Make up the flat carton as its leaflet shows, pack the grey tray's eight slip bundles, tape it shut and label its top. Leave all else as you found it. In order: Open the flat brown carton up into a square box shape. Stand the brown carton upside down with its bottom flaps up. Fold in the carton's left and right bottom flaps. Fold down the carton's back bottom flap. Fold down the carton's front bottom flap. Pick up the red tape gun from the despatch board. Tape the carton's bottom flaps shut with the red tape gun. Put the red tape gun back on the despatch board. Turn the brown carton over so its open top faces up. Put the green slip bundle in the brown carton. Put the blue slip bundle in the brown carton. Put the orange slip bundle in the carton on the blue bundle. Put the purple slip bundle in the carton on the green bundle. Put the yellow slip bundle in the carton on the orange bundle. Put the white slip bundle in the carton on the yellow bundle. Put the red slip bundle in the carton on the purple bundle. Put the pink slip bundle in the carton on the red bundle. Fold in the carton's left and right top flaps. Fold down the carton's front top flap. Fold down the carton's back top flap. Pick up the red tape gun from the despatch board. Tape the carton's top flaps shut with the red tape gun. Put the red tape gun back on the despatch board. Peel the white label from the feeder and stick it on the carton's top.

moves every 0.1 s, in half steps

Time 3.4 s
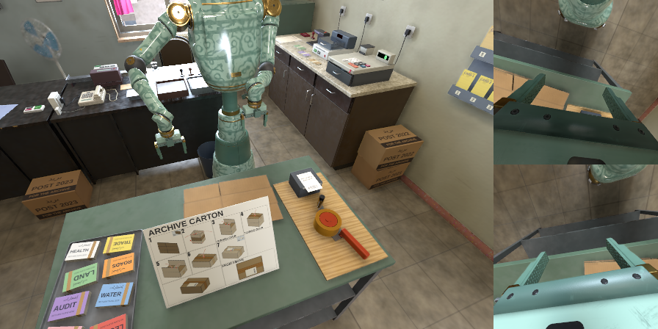C542 R406693480500600501593500538110e370599530 L510672510500600500592499538110e527625580

hold
Le510498497
Le523496494
Le529496492
hold
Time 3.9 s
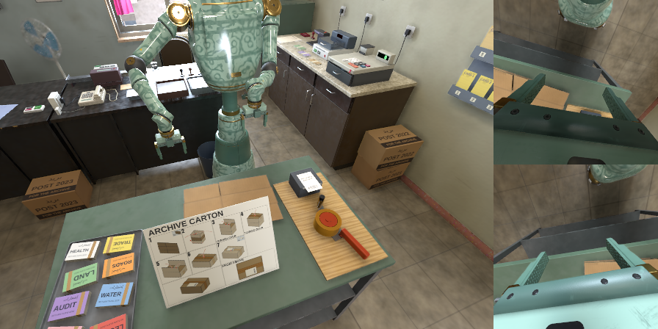C542 R406693480500600501593500538110e370599530 L510673510501600500592499538110e530624579

L501498502
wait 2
R501498502
hold
B500498499
B501491496
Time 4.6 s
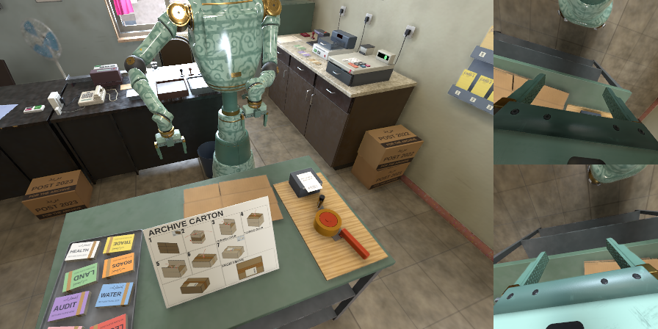C542 R406692480500600501593500538110e370599530 L510672510500600500592500538110e531624579

B502482492
B503473487
B504467484
B504461482
B504457480
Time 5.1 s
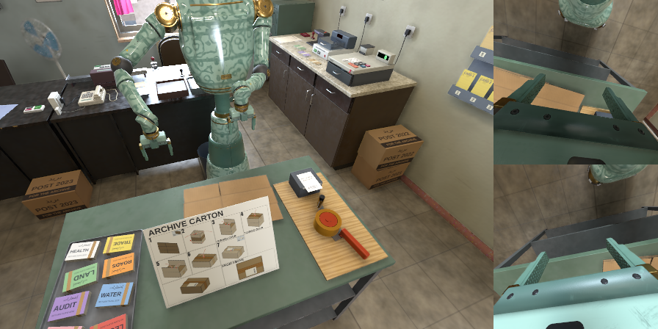C542 R387693477500600501594500533110e353599528 L491672502500600500594500533110e516624569

B504454478
B505454478
B505455479
B504458481
B503463483
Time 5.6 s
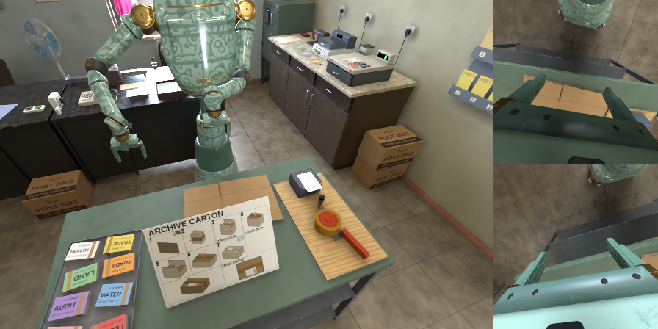C542 R357693473500600501596500526110e325599527 L463672490501600500596499527110e491624555

B503470486
B503477489
B502486493
hold
hold
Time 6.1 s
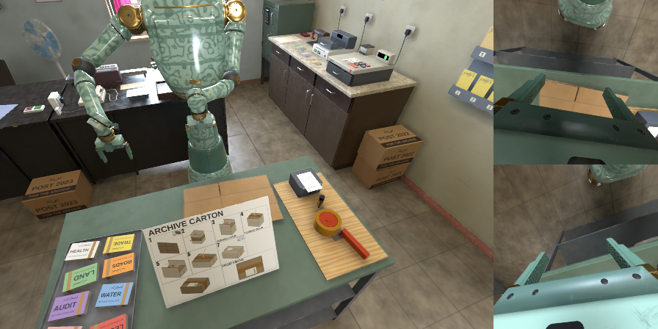C542 R340693472500600501598500522110e313599527 L447673485501600500597499522110e480624549

hold
hold
hold
hold
hold
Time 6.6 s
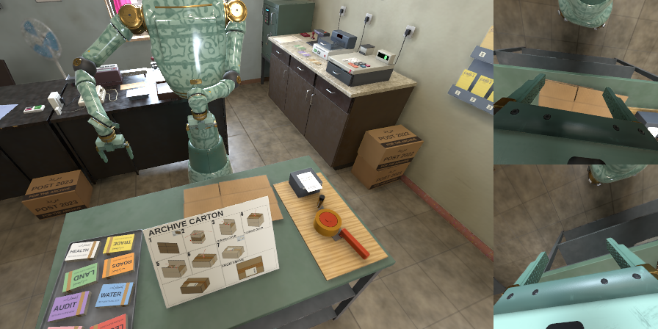C542 R341693472500600501597500522110e313599527 L448672485501600500597499523110e480624549

hold
hold
R502500493498498501500
R508500475492496500500
R518498452484490502500e515502486
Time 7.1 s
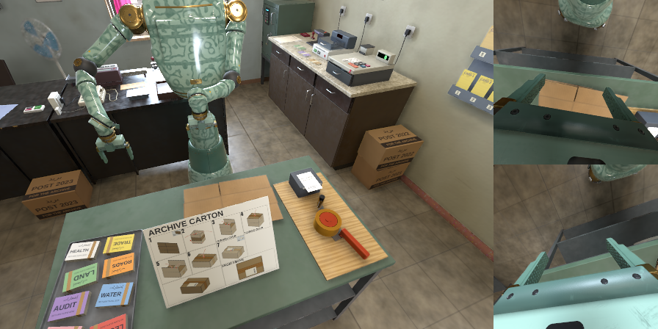C542 R341693471500600500597500523110e314600526 L448672485501600500597499523110e480624549

R528492428474484505500e524500473
R540484404466478505500e530498465
R553472380458472507500e540498456
R567454358449462510500e549494450
R587428340441454512500e555484444
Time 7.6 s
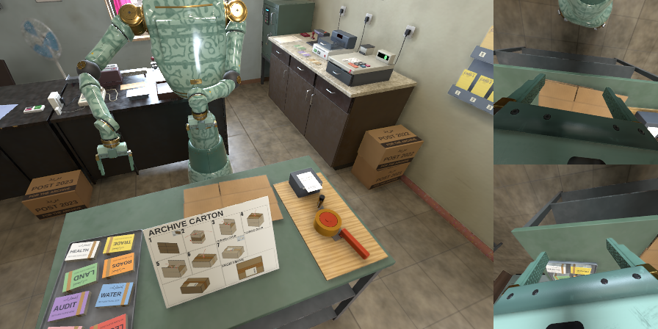C542 R354687441499594465589517543110e324599516 L448672485501600500597499523110e480624549

R608398332436444515500e564474437
R630366330431434521500e571460433
R651334339426426524500e575450434
R667306360421420532500e577438440
R679288390422416540500e581426445
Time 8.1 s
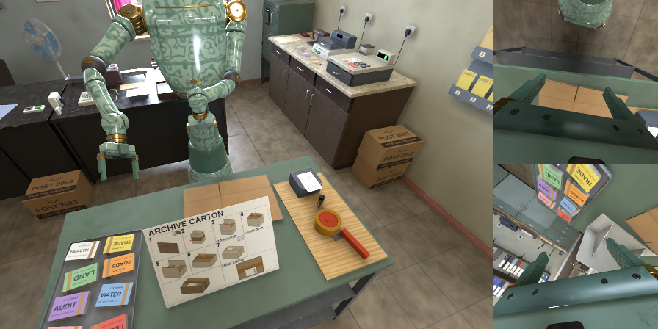C542 R389650398521557421544567560110e343587498 L448672485501600500597499523110e480624549

R684280423424412549500e586414450
R675286459427414559500e579406464
R660294488429416569500
R635316507435426575500
R604332518441436580500e568396500
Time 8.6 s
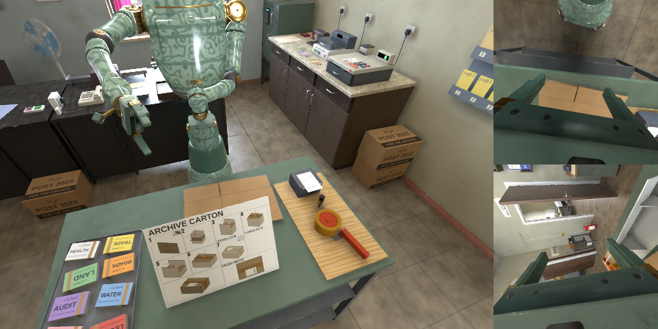C542 R434595387562530428462592506110e366560489 L448672485501600500597499523110e480624549

R570350522446448583500
R540362518452462581500
R514370515457474578500
R497378513461484571500
R484386510467492563500
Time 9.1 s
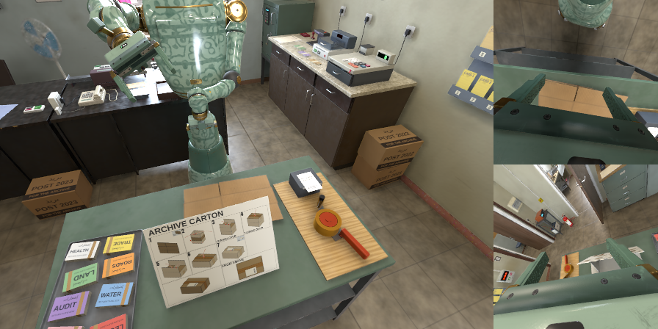C542 R444561391559545433419541457110e380535494 L448672485501600500597499523110e480624549

R480404510474500550500
R480420510479504537500
R483442507486504526500
R488466503493502514500e507494504
R498486501497500505500e500502500
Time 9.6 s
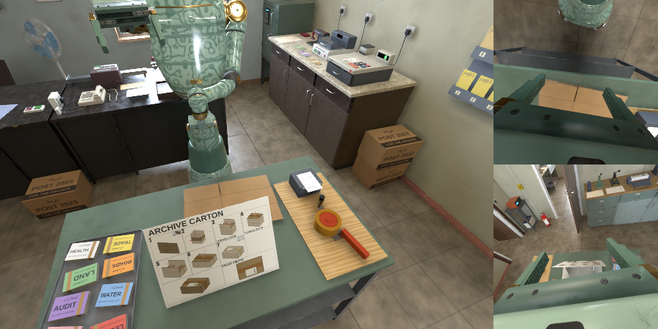C542 R439538393540550423412498453110e386526499 L448672485500600500597500523110e480624549

Re498504501
R501500502
hold
R501500502
R503508503503502497500
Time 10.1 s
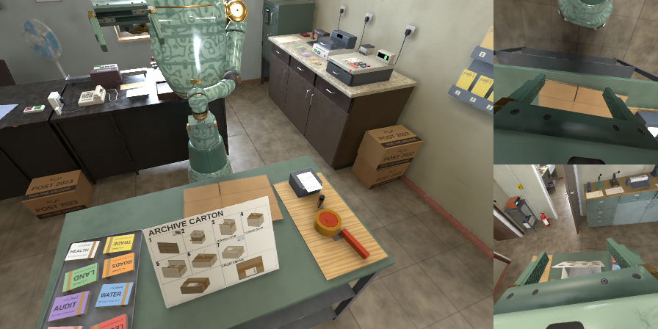C542 R439538393540550423412497453110e386526499 L448672485501600500597499523110e480624549

R510528506511504493500
R519558509521506486500
R529586515532510479500e501536487
R535610524542516472500e498544484
R538626533549522466500e497546480
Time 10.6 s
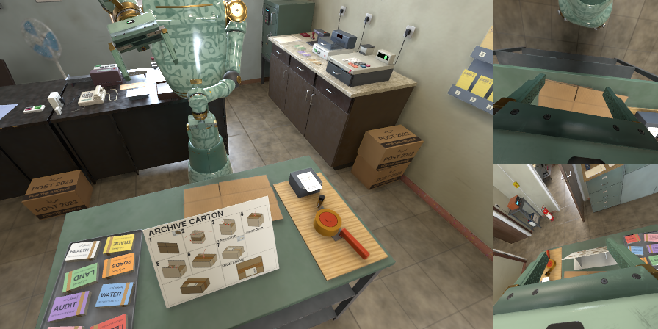C542 R445557396542561433410522463110e386533496 L448672485500600500597500523110e480624549

R544638546557528464500e497556480
R546636556560532463500e495564481
R546632562564538462500e496568485
R541624568567544463500e494570487
R537612567565548466500e493572489
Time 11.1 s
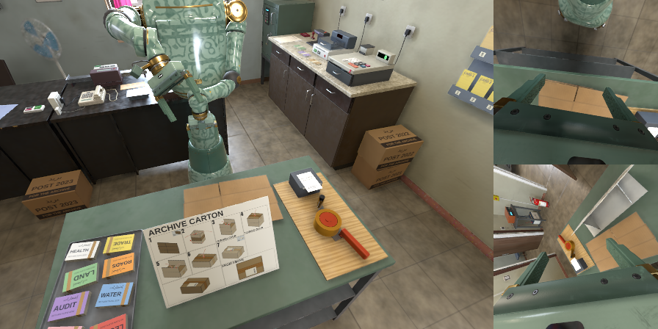C542 R457593411549576458421560517110e385550491 L448672485500600500597499523110e480624549

R529596563562548469500e494570493
R521580556559550472500e491566496
R515566550553550475500e491564496
R508552539548546479500e490554501
R503540528541540483500e493548504
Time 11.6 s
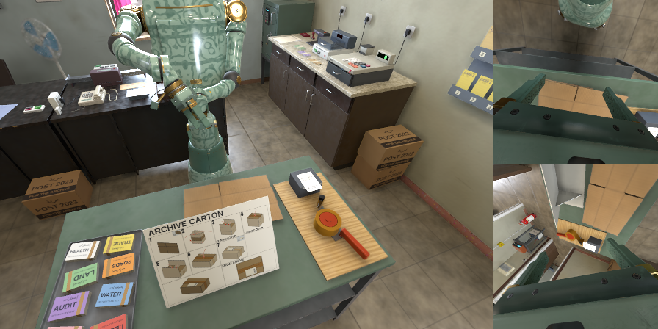C542 R463614425554581476459551576110e382567490 L448672485500600500597500523110e480624549

R501530520531534485500e491540505
R500522515522526490500e490526503
R498512509513516494500e494516502
R499504504506506498500
hold
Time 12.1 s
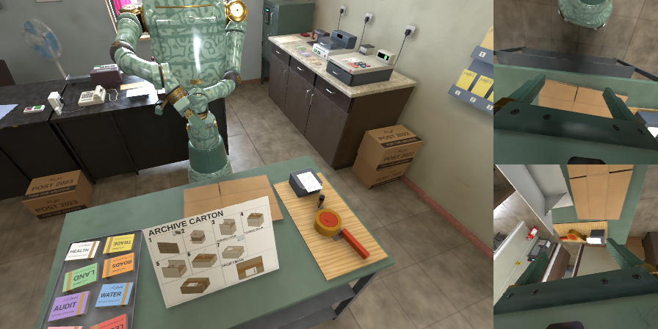C542 R462619428556580479480537591110e381574491 L448672485501600500597499523110e480624549

hold
hold
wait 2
R499498502
hold
hold
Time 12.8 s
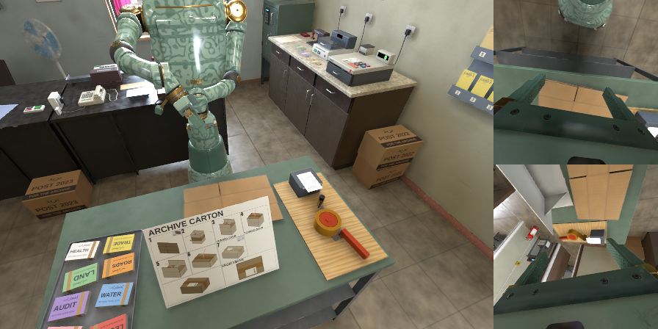C542 R462619428556580479480538590110e380574491 L448672485501600500597499523110e480624549

hold
L501496498498502501500
L510488483491506498500
L520474459481514497500e533490483
L533456437470526496500e557482472
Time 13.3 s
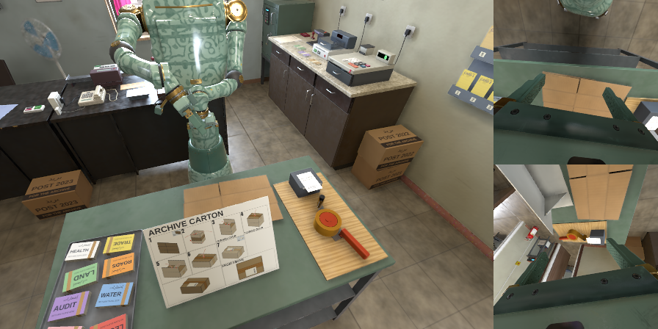C542 R462619428556580479480538590110e380574491 L450670481501600493598500517110e483623548

L543438420461536492500e576472467
L547422413455546487500e592460465
L550410416452556482500e607446465
L552402426450566476500e619432472
L553402444452572469500e626416483
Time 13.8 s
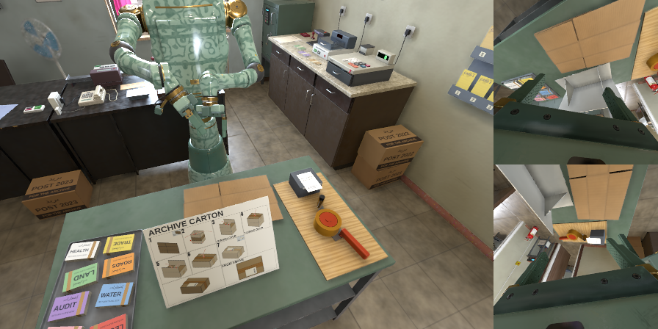C542 R462619428556580479480538590110e380574491 L463648458502588452595483473110e509611538

L555410466456574466500e625406495
L557420489462574465500e623400512
L557434512470570467500e613398528
L558444530475564467500e600400541
L553456544480556472500e586410551
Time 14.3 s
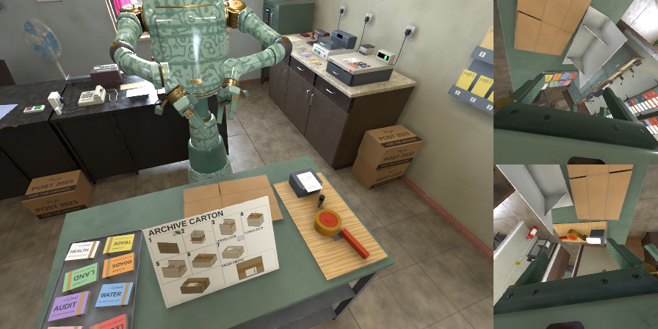C542 R462619428556580479480538590110e380573491 L480626458484568428544440433110e540584543

L547464550486548479500e571424557
L538470550488538485500e554438556
L530476544489530489500e541452551
L520484534492522494500e527466538
L510490522497512497500
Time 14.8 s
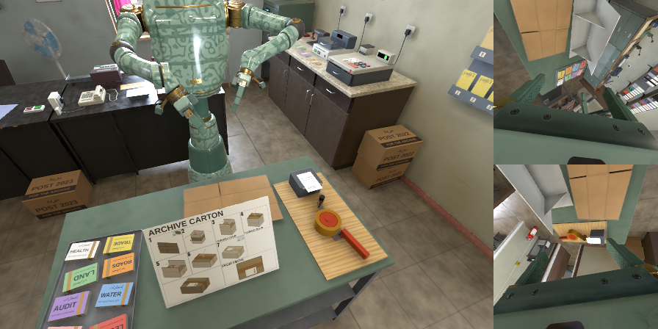C542 R463619428556580479480538590110e380574491 L488620469470563428516429431110e554569557

L503496510
L501498502500502500500
hold
hold
hold
R501502502 L499502502
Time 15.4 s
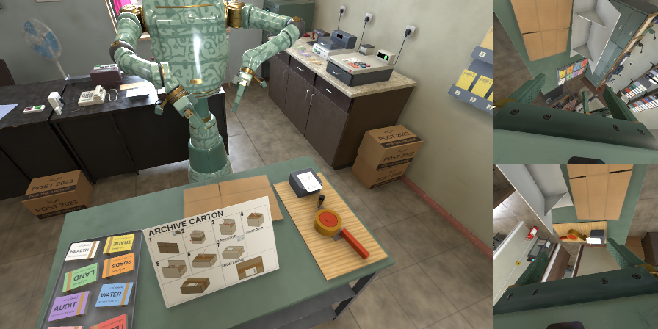C542 R462619428556580479480538590110e380574491 L488620470469563429515429431110e555568558

R500508500e500510500 L498508501e501516502
R498516501e499518498 L500516500e501528502
R498524501e498524499 L500524500e501536504
R500530500e498530499 L500530500e501542502
R501540502e497538497 L500538500e501548502
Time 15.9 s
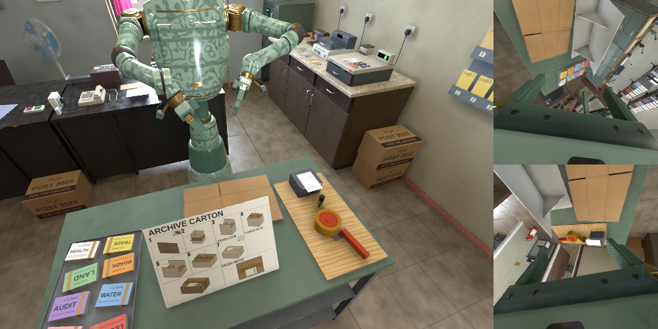C542 R462623428556580479480538590110e380579491 L488624470469563429515429431110e555575559

R501544502e497544497 L501544502e501552502
R500550500e499546498 L498550501e501556502
R501546502e499544498 L498546501e500554500
R501538502e497538497 L500538500e500546500
R498534501e497536495 L501534502e502540499
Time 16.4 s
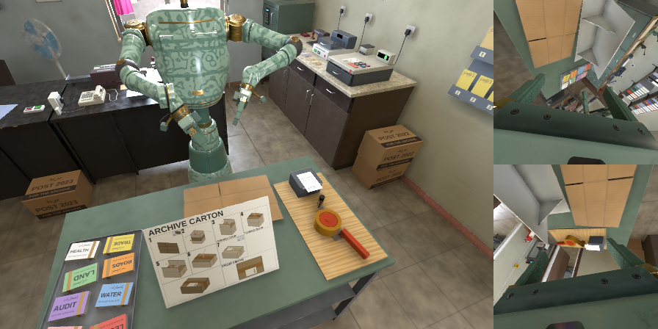C542 R463637428556580479480537590110e380591490 L488638470469563429515429431110e555589559

R498536501e497540495 L499536502e502542499
R500538500e497540495 L498538501e502546499
R500542500e497542495 L500542500e502550499
R500540500e495542495 L500540500e502546499
R499540502e495542495 L501540502e502546499
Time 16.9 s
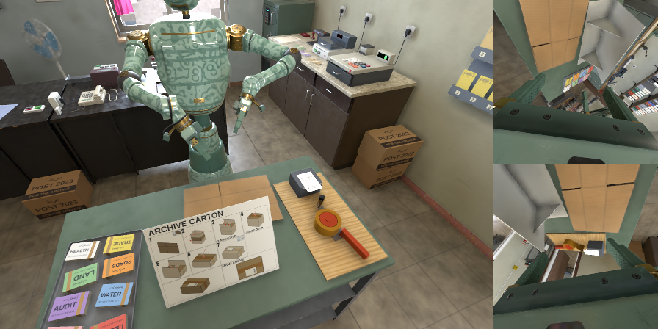C542 R463648428556580479480537590110e378602489 L488649470469563429515429431110e556602559

R499536502e495540495 L499536502e502544499
R500536500e497538495 L498534501e501540498
R500536500e496538493 L500536500e501542498
R500538500502500499500e496540493 L502538499e504544499
R500542500e496544493 L501542502e504548499
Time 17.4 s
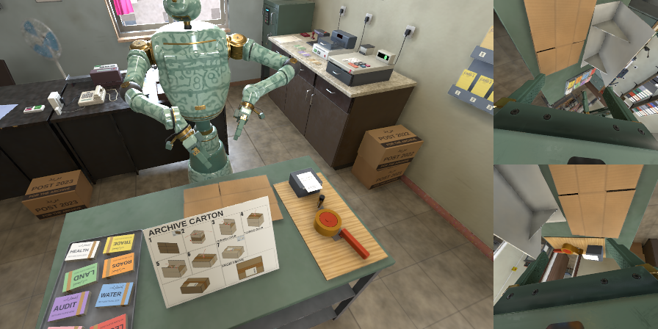C542 R462658428556580480480537591110e377613487 L488659470469563429515429431110e557614558

R501542502e494544491 L499542502e503548497
R499542502e492544492 L498542501e503550497
R498540501e492544492 L500540500e501548498
R500540500e494544491 L500542500e503548497
R501542502e494546491 L500542500e503550497
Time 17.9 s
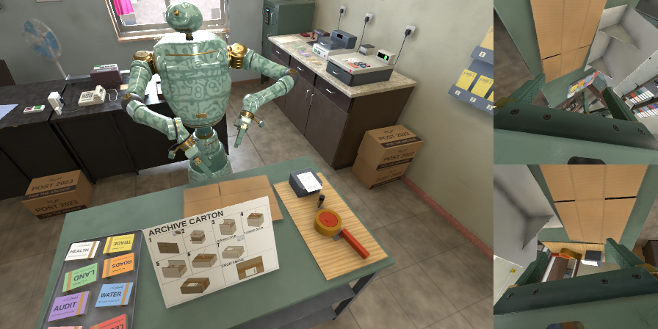C542 R462670428556580480480537591110e375625485 L488671470469563429515429431110e557627558

R501542502e494546491 L500540500e503550497
R498542501e494544491 L499540502e503548497
R498538501e493542489 L499538502e503544497
R500534500e493540489 L500536500e503544497
R501538502e493542489 L500538500e503546497
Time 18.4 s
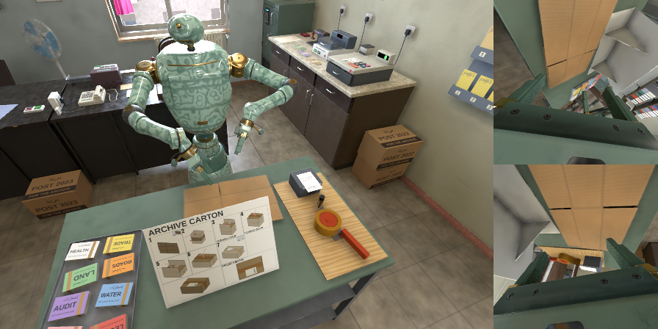C542 R462681428556580480480537591110e373637482 L488682470469563429515429431110e558640557

R501540502e493544489 L501542502e503548497
R500540500e493544489 L501538502e503548497
R500538500e493544489 L498538501e503548497
R499536502e493544489 L498538501e503546495
R499534502e493542489 L501536502e503546497
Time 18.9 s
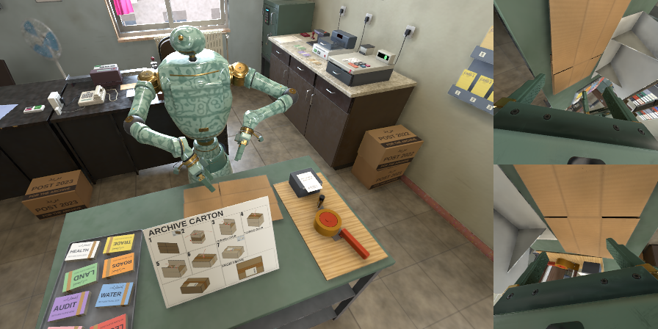C542 R462692428556580480480537591110e371649479 L488693470469563429515429431110e559653556

R500530500e492540488 L501530502e503544497
R500524500e492538486 L498524501e505542495
R500516500498500501500e493528489 L500516500e503534497
R499508502e497516495 L500508500e500520500
R499500504 L499502502
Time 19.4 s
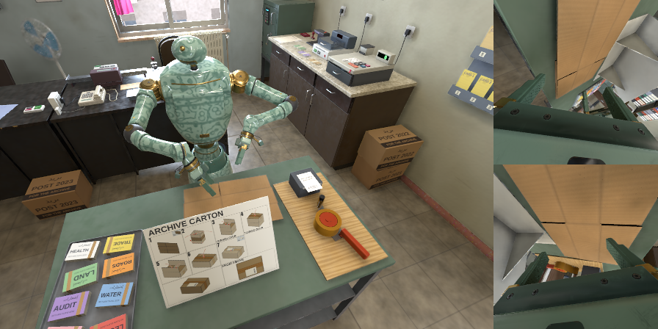C542 R462698428556580479480538590110e369657477 L488699470469563429515429431110e560662556

hold
hold
hold
L501500502
R501504502500500500460 L500502500500500500460
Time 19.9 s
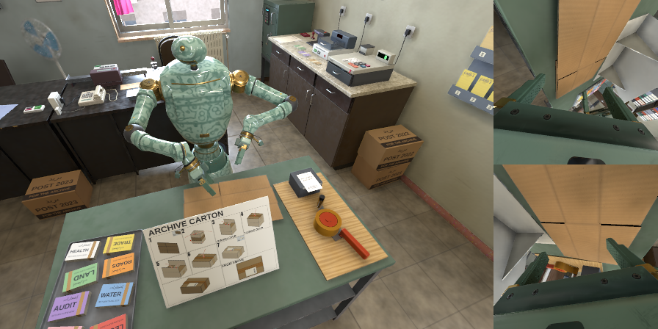C542 R462698428556580479480538590110e369657477 L488699470469563429515429431110e560662556

R502514499500500500460 L495512497500498500460
R502522499500500500460 L492520494500498500460
R502524499500500500460 L492522492500500500460
R504524501500500500460 L492522494500500500473
R504524501500500500470 L492522494
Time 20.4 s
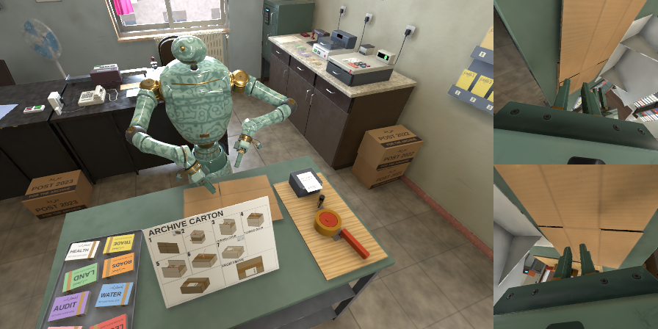C542 R463703428556580479480537590013e371660477 L487704468470563429516429431022e558665554

R502524501 L492522494
R502524499 L492522494
R502526499 L494524493
R502528499 L494528493
R502534501 L496536493
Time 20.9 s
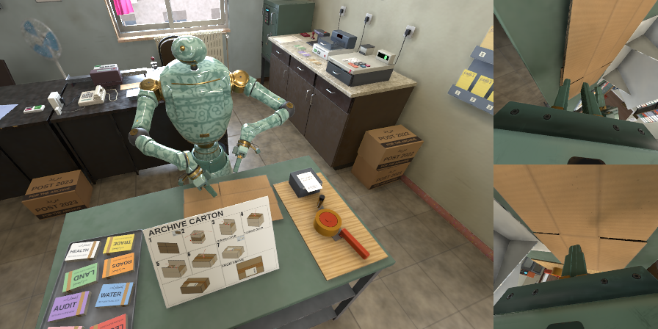C542 R464710428556580479480537591000e372663478 L485710466470563429516429431022e556670552

R502546501 L498546494
R500554500 L501550496
R498548501 L501546498
R498536501 L499534498
R501518502 L500518500
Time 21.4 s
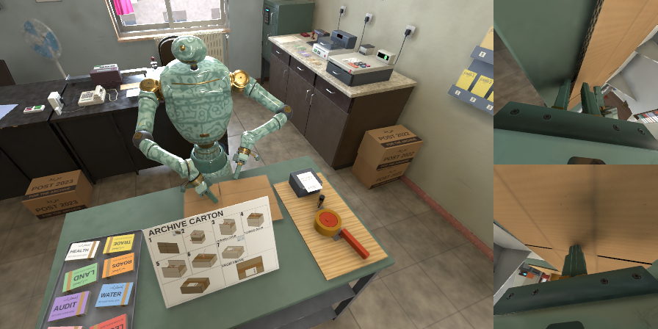C542 R464721428556580479480538590000e374669481 L485720465470562428516429432021e554675553

hold
L499518498
hold
hold
L501514489
L503510481
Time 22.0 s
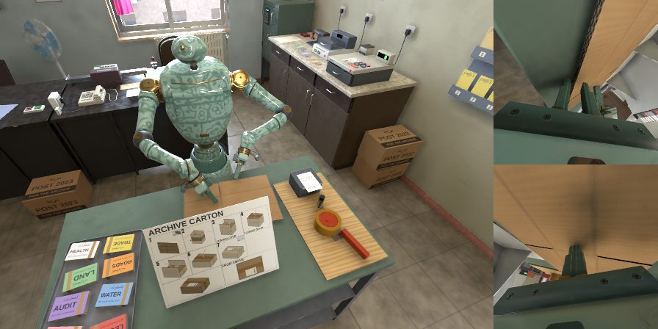C542 R464721428557580478480539590000e374670481 L485720465470562428516428432021e554675553

L505508474
L508502467500498500500
L503490474
L500474485
L501458487
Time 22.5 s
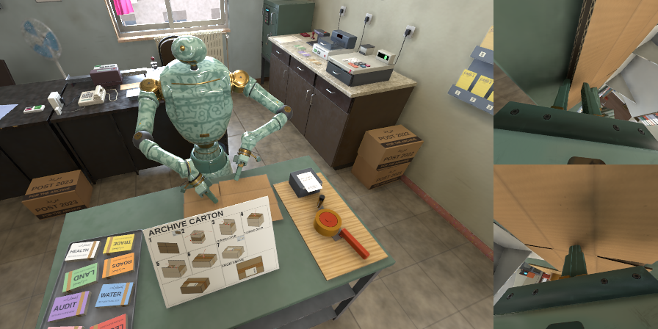C542 R464721428556580478480539590000e374669481 L486718461470564429516430430023e553673550

L502452485
L506446476
R499516502 L508440467
L509444458
L509450450
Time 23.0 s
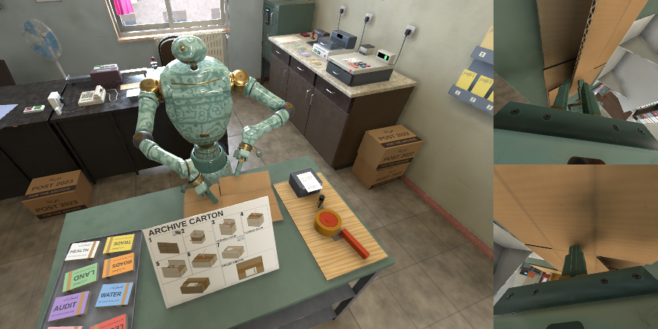C542 R464721427557580478480539590000e374669481 L487705455470564429516430431023e554667545

L512460443
L513468441
L513480447
L511488456498500499500
L507494473
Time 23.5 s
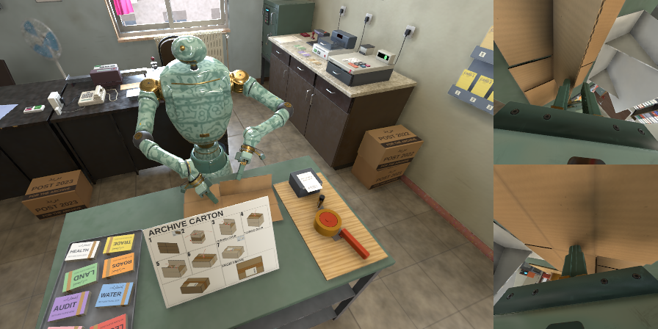C542 R464721427557579478480539590000e374669481 L490699442470563429516430431022e551663538

L502498493
L495504526
L489512553
L487528566
L485540566
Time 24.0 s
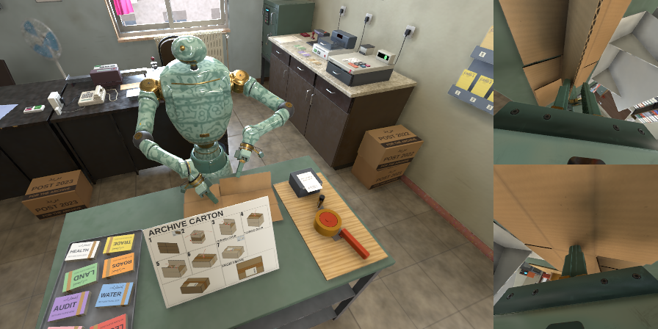C542 R464721427557579478480539590000e374669481 L488702451470563428516429431022e553665543

L485528566
R497508503 L480512563500500500478
R484474500 L465520538496500499500e496520509
R471434501502498499536 L446540515492500500500
R473418522495494491500 L436550503491500498500
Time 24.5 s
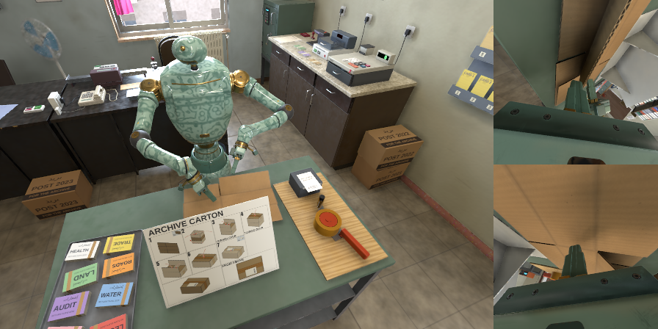C542 R461715427557580479480538590000e370666479 L480710463470561426516427434000e553673548

R485432552491490482500 L442550499491500496500
R499460573489488474500 L464546481493500498500
R510484582486486471500 L488538464
R515494587485484469500 L499532471498500501500
R513494586486486471500 L502524491
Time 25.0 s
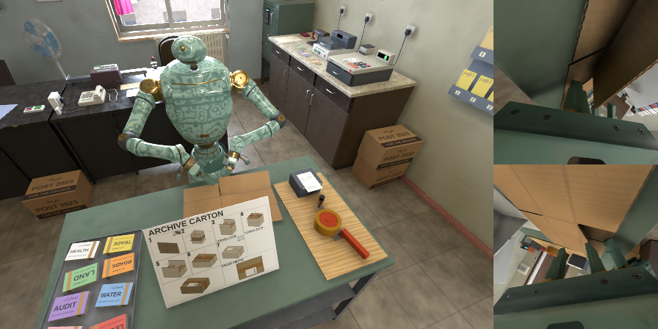C542 R461705443573565478480551584036e353674485 L472721458472558423515424437000e544683544

R507494556491490482500 L501514502
R503498520498496492500
hold
hold
hold
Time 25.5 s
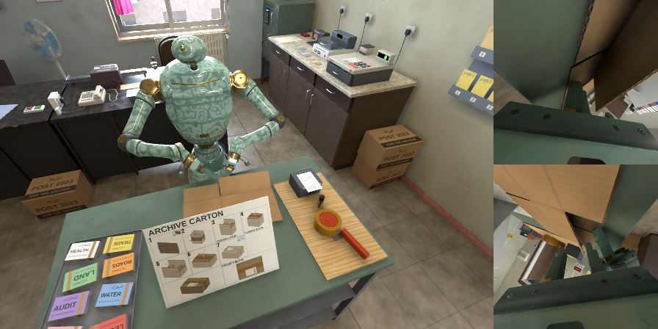C542 R462704453581555479482557580036e349678488 L472722457471556422515422439000e544683544

hold
hold
R501502498
hold
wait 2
R522520496e522504496 L501512502
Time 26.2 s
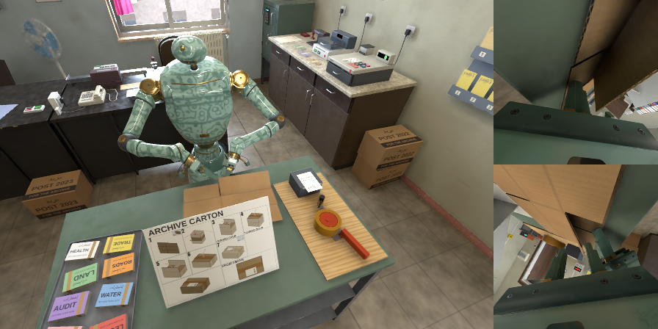C542 R462705453581555479482557580036e350678488 L472722457471556422515422439000e544683544

R545538490500502500500
R555536483
R548524479500502500464
R528510482
R511500487
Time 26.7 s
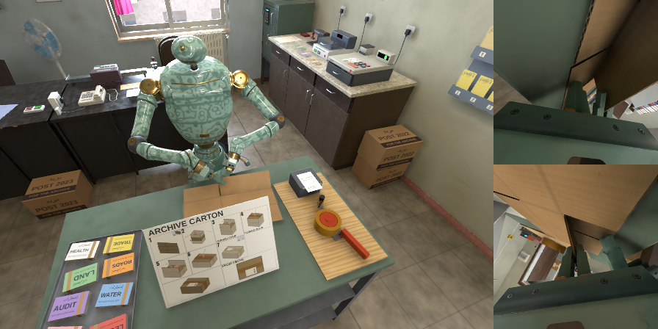C542 R473712449581554478483558580007e362681487 L472722457471556422515422439000e544683544

R503504497
R505502495
hold
hold
L501512502
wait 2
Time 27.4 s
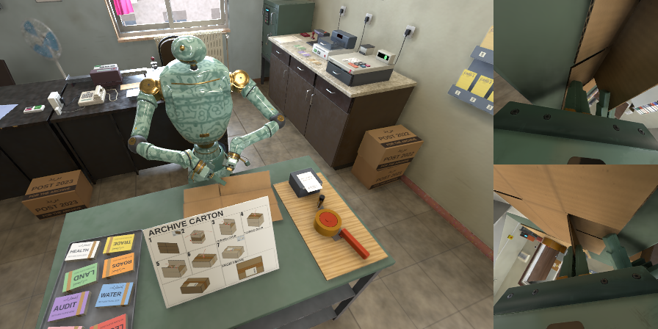C542 R474711448581555478483557580003e362680487 L472722457471556422515422439000e544683544

R503486495
R499464496
R493438496
R484422494e480458480
R470410489
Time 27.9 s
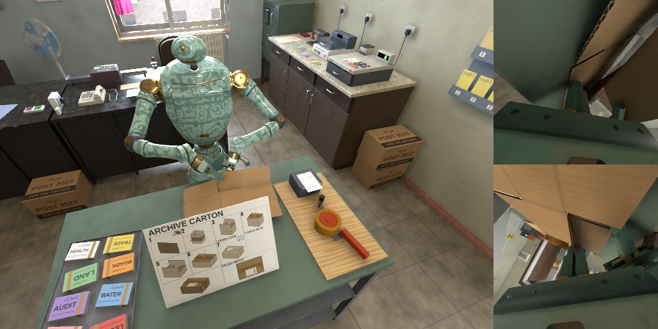C542 R472699447581555479482557580003e360675484 L472722457471556422515422439000e544684545

R458406489
R444410486
R433418483
R423428482
R416436479
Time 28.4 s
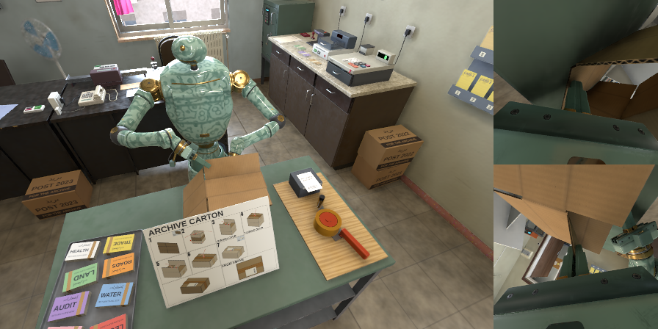C542 R457677444581555479482557580003e347663482 L472722457471556422515422439000e544684544

R409450477
R403460477
R398474476
R398486476e433480535
R398500476
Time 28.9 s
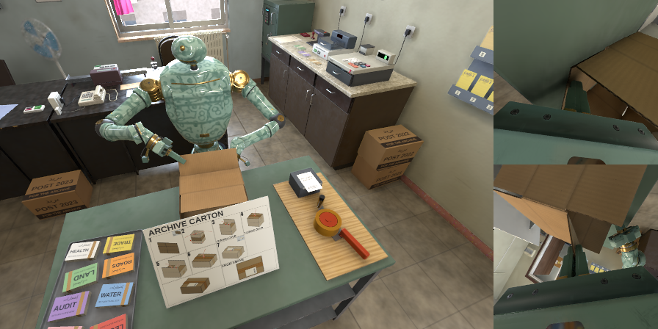C542 R434667439581554479482558580003e329657489 L472722457471556422515422439000e544683544

R398512474
R398524476501502502500
R403536477
R409548479
R416558479
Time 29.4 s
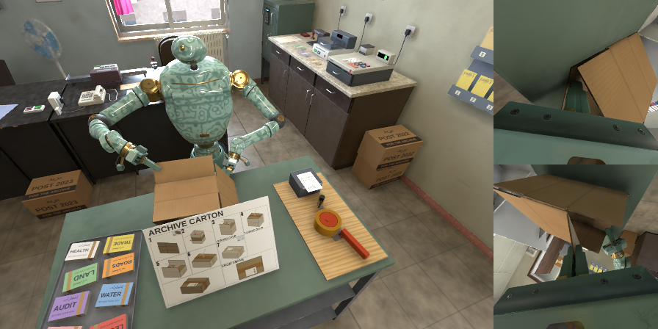C542 R408673433582554480482558580003e316657500 L472722457471556422515422439000e544683545

R424568481
R434572485
R456554489
R468546488
hold
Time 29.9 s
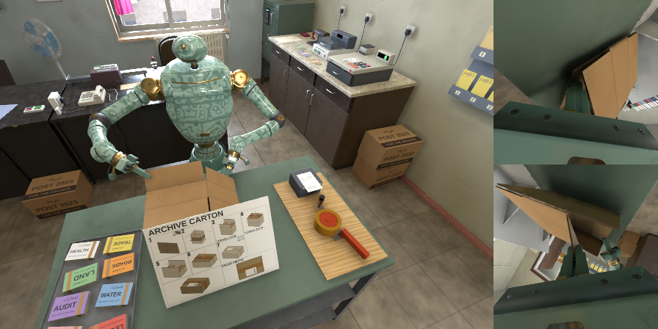C542 R395683431585548477486562577003e313661505 L471719458470553421515421441000e544683545

hold
hold
hold
hold
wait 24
R505504495
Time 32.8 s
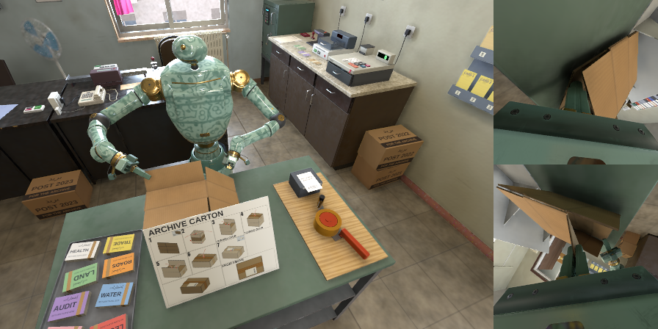C542 R395683431584549477486562578003e313661505 L471719458470553421515421441000e544683545

R533472501
R558450509
R577438517
R589446522
R595458522
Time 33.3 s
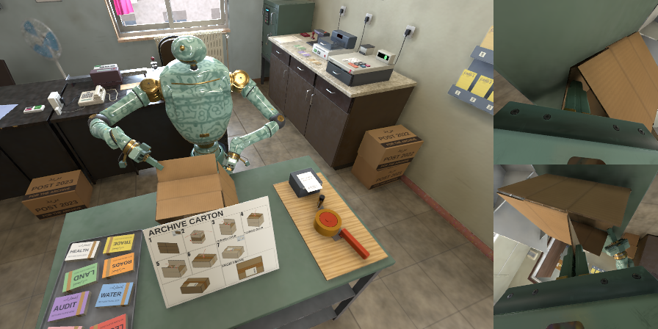C542 R413670434579556477483557580003e319656497 L471722457471556422515422439000e544683544

R599472523
R595484522501496496540
R559498519501496496540
R522508519501498496526
R501512518
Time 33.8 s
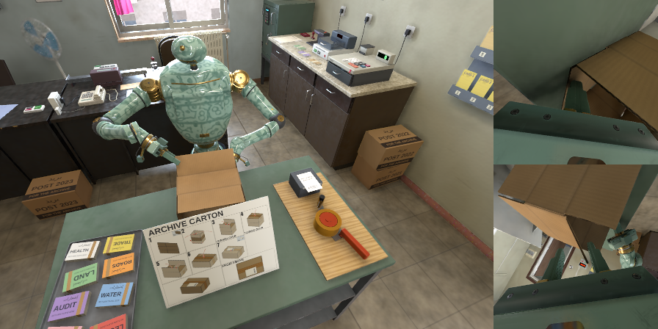C542 R428668439580555477483557580044e327657491 L471722457471556422515422439000e544683544

R494510516
R479494514
R460476515
R450468514
R454472512500496500540 L505508505
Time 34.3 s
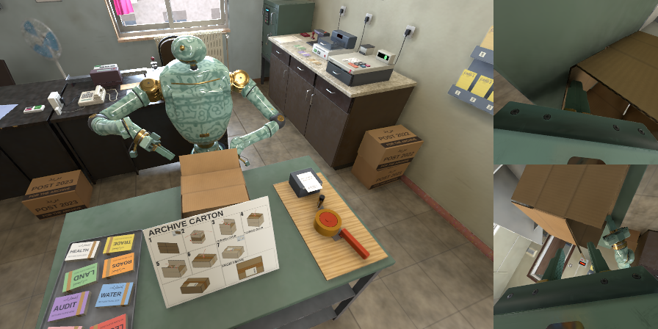C542 R419664443581555478483558580044e320655495 L471722457471556422515422439000e544683544

R469502508490488494540 L501482527
R485536506481480491540 L499456552504500499540
R489550507476478488511 L518448559502500499540
R490552509474476488500 L546456556502500499540
R491552506474476488500 L573472540502500499540
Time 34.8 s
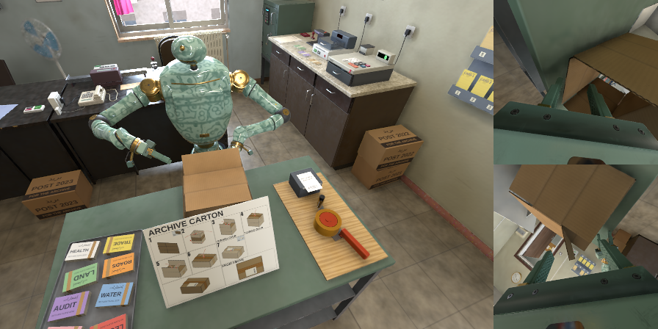C542 R415673445589543484475573563088e315660503 L478712470471557423514423437062e551678551

R491552506474476488500 L590480526500500500540
R491552506476476488500 L597484522500500500512
R489552507474476488500 L597484522
R489554507474476488500 L596484520
R490552509474476488500 L596484520
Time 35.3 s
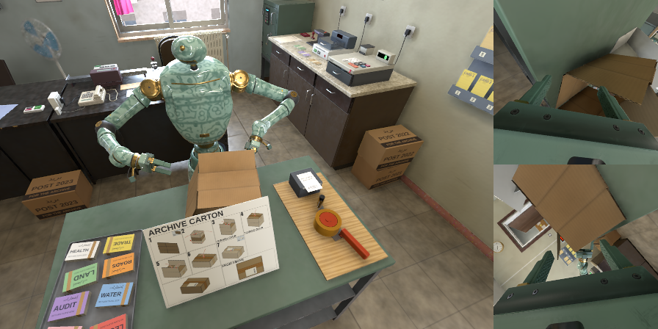C542 R412687447595531496473588538088e316671507 L503708475471557423514423437088e564661570

R490550509474478488500 L596486520
R490548509476478488500 L590486517
R493530504485486492500 L555490510
R498512501 L518496504
hold
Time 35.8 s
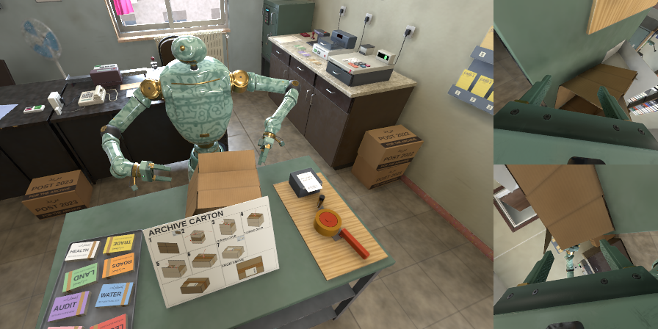C542 R410695448597523504476594523088e320678507 L519705478471557423514423437088e566650581

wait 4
R499498502 L499502502
hold
hold
L500500500
hold
hold
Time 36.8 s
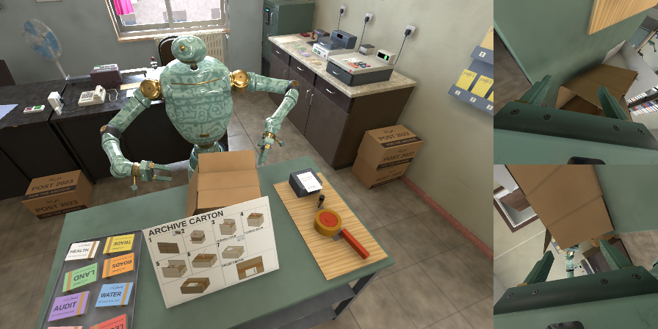C542 R410695448597524504476594523088e320677508 L518706478471557423514423437088e566650580

L501496496498500501500
L502488485492502502500
L504478468484502502500
L505466455478504502500
L506454445472508503500
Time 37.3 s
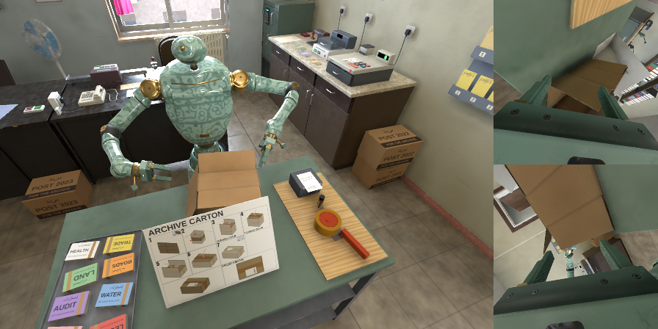C542 R410695448597524504476594523088e320677508 L519700470468546417514416447088e566652578

L503442435464512504500
L503434433460514505500
L501428435459520503500
L497426443459524501500e493514460
L493428450458528499500e489528459
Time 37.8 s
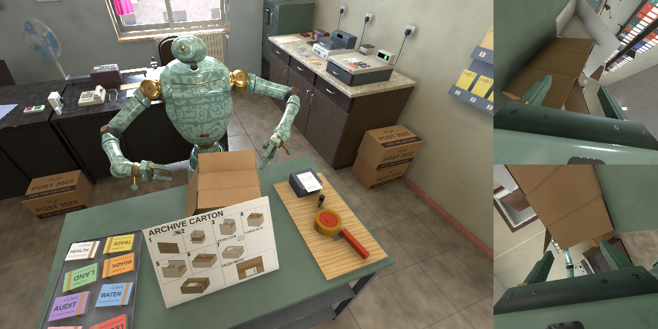C542 R410695448597524504476594523088e320677508 L519683455454517413510403476088e565656569

L490444463464534497500e487530458
L487456475469536494500e484526455
L486474485475538492500e481526453
L488492495485540490500e479526454
L493510504495540489500e477524454
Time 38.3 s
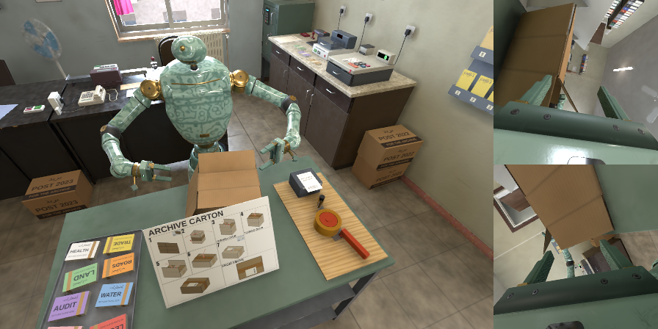C542 R410695448597524504476594523088e320678507 L516674448424501434499400500088e560663557

L496526509503538489500e475522455
L502536514511534489500e475520455
L505544517520532490500e474518457
L506546521525528493500e475516459
L506546523528524495500e476514463
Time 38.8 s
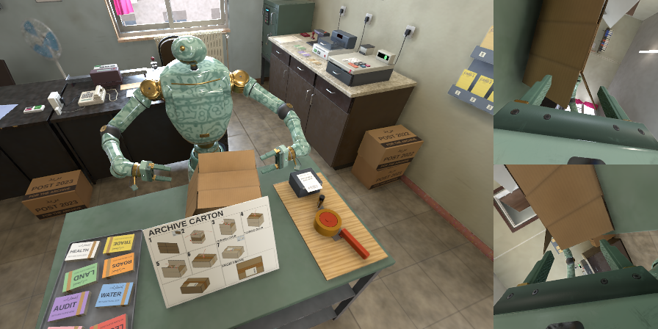C542 R410695448597524504476594523088e320678508 L517685452409516461490402485088e554668545

L507542525530520496500e477512467
L507536525531516498500e480510470
L506530521529514500500e479506475
L503524518525510501500e484506477
L502518516521508503500e488504485
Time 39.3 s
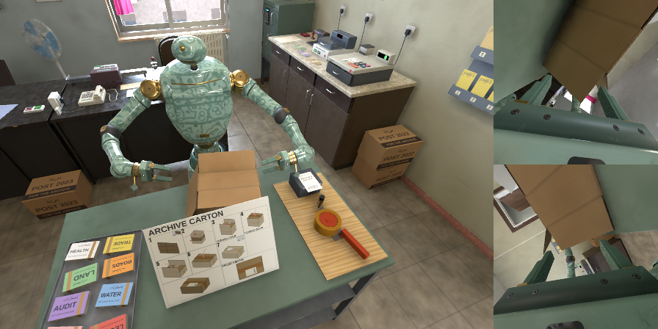C542 R410695448597524504476594523088e320678507 L519694458405523478486409462088e548671538

L501512512515506502500e489502489
L500506506508504500500e492500494
hold
L501500502500500500500
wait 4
L501498502
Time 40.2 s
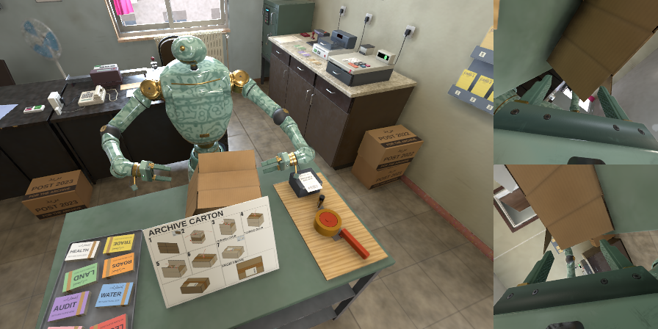C542 R410695448597524504476594523088e320678507 L519696459405524481486411457088e546671536

hold
hold
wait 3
B502500500
B503500501
B503500501
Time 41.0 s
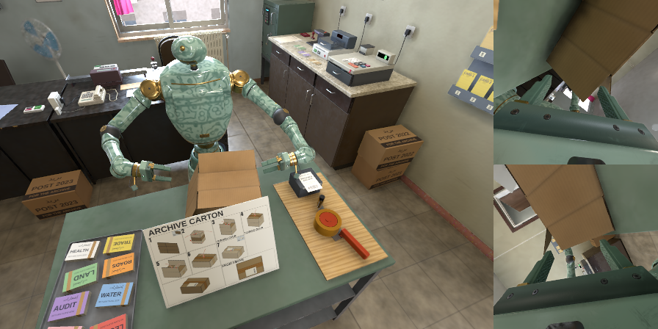C542 R411695447597524504476594523088e320678507 L519695459405524481486411457088e547671536

B504500501
B505500501
B505501501
B506501501
B507500502
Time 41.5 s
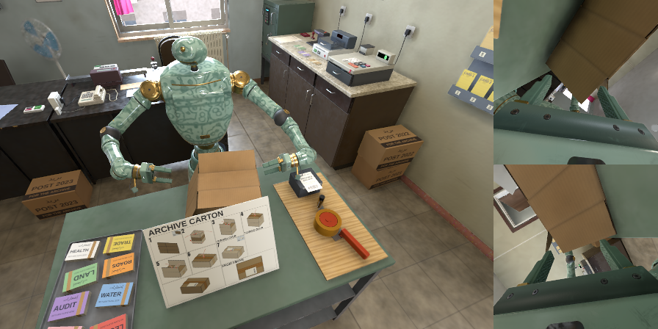C542 R412695445597524505476594523088e321678504 L521695457405524481486411457088e548671534

B507500502
B508501502
B509501502
B509501502
B509500502
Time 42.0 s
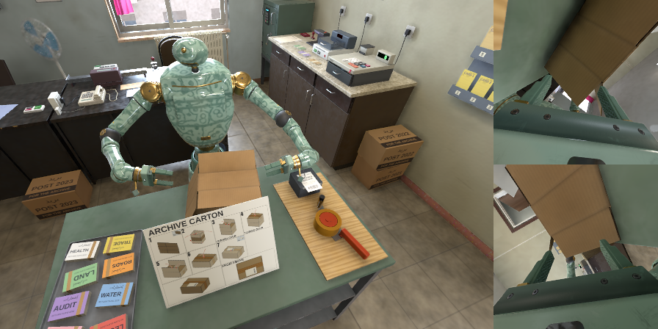C542 R415695440597524506475594522088e323678499 L523695453405524480487411457088e550671531

B510500503
B510501503
B510501502
B510501502
B511501503
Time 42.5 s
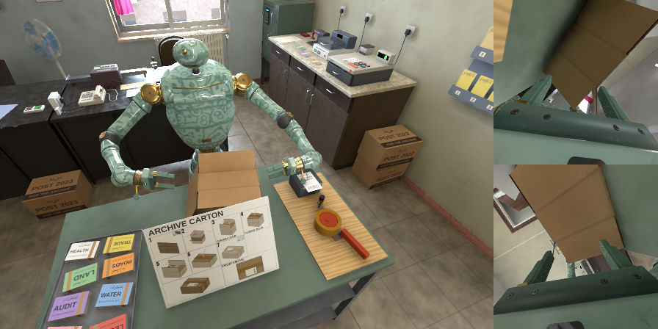C542 R417695435597524506475594522088e325678493 L526695449405524479487411457088e552671527

B511501503
B511500503
B511500503
B511501502
B511501502
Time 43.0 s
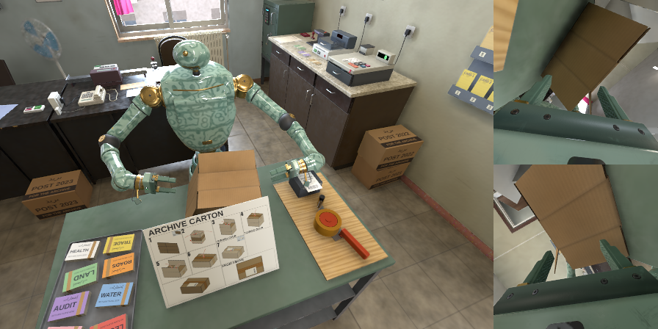C542 R420695429597524508475594522088e328678486 L529695444406525477487411456088e554671523

B510501503
B510501503
B510501502
B509500502
B509500502
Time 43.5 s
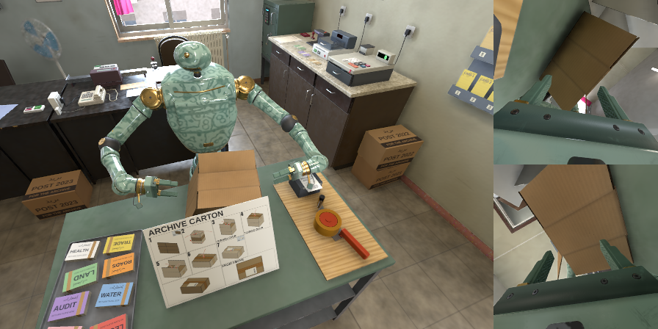C542 R423695424597524508475594522088e330678480 L532695440406525476488411455088e556671519

B509501502
B508501502
B507501502
B507500502
B506500501
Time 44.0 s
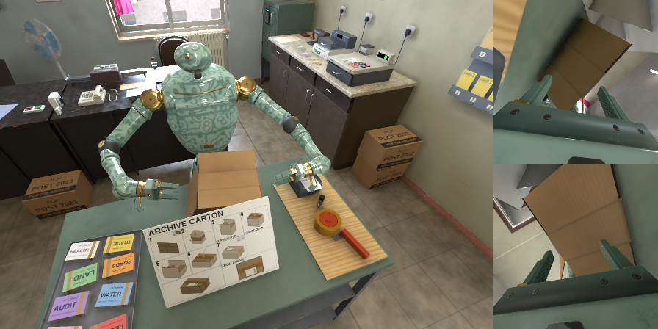C542 R426695420597524509475594521088e332678475 L534695437406525475488412455088e558671516

B505500501
B505501501
B504501501
B503500501
hold
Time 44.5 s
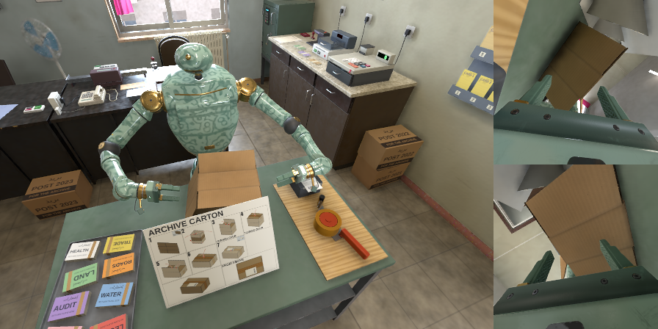C542 R427695418597524509475594521088e334678472 L535695435407525475489412455088e559671515

B502500500
hold
hold
hold
R520504511503506487500 L461506494500500508500
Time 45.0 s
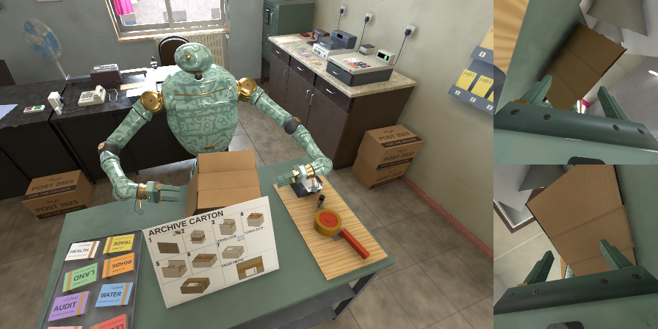C542 R427695418597524509475594521088e334678472 L535695434407525474488412455088e559671514

R537508521503510474500 L422510486498498515500
R540508525505512472500 L399510486496502522500
R537506523506512476500 L395510487494502524500
R533504514502508485500 L408506488496500522500
R529500509500502494500 L423502492496498518500
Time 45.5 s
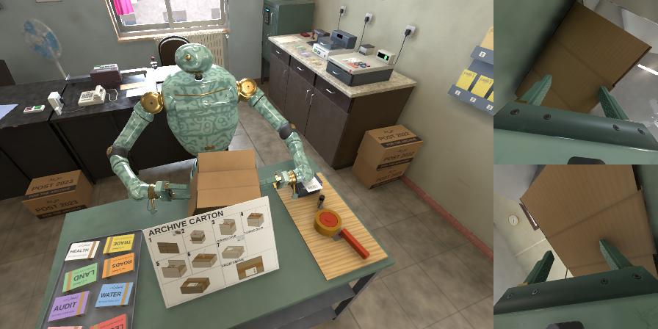C542 R436697422600504501496596526088e337688479 L514697430405513473500410456088e553683516

R522504504 L440504493
R513506501 L452510498
L471516501
L478516502502502501500
hold
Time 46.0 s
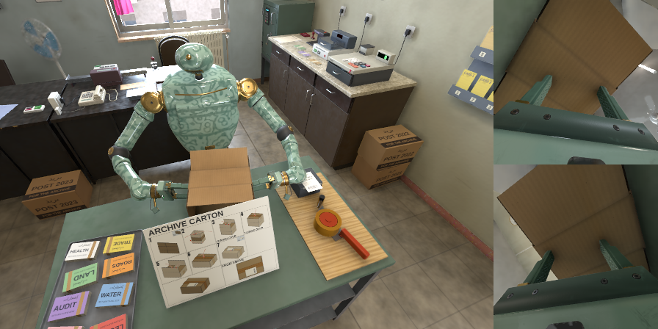C542 R438696423600503501497597526088e338689478 L506696430404508473505410457087e551685516

hold
hold
hold
R507478502496498501500 L481482499496500501500
R505452505492496500500 L482456503490500501500
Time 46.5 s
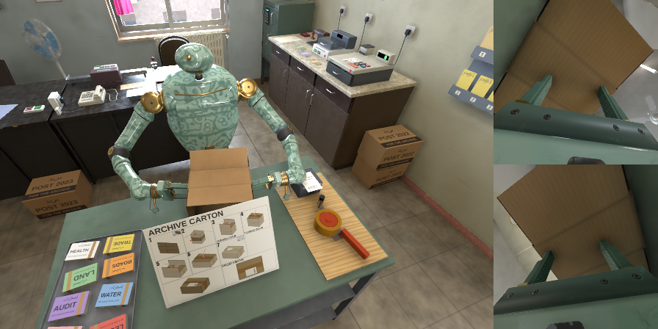C542 R438695423600502501497597525088e337688478 L505696430404508473504410457087e551685516

R507442511481492497500 L483444513479500499500
R506454515472488495500 L482452524470500498500
R506460515465486495500 L480460526464500497500
R506464515463484493500 L480462526464500495500
R507466517463484493500 L479464529463502493500
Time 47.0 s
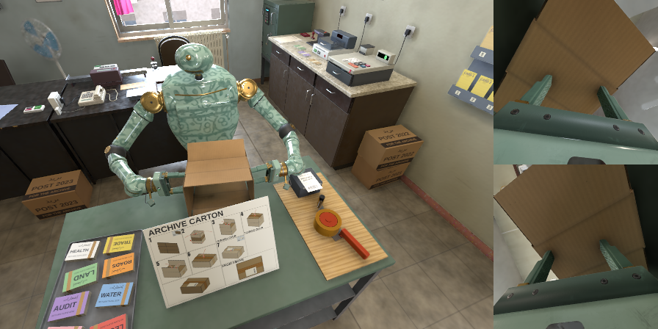C542 R437683425599500511500600500088e337685476 L504684435404503471502402482087e555686523

R506468515463484493500 L479466529463502493500
R504472515461484494500 L478472527462502491500
R504478515461484494500 L478476527462504491500
R506484515461484494500 L478480527464504489500
R507486517464484495500 L478484527463502487500
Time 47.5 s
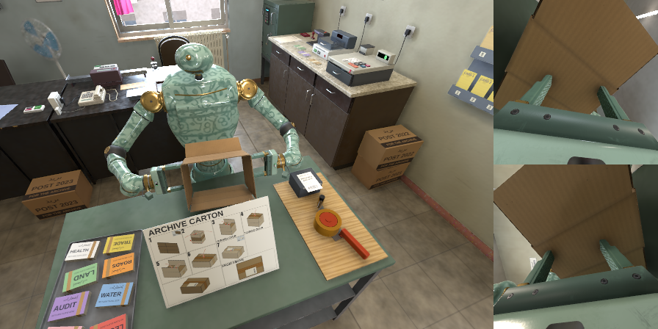C542 R435676428597500525509594466088e339683472 L501676442404501473494401516087e557687529

R505490517462484496500 L480488526463502487500
R504496515462484496500 L480492524465502487500
R506500513462484496500 L478498525465500485500
R506504513462486496500 L478502525464500483500
R506508515462486496500 L478506525466502482500e498508517
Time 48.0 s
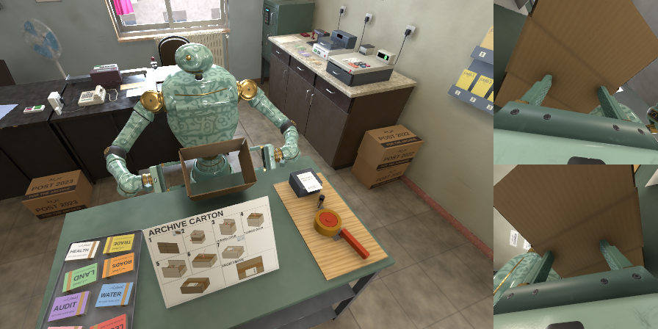C542 R434675430593505536520576438088e341681469 L499675449404503472483414547088e558688535

R506512515462486496500 L477512523468502480500e498508517
R508516512461488494500 L479516522468500480500
R508522512461488494500 L479520520467500478500
R509524510461492494500 L481524515467500478500
R511528510461496494500 L483528507468502480500
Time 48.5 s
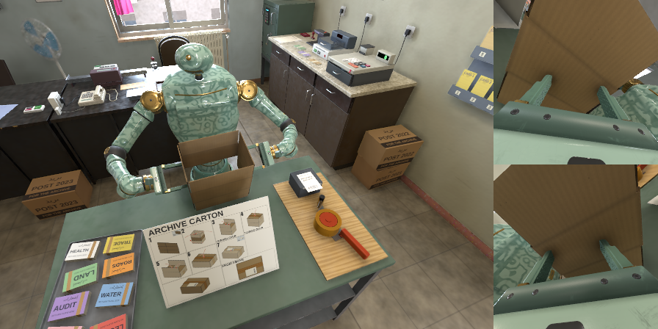C542 R433680432590513543532548418088e342681467 L496679455405511471471436571088e558689541

R510534508461498494500 L486532502467502478500
R510536508465498493500 L486536502471502479500
R512534507478500496500 L487534499482500486500
R512528507 L489530499
R512524507 L489524497
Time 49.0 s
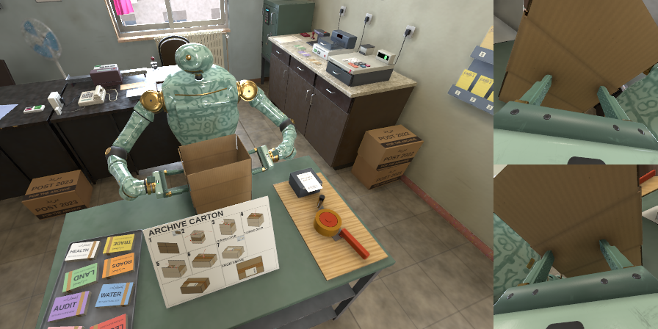C542 R433688432590518540535526410088e341683469 L496688455406516470466457584088e558690543

R507516504499500502463 L493518498
R485502492497500505500 L516502506507494494500
R463484477492500508500 L542488511511488489500
R466448472486500510500 L545466505517484485500
R487424475480498512500 L528456497520480482500
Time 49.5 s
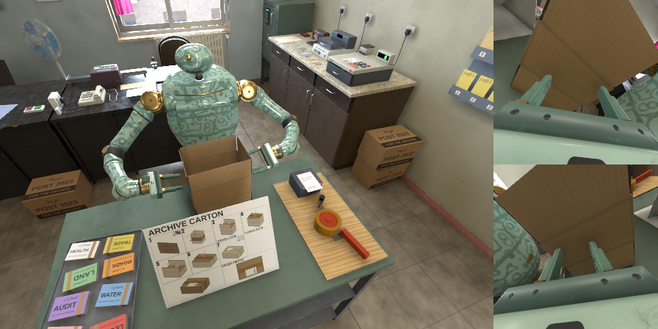C542 R427685428589523539535522409051e339678467 L503686457410524464457454578088e562685547

R500416475479498514500 L518452489521476480500
R501416473479498514500 L518452489522476482500
R501414475476498513500 L516450490520478482500
R501414475478498512500 L516452490520478482500
R500414475478498512500 L518452491520476482500
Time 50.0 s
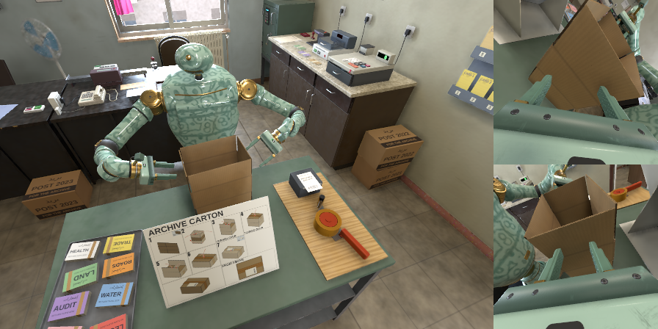C542 R428662421584542535535507407051e342664457 L507673453425547454434450556088e570671544

R500422477480498512500 L518450491522476482500
R501450487488498508500 L518450491522478482500
R501482496 L518452491520478482500
L516452491520476480500
L515452494520478480500
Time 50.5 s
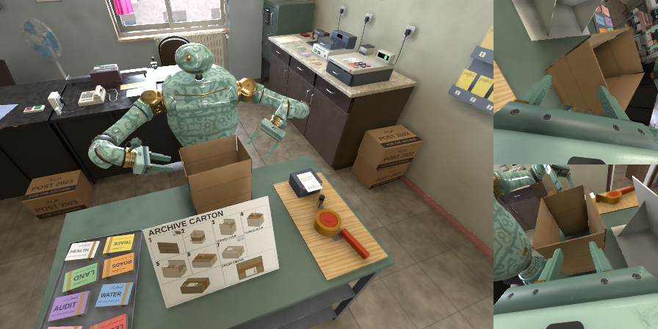C542 R428651418581550532536501407051e345655453 L512660451446568450416455530088e573658533

L512454492520478482500
L505460488520478482492
L494464485521476480500
L483470484521476480500
L474478480520478482500
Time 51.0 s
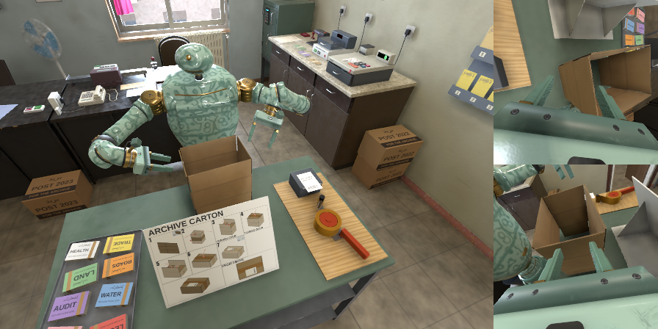C542 R428651418581550532536501407051e345655453 L513650447470585456405468502080e568643517

L465484476520478482500
L458488476520476480500
L456488475520476480500
L456488475520478480500
L456488477520478482500
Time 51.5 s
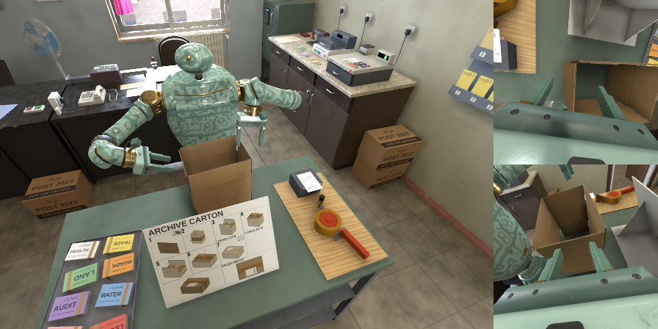C542 R428651418581550532536501407051e345655453 L503646441491594468404484479080e554627498

L454488477520476482500
L457488478518478483500
Re500500500 L474492486511488489500e451458480
hold
L502498501
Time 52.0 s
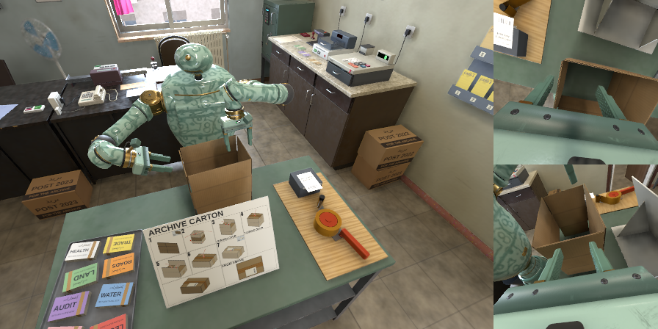C542 R428651418581549532536501407051e345655453 L493644436509598483407502462080e539615490

hold
hold
hold
R516524500499498498503 L499522513514500507500
R535550499 L502550522526500512500
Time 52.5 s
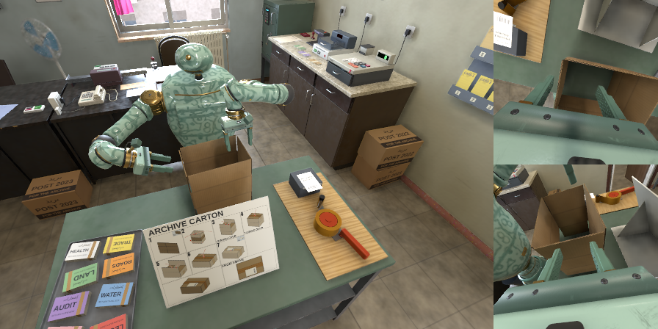C542 R428651418581549532536500407053e345656453 L493644436508598484407501462080e540616490

R541562499501496496500 L500574516526500512500
R539556500501496496500 L497578511517500510500
R532534504501498498500 L487550506510500506500
R523508508 L481514497
R525498514499500502500 L473500491
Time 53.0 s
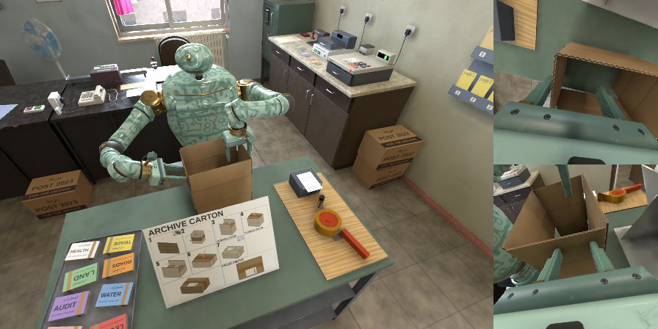C542 R438664418581547535539500408054e351663452 L491660439500600501407500463080e540625487

R531500514497500505500 L466502488
R540500516496500507500 L465506485
R545500521496500509500 L463510485
R548502524496500509500 L461516488498500501500
R550502526496498509500 L463520487
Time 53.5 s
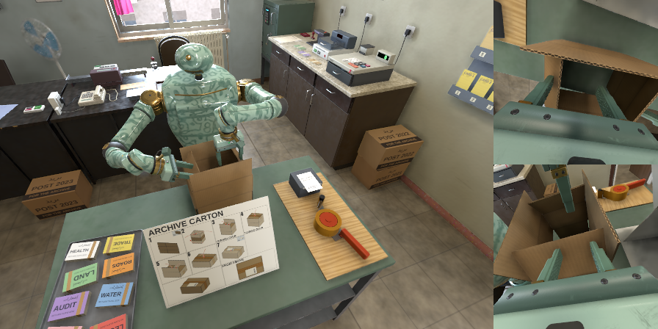C542 R447664422579553533538500408054e356662450 L483662435500600501407501462081e532626483

R541516520496498509500 L468522488
R531532514496500509500 L473526491
R519546509496500509500 L477528492
R512552507497498511500 L481528493
R505550503497500511500 L486528493
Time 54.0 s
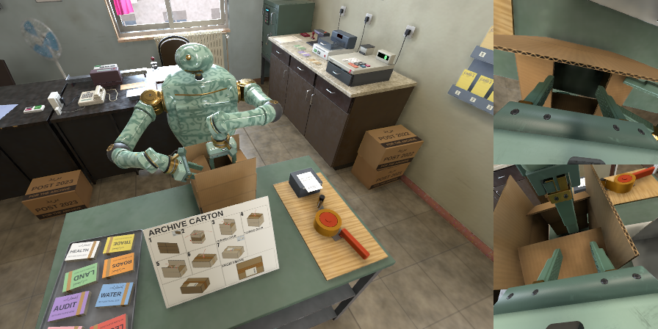C542 R456671426574560531539499408054e361663448 L476669433501600501407501462080e527630480

R500542500498500509500e503516505 L486526495499500502520
R496532499 L482522495e488524493
R496522501 L477518492500500500524e479520491
R498512501 L481516493
L486514493
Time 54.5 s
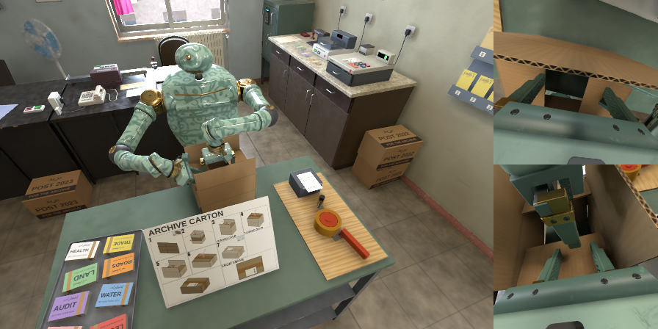C542 R456679426571564530539500408054e361666449 L471675431501600501407501462110e523635478

L491514496
L496516499
L498518501
R496498499 L500516500
R477468492 L500510500
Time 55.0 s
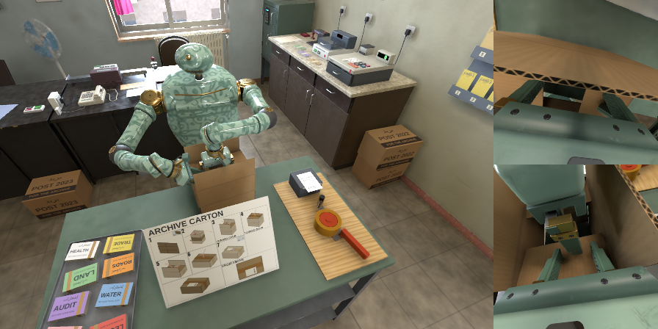C542 R456679426571564530539500408054e361666449 L470679430501600501407501462110e522637478

R457436485501500502466
R457414493
R467410509500500500500
R475414530498498499500
R478426549493494498500
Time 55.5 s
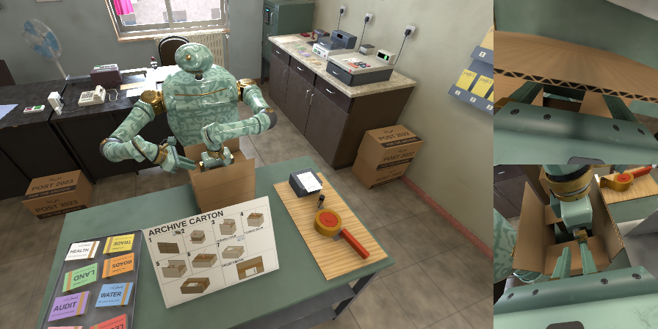C542 R446658427571564530539499408020e355655448 L470679430500600500407500462110e522638478

R484452573488488495500
R489478590483484492500
R489494598481482491500
R489500598481480491500
R491502598481480493500e481522513
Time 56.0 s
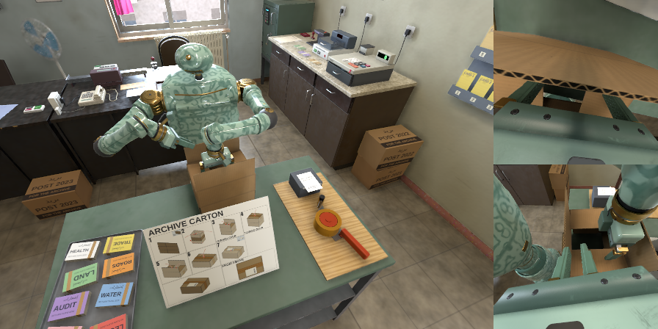C542 R443651450571564529551482416020e347656452 L470679430500600500407500462110e522638478

R494510595483482492500
R503538572488486493500
R511560549493492496500
R511546524498496499500
hold
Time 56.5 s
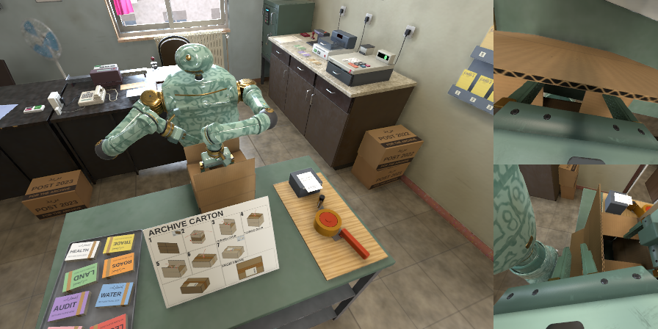C542 R444660466571564529558471424020e344663456 L470679430500600500407500462110e522638478

hold
hold
hold
R518496489
R535494476500498500512
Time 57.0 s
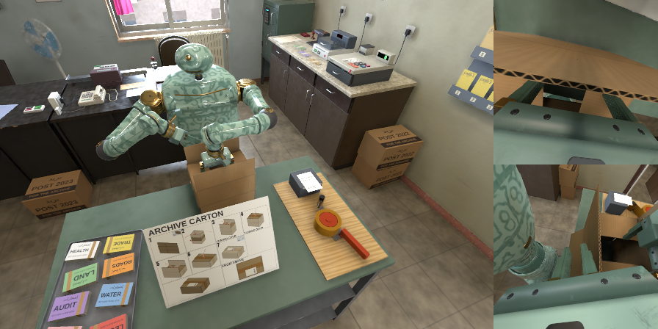C542 R447660465571564530558471424020e346663455 L470679430500600500407500462110e522638478

R531498471
R519504472500500500516
R514512474
R514516475500502500513
R517522479500502500500
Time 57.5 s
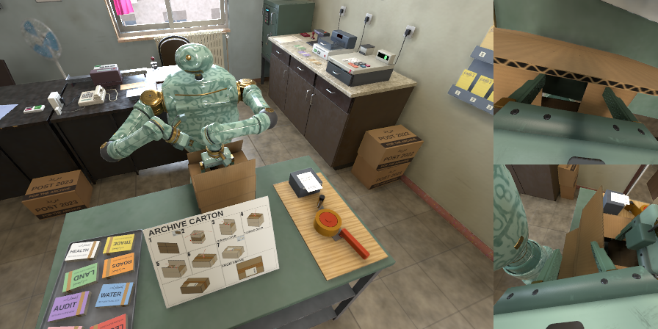C542 R451662458570564531559472424057e351663452 L470679430501600500408500462110e522638478

R518524483498502501513
R520532488500500500500
R522534490
R523538492
R523538492
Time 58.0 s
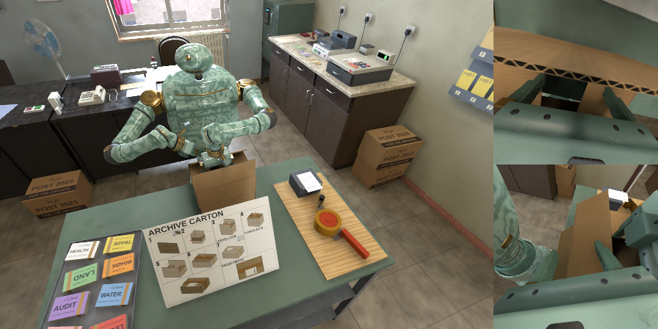C542 R456669455571564530558470424069e354666452 L470679430501600500408501462110e522638478

R522538496
R520536499 L499496502
R517530502 L502458501
R511526501 L508416500
R507524502 L515394494
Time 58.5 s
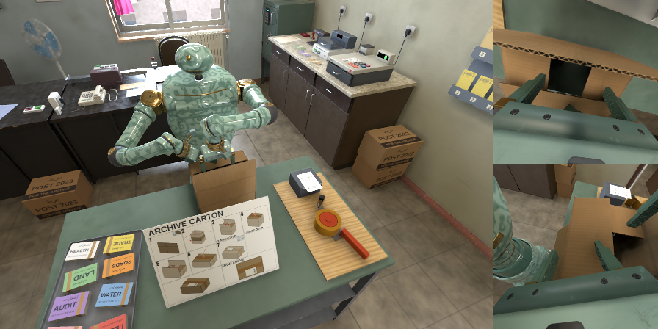C542 R460677454571563530559470425070e357670452 L471668430500600500407500462110e522631478

R505522505 L518394489496500499460
R505514503 L525414469484500494500
L533436446474498488500
R501506502 L536462434467498486500
L534488435467498486500
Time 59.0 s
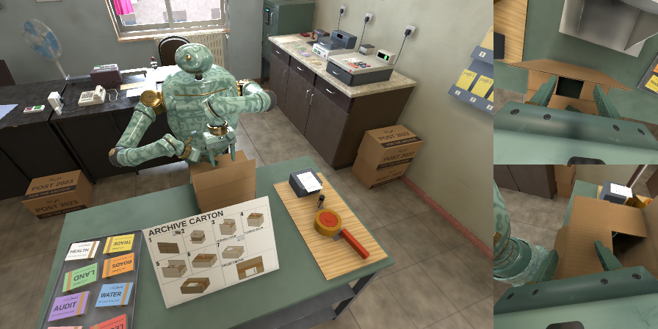C542 R461678454571563530559470425070e357671453 L479650418508598480408500461070e520617480

L527528447472498489500
L515558465479500491500
L503544495
L492514523
L484502542
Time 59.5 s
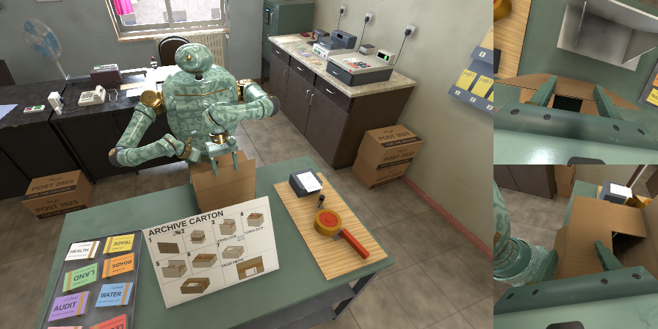C542 R461678454571563530558470425070e357671453 L481658414514594469408500461070e524623480

L481506546
L480514543507498502500
L483520538512498505500
L485528535514500507500
L486532533517500508500
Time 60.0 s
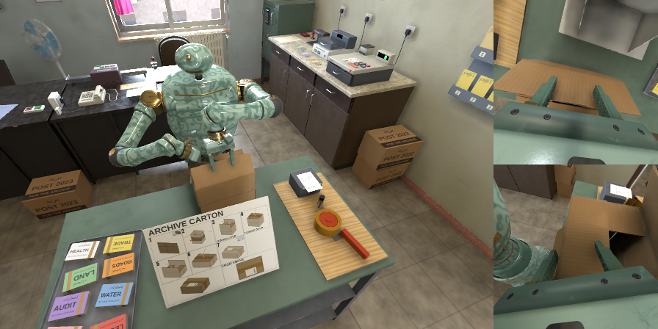C542 R461678454571563530558470425070e357671453 L477661424512596474408500460070e527624481

L487536528519500507500
L488540524519500507500
L491542521519502507500
L493542514516502506500
L496544509516500506500
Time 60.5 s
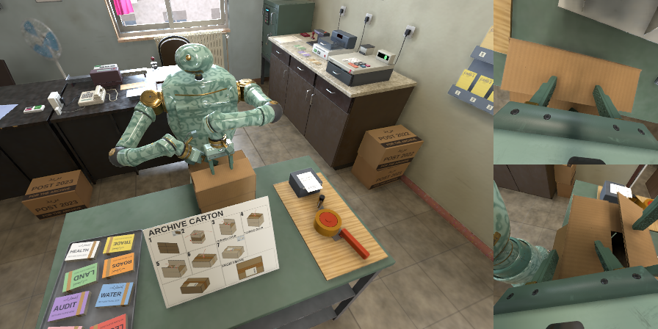C542 R461678454571563530558470425070e357671453 L474672430505599489408500461070e527630480

R499500502 L499536502514500505500
R496470509 L504494491
R492434515 L510446483
R482418511 L516422490
R473418501 L523418502
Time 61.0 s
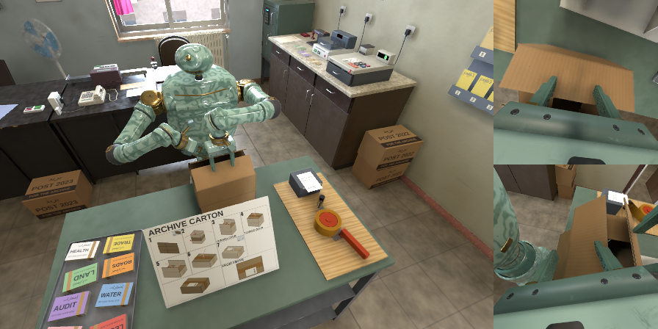C542 R458665456571564530559471424070e357665450 L477663428503600494408500461070e525626480

R465424487 L534424518
R458428474 L543428530
R456432468 L547432535
R459438470 L542438534
R472462481 L527462522
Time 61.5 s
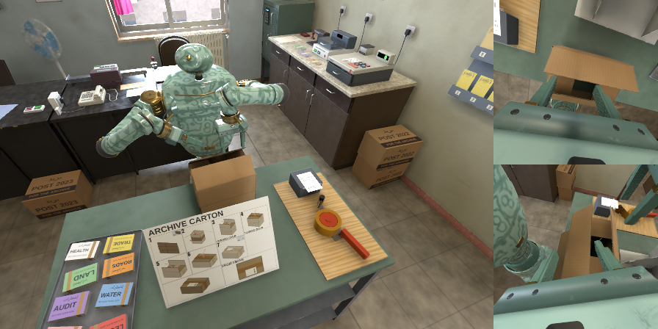C542 R448647449571564530559471424070e352654449 L488645436503600493408500461070e533613487

hold
R500500500
hold
hold
hold
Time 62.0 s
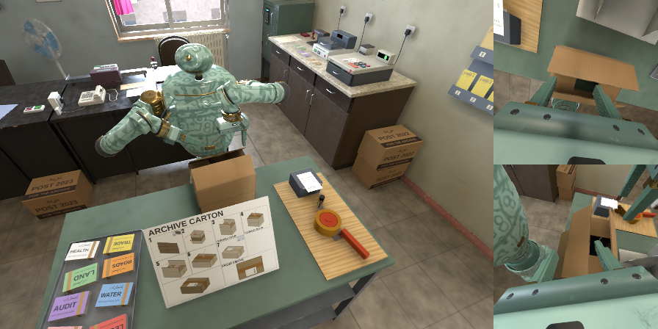C542 R447647448570564531559471424070e352653449 L488644436503600494408500461070e534612488

hold
R491498490504514507491 L527490532496502499500
R485494481508526512500e490490503 L554480562491506496500
R483492482508532514500e490486503 L568474577489506497500
R482494480509532516500 L566476575489506497500
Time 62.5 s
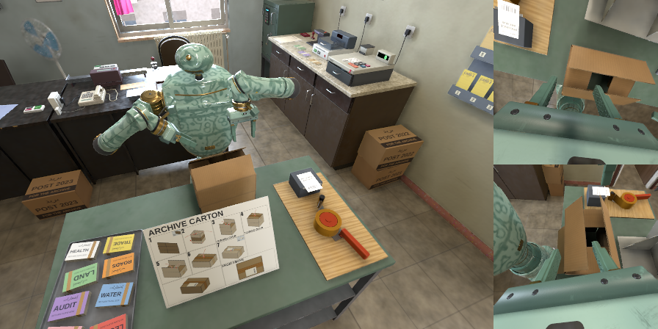C542 R444646445569569521546480413061e350651449 L499640448504599487407499464070e546611497

R479494475510532516500 L565476574491508496500
R479494475510532514500 L565476574490508494500
R480494480508532514500 L566476575490506494500
R480494480509532516500 L566476575491506496500
R480494479509530516500 L566476575491506496500
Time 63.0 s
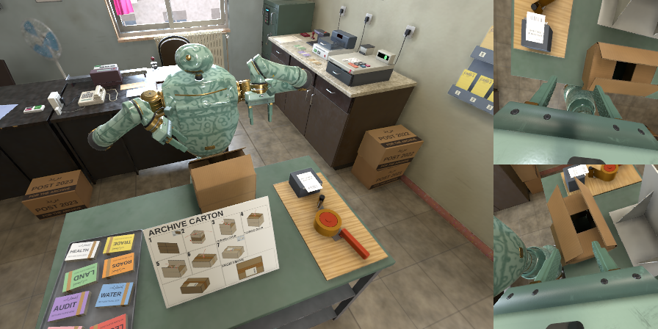C542 R438644438563577508519494402061e347645450 L517634467507597476404500470070e563611518

R480494479509530516500 L560478569491506496500
R480494479509532516500 L537486544495504497500
R478494479508532514500 L513494517
R477496477510532514500
R477496477510530516500
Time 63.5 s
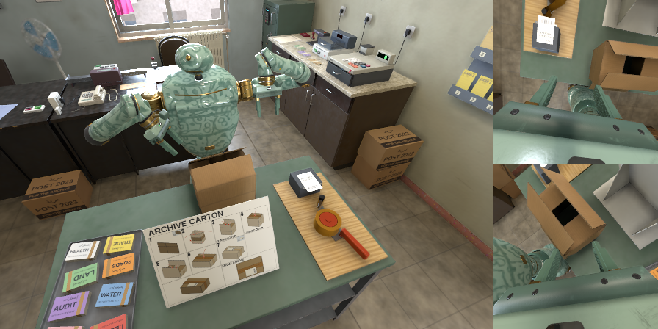C542 R433643432552585498490504401061e347638450 L523632475508596473404500473070e569612530

R478492481509530516500
R479492483508532514500
R478494481508532514500
R478494479509530516500
R478494481510530516500
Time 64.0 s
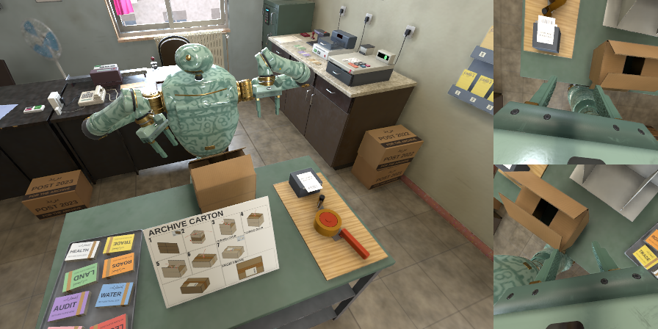C542 R427642426538592493461509408061e348631450 L523632475508596473404500473070e569612530

R478492481510532514500
R476492482508532514500
R476494482509532516500
R477494483509532516500
R479492483509532516500
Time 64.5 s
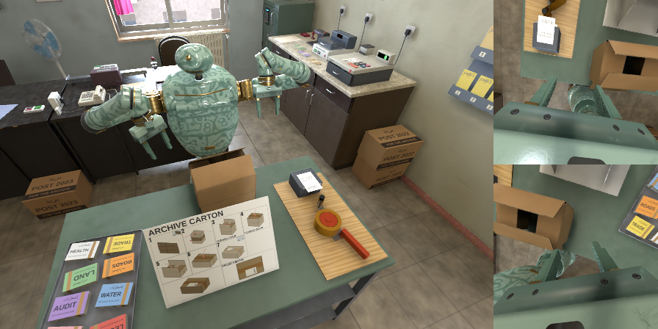C542 R421640421522597492434509425061e350623450 L523632475508596473404500473070e569612530

R477492483508530514500
R476492482510530514500
R477492483510530516500
R479492483509532516500
R479492483509532516500
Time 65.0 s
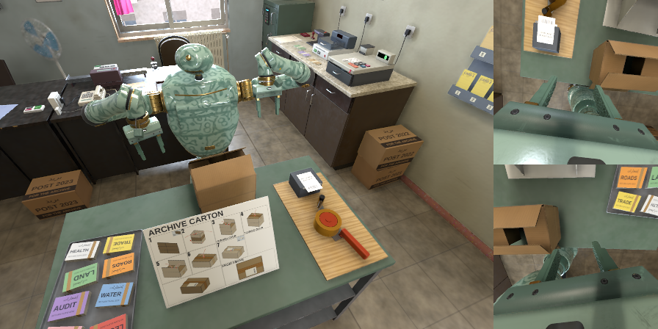C542 R414638416506600497414503449061e354615451 L523632475508596473404500473070e569612530

R480492487508528514500e515464508
R485494492505518509500e508474508 Le501504496
Re503490503
hold
hold
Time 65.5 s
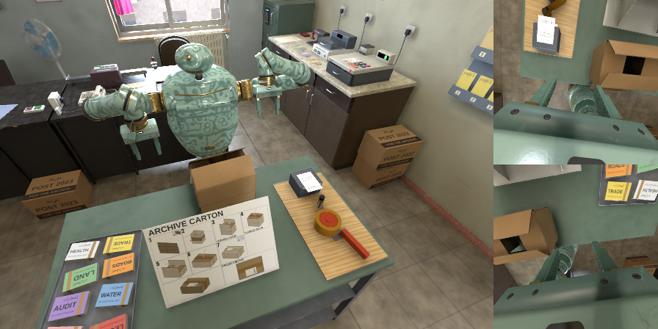C542 R412637414500600500409500458061e357610452 L523632475508596473404500473070e569613530

hold
B500501501
B501507510
B503517526
B505528543
B506537556
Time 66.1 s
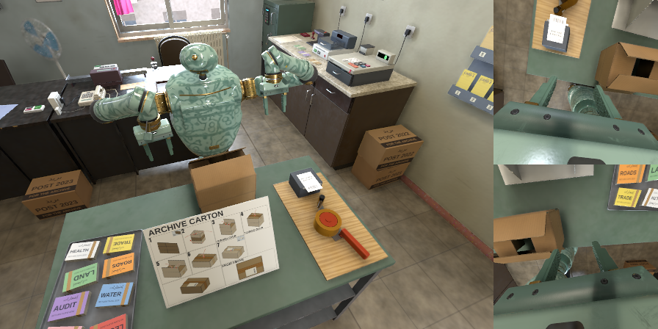C542 R428637414501600500412501452061e371610448 L535632482510596474406501466070e577613540

B506541561
B506539559
B505533550
B504524536
B502513519
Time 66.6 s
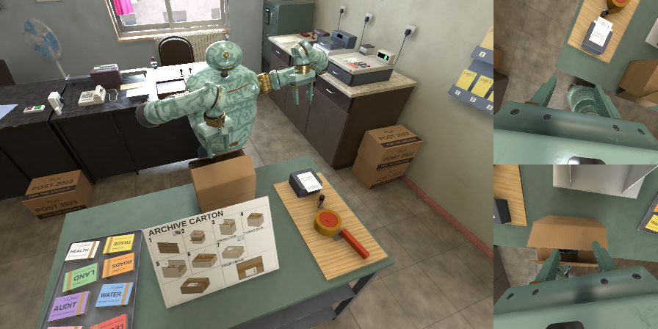C542 R477637419500600500424500435061e413610440 L568632507515596476415500448070e596613572

B503507512
B506512521
B511523538
B515533552
B518538560
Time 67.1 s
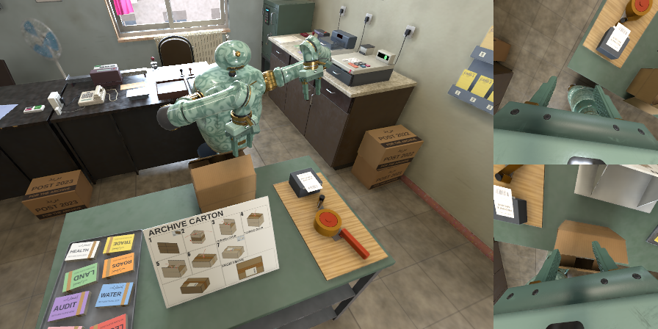C542 R503637423500600500431500427061e437610437 L583632520518596478421501439070e605613588

B518537560
B515533553
B512526542
B507515525
B503506510
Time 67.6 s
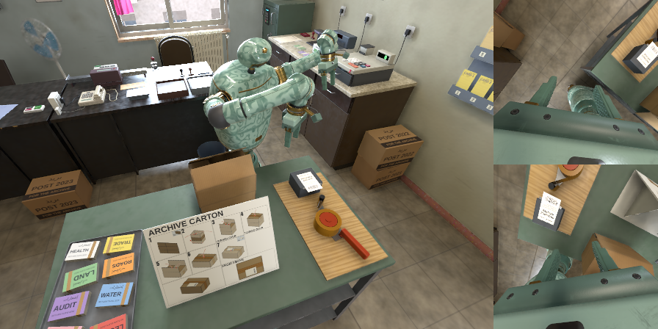C542 R545637436499600500445499416061e476610438 L607632546521596481433500426070e615613616

B504505510
B510510520
B515516532
B519521541
B521524547
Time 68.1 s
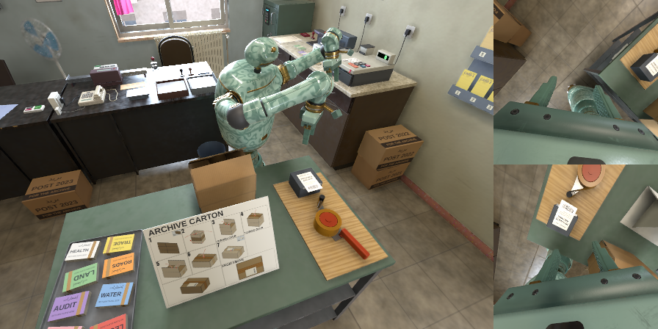C542 R564637441500600500453500412061e497610438 L616632557523596483440500420070e619613628

B521525549
B520525547
B519522542
B516518535
B511512525
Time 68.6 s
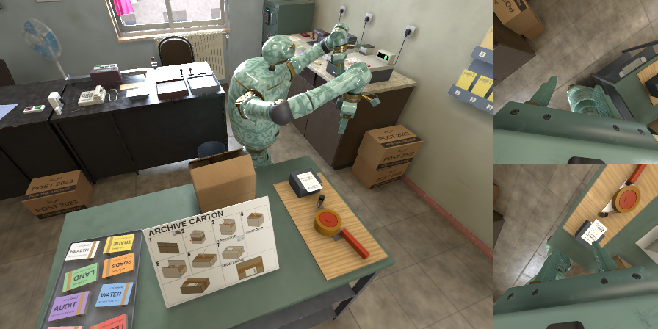C542 R600637459500600500468500405061e534610444 L632632581525596487454500411070e623613651

B506506513
B503503506
B504503508
B509505515
B514508524
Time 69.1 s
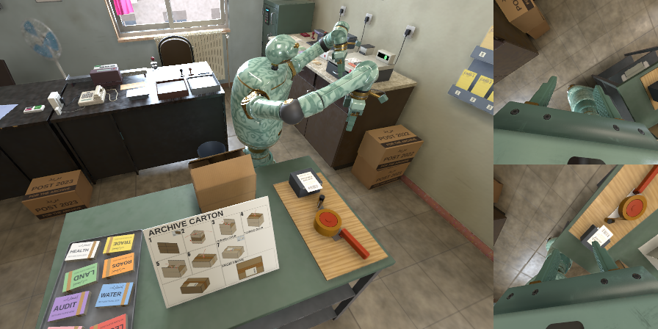C542 R608637463500600500473500404061e544610446 L635632587526596488458500409070e623613657

B518512531
B520513535
R499498502 B522514538
B522515540
B522515540
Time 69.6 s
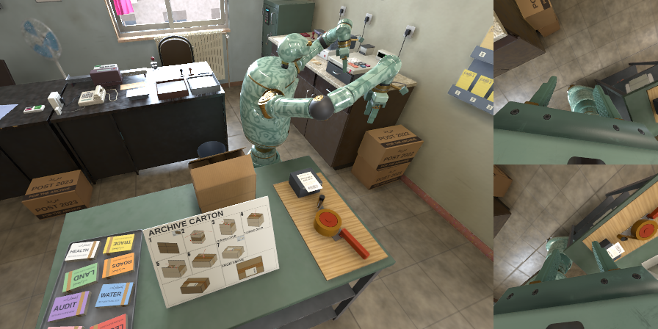C542 R636637479500600500486500401061e574610453 L645632605527596492471500404070e624613673

B521514537
B519512533
B516510527
B512507521
B507504513
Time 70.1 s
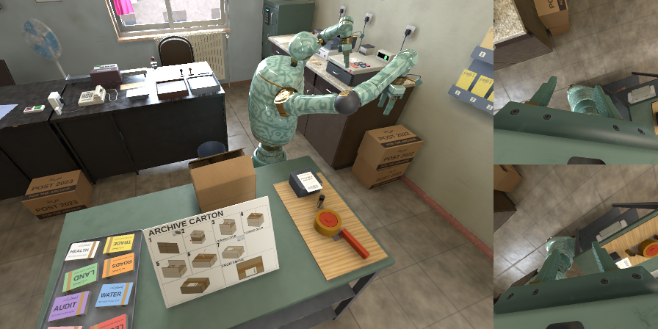C542 R657637495500600500497500400061e598610462 L652632622528596495482500402070e623613687

hold
hold
hold
hold
hold
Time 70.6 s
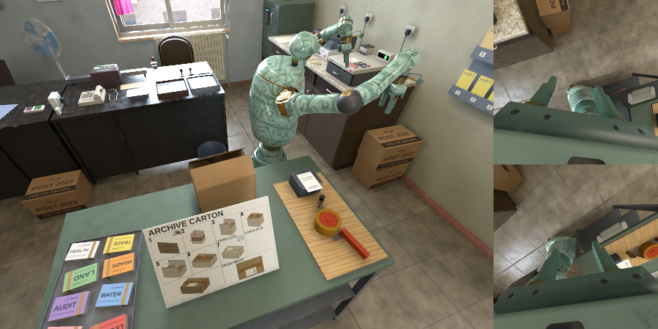C542 R658637496500600500498500400061e600610463 L652632623528596495483500402070e623613688

hold
hold
R498502501 L498500501
R502512499e498502499 L502512499e502510499
R502530499e497510497 L502530499e506528500
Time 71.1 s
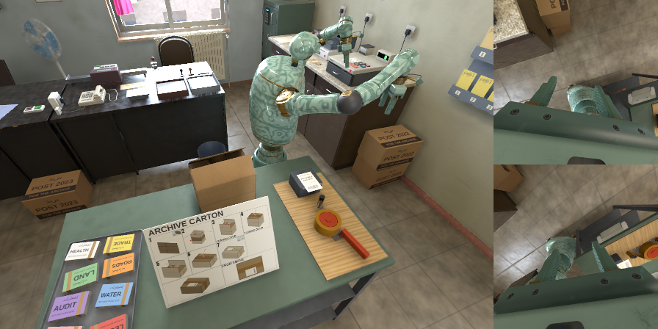C542 R658639496500600500498500400061e600610463 L652633623528596495483500402070e623614688

R502546499501500502500e498524494 L502546499501500502500e511542501
R502550499e500532492 L502550499e511548503
R500546500e499534490 L500548500e511548503
R496538501e499532490 L496540501e511544503
R494524502499500498500e498524492 L494526502e508532500
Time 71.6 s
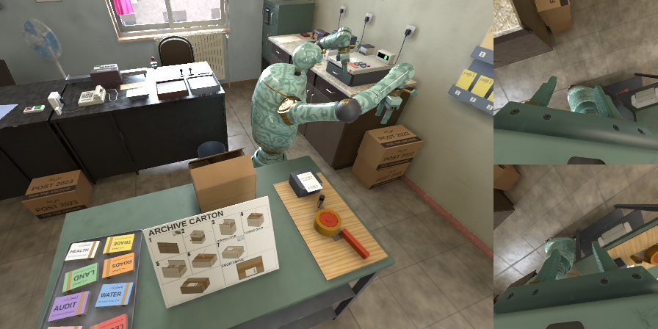C542 R659652496499600500498500400061e600619460 L653646623527596495483500402070e626626688

R494508502e495508497 L494508502499500498500
hold
hold
R498500501
hold
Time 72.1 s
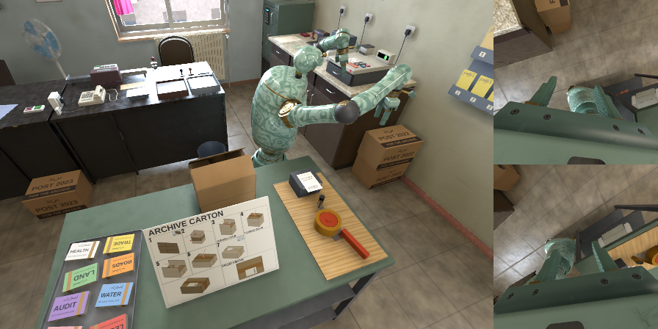C542 R658652496500600500498500400061e599619460 L652647623528596495483500402070e626628688

R496502493500502500500
R479512462500510500500
R464522429500518500500
R458526412500522500500
R456526413500522500500
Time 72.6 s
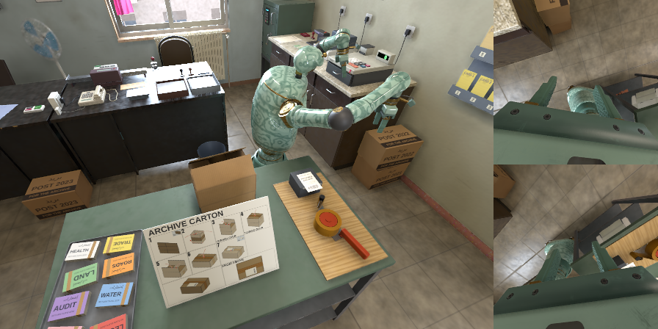C542 R652656483500600500487500401061e590624452 L652647623528596495483500402070e626628688

R456528414500522500500
R456528413500524500500
R455526411501524502500
R456526413501522502500
R458528412498522501500
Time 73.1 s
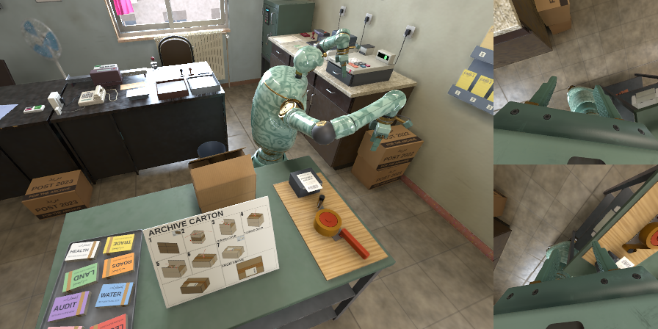C542 R640664459500600501466501406061e573633442 L652647623528596495483500402070e626628688

R458526414498522501500
R458526414498524501500
R458526412498524501500
R455528411500522500500
R455528411500522500500
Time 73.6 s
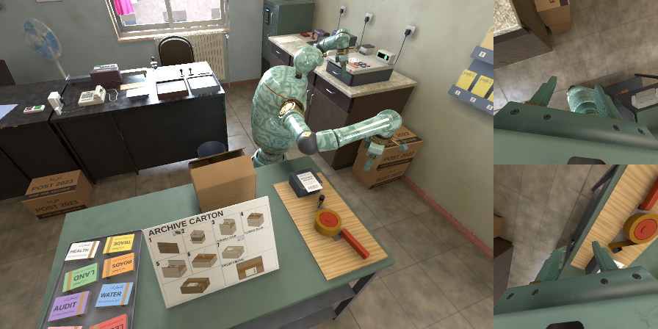C542 R628672436500600501446501416061e560642437 L652647623528596495483500402070e626628688

R458526412498522501500
R458526414498524501500
R458526412498524501500
R457526410498522501500
R457526410498522501500
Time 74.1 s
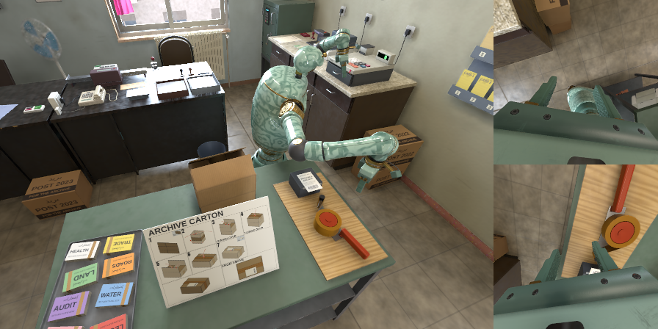C542 R618678414500600500431501428061e553649437 L652647623528596495483500402070e626628688

R458526412498524501500
R458526412498524501500
R458526412498522501500
R457526410498522501500
R461522417498522501500
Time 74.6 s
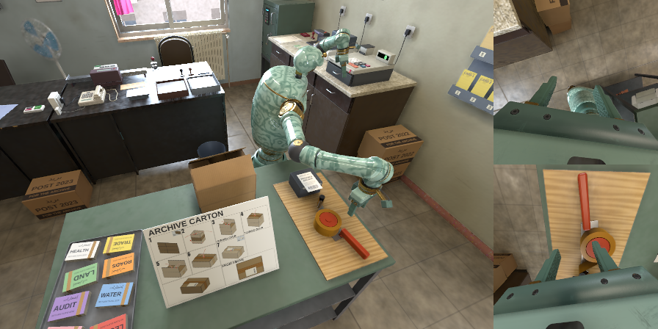C542 R605687388500600501416500446061e554649436 L652647623528596495483500402070e626628688

R478512448498514501500
R493502481
R501498498
hold
hold
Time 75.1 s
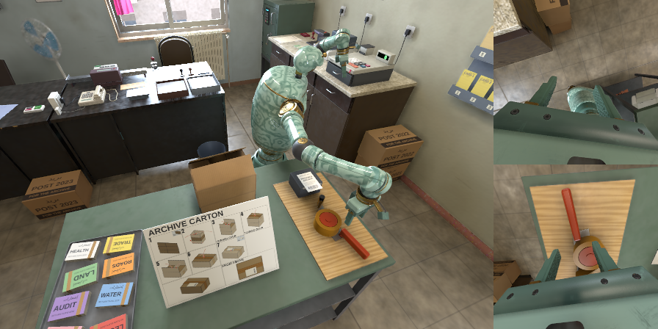C542 R602689381500600500413500451061e557648437 L652647623528596495483500402070e626628688

R500498500
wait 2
R498538501
R496580501
R496596499
R496592499
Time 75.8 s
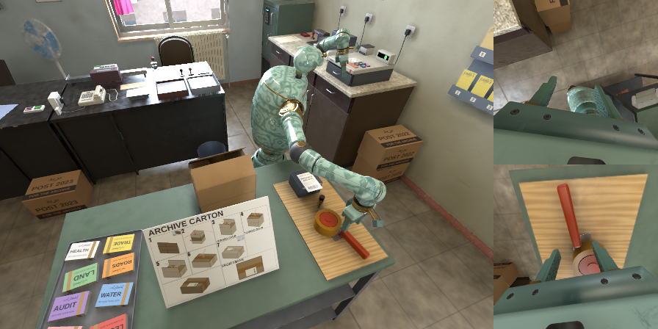C542 R601703381499600500413499451061e554652436 L652647623528596495483500402070e626628688

R496576501
R498560501
R498552501
R498546501
R500528500
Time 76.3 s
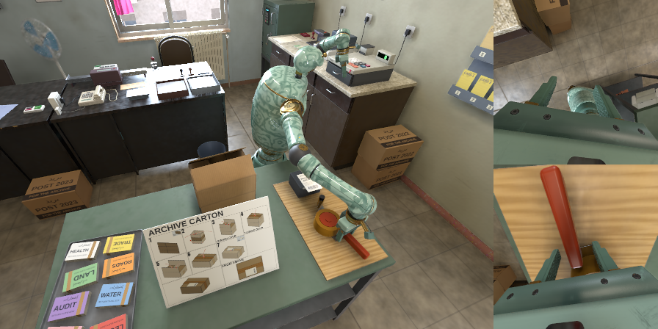C542 R601719382500600500413500451061e554655436 L652647623528596495483500402070e626628688

hold
hold
R498498501500502500460
R498498501500502500460
R500498500500500500460
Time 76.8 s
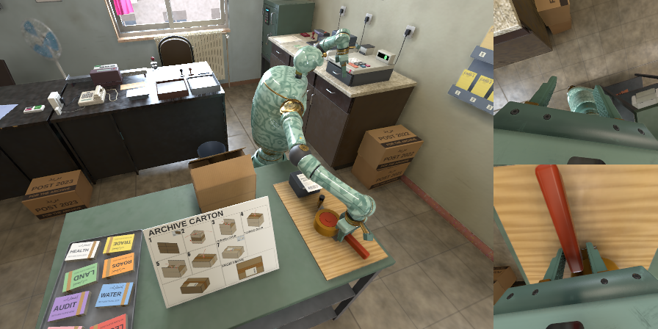C542 R601721381500600500412500452024e554655436 L652647623528596495483500402070e626628688

R500498500500500500476
hold
hold
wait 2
R500454500 L526510464499514496519
R501410502499498498500 L551520426498528492500
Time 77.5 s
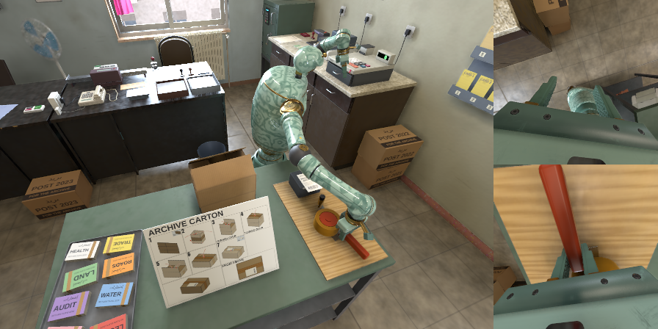C542 R601717381500600500413500451022e554655436 L654648620529596494479500402082e628628687

R502392506 L563524412495532491500
R506396515502496501500 L563522412495532489500
R517408539502492501500 L561522413494532487500
R529422563501486502500 L561524413494534487500
R537442577501480502500 L560524414495534489500
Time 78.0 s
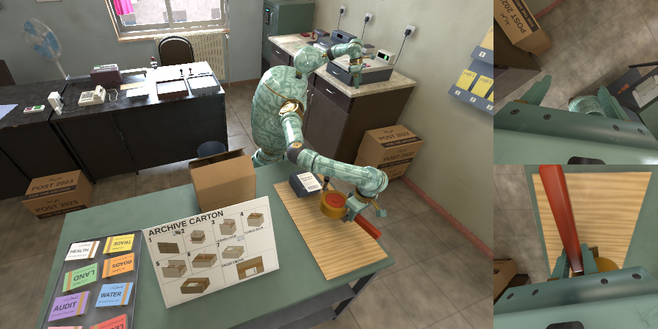C542 R604694387501600499415500447022e551652436 L669654598533593483454501411089e642632672

R544454587502478501500 L561524413495532489500
R545460591502476501500 L561522413495532489500
R546462593502476501500 L561522411495532489500
R544464594502476501500 L560522414494532487500
R544464596502476501500e521476501 L557522418494532487500
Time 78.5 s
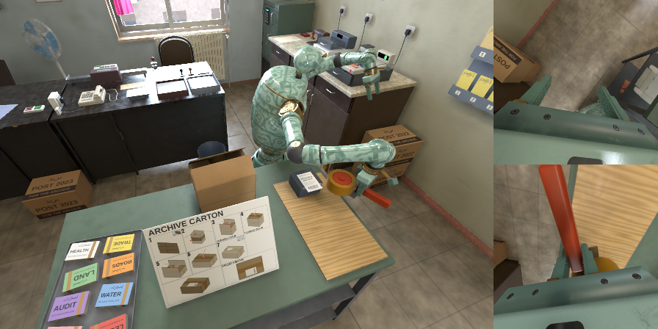C542 R617682412501600499430500429022e552651436 L688661572534589469427504432089e651638655

R544464596502476501500e525470501 L536512449495520491500e511512470
R544462596502476501500e534468503 Le507510486
R544464594501476502500e536470505 L500500500
R546464593501476502500e541464507
R544464594502476501500
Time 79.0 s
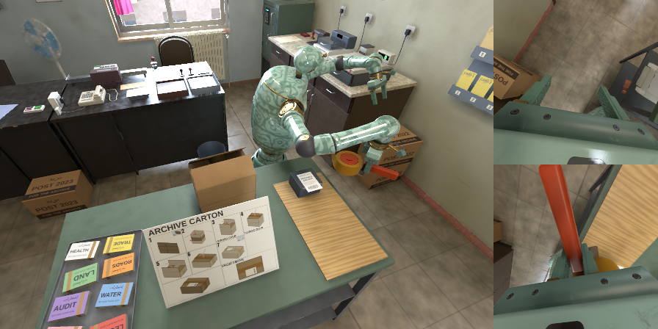C542 R630674437501600499447500415022e560643437 L692663566534587464422505438089e652640650

R544462594502476501500
R544464594501476502500
R544464594501476502500
R546464595501476502500
R546464593501476502500
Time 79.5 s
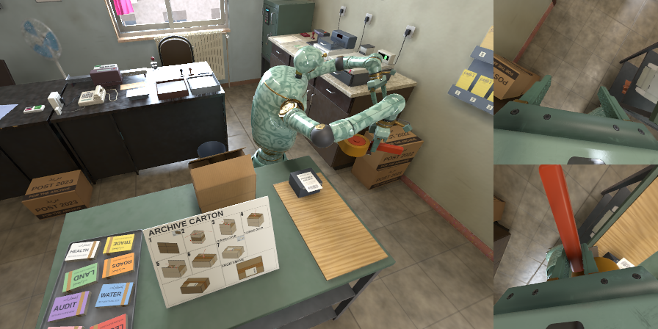C542 R641666459500600500464500407022e576633442 L692663566535587464422506438089e652640650

R544464594500476500500
R544464594500476500500
R544464594501476502500
R544464594502474501500
R544464594501474502500
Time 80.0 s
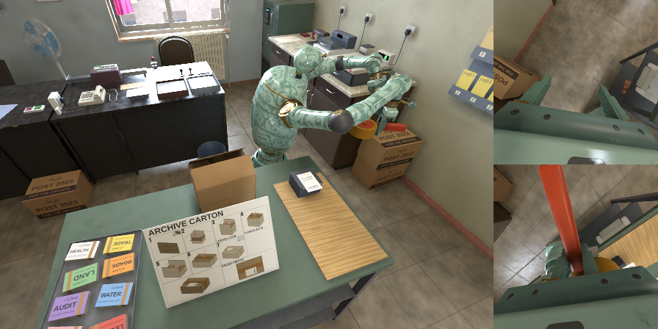C542 R653657483500600500486500401022e594624453 L692663566535587464422506438089e652640650

R540468587500478500500
R525478555500488500500
L498498501
hold
hold
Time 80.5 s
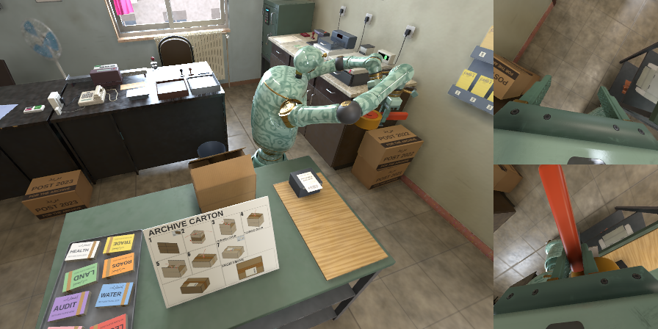C542 R661652497501600500498500400022e602621461 L692663566535587464422505438089e652640650

hold
R497496503499498502500
hold
hold
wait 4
R497496503
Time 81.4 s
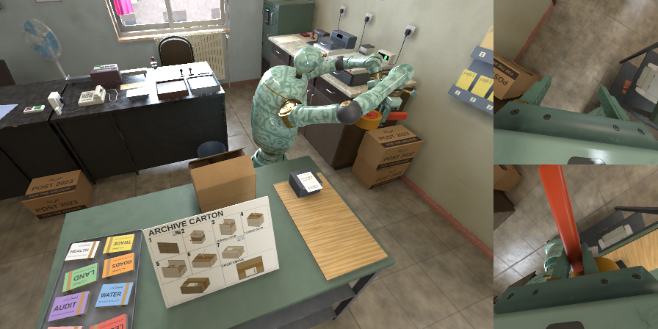C542 R661652498500600500499500400022e602620462 L692663566535587464422505438089e652640650

hold
hold
hold
R496490501 L498492501
R494476502e491470506 L496476501e490470501
R494458502e484448510 L494458502e482446503
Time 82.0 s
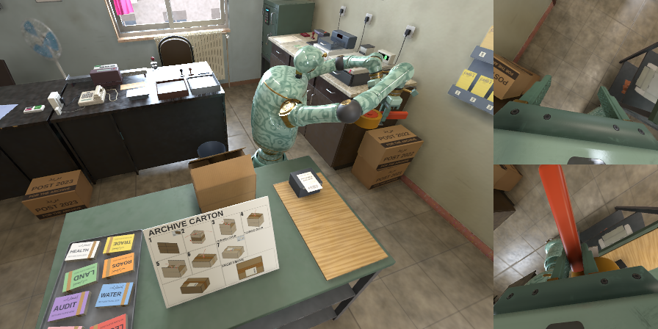C542 R661651498500600500499500400022e601618462 L693661566534587464422505438089e652637650

R492444500e483436515 L492446502e479434499
R494444500e486438516 L496448501e481438497
R500450500e488440518 L502452499e482442496
R502460501e492448515 L502462501e485450498
R502474501e495462512 L501476502e489464499
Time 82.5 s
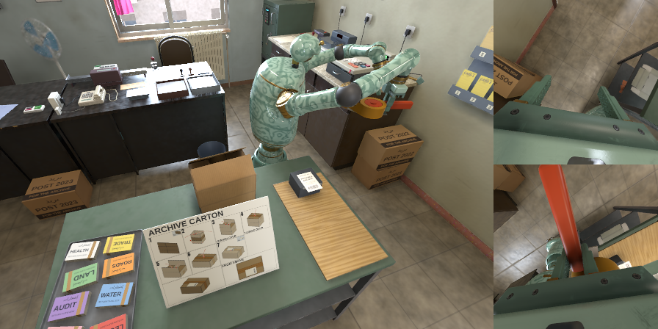C542 R660637498500600500499500400022e597602466 L692648566535587464422505438089e646621649

R500490500e498482507 L500494500e496482499
Re499498502
hold
R498494501 L499494502500500500500
hold
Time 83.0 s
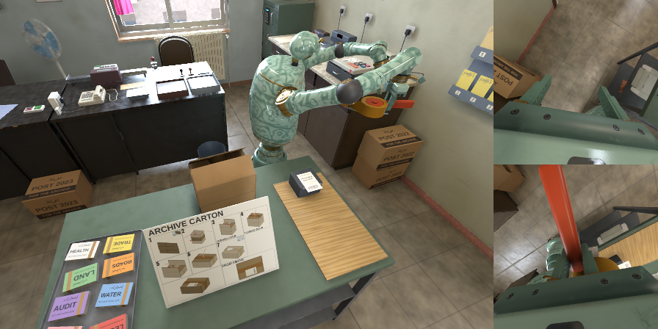C542 R661637498500600500499500400022e597601467 L692647566534587464422505438089e646619649

hold
B500500496
B500500490
L498498499 B499500484
B499500478
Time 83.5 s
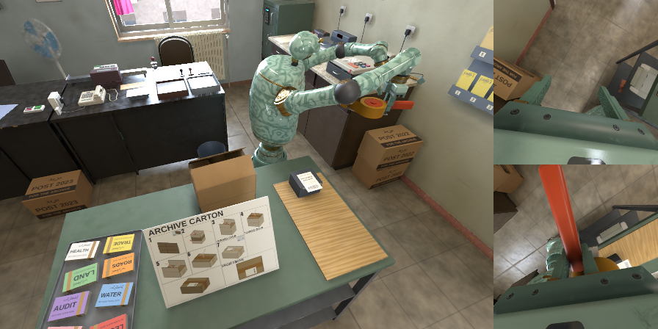C542 R658637495500600500496500400022e594601465 L692647562533587463420505440089e647619647

B499501472
B499501466
B499501460
B499500455
B498500449
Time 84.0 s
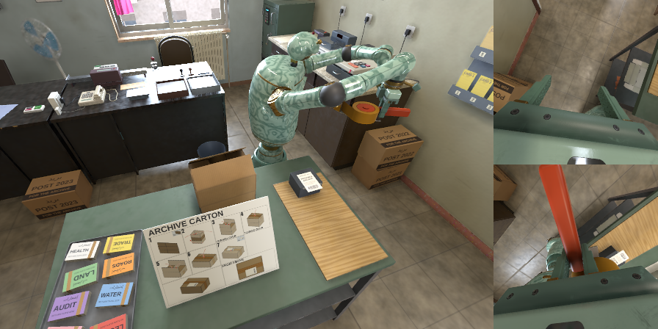C542 R645637480500600500483500401022e578601460 L688647542528587459413505452089e655619632

B498501444
B498501440
B498501436
B498501433
B498501429
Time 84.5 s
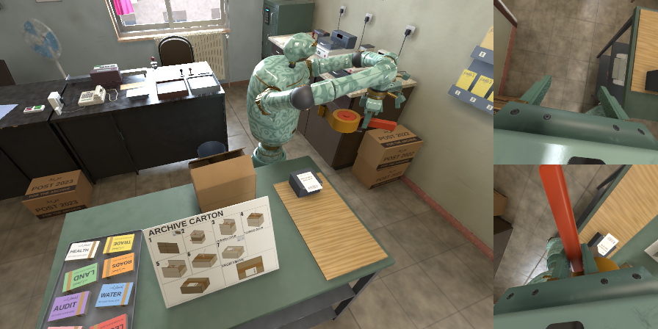C542 R619637459500600500461500408022e549601455 L674647510518587454404505473089e663619605

B498501424
B497501422
B497501420
B498502418
B498502416
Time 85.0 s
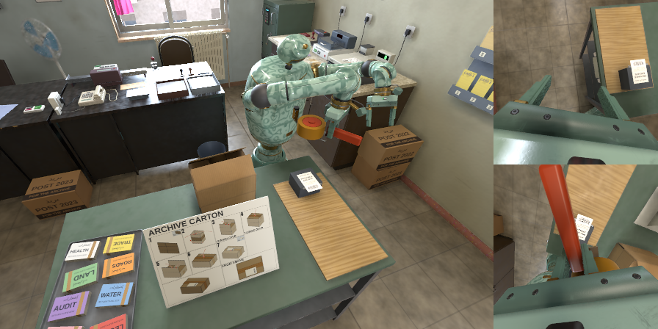C542 R579637443500600500435500424022e511601459 L647647475503587450400505502089e665619569

B497501415
B497501415
B497501414
B497501416
B498502416
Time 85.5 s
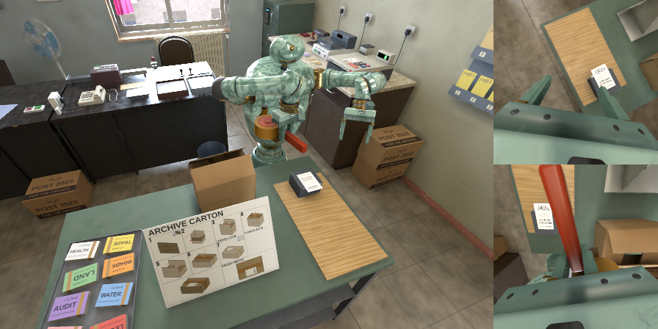C542 R533637439500600500414500448022e473601476 L607647447487587452406505534089e654619531

B498502418
B497501418
B497501420
B498501423
B498501426
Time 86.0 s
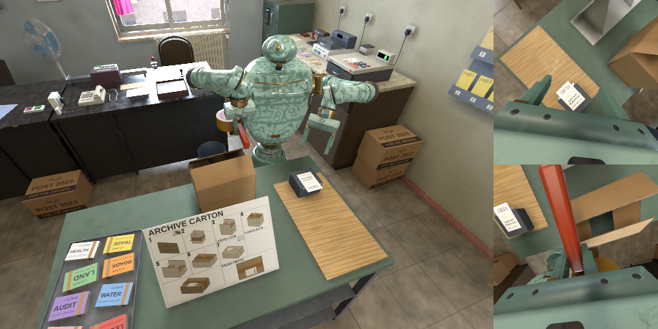C542 R493637447500600500404500474022e444601502 L567647435475587457419505559089e633619500

B498501430
B498501433
R501496504502500501500 B498501437
B498501441
B498501447
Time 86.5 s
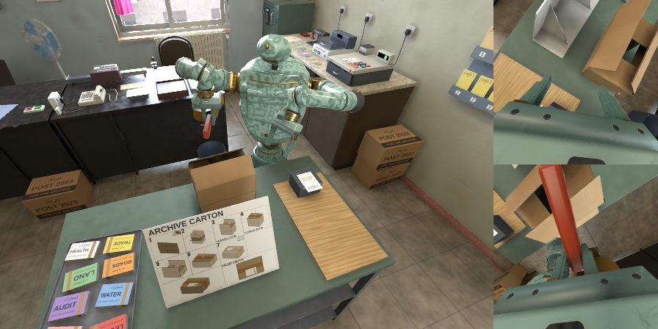C542 R458637466500600500400500501022e428600529 L526647434464587466438505579089e610619481

B498501452
B499501456
B499500462
R501496502 B499500467
B499500474
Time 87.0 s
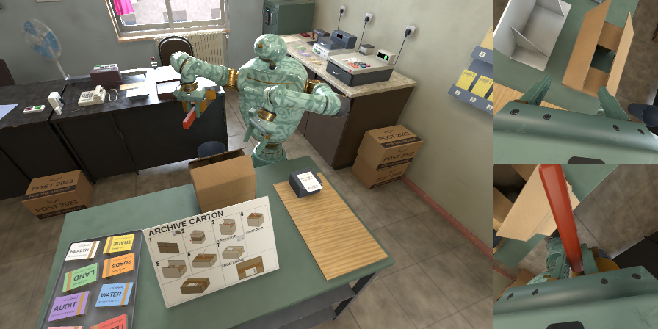C542 R441637481500600500401500517022e421600548 L503647439459587472451505587089e593619472

B499501480
B500500485
B500500491
hold
hold
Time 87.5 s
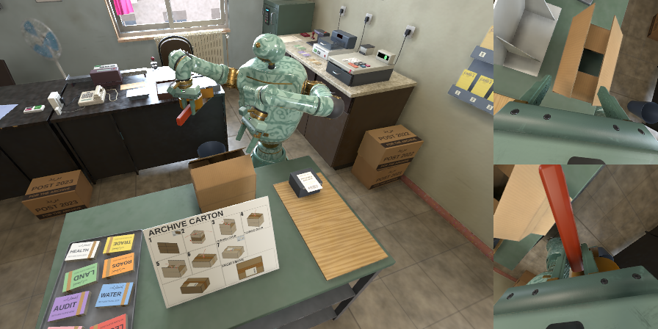C542 R436637486500600500402500522022e419600554 L496647441458587474456505590089e587619469

hold
hold
hold
hold
hold
R502496501
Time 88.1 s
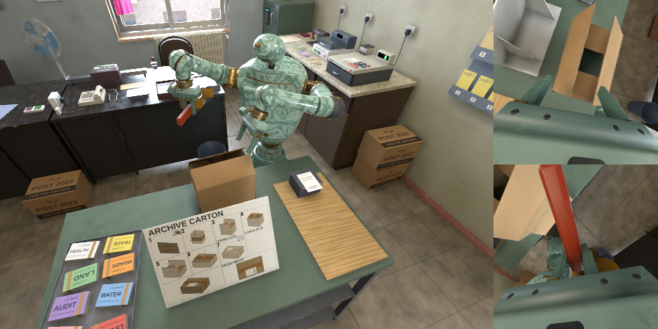C542 R436636486500600500402500522022e419600554 L496647441458587474456505589089e588619469

R501498498500496500500
R503500489497486503500
R507504479491478505500e501502502
R511506470485468504500e499502502
R510504462478460504500e497504503
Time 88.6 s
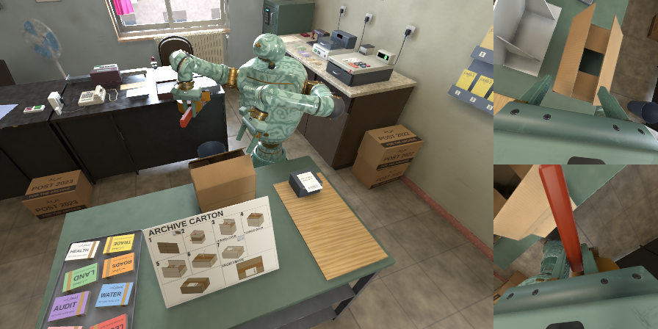C542 R437638481498600492400499505022e419601554 L496647441458587474456505589089e588619469

R512502453474456503500e495506505
R515500446469452500500e490510509
R515496442462446496500e483514515
R514490436456444489500e479524514
R510484431450442482500e476534511
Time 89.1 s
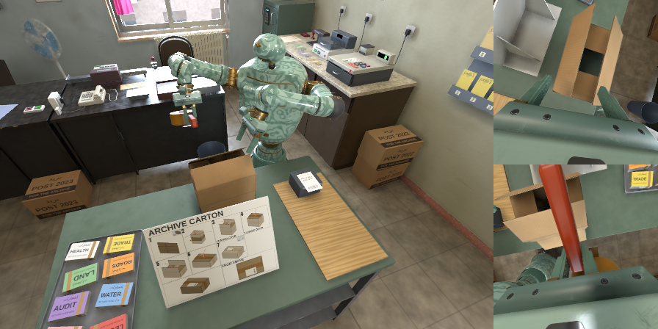C542 R441639466512591461409495460022e415605556 L496647441458587474456505589089e588619469

R502474423443444474500e475544509
R492466423442452468500e481552497
R477464432446466467500e488554485
R461462434449478466500e497554474
R444462438453492465500e503550472
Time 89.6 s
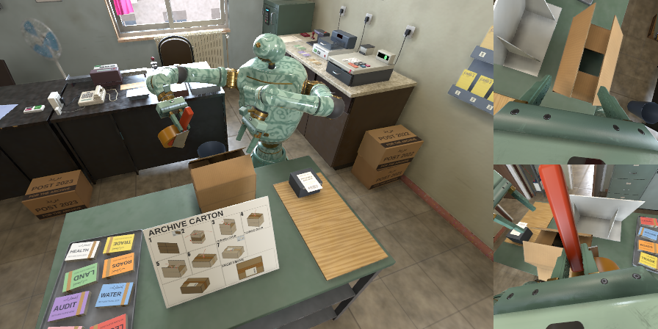C542 R438631446555553435429489431022e411619552 L496647441458587474456505589089e588619469

R431466442458504466500e508544467
R416470450461514471500e509536473
R405478455465524476500e509532479
R399486463470530479500e507530488
R404492474475532484500e502526491
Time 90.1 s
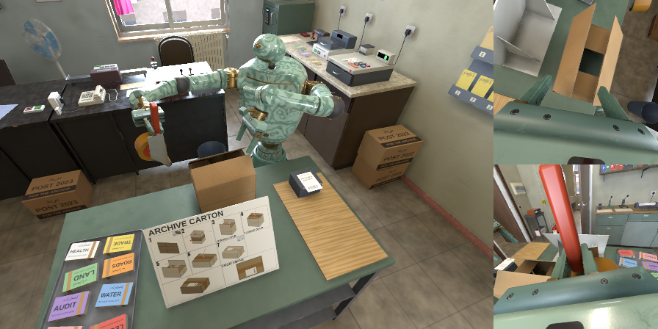C542 R415626432553512416417487446022e414629545 L496647441458587474456505589089e588619469

R417496485481530491500e497522497
R440498491488522495500e501514502
R464496497493514496500e498508501
Re499504502
R499496502
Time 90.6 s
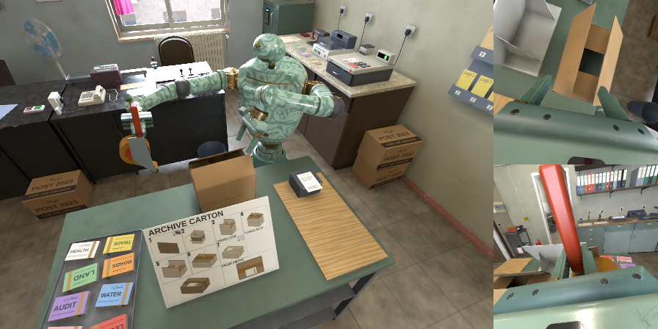C542 R401626430538501407408487462022e414633545 L496647441458587474456505589089e588619469

hold
R501496502498500501500
L499502502
L486522508500504500500
L471546516502508501500
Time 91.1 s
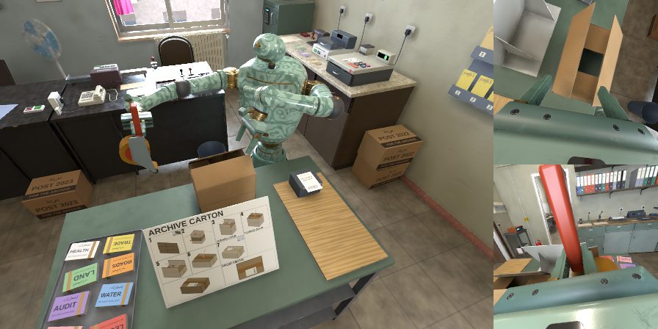C542 R401626430538501407408487462022e414633545 L496648441457587474456505590089e587620469

R501496502499500502500 L462558519502508501500
L463556516501506502500
R503496503 L478544512501504502500
R509498502 L496532507500502500474
R537512490 L503528503
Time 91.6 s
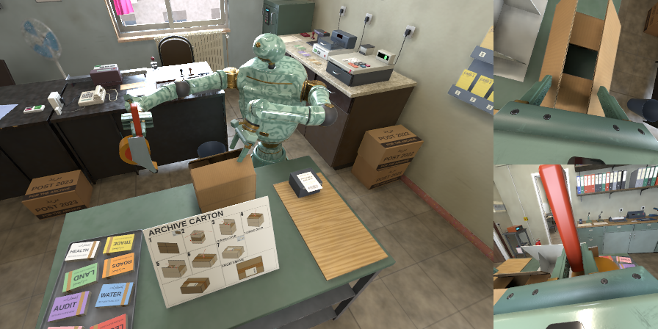C542 R401626430538501407408486462022e413633545 L488663444456587478461504592074e582627468

R568530475499500502500 L501530504498500501490
R582538467497500503500e499522498 L501538504500500500483
R585538469 L502544501502500501477
R585540469499498502500 L502548501507500502500
R583536471499498502500 L501548504509500502500
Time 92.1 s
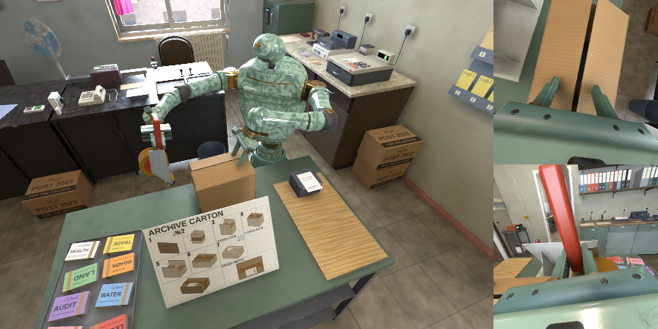C542 R422636422538499408409484462022e414639544 L488672445454586478461503592057e584633467

R585538485 L501540502
R582530503499500502500 L501524502
R559518513 L501516502
R536504511
R525498510
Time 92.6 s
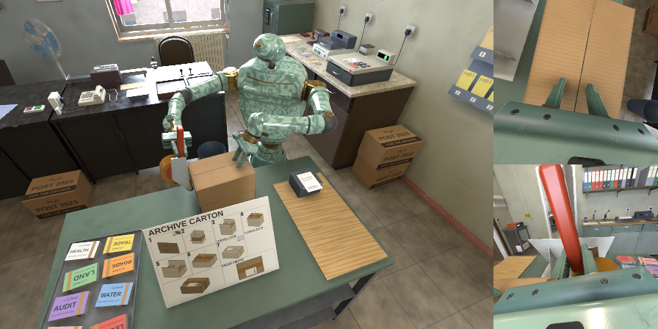C542 R440643421538500408409483463022e414644544 L488676445454586479461501592040e584636467

R523496508
R519482507
R514464505503498497500
R511454503503498495500
R513454503501498496500
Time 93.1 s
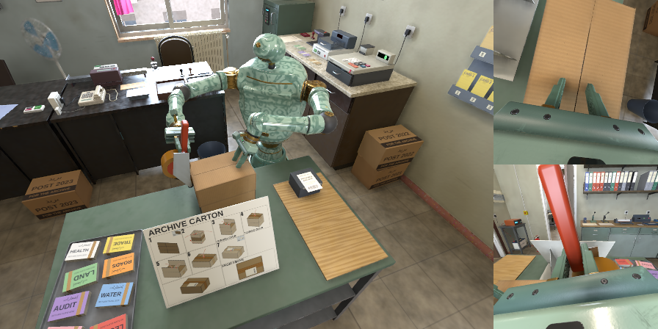C542 R442639422537500407410478464022e413639545 L488676445454586479461501592040e584636467

R511454503
R514458505501496496500 L501514502
R530472511
R543490515501498496500
R553500519503498495500
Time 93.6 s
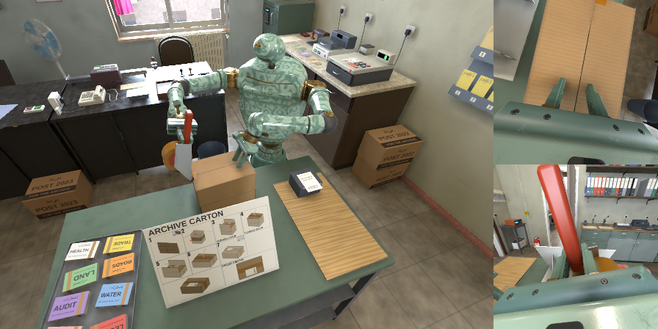C542 R446629424537499407410474464022e412632546 L488676445454586479461501592040e584636467

R555504520505498495500
R555508520
R548512518503498497500
R546512517502498501500
R543512515 L500510500504502499500
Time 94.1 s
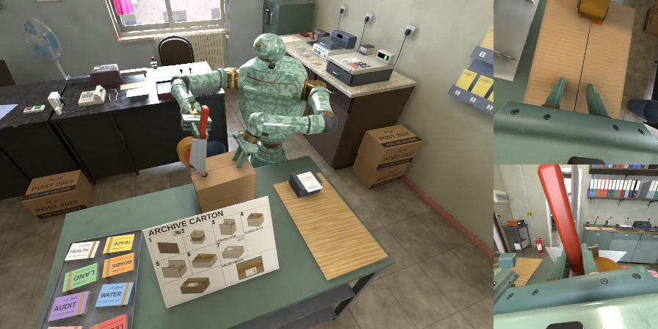C542 R461628430538499407411473464022e412628548 L488676445454586479461501592040e584636467

R529512509 L505492497503510503500
L510476491503518510500
L512474484502526514500
L516488483502530516460
L516496483503530518500
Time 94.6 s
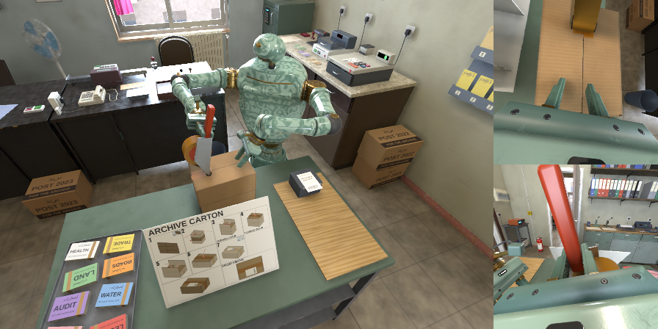C542 R464628431538499407411472464022e412626548 L490672443445583488476498597040e590639467

L518498483501532518500
L518498483501532518500
L518498483501532518500
L518500483501532518500
L519500485501532518500
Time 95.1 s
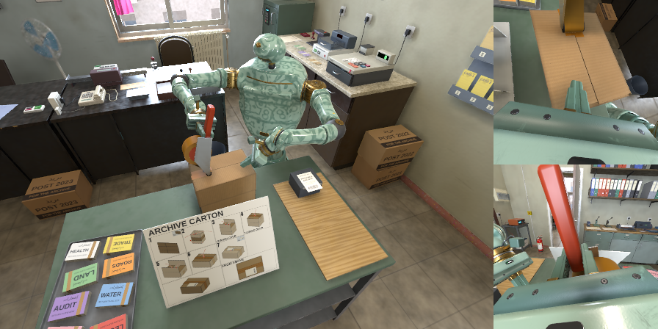C542 R464628431538499407411472464022e412626548 L495672438430571510509495599000e595646467

L519498485499532519500
L521498484498532517500
L521498484500532516500
L519502485500530516500
L512510491499518511500
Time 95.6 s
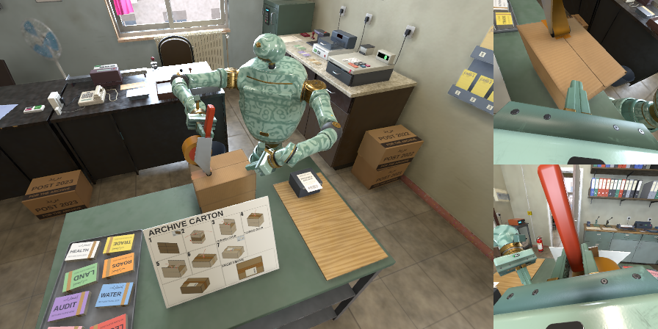C542 R464628431538499407411473464022e412626548 L500671434426560530536498593000e592648467

L503518497499506504500
L500520500
L500518500
hold
L500510500
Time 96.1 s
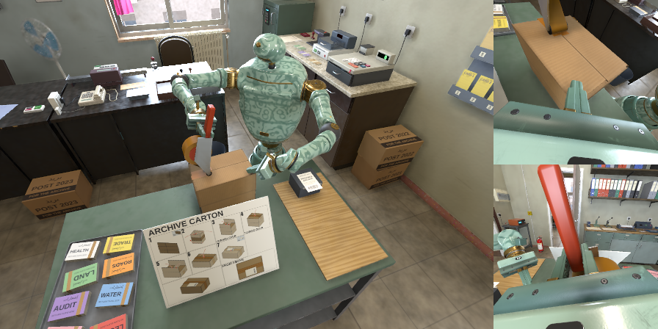C542 R464628432538499407411473464022e412626548 L502674433425557534541500591000e591650468

hold
hold
R521512509501500504500 L499512498
R543510520499500511500e502490499
R552508525499498513500e504486499 L500514500
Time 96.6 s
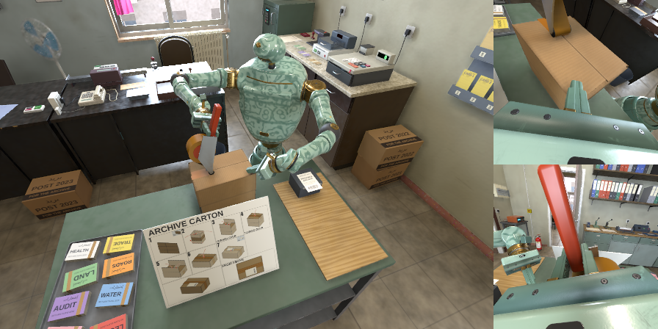C542 R469629434537499407412468465022e413625548 L501674433425556534541500591000e591651467

R555508527497498513500e508474498
R573510532493500519500e517470487
R593514537492500525500e521474480
R602520539491498527500e530474471
R601522537490498525500
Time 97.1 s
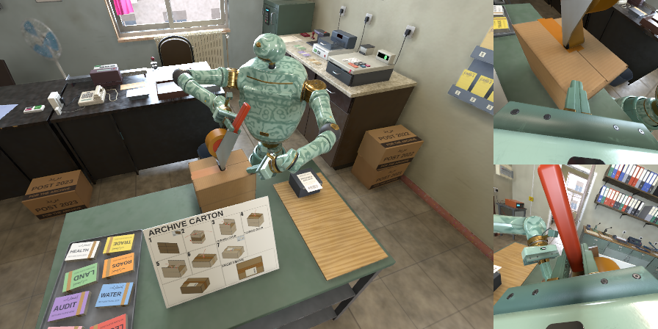C542 R492632444538499407422445469022e417618544 L501674433425556534541500591000e591651468

R599526537490498525500
R600528539490498525500
R597530538492500525500
R595534537492500525500
R595536537492498525500
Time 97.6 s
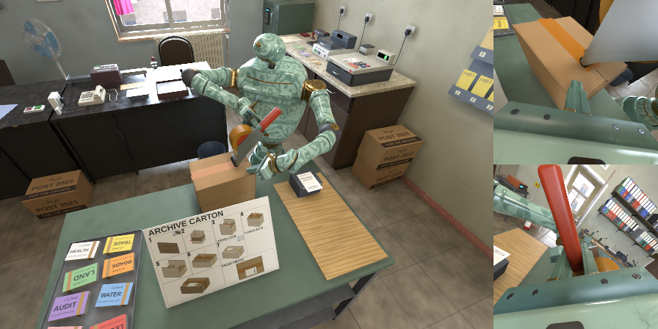C542 R516638454537499407439424476022e432613531 L501674433425556534541500591000e591651468

R590536534493498521500
R581528530494498516500
R567520525498498509500
R558510522501500502500e553504473
R551508519502500499500
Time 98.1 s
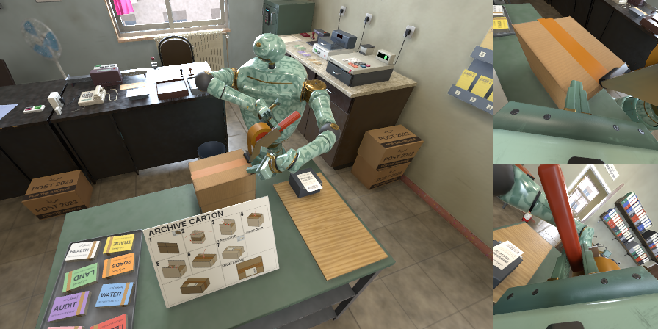C542 R536644463538499407453414481022e450614522 L501674433425556534541500591000e591651468

R542512516502498499500
R529514509497498503500
R514518505496500507500
R500520500496500507500
R490512494498500507500
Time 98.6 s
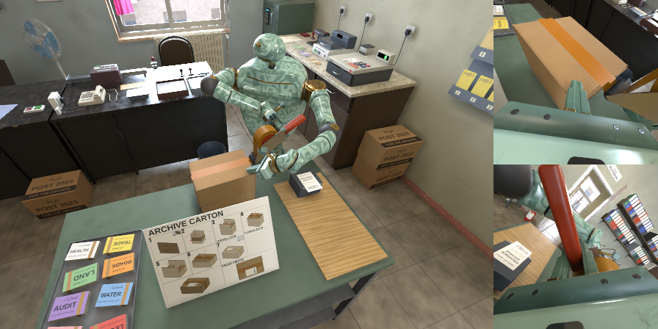C542 R542650465539500408455412481022e456618518 L501674433424556534541500591000e591651468

R486506493
R486502493
R488502495497500503500
R490500494
hold
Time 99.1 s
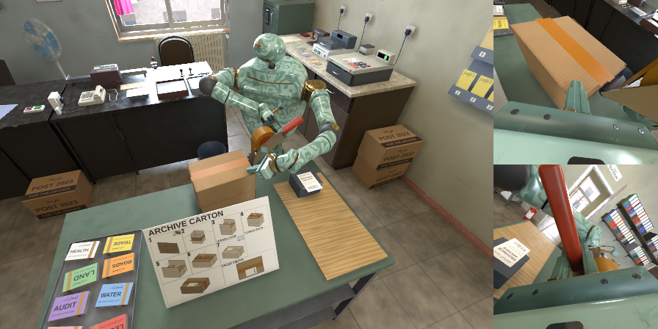C542 R540651464538500408455412482022e454618519 L502674433424556534541500591000e591651468

hold
hold
R497510497
R498522499498500507500
R498528499496500509500
R497528497
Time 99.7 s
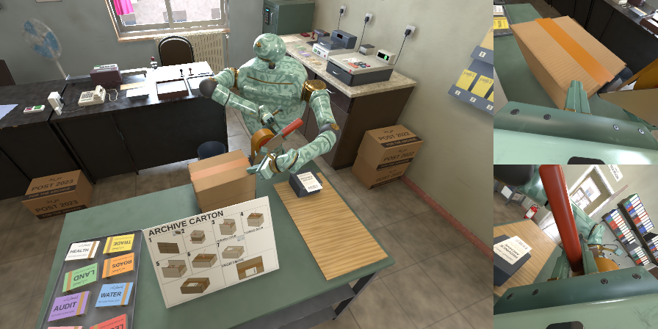C542 R540654464539500408457412482022e455620518 L502674433424556534541500591000e591651468

R498528499496500507500
R498524499
R493512496499502502500
R486498493501502498500
R474478488507502486500
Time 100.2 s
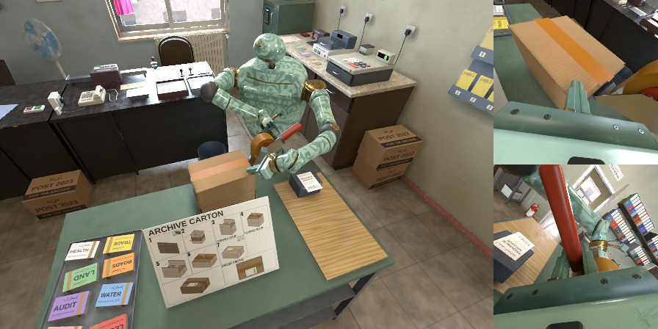C542 R540659464539500408455412481022e454624517 L502674433424556534541500591000e591651468

R462462483510500477500
R457456480511500472500
R456454481511502470500e452486523
R451456478512502468500e449490526
R449460479514502467500e450494528
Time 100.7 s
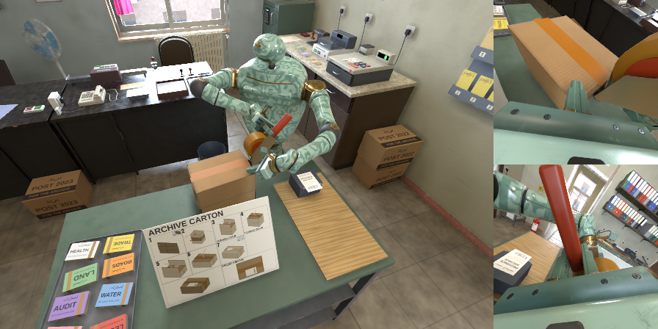C542 R529649459538500408432433471022e441622523 L501674433424556534541500591000e591651467

R465474487509500479500e466494521
R491486496e495494505 L500512500
R532484512494502510500e532482487 L502502499
R564468524494502516500 L506488498
R563436527492500517500 L526458497
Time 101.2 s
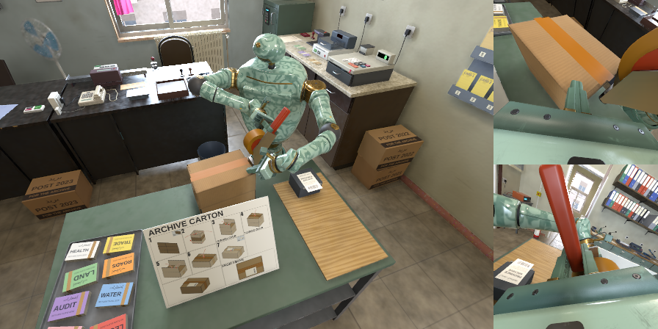C542 R531642460538500407428438470022e443618523 L502674433425557534541500591000e591650468

R536416519492498517500 L549434499499496498500
R490418501493498512500 L564430506503482495500
R450434482 L572440512506470492500
R423454469498500501500 L576446515508464492500
R412468464499500498500 L577450518508460490500
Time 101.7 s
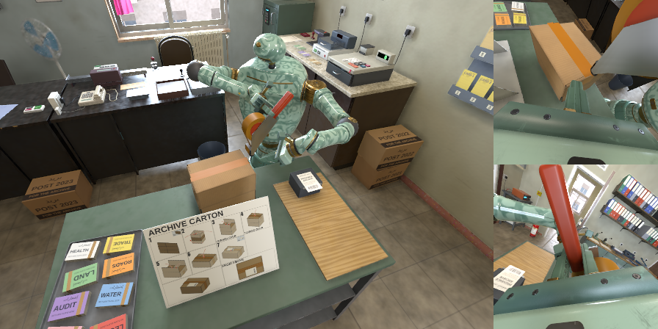C542 R529625459539500408433431472022e439605531 L517659434423559523526496596000e612644470

R405474463501502496500 L579454524510456489500
R406474465501502496500 L580458528510454489540
R408474465501502498500 L578464535510454489540
R414478467501500498500 L575472540511452489540
R447484481 L574482542511452489520
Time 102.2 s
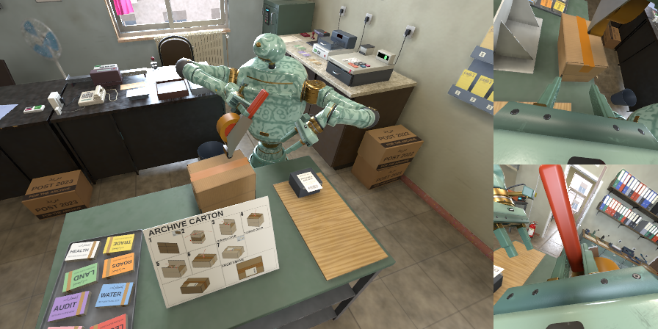C542 R501618448539500408430435470022e424607543 L540647442426567492478487597059e636638483

R482494495 L571490547510452489500
L569492550510452489500
L567494548510454489500
L539496529506472492500
L513500511503490497500
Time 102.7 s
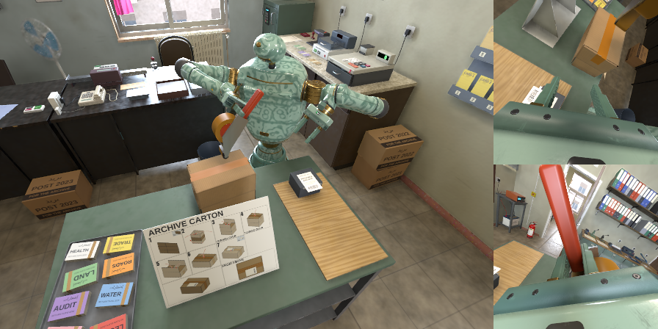C542 R499618447538500408429435471022e423607544 L557645453440574470441484579060e649635496

hold
L500500500
hold
hold
hold
hold
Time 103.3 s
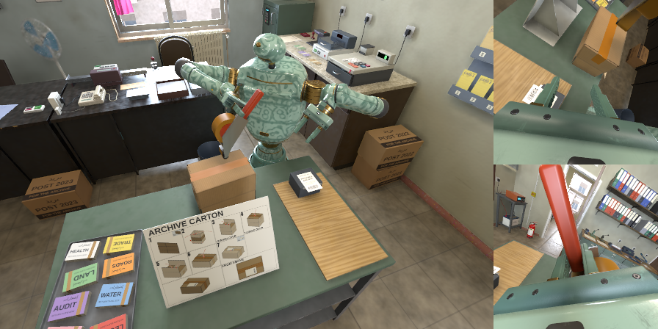C542 R499618447538500408429436471022e423607544 L557645453440574470441483579060e649635496

hold
R503496503
R507494504501496502500
R512492507503492503500e504484507
R515490510503488503500e507476511
R518488512505486505500e508470514
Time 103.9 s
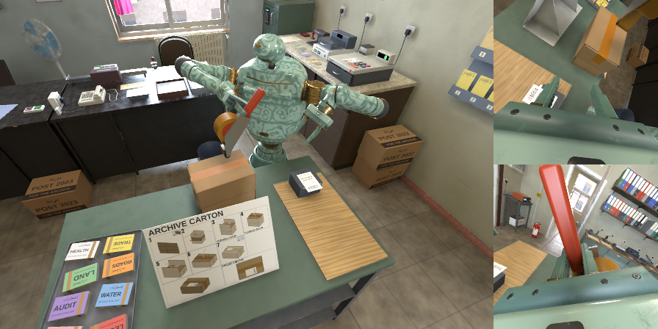C542 R501617448542502409431436466022e424604545 L557645453440574470441483579060e649635496

R523488515506482507500e510466516
R526488520508480506500e513462517
R527488524508478508500e515460519
R528490528511474510500e515462519
R530494533514472513500e515466519
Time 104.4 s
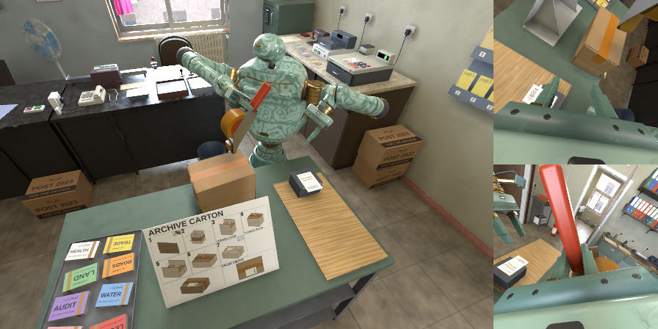C542 R508614453560513421444437447022e427595549 L557645453440574470441483579060e649635496

R527500538515470517500e512474515
R524506541515472519500e505486511
R513516542516476523500e498496507
R503522543517480524500e493502506
R495530545519484526500e489508505
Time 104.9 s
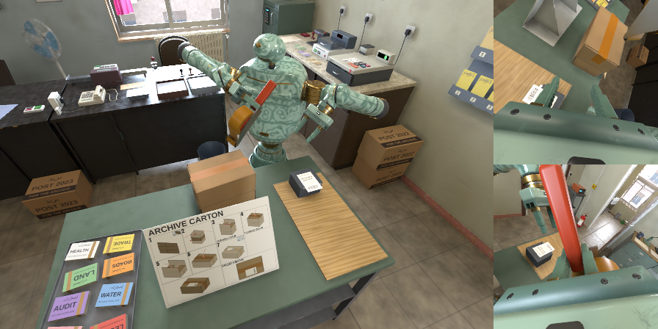C542 R513618464573536442470440426022e428592552 L557645453440574470441483579060e649635496

R480542543520492530500e487510506
R465550538523502533500e486508508
R449554534526514536500e485510506
R431556529529526538500e485512506
R414558525532538535500e486514504
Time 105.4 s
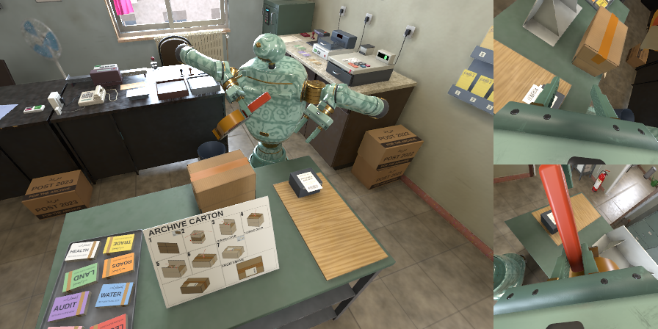C542 R504630473557566451481452414022e424594554 L557645453440574470441483579060e649635496

R405552524533548530500e484518502
R400542523534556526500e487520497
R399532523535560522500e488520495
R401526525533562516500e488520495
R405518525532564510500e486524495
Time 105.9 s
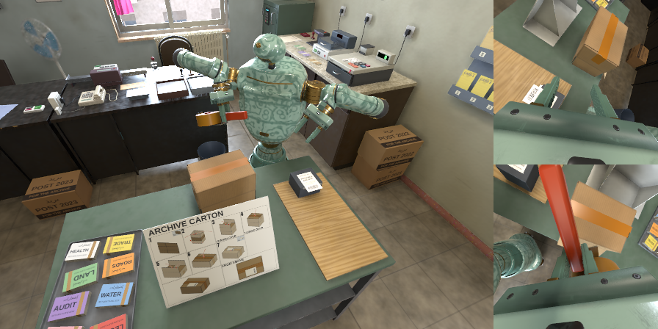C542 R477642479515590459447472420022e420600554 L557645453440574470441483579060e649635496

R409512531531566506500e485522500
R411506532530566502500e485524500
R420500534527566499500e485522504
R431498535522564496500e484520509
R439494535519562495500e484518510
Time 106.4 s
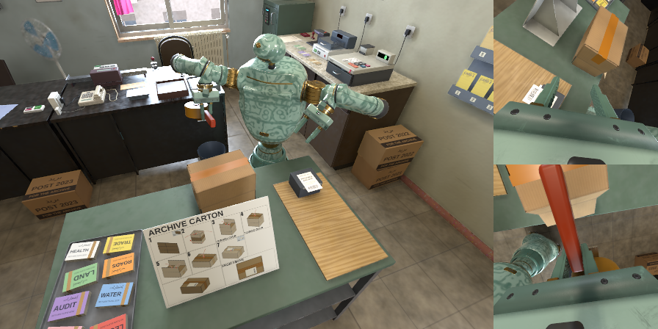C542 R452644488495599484407489466022e415606555 L557645453440574470441483579060e649635496

R447490535517558493500e484520510
R459492532514552492500e487520506
R468492527512546492500e488516509
R475492523509538494500e490512509
R482492517507528494500e493512504
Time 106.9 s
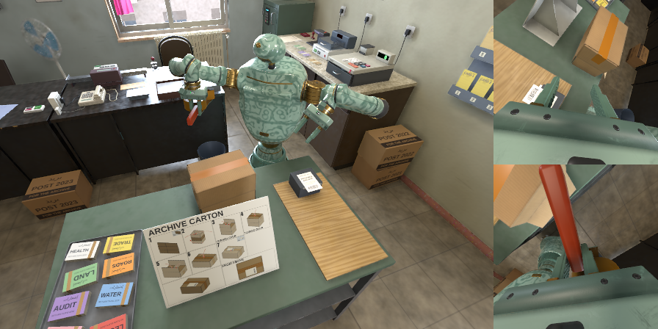C542 R440642495498600497401498513022e411611558 L557645453440574470441483579060e649635496

R489494513505520497500e496508501
R496496507504512499500e500500500
hold
hold
R501496502504498499500
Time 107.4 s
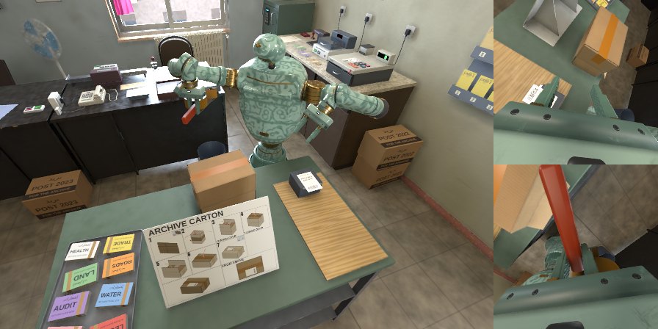C542 R439642497499600499403500523022e410613559 L557645453440574470441483579060e649635496

B500500504
B500500510
B501500516
B501500522
R502498501 B501500528
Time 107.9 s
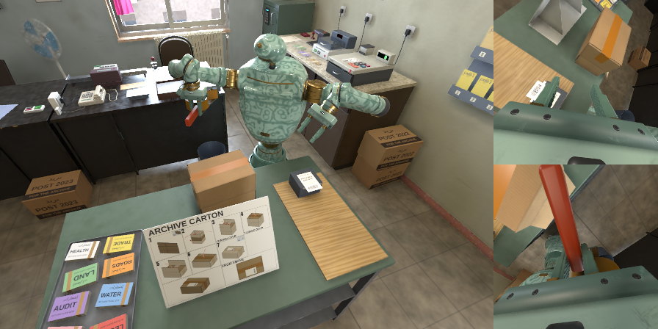C542 R443642492500600500402500517022e412613552 L562645454441574468437483576060e653635500

B501500534
B501499540
B501499545
B501500550
B502500554
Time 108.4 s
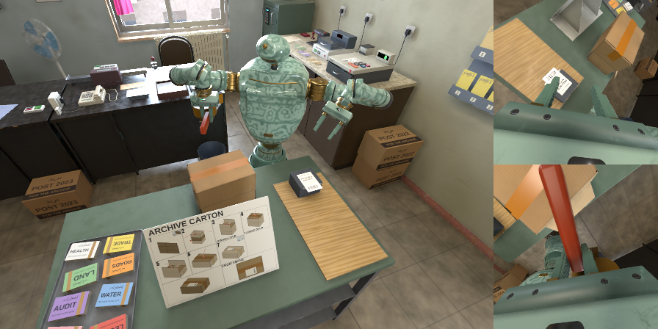C542 R458642477500600500400500502022e418613532 L582645459447574459426483565060e665635519

B502500559
B502500564
B502499568
B502499571
B502500575
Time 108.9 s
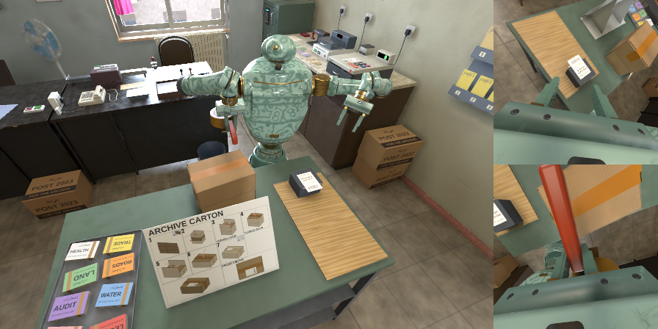C542 R487642460500600500403500477022e435613503 L612645472459574447412483545060e677635550

B503500577
B503499580
R499496502 B503499581
B502500582
B502500585
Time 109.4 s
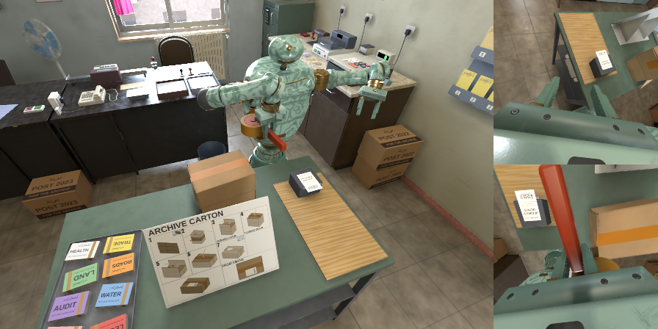C542 R527642448500600500414500449022e464613474 L642645497477574437403483517060e681635592

B503500585
B503500585
B503499586
B502499585
B502500583
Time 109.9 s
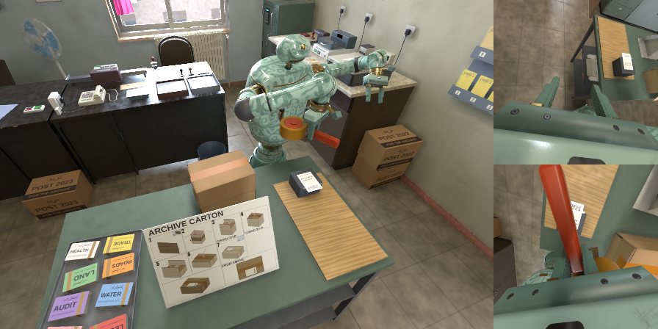C542 R571642450500600500435500424022e503613454 L665645533498574433403483485060e671635635

B503500582
B503499579
B502499577
B502500575
B502500570
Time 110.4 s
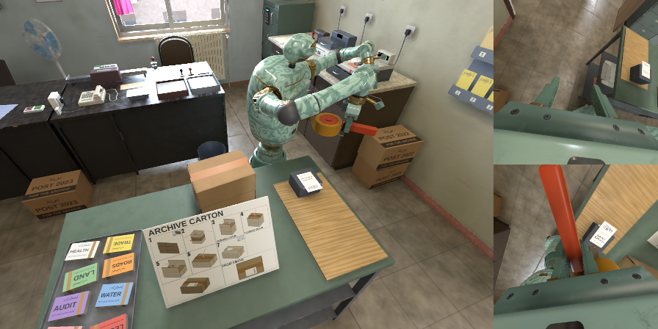C542 R609642464500600500460500408022e543613448 L674645571518574435411483457060e650635670

B502500568
B502500564
B502499559
B502499554
B502500550
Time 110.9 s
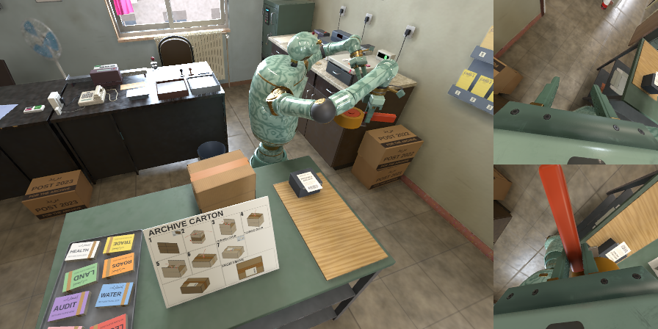C542 R635642482500600500482500402022e575613451 L674645602532574441424483437060e627635693

B502500544
B501500538
B501500534
B501500527
B500500522
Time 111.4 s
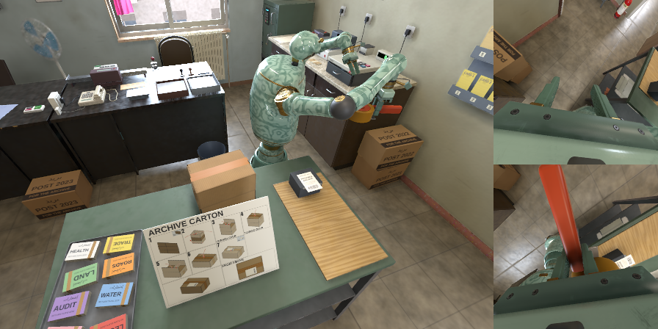C542 R649642496500600500496500400022e593613457 L670645620540574446433483427060e611635703

B500500515
B500500509
hold
hold
hold
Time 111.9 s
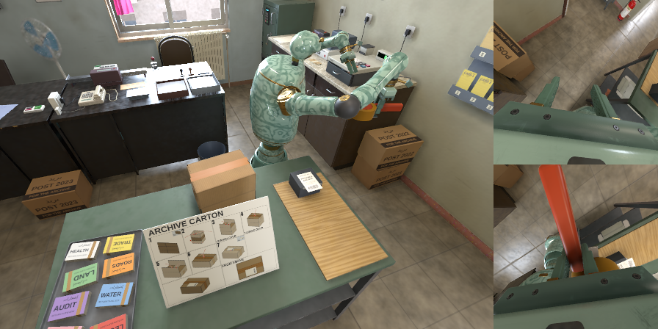C542 R651642500500600500500500400022e597613459 L668645624542574448436483425060e607635706

R500504500 L500506500e502508499
R500518500e499508498 L500522500e510534497
R502536499e499518496 L502538499e514552498
R502548499e500530494 L502550499501500502500e512560499
R500548500499500504500e504534493 L502548501e511558501
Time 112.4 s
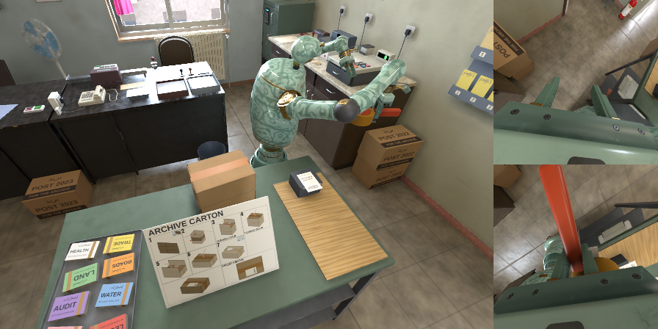C542 R652650499500600500499500400022e597618457 L669653624541575448436483425060e609645705

R496538501e505532495 L498542501e509556502
R494530502e502530493 L494534502e509550502
R494520502500500500500e501526496 L494522502499500498500e514548498
R494504502e499512496 Le512532499
Re498500501 L496498501
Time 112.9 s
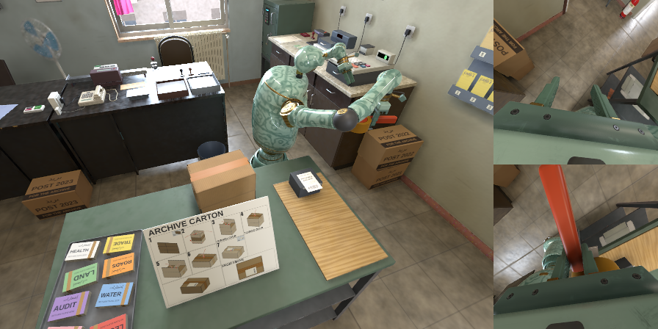C542 R652658499500600500499500400022e598625456 L669661624542574448436484425060e612657705

hold
hold
hold
R483512459499510502500
R464522419499520502500
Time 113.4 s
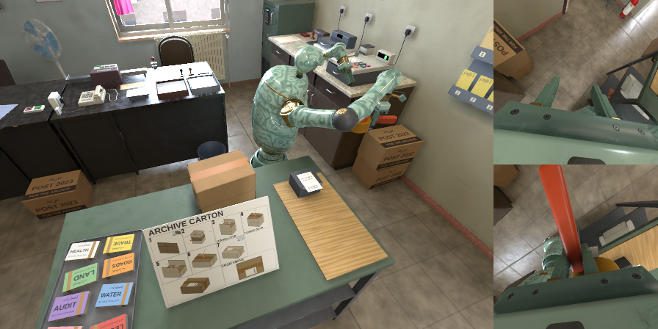C542 R650659497500600500497500400022e595626454 L669661624542574448436483425060e612657705

R455526402501524502500
R457526402499526502500
R458526406499526502500
R458526406499526502500
R457528402499526502500
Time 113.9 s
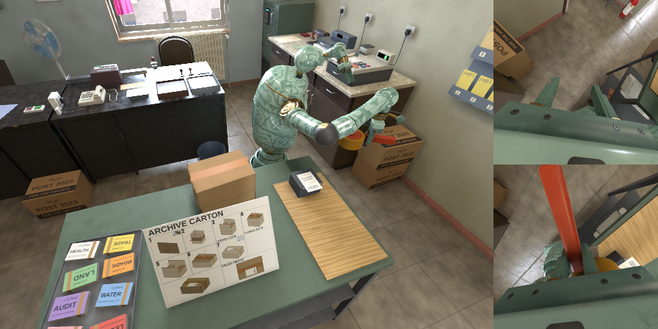C542 R639667470501600500474500404022e576635442 L668661624542574448436483425060e612657705

R457526402499524502500
R457526404499524502500
R458526406499526502500
R459528403501526502500
R459526403501526502500
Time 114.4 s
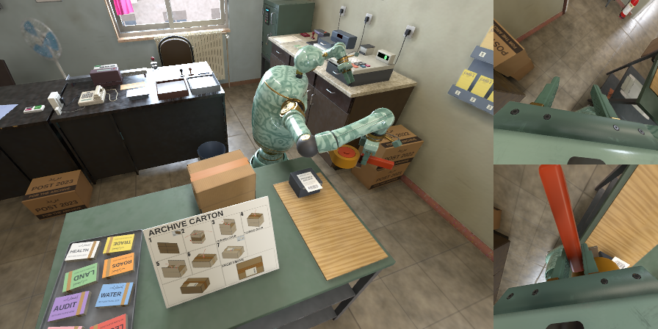C542 R628675444501600500452501412022e560645438 L668661624542574448436484425060e612657705

R459526403499526502500
R457526404499526502500
R457526404499524502500
R459526403499524502500
R459526403499526502500
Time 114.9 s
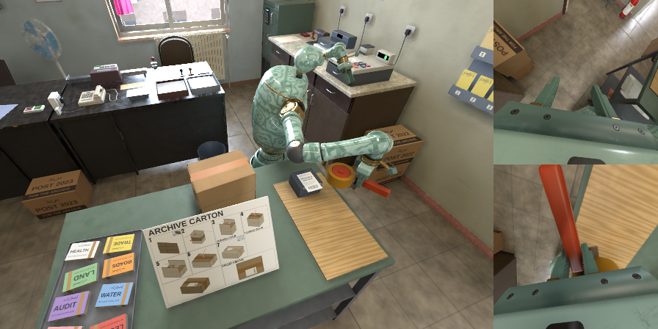C542 R617683418501600500433500425022e551652438 L668661624542574448436484425060e612657705

R459526403501526502500
R459526403501526502500
R459528403499526502500
R460532405499524502500
R462538411499522502500
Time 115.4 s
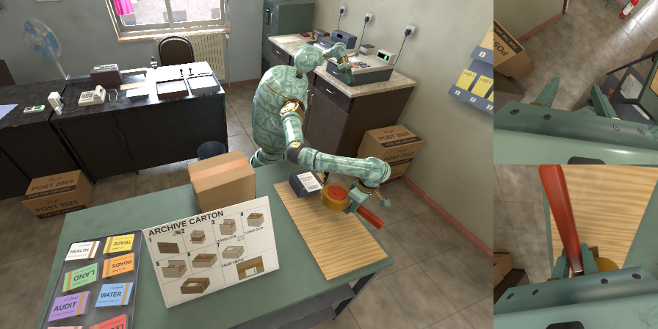C542 R606691392500600500418500443022e552652437 L668661624542574448436484425060e612657705

R470562434499518502500
R483584459499512502500
R493598481 L500500500
R497598495
R498576501
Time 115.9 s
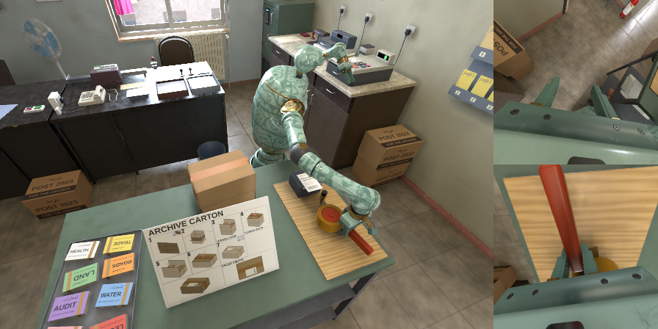C542 R602715381500600499413499451022e555655437 L668661624542574448436484425060e612657705

R499548502502500499538
R499520502
R499504502
hold
R500500500
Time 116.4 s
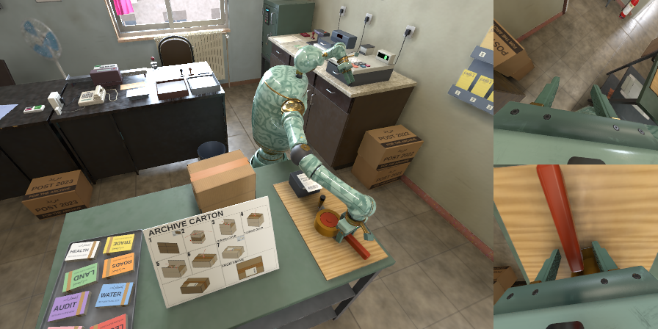C542 R601721381500600500413500451060e556656437 L668661624542574448436484425060e612657705

hold
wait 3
R500498500
R502498499
hold
hold
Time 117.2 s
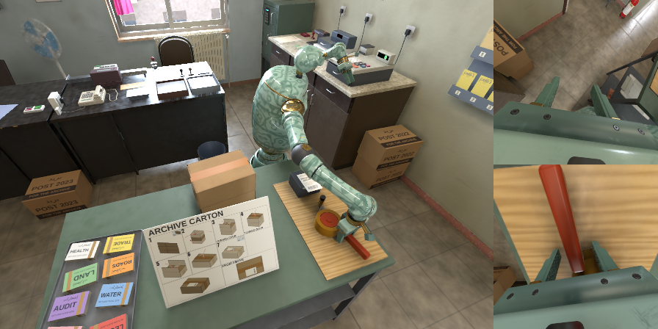C542 R602721381500600500413500451060e557656437 L668661624542574448436484425060e612657705

hold
R498454501 L498502494492492517528
R499410502 L499506490482482534500
R503394510502500499500 L501508487480478541500
R506400521504502501528 L501510487480478541500
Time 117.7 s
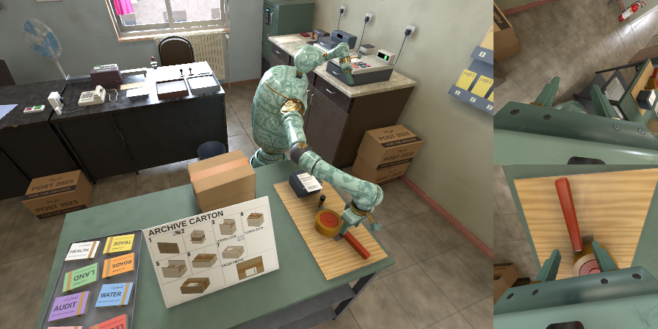C542 R602703383500600501413501451060e555654437 L669662622531576443452461421060e616659703

R517424549511506503500 L500508485480480541500
R532450580518510504500 L498506486480480541500
R539468597522512504500 L500506485482478540500
R540478603524514504500 L500506485482478540500
R541482605526514503500 L500506485482478540500
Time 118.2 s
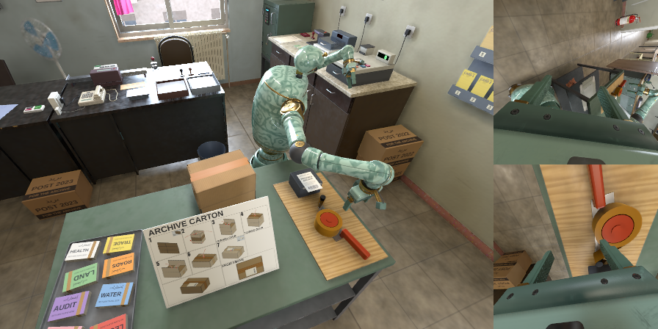C542 R611692405499599517408505461088e554652437 L669664618514574434489435425088e621662700

R541482605526514505500 L500506485482478540500
R541480607526514505500 L502506485482478540500
R541480607526512503500 L502506485484480540500
R541480607526514503500 L503504487484478542500
R541480605526514503500 L502506485484478542500
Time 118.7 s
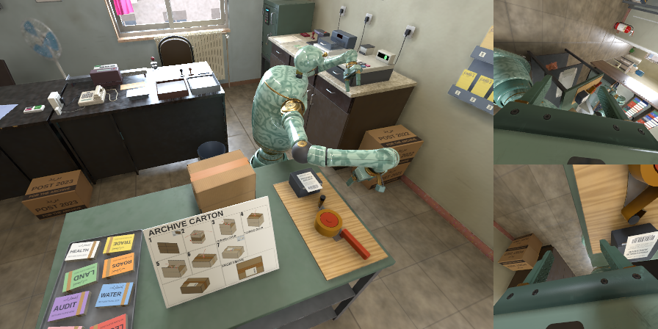C542 R623688433499592539404509475088e557652437 L670666614501565424531428438088e623667698

R541480605526514503500 L502506485486478541500
R543480605526514505500e518494499 L502506485489478542500
R543480605524514506500e520490499 L502506485491478544500
R542480603524512504500 L505506486493480541500
R543478605526514503500 L505506486493480543500
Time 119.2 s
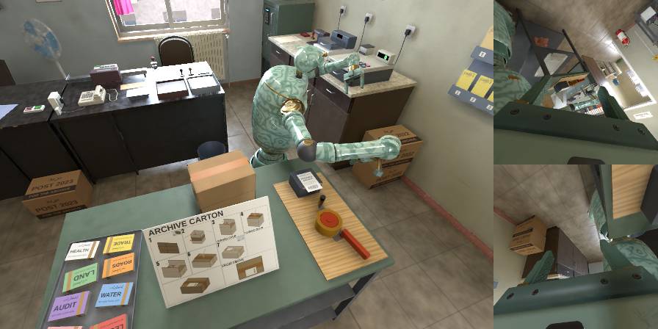C542 R634683460501582558401509489088e562650438 L671668609493556418569443455088e625671695

R543478605526514503500 L504506484494480545500
R543478605526514503500 L504508484495480545500
R542478603526514503500 L504508484495480543500
R542478603526514503500 L504508484495480545500
R542478603524514504500 L504506484495480545500
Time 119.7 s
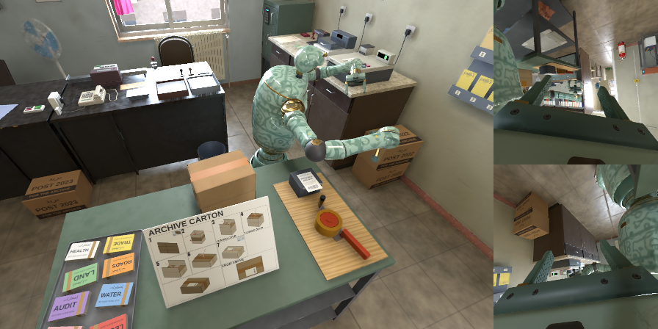C542 R646677488506567574400506503088e570651439 L672671605487548413593477473088e627675692

R542478603524514504500e535496507 L504506484495480545500
R542478603526514503500 L505506486496482540500
R544478602526514503500 L502504493499488525500
R541480597524514504500
R524486560515510502500
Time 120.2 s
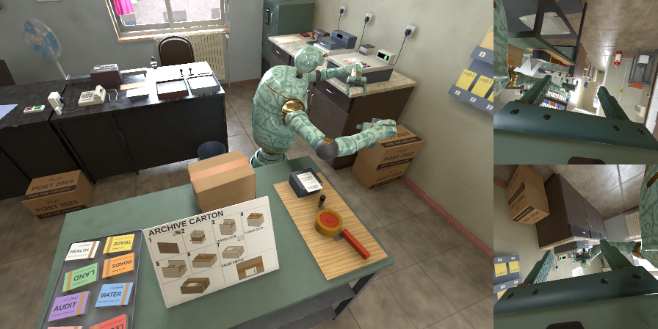C542 R657672514514551585401500516088e581651441 L673672603486543411599500484088e628678691

R508494521
hold
R498498501
hold
hold
L498496501
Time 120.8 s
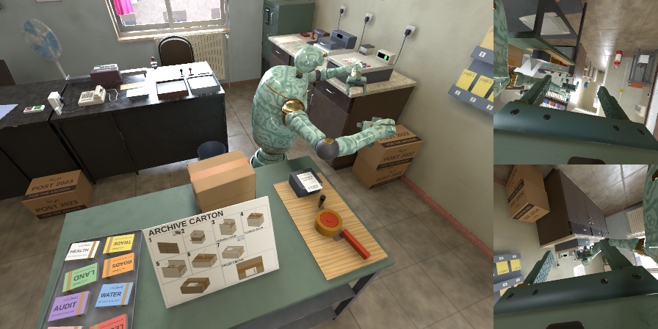C542 R658672515515550585401500517088e582651442 L673672603486543411599500484088e628678691

R498486501e499500502 L498486499e498482501
R496468501499500498500e499496504 L496468499e494460502
R494454502e500488506 L496454501e492446500
R496452501e501484510 L496452501e493446498
R502456499e503482510 L500456500e493446498
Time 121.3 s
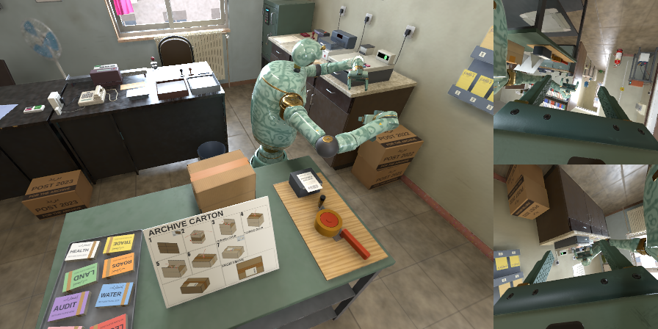C542 R657663515515550585401501517088e582649443 L672663603486543411599499484088e626667691

R502468499e503484512 L502468499e493452498
R502486499501500502500e505500509 L502486501e496472499
R502498499e505508505 L502498499e500490500
L502502499
hold
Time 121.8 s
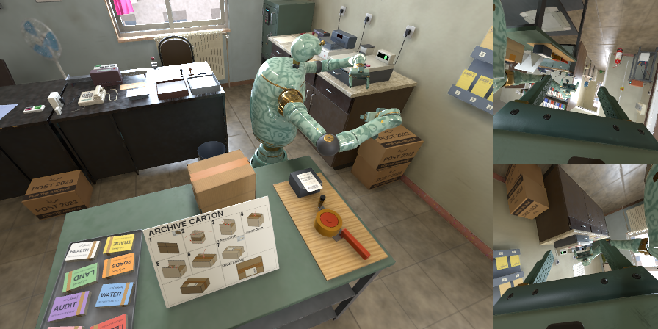C542 R658659515515550585401500517088e583648445 L673659603485543411599500484088e626661691

R496496501
hold
B495498495
B485492484
B473486469
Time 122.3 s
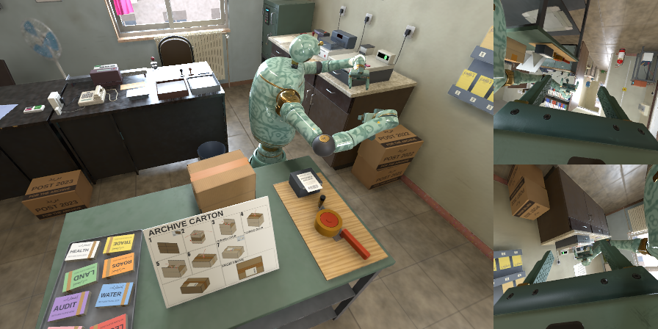C542 R652659510517550585402500520088e578648443 L670660598483542411598500481088e625661688

L490492494500500500500 B462481457
B457479451
L496498501 B456479451
B461481457
B470485466
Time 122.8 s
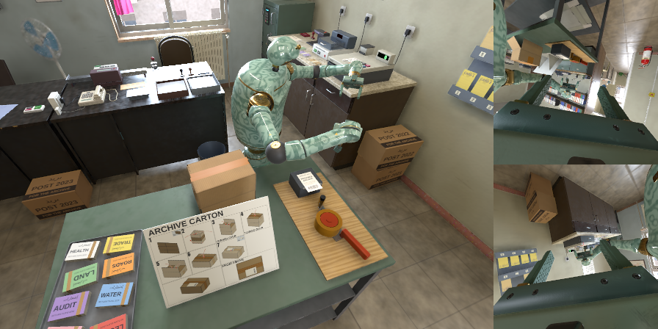C542 R614659486532550581407500537088e530648433 L646659569468542415593500464088e619661667

B481491479
B492495490
B492493488
B484486477
B475478464
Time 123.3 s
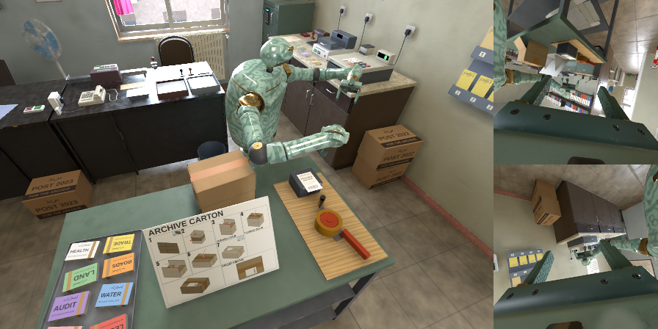C542 R603660479536550579409500542088e511648431 L640660560462542417591500459088e616661657

L486492495 B468472455
B465470451
B466472452
B471476459
B478481469
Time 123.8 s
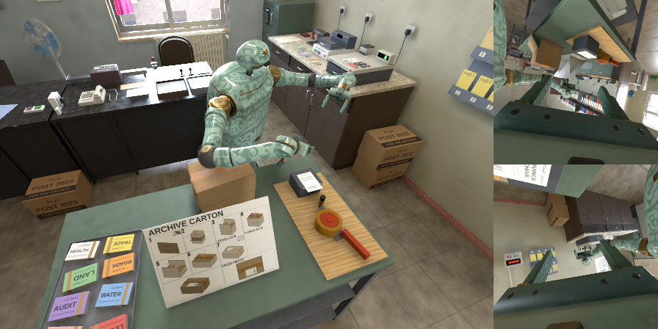C542 R558659458550550571418500558088e464648427 L610659530448542426582500443088e606661632

B487489482
B494494491
B494491488
B489483476
B482474463
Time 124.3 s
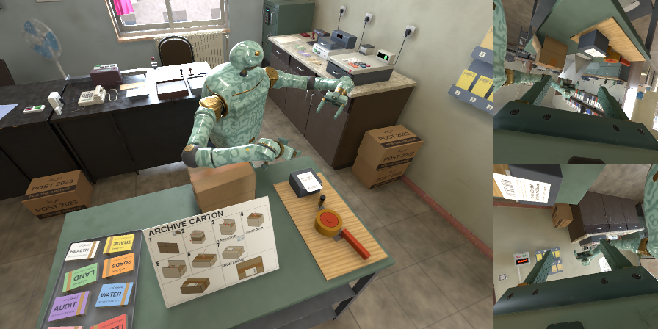C542 R543659451555550567423500563088e447648426 L600659520443542429578500437088e602661622

B477467455
B475464452
B475465452
B478469457
B483475466
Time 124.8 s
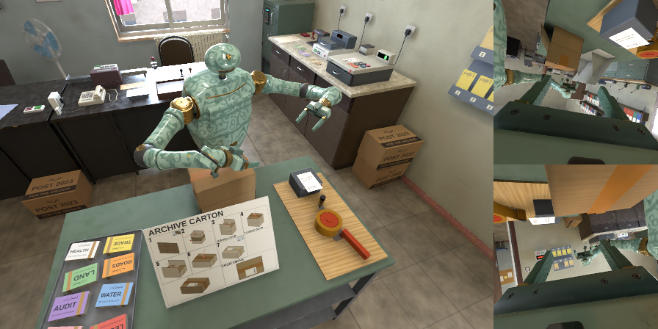C542 R503659436565550558434500575088e402648428 L570659495433542439567500426088e589661594

B489484478
B495493490
B497492491
B494484482
B490473469
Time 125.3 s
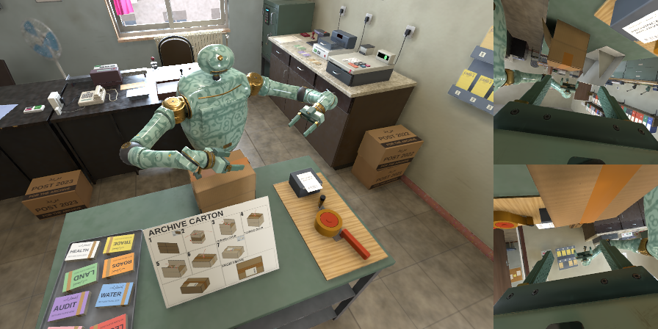C542 R486659431569550552439500580088e385648430 L557659485428542445561500421088e582661583

B487464459
B484459454
B484459454
B485462457
B488469464
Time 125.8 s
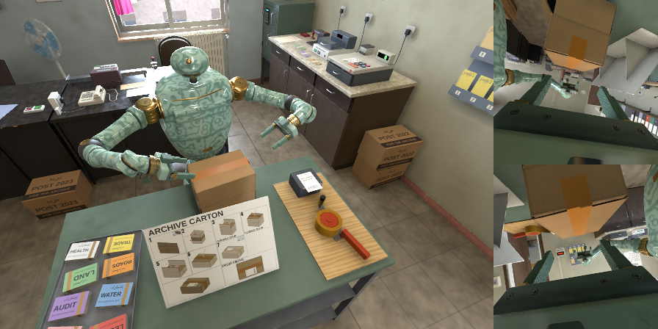C542 R441659420577550540454500589088e343648436 L520659462420543457547500412088e563661555

B492478475
B496489487
hold
hold
hold
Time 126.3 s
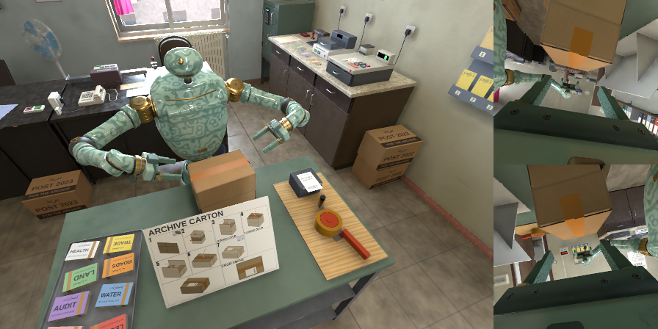C542 R433659419578550538457500590088e332648440 L513659458419542460544500410088e557661547

hold
hold
hold
R501540502504500491500 L500540500498500507500
R497580503509500481500 L498580501493500512500
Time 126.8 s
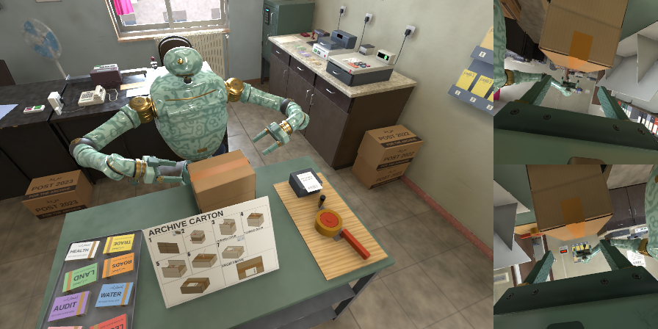C542 R432662419579548538457501590088e331650440 L513662458418540460544500410088e556663548

R496596501511500478500 L498596499492502515500
R496594501511502478500 L498594501492502515500
R497596503511502478500 L498596501494500516500
R497588503511500478500 L498588501493500514500
R497556503507500486500 L498556501
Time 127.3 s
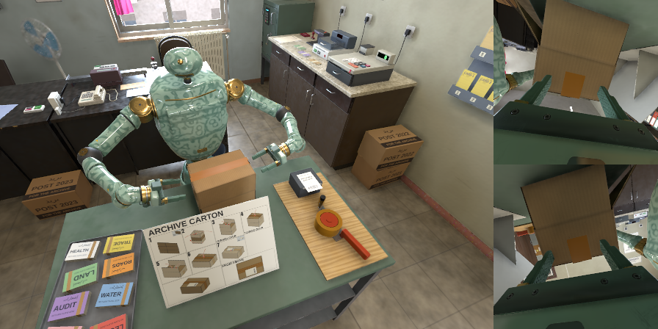C542 R431690420588524542457500590088e329665445 L512690458412525458543500410088e552676552

L498518501499500502500
hold
hold
hold
R529510517501504498500 L471510483499500502500
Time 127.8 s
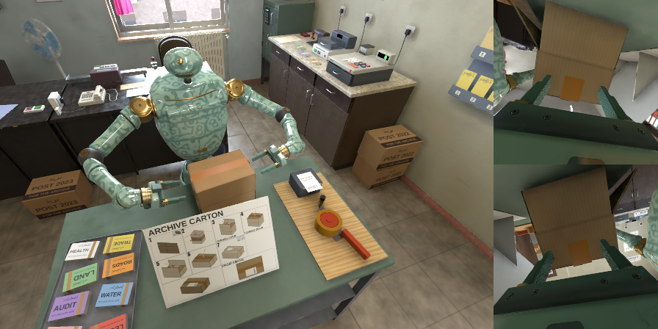C542 R432691420588524541458500591088e329667445 L512690457412524458543500410088e551677552

R556520531501510496500 L444520468497498505500
R553516527 L447516471
R533504516 L467506484
R517500508 L484500494
hold
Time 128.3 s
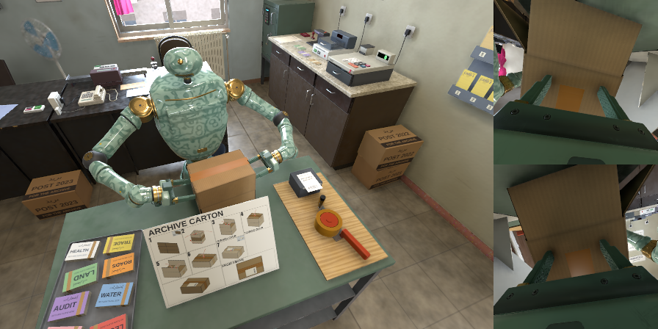C542 R440693424590522538461500592088e332670445 L503693452412522458543500410088e548682547

R512500507
L488500495
hold
hold
R510484508498502499500 L490486494498496499500
R510472508495502497500 L490472494495496497500
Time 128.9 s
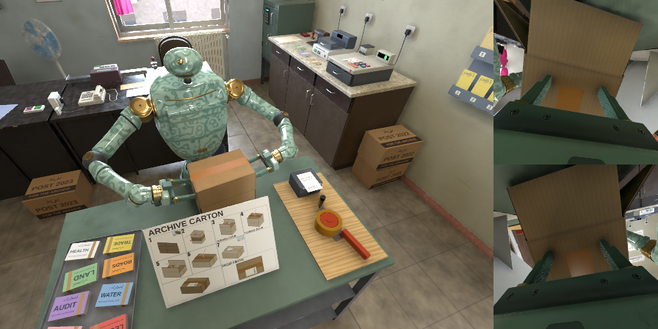C542 R440692424590522538460501592088e332670445 L503693452411522459542499409088e548681547

R510472506486502495500 L490470494488496493500
R511476503477502492500 L492476494478494489500
R511472503469502486500 L494474491469494486500
R511466503462502481500 L492466492462496481500
R513462501455502479500 L492462492455496479500
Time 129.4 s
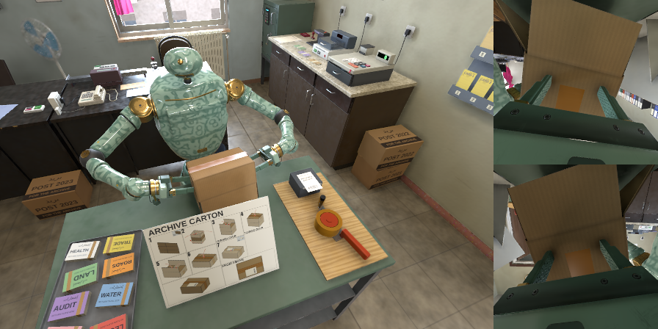C542 R441684423592521532462531587088e330668446 L503684451414522453540470413088e550680549

R513462501451500478500 L494460491449494479500
R513466501450500476500 L493466489447496481500
R513472501451500474500 L493470489447498481500
R513478501451498472500 L493476489447498481500
R513482501451496472500 L494480491446500484500
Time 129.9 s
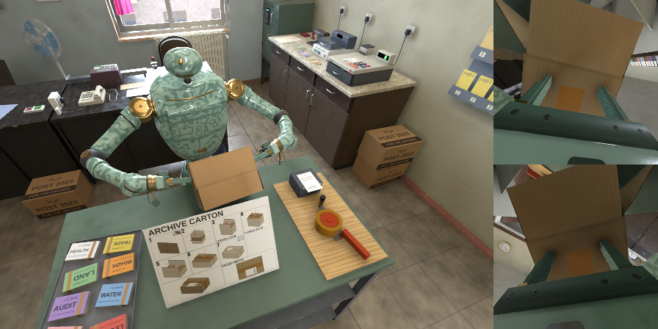C542 R442676422596514526473574562088e329670447 L504677450418515445528426438088e549682551

R513488501451494472500 L494486491446502484500
R511494501451492472500 L494492491446502484500
R511504503451490472500 L492500492448504483500
R511512503451490472500 L492508494447506481500
R511522503451490474500 L492518494447508481500
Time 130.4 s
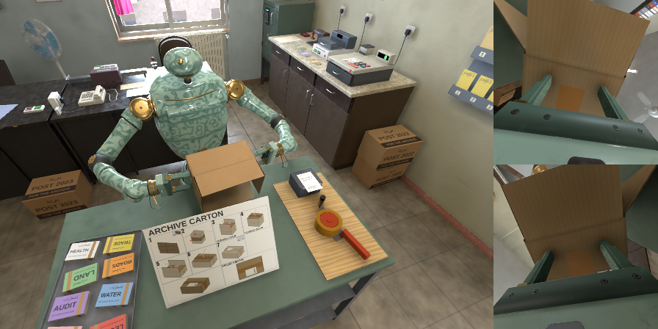C542 R443677420595502530491598520088e333678449 L504677449416504446508402480088e545688550

R511530503450488476500 L492528494449510481500
R509540504450486476500 L490536494449510479500
R509548504449486479500 L491544496448512477500
R509556504447488481500 L491552496450512474500
R509558504447488481500 L491552496451512472500
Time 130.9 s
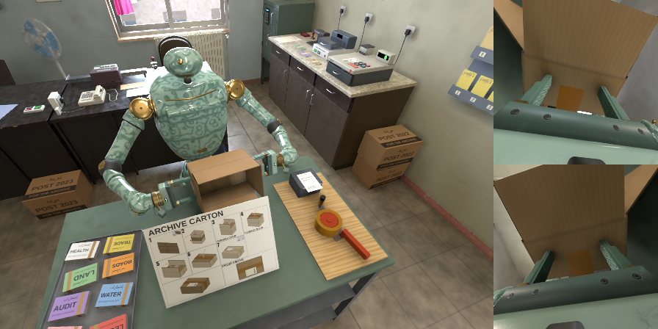C542 R443689420591499541513596473088e341686449 L504689448411500455487404526088e540693544

R507540504448488483500 L489534499450510470500
R507516504446488485500 L490512501452510469500
R506512507444490486500 L490510503454510469500
R506518507444492486500 L490514503454510467500
R505520505445494488500 L490516501454508467500
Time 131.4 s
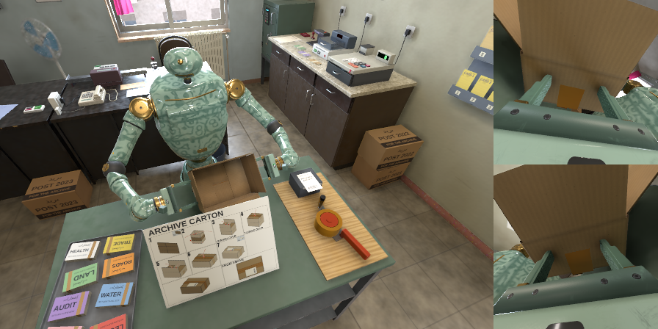C542 R443694420587507548532568434088e346687447 L504695449408508461467432565088e539692541

R508520506445494488500 L490514501456506466500
R506522509445496488500 L488518503456504466500
R506524509445498488500 L488522503453502465500
R506530507444500486500 L486526504454502467500
R508534506446500485500 L486532504456500466500
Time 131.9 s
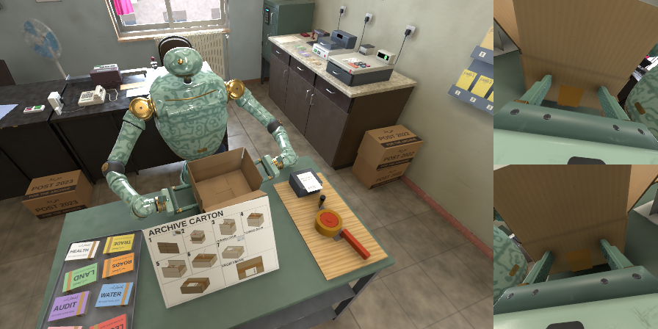C542 R442701421587518546542523412088e345687448 L504701450411519459455477586088e540692544

R508536506455502487500 L488534501462498473500e486520518
R508536508466502488500 L488536501470498479500e483522513
R510534508478502494500 L487534499482498488500
R507530504489504499500 L491526498492498494500
R492514494 L508512506
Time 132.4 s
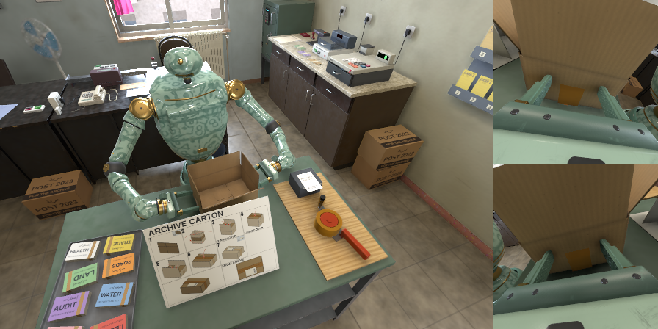C542 R442709421588522543544500410088e344689450 L503709451413522455454500589088e538696547

R476500488 L525500514498498499500
R476496488500504500500 L524496512
L510498506
hold
hold
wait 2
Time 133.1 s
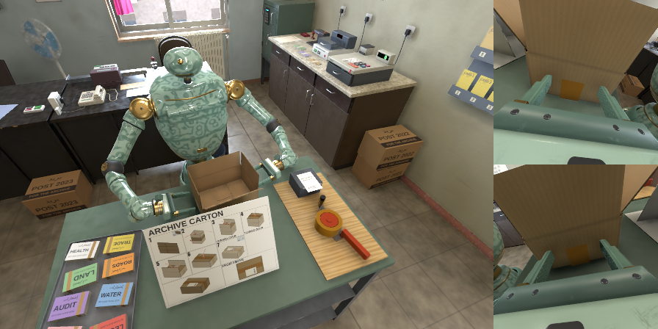C542 R438709419589522541542500409088e342689451 L507709453414522454453500588088e539695549

hold
R498500501
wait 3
R485464492498506515500 L516464506514484496500
R471428483496514530500 L534428510529468492500
R460412484495516535500 L538410517532460489500
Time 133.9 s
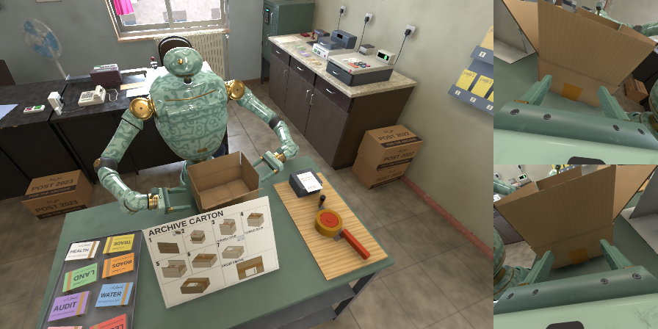C542 R434699417587535535536504407088e337683449 L512699454423532445440491579088e543691554

R458416482495516535522 L538414517532460489492
R451422478495516536500 L532424520533460491500
R440428477497516536500 L525430524533460491500e536436532
R428436480497516534500 L517436531533460491500e529438523
R418446481496514532500 L511442534533460491500
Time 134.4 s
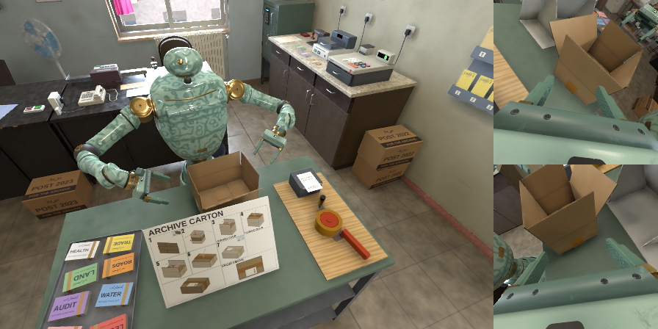C542 R418680411575563520519509402110e325663447 L519679461451557434414480546080e553674564

R412454480496512530500 L508450537532460489500
R410458481496512530500 L505454540534460489500
R408458481496514530500 L503454541535460491500
R408458481498514530500 L503454543533460491500
R408458483498512532500 L504454545532460489500
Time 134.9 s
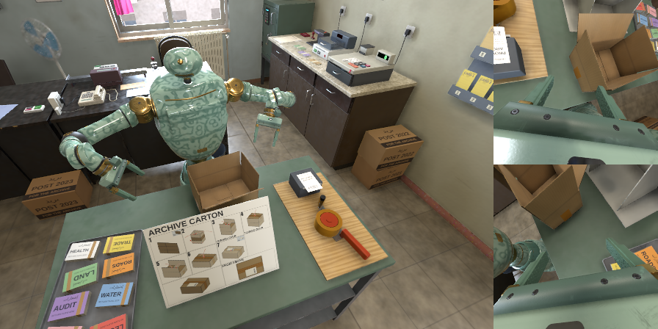C542 R395670406558581510505509401110e317650451 L520668470480578441402481508080e558658561

R408456481496512532500 L502454545534460489500
R406456482496514532500 L500454546535460491500
R406456482498514532500 L500452548535460491500
R408456481498512532500 L500450548534460489500
R408456481496512532500 L498454546532464489500e492412463
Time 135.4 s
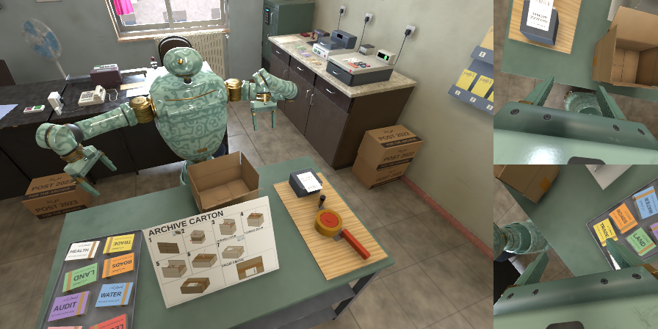C542 R368656400530595501488505401110e316641452 L521654484509594467407496463080e559641548

R406456482496512532500 L498470530521478494500e493438483
R413458484498512530500e498456507 Le499478496
R448472491497508519500e499466504
R482490496 L500500500502500499500
hold
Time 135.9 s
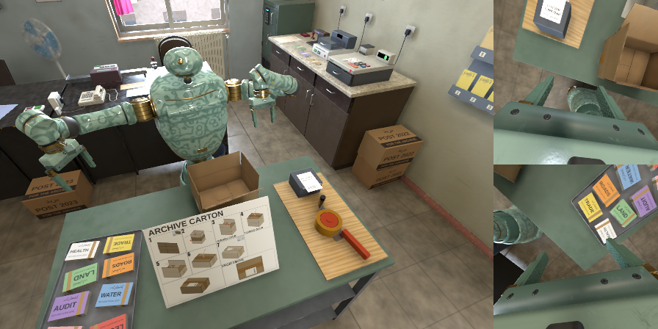C542 R353649398514599497480500402110e315633454 L521651487513596474410500456080e558633546

hold
hold
R501498502
hold
B500494506
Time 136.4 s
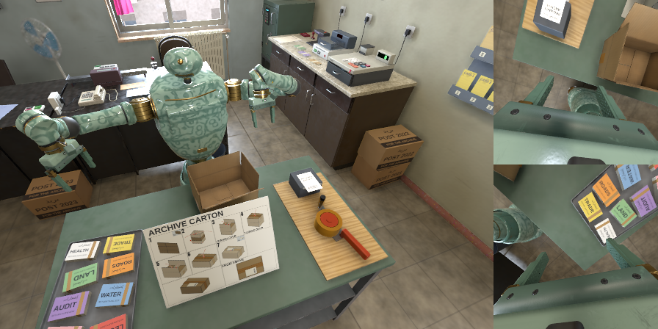C542 R353649398514599497480500402110e315633453 L521651487513596474410500456080e558633546

B499485516
B499475526
L496498501500500500500 B499465535
B499458543
B499453549
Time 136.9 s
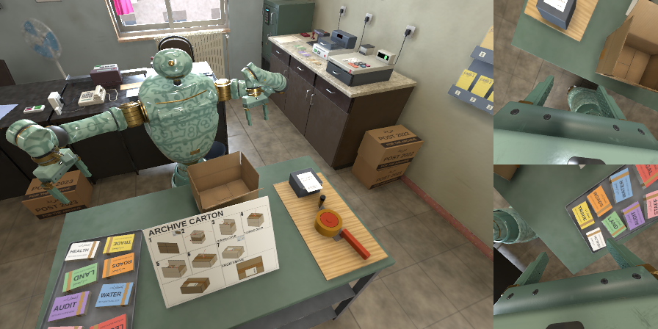C542 R357649383514599499493500400110e313633437 L512651493516596476416500446080e544633555

B499451551
B499451551
B499455547
B499460542
B499467534
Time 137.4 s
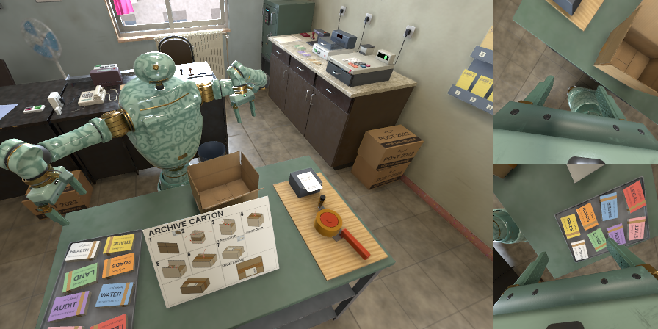C542 R365649364514599501510500401110e313633408 L499651499520596479427500432080e519633566

B499476524
B499486514
B499494506
B497493508
B494486516
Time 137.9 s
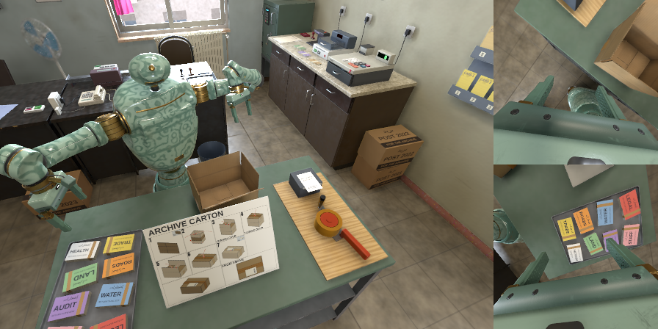C542 R369649360514599502515500401110e314633400 L496651501521596480431500428080e511633569

B491477525
B488469532
B486463539
B485459544
B485457546
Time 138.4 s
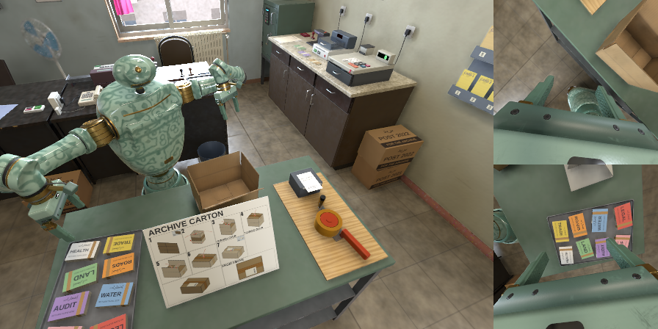C542 R374649351514599504529500404110e314633384 L479651509523596483441500419080e488633578

B484457546
B485460543
B486463539
B488468534
B490475528
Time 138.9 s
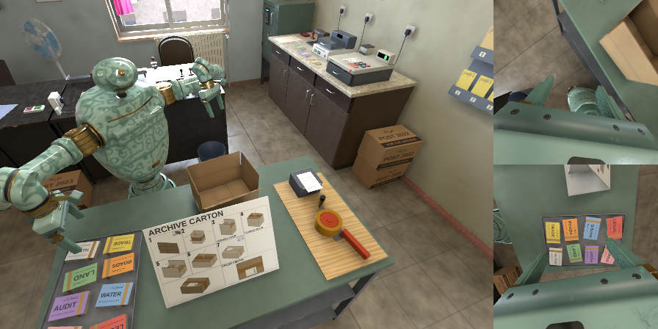C542 R380649343513599506542500409110e317633366 L463651514526596487453500412080e458633584

B493482520
L501500502 B496491510
hold
hold
hold
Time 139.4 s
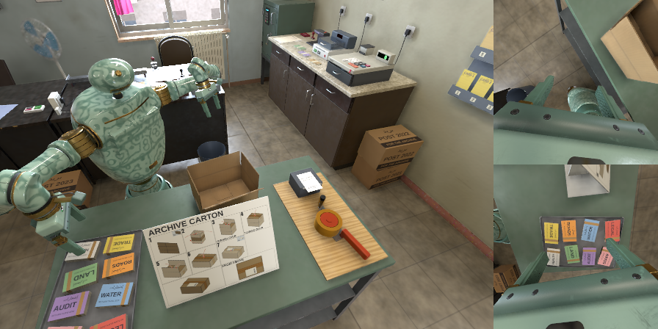C542 R382649342513599506545500411110e318633362 L459651515526596488456500410080e451633585

hold
hold
R500506500 L500506500
R502522499e499516498 L502522499e500508506
R502538499e499530496 L502540499e500518508
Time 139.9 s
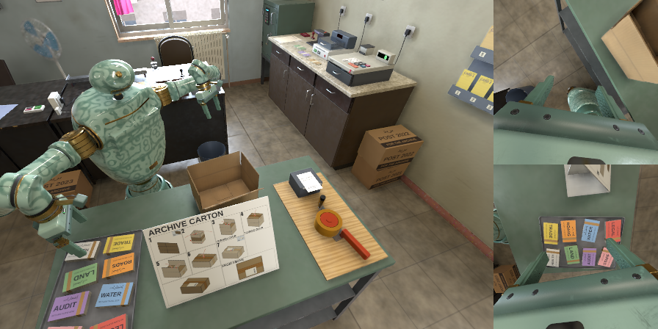C542 R382653341513599506545500411110e318634362 L459655515526596488456500410080e451634586

R502548499501500502500e499540496 L502548499501500502500e504530507
R501544502e499542496 L500542500e505532505
R499534502e499542496 L497534503e507530502
R496518501499500498500e501534498 L497518503499500498500e506522500
R496504501 L497504503
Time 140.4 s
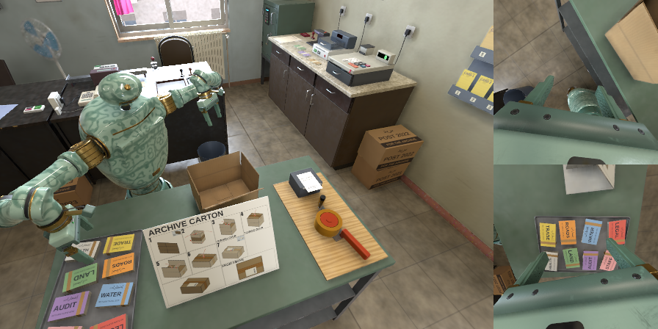C542 R383662341512599506545500411110e318645361 L459664515526596488456500410080e453642587

hold
R497496503
hold
hold
R477532500500502500479
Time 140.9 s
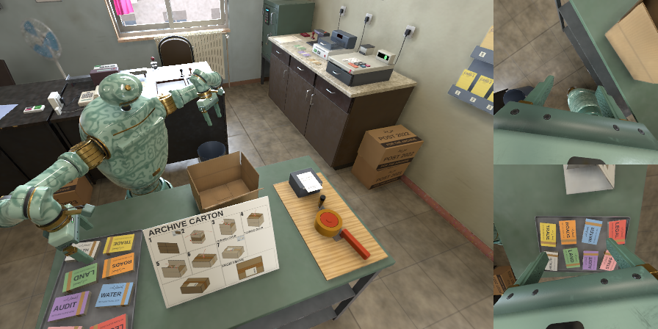C542 R382662341513599506545500411110e318645361 L459664515526596488456500410080e453642587

R455562502500504500500
R447572502500504500500
R447572502500504500500
R449572503500504500500
R449574503500504500500
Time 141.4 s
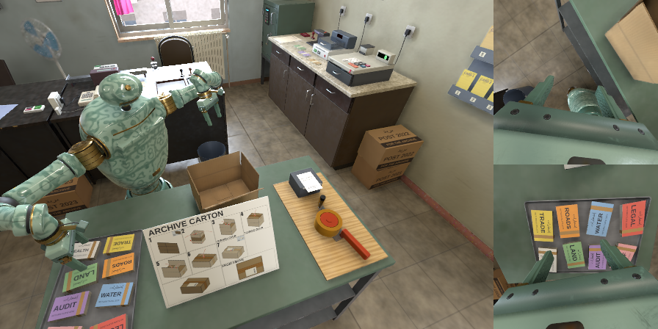C542 R368682342513599505542499409089e301654366 L459664515526596488456500410080e453642587

R447574504502506499500e440528531
R447572502502506499500e445532534 Le500502500
R449572501500504500500e447528535
R451568503500504500500e453522533
R468540503e471512522
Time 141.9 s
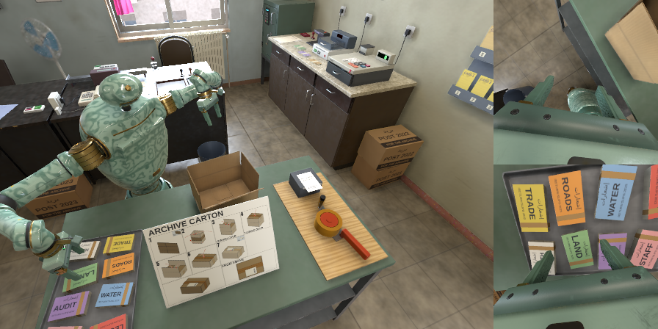C542 R354701343513599505537500407089e286661375 L458664515526596488456500410080e453642587

R488514501e491506506
hold
hold
hold
R500498500
hold
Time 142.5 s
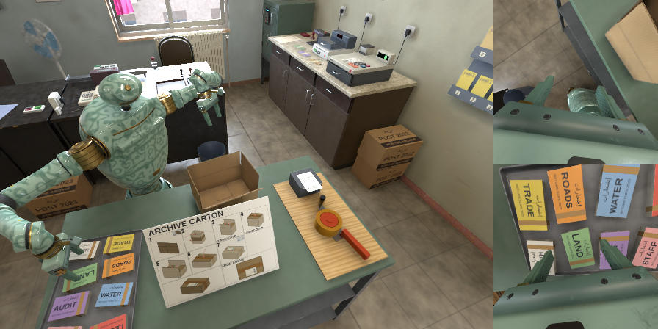C542 R354702343513599505538500407089e285662376 L458664515526596488456500410080e452641587

hold
R500536500
R502574499
R502578499
R500566500e499514504
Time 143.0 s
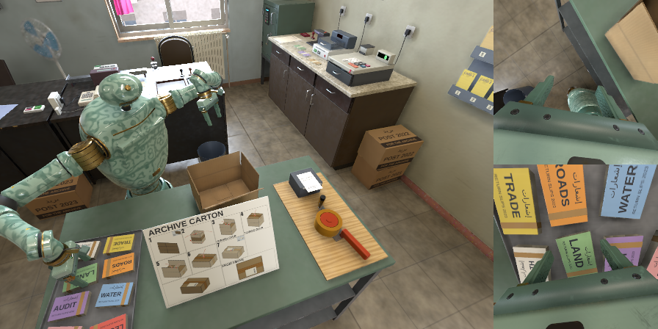C542 R354716342513599505538500407089e285663376 L459664515526596488456500410080e452642587

R499550502e501516504
R501538502
R500520500
hold
R500500500
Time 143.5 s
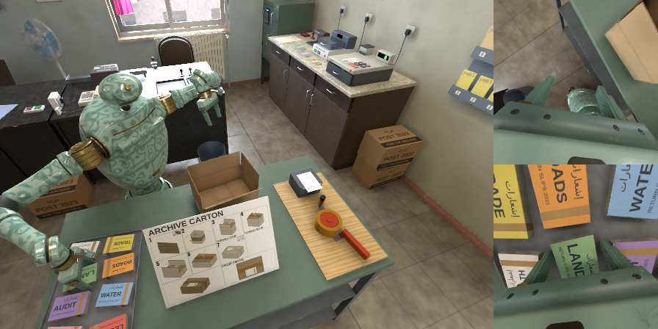C542 R354723343513599505538500407089e285665377 L459664515526596488456500410080e452641587

R498500501500498500460
R498498501500498500460
R500498500500500500460
R500498500500500500490
R500498500498500501490
R500498500498500501490
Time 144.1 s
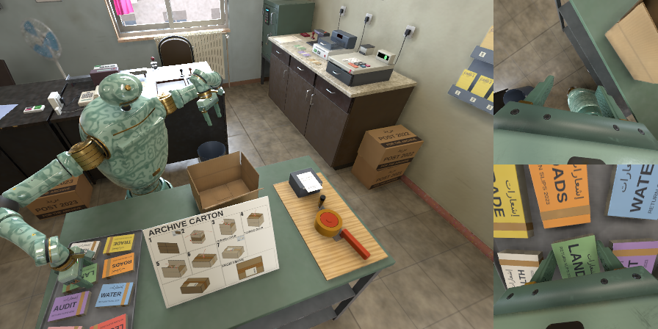C542 R354723343513599505538500408071e285665377 L459664515526596488456500410080e452641587

R499498502500500500500
hold
hold
R500498500
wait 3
R503454503
R509414510
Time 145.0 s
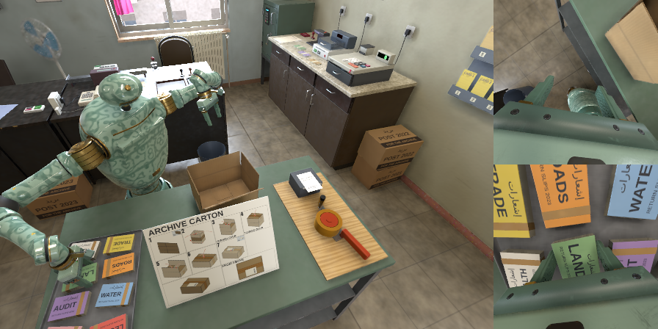C542 R355719343513599505538500408071e285664377 L459664515526596488456500410080e452642587

R533416529
R559436548e533492477
R574450559500498500500
R576454560
R575456563502498499500
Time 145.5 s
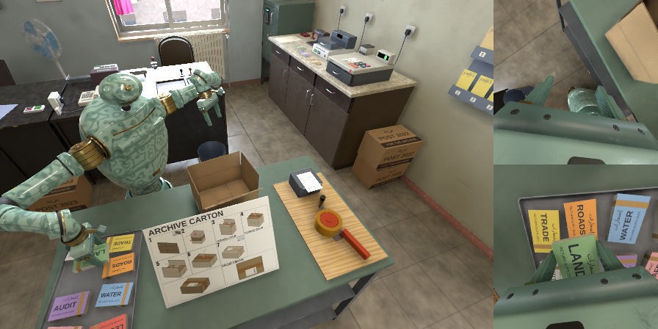C542 R370702355513599505539499408071e293660370 L459664515526596488456500410080e452641587

R577456562
R577458562500498500500
R577458564500496500500
R577456564
R577456562
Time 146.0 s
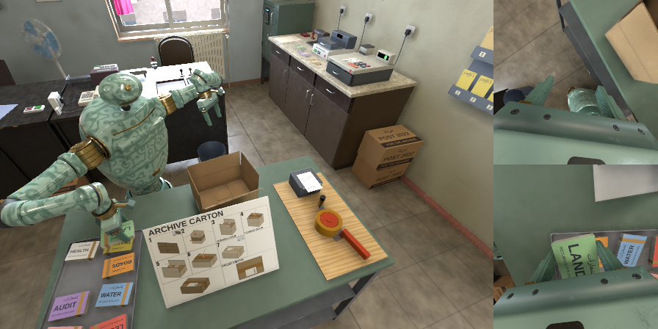C542 R391691372512599505541500409071e313650361 L459664515526596488456500410080e452641587

R576458560501498498500e586454487 Le502500499
R579458562
R577456562499498498500
R577456562
R576456560500498500500
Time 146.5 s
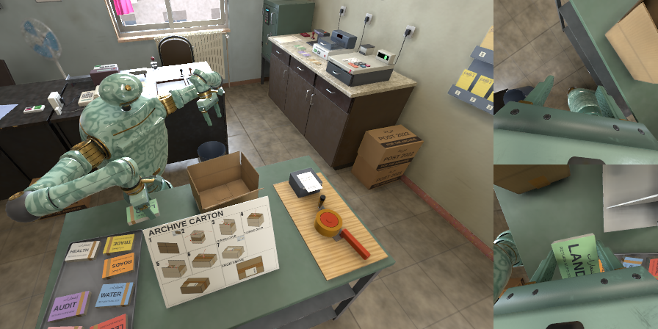C542 R412680388513599505542500409071e338639360 L459664515526596488456500410080e453642587

R577458562
R579464564499498498500
R582472565
R582482567501498498500
R582490565
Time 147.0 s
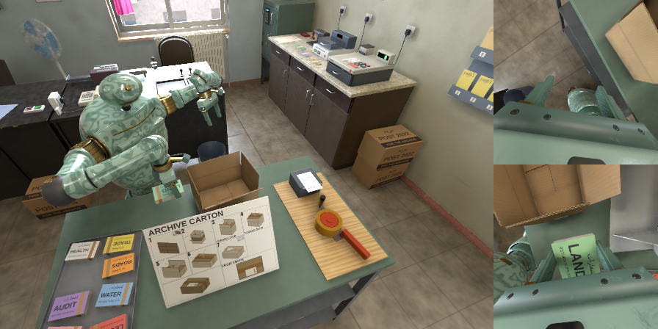C542 R432672404512599505543500410071e364630369 L459664515526596488456500410080e453642587

R584496564499498498500
R584498566499498498500
R584498566499498498500
R584498566499498498500
R584498566
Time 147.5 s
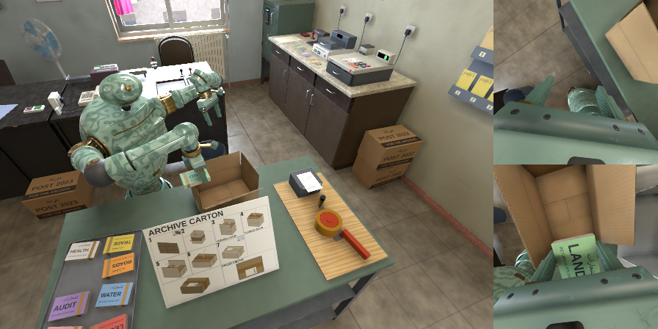C542 R457671424512599506545500411071e387628386 L459664515526596488456500410080e453642587

R579498562499498498500
R547500537
R515500510
R501498496501500498500
L498498499
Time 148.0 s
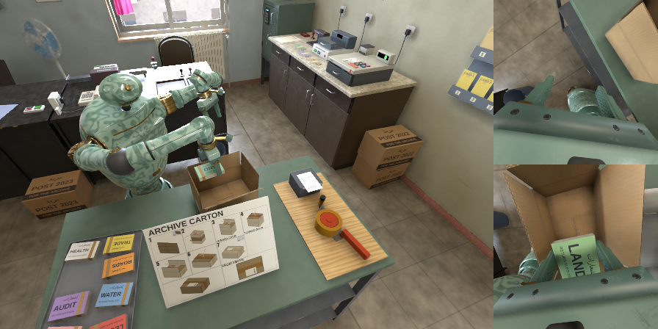C542 R467671433513599506546499411071e396628397 L459664515526596488456500410080e453642587

hold
hold
R495542497
R493588498500502500500
R493608498
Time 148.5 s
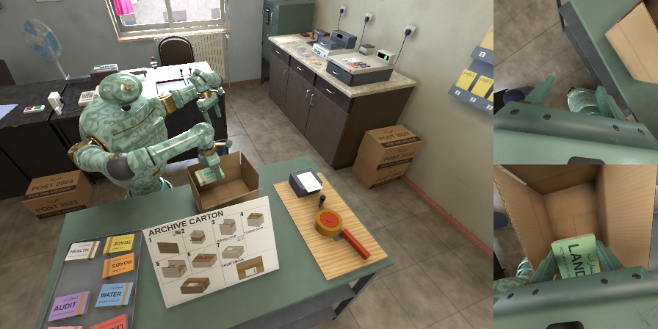C542 R467681432513599506546500411071e397634394 L458664515526596488456500410080e453642587

R495604497500502500500
R496602499
R496606499
R498606499
R500600500
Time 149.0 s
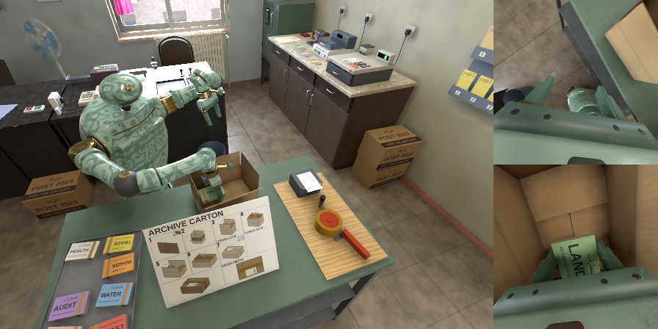C542 R466707432513599506545500411071e397650390 L459664515526596488456500410080e453642587

R500576500
R498544501500500500517
R498520501
hold
hold
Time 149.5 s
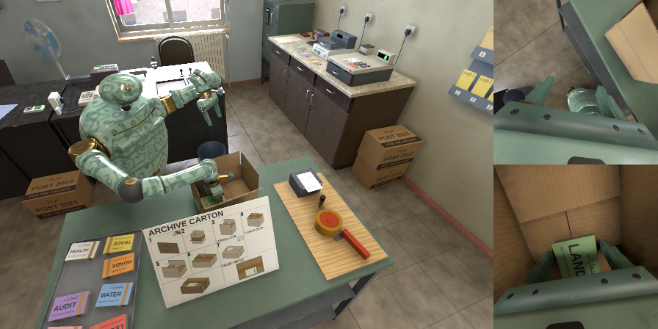C542 R466722432513599506545500411088e398657391 L459664515526596488456500410080e453642587

hold
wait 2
R498454501
R498410501
R498390501
R498392501
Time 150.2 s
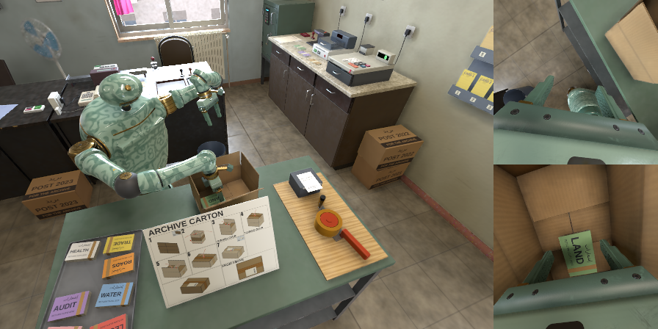C542 R466707432513599506545500411088e397648390 L459664515526596488456500410080e453642587

R498394501
R498394501
R498392501
R491398498
R470416481500502500500
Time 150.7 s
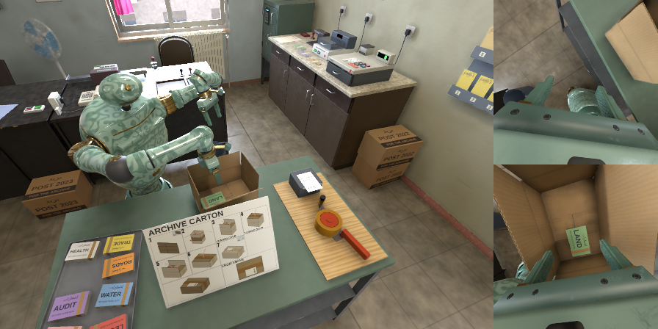C542 R465678432513599506545500411088e395631393 L459664515526596488456500410080e453642587

R446440461500506500500
R427468445500508500500
R417490437500508500500
R412500437501508502500
R412502437501508502500
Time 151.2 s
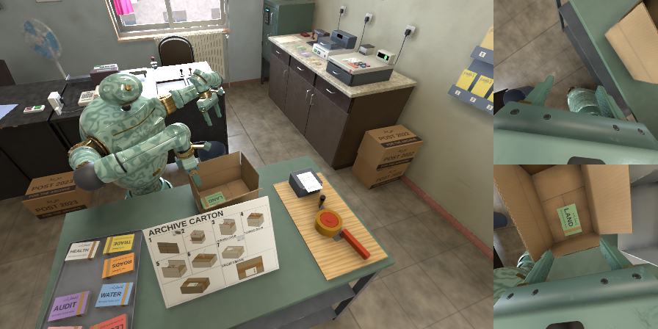C542 R449670419514599506540500408088e378627377 L459664515526596488456500410080e453642587

R414502436499508502500
R414504436499508502500
R416508434501508502500
R419512429500508500500
R426520425500508500500
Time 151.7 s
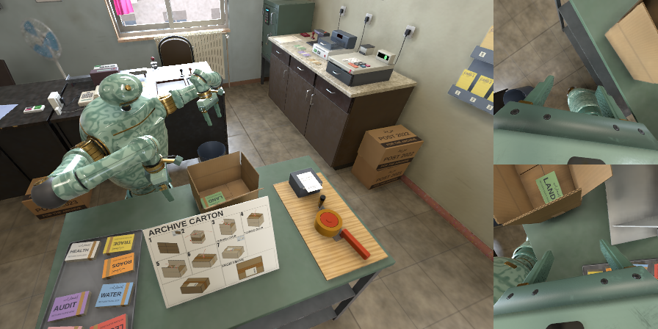C542 R424671400514599504532500405088e353631364 L459664515526596488456500410080e453642587

R432528423501508502500
R436534422499508502500
R439536419499508502500
R439536419501508502500
R439536419500508500500
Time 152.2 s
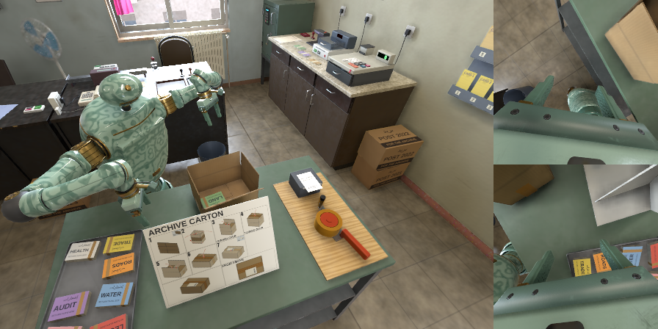C542 R407680378514599504525500403088e330641360 L459664515526596488456500410080e453642587

R441536419498508501500
R441536421498508501500
R443536418498508501500
R443536418501508502500
R447536417501508502500
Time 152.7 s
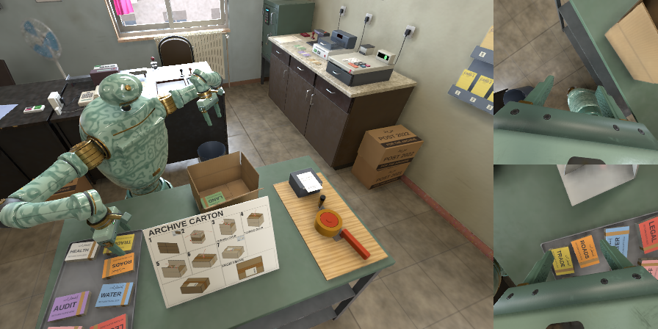C542 R391689356514599503518500402088e313650361 L458664515526596488456500410080e453642587

R452534414498508501500
R455534411498508501500
R459534408498508501500
R462534407498508501500
R466530412498508501500
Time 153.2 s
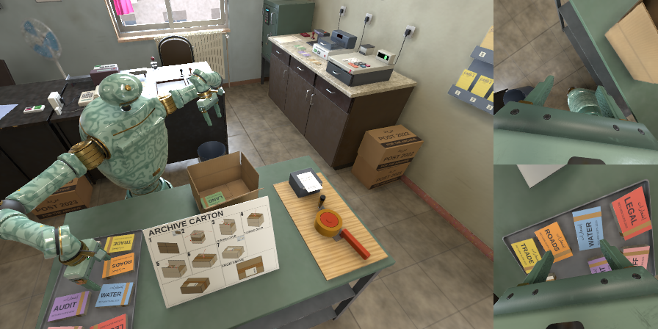C542 R380698335514599502511500401088e307654363 L459664515526596488456500410080e453642587

R481518445
R495504481
hold
R501498502
hold
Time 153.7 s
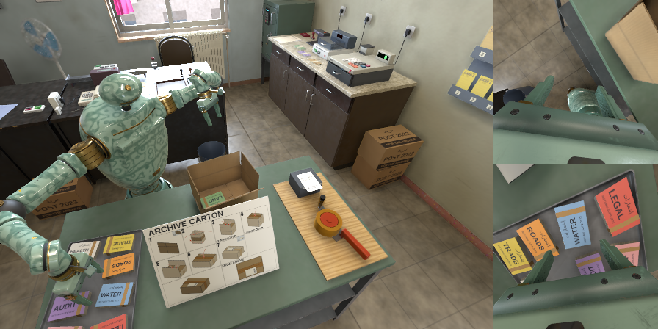C542 R376701325514599501509500400088e308654363 L459664515526596488456500410080e453642587

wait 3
R501498502
hold
hold
R500498500
hold
hold
R502538499
R501576498
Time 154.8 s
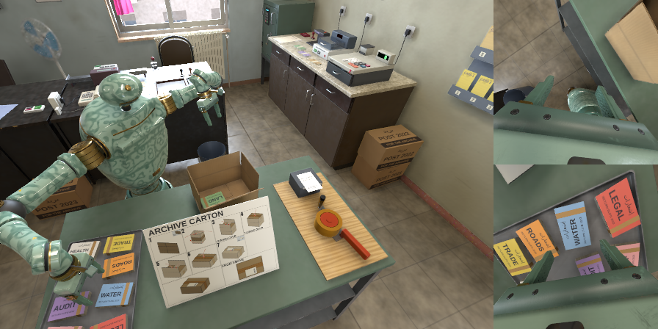C542 R377704325514599501509500400088e308654363 L458664515526596488456500410080e453642587

R501584498500502500500
R501570498
R500554500
R501538502
R498522501
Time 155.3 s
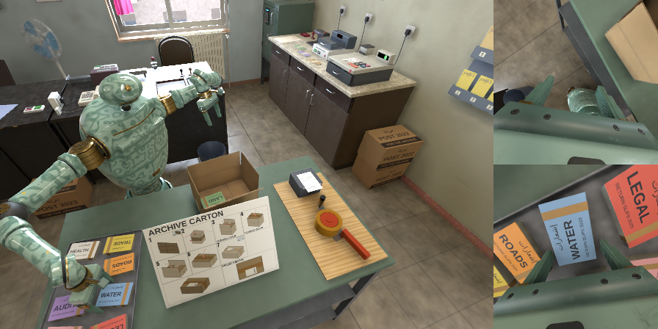C542 R377722325514599501508500400088e309656362 L459664515526596488456500410080e453642587

hold
hold
R500498500499500498460
R500498500500500500460
R501498502500500500460
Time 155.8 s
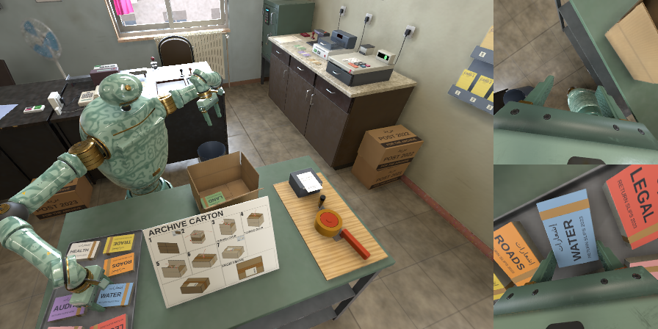C542 R377723325514599501508500400071e309656362 L459664515526596488456500410080e453642587

R501498502500500500490
R500498500500500500490
R500498500500500500490
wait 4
R499454504
R497414513500498500500
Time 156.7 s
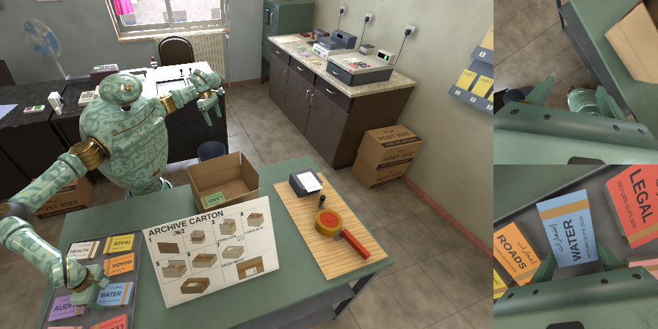C542 R377720325514599501508500400071e308656363 L459664515526596488456500410080e453642587

R498416546500496500500
R500436577500496500500
R500450593502496499500
R503456596502494499500
R510456599502494499500
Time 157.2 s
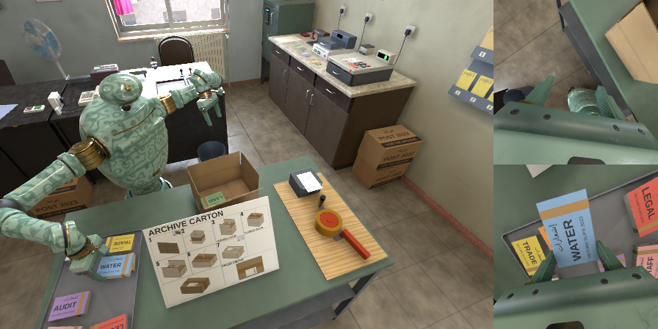C542 R378703344514599501512499401071e301656366 L459664515526596488456500410080e453642587

R518452597502494501500
R529450592502492501500
R538450589502492499500
R544450586500492500500
R548448585500492500500
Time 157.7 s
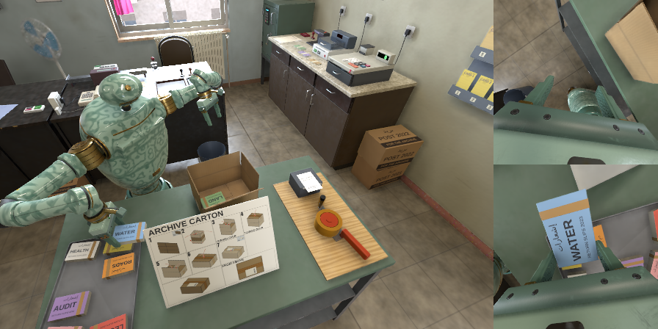C542 R386690368514599502518499402071e308653363 L459664515526596488456500410080e453642587

R549448582502492499500e568466482 Le502500499
R550448580502494499500e575462486
R549448580502494499500e579460493
R551450582500492500500e582458497
R560456577500492500500
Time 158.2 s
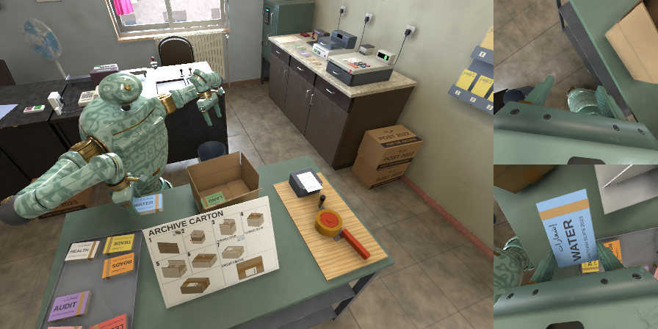C542 R400676389513599503525499403071e329642359 L459664515526596488456500410080e453642587

R569466572502492499500
R578478566501492498500
R582488559501494498500
R589494555499494498500
R593496552499494498500
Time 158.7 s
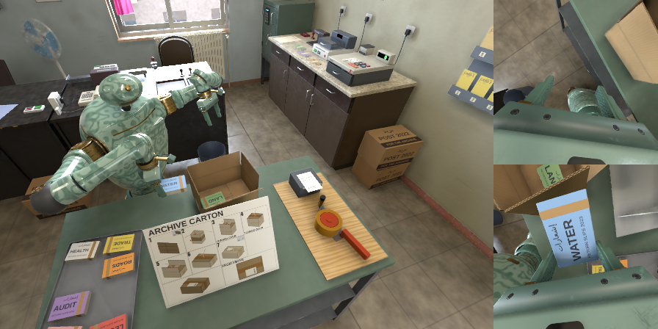C542 R421671407513599504531500405071e357634364 L459664515526596488456500410080e453642586

R593498552501492498500
R593498552501492498500
R593498552499494498500
R593498552499494498500
R593500552499494498500
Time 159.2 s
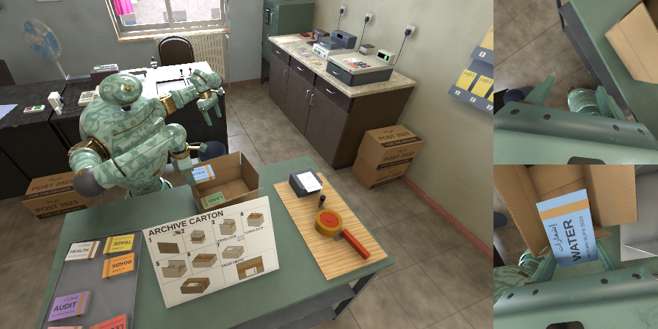C542 R447671421512599505537500407071e381631378 L459664515526596488456500410080e453642586

R592500550499492498500
R594498549499492498500
R594498549501494496500
R593498552501494496500
R587498547499494498500
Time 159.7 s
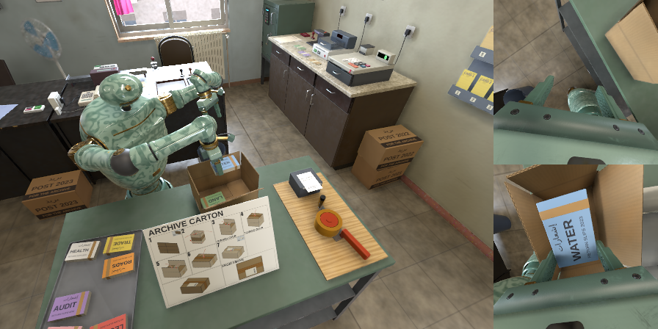C542 R469671433512599506542500409071e400630402 L459664515526596488456500410080e453642586

R555498529499496498500
R519498509
hold
hold
hold
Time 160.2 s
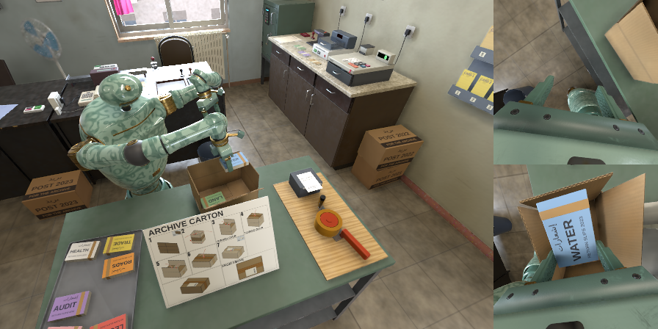C542 R479671438513599506545500410071e405631411 L458664515526596488456500410080e453642586

hold
R502544499
R504588499
R506608500
R505606503
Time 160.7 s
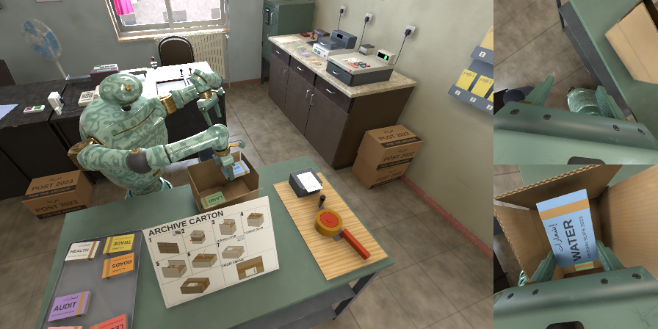C542 R480687439512599506545500410071e406639408 L459664515526596488456500410080e453642587

R501604502
R500604500499500498500
R502604499
R500600500
R498576501
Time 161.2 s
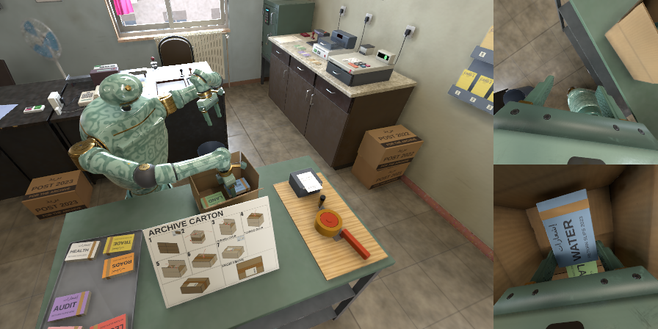C542 R480713439513599506545500410071e407656406 L459664515526596488456500410080e453642587

R498546501500500500517
R500520500
hold
hold
R498498501
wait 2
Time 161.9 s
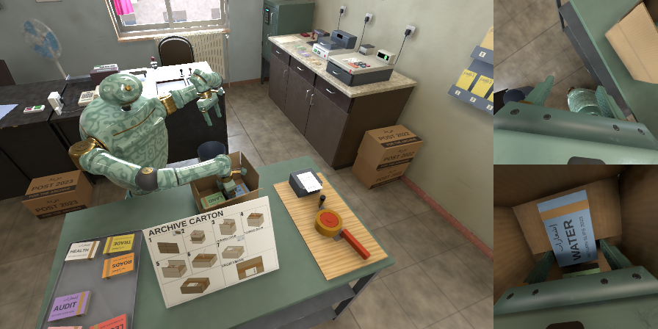C542 R480722439513599506545500410088e407660407 L459664515526596488456500410080e453642587

R498452501
R498408501
R498390501
R498390501
R498392501
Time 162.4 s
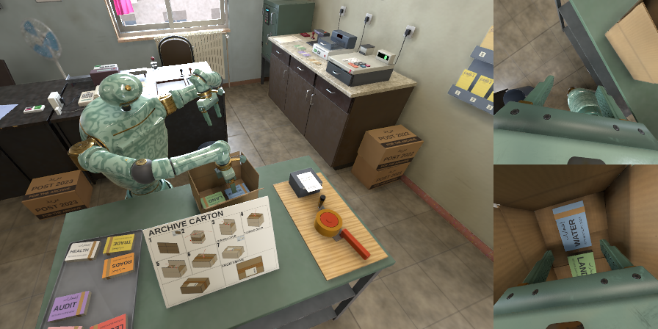C542 R480703439513599506544500410088e406647406 L459664515526596488456500410080e453642587

R498394501
R496394501
R491396496
R469418477e477462475
R442444455500502500500e458472430
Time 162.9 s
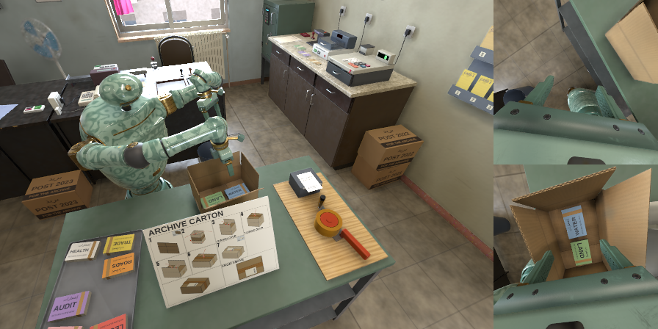C542 R477673437513599506545500410088e403632408 L459664516526596488456500410080e453642587

R425472437500504500500e443482405
R418492433500504500500e439498403
R416500434501504502500e432502409
R415502432501504502500e426504416
R413504430
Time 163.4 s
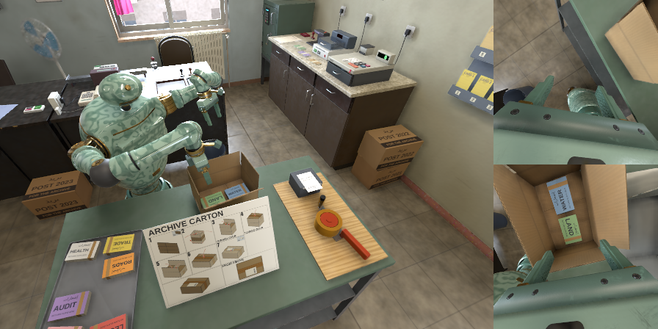C542 R456670420514599505541499409088e386630383 L459664515526596488456500410080e453642587

R413502432501504502500
R413502432
R415504432501504502500
R415510432
R413516432501504502500
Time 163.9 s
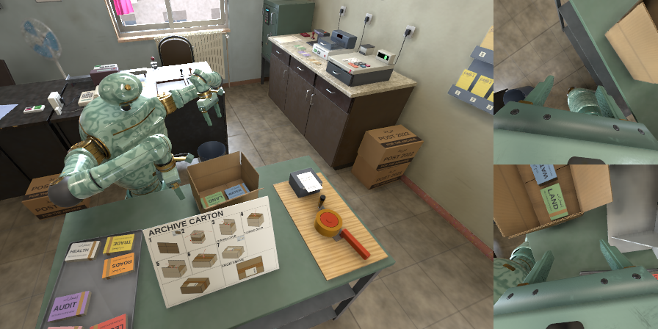C542 R433670401514599505539500408088e363633367 L459664515526596488456500410080e453642587

R416526434
R418534435498504501500
R421538436498504501500
R421540436501504502500
R421542436501504502500
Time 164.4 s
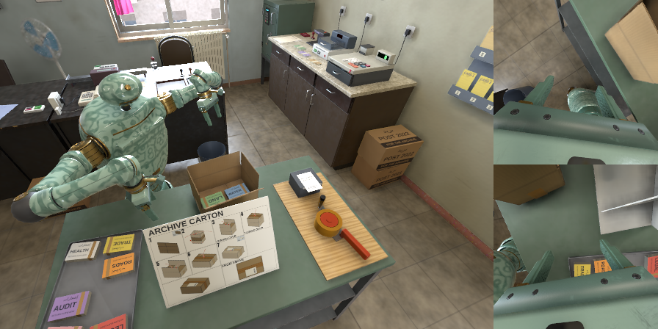C542 R412679384514599505535499406088e337641359 L459664515526596488456500410080e453642587

R421542436501504502500
R421540436
R421538438498504501500
R421538438498504501500
R424538440501504502500
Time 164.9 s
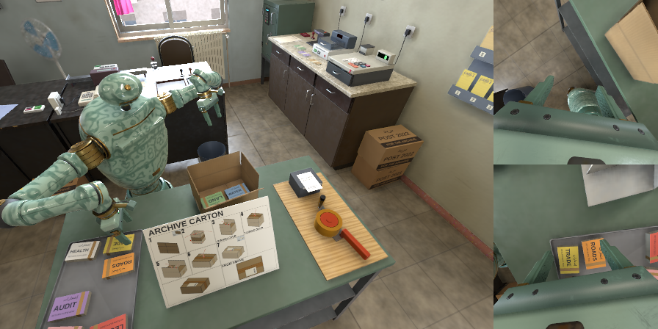C542 R390690367514599504532499405088e312651362 L459664515526596488456500410080e453642587

R423540438501504502500
R423538438
R423538438498504501500e438528531
R429536443e447524527
R455522464e471514516
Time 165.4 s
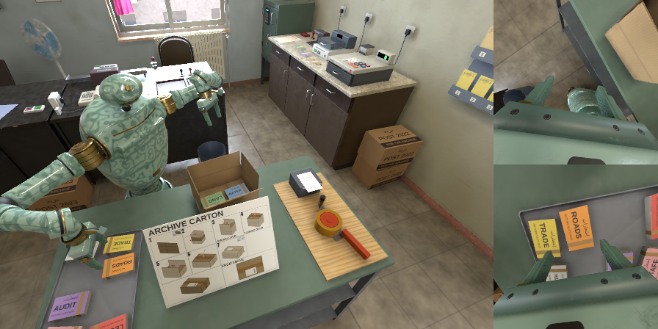C542 R370701350514599504529500404088e294658370 L458664515526596488456500410080e453642586

R484506488e491502505
Re499500498
R501498502500502500500
hold
hold
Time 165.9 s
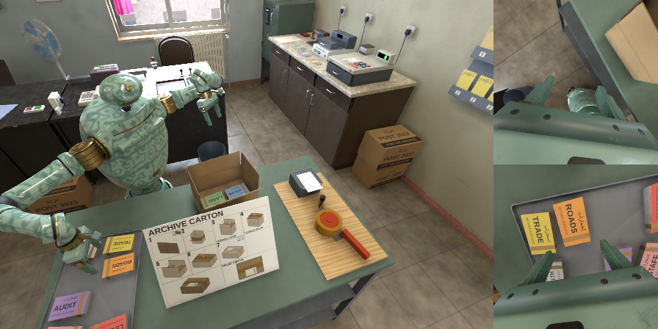C542 R368702348514599504529500404088e292659371 L459664515526596488456500410080e453642586

R502538499
R504576499
R502582499
R502568499
R501554502
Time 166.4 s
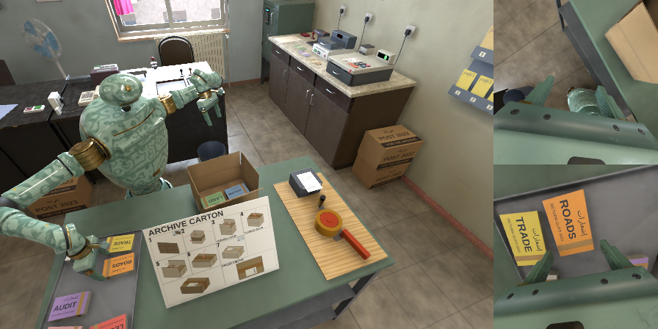C542 R368717348514599504529500404088e293659370 L459664515526596488456500410080e453642586

R501540502e502508499 Le498500501
R500522500
hold
hold
R498498501500500500460
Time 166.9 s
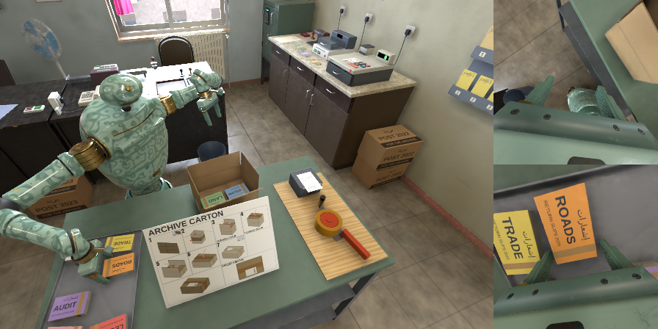C542 R368723348514599504529500404088e293660370 L459664515526596488456500410080e453642587

R498500501500500500460
R500500500500500500460
R500500500500500500490
R500500500500500500490
R498500501500500500490
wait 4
R503456503
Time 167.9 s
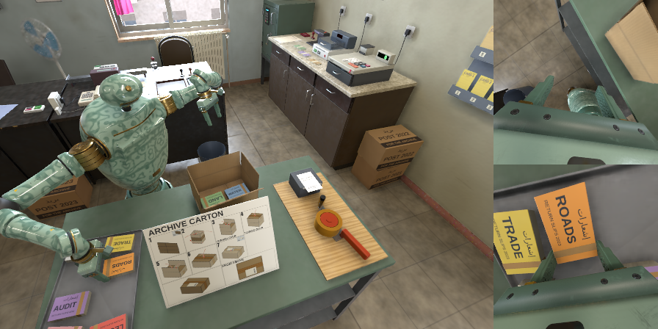C542 R368723348514599504529500404071e293660370 L459664515526596488456500410080e453642587

R508414508
R530408527500498500500
R554424546
R566436555500496500500
R569442558500496500500
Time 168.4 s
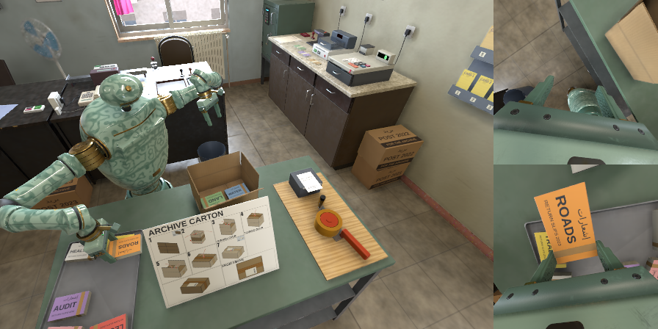C542 R380701358513599504530500405071e300657366 L459664515526596488456500410080e453642586

R570444560500496500500
R570444560e571468473
R569444558502496499500e573462478
R570444560e578458483
R570446560499496498500e582460488
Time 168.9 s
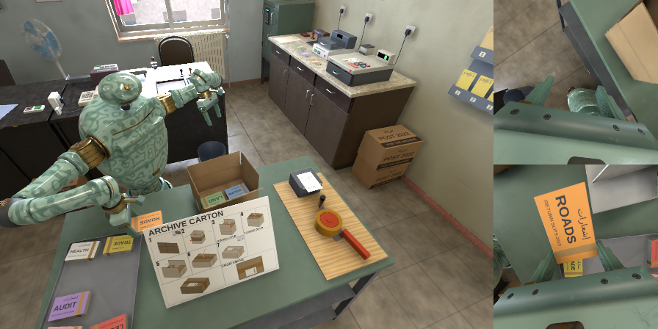C542 R400687374513599504533500406071e320648360 L458664515526596488456500410080e452641587

R569446558499496498500e584460496
R569446558502496499500e584458504
R570446560502496499500
R573454563499496498500
R575464565499496498500
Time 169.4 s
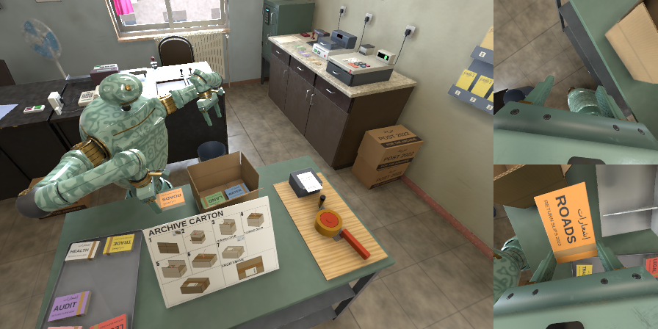C542 R417674389513599505536500407071e344636361 L459664515526596488456500410080e453642587

R578476566
R580486565501496498500
R582494567
R582498567499496498500
R580500567499496498500
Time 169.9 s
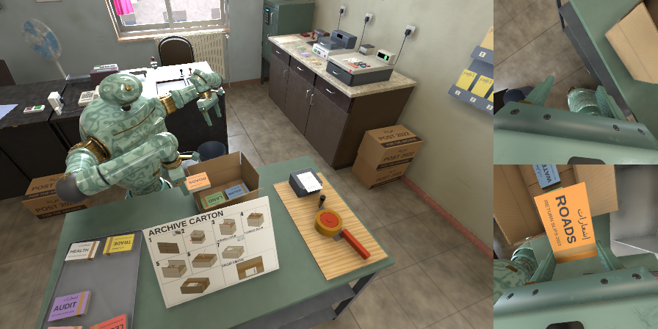C542 R442671409512599505540500408071e370631371 L459664515526596488456500410080e453642587

R580500567499496498500
R582500567
R582500567501496498500
R582498567501496498500
R582498567499496498500
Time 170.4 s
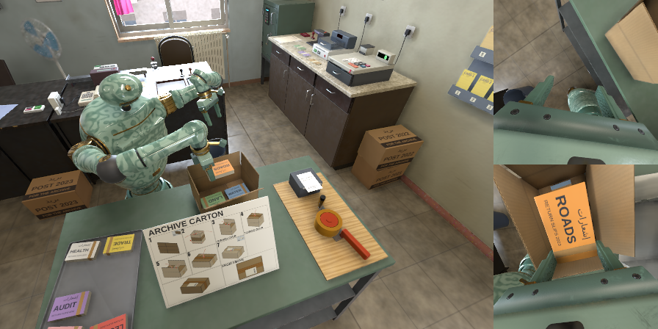C542 R464671427512599506543501410071e392629390 L459664515526596488456500410080e453642587

R582498565499496498500
R576498560
R547500537
hold
hold
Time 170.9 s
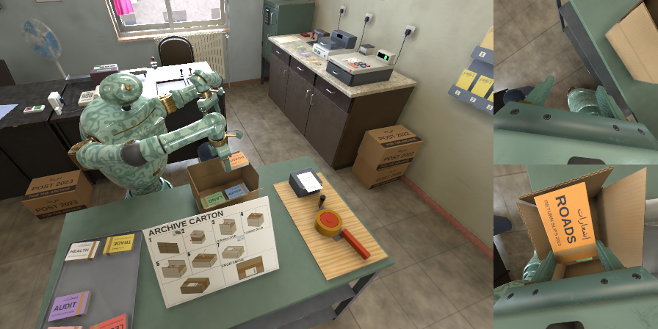C542 R477671438512599506544500410071e403630409 L459664515526596488456500410080e453642587

hold
hold
hold
R502538501
R507580502
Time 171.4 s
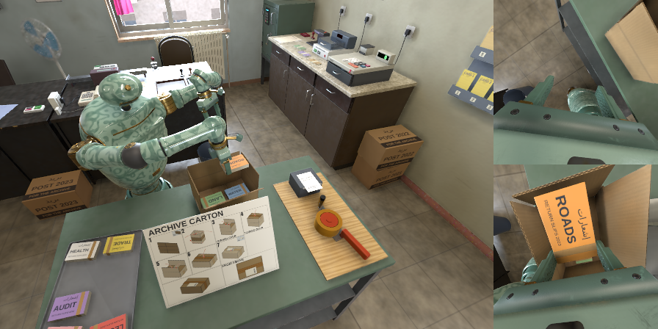C542 R477677438512599506544500410071e404631408 L458664515526596488456500410080e453642587

R507598502
R504596501
R502594501
R500594500
R500594500
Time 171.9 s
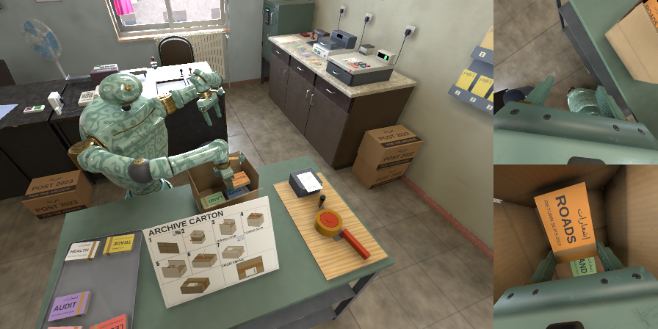C542 R478704438512599506544500410071e406647405 L459664515526596488456500410080e453642587

R500586500
R498564501
R498540501499498498517
R498518501
hold
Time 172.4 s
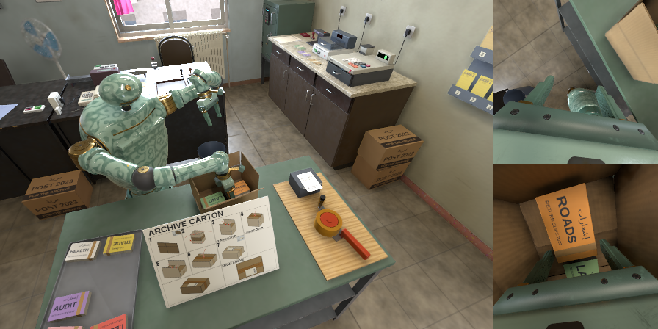C542 R478717438513599506545500411088e406656404 L459664515526596488456500410080e453642587

hold
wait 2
R498454501
R498408501
R498390501
R498394501
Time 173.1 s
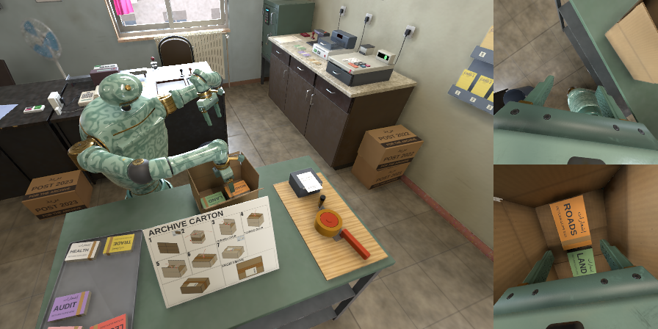C542 R478699438513599506545500411088e405646404 L459664515526596488456500410080e453642587

R498392501
R496392501
R488396495
R476406482500502500500
R452438459500504500500
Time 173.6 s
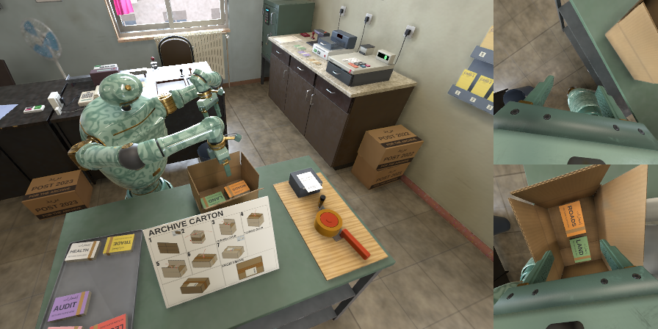C542 R475672435513599506544499410088e402630406 L459664515526596488456500410080e453642587

R429472443501504502500e446486415
R416492434501504502500e437502403
R413500432500504500500
R416500434500504500500
R416500434501504502500
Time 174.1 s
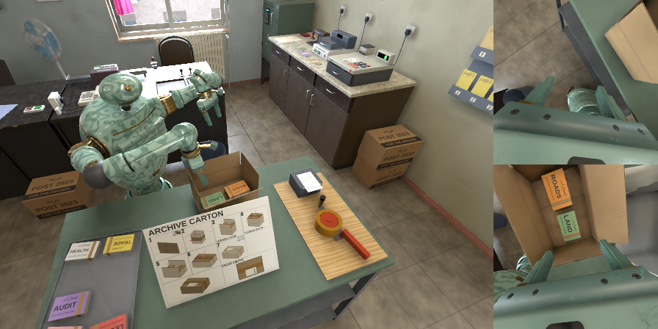C542 R453670418514599506540499409088e385629382 L459664515526596488456500410080e453642587

R413502432501504502500
R413504432501504502500
R415504432501504502500
R415506432499506502500
R419510429
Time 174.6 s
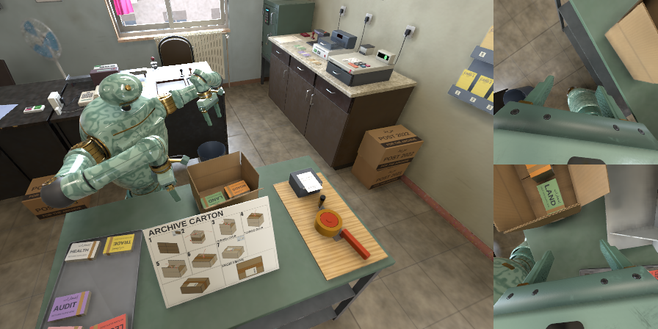C542 R432670401514599505537499407088e361632367 L459664515526596488456500410080e453642587

R423516428501504502500
R424524427501504502500
R426528425501504502500
R430530424501504502500
R430532424499506502500
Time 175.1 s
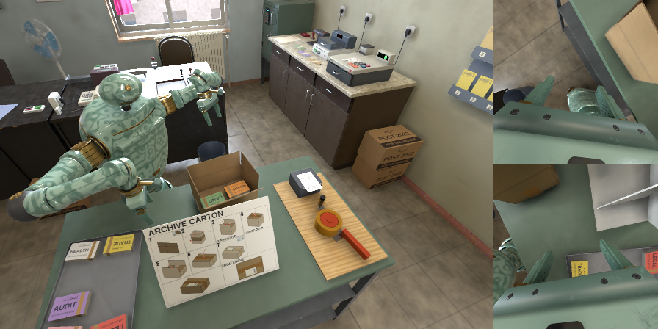C542 R410677379514599505533500406088e337639360 L459664515526596488456500410080e453642587

R430530426498506501500
R430530426500504500500
R430530424500504500500
R430530424499504502500
R430530426499504502500
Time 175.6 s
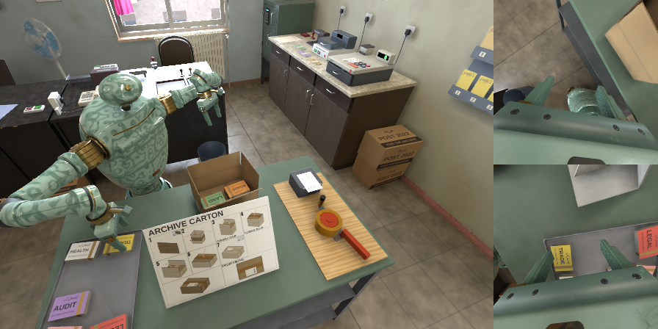C542 R391686359514599504529500404088e315649361 L459664515526596488456500410080e453642587

R432528425498504501500
R430530424500506500500
R430530424
R432528423498504501500
R432528425498504501500
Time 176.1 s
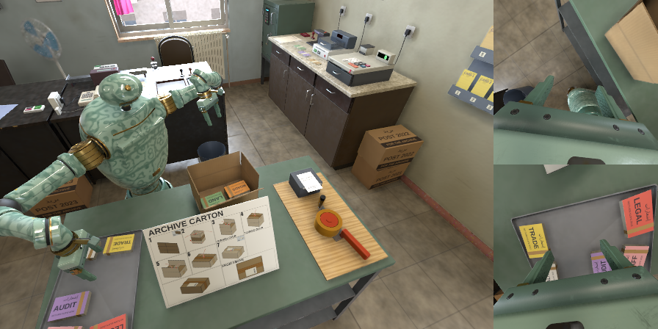C542 R373694338514599504525500403088e302655365 L459664515526596488456500410080e453642587

R432528425498506501500e475516515
R430530424e482514511
R432530425498504501500e488508508
R436526430500504500500e493504506
R459514457e498502501
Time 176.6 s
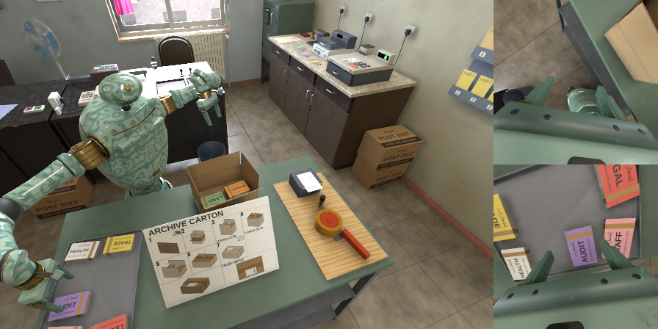C542 R354701319515599504521501402088e297658368 L458664515526596488456500410080e453642587

R488504485498502501500e502502499
hold
hold
hold
R504538499
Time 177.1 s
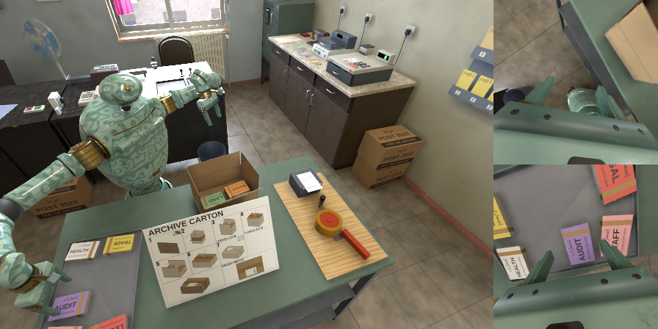C542 R354702318514599503521500402088e297659368 L458664515526596488456500410080e453642587

R507574496500498500500
R505580497
R504568499
R501552502
R500538500
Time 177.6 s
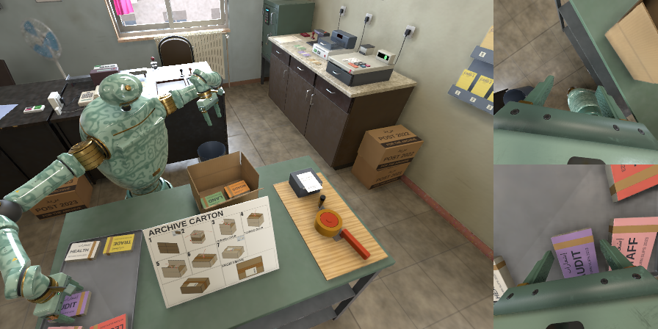C542 R355721317514599503522500402088e297659368 L459664515526596488456500410080e453642587

R500520500
R500506500
hold
R498498501500500500460
R498498501500500500460
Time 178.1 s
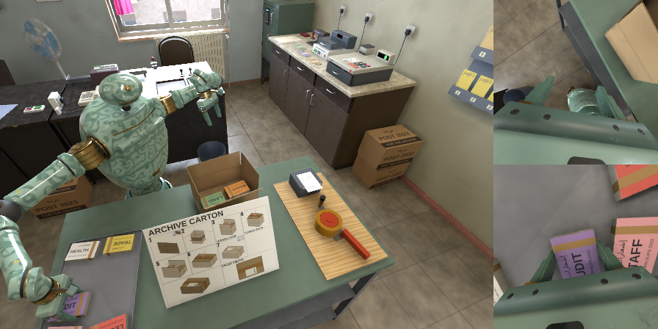C542 R355723317514599503522500402071e298659367 L459664515526596488456500410080e453642587

R500498500500500500460
R500498500500500500490
R500498500500500500490
R499498502498500501490
hold
R500500500500500500500
R500500500
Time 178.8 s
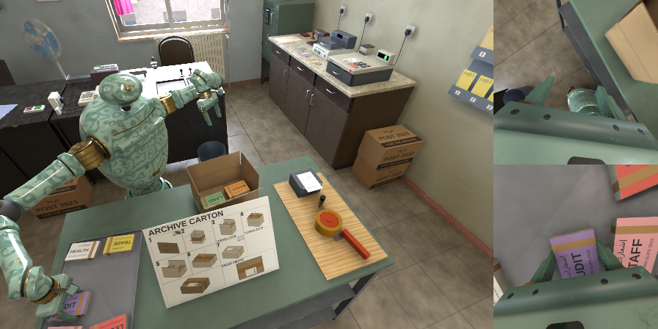C542 R355723317514599503522499402071e298659368 L459664515526596488456500410080e453642587

hold
hold
R501454504
R509414512
R529414538500498500500e501498502
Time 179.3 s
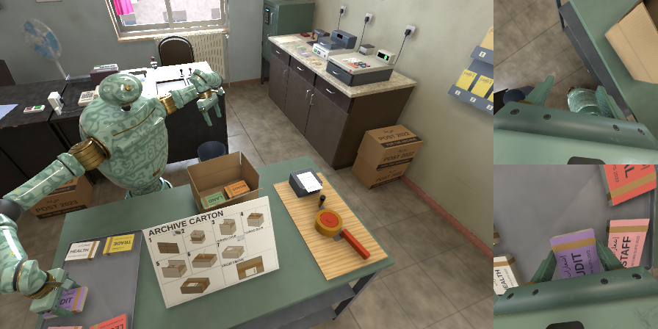C542 R357712319514599503522499402071e297659368 L458664515526596488456500410080e453642587

R550438561501496502500e508502498
R563452574501494502500
R567458579502494499500
R565462580502496499500
R565462580500496500500
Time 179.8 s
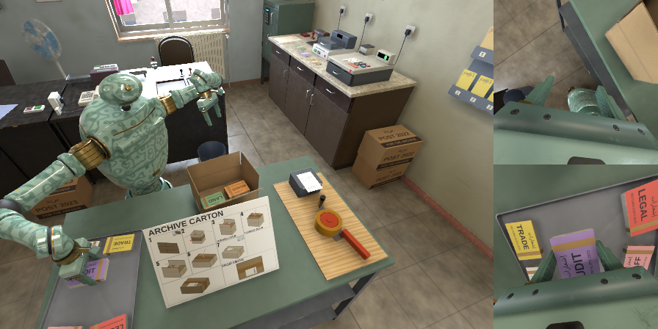C542 R374700339513599503526500403071e300657366 L458664515526596488456500410080e453642587

R567460579500494500500
R567460579502494499500
R567462579
R565462580500496500500
R565460580499494498500
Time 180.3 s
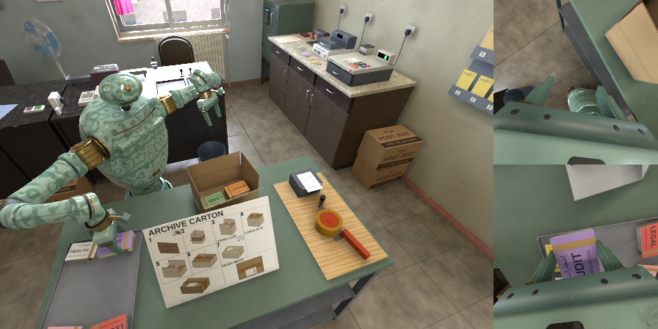C542 R392690360513599503530499405071e312651362 L459664515526596488456500410080e453642587

R567460579501494498500e565460489 Le502500499
R564462578502494499500
R565460580
R567460579500496500500
R566460577502494499500
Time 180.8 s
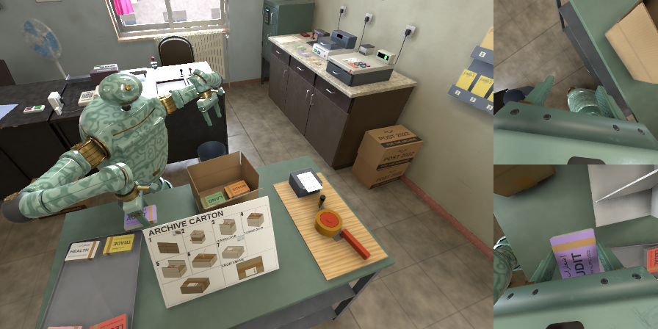C542 R410679381513599504534500406071e332640360 L459664515526596488456500410080e453642587

R567462579
R567464579499496498500
R571468578499494498500e588462526
R574474575
R577484572502496499500
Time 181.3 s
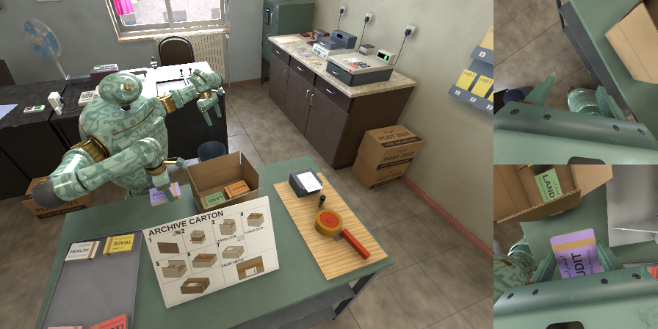C542 R429672402513599505538500407071e356631365 L459664515526596488456500410080e453642587

R581492571500494500500
R583496569499494498500
R583498569499496498500
R585498568501496498500
R585498568501496498500
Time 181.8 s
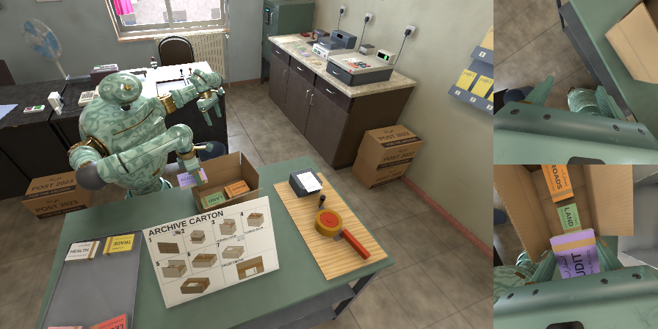C542 R452671421512599506542501409071e381627380 L459664515526596488456500410080e453642587

R585498568499496498500
R577498564499496498500
R548498539499496498500
R518498512
hold
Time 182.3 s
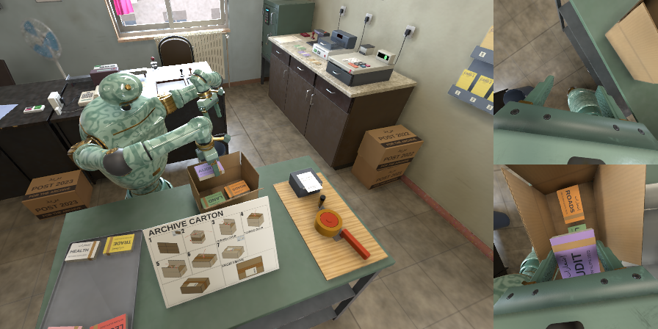C542 R465671432512599506545500410071e395627395 L459664515526596488456500410080e453642587

hold
hold
hold
R498498499
hold
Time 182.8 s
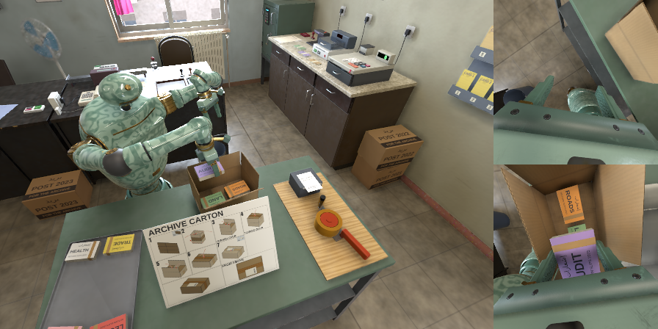C542 R465671432512599506545500410071e395627395 L459664515526596488456500410080e453642587

R498498499
R498498499
hold
R498498499
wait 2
R496540499
R494580500
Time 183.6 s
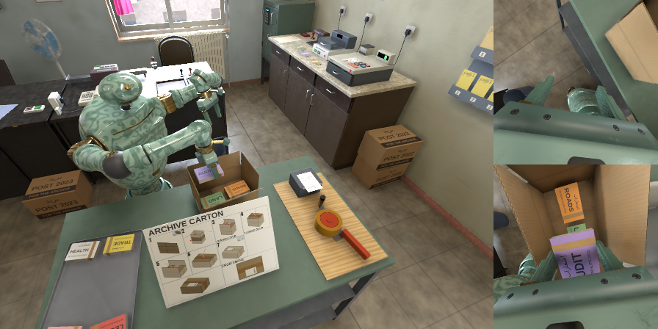C542 R465677431512599506545500410071e395629394 L458664515526596488456500410080e453642587

R493598498
R493596498
R496594499
R498594501
R500596500
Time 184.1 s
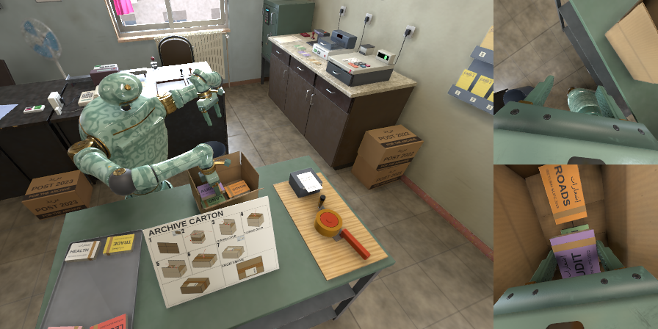C542 R464704431512599506545500411071e396644389 L459664515526596488456500410080e453642587

R500588500
R498564501
R498540501499500498517
R498518501
hold
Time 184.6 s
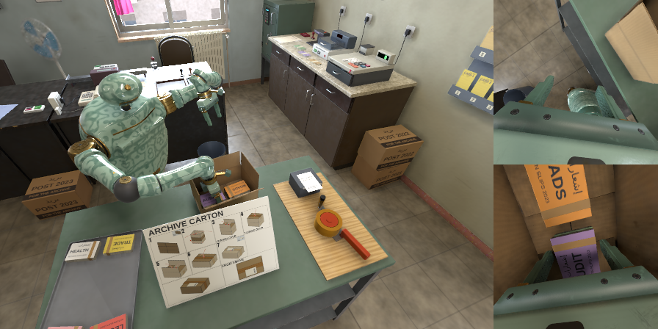C542 R464717431513599506545500411088e396653388 L459664515526596488456500410080e453642587

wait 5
R501498502
hold
hold
hold
R500456500
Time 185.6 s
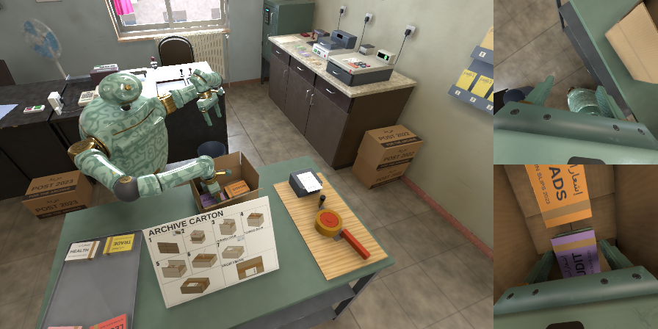C542 R464716431513599506545500411088e396653389 L459664515526596488456500410080e453642587

R498412501
R496394501
R496396501
R500396500
R498398501
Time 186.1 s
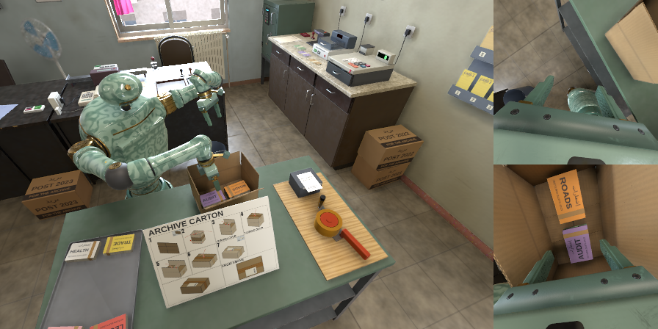C542 R464688431513599506545500410088e395638390 L459664515526596488456500410080e453642587

R491398498
R481406491501502502493
R454432475500504500500
R427464460500506500500
R412486449500508500500
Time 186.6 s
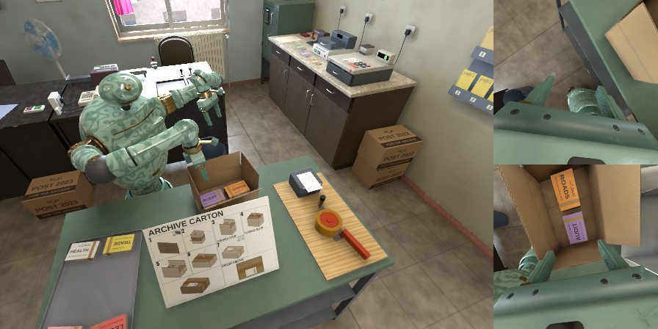C542 R452670425514599506541500409081e386626385 L459664515526596488456500410080e453642587

R409498448501508502500
R410502450501506502500
R408502450501508502500
R407506448501508502500
R409514448501508502500
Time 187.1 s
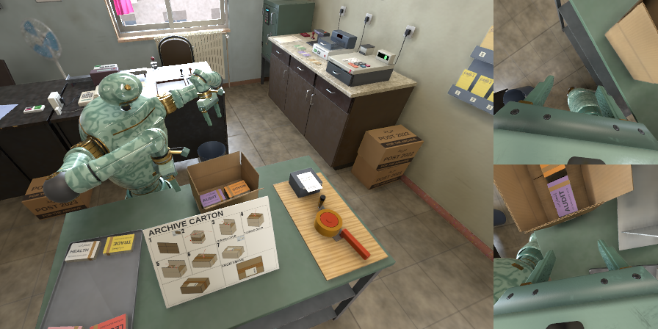C542 R428671411514599505535500406081e364628369 L459664515526596488456500410080e453642587

R412522449499508502500
R412530451499508502500
R413534453500506500500
R415538453500506500500
R415540453501508502500
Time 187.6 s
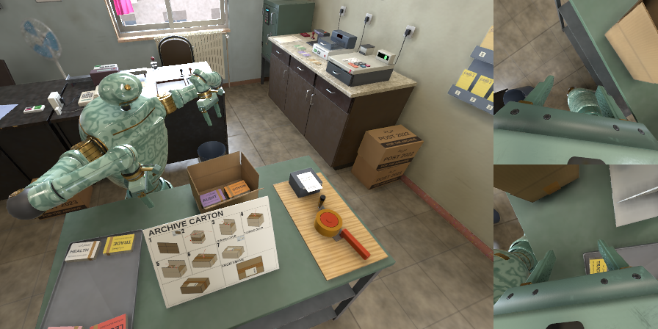C542 R407678399515599504529500404081e338637360 L459664515526596488456500410080e453642587

R415540453501508502500
R415540453499508502500
R413540453499508502500
R415540453501508502500
R417540452501508502500
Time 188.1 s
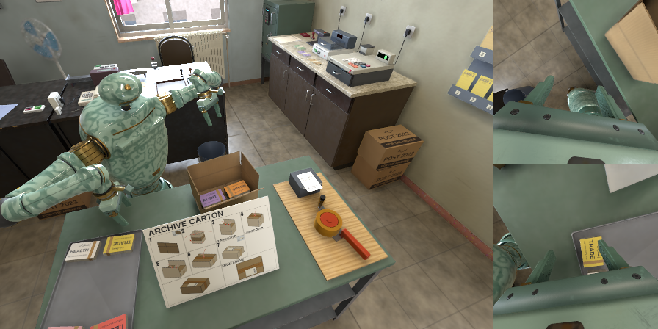C542 R384688386514599504522500402081e309651362 L459664515526596488456500410080e453642587

R415540453499508502500
R415538453498506501500e404556553
R415538453498506501500e410552559
R420538455501508502500e423540560
R449524472
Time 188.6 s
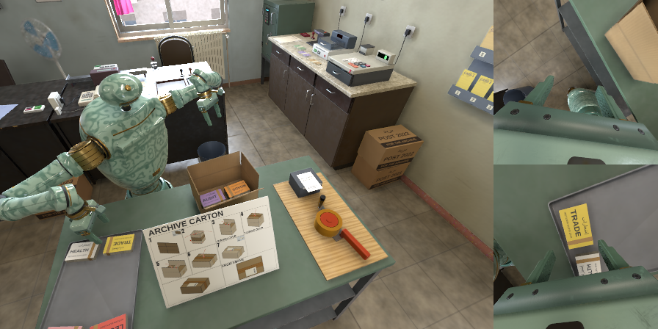C542 R360699373515599503515501401081e284664377 L458664515526596488456500410080e453642587

R481508491
hold
hold
hold
R501538498
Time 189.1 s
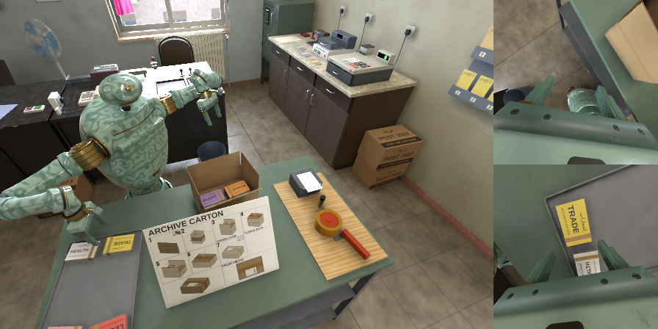C542 R360700373514599502515500401081e283665379 L458664515526596488456500410080e453642587

R503576495
R501582496e491516513
R499570498e492518510
R500556500
R500540500
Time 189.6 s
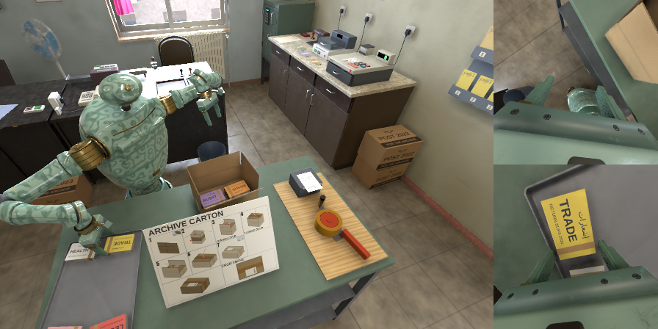C542 R360719372514599503515501401081e281668381 L458664515526596488456500410080e453642587

R500522500
hold
R500502500498500501460
R500502500498500501460
R498502501499500498460
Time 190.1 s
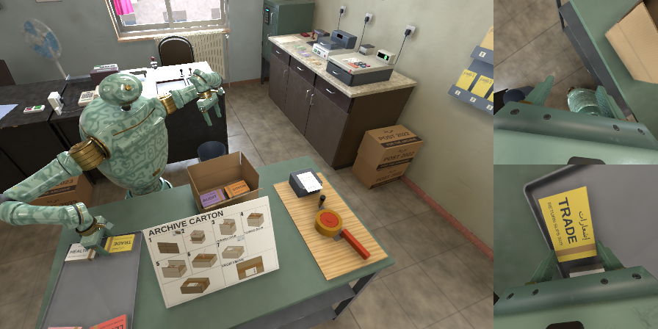C542 R360721372514599503515501401071e281668381 L459664515526596488456500410080e453642587

R498502501499500498490
R498502501498500501490
R500502500498500501490
hold
hold
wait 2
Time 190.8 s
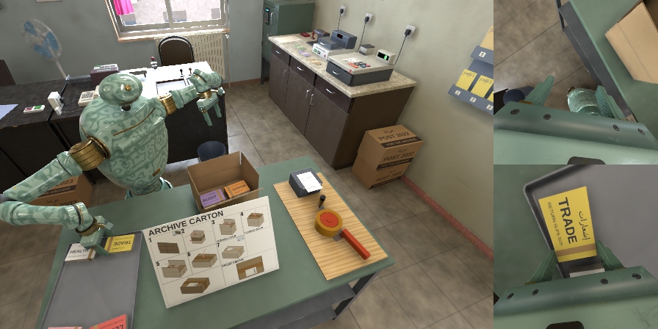C542 R360721372514599502515500401071e281668381 L458664515526596488456500410080e453642587

R501460502
R508420506e510492489
R530412521500496500500e534484466
R556426532500494500500
R571438541500494500500
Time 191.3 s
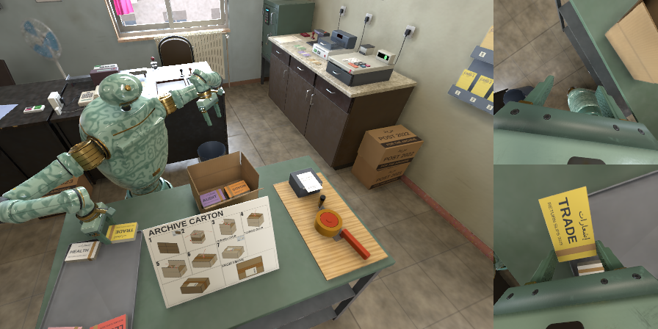C542 R369703377514599502517500402071e288664374 L459664515526596488456500410080e453642587

R576442544502494499500
R577446546502494499500
R576448544499494498500
R578446543499492498500
R578444545501492498500
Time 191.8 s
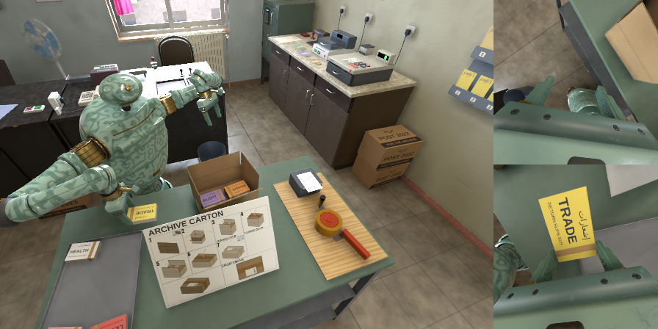C542 R390689388513599503524500403071e313650361 L459664515526596488456500410080e453642586

R577446546502494499500e594438489
R576448544500494500500
R576446544499494498500
R578448545501494498500
R581456547501494498500
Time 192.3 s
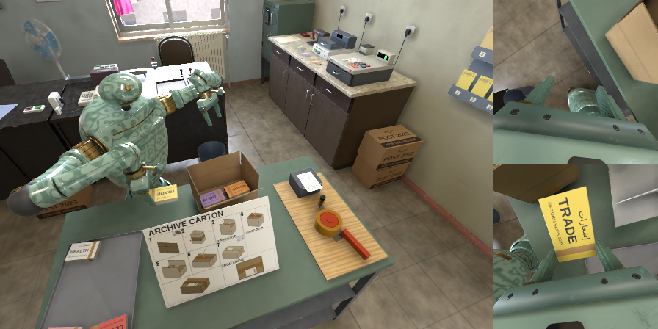C542 R409676399513599504529500404071e340634361 L459664515526596488456500410080e453642587

R583466548499494498500
R585478547499494498500
R588486549501492498500
R588494551501492498500
R588498551499494498500
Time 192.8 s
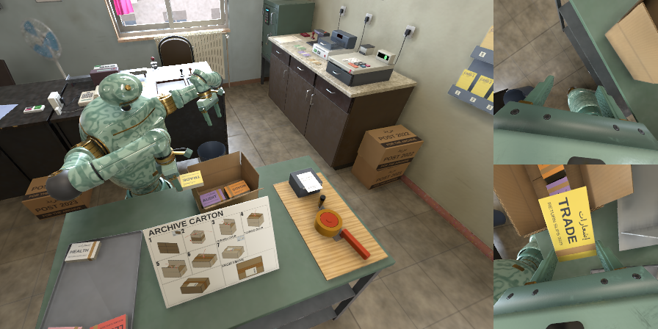C542 R432671413512599505535500406071e365627370 L459664515526596488456500410080e453642587

R588498551499494498500
R588498549499494498500
R590498548499494498500
R588498549501494498500
R590498548501494498500
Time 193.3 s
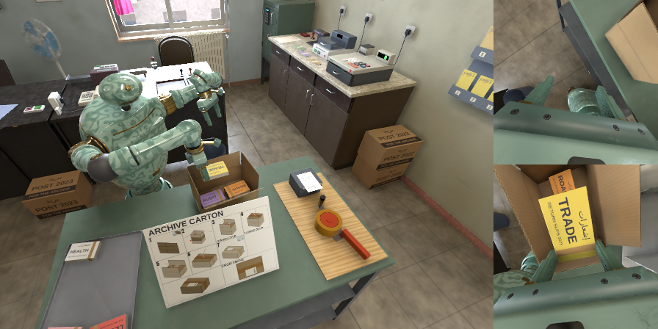C542 R459671428512599506540501408071e387626387 L459664515526596488456500410080e453642587

R590498548499494498500
R590500548499494496500
R582500544499494496500
R550498526
R519498507
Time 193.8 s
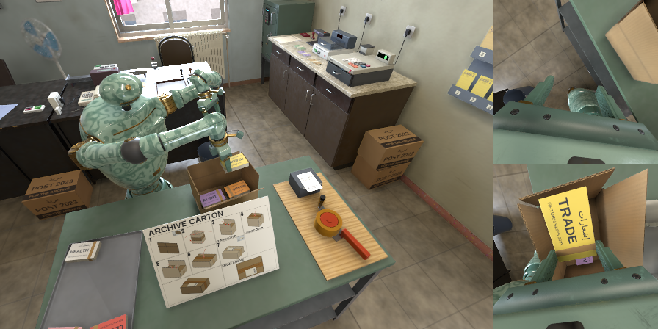C542 R477671439512599506544500410071e403627410 L459664515526596488456500410080e453642587

hold
hold
hold
hold
R502542501
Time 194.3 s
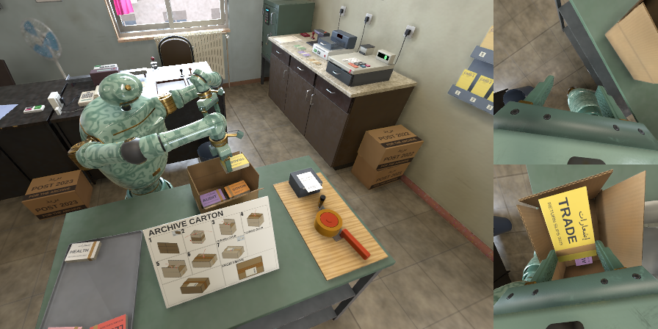C542 R478672438513599506544500410071e403628411 L459664515526596488456500410080e453642587

R507586502
R508608500
R504604499
R498602501
R498598501
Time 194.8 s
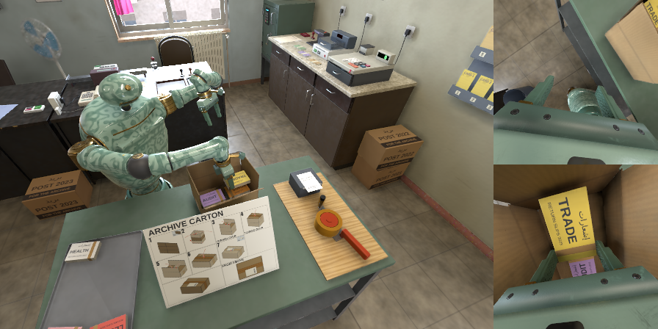C542 R479701439513599506544500410071e405642406 L459664515526596488456500410080e453642587

R500574500
R500546500500500500517
R498520501
hold
hold
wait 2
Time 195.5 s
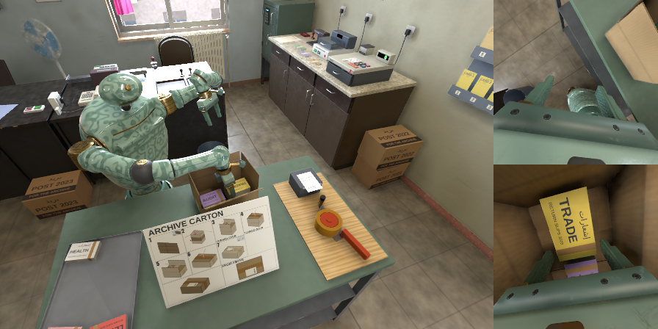C542 R479710438512599506544500410088e406649405 L459664515526596488456500410080e453642587

R498454501
R498408501
R498390501
R498392501
R496394501
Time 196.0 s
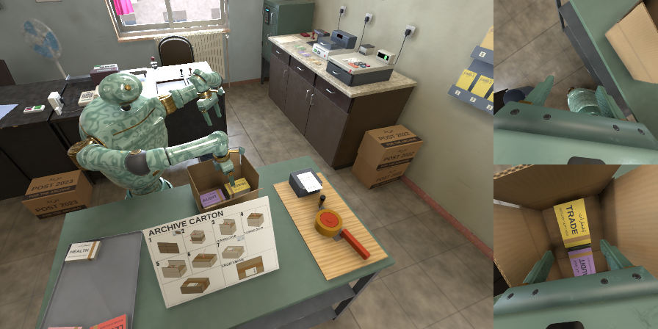C542 R479691438513599506544500410088e405637407 L459664515526596488456500410080e453642587

R489398499500500500493
R462420483
R433444468500504500500
R414472457500506500500
R406492453501506502500
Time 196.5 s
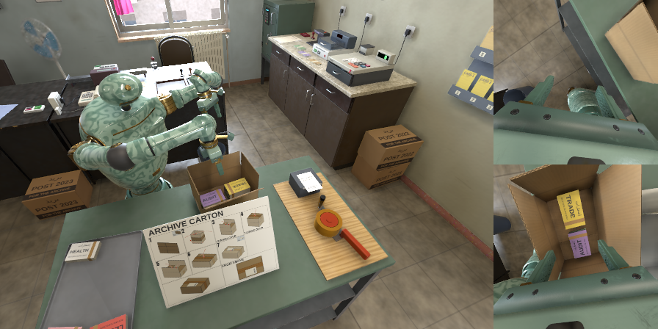C542 R467670433514599506542499409081e395625397 L459664515526596488456500410080e453642587

R402500452501506502500
R401500454501506502500
R401502454501506502500
R400502452501506502500
R402502452501506502500
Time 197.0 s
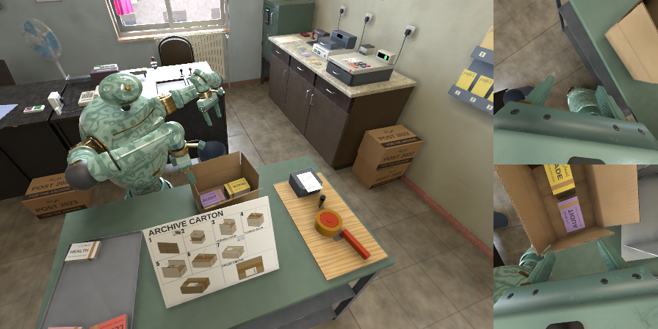C542 R441670420514599505537500407081e374625376 L459664515526596488456500410080e453642587

R402504452501506502500
R400508452501506502500
R401514454501506502500
R403520454499506502500
R405526453499506502500
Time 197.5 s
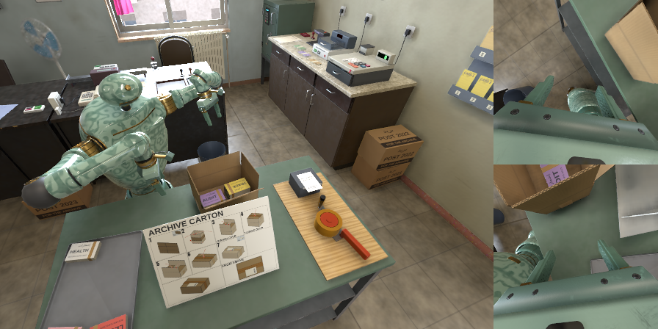C542 R415672407514599504532500405081e348630364 L459664515526596488456500410080e453642587

R405530455501506502500
R405530455501506502500
R407530455501506502500
R405532455501508502500
R405532455
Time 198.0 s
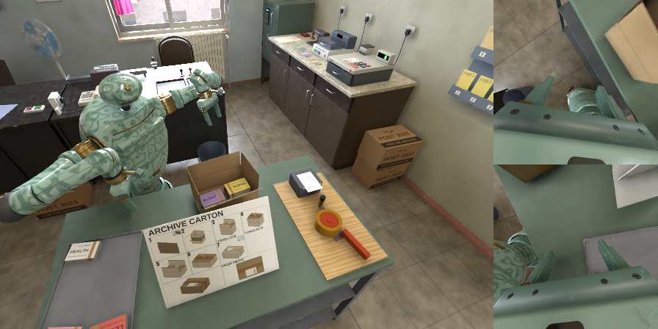C542 R390680395514599504526500403081e319643361 L459664515526596488456500410080e453642587

R405530455499506502500
R405530455499506502500
R405530455499506502500
R405530455501508502500e404576559
R405530453e411564570
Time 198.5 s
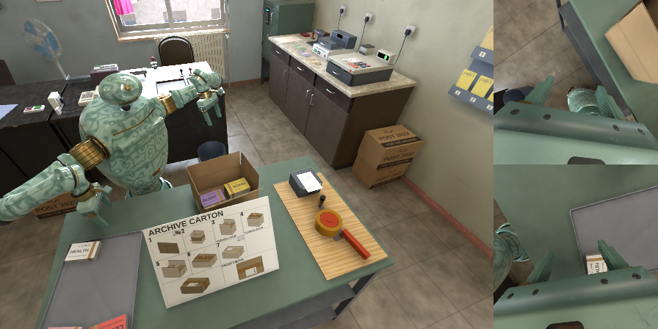C542 R367687384514599503522500402081e291663372 L459664515526596488456500410080e453642587

R405532453499506502500e414548579
R405530455499508502500
R405530455499508502500
R405530453499506502500
R405530453499506502500e449506580
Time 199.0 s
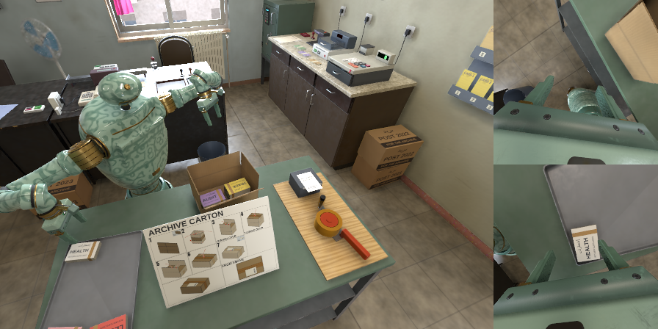C542 R339696371515599503515501401081e270671395 L459664515526596488456500410080e452642587

R410528458499506502500
R443516472
hold
R496502499
hold
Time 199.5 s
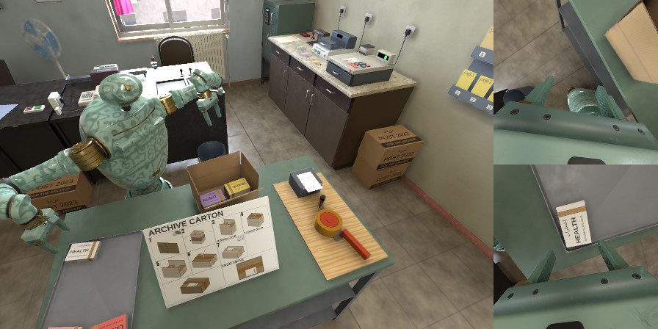C542 R327699365514599502513500401081e265671404 L459664515526596488456500410080e453642587

hold
hold
R499538498
R499576496
R497582497499502498500e500542525 Le498500501
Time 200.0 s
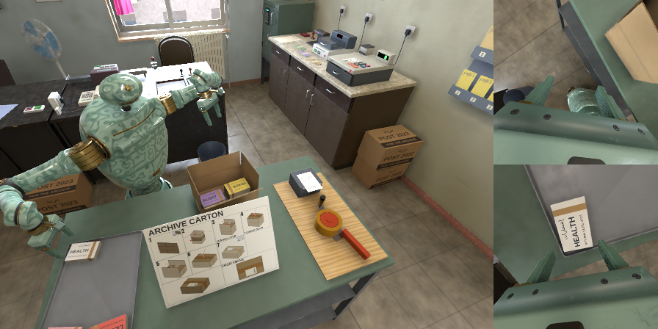C542 R327710364514599502513501401081e265674406 L459664515526596488456500410080e453642587

R498568499e500532523
R500554500e499510513
R500540500e496494507
R498520501e495492505
R498506501
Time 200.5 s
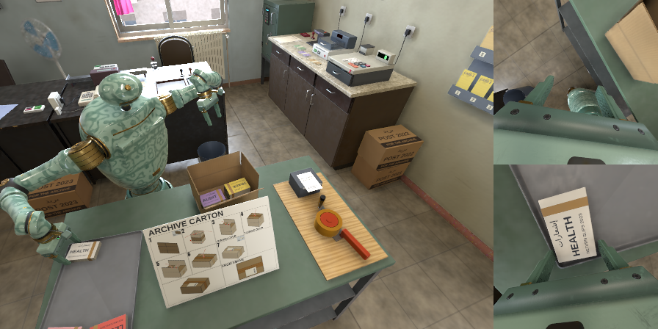C542 R327721364514599502512500401081e264677409 L459664515526596488456500410080e453642587

R498504501500500500460
R498504501500500500460
R499504498498500501460
R500504500498500501490
R500504500498500501490
R499504498498500501490
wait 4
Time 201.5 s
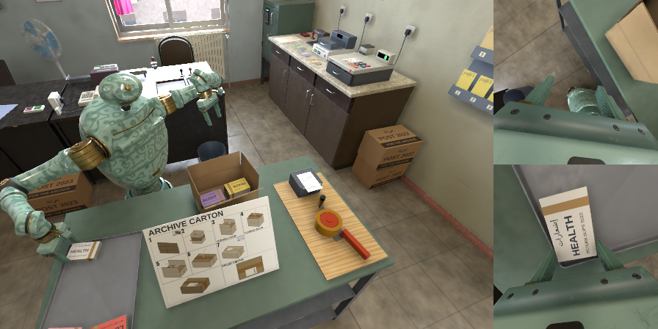C542 R327721364514599502512501401071e264676409 L458664515526596488456500410080e453642587

R502460501
R510418506e503470479
R539416521500496500500e512474460
R567438534500494500500e527488439
R586452541500494500500e540494425
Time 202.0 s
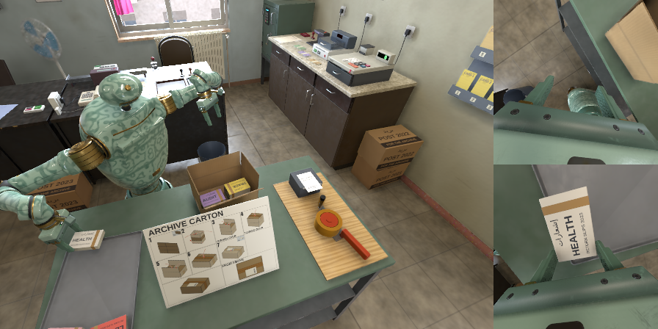C542 R337704369513599501514499401071e267672401 L459664515526596488456500410080e453642587

R589456544502494499500e548494419
R589458546501494498500e563488412
R591458546501494498500e574478412
R591460544502494499500e582472412
R587458545500494500500e592456417
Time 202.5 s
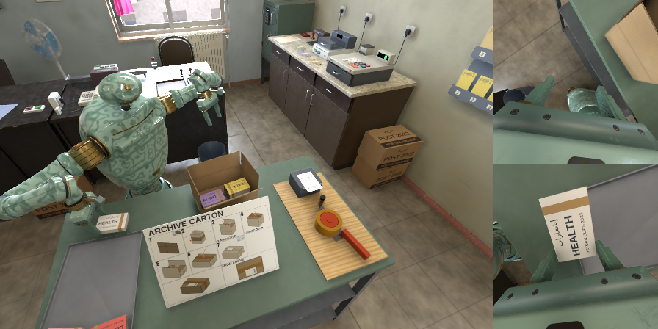C542 R361694381513599503520500402071e284666377 L458664515526596488456500410080e453642587

R589460546499492498500
R591458544
R589458544501494498500
R589458544501494498500
R591458546501494498500
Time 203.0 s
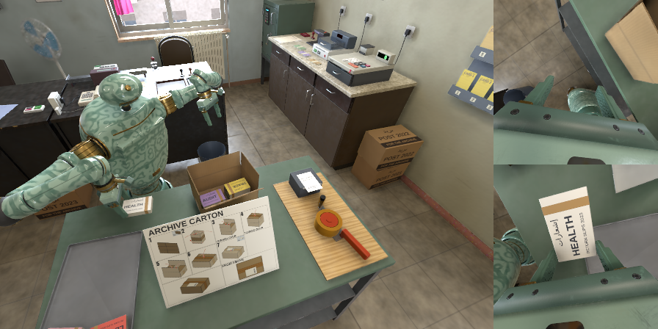C542 R386683393513599503525500403071e312648362 L459664515526596488456500410080e453642586

R591458546501494498500
R591458546501494498500e608436500
R589458544499494498500e602438510
R591462546499494498500
R594468547501494498500
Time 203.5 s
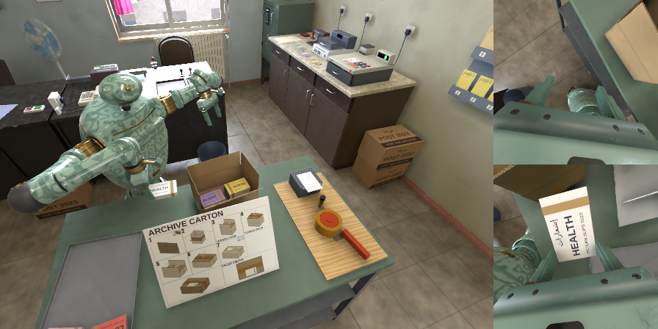C542 R410673405513599504531500405071e341632362 L459664515526596488456500410080e453642586

R596478549501492498500
R595486547499494498500
R595490547499494498500
R596494549501494498500
R598496548501494498500
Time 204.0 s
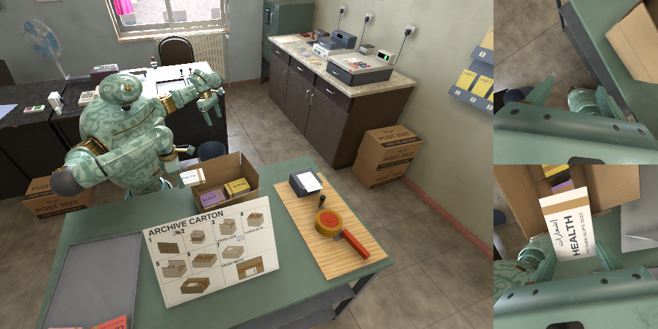C542 R436671418512599505536500407071e368625372 L459664515526596488456500410080e453642586

R598498548499494498500
R598498548499494498500
R596498549501494498500
R596496549501494498500
R596496549499494498500
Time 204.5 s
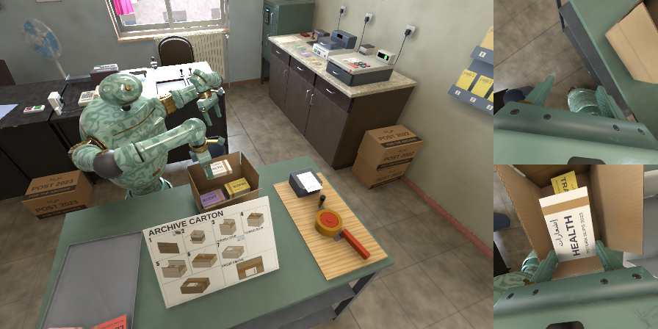C542 R460671429512599506541501409071e390625391 L459664515526596488456500410080e453642586

R596496549499494498500
R591496546499494496500
R557496528499496496500
hold
R501496498
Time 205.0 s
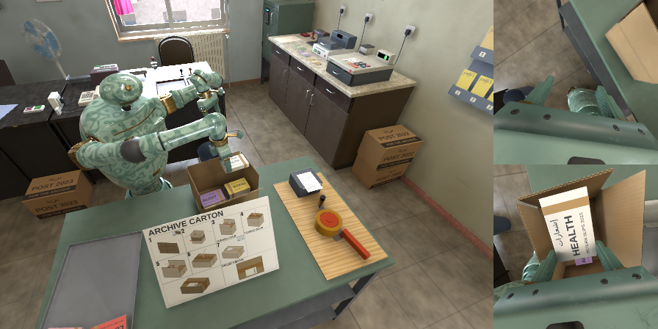C542 R477671438512599506544500410071e403627411 L459664515526596488456500410080e453642587

hold
hold
hold
R503538503
R508576506
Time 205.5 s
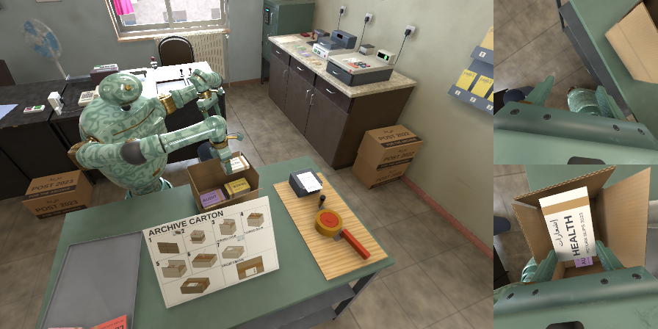C542 R478677438512599506544500410071e403628410 L458664515526596488456500410080e453642587

R507594504
R502592501
R498590501
R498584501
R498564501
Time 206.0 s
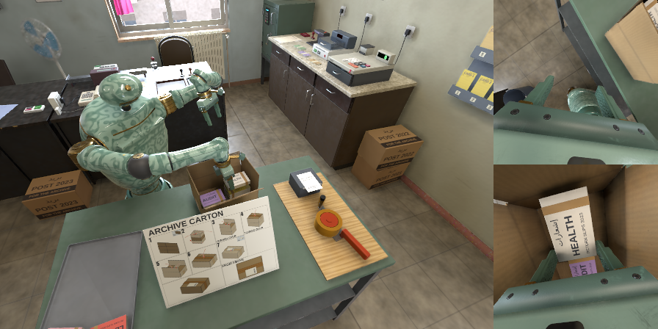C542 R479700439512599506544500410071e406642406 L459664515526596488456500410080e453642587

R500538500500500500517
R498516501
R498504501
hold
hold
hold
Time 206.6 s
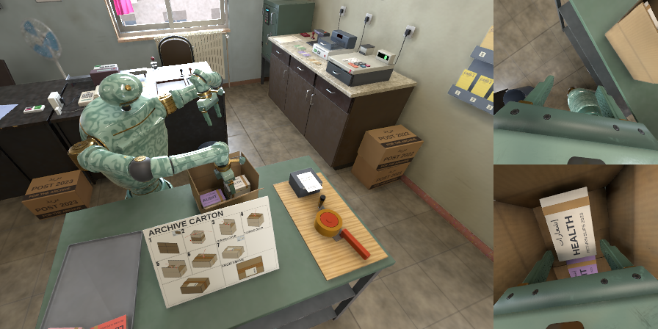C542 R479705439512599506544500410088e406645406 L459664515526596488456500410080e453642587

R498452501 L498468501
R498408501 L498436501
R498388501 L496422501
R496392501502500499503 L498430501
R486398493 L500458500
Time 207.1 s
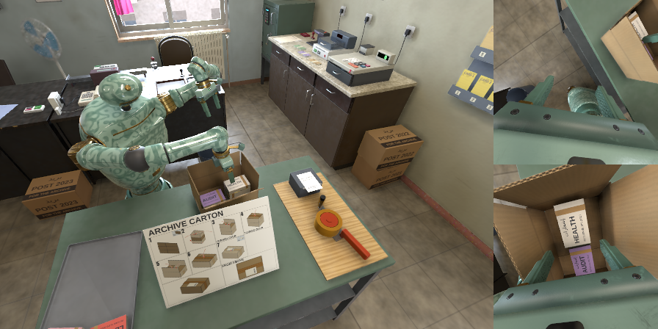C542 R479683439513599506544500410088e404633408 L458649515526596488456500410080e452633584

R471408483 L499484498
R447440465
R422474450 L498500501
R410494441500502500500
R407498440
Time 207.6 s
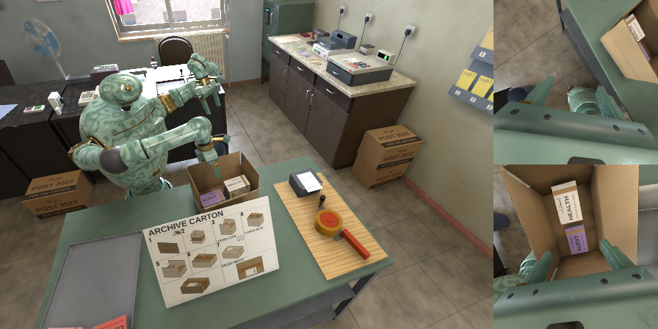C542 R466670430513599506544500410091e391624393 L459647515526596488456500410080e452632584

R408500442501502502500
R408502442
R409502440
R407502440499502502500
R408500442
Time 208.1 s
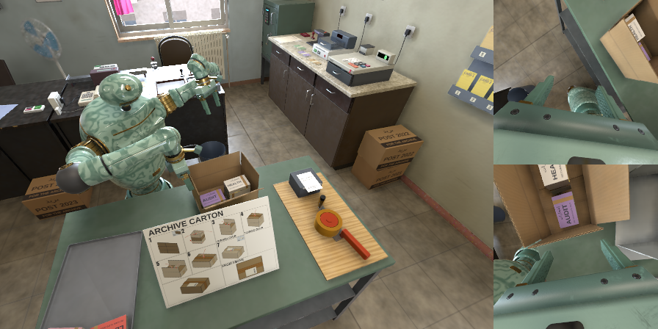C542 R439670413514599506543500410091e369625373 L458647515526596488456500410080e452632584

R407502440
R409502440501502502500
R411504437
R419510431
R428516424
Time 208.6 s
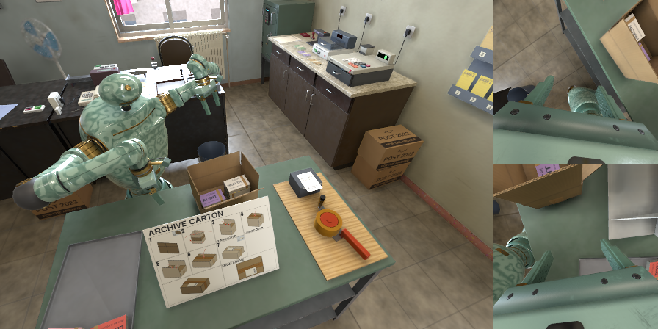C542 R417670398514599506542500409091e343630363 L458647515526596488456500410080e452632584

R440524415501502502500
R451532410
R458536406
R461536403498502501500
R462536405
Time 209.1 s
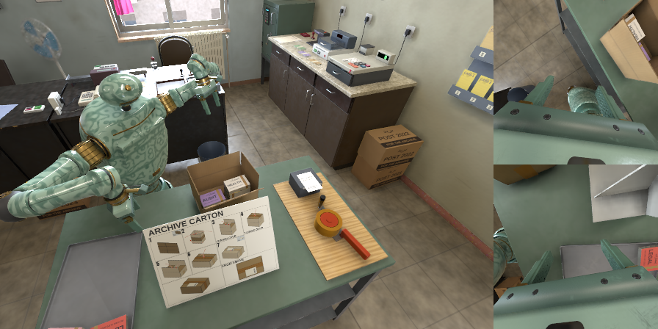C542 R402679372514599506541500409091e324641360 L458647515526596488456500410080e452632584

R462538405499502502500
R464538404499502502500
R463536402498502501500
R463532400498502501500
R466524397498502501500
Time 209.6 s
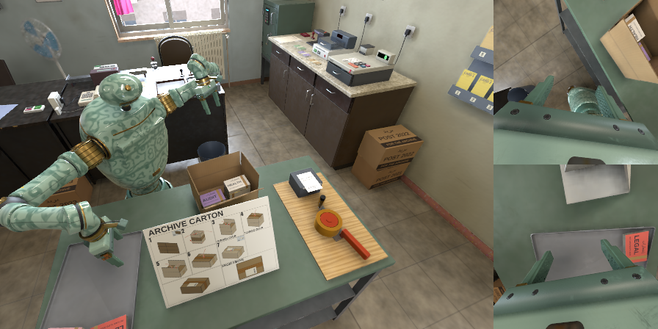C542 R392688346513599506539501408091e316648361 L458647515526596488456500410080e452632584

R474508395498502501500
R482490395498502501500e526480497
R491472397498504501500e545466496
R495462406e557462497
R499474442
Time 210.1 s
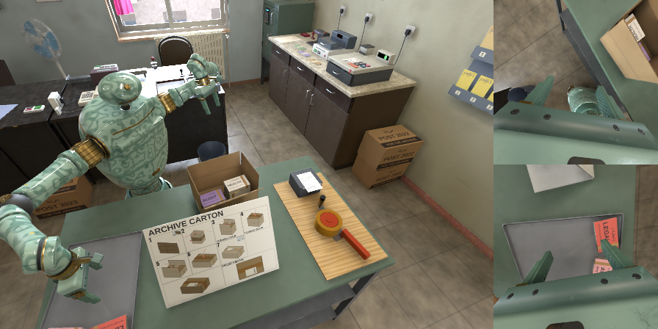C542 R388685322514599507537501407091e324642360 L458647515526596488456500410080e452631584

R500490477
hold
hold
R500500500
hold
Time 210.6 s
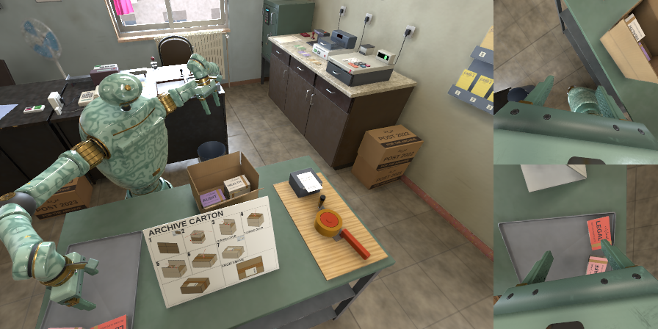C542 R388683317513599506537500407091e326641360 L458647515526596488456500410080e452632584

hold
hold
R500504500 L500504500
R502520499e505530495 L502518499e501512502
R502538499501500502500e506560490 L504536499e505528503
R501552498e502568491 L504548499e507538502
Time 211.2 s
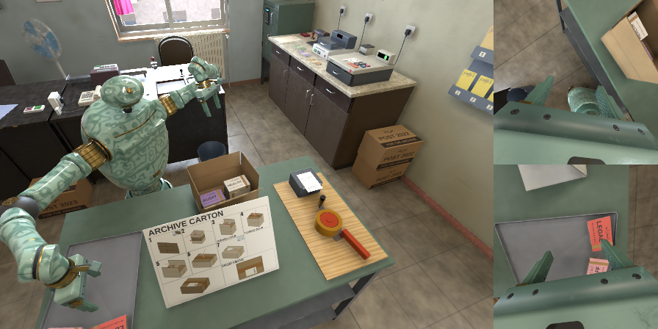C542 R388687316512599506537500407091e327648359 L459652515525596488456500410080e452635584

R502550499e500562492 L502550499500500500500e509540502
R498538501e498556494 L498540501e508536500
R497534503e498556494 L496534501e510536499
R496530501e498554494 L497530503e508534500
R496516501499500498500e501544496 L495516503e506524498
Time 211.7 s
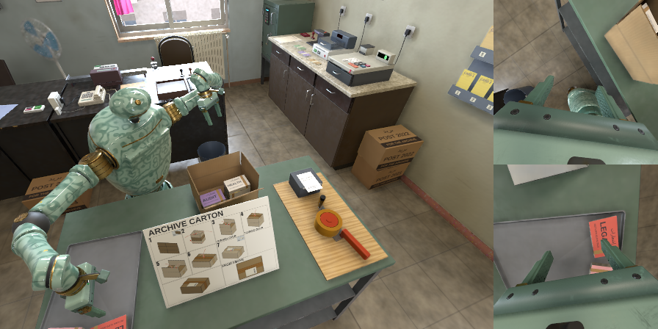C542 R388699316512599505537500407091e327663357 L459663515526596488456500410080e455645584

R497500503e499526498 L495502503
Re501504498
hold
L500502500500500500500
R502502499
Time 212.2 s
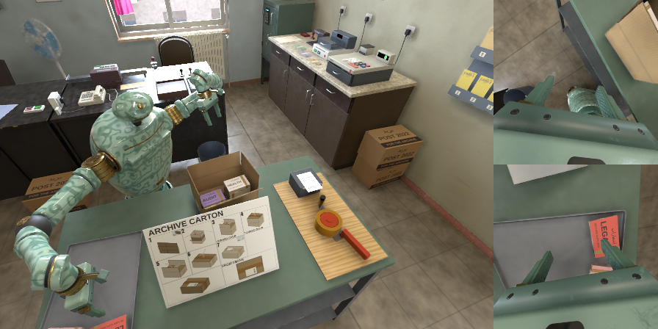C542 R388699317513599505537500407091e326666357 L458664515526596488456500410080e455646584

R509504481
R522506451
R531512430
R534514425
R525508446
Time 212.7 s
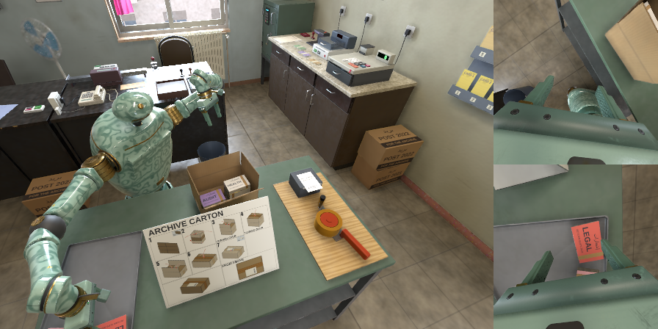C542 R394701303513599506537501407091e343663356 L459664515526596488456500410080e455646584

R510502477
hold
hold
hold
R502506501500500500494
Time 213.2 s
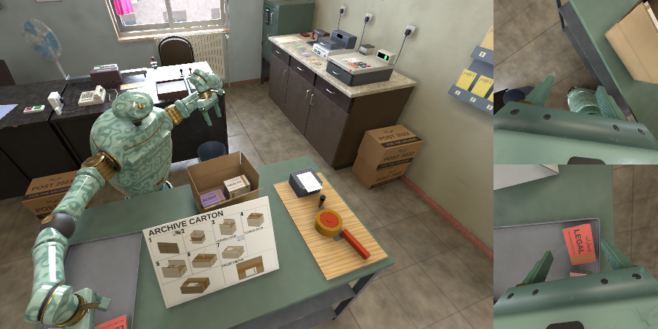C542 R395702300513599505537500407091e348662356 L458664515526596488456500410080e455646584

R511536501
R521568501
R523576500
R517566502
R507552502
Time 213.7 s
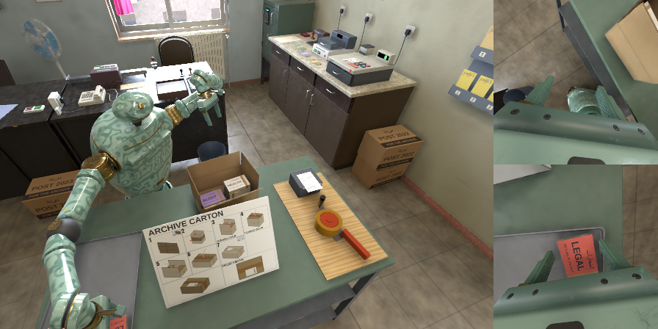C542 R400717300513599506537501407085e350670356 L459664515526596488456500410080e455646584

R500540500
R498520501
R500504500
hold
R500498500500502500460
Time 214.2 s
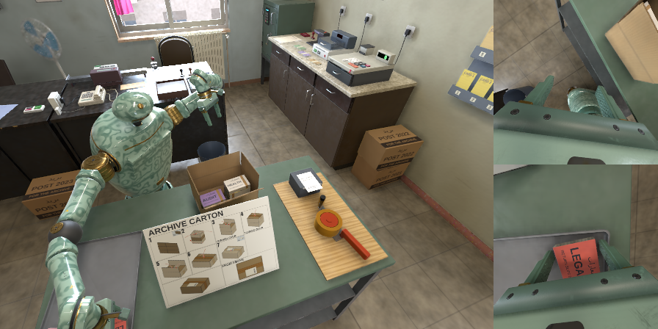C542 R400723300513599506537500407085e350672356 L458664515526596488456500410080e455646584

R498500501500502500460
R498500501500500500460
R498500501500500500490
R500500500500500500490
R500500500500500500490
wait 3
R498500501
hold
hold
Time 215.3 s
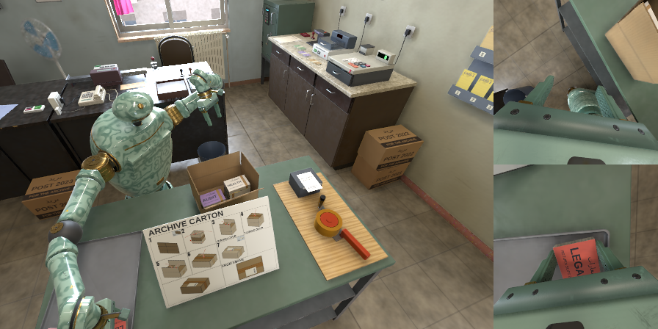C542 R400723300513599505536500407071e350672356 L458664515526596488456500410080e455646584

R497454505
R492414515
R477418544
R463448570
R455464587
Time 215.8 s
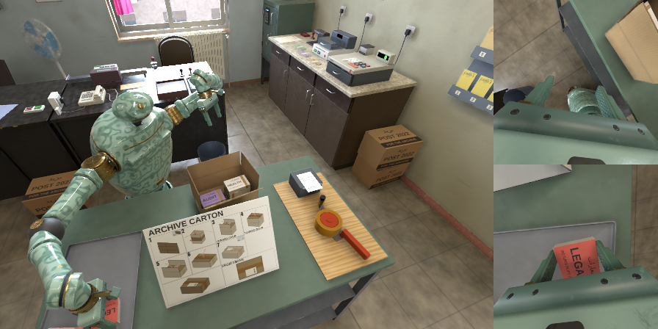C542 R395707311513599504536499407071e337668355 L458664515526596488456500410080e455646584

R456468597
R469466601
R484462602502498501500
R502460601
R516456599502498499500
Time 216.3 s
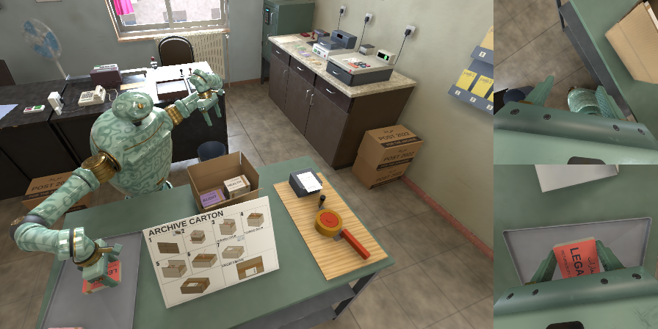C542 R390698338513599505537499407071e319668358 L458664515526596488456500410080e455646584

R525454599502496499500
R528454598
R532454595
R532454595500498500500
R532454597500496500500
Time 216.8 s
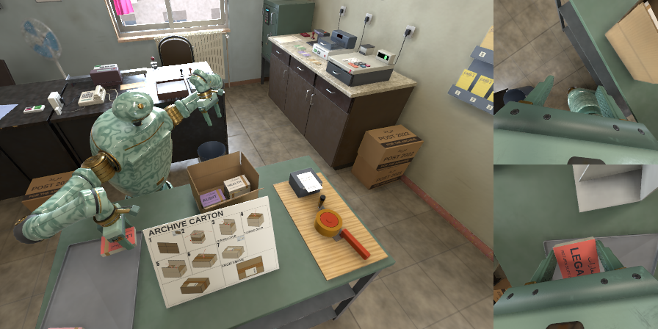C542 R398685363513599504539499408071e326665357 L459664515526596488456500410080e455646584

R532454597
R532454597502498499500
R534454596502498499500
R540458595502496499500
R550464592
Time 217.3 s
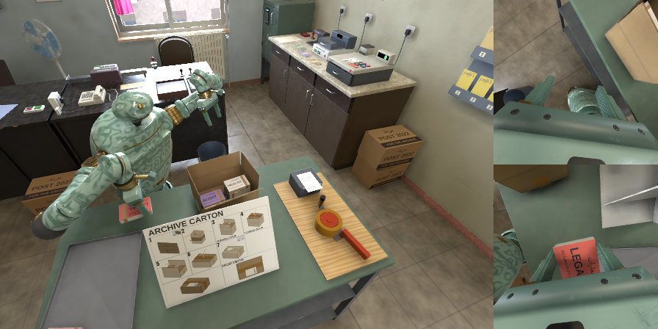C542 R408674388513599505541499409071e344659356 L458664515526596488456500410080e455646584

R564474584
R577484577500498500500
R585492568
R588496563502498499500
R589498563
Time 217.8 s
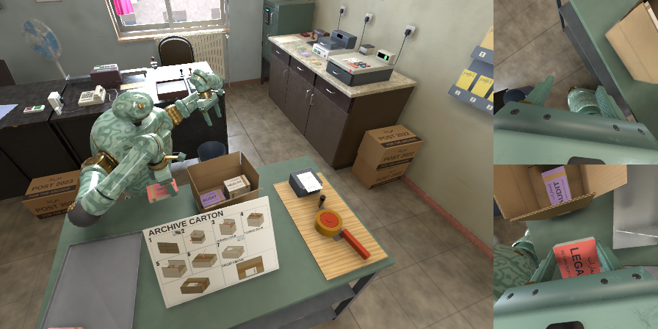C542 R430671407512599506542500409071e371653364 L459664515526596488456500410080e455646584

R591498562499498498500
R593498562
R591498562499498498500
R591500560
R591500560501498498500
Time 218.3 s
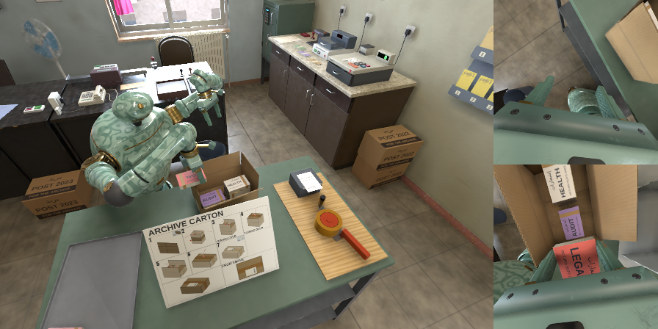C542 R454671424512599506543500410071e393649380 L459664515526596488456500410080e455646584

R591498562
R586498560499498498500
R556498539
hold
hold
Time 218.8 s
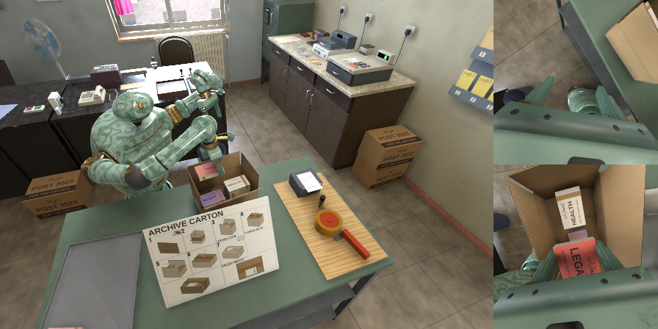C542 R469671434513599506544500410071e405646397 L459664515526596488456500410080e455646584

hold
R501500502
hold
hold
hold
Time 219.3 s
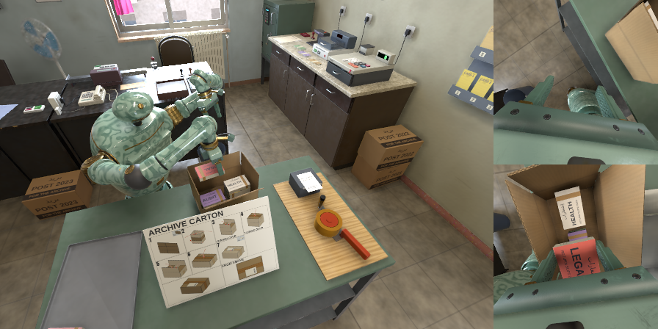C542 R469671434513599506544500410071e405646397 L459664515526596488456500410080e455646584

R494534500e502534483
R489572499e502564468
R491588496
R493586498
R496586499
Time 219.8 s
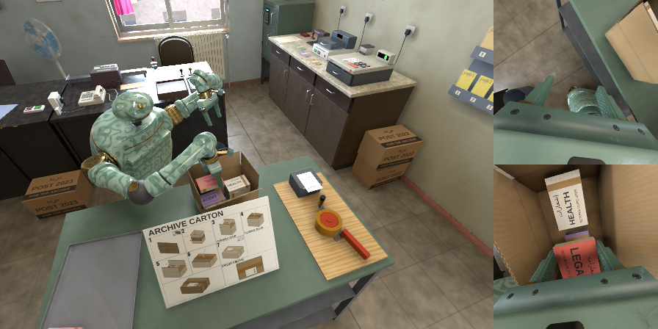C542 R468691433513599506545500410071e405660391 L459664515526596488456500410080e455646584

R498586501
R498582501
R498574501
R498556499e497544497
R500536500500500500517
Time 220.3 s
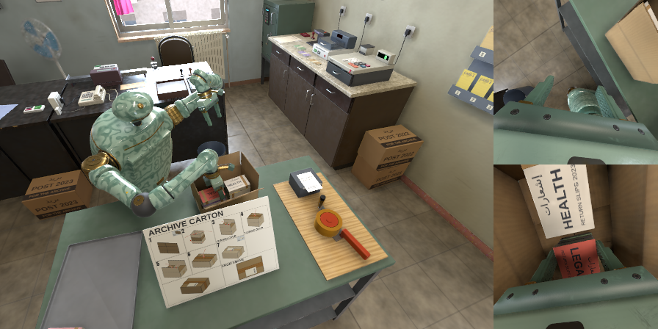C542 R468711433513599506544500410072e404674388 L459664515526596488456500410080e455646584

R500516500
hold
R498498501
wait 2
R498452501
R498408501
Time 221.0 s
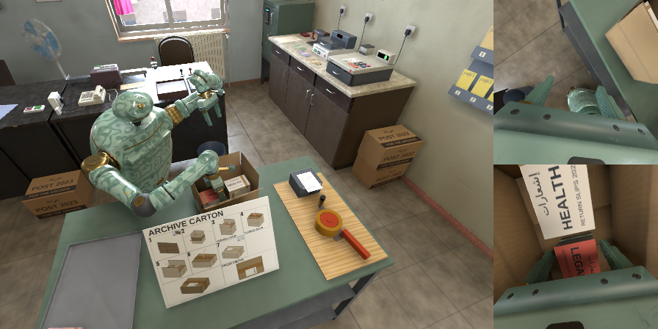C542 R468708433513599506544500410088e405673388 L459664515526596488456500410080e455646584

R499388502
R499390502
R498390499
R491396496e494434516
R470412481500502500500
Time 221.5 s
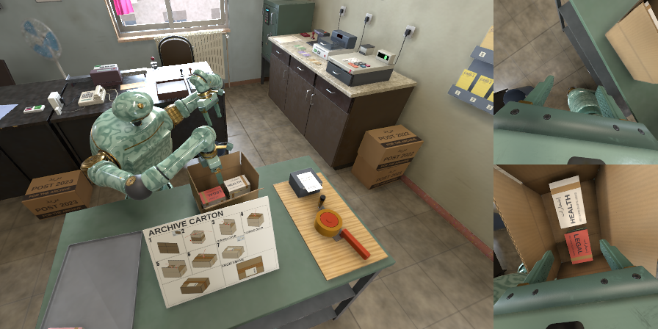C542 R467679433513599506545500410088e404653392 L459664515526596488456500410080e455646584

R448434460500504500500
R429462443500506500500
R418488435500506500500
R415500432500508500500
R413502432501508502500
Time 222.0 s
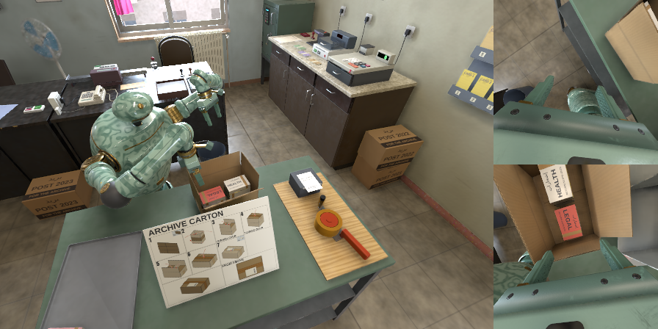C542 R449670418514599505540499408088e390649377 L459664515526596488456500410080e455646584

R413502430501508502500
R413502430501506502500e418518443
R417504429501506502500
R422510426499508502500
R427514420499508502500
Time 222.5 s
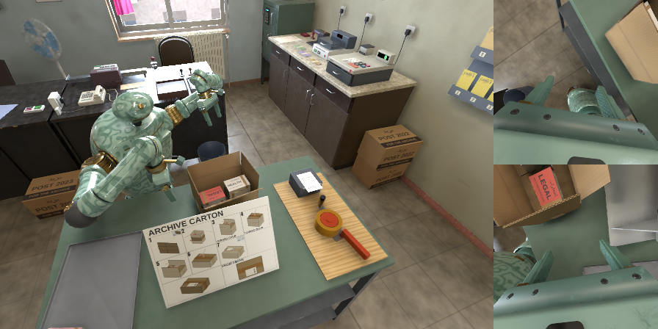C542 R428670401514599505534500406088e367653362 L459664515526596488456500410080e455646584

R430520417501508502500
R435524414501508502500
R441526410498508501500
R443526412498508501500
R443526412500508500500
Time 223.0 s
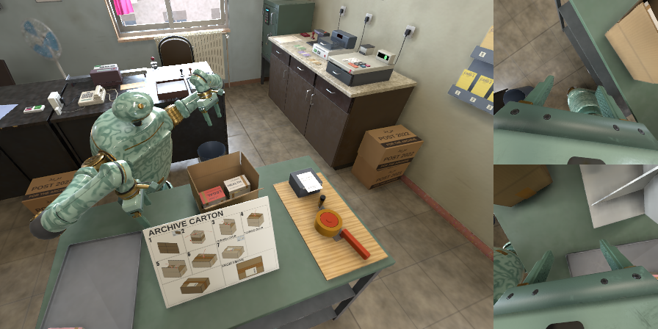C542 R411676378514599504527500404088e341659356 L459664515526596488456500410080e455646584

R443526412500506500500
R441526412499506502500
R441524412499508502500
R443524412500508500500
R443526412500508500500
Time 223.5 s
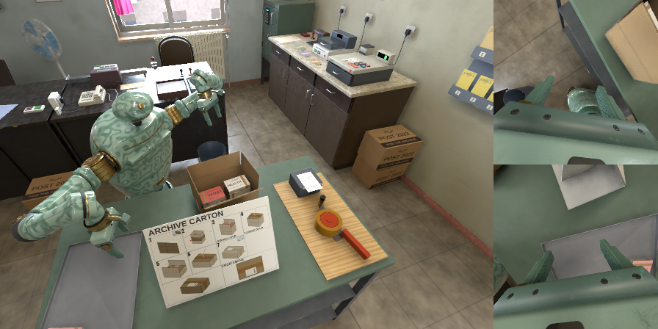C542 R394684352514599504520501402088e323665358 L459664515526596488456500410080e455646584

R443526412498508501500
R445524411498508501500
R445524411498508501500
R443526412498508501500
R443526412498508501500
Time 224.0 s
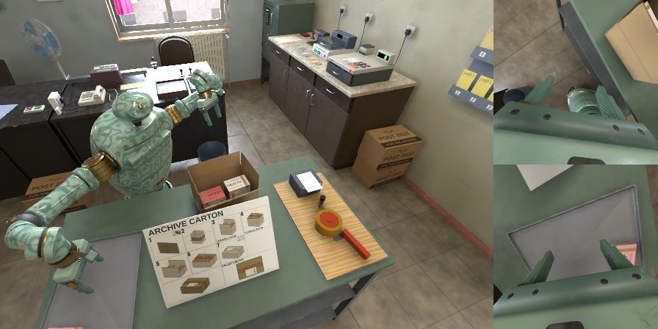C542 R378691327514599503513501401088e314668360 L459664515526596488456500410080e455646584

R445524411498508501500
R443526410498508501500
R445524411498506501500
R445524411498508501500
R446524409498508501500
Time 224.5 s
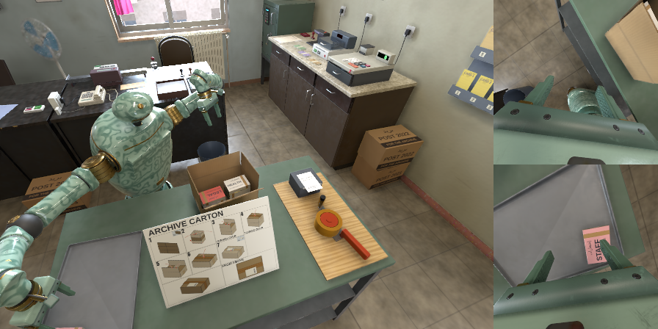C542 R364698306514599502507501400088e316668359 L458664515526596488456500410080e455646584

R448524415498506501500
R468514449498504501500
R491502484
hold
R502498499
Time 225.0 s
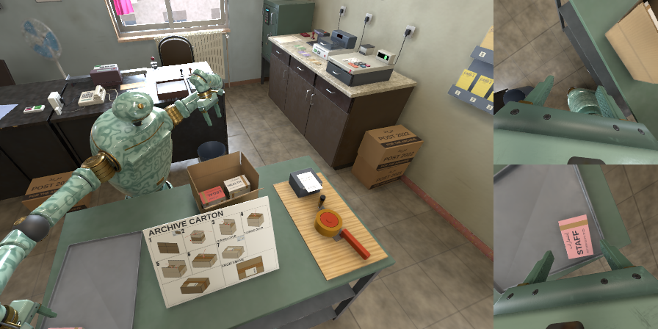C542 R355702292514599501503501400088e324667357 L458664515526596488456500410080e455646584

hold
hold
hold
hold
R500538500
R502576499
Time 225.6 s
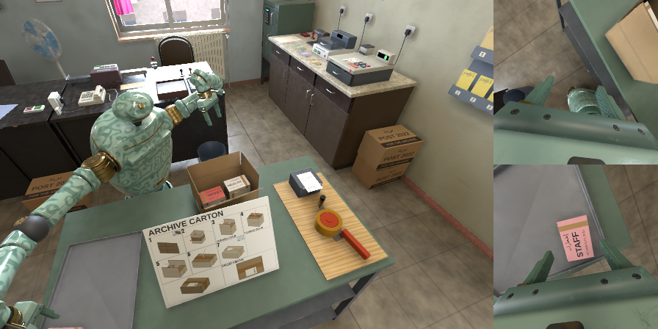C542 R356707292514599501503500400088e323668357 L459664515526596488456500410080e455646584

R502582499
R502568499
R500552500
R500540500
R498522501
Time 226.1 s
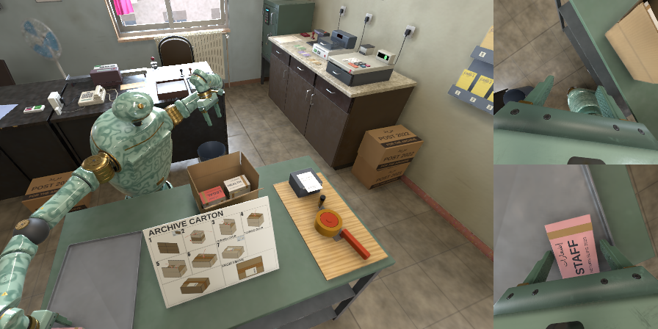C542 R356723292514599501503500400088e320672358 L458664515526596488456500410080e455646584

hold
hold
R501498502500500500460
R500498500500500500460
R500498500500500500460
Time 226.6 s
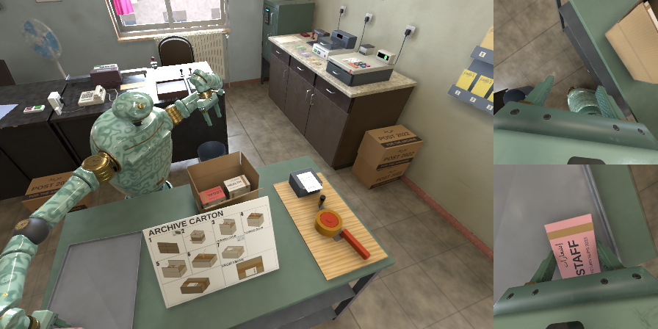C542 R356723292514599501503500400071e320672358 L458664515526596488456500410080e455646584

R500500500500500500490
R499500502500500500490
R499498502500500500490
hold
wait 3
R501456504
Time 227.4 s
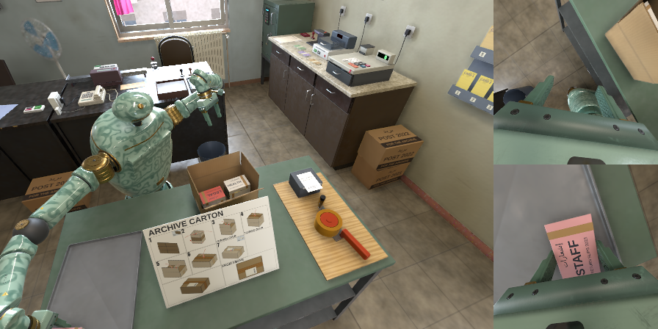C542 R356723292514599501503500400071e319672358 L458664515526596488456500410080e455646584

R504416514500498500500
R512418544500496500500
R521442577500494500500
R525458595500494500500
R527466598502494499500
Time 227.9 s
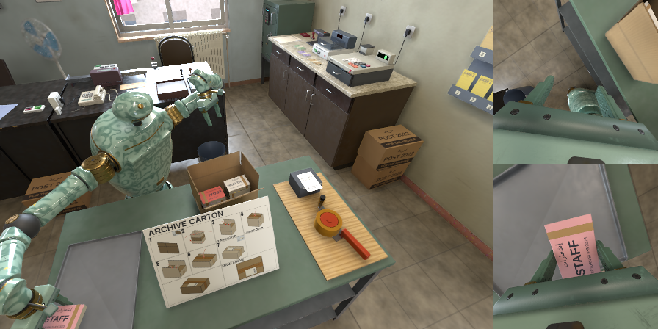C542 R360706306514599500506499400071e310670362 L458664515526596488456500410080e455646584

R529468600502492499500
R533468601502492499500e474506511
R537468598502492499500e486506504
R540468595502492499500e498504501
R544466594502492499500
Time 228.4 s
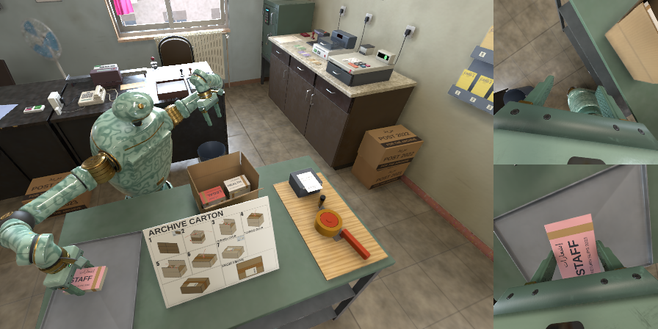C542 R370698331514599501513499401071e304671365 L458664515526596488456500410080e455646584

R550466592502492499500
R555466589502492499500
R554466587502492499500
R554466587502492499500
R555466589500492500500
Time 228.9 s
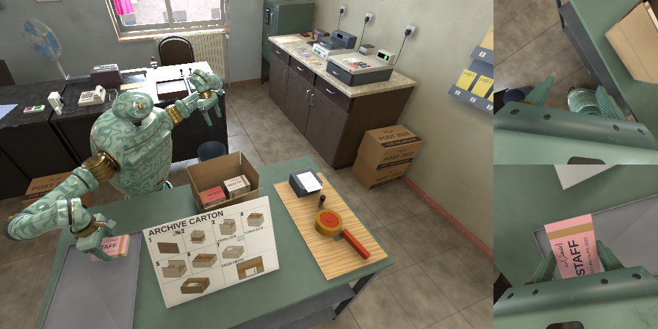C542 R384689355514599503520500402071e312669361 L458664515526596488456500410080e455646584

R554466587500492500500e563480481
R554466587502492499500e570472481
R554466587502494499500e577472485
R556466586500494500500e582472488
R556466586502492499500
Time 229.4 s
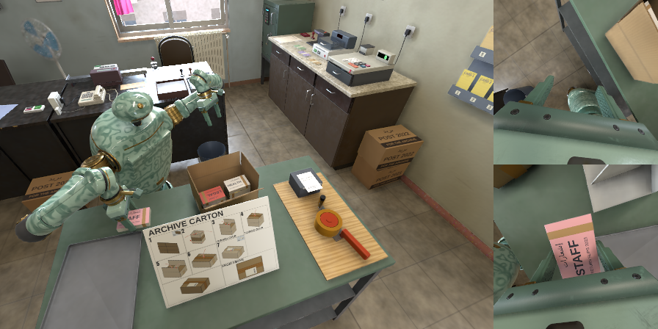C542 R399681378513599503526499404071e332662356 L458664515526596488456500410080e455646584

R555466589502492499500
R555468589502492499500
R558468584500492500500
R567472579499492498500
R574478575501492498500
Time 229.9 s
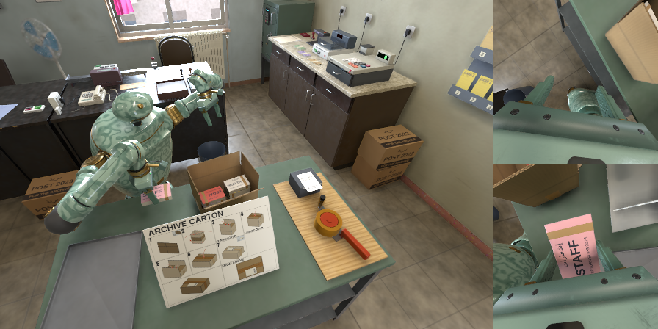C542 R415673401513599504533499406071e358653359 L458664515526596488456500410080e455646584

R580488567502492499500
R585494560502492499500
R590496557499494498500
R594498556499494498500
R594498556499492498500
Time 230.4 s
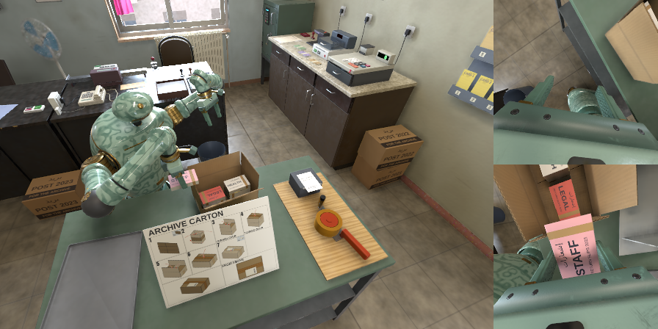C542 R436671415512599505539500408071e383648372 L459664515526596488456500410080e455646584

R591500554501492498500
R591498552501494498500
R586498549499494498500
R554498531
R520498511
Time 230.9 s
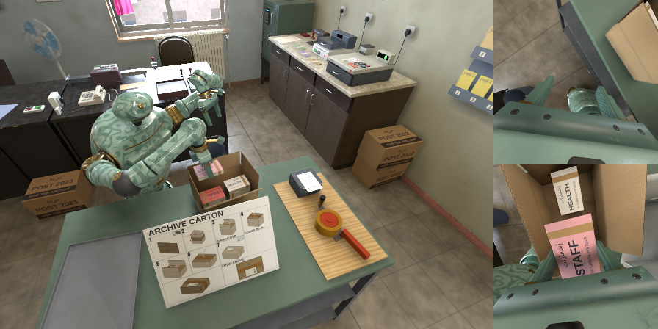C542 R460671430511599506545500411071e399645388 L459664515526596488456500410080e455646584

hold
hold
hold
hold
R495540495e501542481
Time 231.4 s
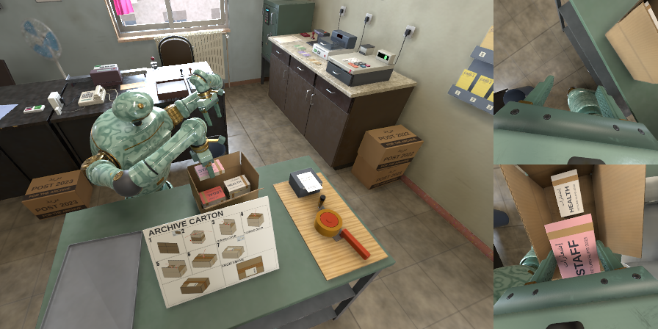C542 R461671430512599506545500411071e399645388 L459664515526596488456500410080e455646584

R490582494e499570467
R494600493e500576471
R498596499
R498594501
R498592501
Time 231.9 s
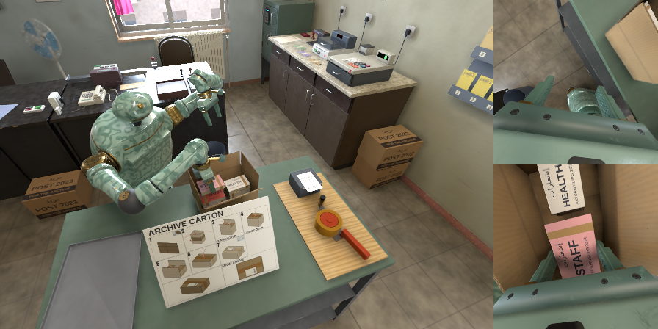C542 R459696429512599506545500411071e399664382 L458664515526596488456500410080e455646584

R498568499
R498542501500500500517
R498518501
hold
hold
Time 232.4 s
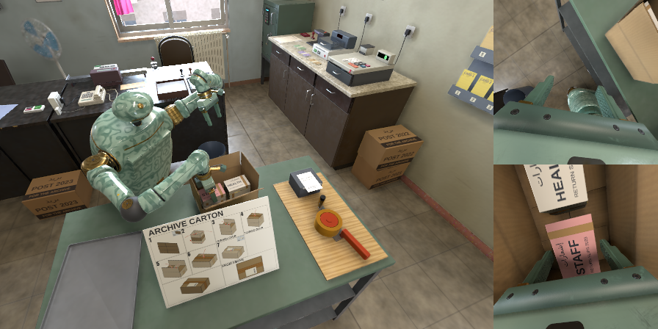C542 R459707429512599506545500411088e398671380 L459664515526596488456500410080e455646584

hold
hold
R499452502 L508500461
R499406502 L518502421501500502500
R498390499 L522504403503500503500
R498392499 L522504403503500503500
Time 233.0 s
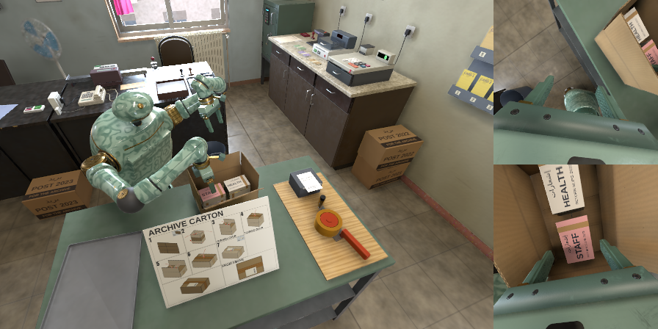C542 R459688428512599506545500411088e399660382 L462664499524597489456501410080e461643571

R496390499501500498500e496432518 L520504404501500504500
R493398496507496494462 L520504404499500504500
R480434479516484483500 L522504405501500504500
R465466464528474472500 L523502403
R459490455533470468500 L521502401501500502500
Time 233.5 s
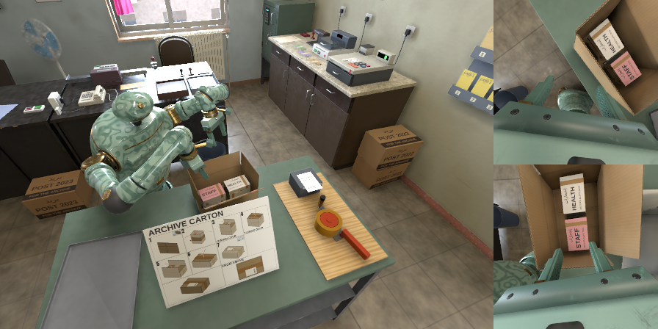C542 R454670423525594523557505418050e392654377 L469665473520598491457501410080e465640547

R457496456535468468500 L519504408501500502500
R458496458534468466500 L512502445
R455496456534468466500
R453494457534468466500e426584464 L500498500
R454494459535468468500
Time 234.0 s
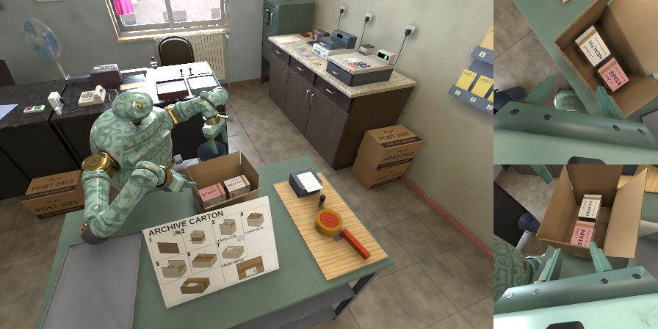C542 R442669411540570560580505441050e371676361 L471666463519598491457501410080e465639535

R453494457533470468500
R454494459531472471500
R470496475520480480500
R490498492509492494500
hold
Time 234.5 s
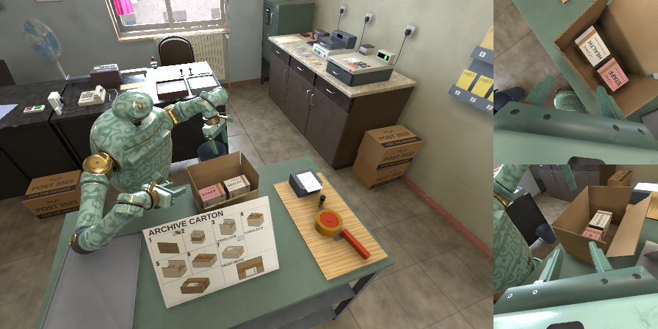C542 R435668404539549578589500455050e358688359 L471666463519598491457500410080e465639535

hold
hold
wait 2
R501500502
hold
R499500502
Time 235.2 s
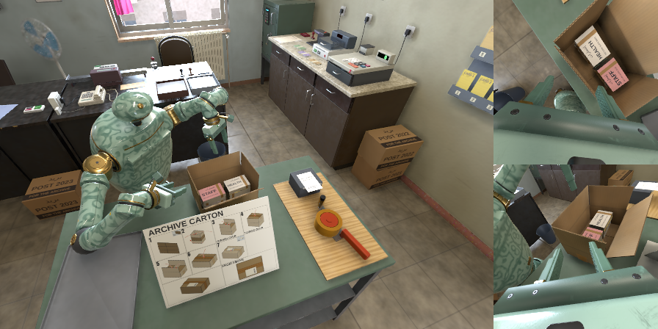C542 R435668404539550578590500455050e359688359 L471666463519598491457500410080e465639535

hold
hold
hold
R498494501 L496492501
R497478503e490470501 L495478503e488468508
R495460503498500499500e482444503 L495460503e476442513
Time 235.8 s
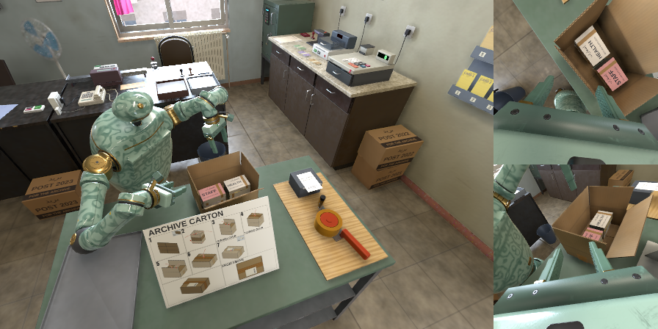C542 R435666404538550578590500455050e358685359 L471664463519598492457501410080e463636535

R493446504e481432505 L493446504e470430512
R496444501e487434506 L496444501e469430508
R501452498e491442506 L502452499e472438505
R502458499e492448508 L502458499e478448504
R500462500e490450509 L500460500e480450503
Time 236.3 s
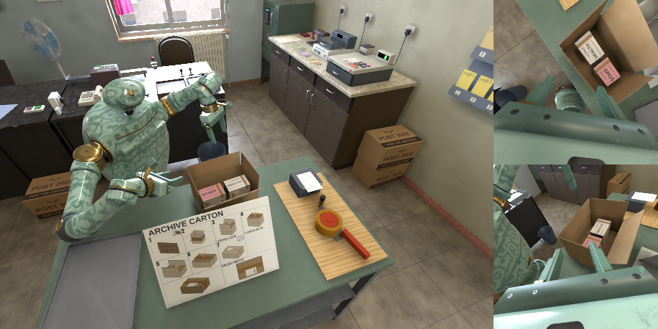C542 R434652404539550577590499455050e355668361 L470650464519598491457501410080e456618537

R500472500e488454508 L502472499e484454502
R504488499502500501500e491472505 L504488499e490472503
R504500499 Le496490501
L502502499
hold
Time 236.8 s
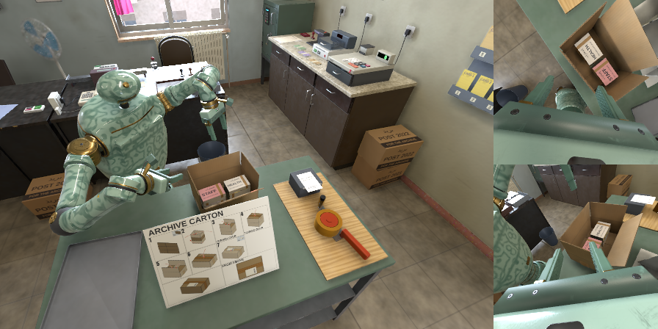C542 R435650404538550578590501456050e353662362 L471647463519598491457501410080e453612537

L496496501
hold
B502504496
B505512487
B510522476
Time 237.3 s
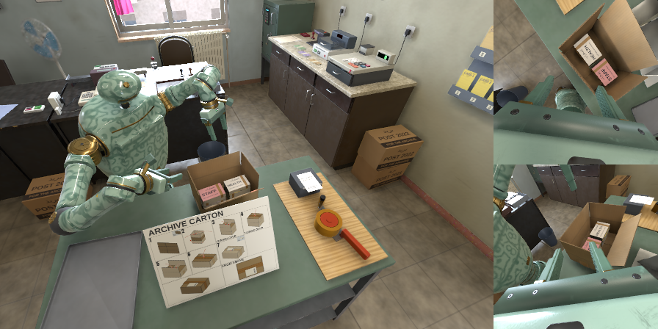C542 R435649404540549577589500454050e353662363 L472647462519598491455501411080e456612537

B514531467
B518538460
B520542454
B522544452
B522544452
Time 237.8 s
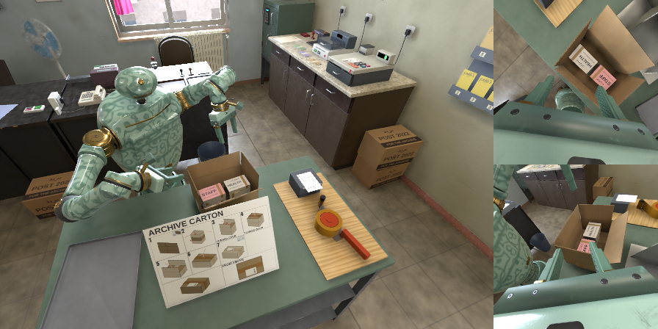C542 R437649404551550570581500441050e350662376 L482647456518598488442501419080e478612532

B520542455
B517537460
B514530467
B510521477
B505511488
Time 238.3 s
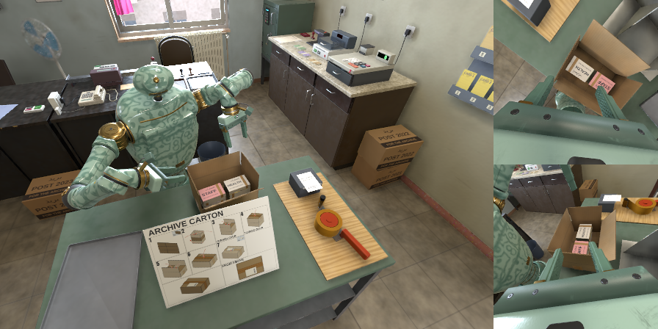C542 R439649403560550562572500430050e348662387 L491647449516598486431500427080e497612524

B502507493
B501514486
B503528471
B505541458
L505500505 B507552448
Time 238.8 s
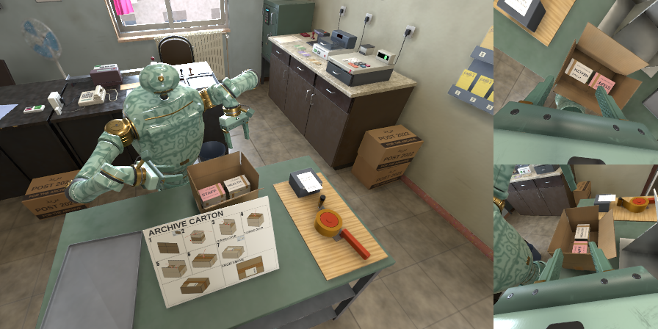C542 R437649405564549558567500426050e346662397 L492647446515598485427501432080e506612521

B508557442
B509558440
B508554444
B506547451
B505536463
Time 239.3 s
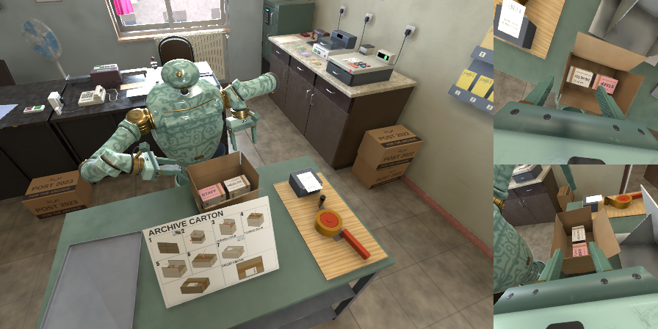C542 R436649412575550543550500413050e344662424 L499647441511598482414500449080e526612512

B503522478
hold
hold
hold
hold
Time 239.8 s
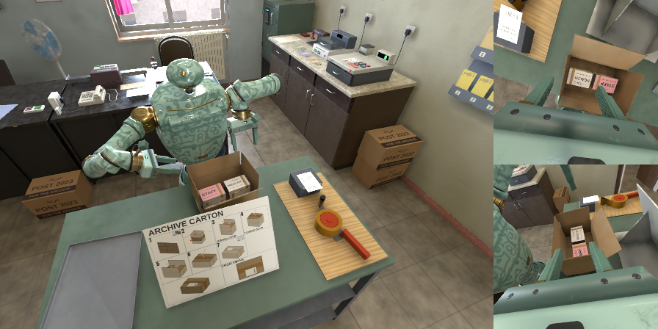C542 R435649414578549539545500411050e345662428 L499647439510598481411501454080e530612509

hold
R506534500500500500504 L501544504509500504500
R512570499501500498500 L502590506517502510500
R516586498501502498500 L505608505520502511500
R516584500 L505606505520502511500
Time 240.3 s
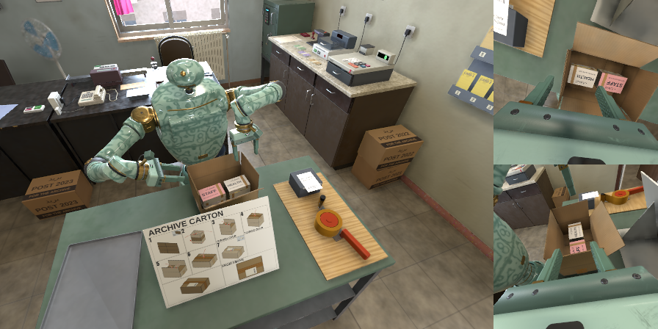C542 R438662413578548539545500410054e343668430 L500663440505600491411500455080e533621506

R513580503499500498500 L500604506515502508500
R513582501501500498500 L497598503510500506500
R515584500501502498500 L498560501
R516576500 L496518501
R516544506 L489498499500500500500
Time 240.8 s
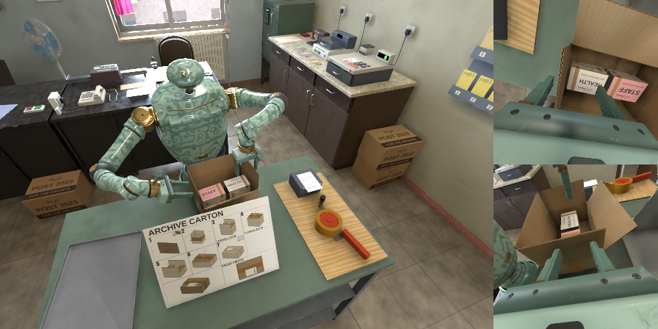C542 R442684413580547539544500410054e343678434 L500682440500600500411500455080e536632503

R520514511 L484496494
R526500514499500502500 L476500488
R531498514497500505500 L469502486
R536500519496500507500 L465506485
R544500523496500509500 L462510483
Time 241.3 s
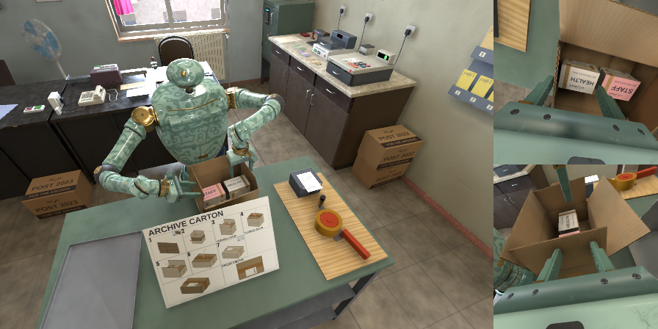C542 R449686417578550538544500410054e347679432 L493683437501600500411501455081e531632498

R549500526496502509500 L465516485
R548502524494502510500 L465522485
R539514521494500510500 L470526487
R531530516496500507500 L473528491
R522544511496502507500 L477528492
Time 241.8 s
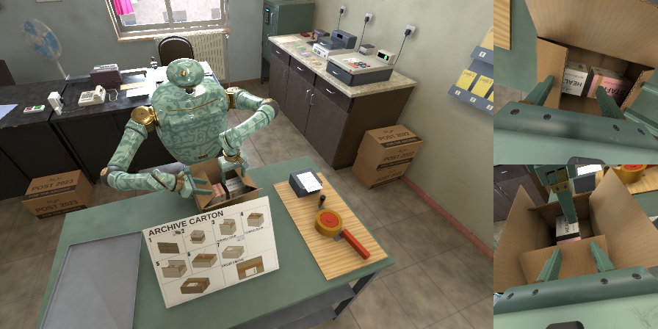C542 R460689422573558536544500410054e356679429 L485688433501600500411501455080e525635493

R512548507496502509500 L481530493
R505544503496502509500 L486528493
R500540500496500507500 L486528495501500502520
R498530499 L484524494
R496520499 L479520491498500501521
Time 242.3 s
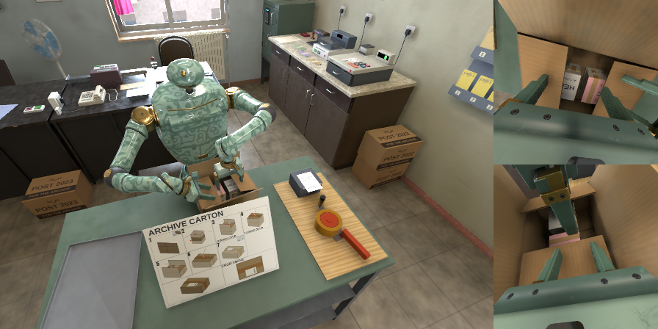C542 R462699423569564534544500410054e358681429 L481695431501600501411501455100e522639490

L481516491
R498504501 L483514492
L490516494501500502500
L495518497
L498518499
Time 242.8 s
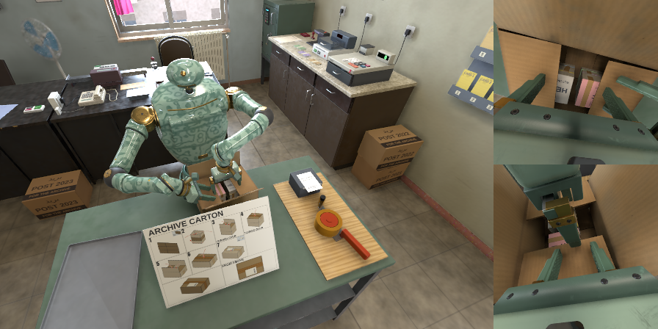C542 R461700423569564534544500410054e357681430 L478699429501600500411501455110e519642488

R496498499 L498516501
R478470489 L498512501
R460438482500500500466
R456416491
R467410507
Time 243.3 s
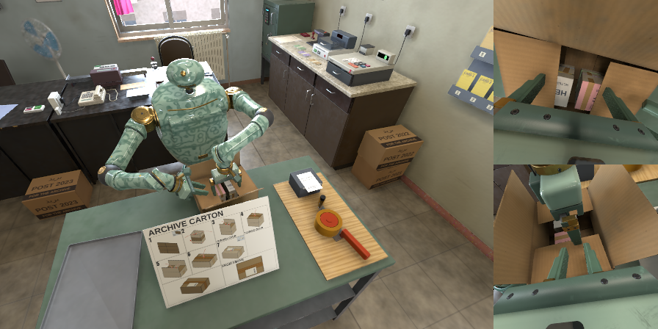C542 R455689420569564534544500410020e353676429 L478701429501600500411501455110e519643488

R474414528498498501500
R477424546493494498500
R481450567488488495500
R484476585485484492500
R484492595483482490500
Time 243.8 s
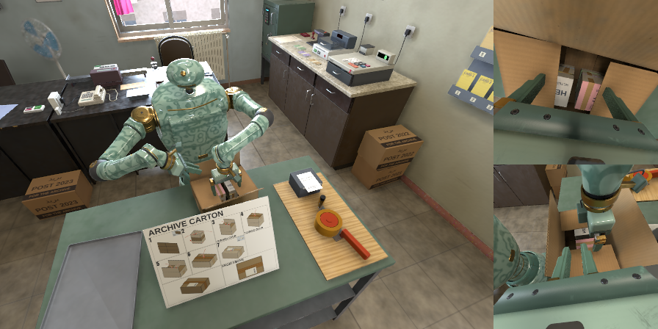C542 R450673432569564533549493413020e347669429 L478701429501600500411501455110e519643488

R485498597481482491500
R487502597481480491500
R490508594483480490500
R501536572488486493500
R510560545493492496500
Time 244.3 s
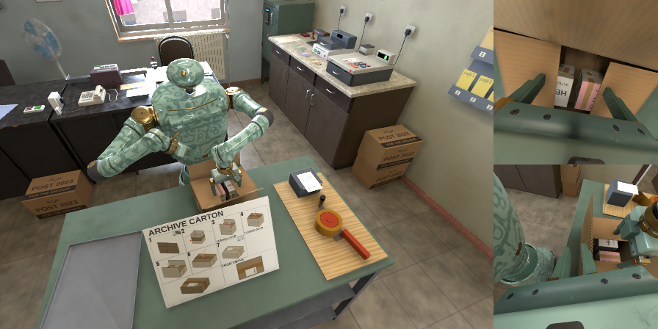C542 R447676459569564533561473426020e344672431 L478701429501600500411501455110e519643488

R508544523
hold
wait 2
R500500500
R501500498
R507498486
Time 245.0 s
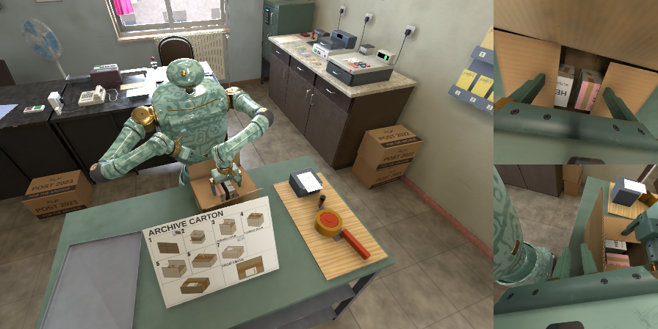C542 R448681462569564534562471427020e345675431 L478701429501600500411501455110e519643488

R512496474500500500512
R515500471
R516504473500500500513
R514510474
R516516475498502499513
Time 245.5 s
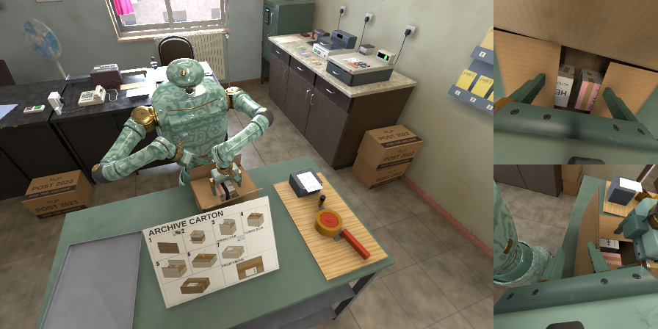C542 R451682455569564534562472427044e347675431 L478701429501600500411501455110e519643488

R518522481
R521524486500500500513
R522532490
R522534490
R523536492
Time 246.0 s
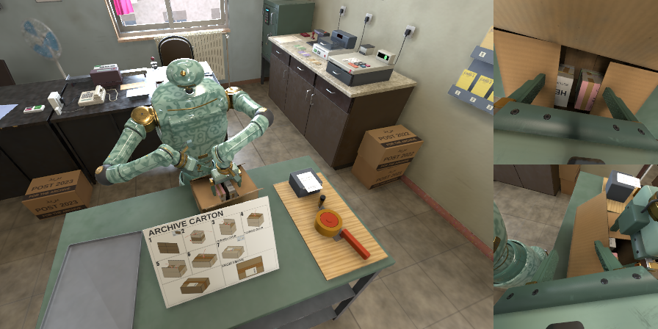C542 R456688451570564533562471427070e350678431 L478701429501600500411501455110e519643488

R523538494
R524538496
R520536499 L500496500
R515530502 L504460499
R511526501 L510420499
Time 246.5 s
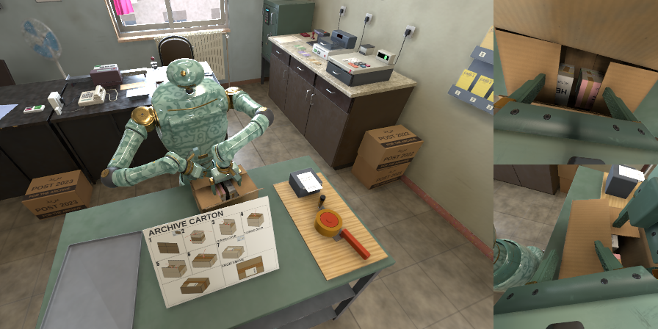C542 R461697449570563534562471427070e353683431 L478698429501600500410501455110e519641488

R507522502 L516400498
R505520505 L516400491498500499460
R503516503 L522414467491500496500
L529432440485500492500
L535458416478500489500
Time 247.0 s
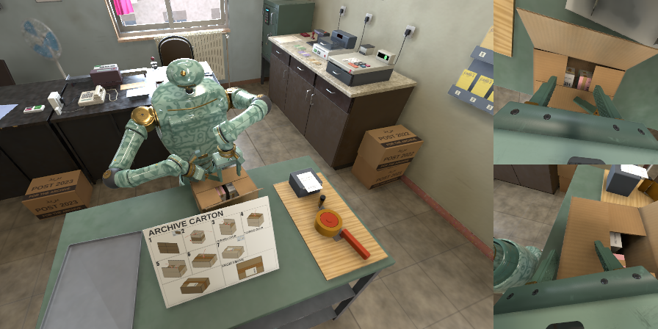C542 R462700450570563533562471427070e354684432 L484674422503600494411500455070e515627489

L537480401474500486500
L540492396471500485500
L537500401472500487500
L528532426478502489500
L517572456486500493500
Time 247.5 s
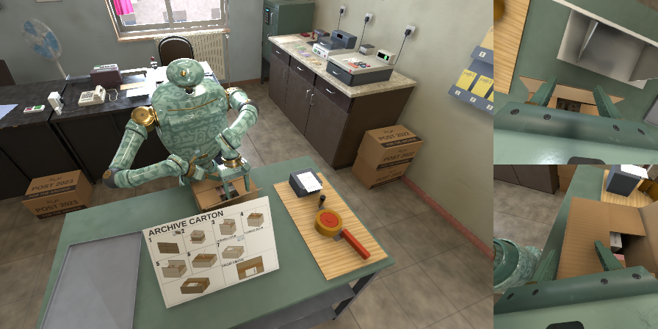C542 R462700450570563533562470427070e354684432 L493674398514595473410500456070e502632483

L509594479
L502594493496500499500
L496544507
L491492519
L484460533
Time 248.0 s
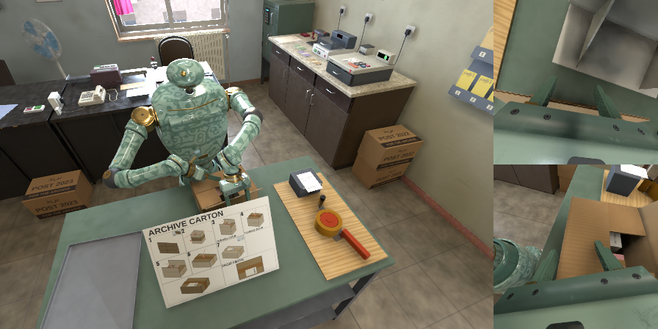C542 R462700449570563533562470427070e354684432 L493688397515594469410500456070e507639483

L479456545e534470518
L475462552e537474521
L473472555
L473484555
L473494553
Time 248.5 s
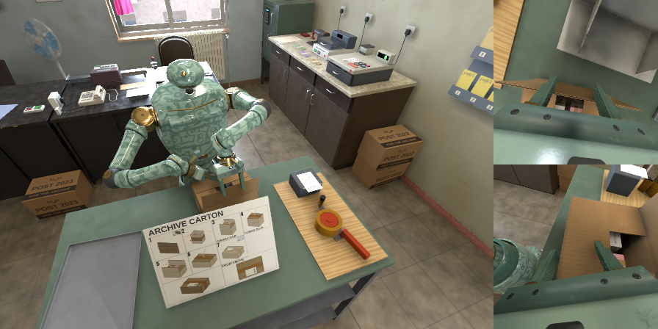C542 R462700449570563533562470427070e354684432 L487680410515594468410500456070e517632489

L475504552504500501500
L476512550507500502500
L478522543512500505500
L483530536517500508500
L486536531519498509500
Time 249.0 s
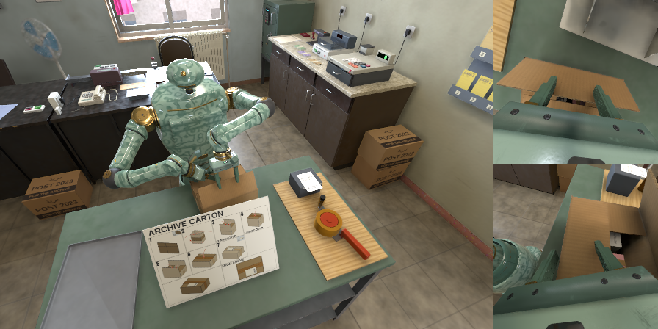C542 R462700449570563533562470427070e354684432 L481684422512596475410500456070e521632491

L486538526517500508500
L489542522517500508500
L492546517517500508500
L496548509517500508500
L499546502514500507500
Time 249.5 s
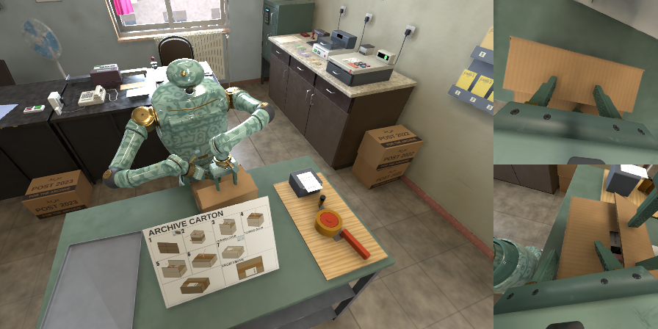C542 R462700450570563533562470427070e354684432 L478695427505599490410500456070e520638489

L502530499
hold
hold
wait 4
R499498502 L503496495
R496468509 L507468488
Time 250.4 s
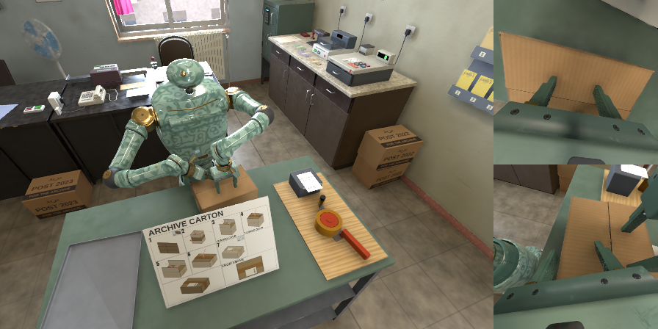C542 R462700450570564533562471427070e354684432 L478698428503600494410500456070e520640488

R492434515 L512434482
R482420511 L518418491
R475418500 L523416502
R467424484 L534422518
R459430472 L541428530
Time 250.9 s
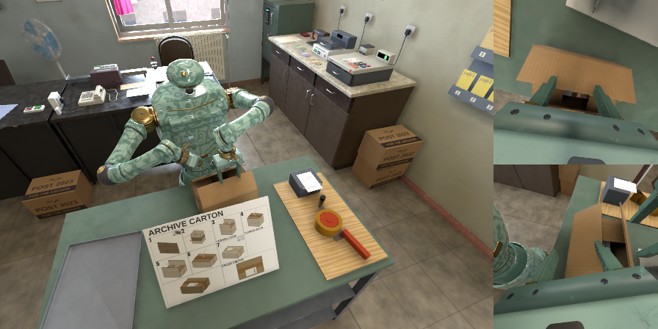C542 R457680450569564533562471427070e353674428 L484678427503600493410500456070e520628492

R456434466 L543434538
R458438468 L541438537
R474462480 L525462522
hold
R500500500 L502500499
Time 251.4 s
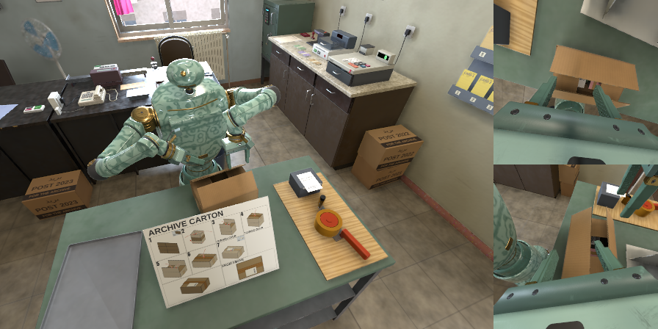C542 R449668443569564533562471427070e347668428 L492666434503600493410500456070e526621499

hold
hold
hold
hold
hold
R498500501
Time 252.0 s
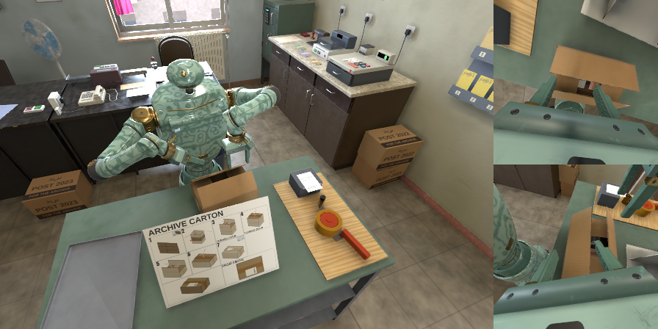C542 R449668443569564534562472427070e347668428 L492666434503600493410500456070e526621499

hold
hold
R500500500
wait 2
R493498489504514507491 L518500537498500499500
R488496478506526513500 L536502573493498496500
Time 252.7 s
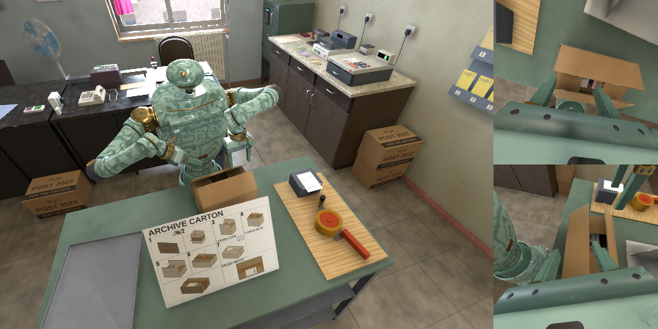C542 R448668442569565532559474424061e347667428 L493666436504600493410500456070e529621501

R488494478507530517500 L545502589491498496500
R487494476507532517500 L544504587493500496500
R484494473507532517500 L544504586493500496500
R484496473509532516500 L544504587493500496500
R485496475509530516500 L544502587493500496500
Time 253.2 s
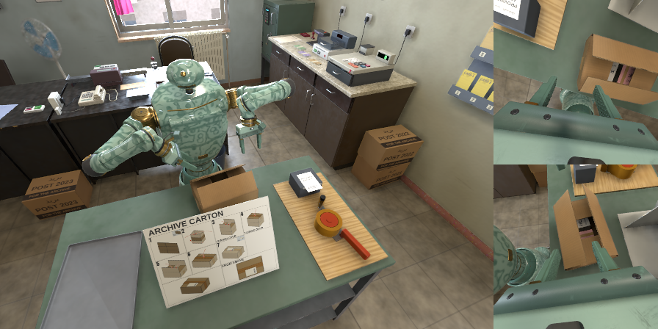C542 R444667434565575516535489407061e345661428 L507668462508598483411500455070e547623523

R485494475507530519500 L544504586493498496500
R483496476507530519500 L544504586493498496500
R483496476507532517500 L544502587493500496500
R484496477507532517500 L544502587493500496500
R484494477507530517500 L541502582495498495500
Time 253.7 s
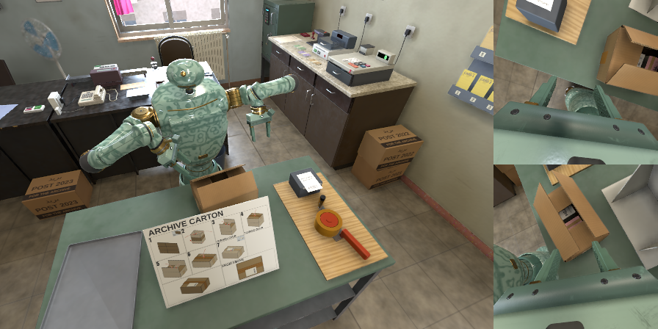C542 R439666427554584504508500400061e346655427 L518669484512596475411499454070e556629550

R486494477509530516500 L524502551497498497500
R483494476509530516500 L507502519499500498500
R483496474507530519500
R481496476507530519500
R482494480507532517500
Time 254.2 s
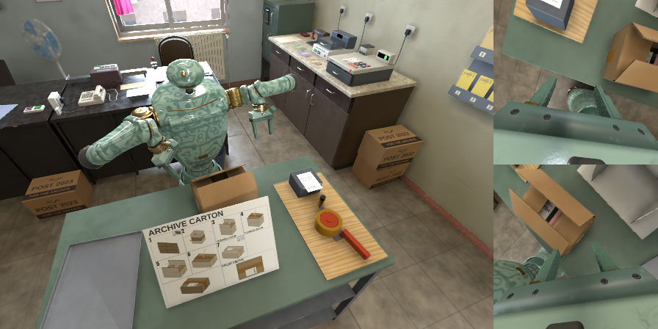C542 R435665420540592497479506403061e348649426 L521669489514596474411500454070e557632558

R482494480507532517500
R484496477507530517500
R484494477509530516500
R482494478509530516500
R482494478507530517500
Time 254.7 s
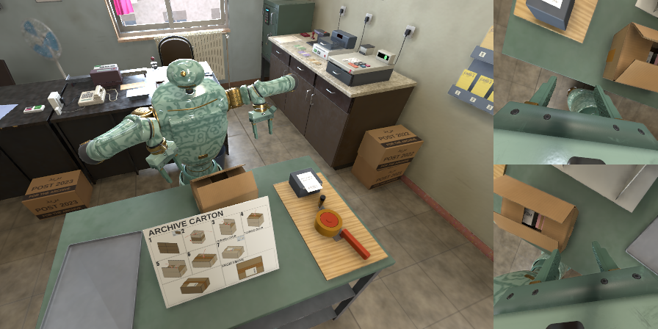C542 R430664414524597495450508413061e352642426 L521669489514596475411500454070e557632558

R482494480507532519500
R482494480507530519500
R482494480507530517500
R482492480507530517500
R482492480509530516500
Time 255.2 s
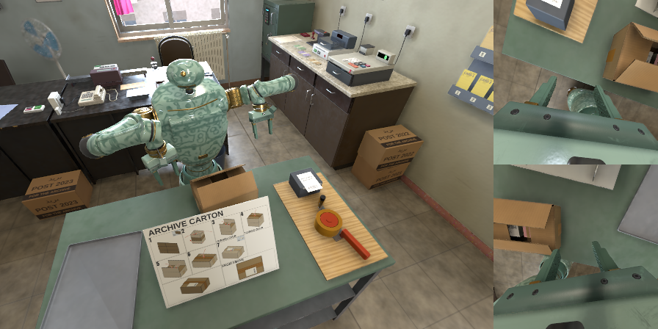C542 R425662408506600498427503432061e356635426 L520669489514596475411500454070e557632558

R485494481506528515500
R489496489503518510500
R495498497501506504500
R499498502
hold
hold
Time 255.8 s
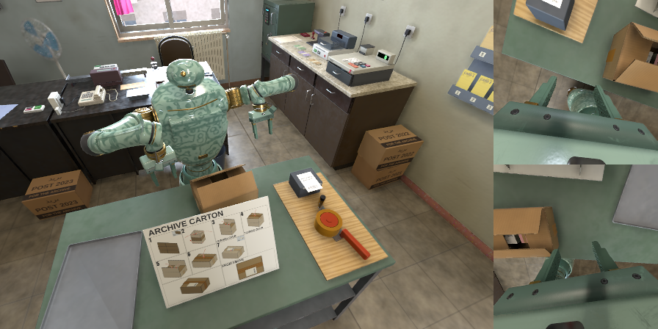C542 R424662406500600500420500441061e358632427 L521669489514596475411500454070e557632558

hold
B501504504
B505515516
B511530532
B514542545
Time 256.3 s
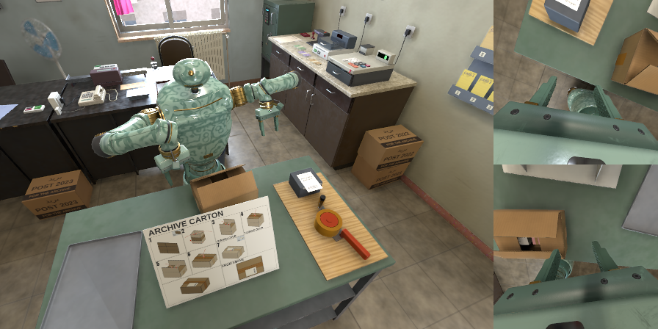C542 R441662408501600500424501435061e371632425 L533669497516596476415501448070e563632565

B516549552
B516548551
B514542545
B510530531
L494496500 B505515516
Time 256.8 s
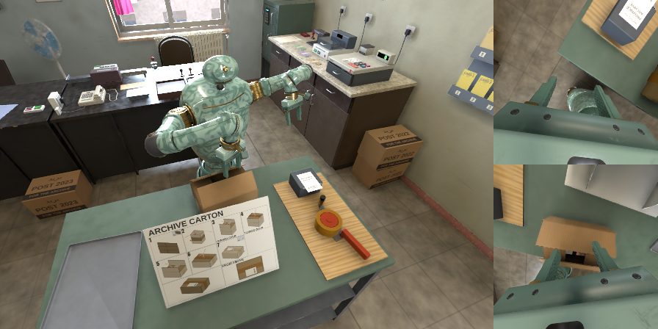C542 R487661419500600500435500424061e417632424 L564669521518596478424500435070e582632595

B503506507
B506509511
B511517520
B516525530
B519531536
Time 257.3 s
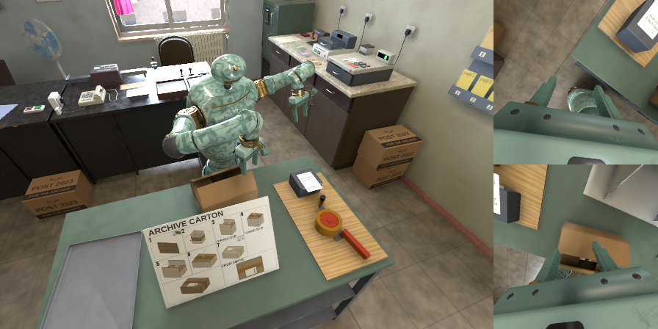C542 R507662423500600500441501419061e434632424 L575669531520596480429500430070e589632605

B520533538
B521533538
B520531536
B517527531
B513520524
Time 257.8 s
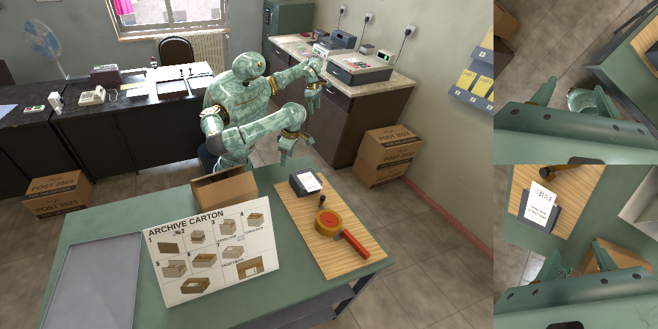C542 R541662435500600500451500413061e473632427 L596669549522596482438500422070e600632627

B508513515
B503506507
B503503504
B507506509
B511511516
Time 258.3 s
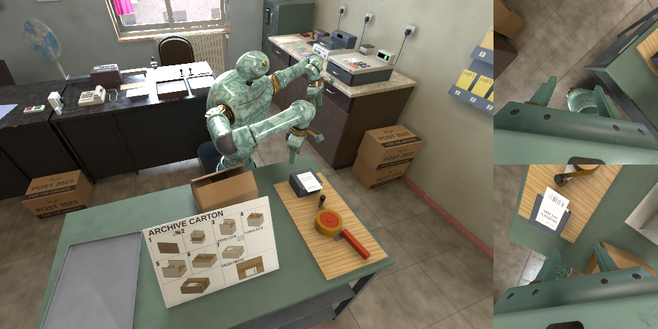C542 R552662439501600501455501411061e483632428 L601669556524596483441501419070e603632634

B515516523
B518519527
B520521529
B522522531
B522522532
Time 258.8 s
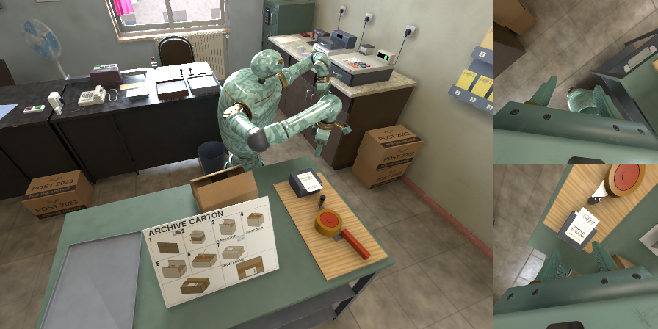C542 R577662449500600500464501407061e511632432 L615669571525596486449500414070e610632649

B521522531
B519520529
B517517525
B514513520
B509509513
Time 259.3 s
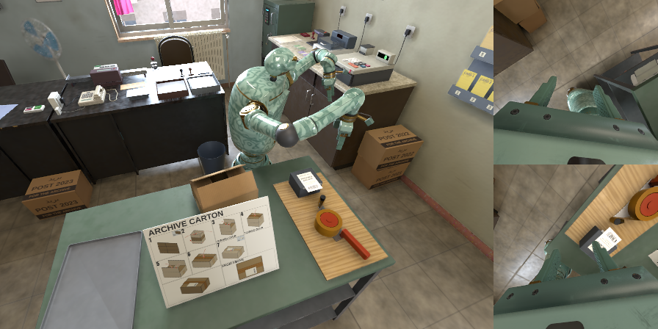C542 R604662463500600500474500403061e538632438 L629669588526596488459500409070e614632664

B505505507
B502502503
B504502505
B508505509
B512508514
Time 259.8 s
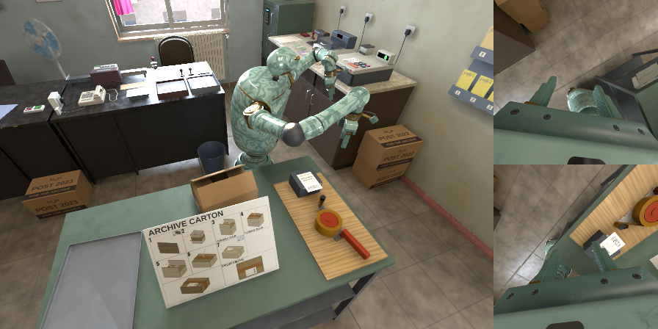C542 R610662466500600501476501403061e545632440 L632669591527596489461500408070e615632667

B516510519
B519511522
B520512524
B521514526
B523515528
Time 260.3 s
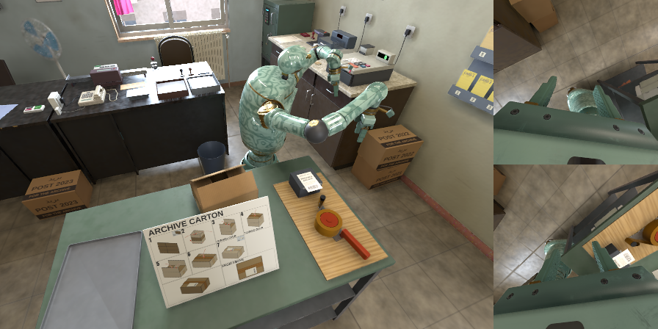C542 R631662477500600501485501401061e568632445 L642669604528596492470500405070e619632678

B523514528
B522513526
B521513524
B518511522
B515510519
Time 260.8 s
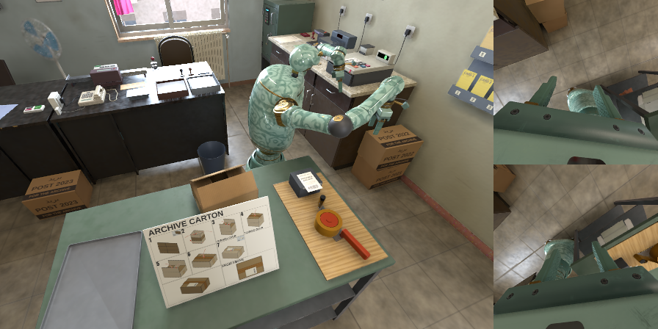C542 R653662491500600500495500400061e594632453 L652669619528596494479500402070e621632690

B512508514
B509505510
hold
hold
hold
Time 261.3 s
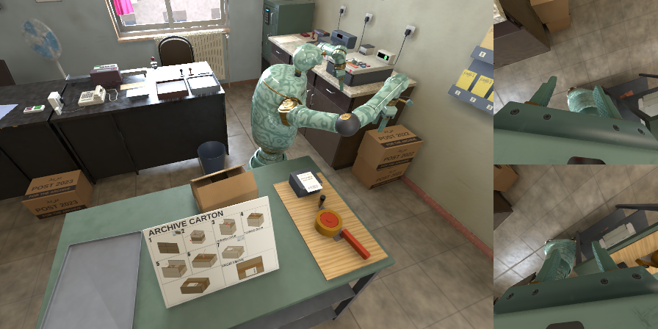C542 R658662495500600500497500400061e602632457 L654669622528596495481500402070e622632694

hold
hold
R481508460500510500500
R458518420500520500500
R449522402500526500500
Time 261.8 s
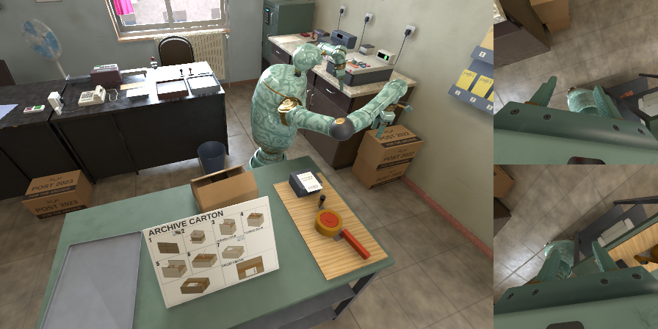C542 R652664484500600500487501401061e595634451 L654669622528596495481500402070e622632694

R451522403500526500500
R452522407500524500500
R452522407500524500500
R452522405501524502500
R452520405501524502500
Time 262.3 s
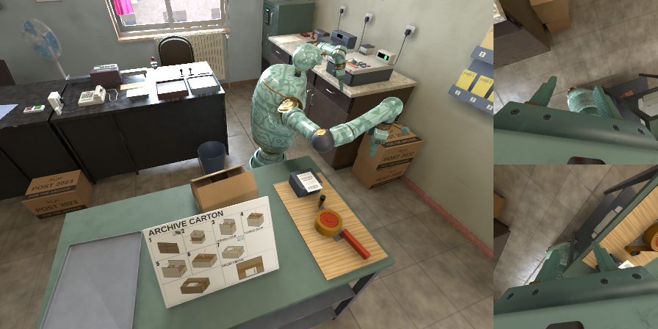C542 R640670458500600501465501406061e575640441 L654669622528596495481500402070e622632694

R454520405498526501500
R452522407498526501500
R452522405498524501500
R452522405500524500500
R454522407500524500500
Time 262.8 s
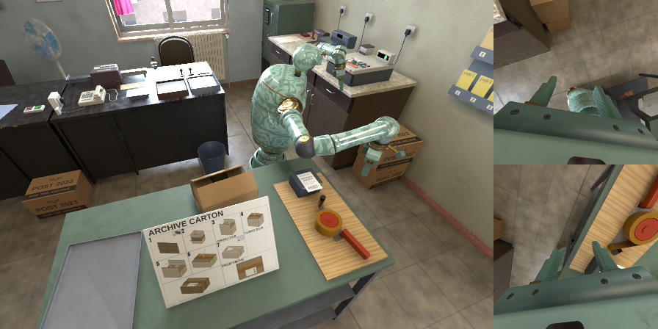C542 R627676432501600501444501417061e559645437 L654669622528596495481500402070e622632694

R454522405498524501500
R454522407498524501500
R452522405498526501500
R452522405498524501500
R454522407500524500500
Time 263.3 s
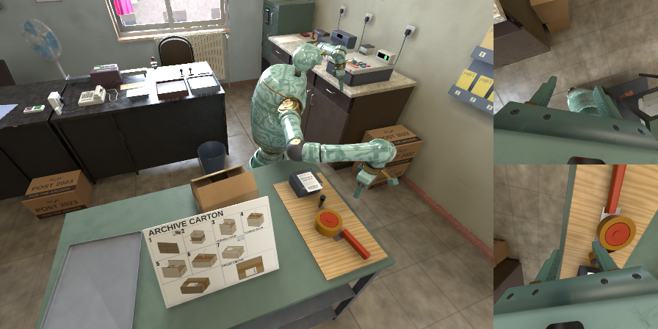C542 R615682409500600501428501431061e551648436 L654669622528596495481500402070e622632694

R454522405500524500500
R454520405498524501500
R456520406498524501500
R460520413498524501500
R475512447498514501500
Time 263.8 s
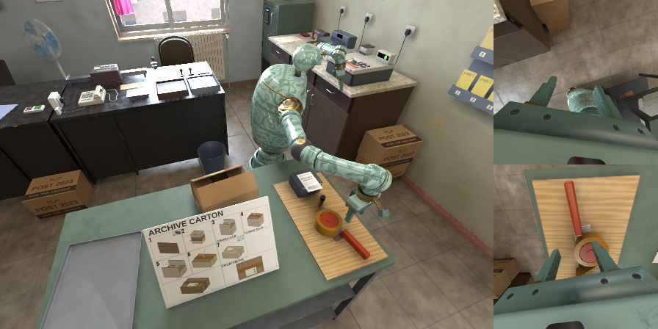C542 R601689383500600502413501451061e555648436 L654669622528596495481500402070e622632694

R493502481
hold
hold
hold
hold
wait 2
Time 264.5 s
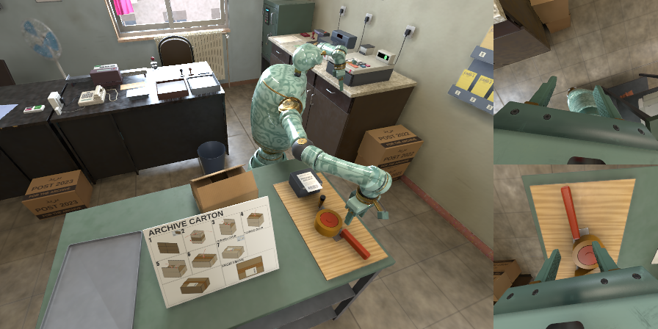C542 R601689382500600501413500451061e556648436 L654669622528596495481500402070e622632694

R500498500
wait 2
R501538502
R502578499
R501596498500502500500
R502594499
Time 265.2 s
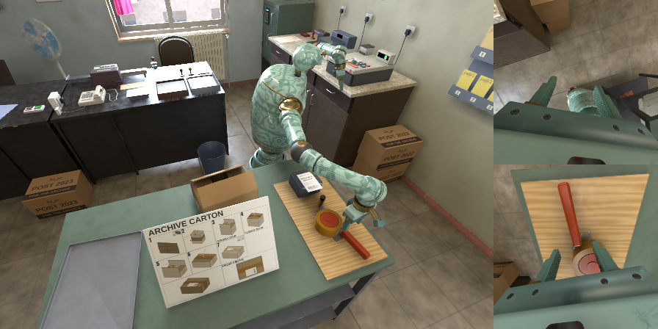C542 R602702382500600501413500451061e555651436 L654669622528596495481500402070e622632694

R501576502
R500560500
R500552500
R500546500
R498528501
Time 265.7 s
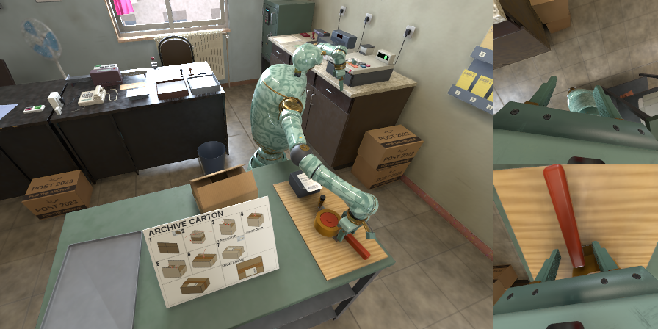C542 R602720382500600501413500451061e556656436 L654669622528596495481500402070e622632694

hold
hold
R500498500500500500460
R500500500500500500460
R500500500500500500460
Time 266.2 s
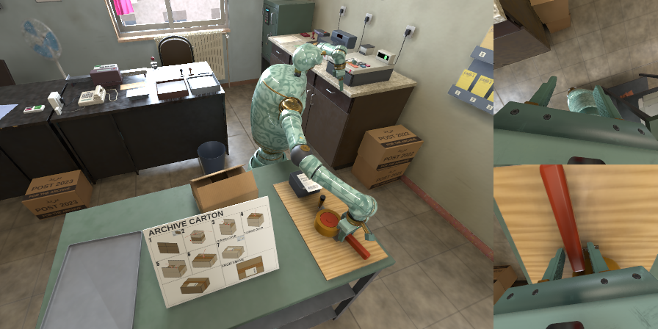C542 R602721382500600501413500451027e556656436 L654669622528596495481500402070e622632694

R498498501500500500473
hold
hold
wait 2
R500452500 L523500463499514496514
R501406502 L548500425496528493500
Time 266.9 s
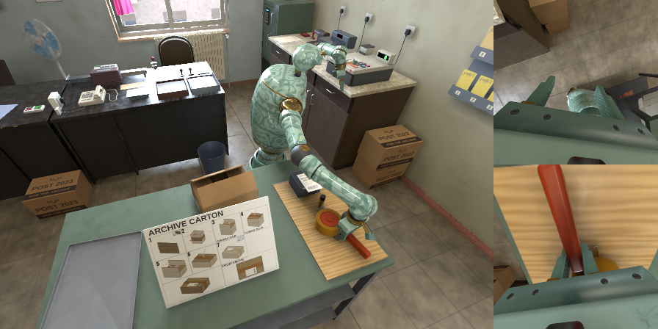C542 R602717382500600500413500451022e555655436 L656669619529595493477500403084e624631692

R502390508500498500500 L559500410495532491500
R507394519500496500500 L556500408495532489500
R518408545500490500500 L556500408495534489500
R531426570501484502500 L558500408495534489500
R542448586502478501500 L558498408494534487500
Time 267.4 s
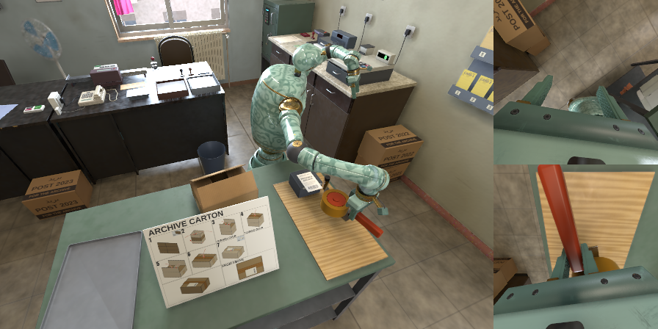C542 R605694388501600499416500446022e551650436 L670669597533593482452500412084e639629675

R546460593502476501500 L556498408494532487500
R545466598502474501500 L556498408495532489500
R545468600502474501500 L555500411493534489500
R545468600502476501500e516490498 L554500409493534489500
R545468600502476501500e524486498 L552498416495530489500
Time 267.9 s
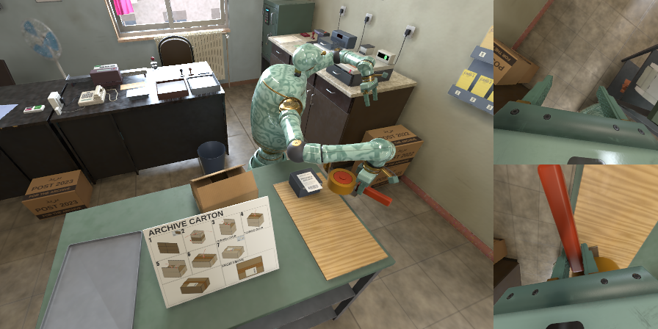C542 R619684416500600499431500428022e552649436 L686669570533588467426503433084e649632657

R545470600502474501500e535484499 L533498446496520493500
R546470602502474501500e540484502
R546468602501474502500e547482504
R545466600500474500500e554482508
R545468598502474501500e556482510 L500498500499500498500
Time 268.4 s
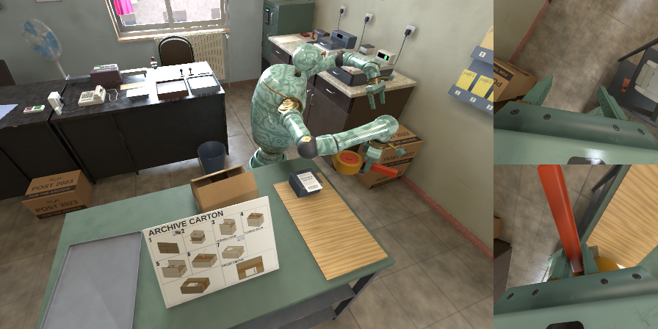C542 R632676442501600499450500414022e563645437 L691669563533587462420504440084e651633651

R545470600502474501500e564476514
R546470602501474502500
R545468600500474500500
R545468598500474500500
R545470598501476502500
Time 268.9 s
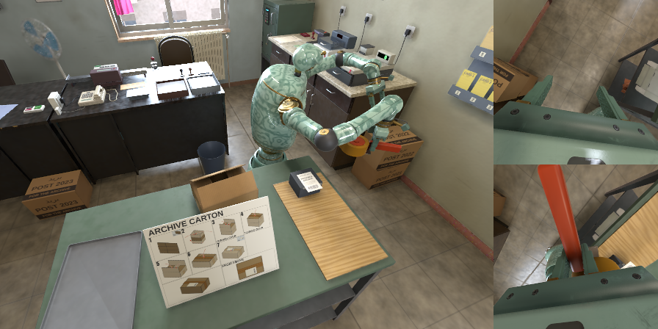C542 R644669468501600500472500404022e581639442 L691669563533587463420505440084e651633651

R545468598501476502500
R545468598501474502500
R544468600500474500500
R541472592500478500500
R524480558502486499500
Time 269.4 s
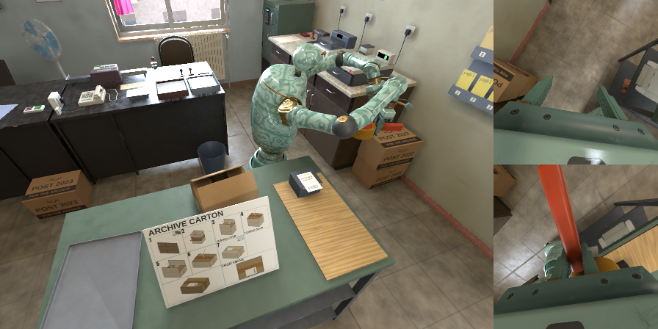C542 R657662493500600500493500400022e600632455 L691669563533587462420505440084e651633651

R508490523
R499496502501498502500 L496498499
hold
hold
hold
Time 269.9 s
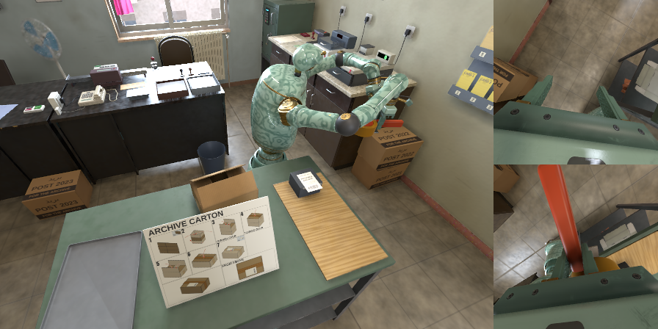C542 R658661496500600501496501400022e602631457 L691669563533587462420505440084e651633651

hold
hold
R496496499 L498498501
hold
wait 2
L498498501
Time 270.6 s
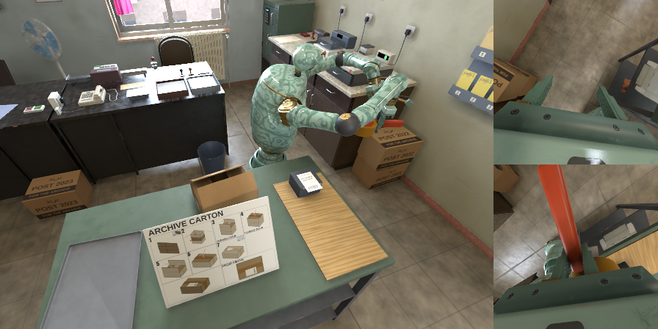C542 R658661496500600501496501400022e602631457 L691669563533587462420505440084e651633651

R498496501499500502500 B500500494
B499500485
B499500474
B499500464
R496498499 B498500454
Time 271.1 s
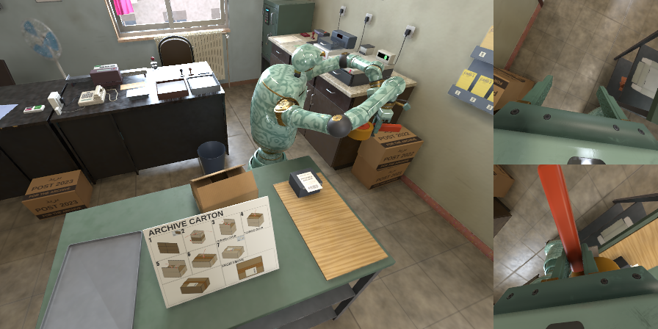C542 R651661488500600500489500401022e593631453 L689669552530587460416505446084e655633643

B498501445
B498501439
B498501432
B497500427
B497500423
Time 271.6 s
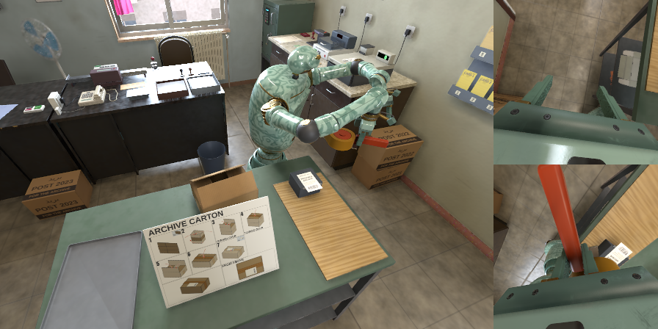C542 R622662462500600500463500407022e560631445 L675669514519587454405504470084e666633615

B497501421
B497501421
B497501423
B497501424
B497500429
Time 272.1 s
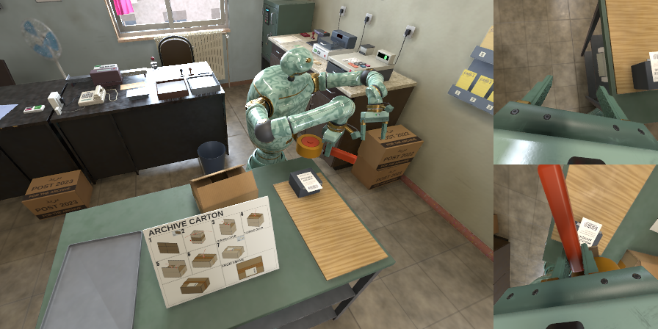C542 R583662444500600500437500422022e518631446 L649669479504587450400505499084e670633577

B498500434
B498501442
B498501449
B498500458
B499500467
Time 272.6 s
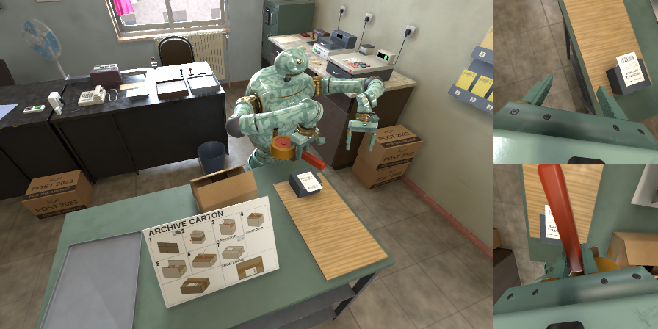C542 R555661439500600500423500436022e490631454 L626669460495587450402505519084e665633551

B500500478
B500500489
B500500494
B499500490
B499499479
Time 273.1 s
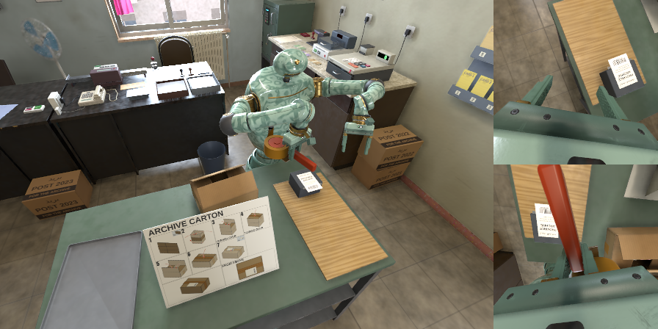C542 R549661439500600500421500439022e483631457 L621669457492587450403505523084e663633544

B499499468
B499499459
B499499450
B498499441
B498499435
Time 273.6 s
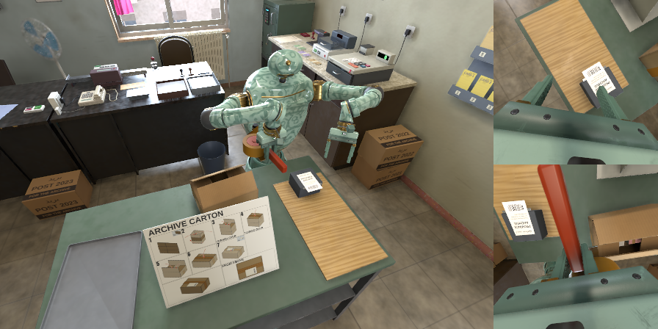C542 R520662440500600500411500455022e462631468 L595669443483587453409504541084e655633524

B498498429
B498498425
B497498422
B497498420
B498498420
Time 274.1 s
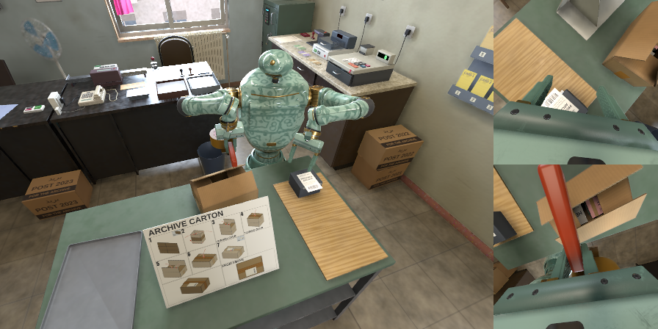C542 R483662450500600500402500480022e431631495 L556669434471587459423505563084e632633494

B498499422
B498499426
B498498432
B498498437
B498499444
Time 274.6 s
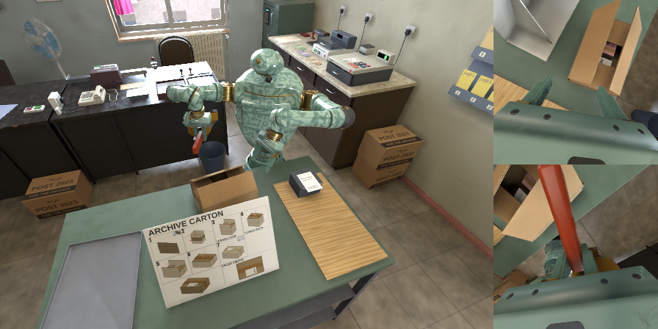C542 R448662470500600500400500507022e411631528 L513669435461587468443505582084e603633472

B498499452
B499499460
B499499471
B500500482
B500500492
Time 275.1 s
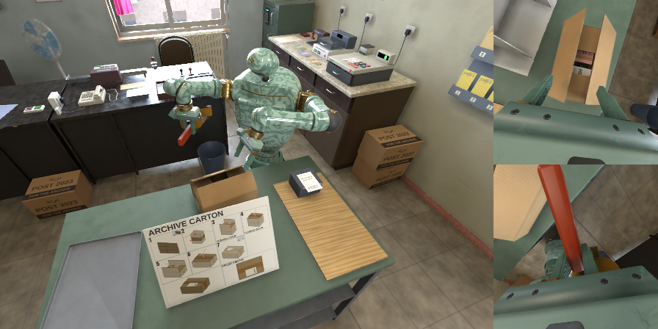C542 R432662484500600500402500521022e404631546 L493669440458587474455505589084e587633465

hold
hold
hold
R501496502
R502496499500498500500
R503498497499492502500
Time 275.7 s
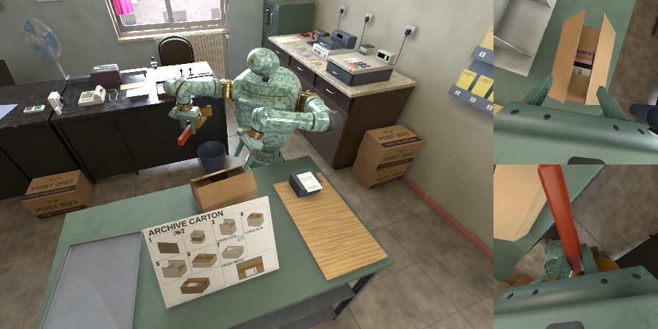C542 R433661484500600499402500520022e404631546 L493669440457587474455505589084e587633465

R502502491495484503500
R504504484490476503500e497500505
R506504478486468502500e496496509
R509504471480462503500e494502510
R510502466476456502500e492506510
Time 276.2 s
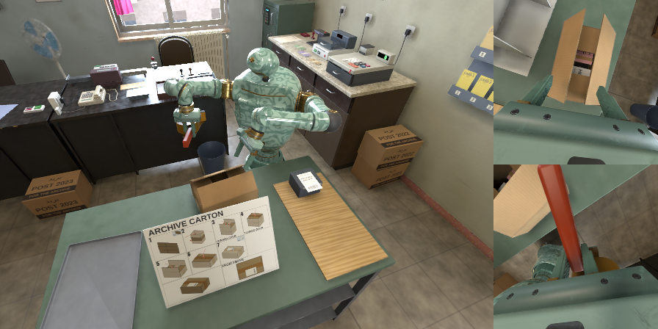C542 R434663478499599486400499495022e403632547 L493669440457587474455505589084e587633465

R512502461473452499500e490506515
R513498455468450496500e487504522
R514492451465448493500e486508525
R511484449461448488500e485516523
R509480442455446479500e485524521
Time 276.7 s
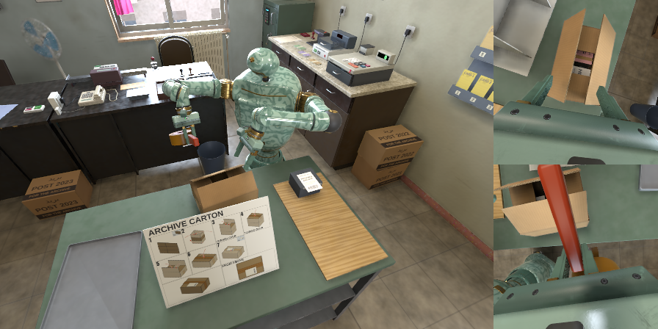C542 R437663465518589459413495450022e400635552 L493669440457587474455505589084e587633465

R504474437453448473500e488528516
R495468435454456469500e495524503
R483462438458466468500e501524489
R473458439460476467500e507524479
R461458438462488467500e511520472
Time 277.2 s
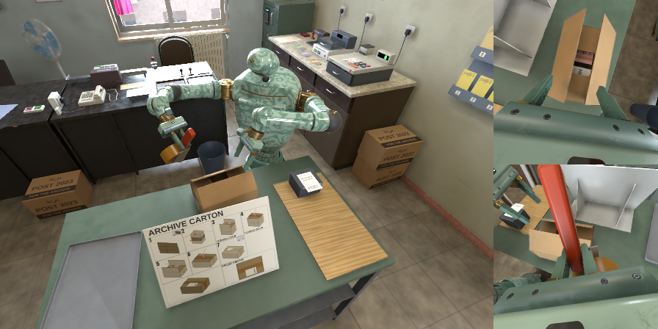C542 R435656448559556442435490424022e399642550 L493669440457587474454505589084e587633465

R446458438464498466500e515516471
R435460443467508470500e515512471
R423462446470516473500e516512475
R412466451473524476500e514510475
R406470459476530480500e510508483
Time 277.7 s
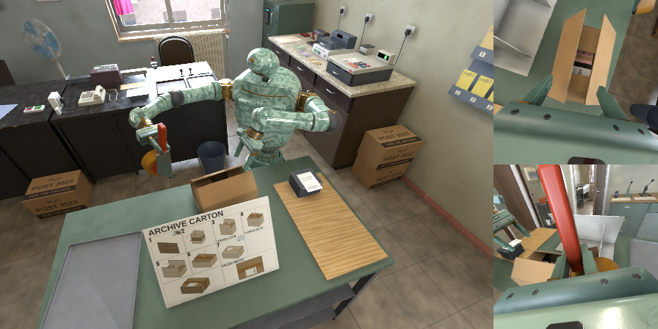C542 R416647432564519426427487433022e403646542 L493669440457587474454505589084e587633465

R406476467477532485500e508508492
R417482477483532490500e500508494
R434488485488526493500e500506500
R452488492490518494500e502504499
R472492497493510498500e502504501
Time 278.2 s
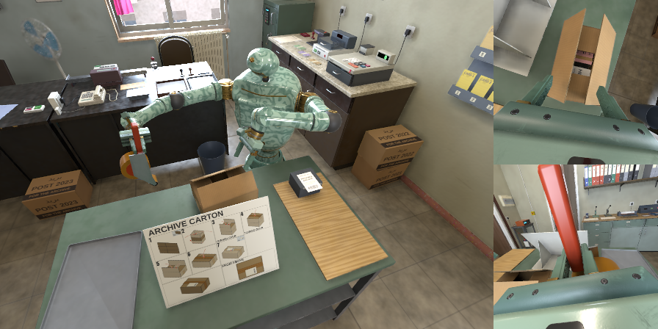C542 R396643426545502411412487455022e404648540 L493669440457587474455505589084e587633465

R489494499498506499500e499502502
Re499500502
R503496503498500501500
hold
L501502502
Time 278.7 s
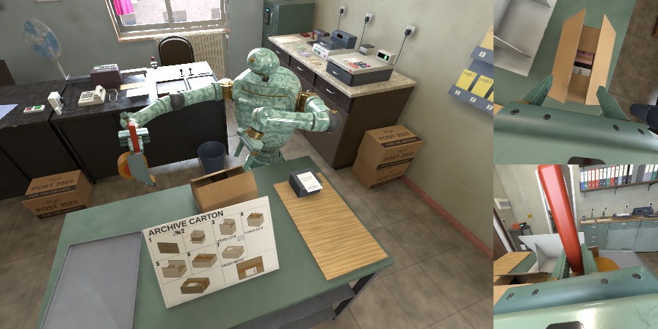C542 R395643426543501410410487458022e404648540 L493669440457587474455505589084e587633465

R501496502 L492524502
L485548504502502501500
R501496502498500501500 L479560506502504501500
R508500500 L481556505501504502500
R536514488499500502500 L489546505
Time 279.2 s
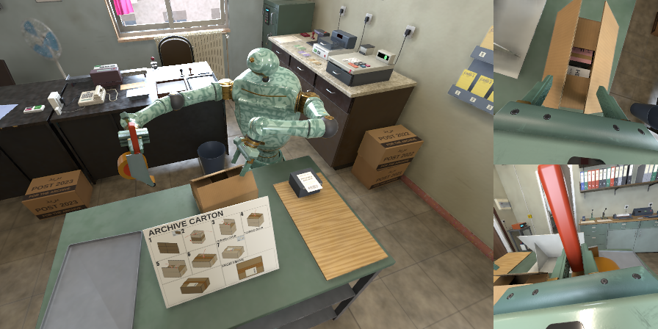C542 R395643426543500410410487458022e404649540 L489680441457587476456503590084e584639463

R567528478 L499532502500500500476
R583536471499498502500 L502528501
R583538471499500502500 L501530504500500500463
R581538472499500502500e509520487 L501534504
R580538472e514520482 L502538501502500501495
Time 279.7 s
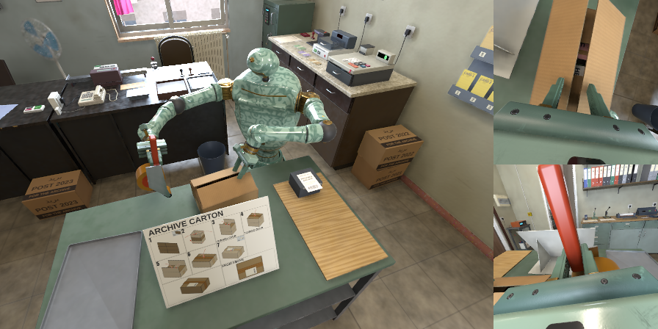C542 R415653418543500410411484458022e405655539 L488690441456586476457503590045e584644462

R583540469499500502500e518526476 L502544501504500501500
R581538472e520528476 L502544501504500501500
R584538488499500502500e512528491 L501536502
R580532505 L502524501
R557518514 L502514501502500499500
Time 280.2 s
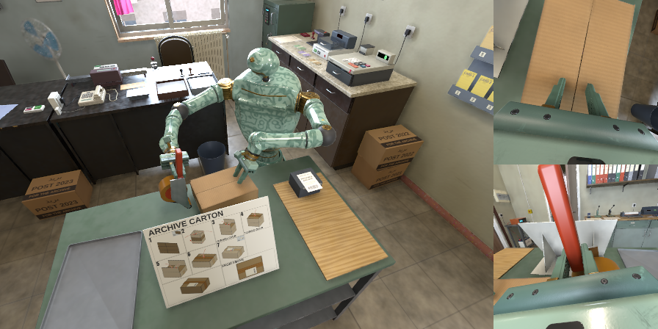C542 R437664413542500409411483458022e408662535 L488697441455586477457501590039e585649462

R535504513
R526498512
R526494512
R519480509500498500500
R514464507
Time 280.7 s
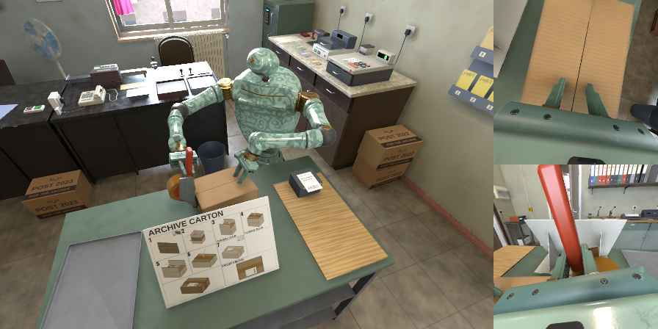C542 R444664416542500409412478459022e407662537 L488697441454586478457500590039e585650462

R509456504503498495500
R511456503501498496500
R511454503
R514458505501500496500
R526470512
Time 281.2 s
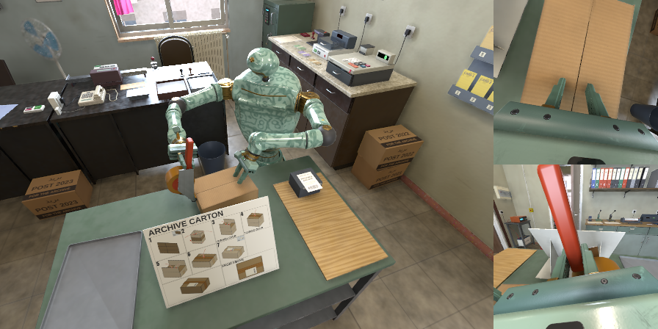C542 R445654416543500410412476459022e406654537 L488697441454586478457500590039e585650462

R543488520503498497500
R552500523503498497500
R554504523504498493500
R554504523504498493500
R549510522
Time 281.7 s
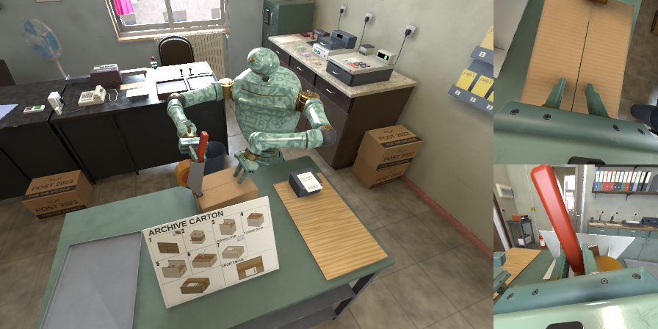C542 R457650422543500410413474459023e405650538 L488697441454586478457500590039e585650462

R545510521501498498500
R543512520500498500500 L502510499501502498500
R528512511 L507492496501508502500
L512474491502518508500
R504510499 L515472486502526514500
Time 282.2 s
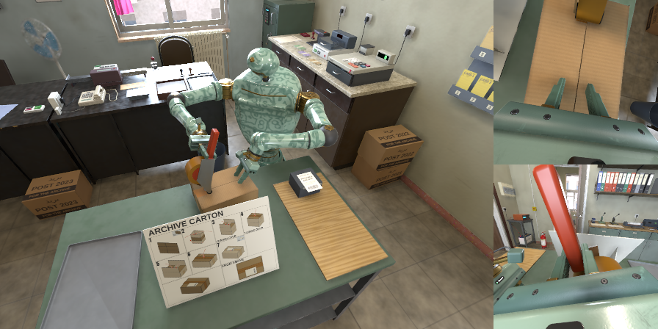C542 R465650426543499410414471459023e405648538 L490695440450585481463499593040e588650462

L516488483500530516460
L518498483498532517500
L519498485499532519500
L519498485499532519500
L519498485499532519500
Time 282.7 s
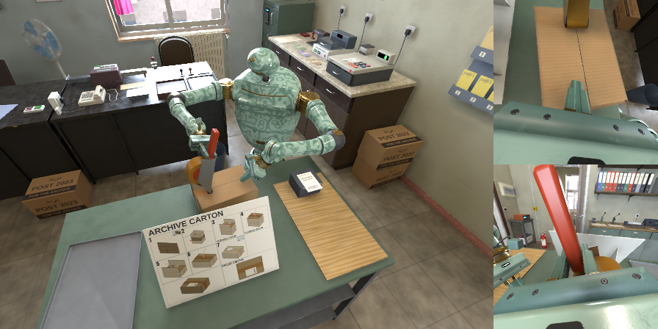C542 R466650426543499410413472459023e405648538 L494693437436576496489496599000e597657464

L519498485498532517500
L519498485500532516500
L521498484501532518500
L521498486499532519500
L521498486498532517500
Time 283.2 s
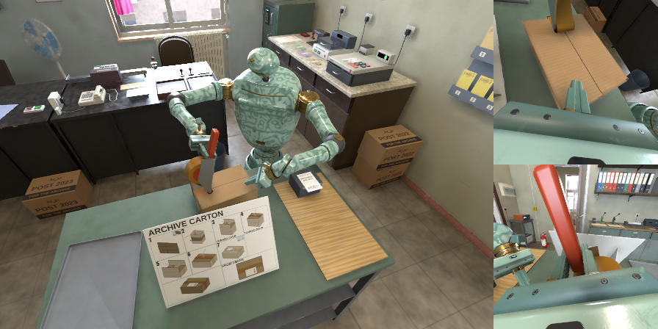C542 R466650426543499410413472459023e405648538 L500693432425563519522497597000e599663465

L519500487498530517500
L512508492499520511500
L505518497
L500522500
L498518501
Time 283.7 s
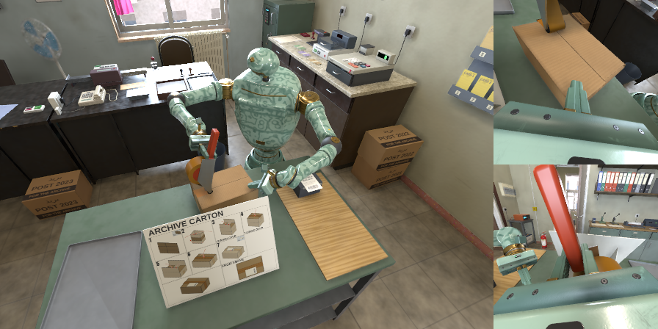C542 R466650426543499410413472459023e405648538 L503696430424558530536500593000e596666464

L500510500
hold
hold
hold
R521510509501500502500 L500508500
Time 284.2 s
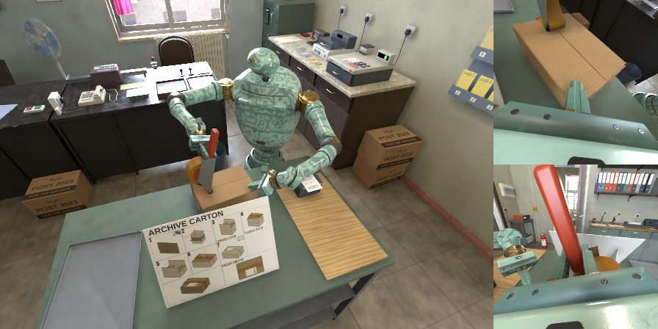C542 R466650426543499410413472459023e405648538 L503697430424557530536500593000e596667465

R541508520498500509500 L500512500
R552506523497500511500 L500512500
R554506525495500512500
R571510533492500517500e512496484 L500512500499500498500
R590514540488500524500
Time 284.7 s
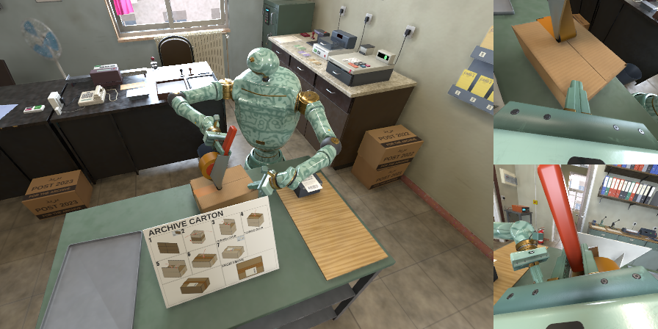C542 R482652434542500409419456462022e407645536 L503697430423557530537500593000e596667465

R599518546488498526500
R601522545488498526500
R597524544488498526500
R597528544488498524500
R594530543490500523500
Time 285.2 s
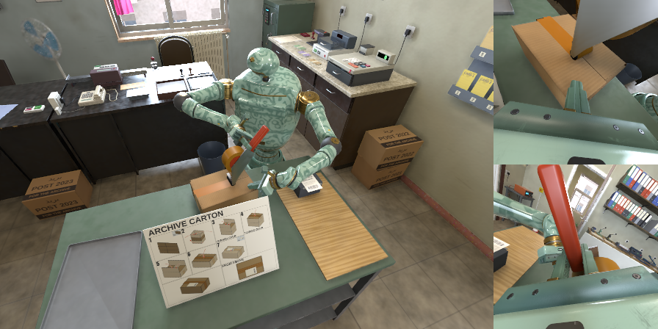C542 R509658447543499410434431469022e418642525 L503697430423557530537500593000e596667465

R592532542490500523500
R592534542490498523500
R588536541491498521500
R576528537492500517500
R564520530496500509500
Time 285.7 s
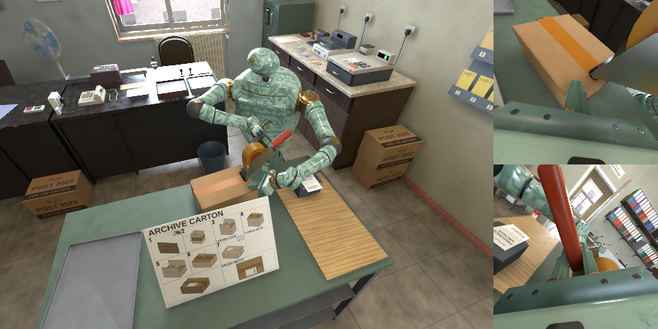C542 R531665458543500409453415478022e437644513 L503697430423557530537500593000e596667465

R556510524499498502500
R552506523500498500500
R540510518502500499500
R528514511499500502500 L500512500
R512518505495500505500
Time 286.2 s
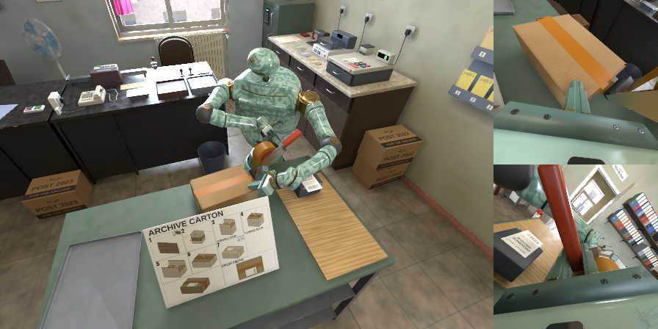C542 R542669463543500410455414478022e448649508 L503697430423556530537500593000e596667465

R500522500496500507500
R493514496
R488506495497500505500
R486502495
R488500495
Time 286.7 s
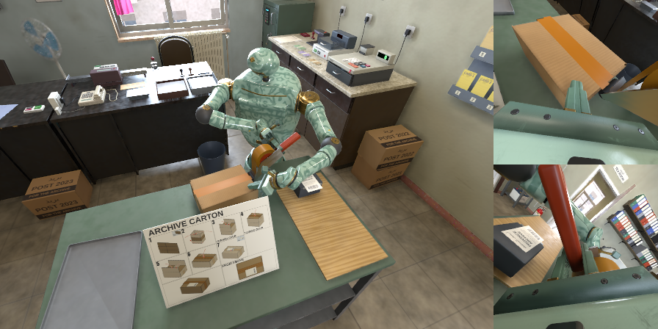C542 R541672462544500410456413479022e447651508 L503697430423556530536501593000e596667465

R490500492
hold
R493498496496502507500
Re502486499
hold
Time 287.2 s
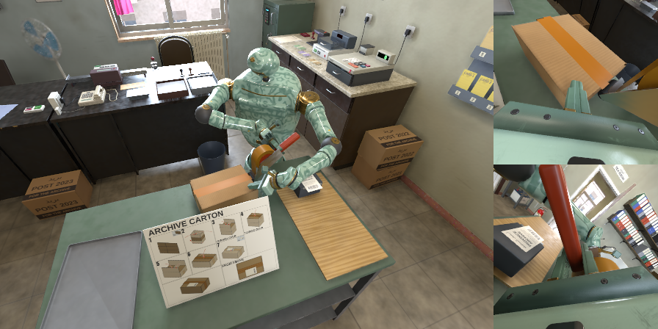C542 R540672462544500410455413478022e447650509 L503697430423556530537500593000e596667465

hold
R493510496496502509500
R493522496494502510500
R495526495494502510500
R495526495495502512500
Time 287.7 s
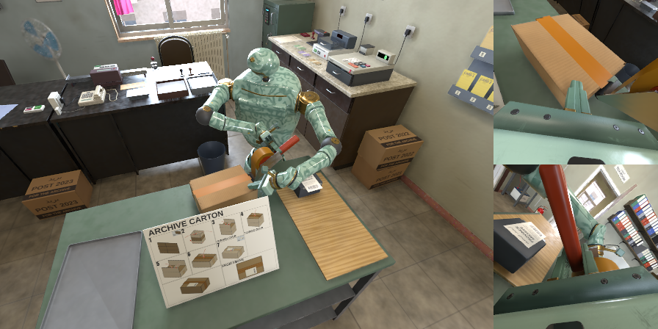C542 R540677462544500410457412479022e447652508 L503697430423556530537500593000e596667465

R495528497
R493526496
R490512492497502505500
R485496490498502501500
R473478484504504491500
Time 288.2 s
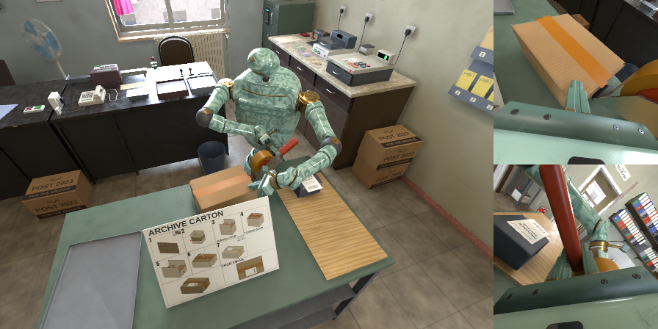C542 R540680461544500410456413478022e447655509 L503697430423556530537501593000e596667465

R459464480509504479500
R455456479512502474500
R454454477512502474500
R450456476513502472500
R448460475513502472500
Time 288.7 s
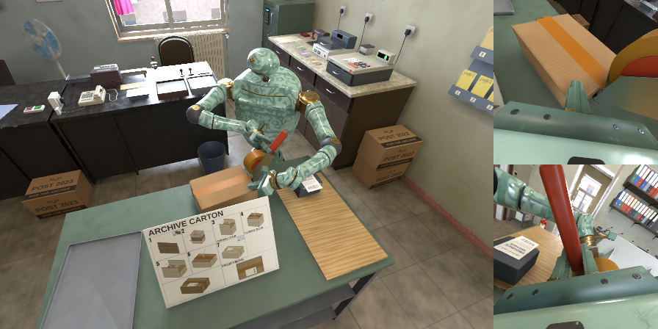C542 R528669456544500410431437465022e435653513 L503697430423556530537500593000e596667465

R462472481507502481500
R488486493499504498500 L500510500
R528482511493504512500e531482483 L500500500
R559464528490502517500e555470473 L504486501
R560436531490500517500e553448480 L525458500499498498500
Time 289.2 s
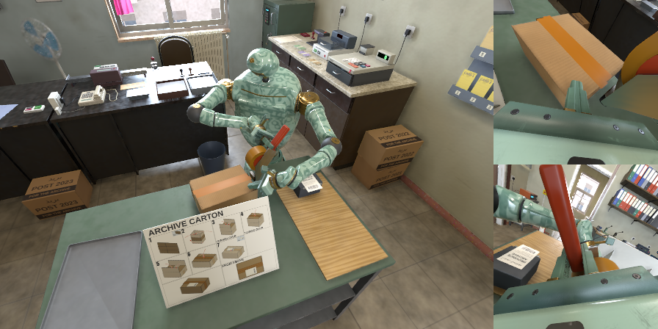C542 R533663458543500410430436467022e436651512 L503695430424557530536500593000e596667464

R534414520492500517500 L550432501499496498500
R491418498495498512500 L565432509503484495500
R451436478495498505500 L570442514507472494500
R424454465498500501500 L573448518508466492500
R413468461499500498500 L575450523508462492500
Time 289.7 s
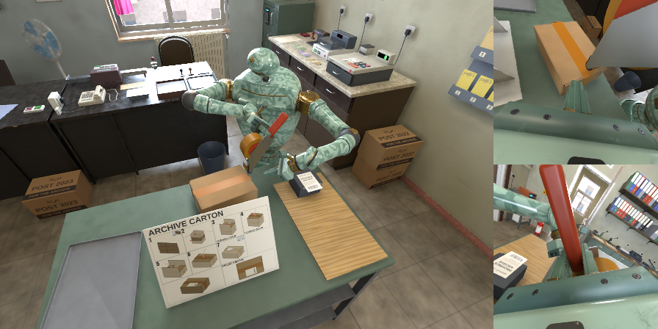C542 R524645453543500410434432468022e432635517 L522678432422561515515495599000e616659470

R411474462501502496500 L576454529510458491500
R410474460501502496500 L577458533510456489540
R410474458501502498500 L574464538510454489540
R415476461501500498500 L572472543511454489540
R449484479 L567480548511454489523
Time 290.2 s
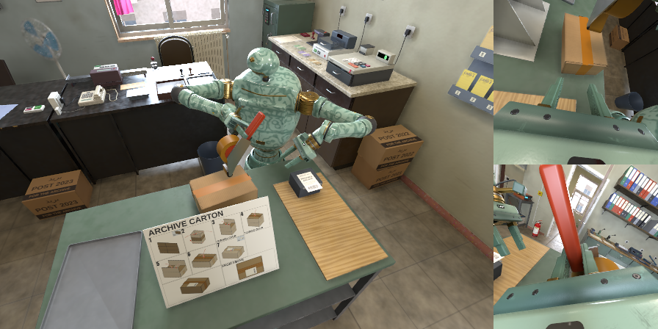C542 R502640443543500410431435467022e416633530 L540669441426567490475487596047e638652486

R482494495 L564488553510452489500
L565492555510452489500
L560494554510456491500
L536496534507472494500
L511500511
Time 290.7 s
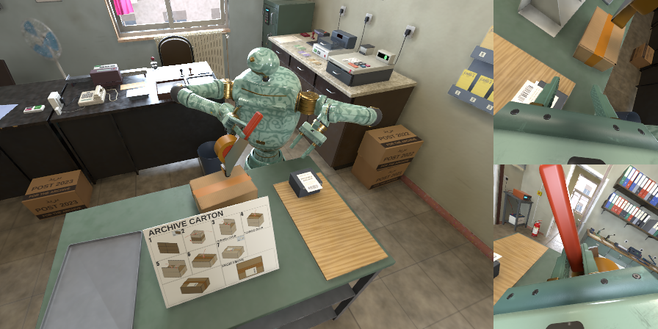C542 R500639442543500410431435467022e415633531 L555667454440573468439484578060e650649501

hold
hold
hold
hold
hold
R502496501
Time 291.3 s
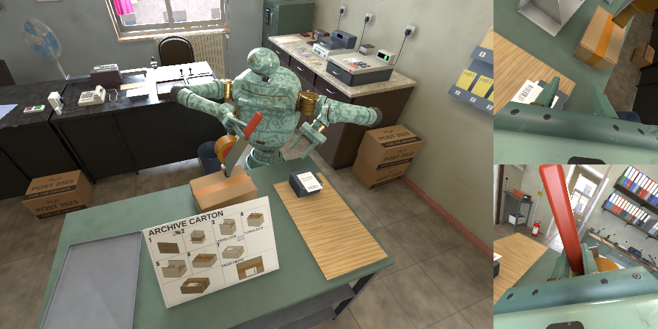C542 R500640442543500410431435467022e415633531 L555667454440574469439484578060e650649501

R505494503501498502500
R508492506502494501500
R510488508503490503500e502476508
R513486509503488505500e505460511
R516484512503486505500e510452514
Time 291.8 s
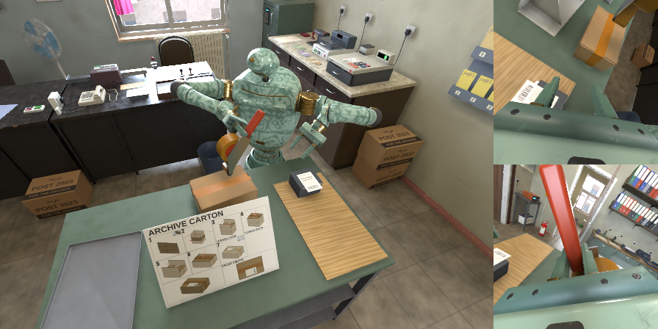C542 R502637443550504414435436459022e416628532 L555667454440574469439484578060e649650501

R521482515505482505500e509448518
R521480517508480506500e515444519
R520482521509478510500e518440522
R521486525509476512500e519442524
R522486529510474514500e521446523
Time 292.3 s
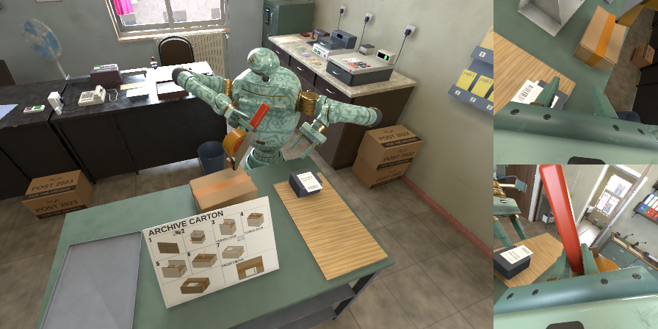C542 R508634449567515427450437441022e419614537 L555667454440574469439484578060e649650501

R521492534512474515500e516456523
R518498537513474517500e512470515
R514504538513476519500
R504520538517478524500e498496507
R495524536516482527500e490508503
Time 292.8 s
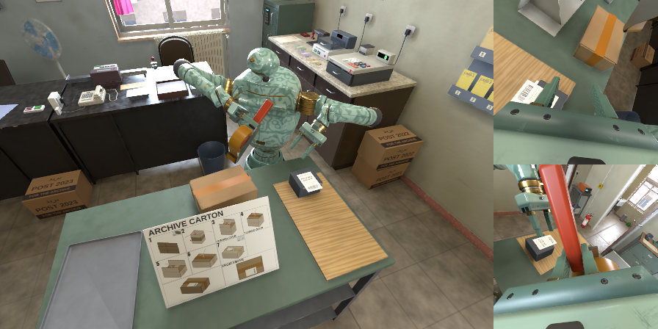C542 R512635457576534445472440425022e422607541 L555667454440574469439484578060e649650501

R488530534516486527500e491514496
R480538532517494531500e488512501
R467546530519504532500e486514502
R449552526522516536500e486512504
R433558520524528537500e486512504
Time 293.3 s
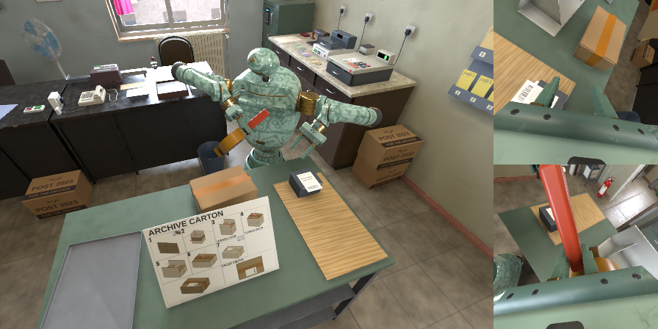C542 R504647465563563455487451414022e418610542 L555667454440574469439484578060e649650501

R415560517528540536500e486516502
R402556514532552533500e484518502
R394548514533562529500e487518499
R394536514532566520500e489520497
R397528517533568516500e488526493
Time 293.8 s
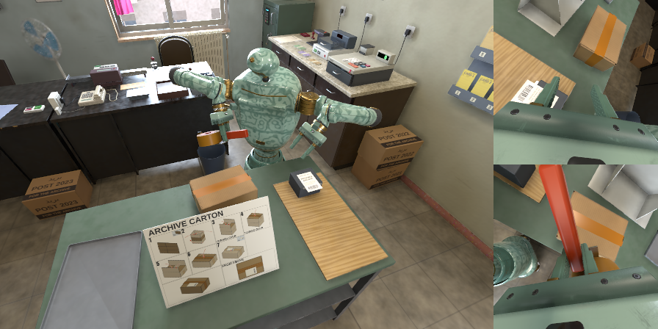C542 R475662469516590460448473419022e414615542 L555667454440574469439484578060e649650501

R398522521532570510500e488524495
R400514523529570507500e485524500
R406508527528570503500e485522504
R415502531526570497500e485520506
R421496532523570494500e484520509
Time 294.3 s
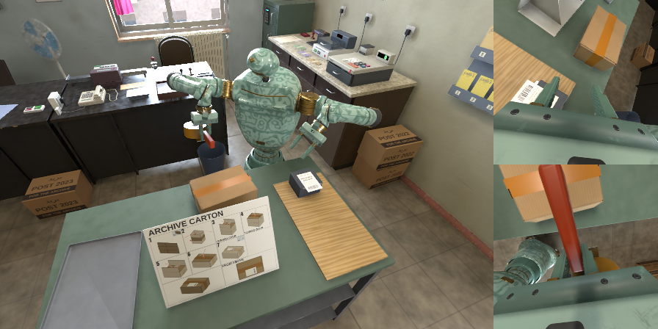C542 R449664476495598482407489465022e410622543 L555667454440574469439484578060e649650501

R430492533521566492500e482520511
R440492533517562493500e482524511
R452490529514558492500e484522510
R464490526512550492500e487516512
R471488522509542494500e489512511
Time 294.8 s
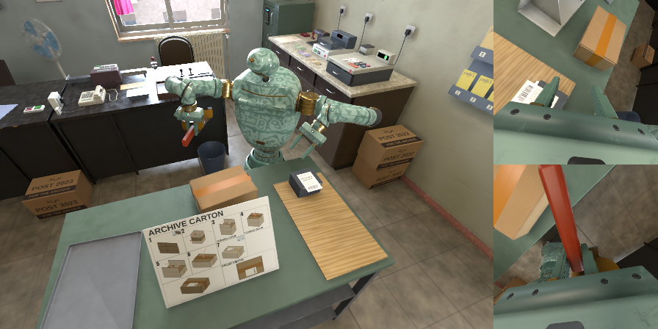C542 R435662483497600497402498518022e405628546 L555667454440574469439484578060e649650501

R480492520505530495500
R487494514505520497500
R494494508503512497500
R499494502504504499500
hold
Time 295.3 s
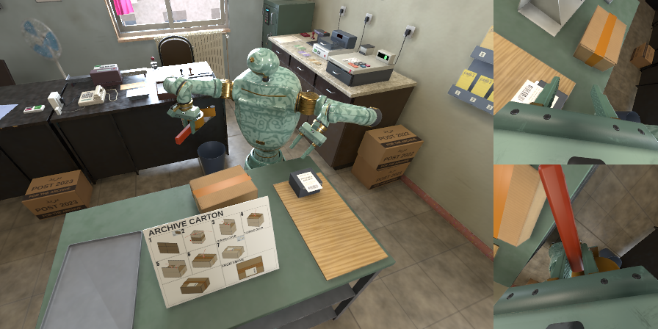C542 R432661485499600499405500531022e403629548 L555667454440574469439484578060e649650501

hold
R501498504502500499500
hold
B500500504
B500499510
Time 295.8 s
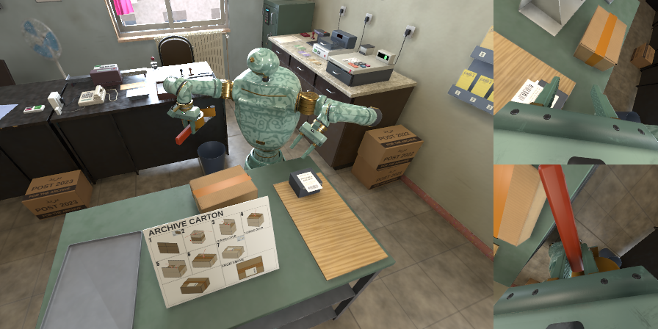C542 R433661485500600499405500531022e404629547 L556667454441574469439484577060e650650501

R502496501 B501499516
B501499523
B501498529
B501498535
B501498540
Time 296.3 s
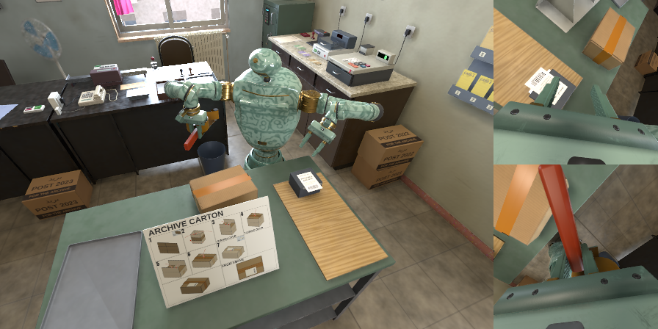C542 R443661474500600500402500520022e407629535 L569667457444574462431484570060e656650512

B501497545
B502497550
B502497555
B502496561
B502496565
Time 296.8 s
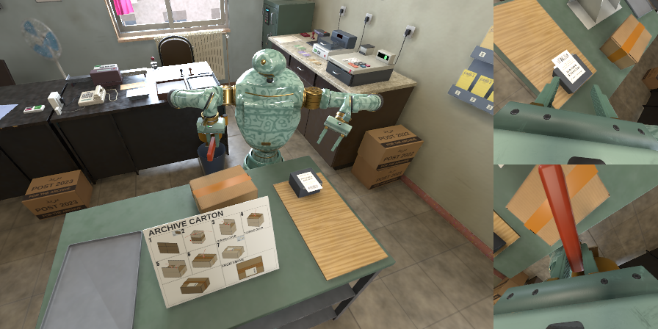C542 R463661459500600500400500502022e417629511 L590667465452574453419484556060e666650537

B502496569
B502496573
B503495576
B503495577
B502495579
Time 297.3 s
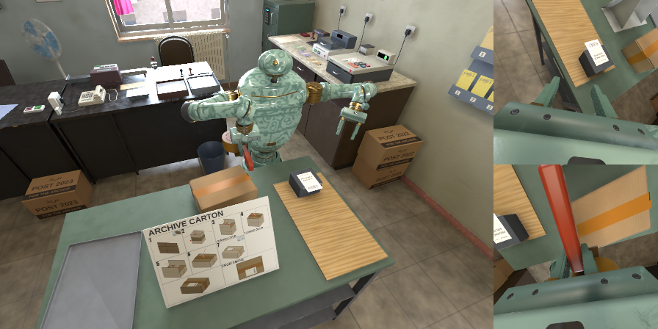C542 R502661443500600500404500472022e440629481 L621667486469574441406484529060e672650575

B502496583
R501496504502500501500 B503495584
B503495585
B503495585
B503495585
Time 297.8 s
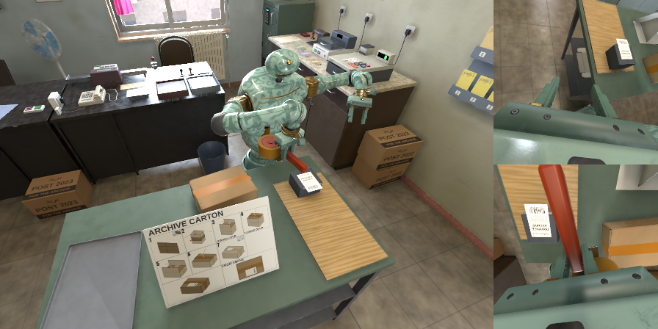C542 R541662439500600500416500445022e475629455 L643667515487574434401484501060e665650618

B503495584
B503495584
B503495582
B503495580
B502496578
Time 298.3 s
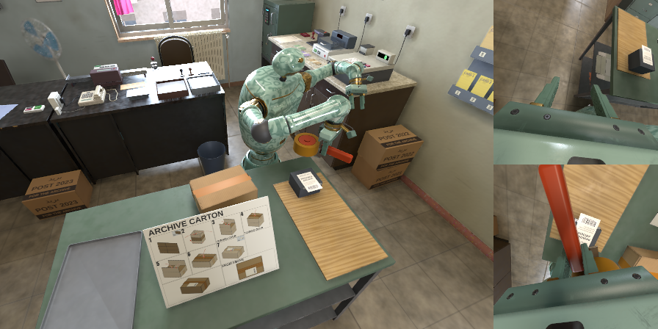C542 R587662449500600500440500420022e515629442 L657667555510574434407484468060e645650656

B502496575
B502496573
B503496569
B502496565
B502496561
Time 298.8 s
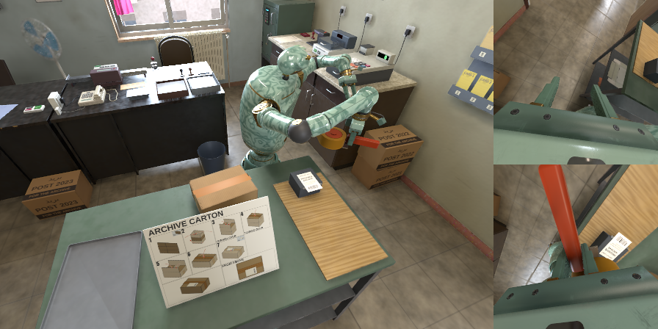C542 R619662467500600500462500407022e551629442 L658667587527574438418484444060e620650683

B502496556
B502497551
B501497546
B501498540
B501498534
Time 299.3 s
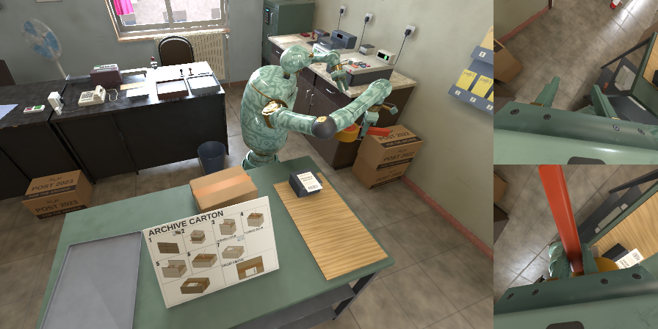C542 R635661482500600500478500402022e576629447 L654667607537574444429484432060e598650697

B501498528
B501499523
B501499517
B500499510
hold
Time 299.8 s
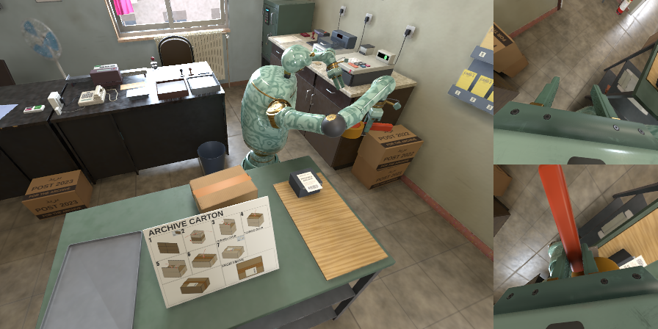C542 R642662490500600500486500401022e586629451 L652667617541574447434484426060e589650701

hold
hold
hold
R483508459501510502500
R467520418501520502500
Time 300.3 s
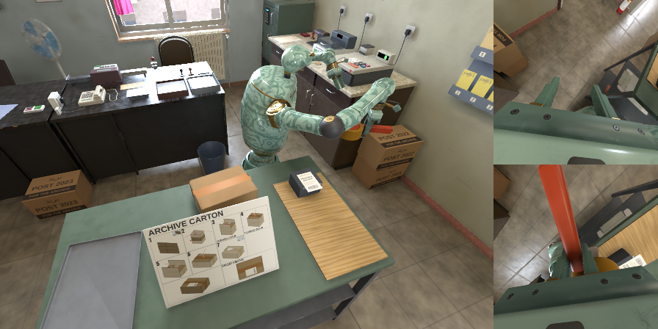C542 R640663484500600500481500402022e583630449 L652667617541574447434483426060e589650701

R460526399501524502500
R461524401499524502500
R462524405499524502500
R462524405499524502500
R461524403499524502500
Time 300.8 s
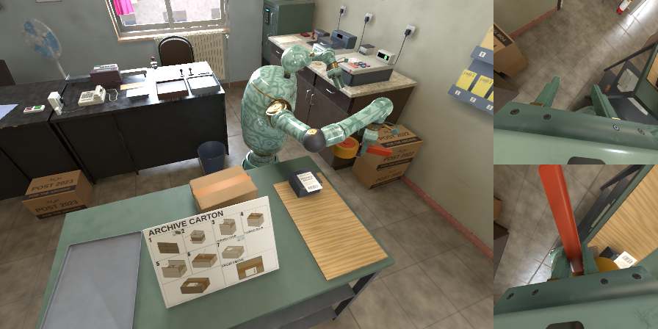C542 R631670460500600500462500408022e565637437 L651667617541574447434484426060e589650701

R461524403499524502500
R464524404501524502500
R463524402501524502500
R461524403501524502500
R462524405499524502500
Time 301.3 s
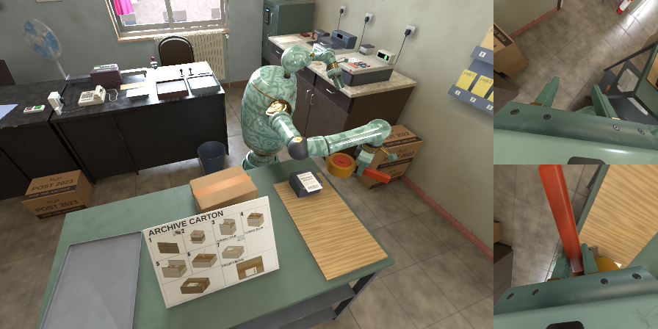C542 R620678431500600500440500420022e551643432 L651667616541574447434484426060e589650701

R463526402499524502500
R463526402499526502500
R464524404501526502500
R464524404501524502500
R461524403501524502500
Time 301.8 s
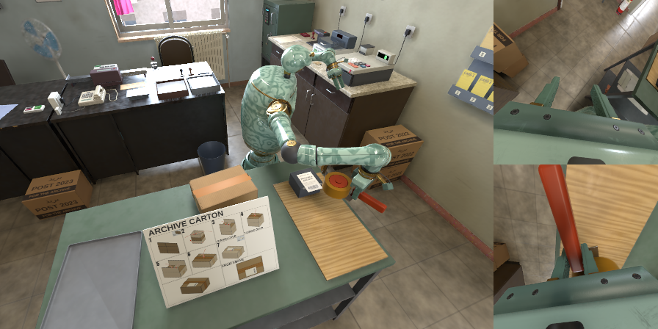C542 R610686404500600500424500435022e545646431 L651667616541574447434484426060e589650701

R463524402498524501500
R464530406498522501500
R468538411499522502500
R476562434501516502500
R485584460501510502500
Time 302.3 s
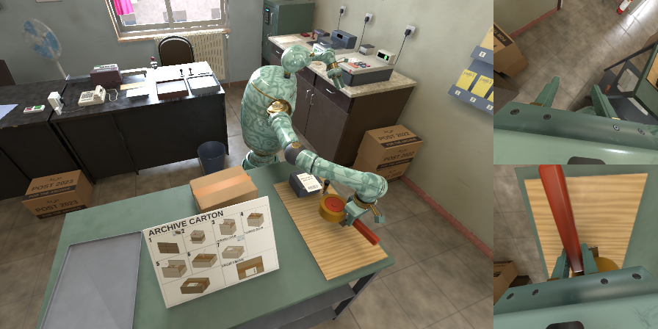C542 R602700382499600500413500450022e548649431 L651667616541574447434484426060e589650701

R493598483
R499596496
R501574502500500500500
R501548504499500498538
R499522504
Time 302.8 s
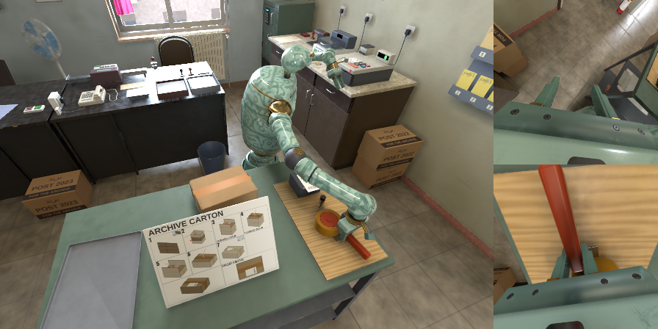C542 R601720381501600499412500452022e549656431 L651667616541574447434484426060e589650701

hold
hold
hold
hold
hold
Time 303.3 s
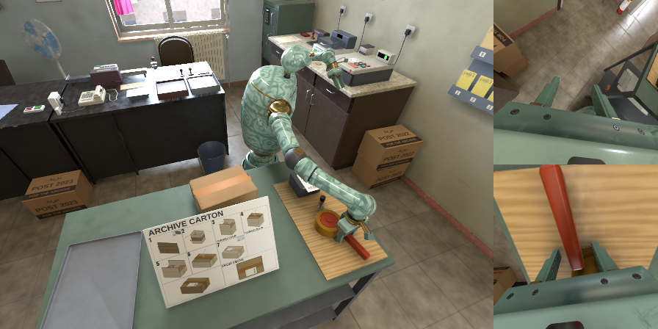C542 R601720381500600499412500452060e549656431 L651667616541574447434484426060e589650701

hold
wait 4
R500500500
R502500501
hold
hold
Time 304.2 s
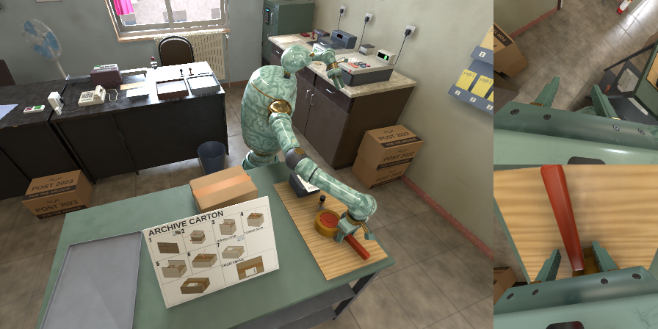C542 R602720381500600499412500452060e550656431 L651667616541574447434484426060e589650701

hold
R498458501
R498416501502500499500
R498400507501500498500
R496406516503500495470
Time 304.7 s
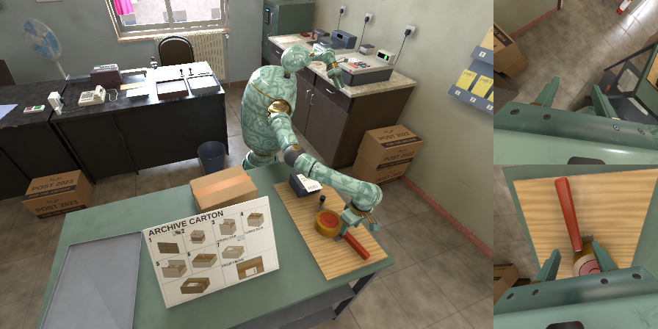C542 R602704382502600500413501451060e548652431 L651667616541574447434484426060e589650701

R493422535508500485500
R490438555514500475500
R487456566517500471500
R488468570517502471500
R488476572517502471500
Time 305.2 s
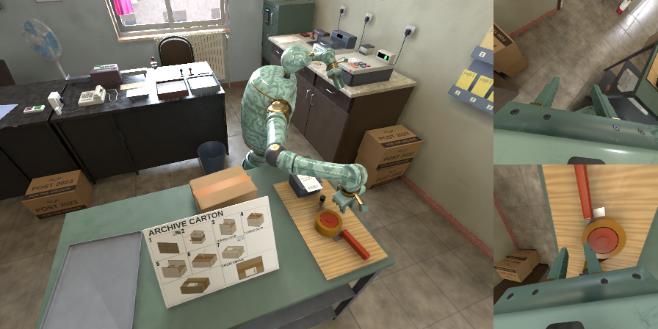C542 R599691397524596511415527454030e529651431 L651667616541574447434484426060e589650701

R488476572519500470500e421520513
R486476572518500468500e426528518 Le502502499
R488478570518500468500e430528519
R488476572518500468500e433530522
R486476570517500471500e439534529
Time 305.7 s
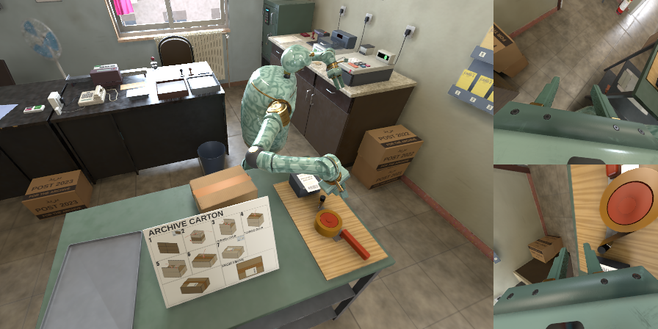C542 R596684416550583525427556461030e509658436 L651667616541574447434484426060e589649701

R486476570517500471500e442544532
R489476565517500473500
R493484541512500482500
R496494516506500492500
hold
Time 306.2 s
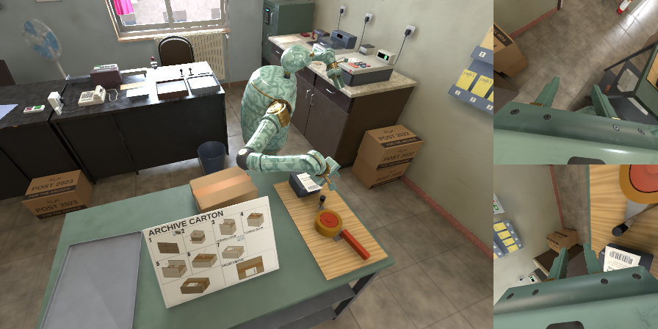C542 R594680427563571532437571467030e499666442 L651667616541574447434484426060e589649701

hold
hold
hold
R499502504500498500500
R493510512504492501500
R485518523509486504500e494492502
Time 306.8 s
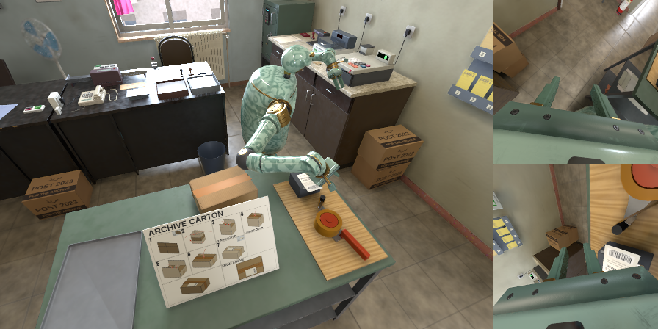C542 R593681428562570535438571466030e499666443 L651667616541574447434484426060e589650701

R478526533514480505500e488484503
R472530543518474504500e486476504 Le500500500
R464530551523470500500e488470503
R457524555530468496500e485470506
R452516554533470493500e485462506
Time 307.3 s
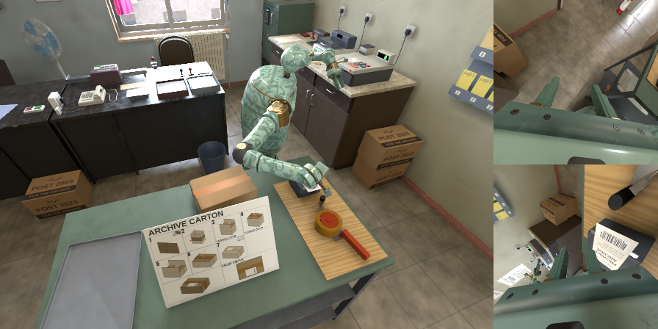C542 R584689442548559564447578467030e496660444 L651667616541574447434484426060e589649701

R453508548538474488500e489456505
R455496539540482481500e491450505
R460488527539492477500e497448503
R466480511536502474500e502444501
R474478495531512471500e505444503
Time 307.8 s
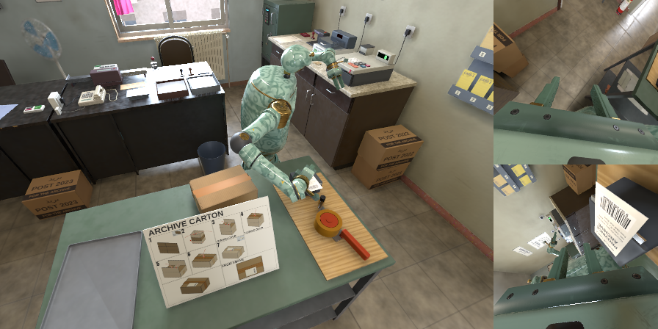C542 R573687449551523583468594494030e494646445 L651667616541574447434484426060e589649701

R480478479525524470500e509446502
R483480467517530473500e511448503
R486484456508534475500e515452502
R488488449500538477500e522454498
R489490445495538483500e522458498
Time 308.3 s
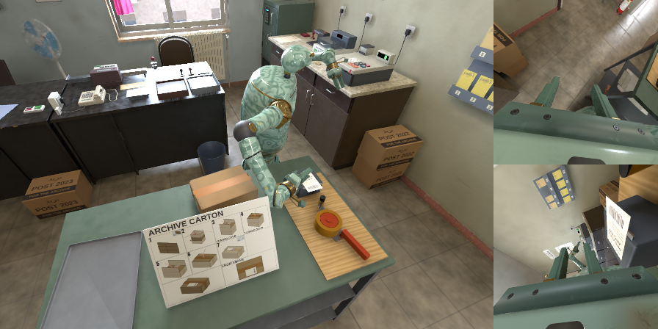C542 R569683438576501565492599508030e498632445 L651667616541574447434484426060e589649701

R488494447492536486500e520466499
R488496454489530490500e518474499
R490498461488524493500e516480500
R492498471491518496500e512486499
R495500483495512497500e508492498
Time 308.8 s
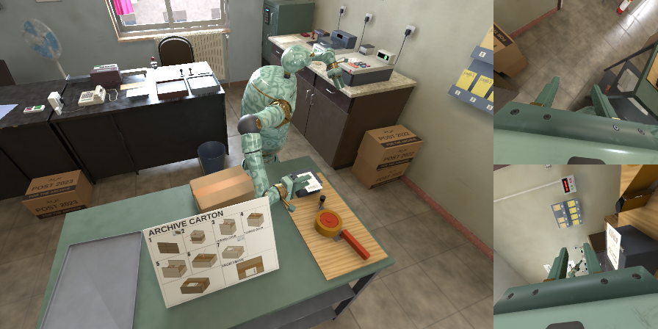C542 R566682427589500545500600500030e502626445 L651667616541574447434484426060e589650701

hold
R499500498
hold
hold
R498540501 L481496499514508505476
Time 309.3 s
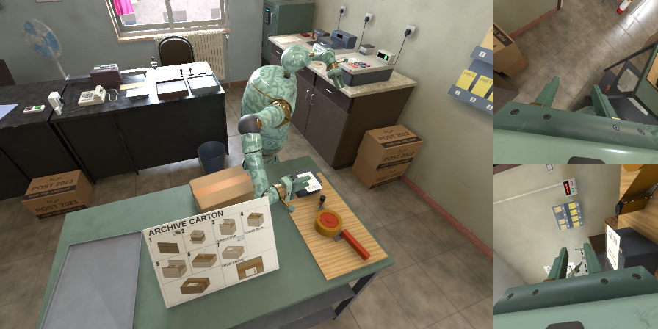C542 R566683427590500544500600500030e503625445 L651667616541574447434484426060e589649701

R496582501500502500500 L462494496529516509500
R498598499 L457492493534520512500
R502588501 L457492495534520512500
R515552510 L456492497536520511500
R527518516 L458492499534518512500
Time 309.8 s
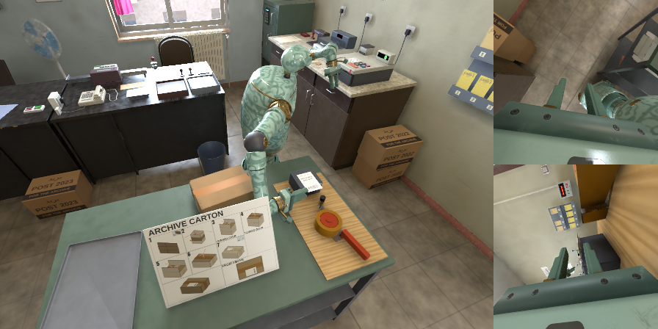C542 R568703428590499543501600500030e508640438 L639665615525591468422499437036e601645695

R531502516501502502500 L475494499521512507500
R531498516501502502470
R519498509
hold
L498500501
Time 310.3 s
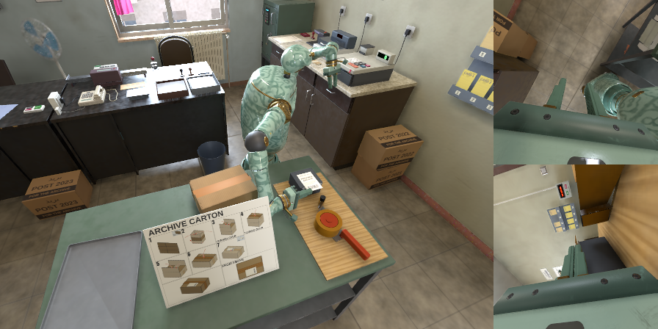C542 R573704430590500543500600500000e509639438 L637665615522594472420501440036e604643692

R501496502
R501486502
R501474502
R500468500
R498464501
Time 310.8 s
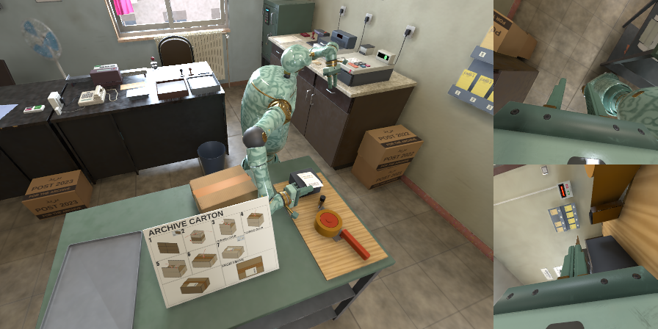C542 R573698431590500543500600500000e507636439 L637665615522594472420501440036e604643693

R498448501
R498432501
R498424501
R498424501
R500426500
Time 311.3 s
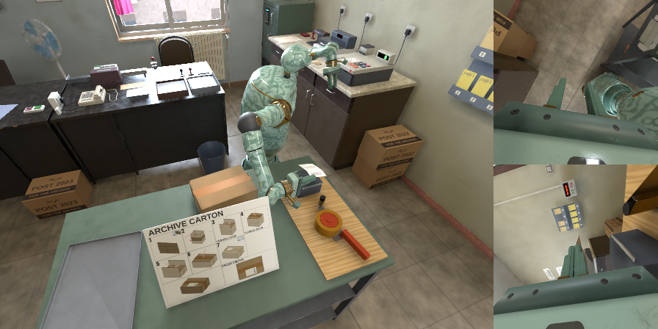C542 R573680431591501542499600500000e502623446 L637665615522594473420501440036e604643693

R500430500
R498456501
hold
hold
hold
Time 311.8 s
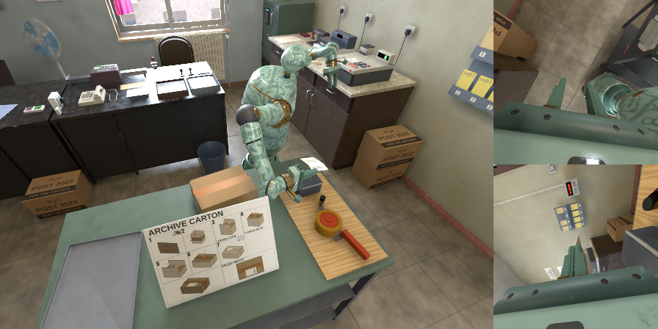C542 R573672431591500543500600500000e501618450 L637665615522594472420501440036e604643693

hold
hold
hold
L500500500
hold
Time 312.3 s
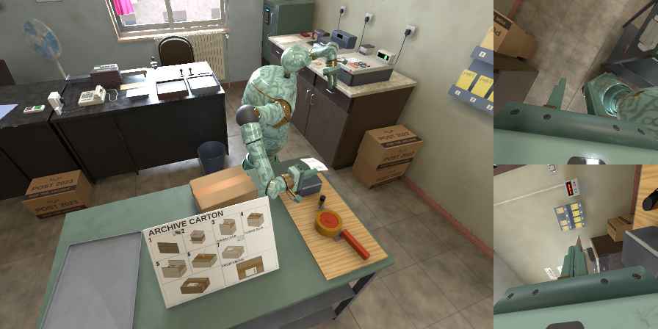C542 R573672431591500543500600500000e501618450 L637665615522594472420501440036e604643693

hold
L500500500
B499500495
B499500485
B498501474
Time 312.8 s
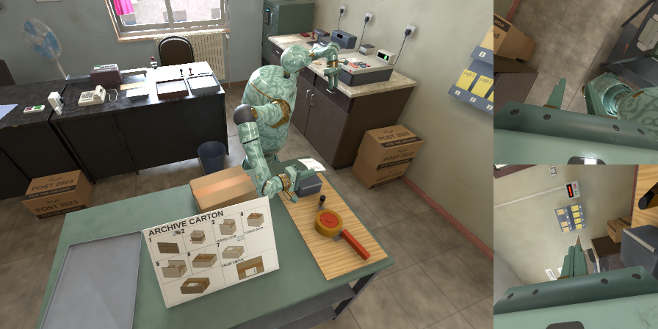C542 R569672430592500540500600500000e498618450 L638665612521594472418501442036e606643691

B496502464
B495502455
R498498501 B495502447
B494502439
B494502432
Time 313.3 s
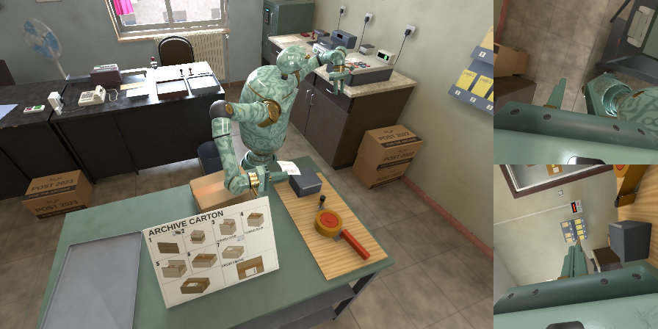C542 R542672426597500524500600500000e474618459 L641665594516594469410501457036e624643676

B493503427
B492503423
B492503421
B493503421
B493503421
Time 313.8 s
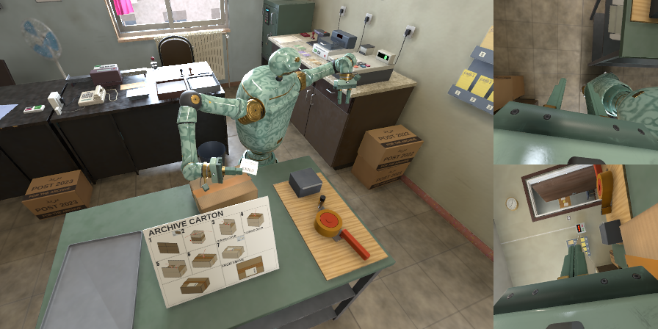C542 R491672431600500492500600500000e440618481 L638665559505594465401501487036e646643646

B493503422
B493503427
B493503433
B494502438
B495502446
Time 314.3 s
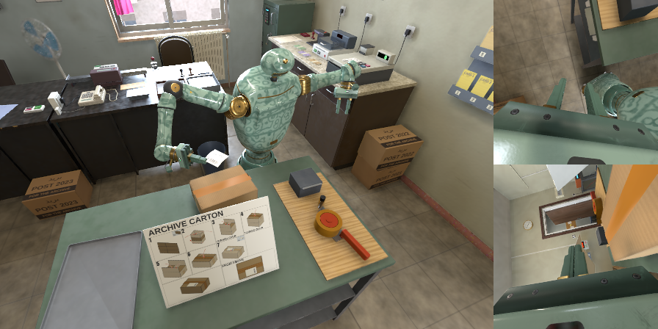C542 R455672446595500468500600500000e416618510 L629665535497594465401501511036e658643614

B495502455
B496501465
B498501475
B499501484
B499500493
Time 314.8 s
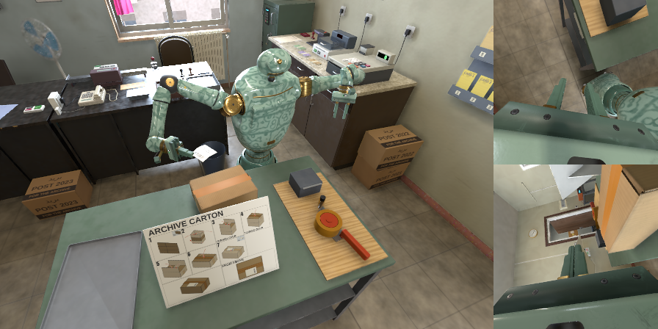C542 R438672456590500457500600500000e407618524 L622665524492594466403501523036e661643598

B499499493
B499499484
B498499472
B496498461
B495497452
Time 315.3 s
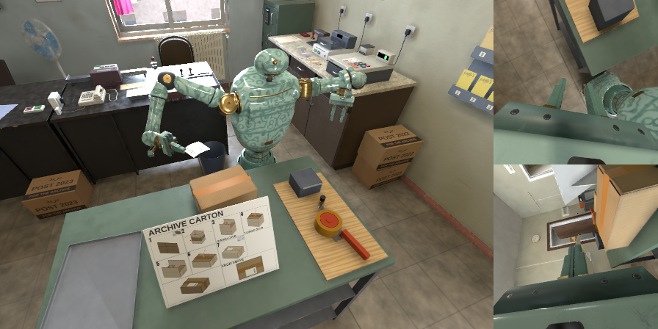C542 R428672464587500450500600500000e402618534 L616665516490594467405500531036e660643588

B495497444
B494497437
B494497431
B493496426
B493496422
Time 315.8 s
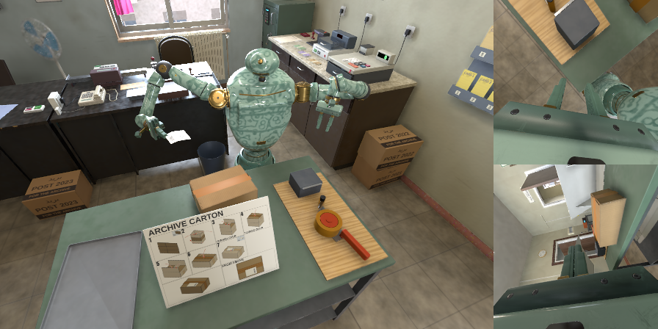C542 R398672492572500430500600500000e390618566 L593665497482594470415500553036e654643555

B492496421
B492496420
B493496423
B493497425
B493497430
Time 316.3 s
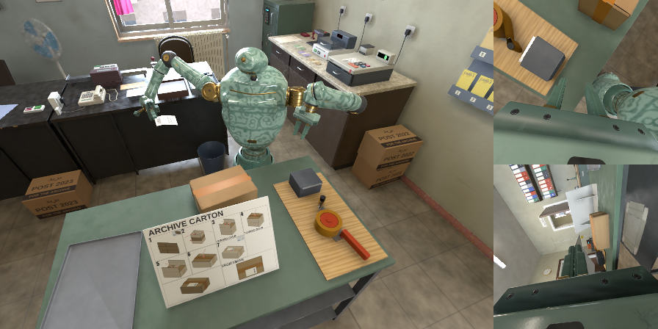C542 R371672538546500411500600500000e387618607 L558665480473594478437501577036e636643520

B494497435
B495497443
B496497450
B497498460
B497498469
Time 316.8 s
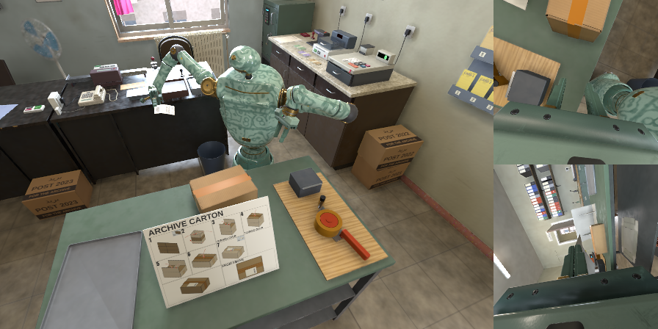C542 R363672568528500404500600500000e393618635 L535665476470594483453501588036e618643498

B498499480
B499500491
hold
hold
hold
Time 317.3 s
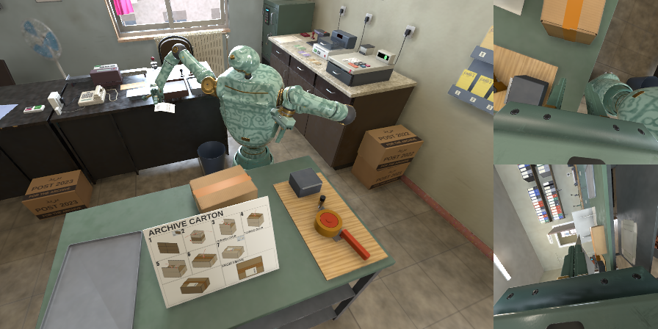C542 R363672572526500403500600500000e394618640 L532665476469594484455501589036e615643495

hold
R518500460500498500500 L464500483
R536500418500496500500 L426502464
R539504400500494500500 L409504454
R540502402 L409502456500502500500
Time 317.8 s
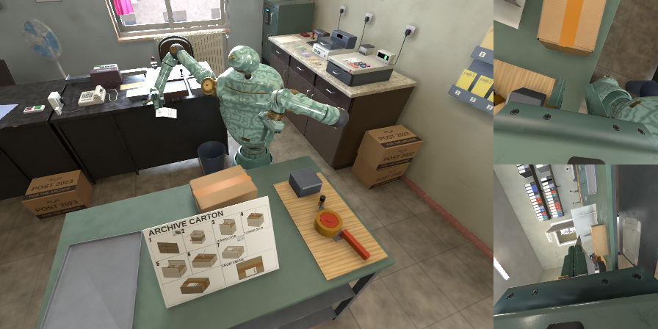C542 R369673555529500404500600500000e392617637 L517666469470594484455500589036e603641485

R543500406500496500500 L412500459
R542500404500494500500 L412500457
R540502402 L409502456
R542502402500496500500 L409502456
R545502405500496500500 L412500457499502502500
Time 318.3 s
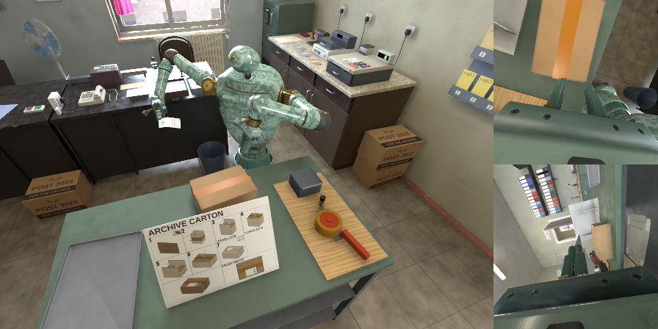C542 R381673529533500406500600500000e384623630 L493666457470594485456500590036e580639475

R545500405500496500500 L410500458
R547502405500494500500 L409502456
R547502406500494500500 L416502458498500501500
R550502410500496500500 L450500476
R557504410501496502500 L483496492
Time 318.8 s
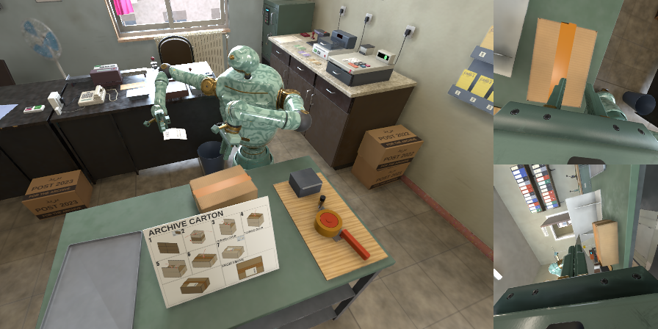C542 R393675503538500408501600500000e374640621 L474667448470594485457500590036e559637472

R561504413501494502500
R560504415502494499500
R558504416
R564504414500496500500 L501500502
R571504419498494501500
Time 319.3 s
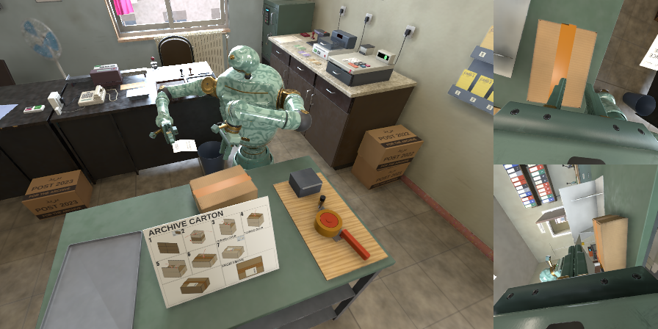C542 R410676480543500410500600500000e370668603 L474667448469594485457501590036e558637472

R574504422500494500500
R577506425500494500500
R583508430500494500500
R584510434501494502500
R586510433501494502500
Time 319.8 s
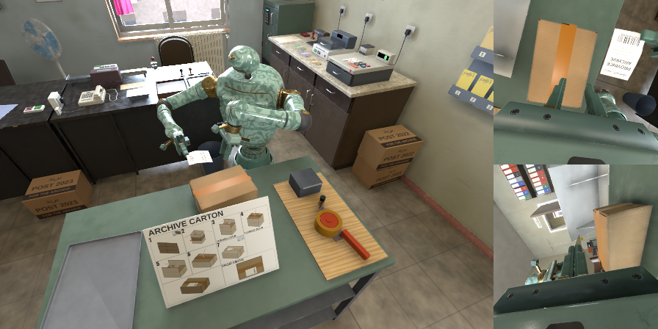C542 R432679461549500413500600500000e373677577 L475667448469594485457501590036e559637472

R586510433500494500500
R584508436500494500500
R586510435500494500500
R579508439500496500500
R550506464
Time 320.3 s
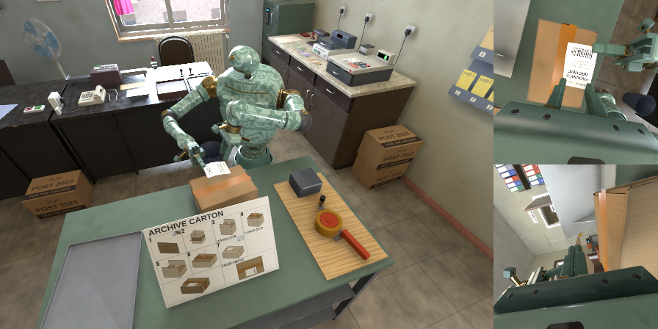C542 R453681444553499415501600500000e385683553 L475667448469594485457500590036e559637472

R518500489501498502500
hold
R500498500500500500500
hold
hold
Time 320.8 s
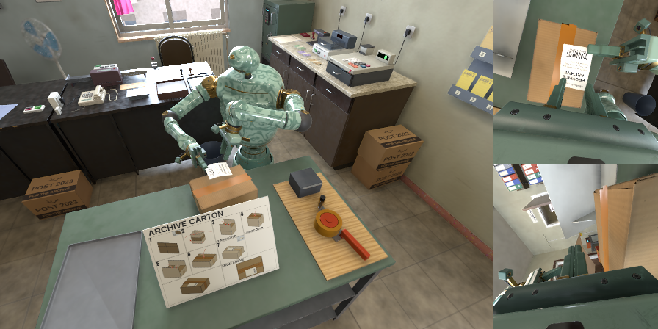C542 R454681443553500415500600500000e386682551 L475667448469594485457500590036e559637472

R497516503 L494540500
R495534505 L487584497
R497544503 L484604496
R497540503 L487594497
R498540507 L494556502
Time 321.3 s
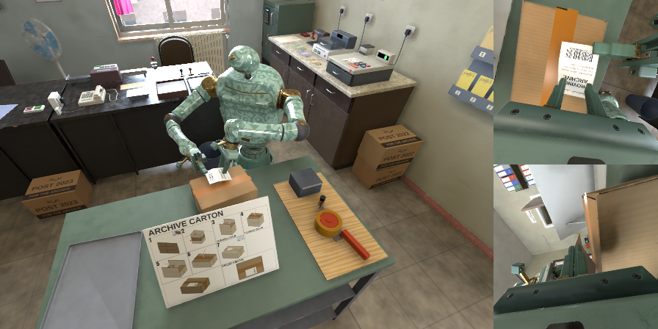C542 R453691444554500416500600500000e388688553 L471688447469594485457500590036e558648470

R495536505500498500500 L499520502
R497522505 L501528502
L500548500
L500546500
L500528500
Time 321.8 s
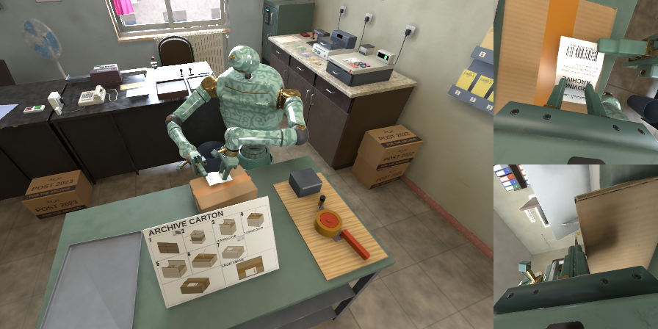C542 R453695444554500416501600500000e389691555 L471697447469594485457501590036e558654470

L501512502
hold
hold
hold
R500492500500500500516
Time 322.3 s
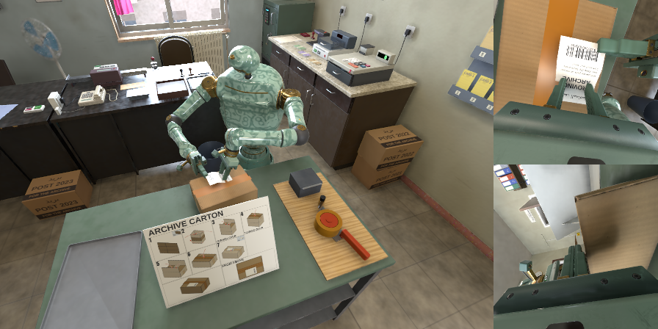C542 R452695445554500416500600500005e389691555 L471698447469594484457500590036e558655470

R500488500
R502492499
R499496502
R492498515
R483500527
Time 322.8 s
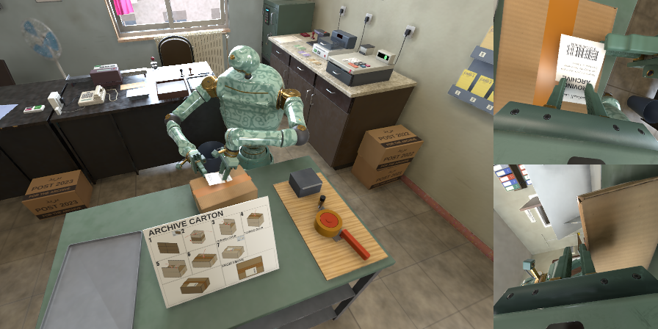C542 R451694447554500416500600500016e388690556 L471698447469594485457500590036e558655470

R478500535
R477498537 L501504502
R471490547 L495492497
R467480553 L486480493
R476484535 L470480487
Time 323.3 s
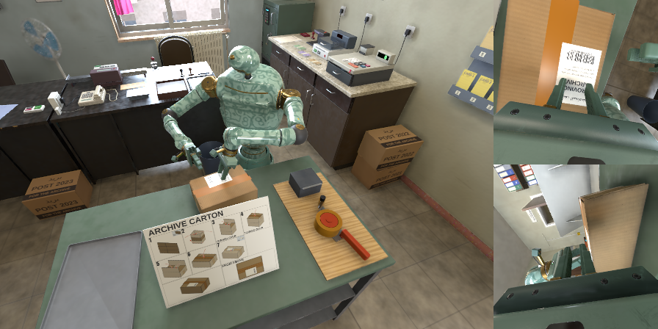C542 R444692457554500416500600500016e381688567 L470696446469594485457500590036e557653470

R492494515 L463494485
L474514486
R502500499 L488524495
L498516501
L500504500
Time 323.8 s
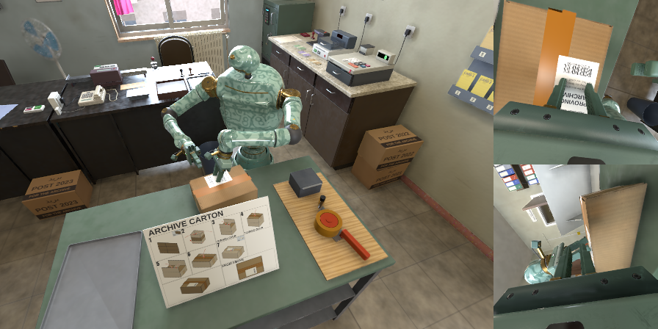C542 R444691459554500416500600500016e380687569 L464698444469594484457501590036e550654471

L493492496
L481480491
L465480485
L456492481
L467512486
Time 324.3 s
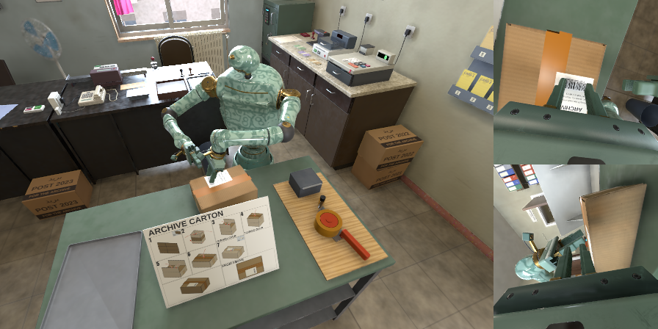C542 R443691459554500416500600500016e380687569 L456695440469594485457500590036e542652472

L488524493
L499518498
R499494502500500500540 L502500501
R491472513500500500540 L502466501
R486450525500500500535 L507426502500498500534
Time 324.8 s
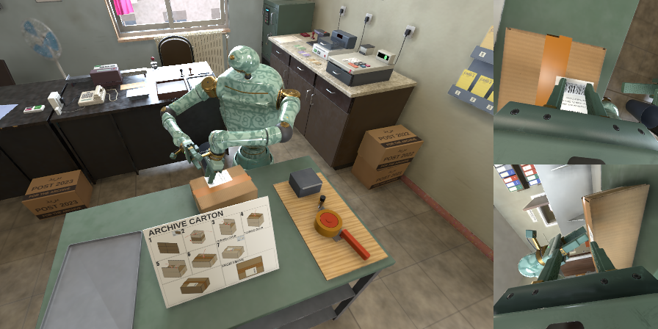C542 R442687460554500416500600500060e378686570 L456693439469594485457500590037e540652473

R490458523 L520404511
L532408518500500500500
L538414519
L541414522
L544414523
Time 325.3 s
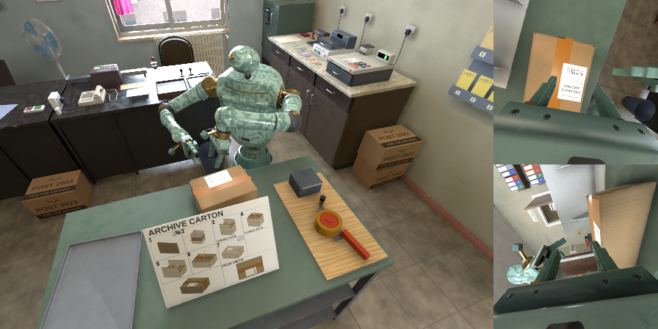C542 R441684462554500416501600500060e376682572 L465668444469594484456500590070e548638473

L541420522
L526450512
hold
L501498502
hold
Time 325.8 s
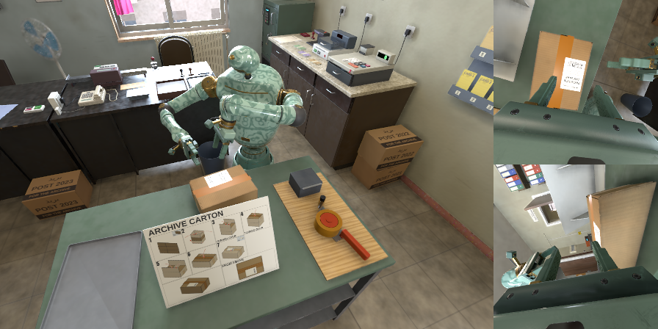C542 R441684462554500416501600500060e376682572 L469660446469594485456500590070e552631474

hold
hold
hold
L500500500
hold
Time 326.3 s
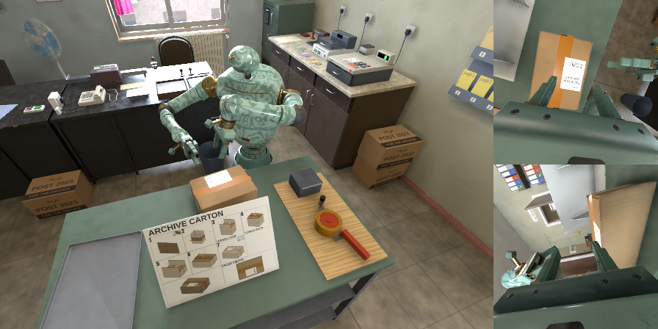C542 R441684462554500416501600500060e376682572 L469660446469594485456500590070e552631474

hold
hold
hold
hold
hold
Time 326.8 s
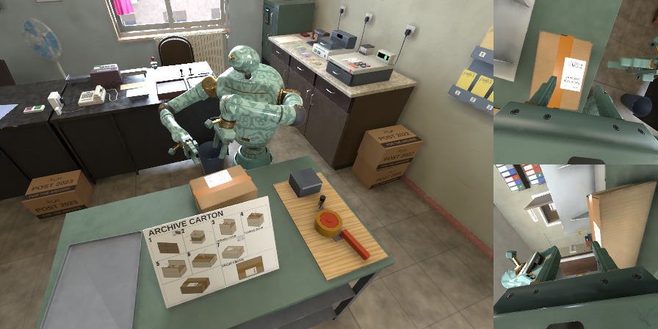C542 R441684462554500416501600500060e376682572 L469660446469594485456500590070e552631474

done
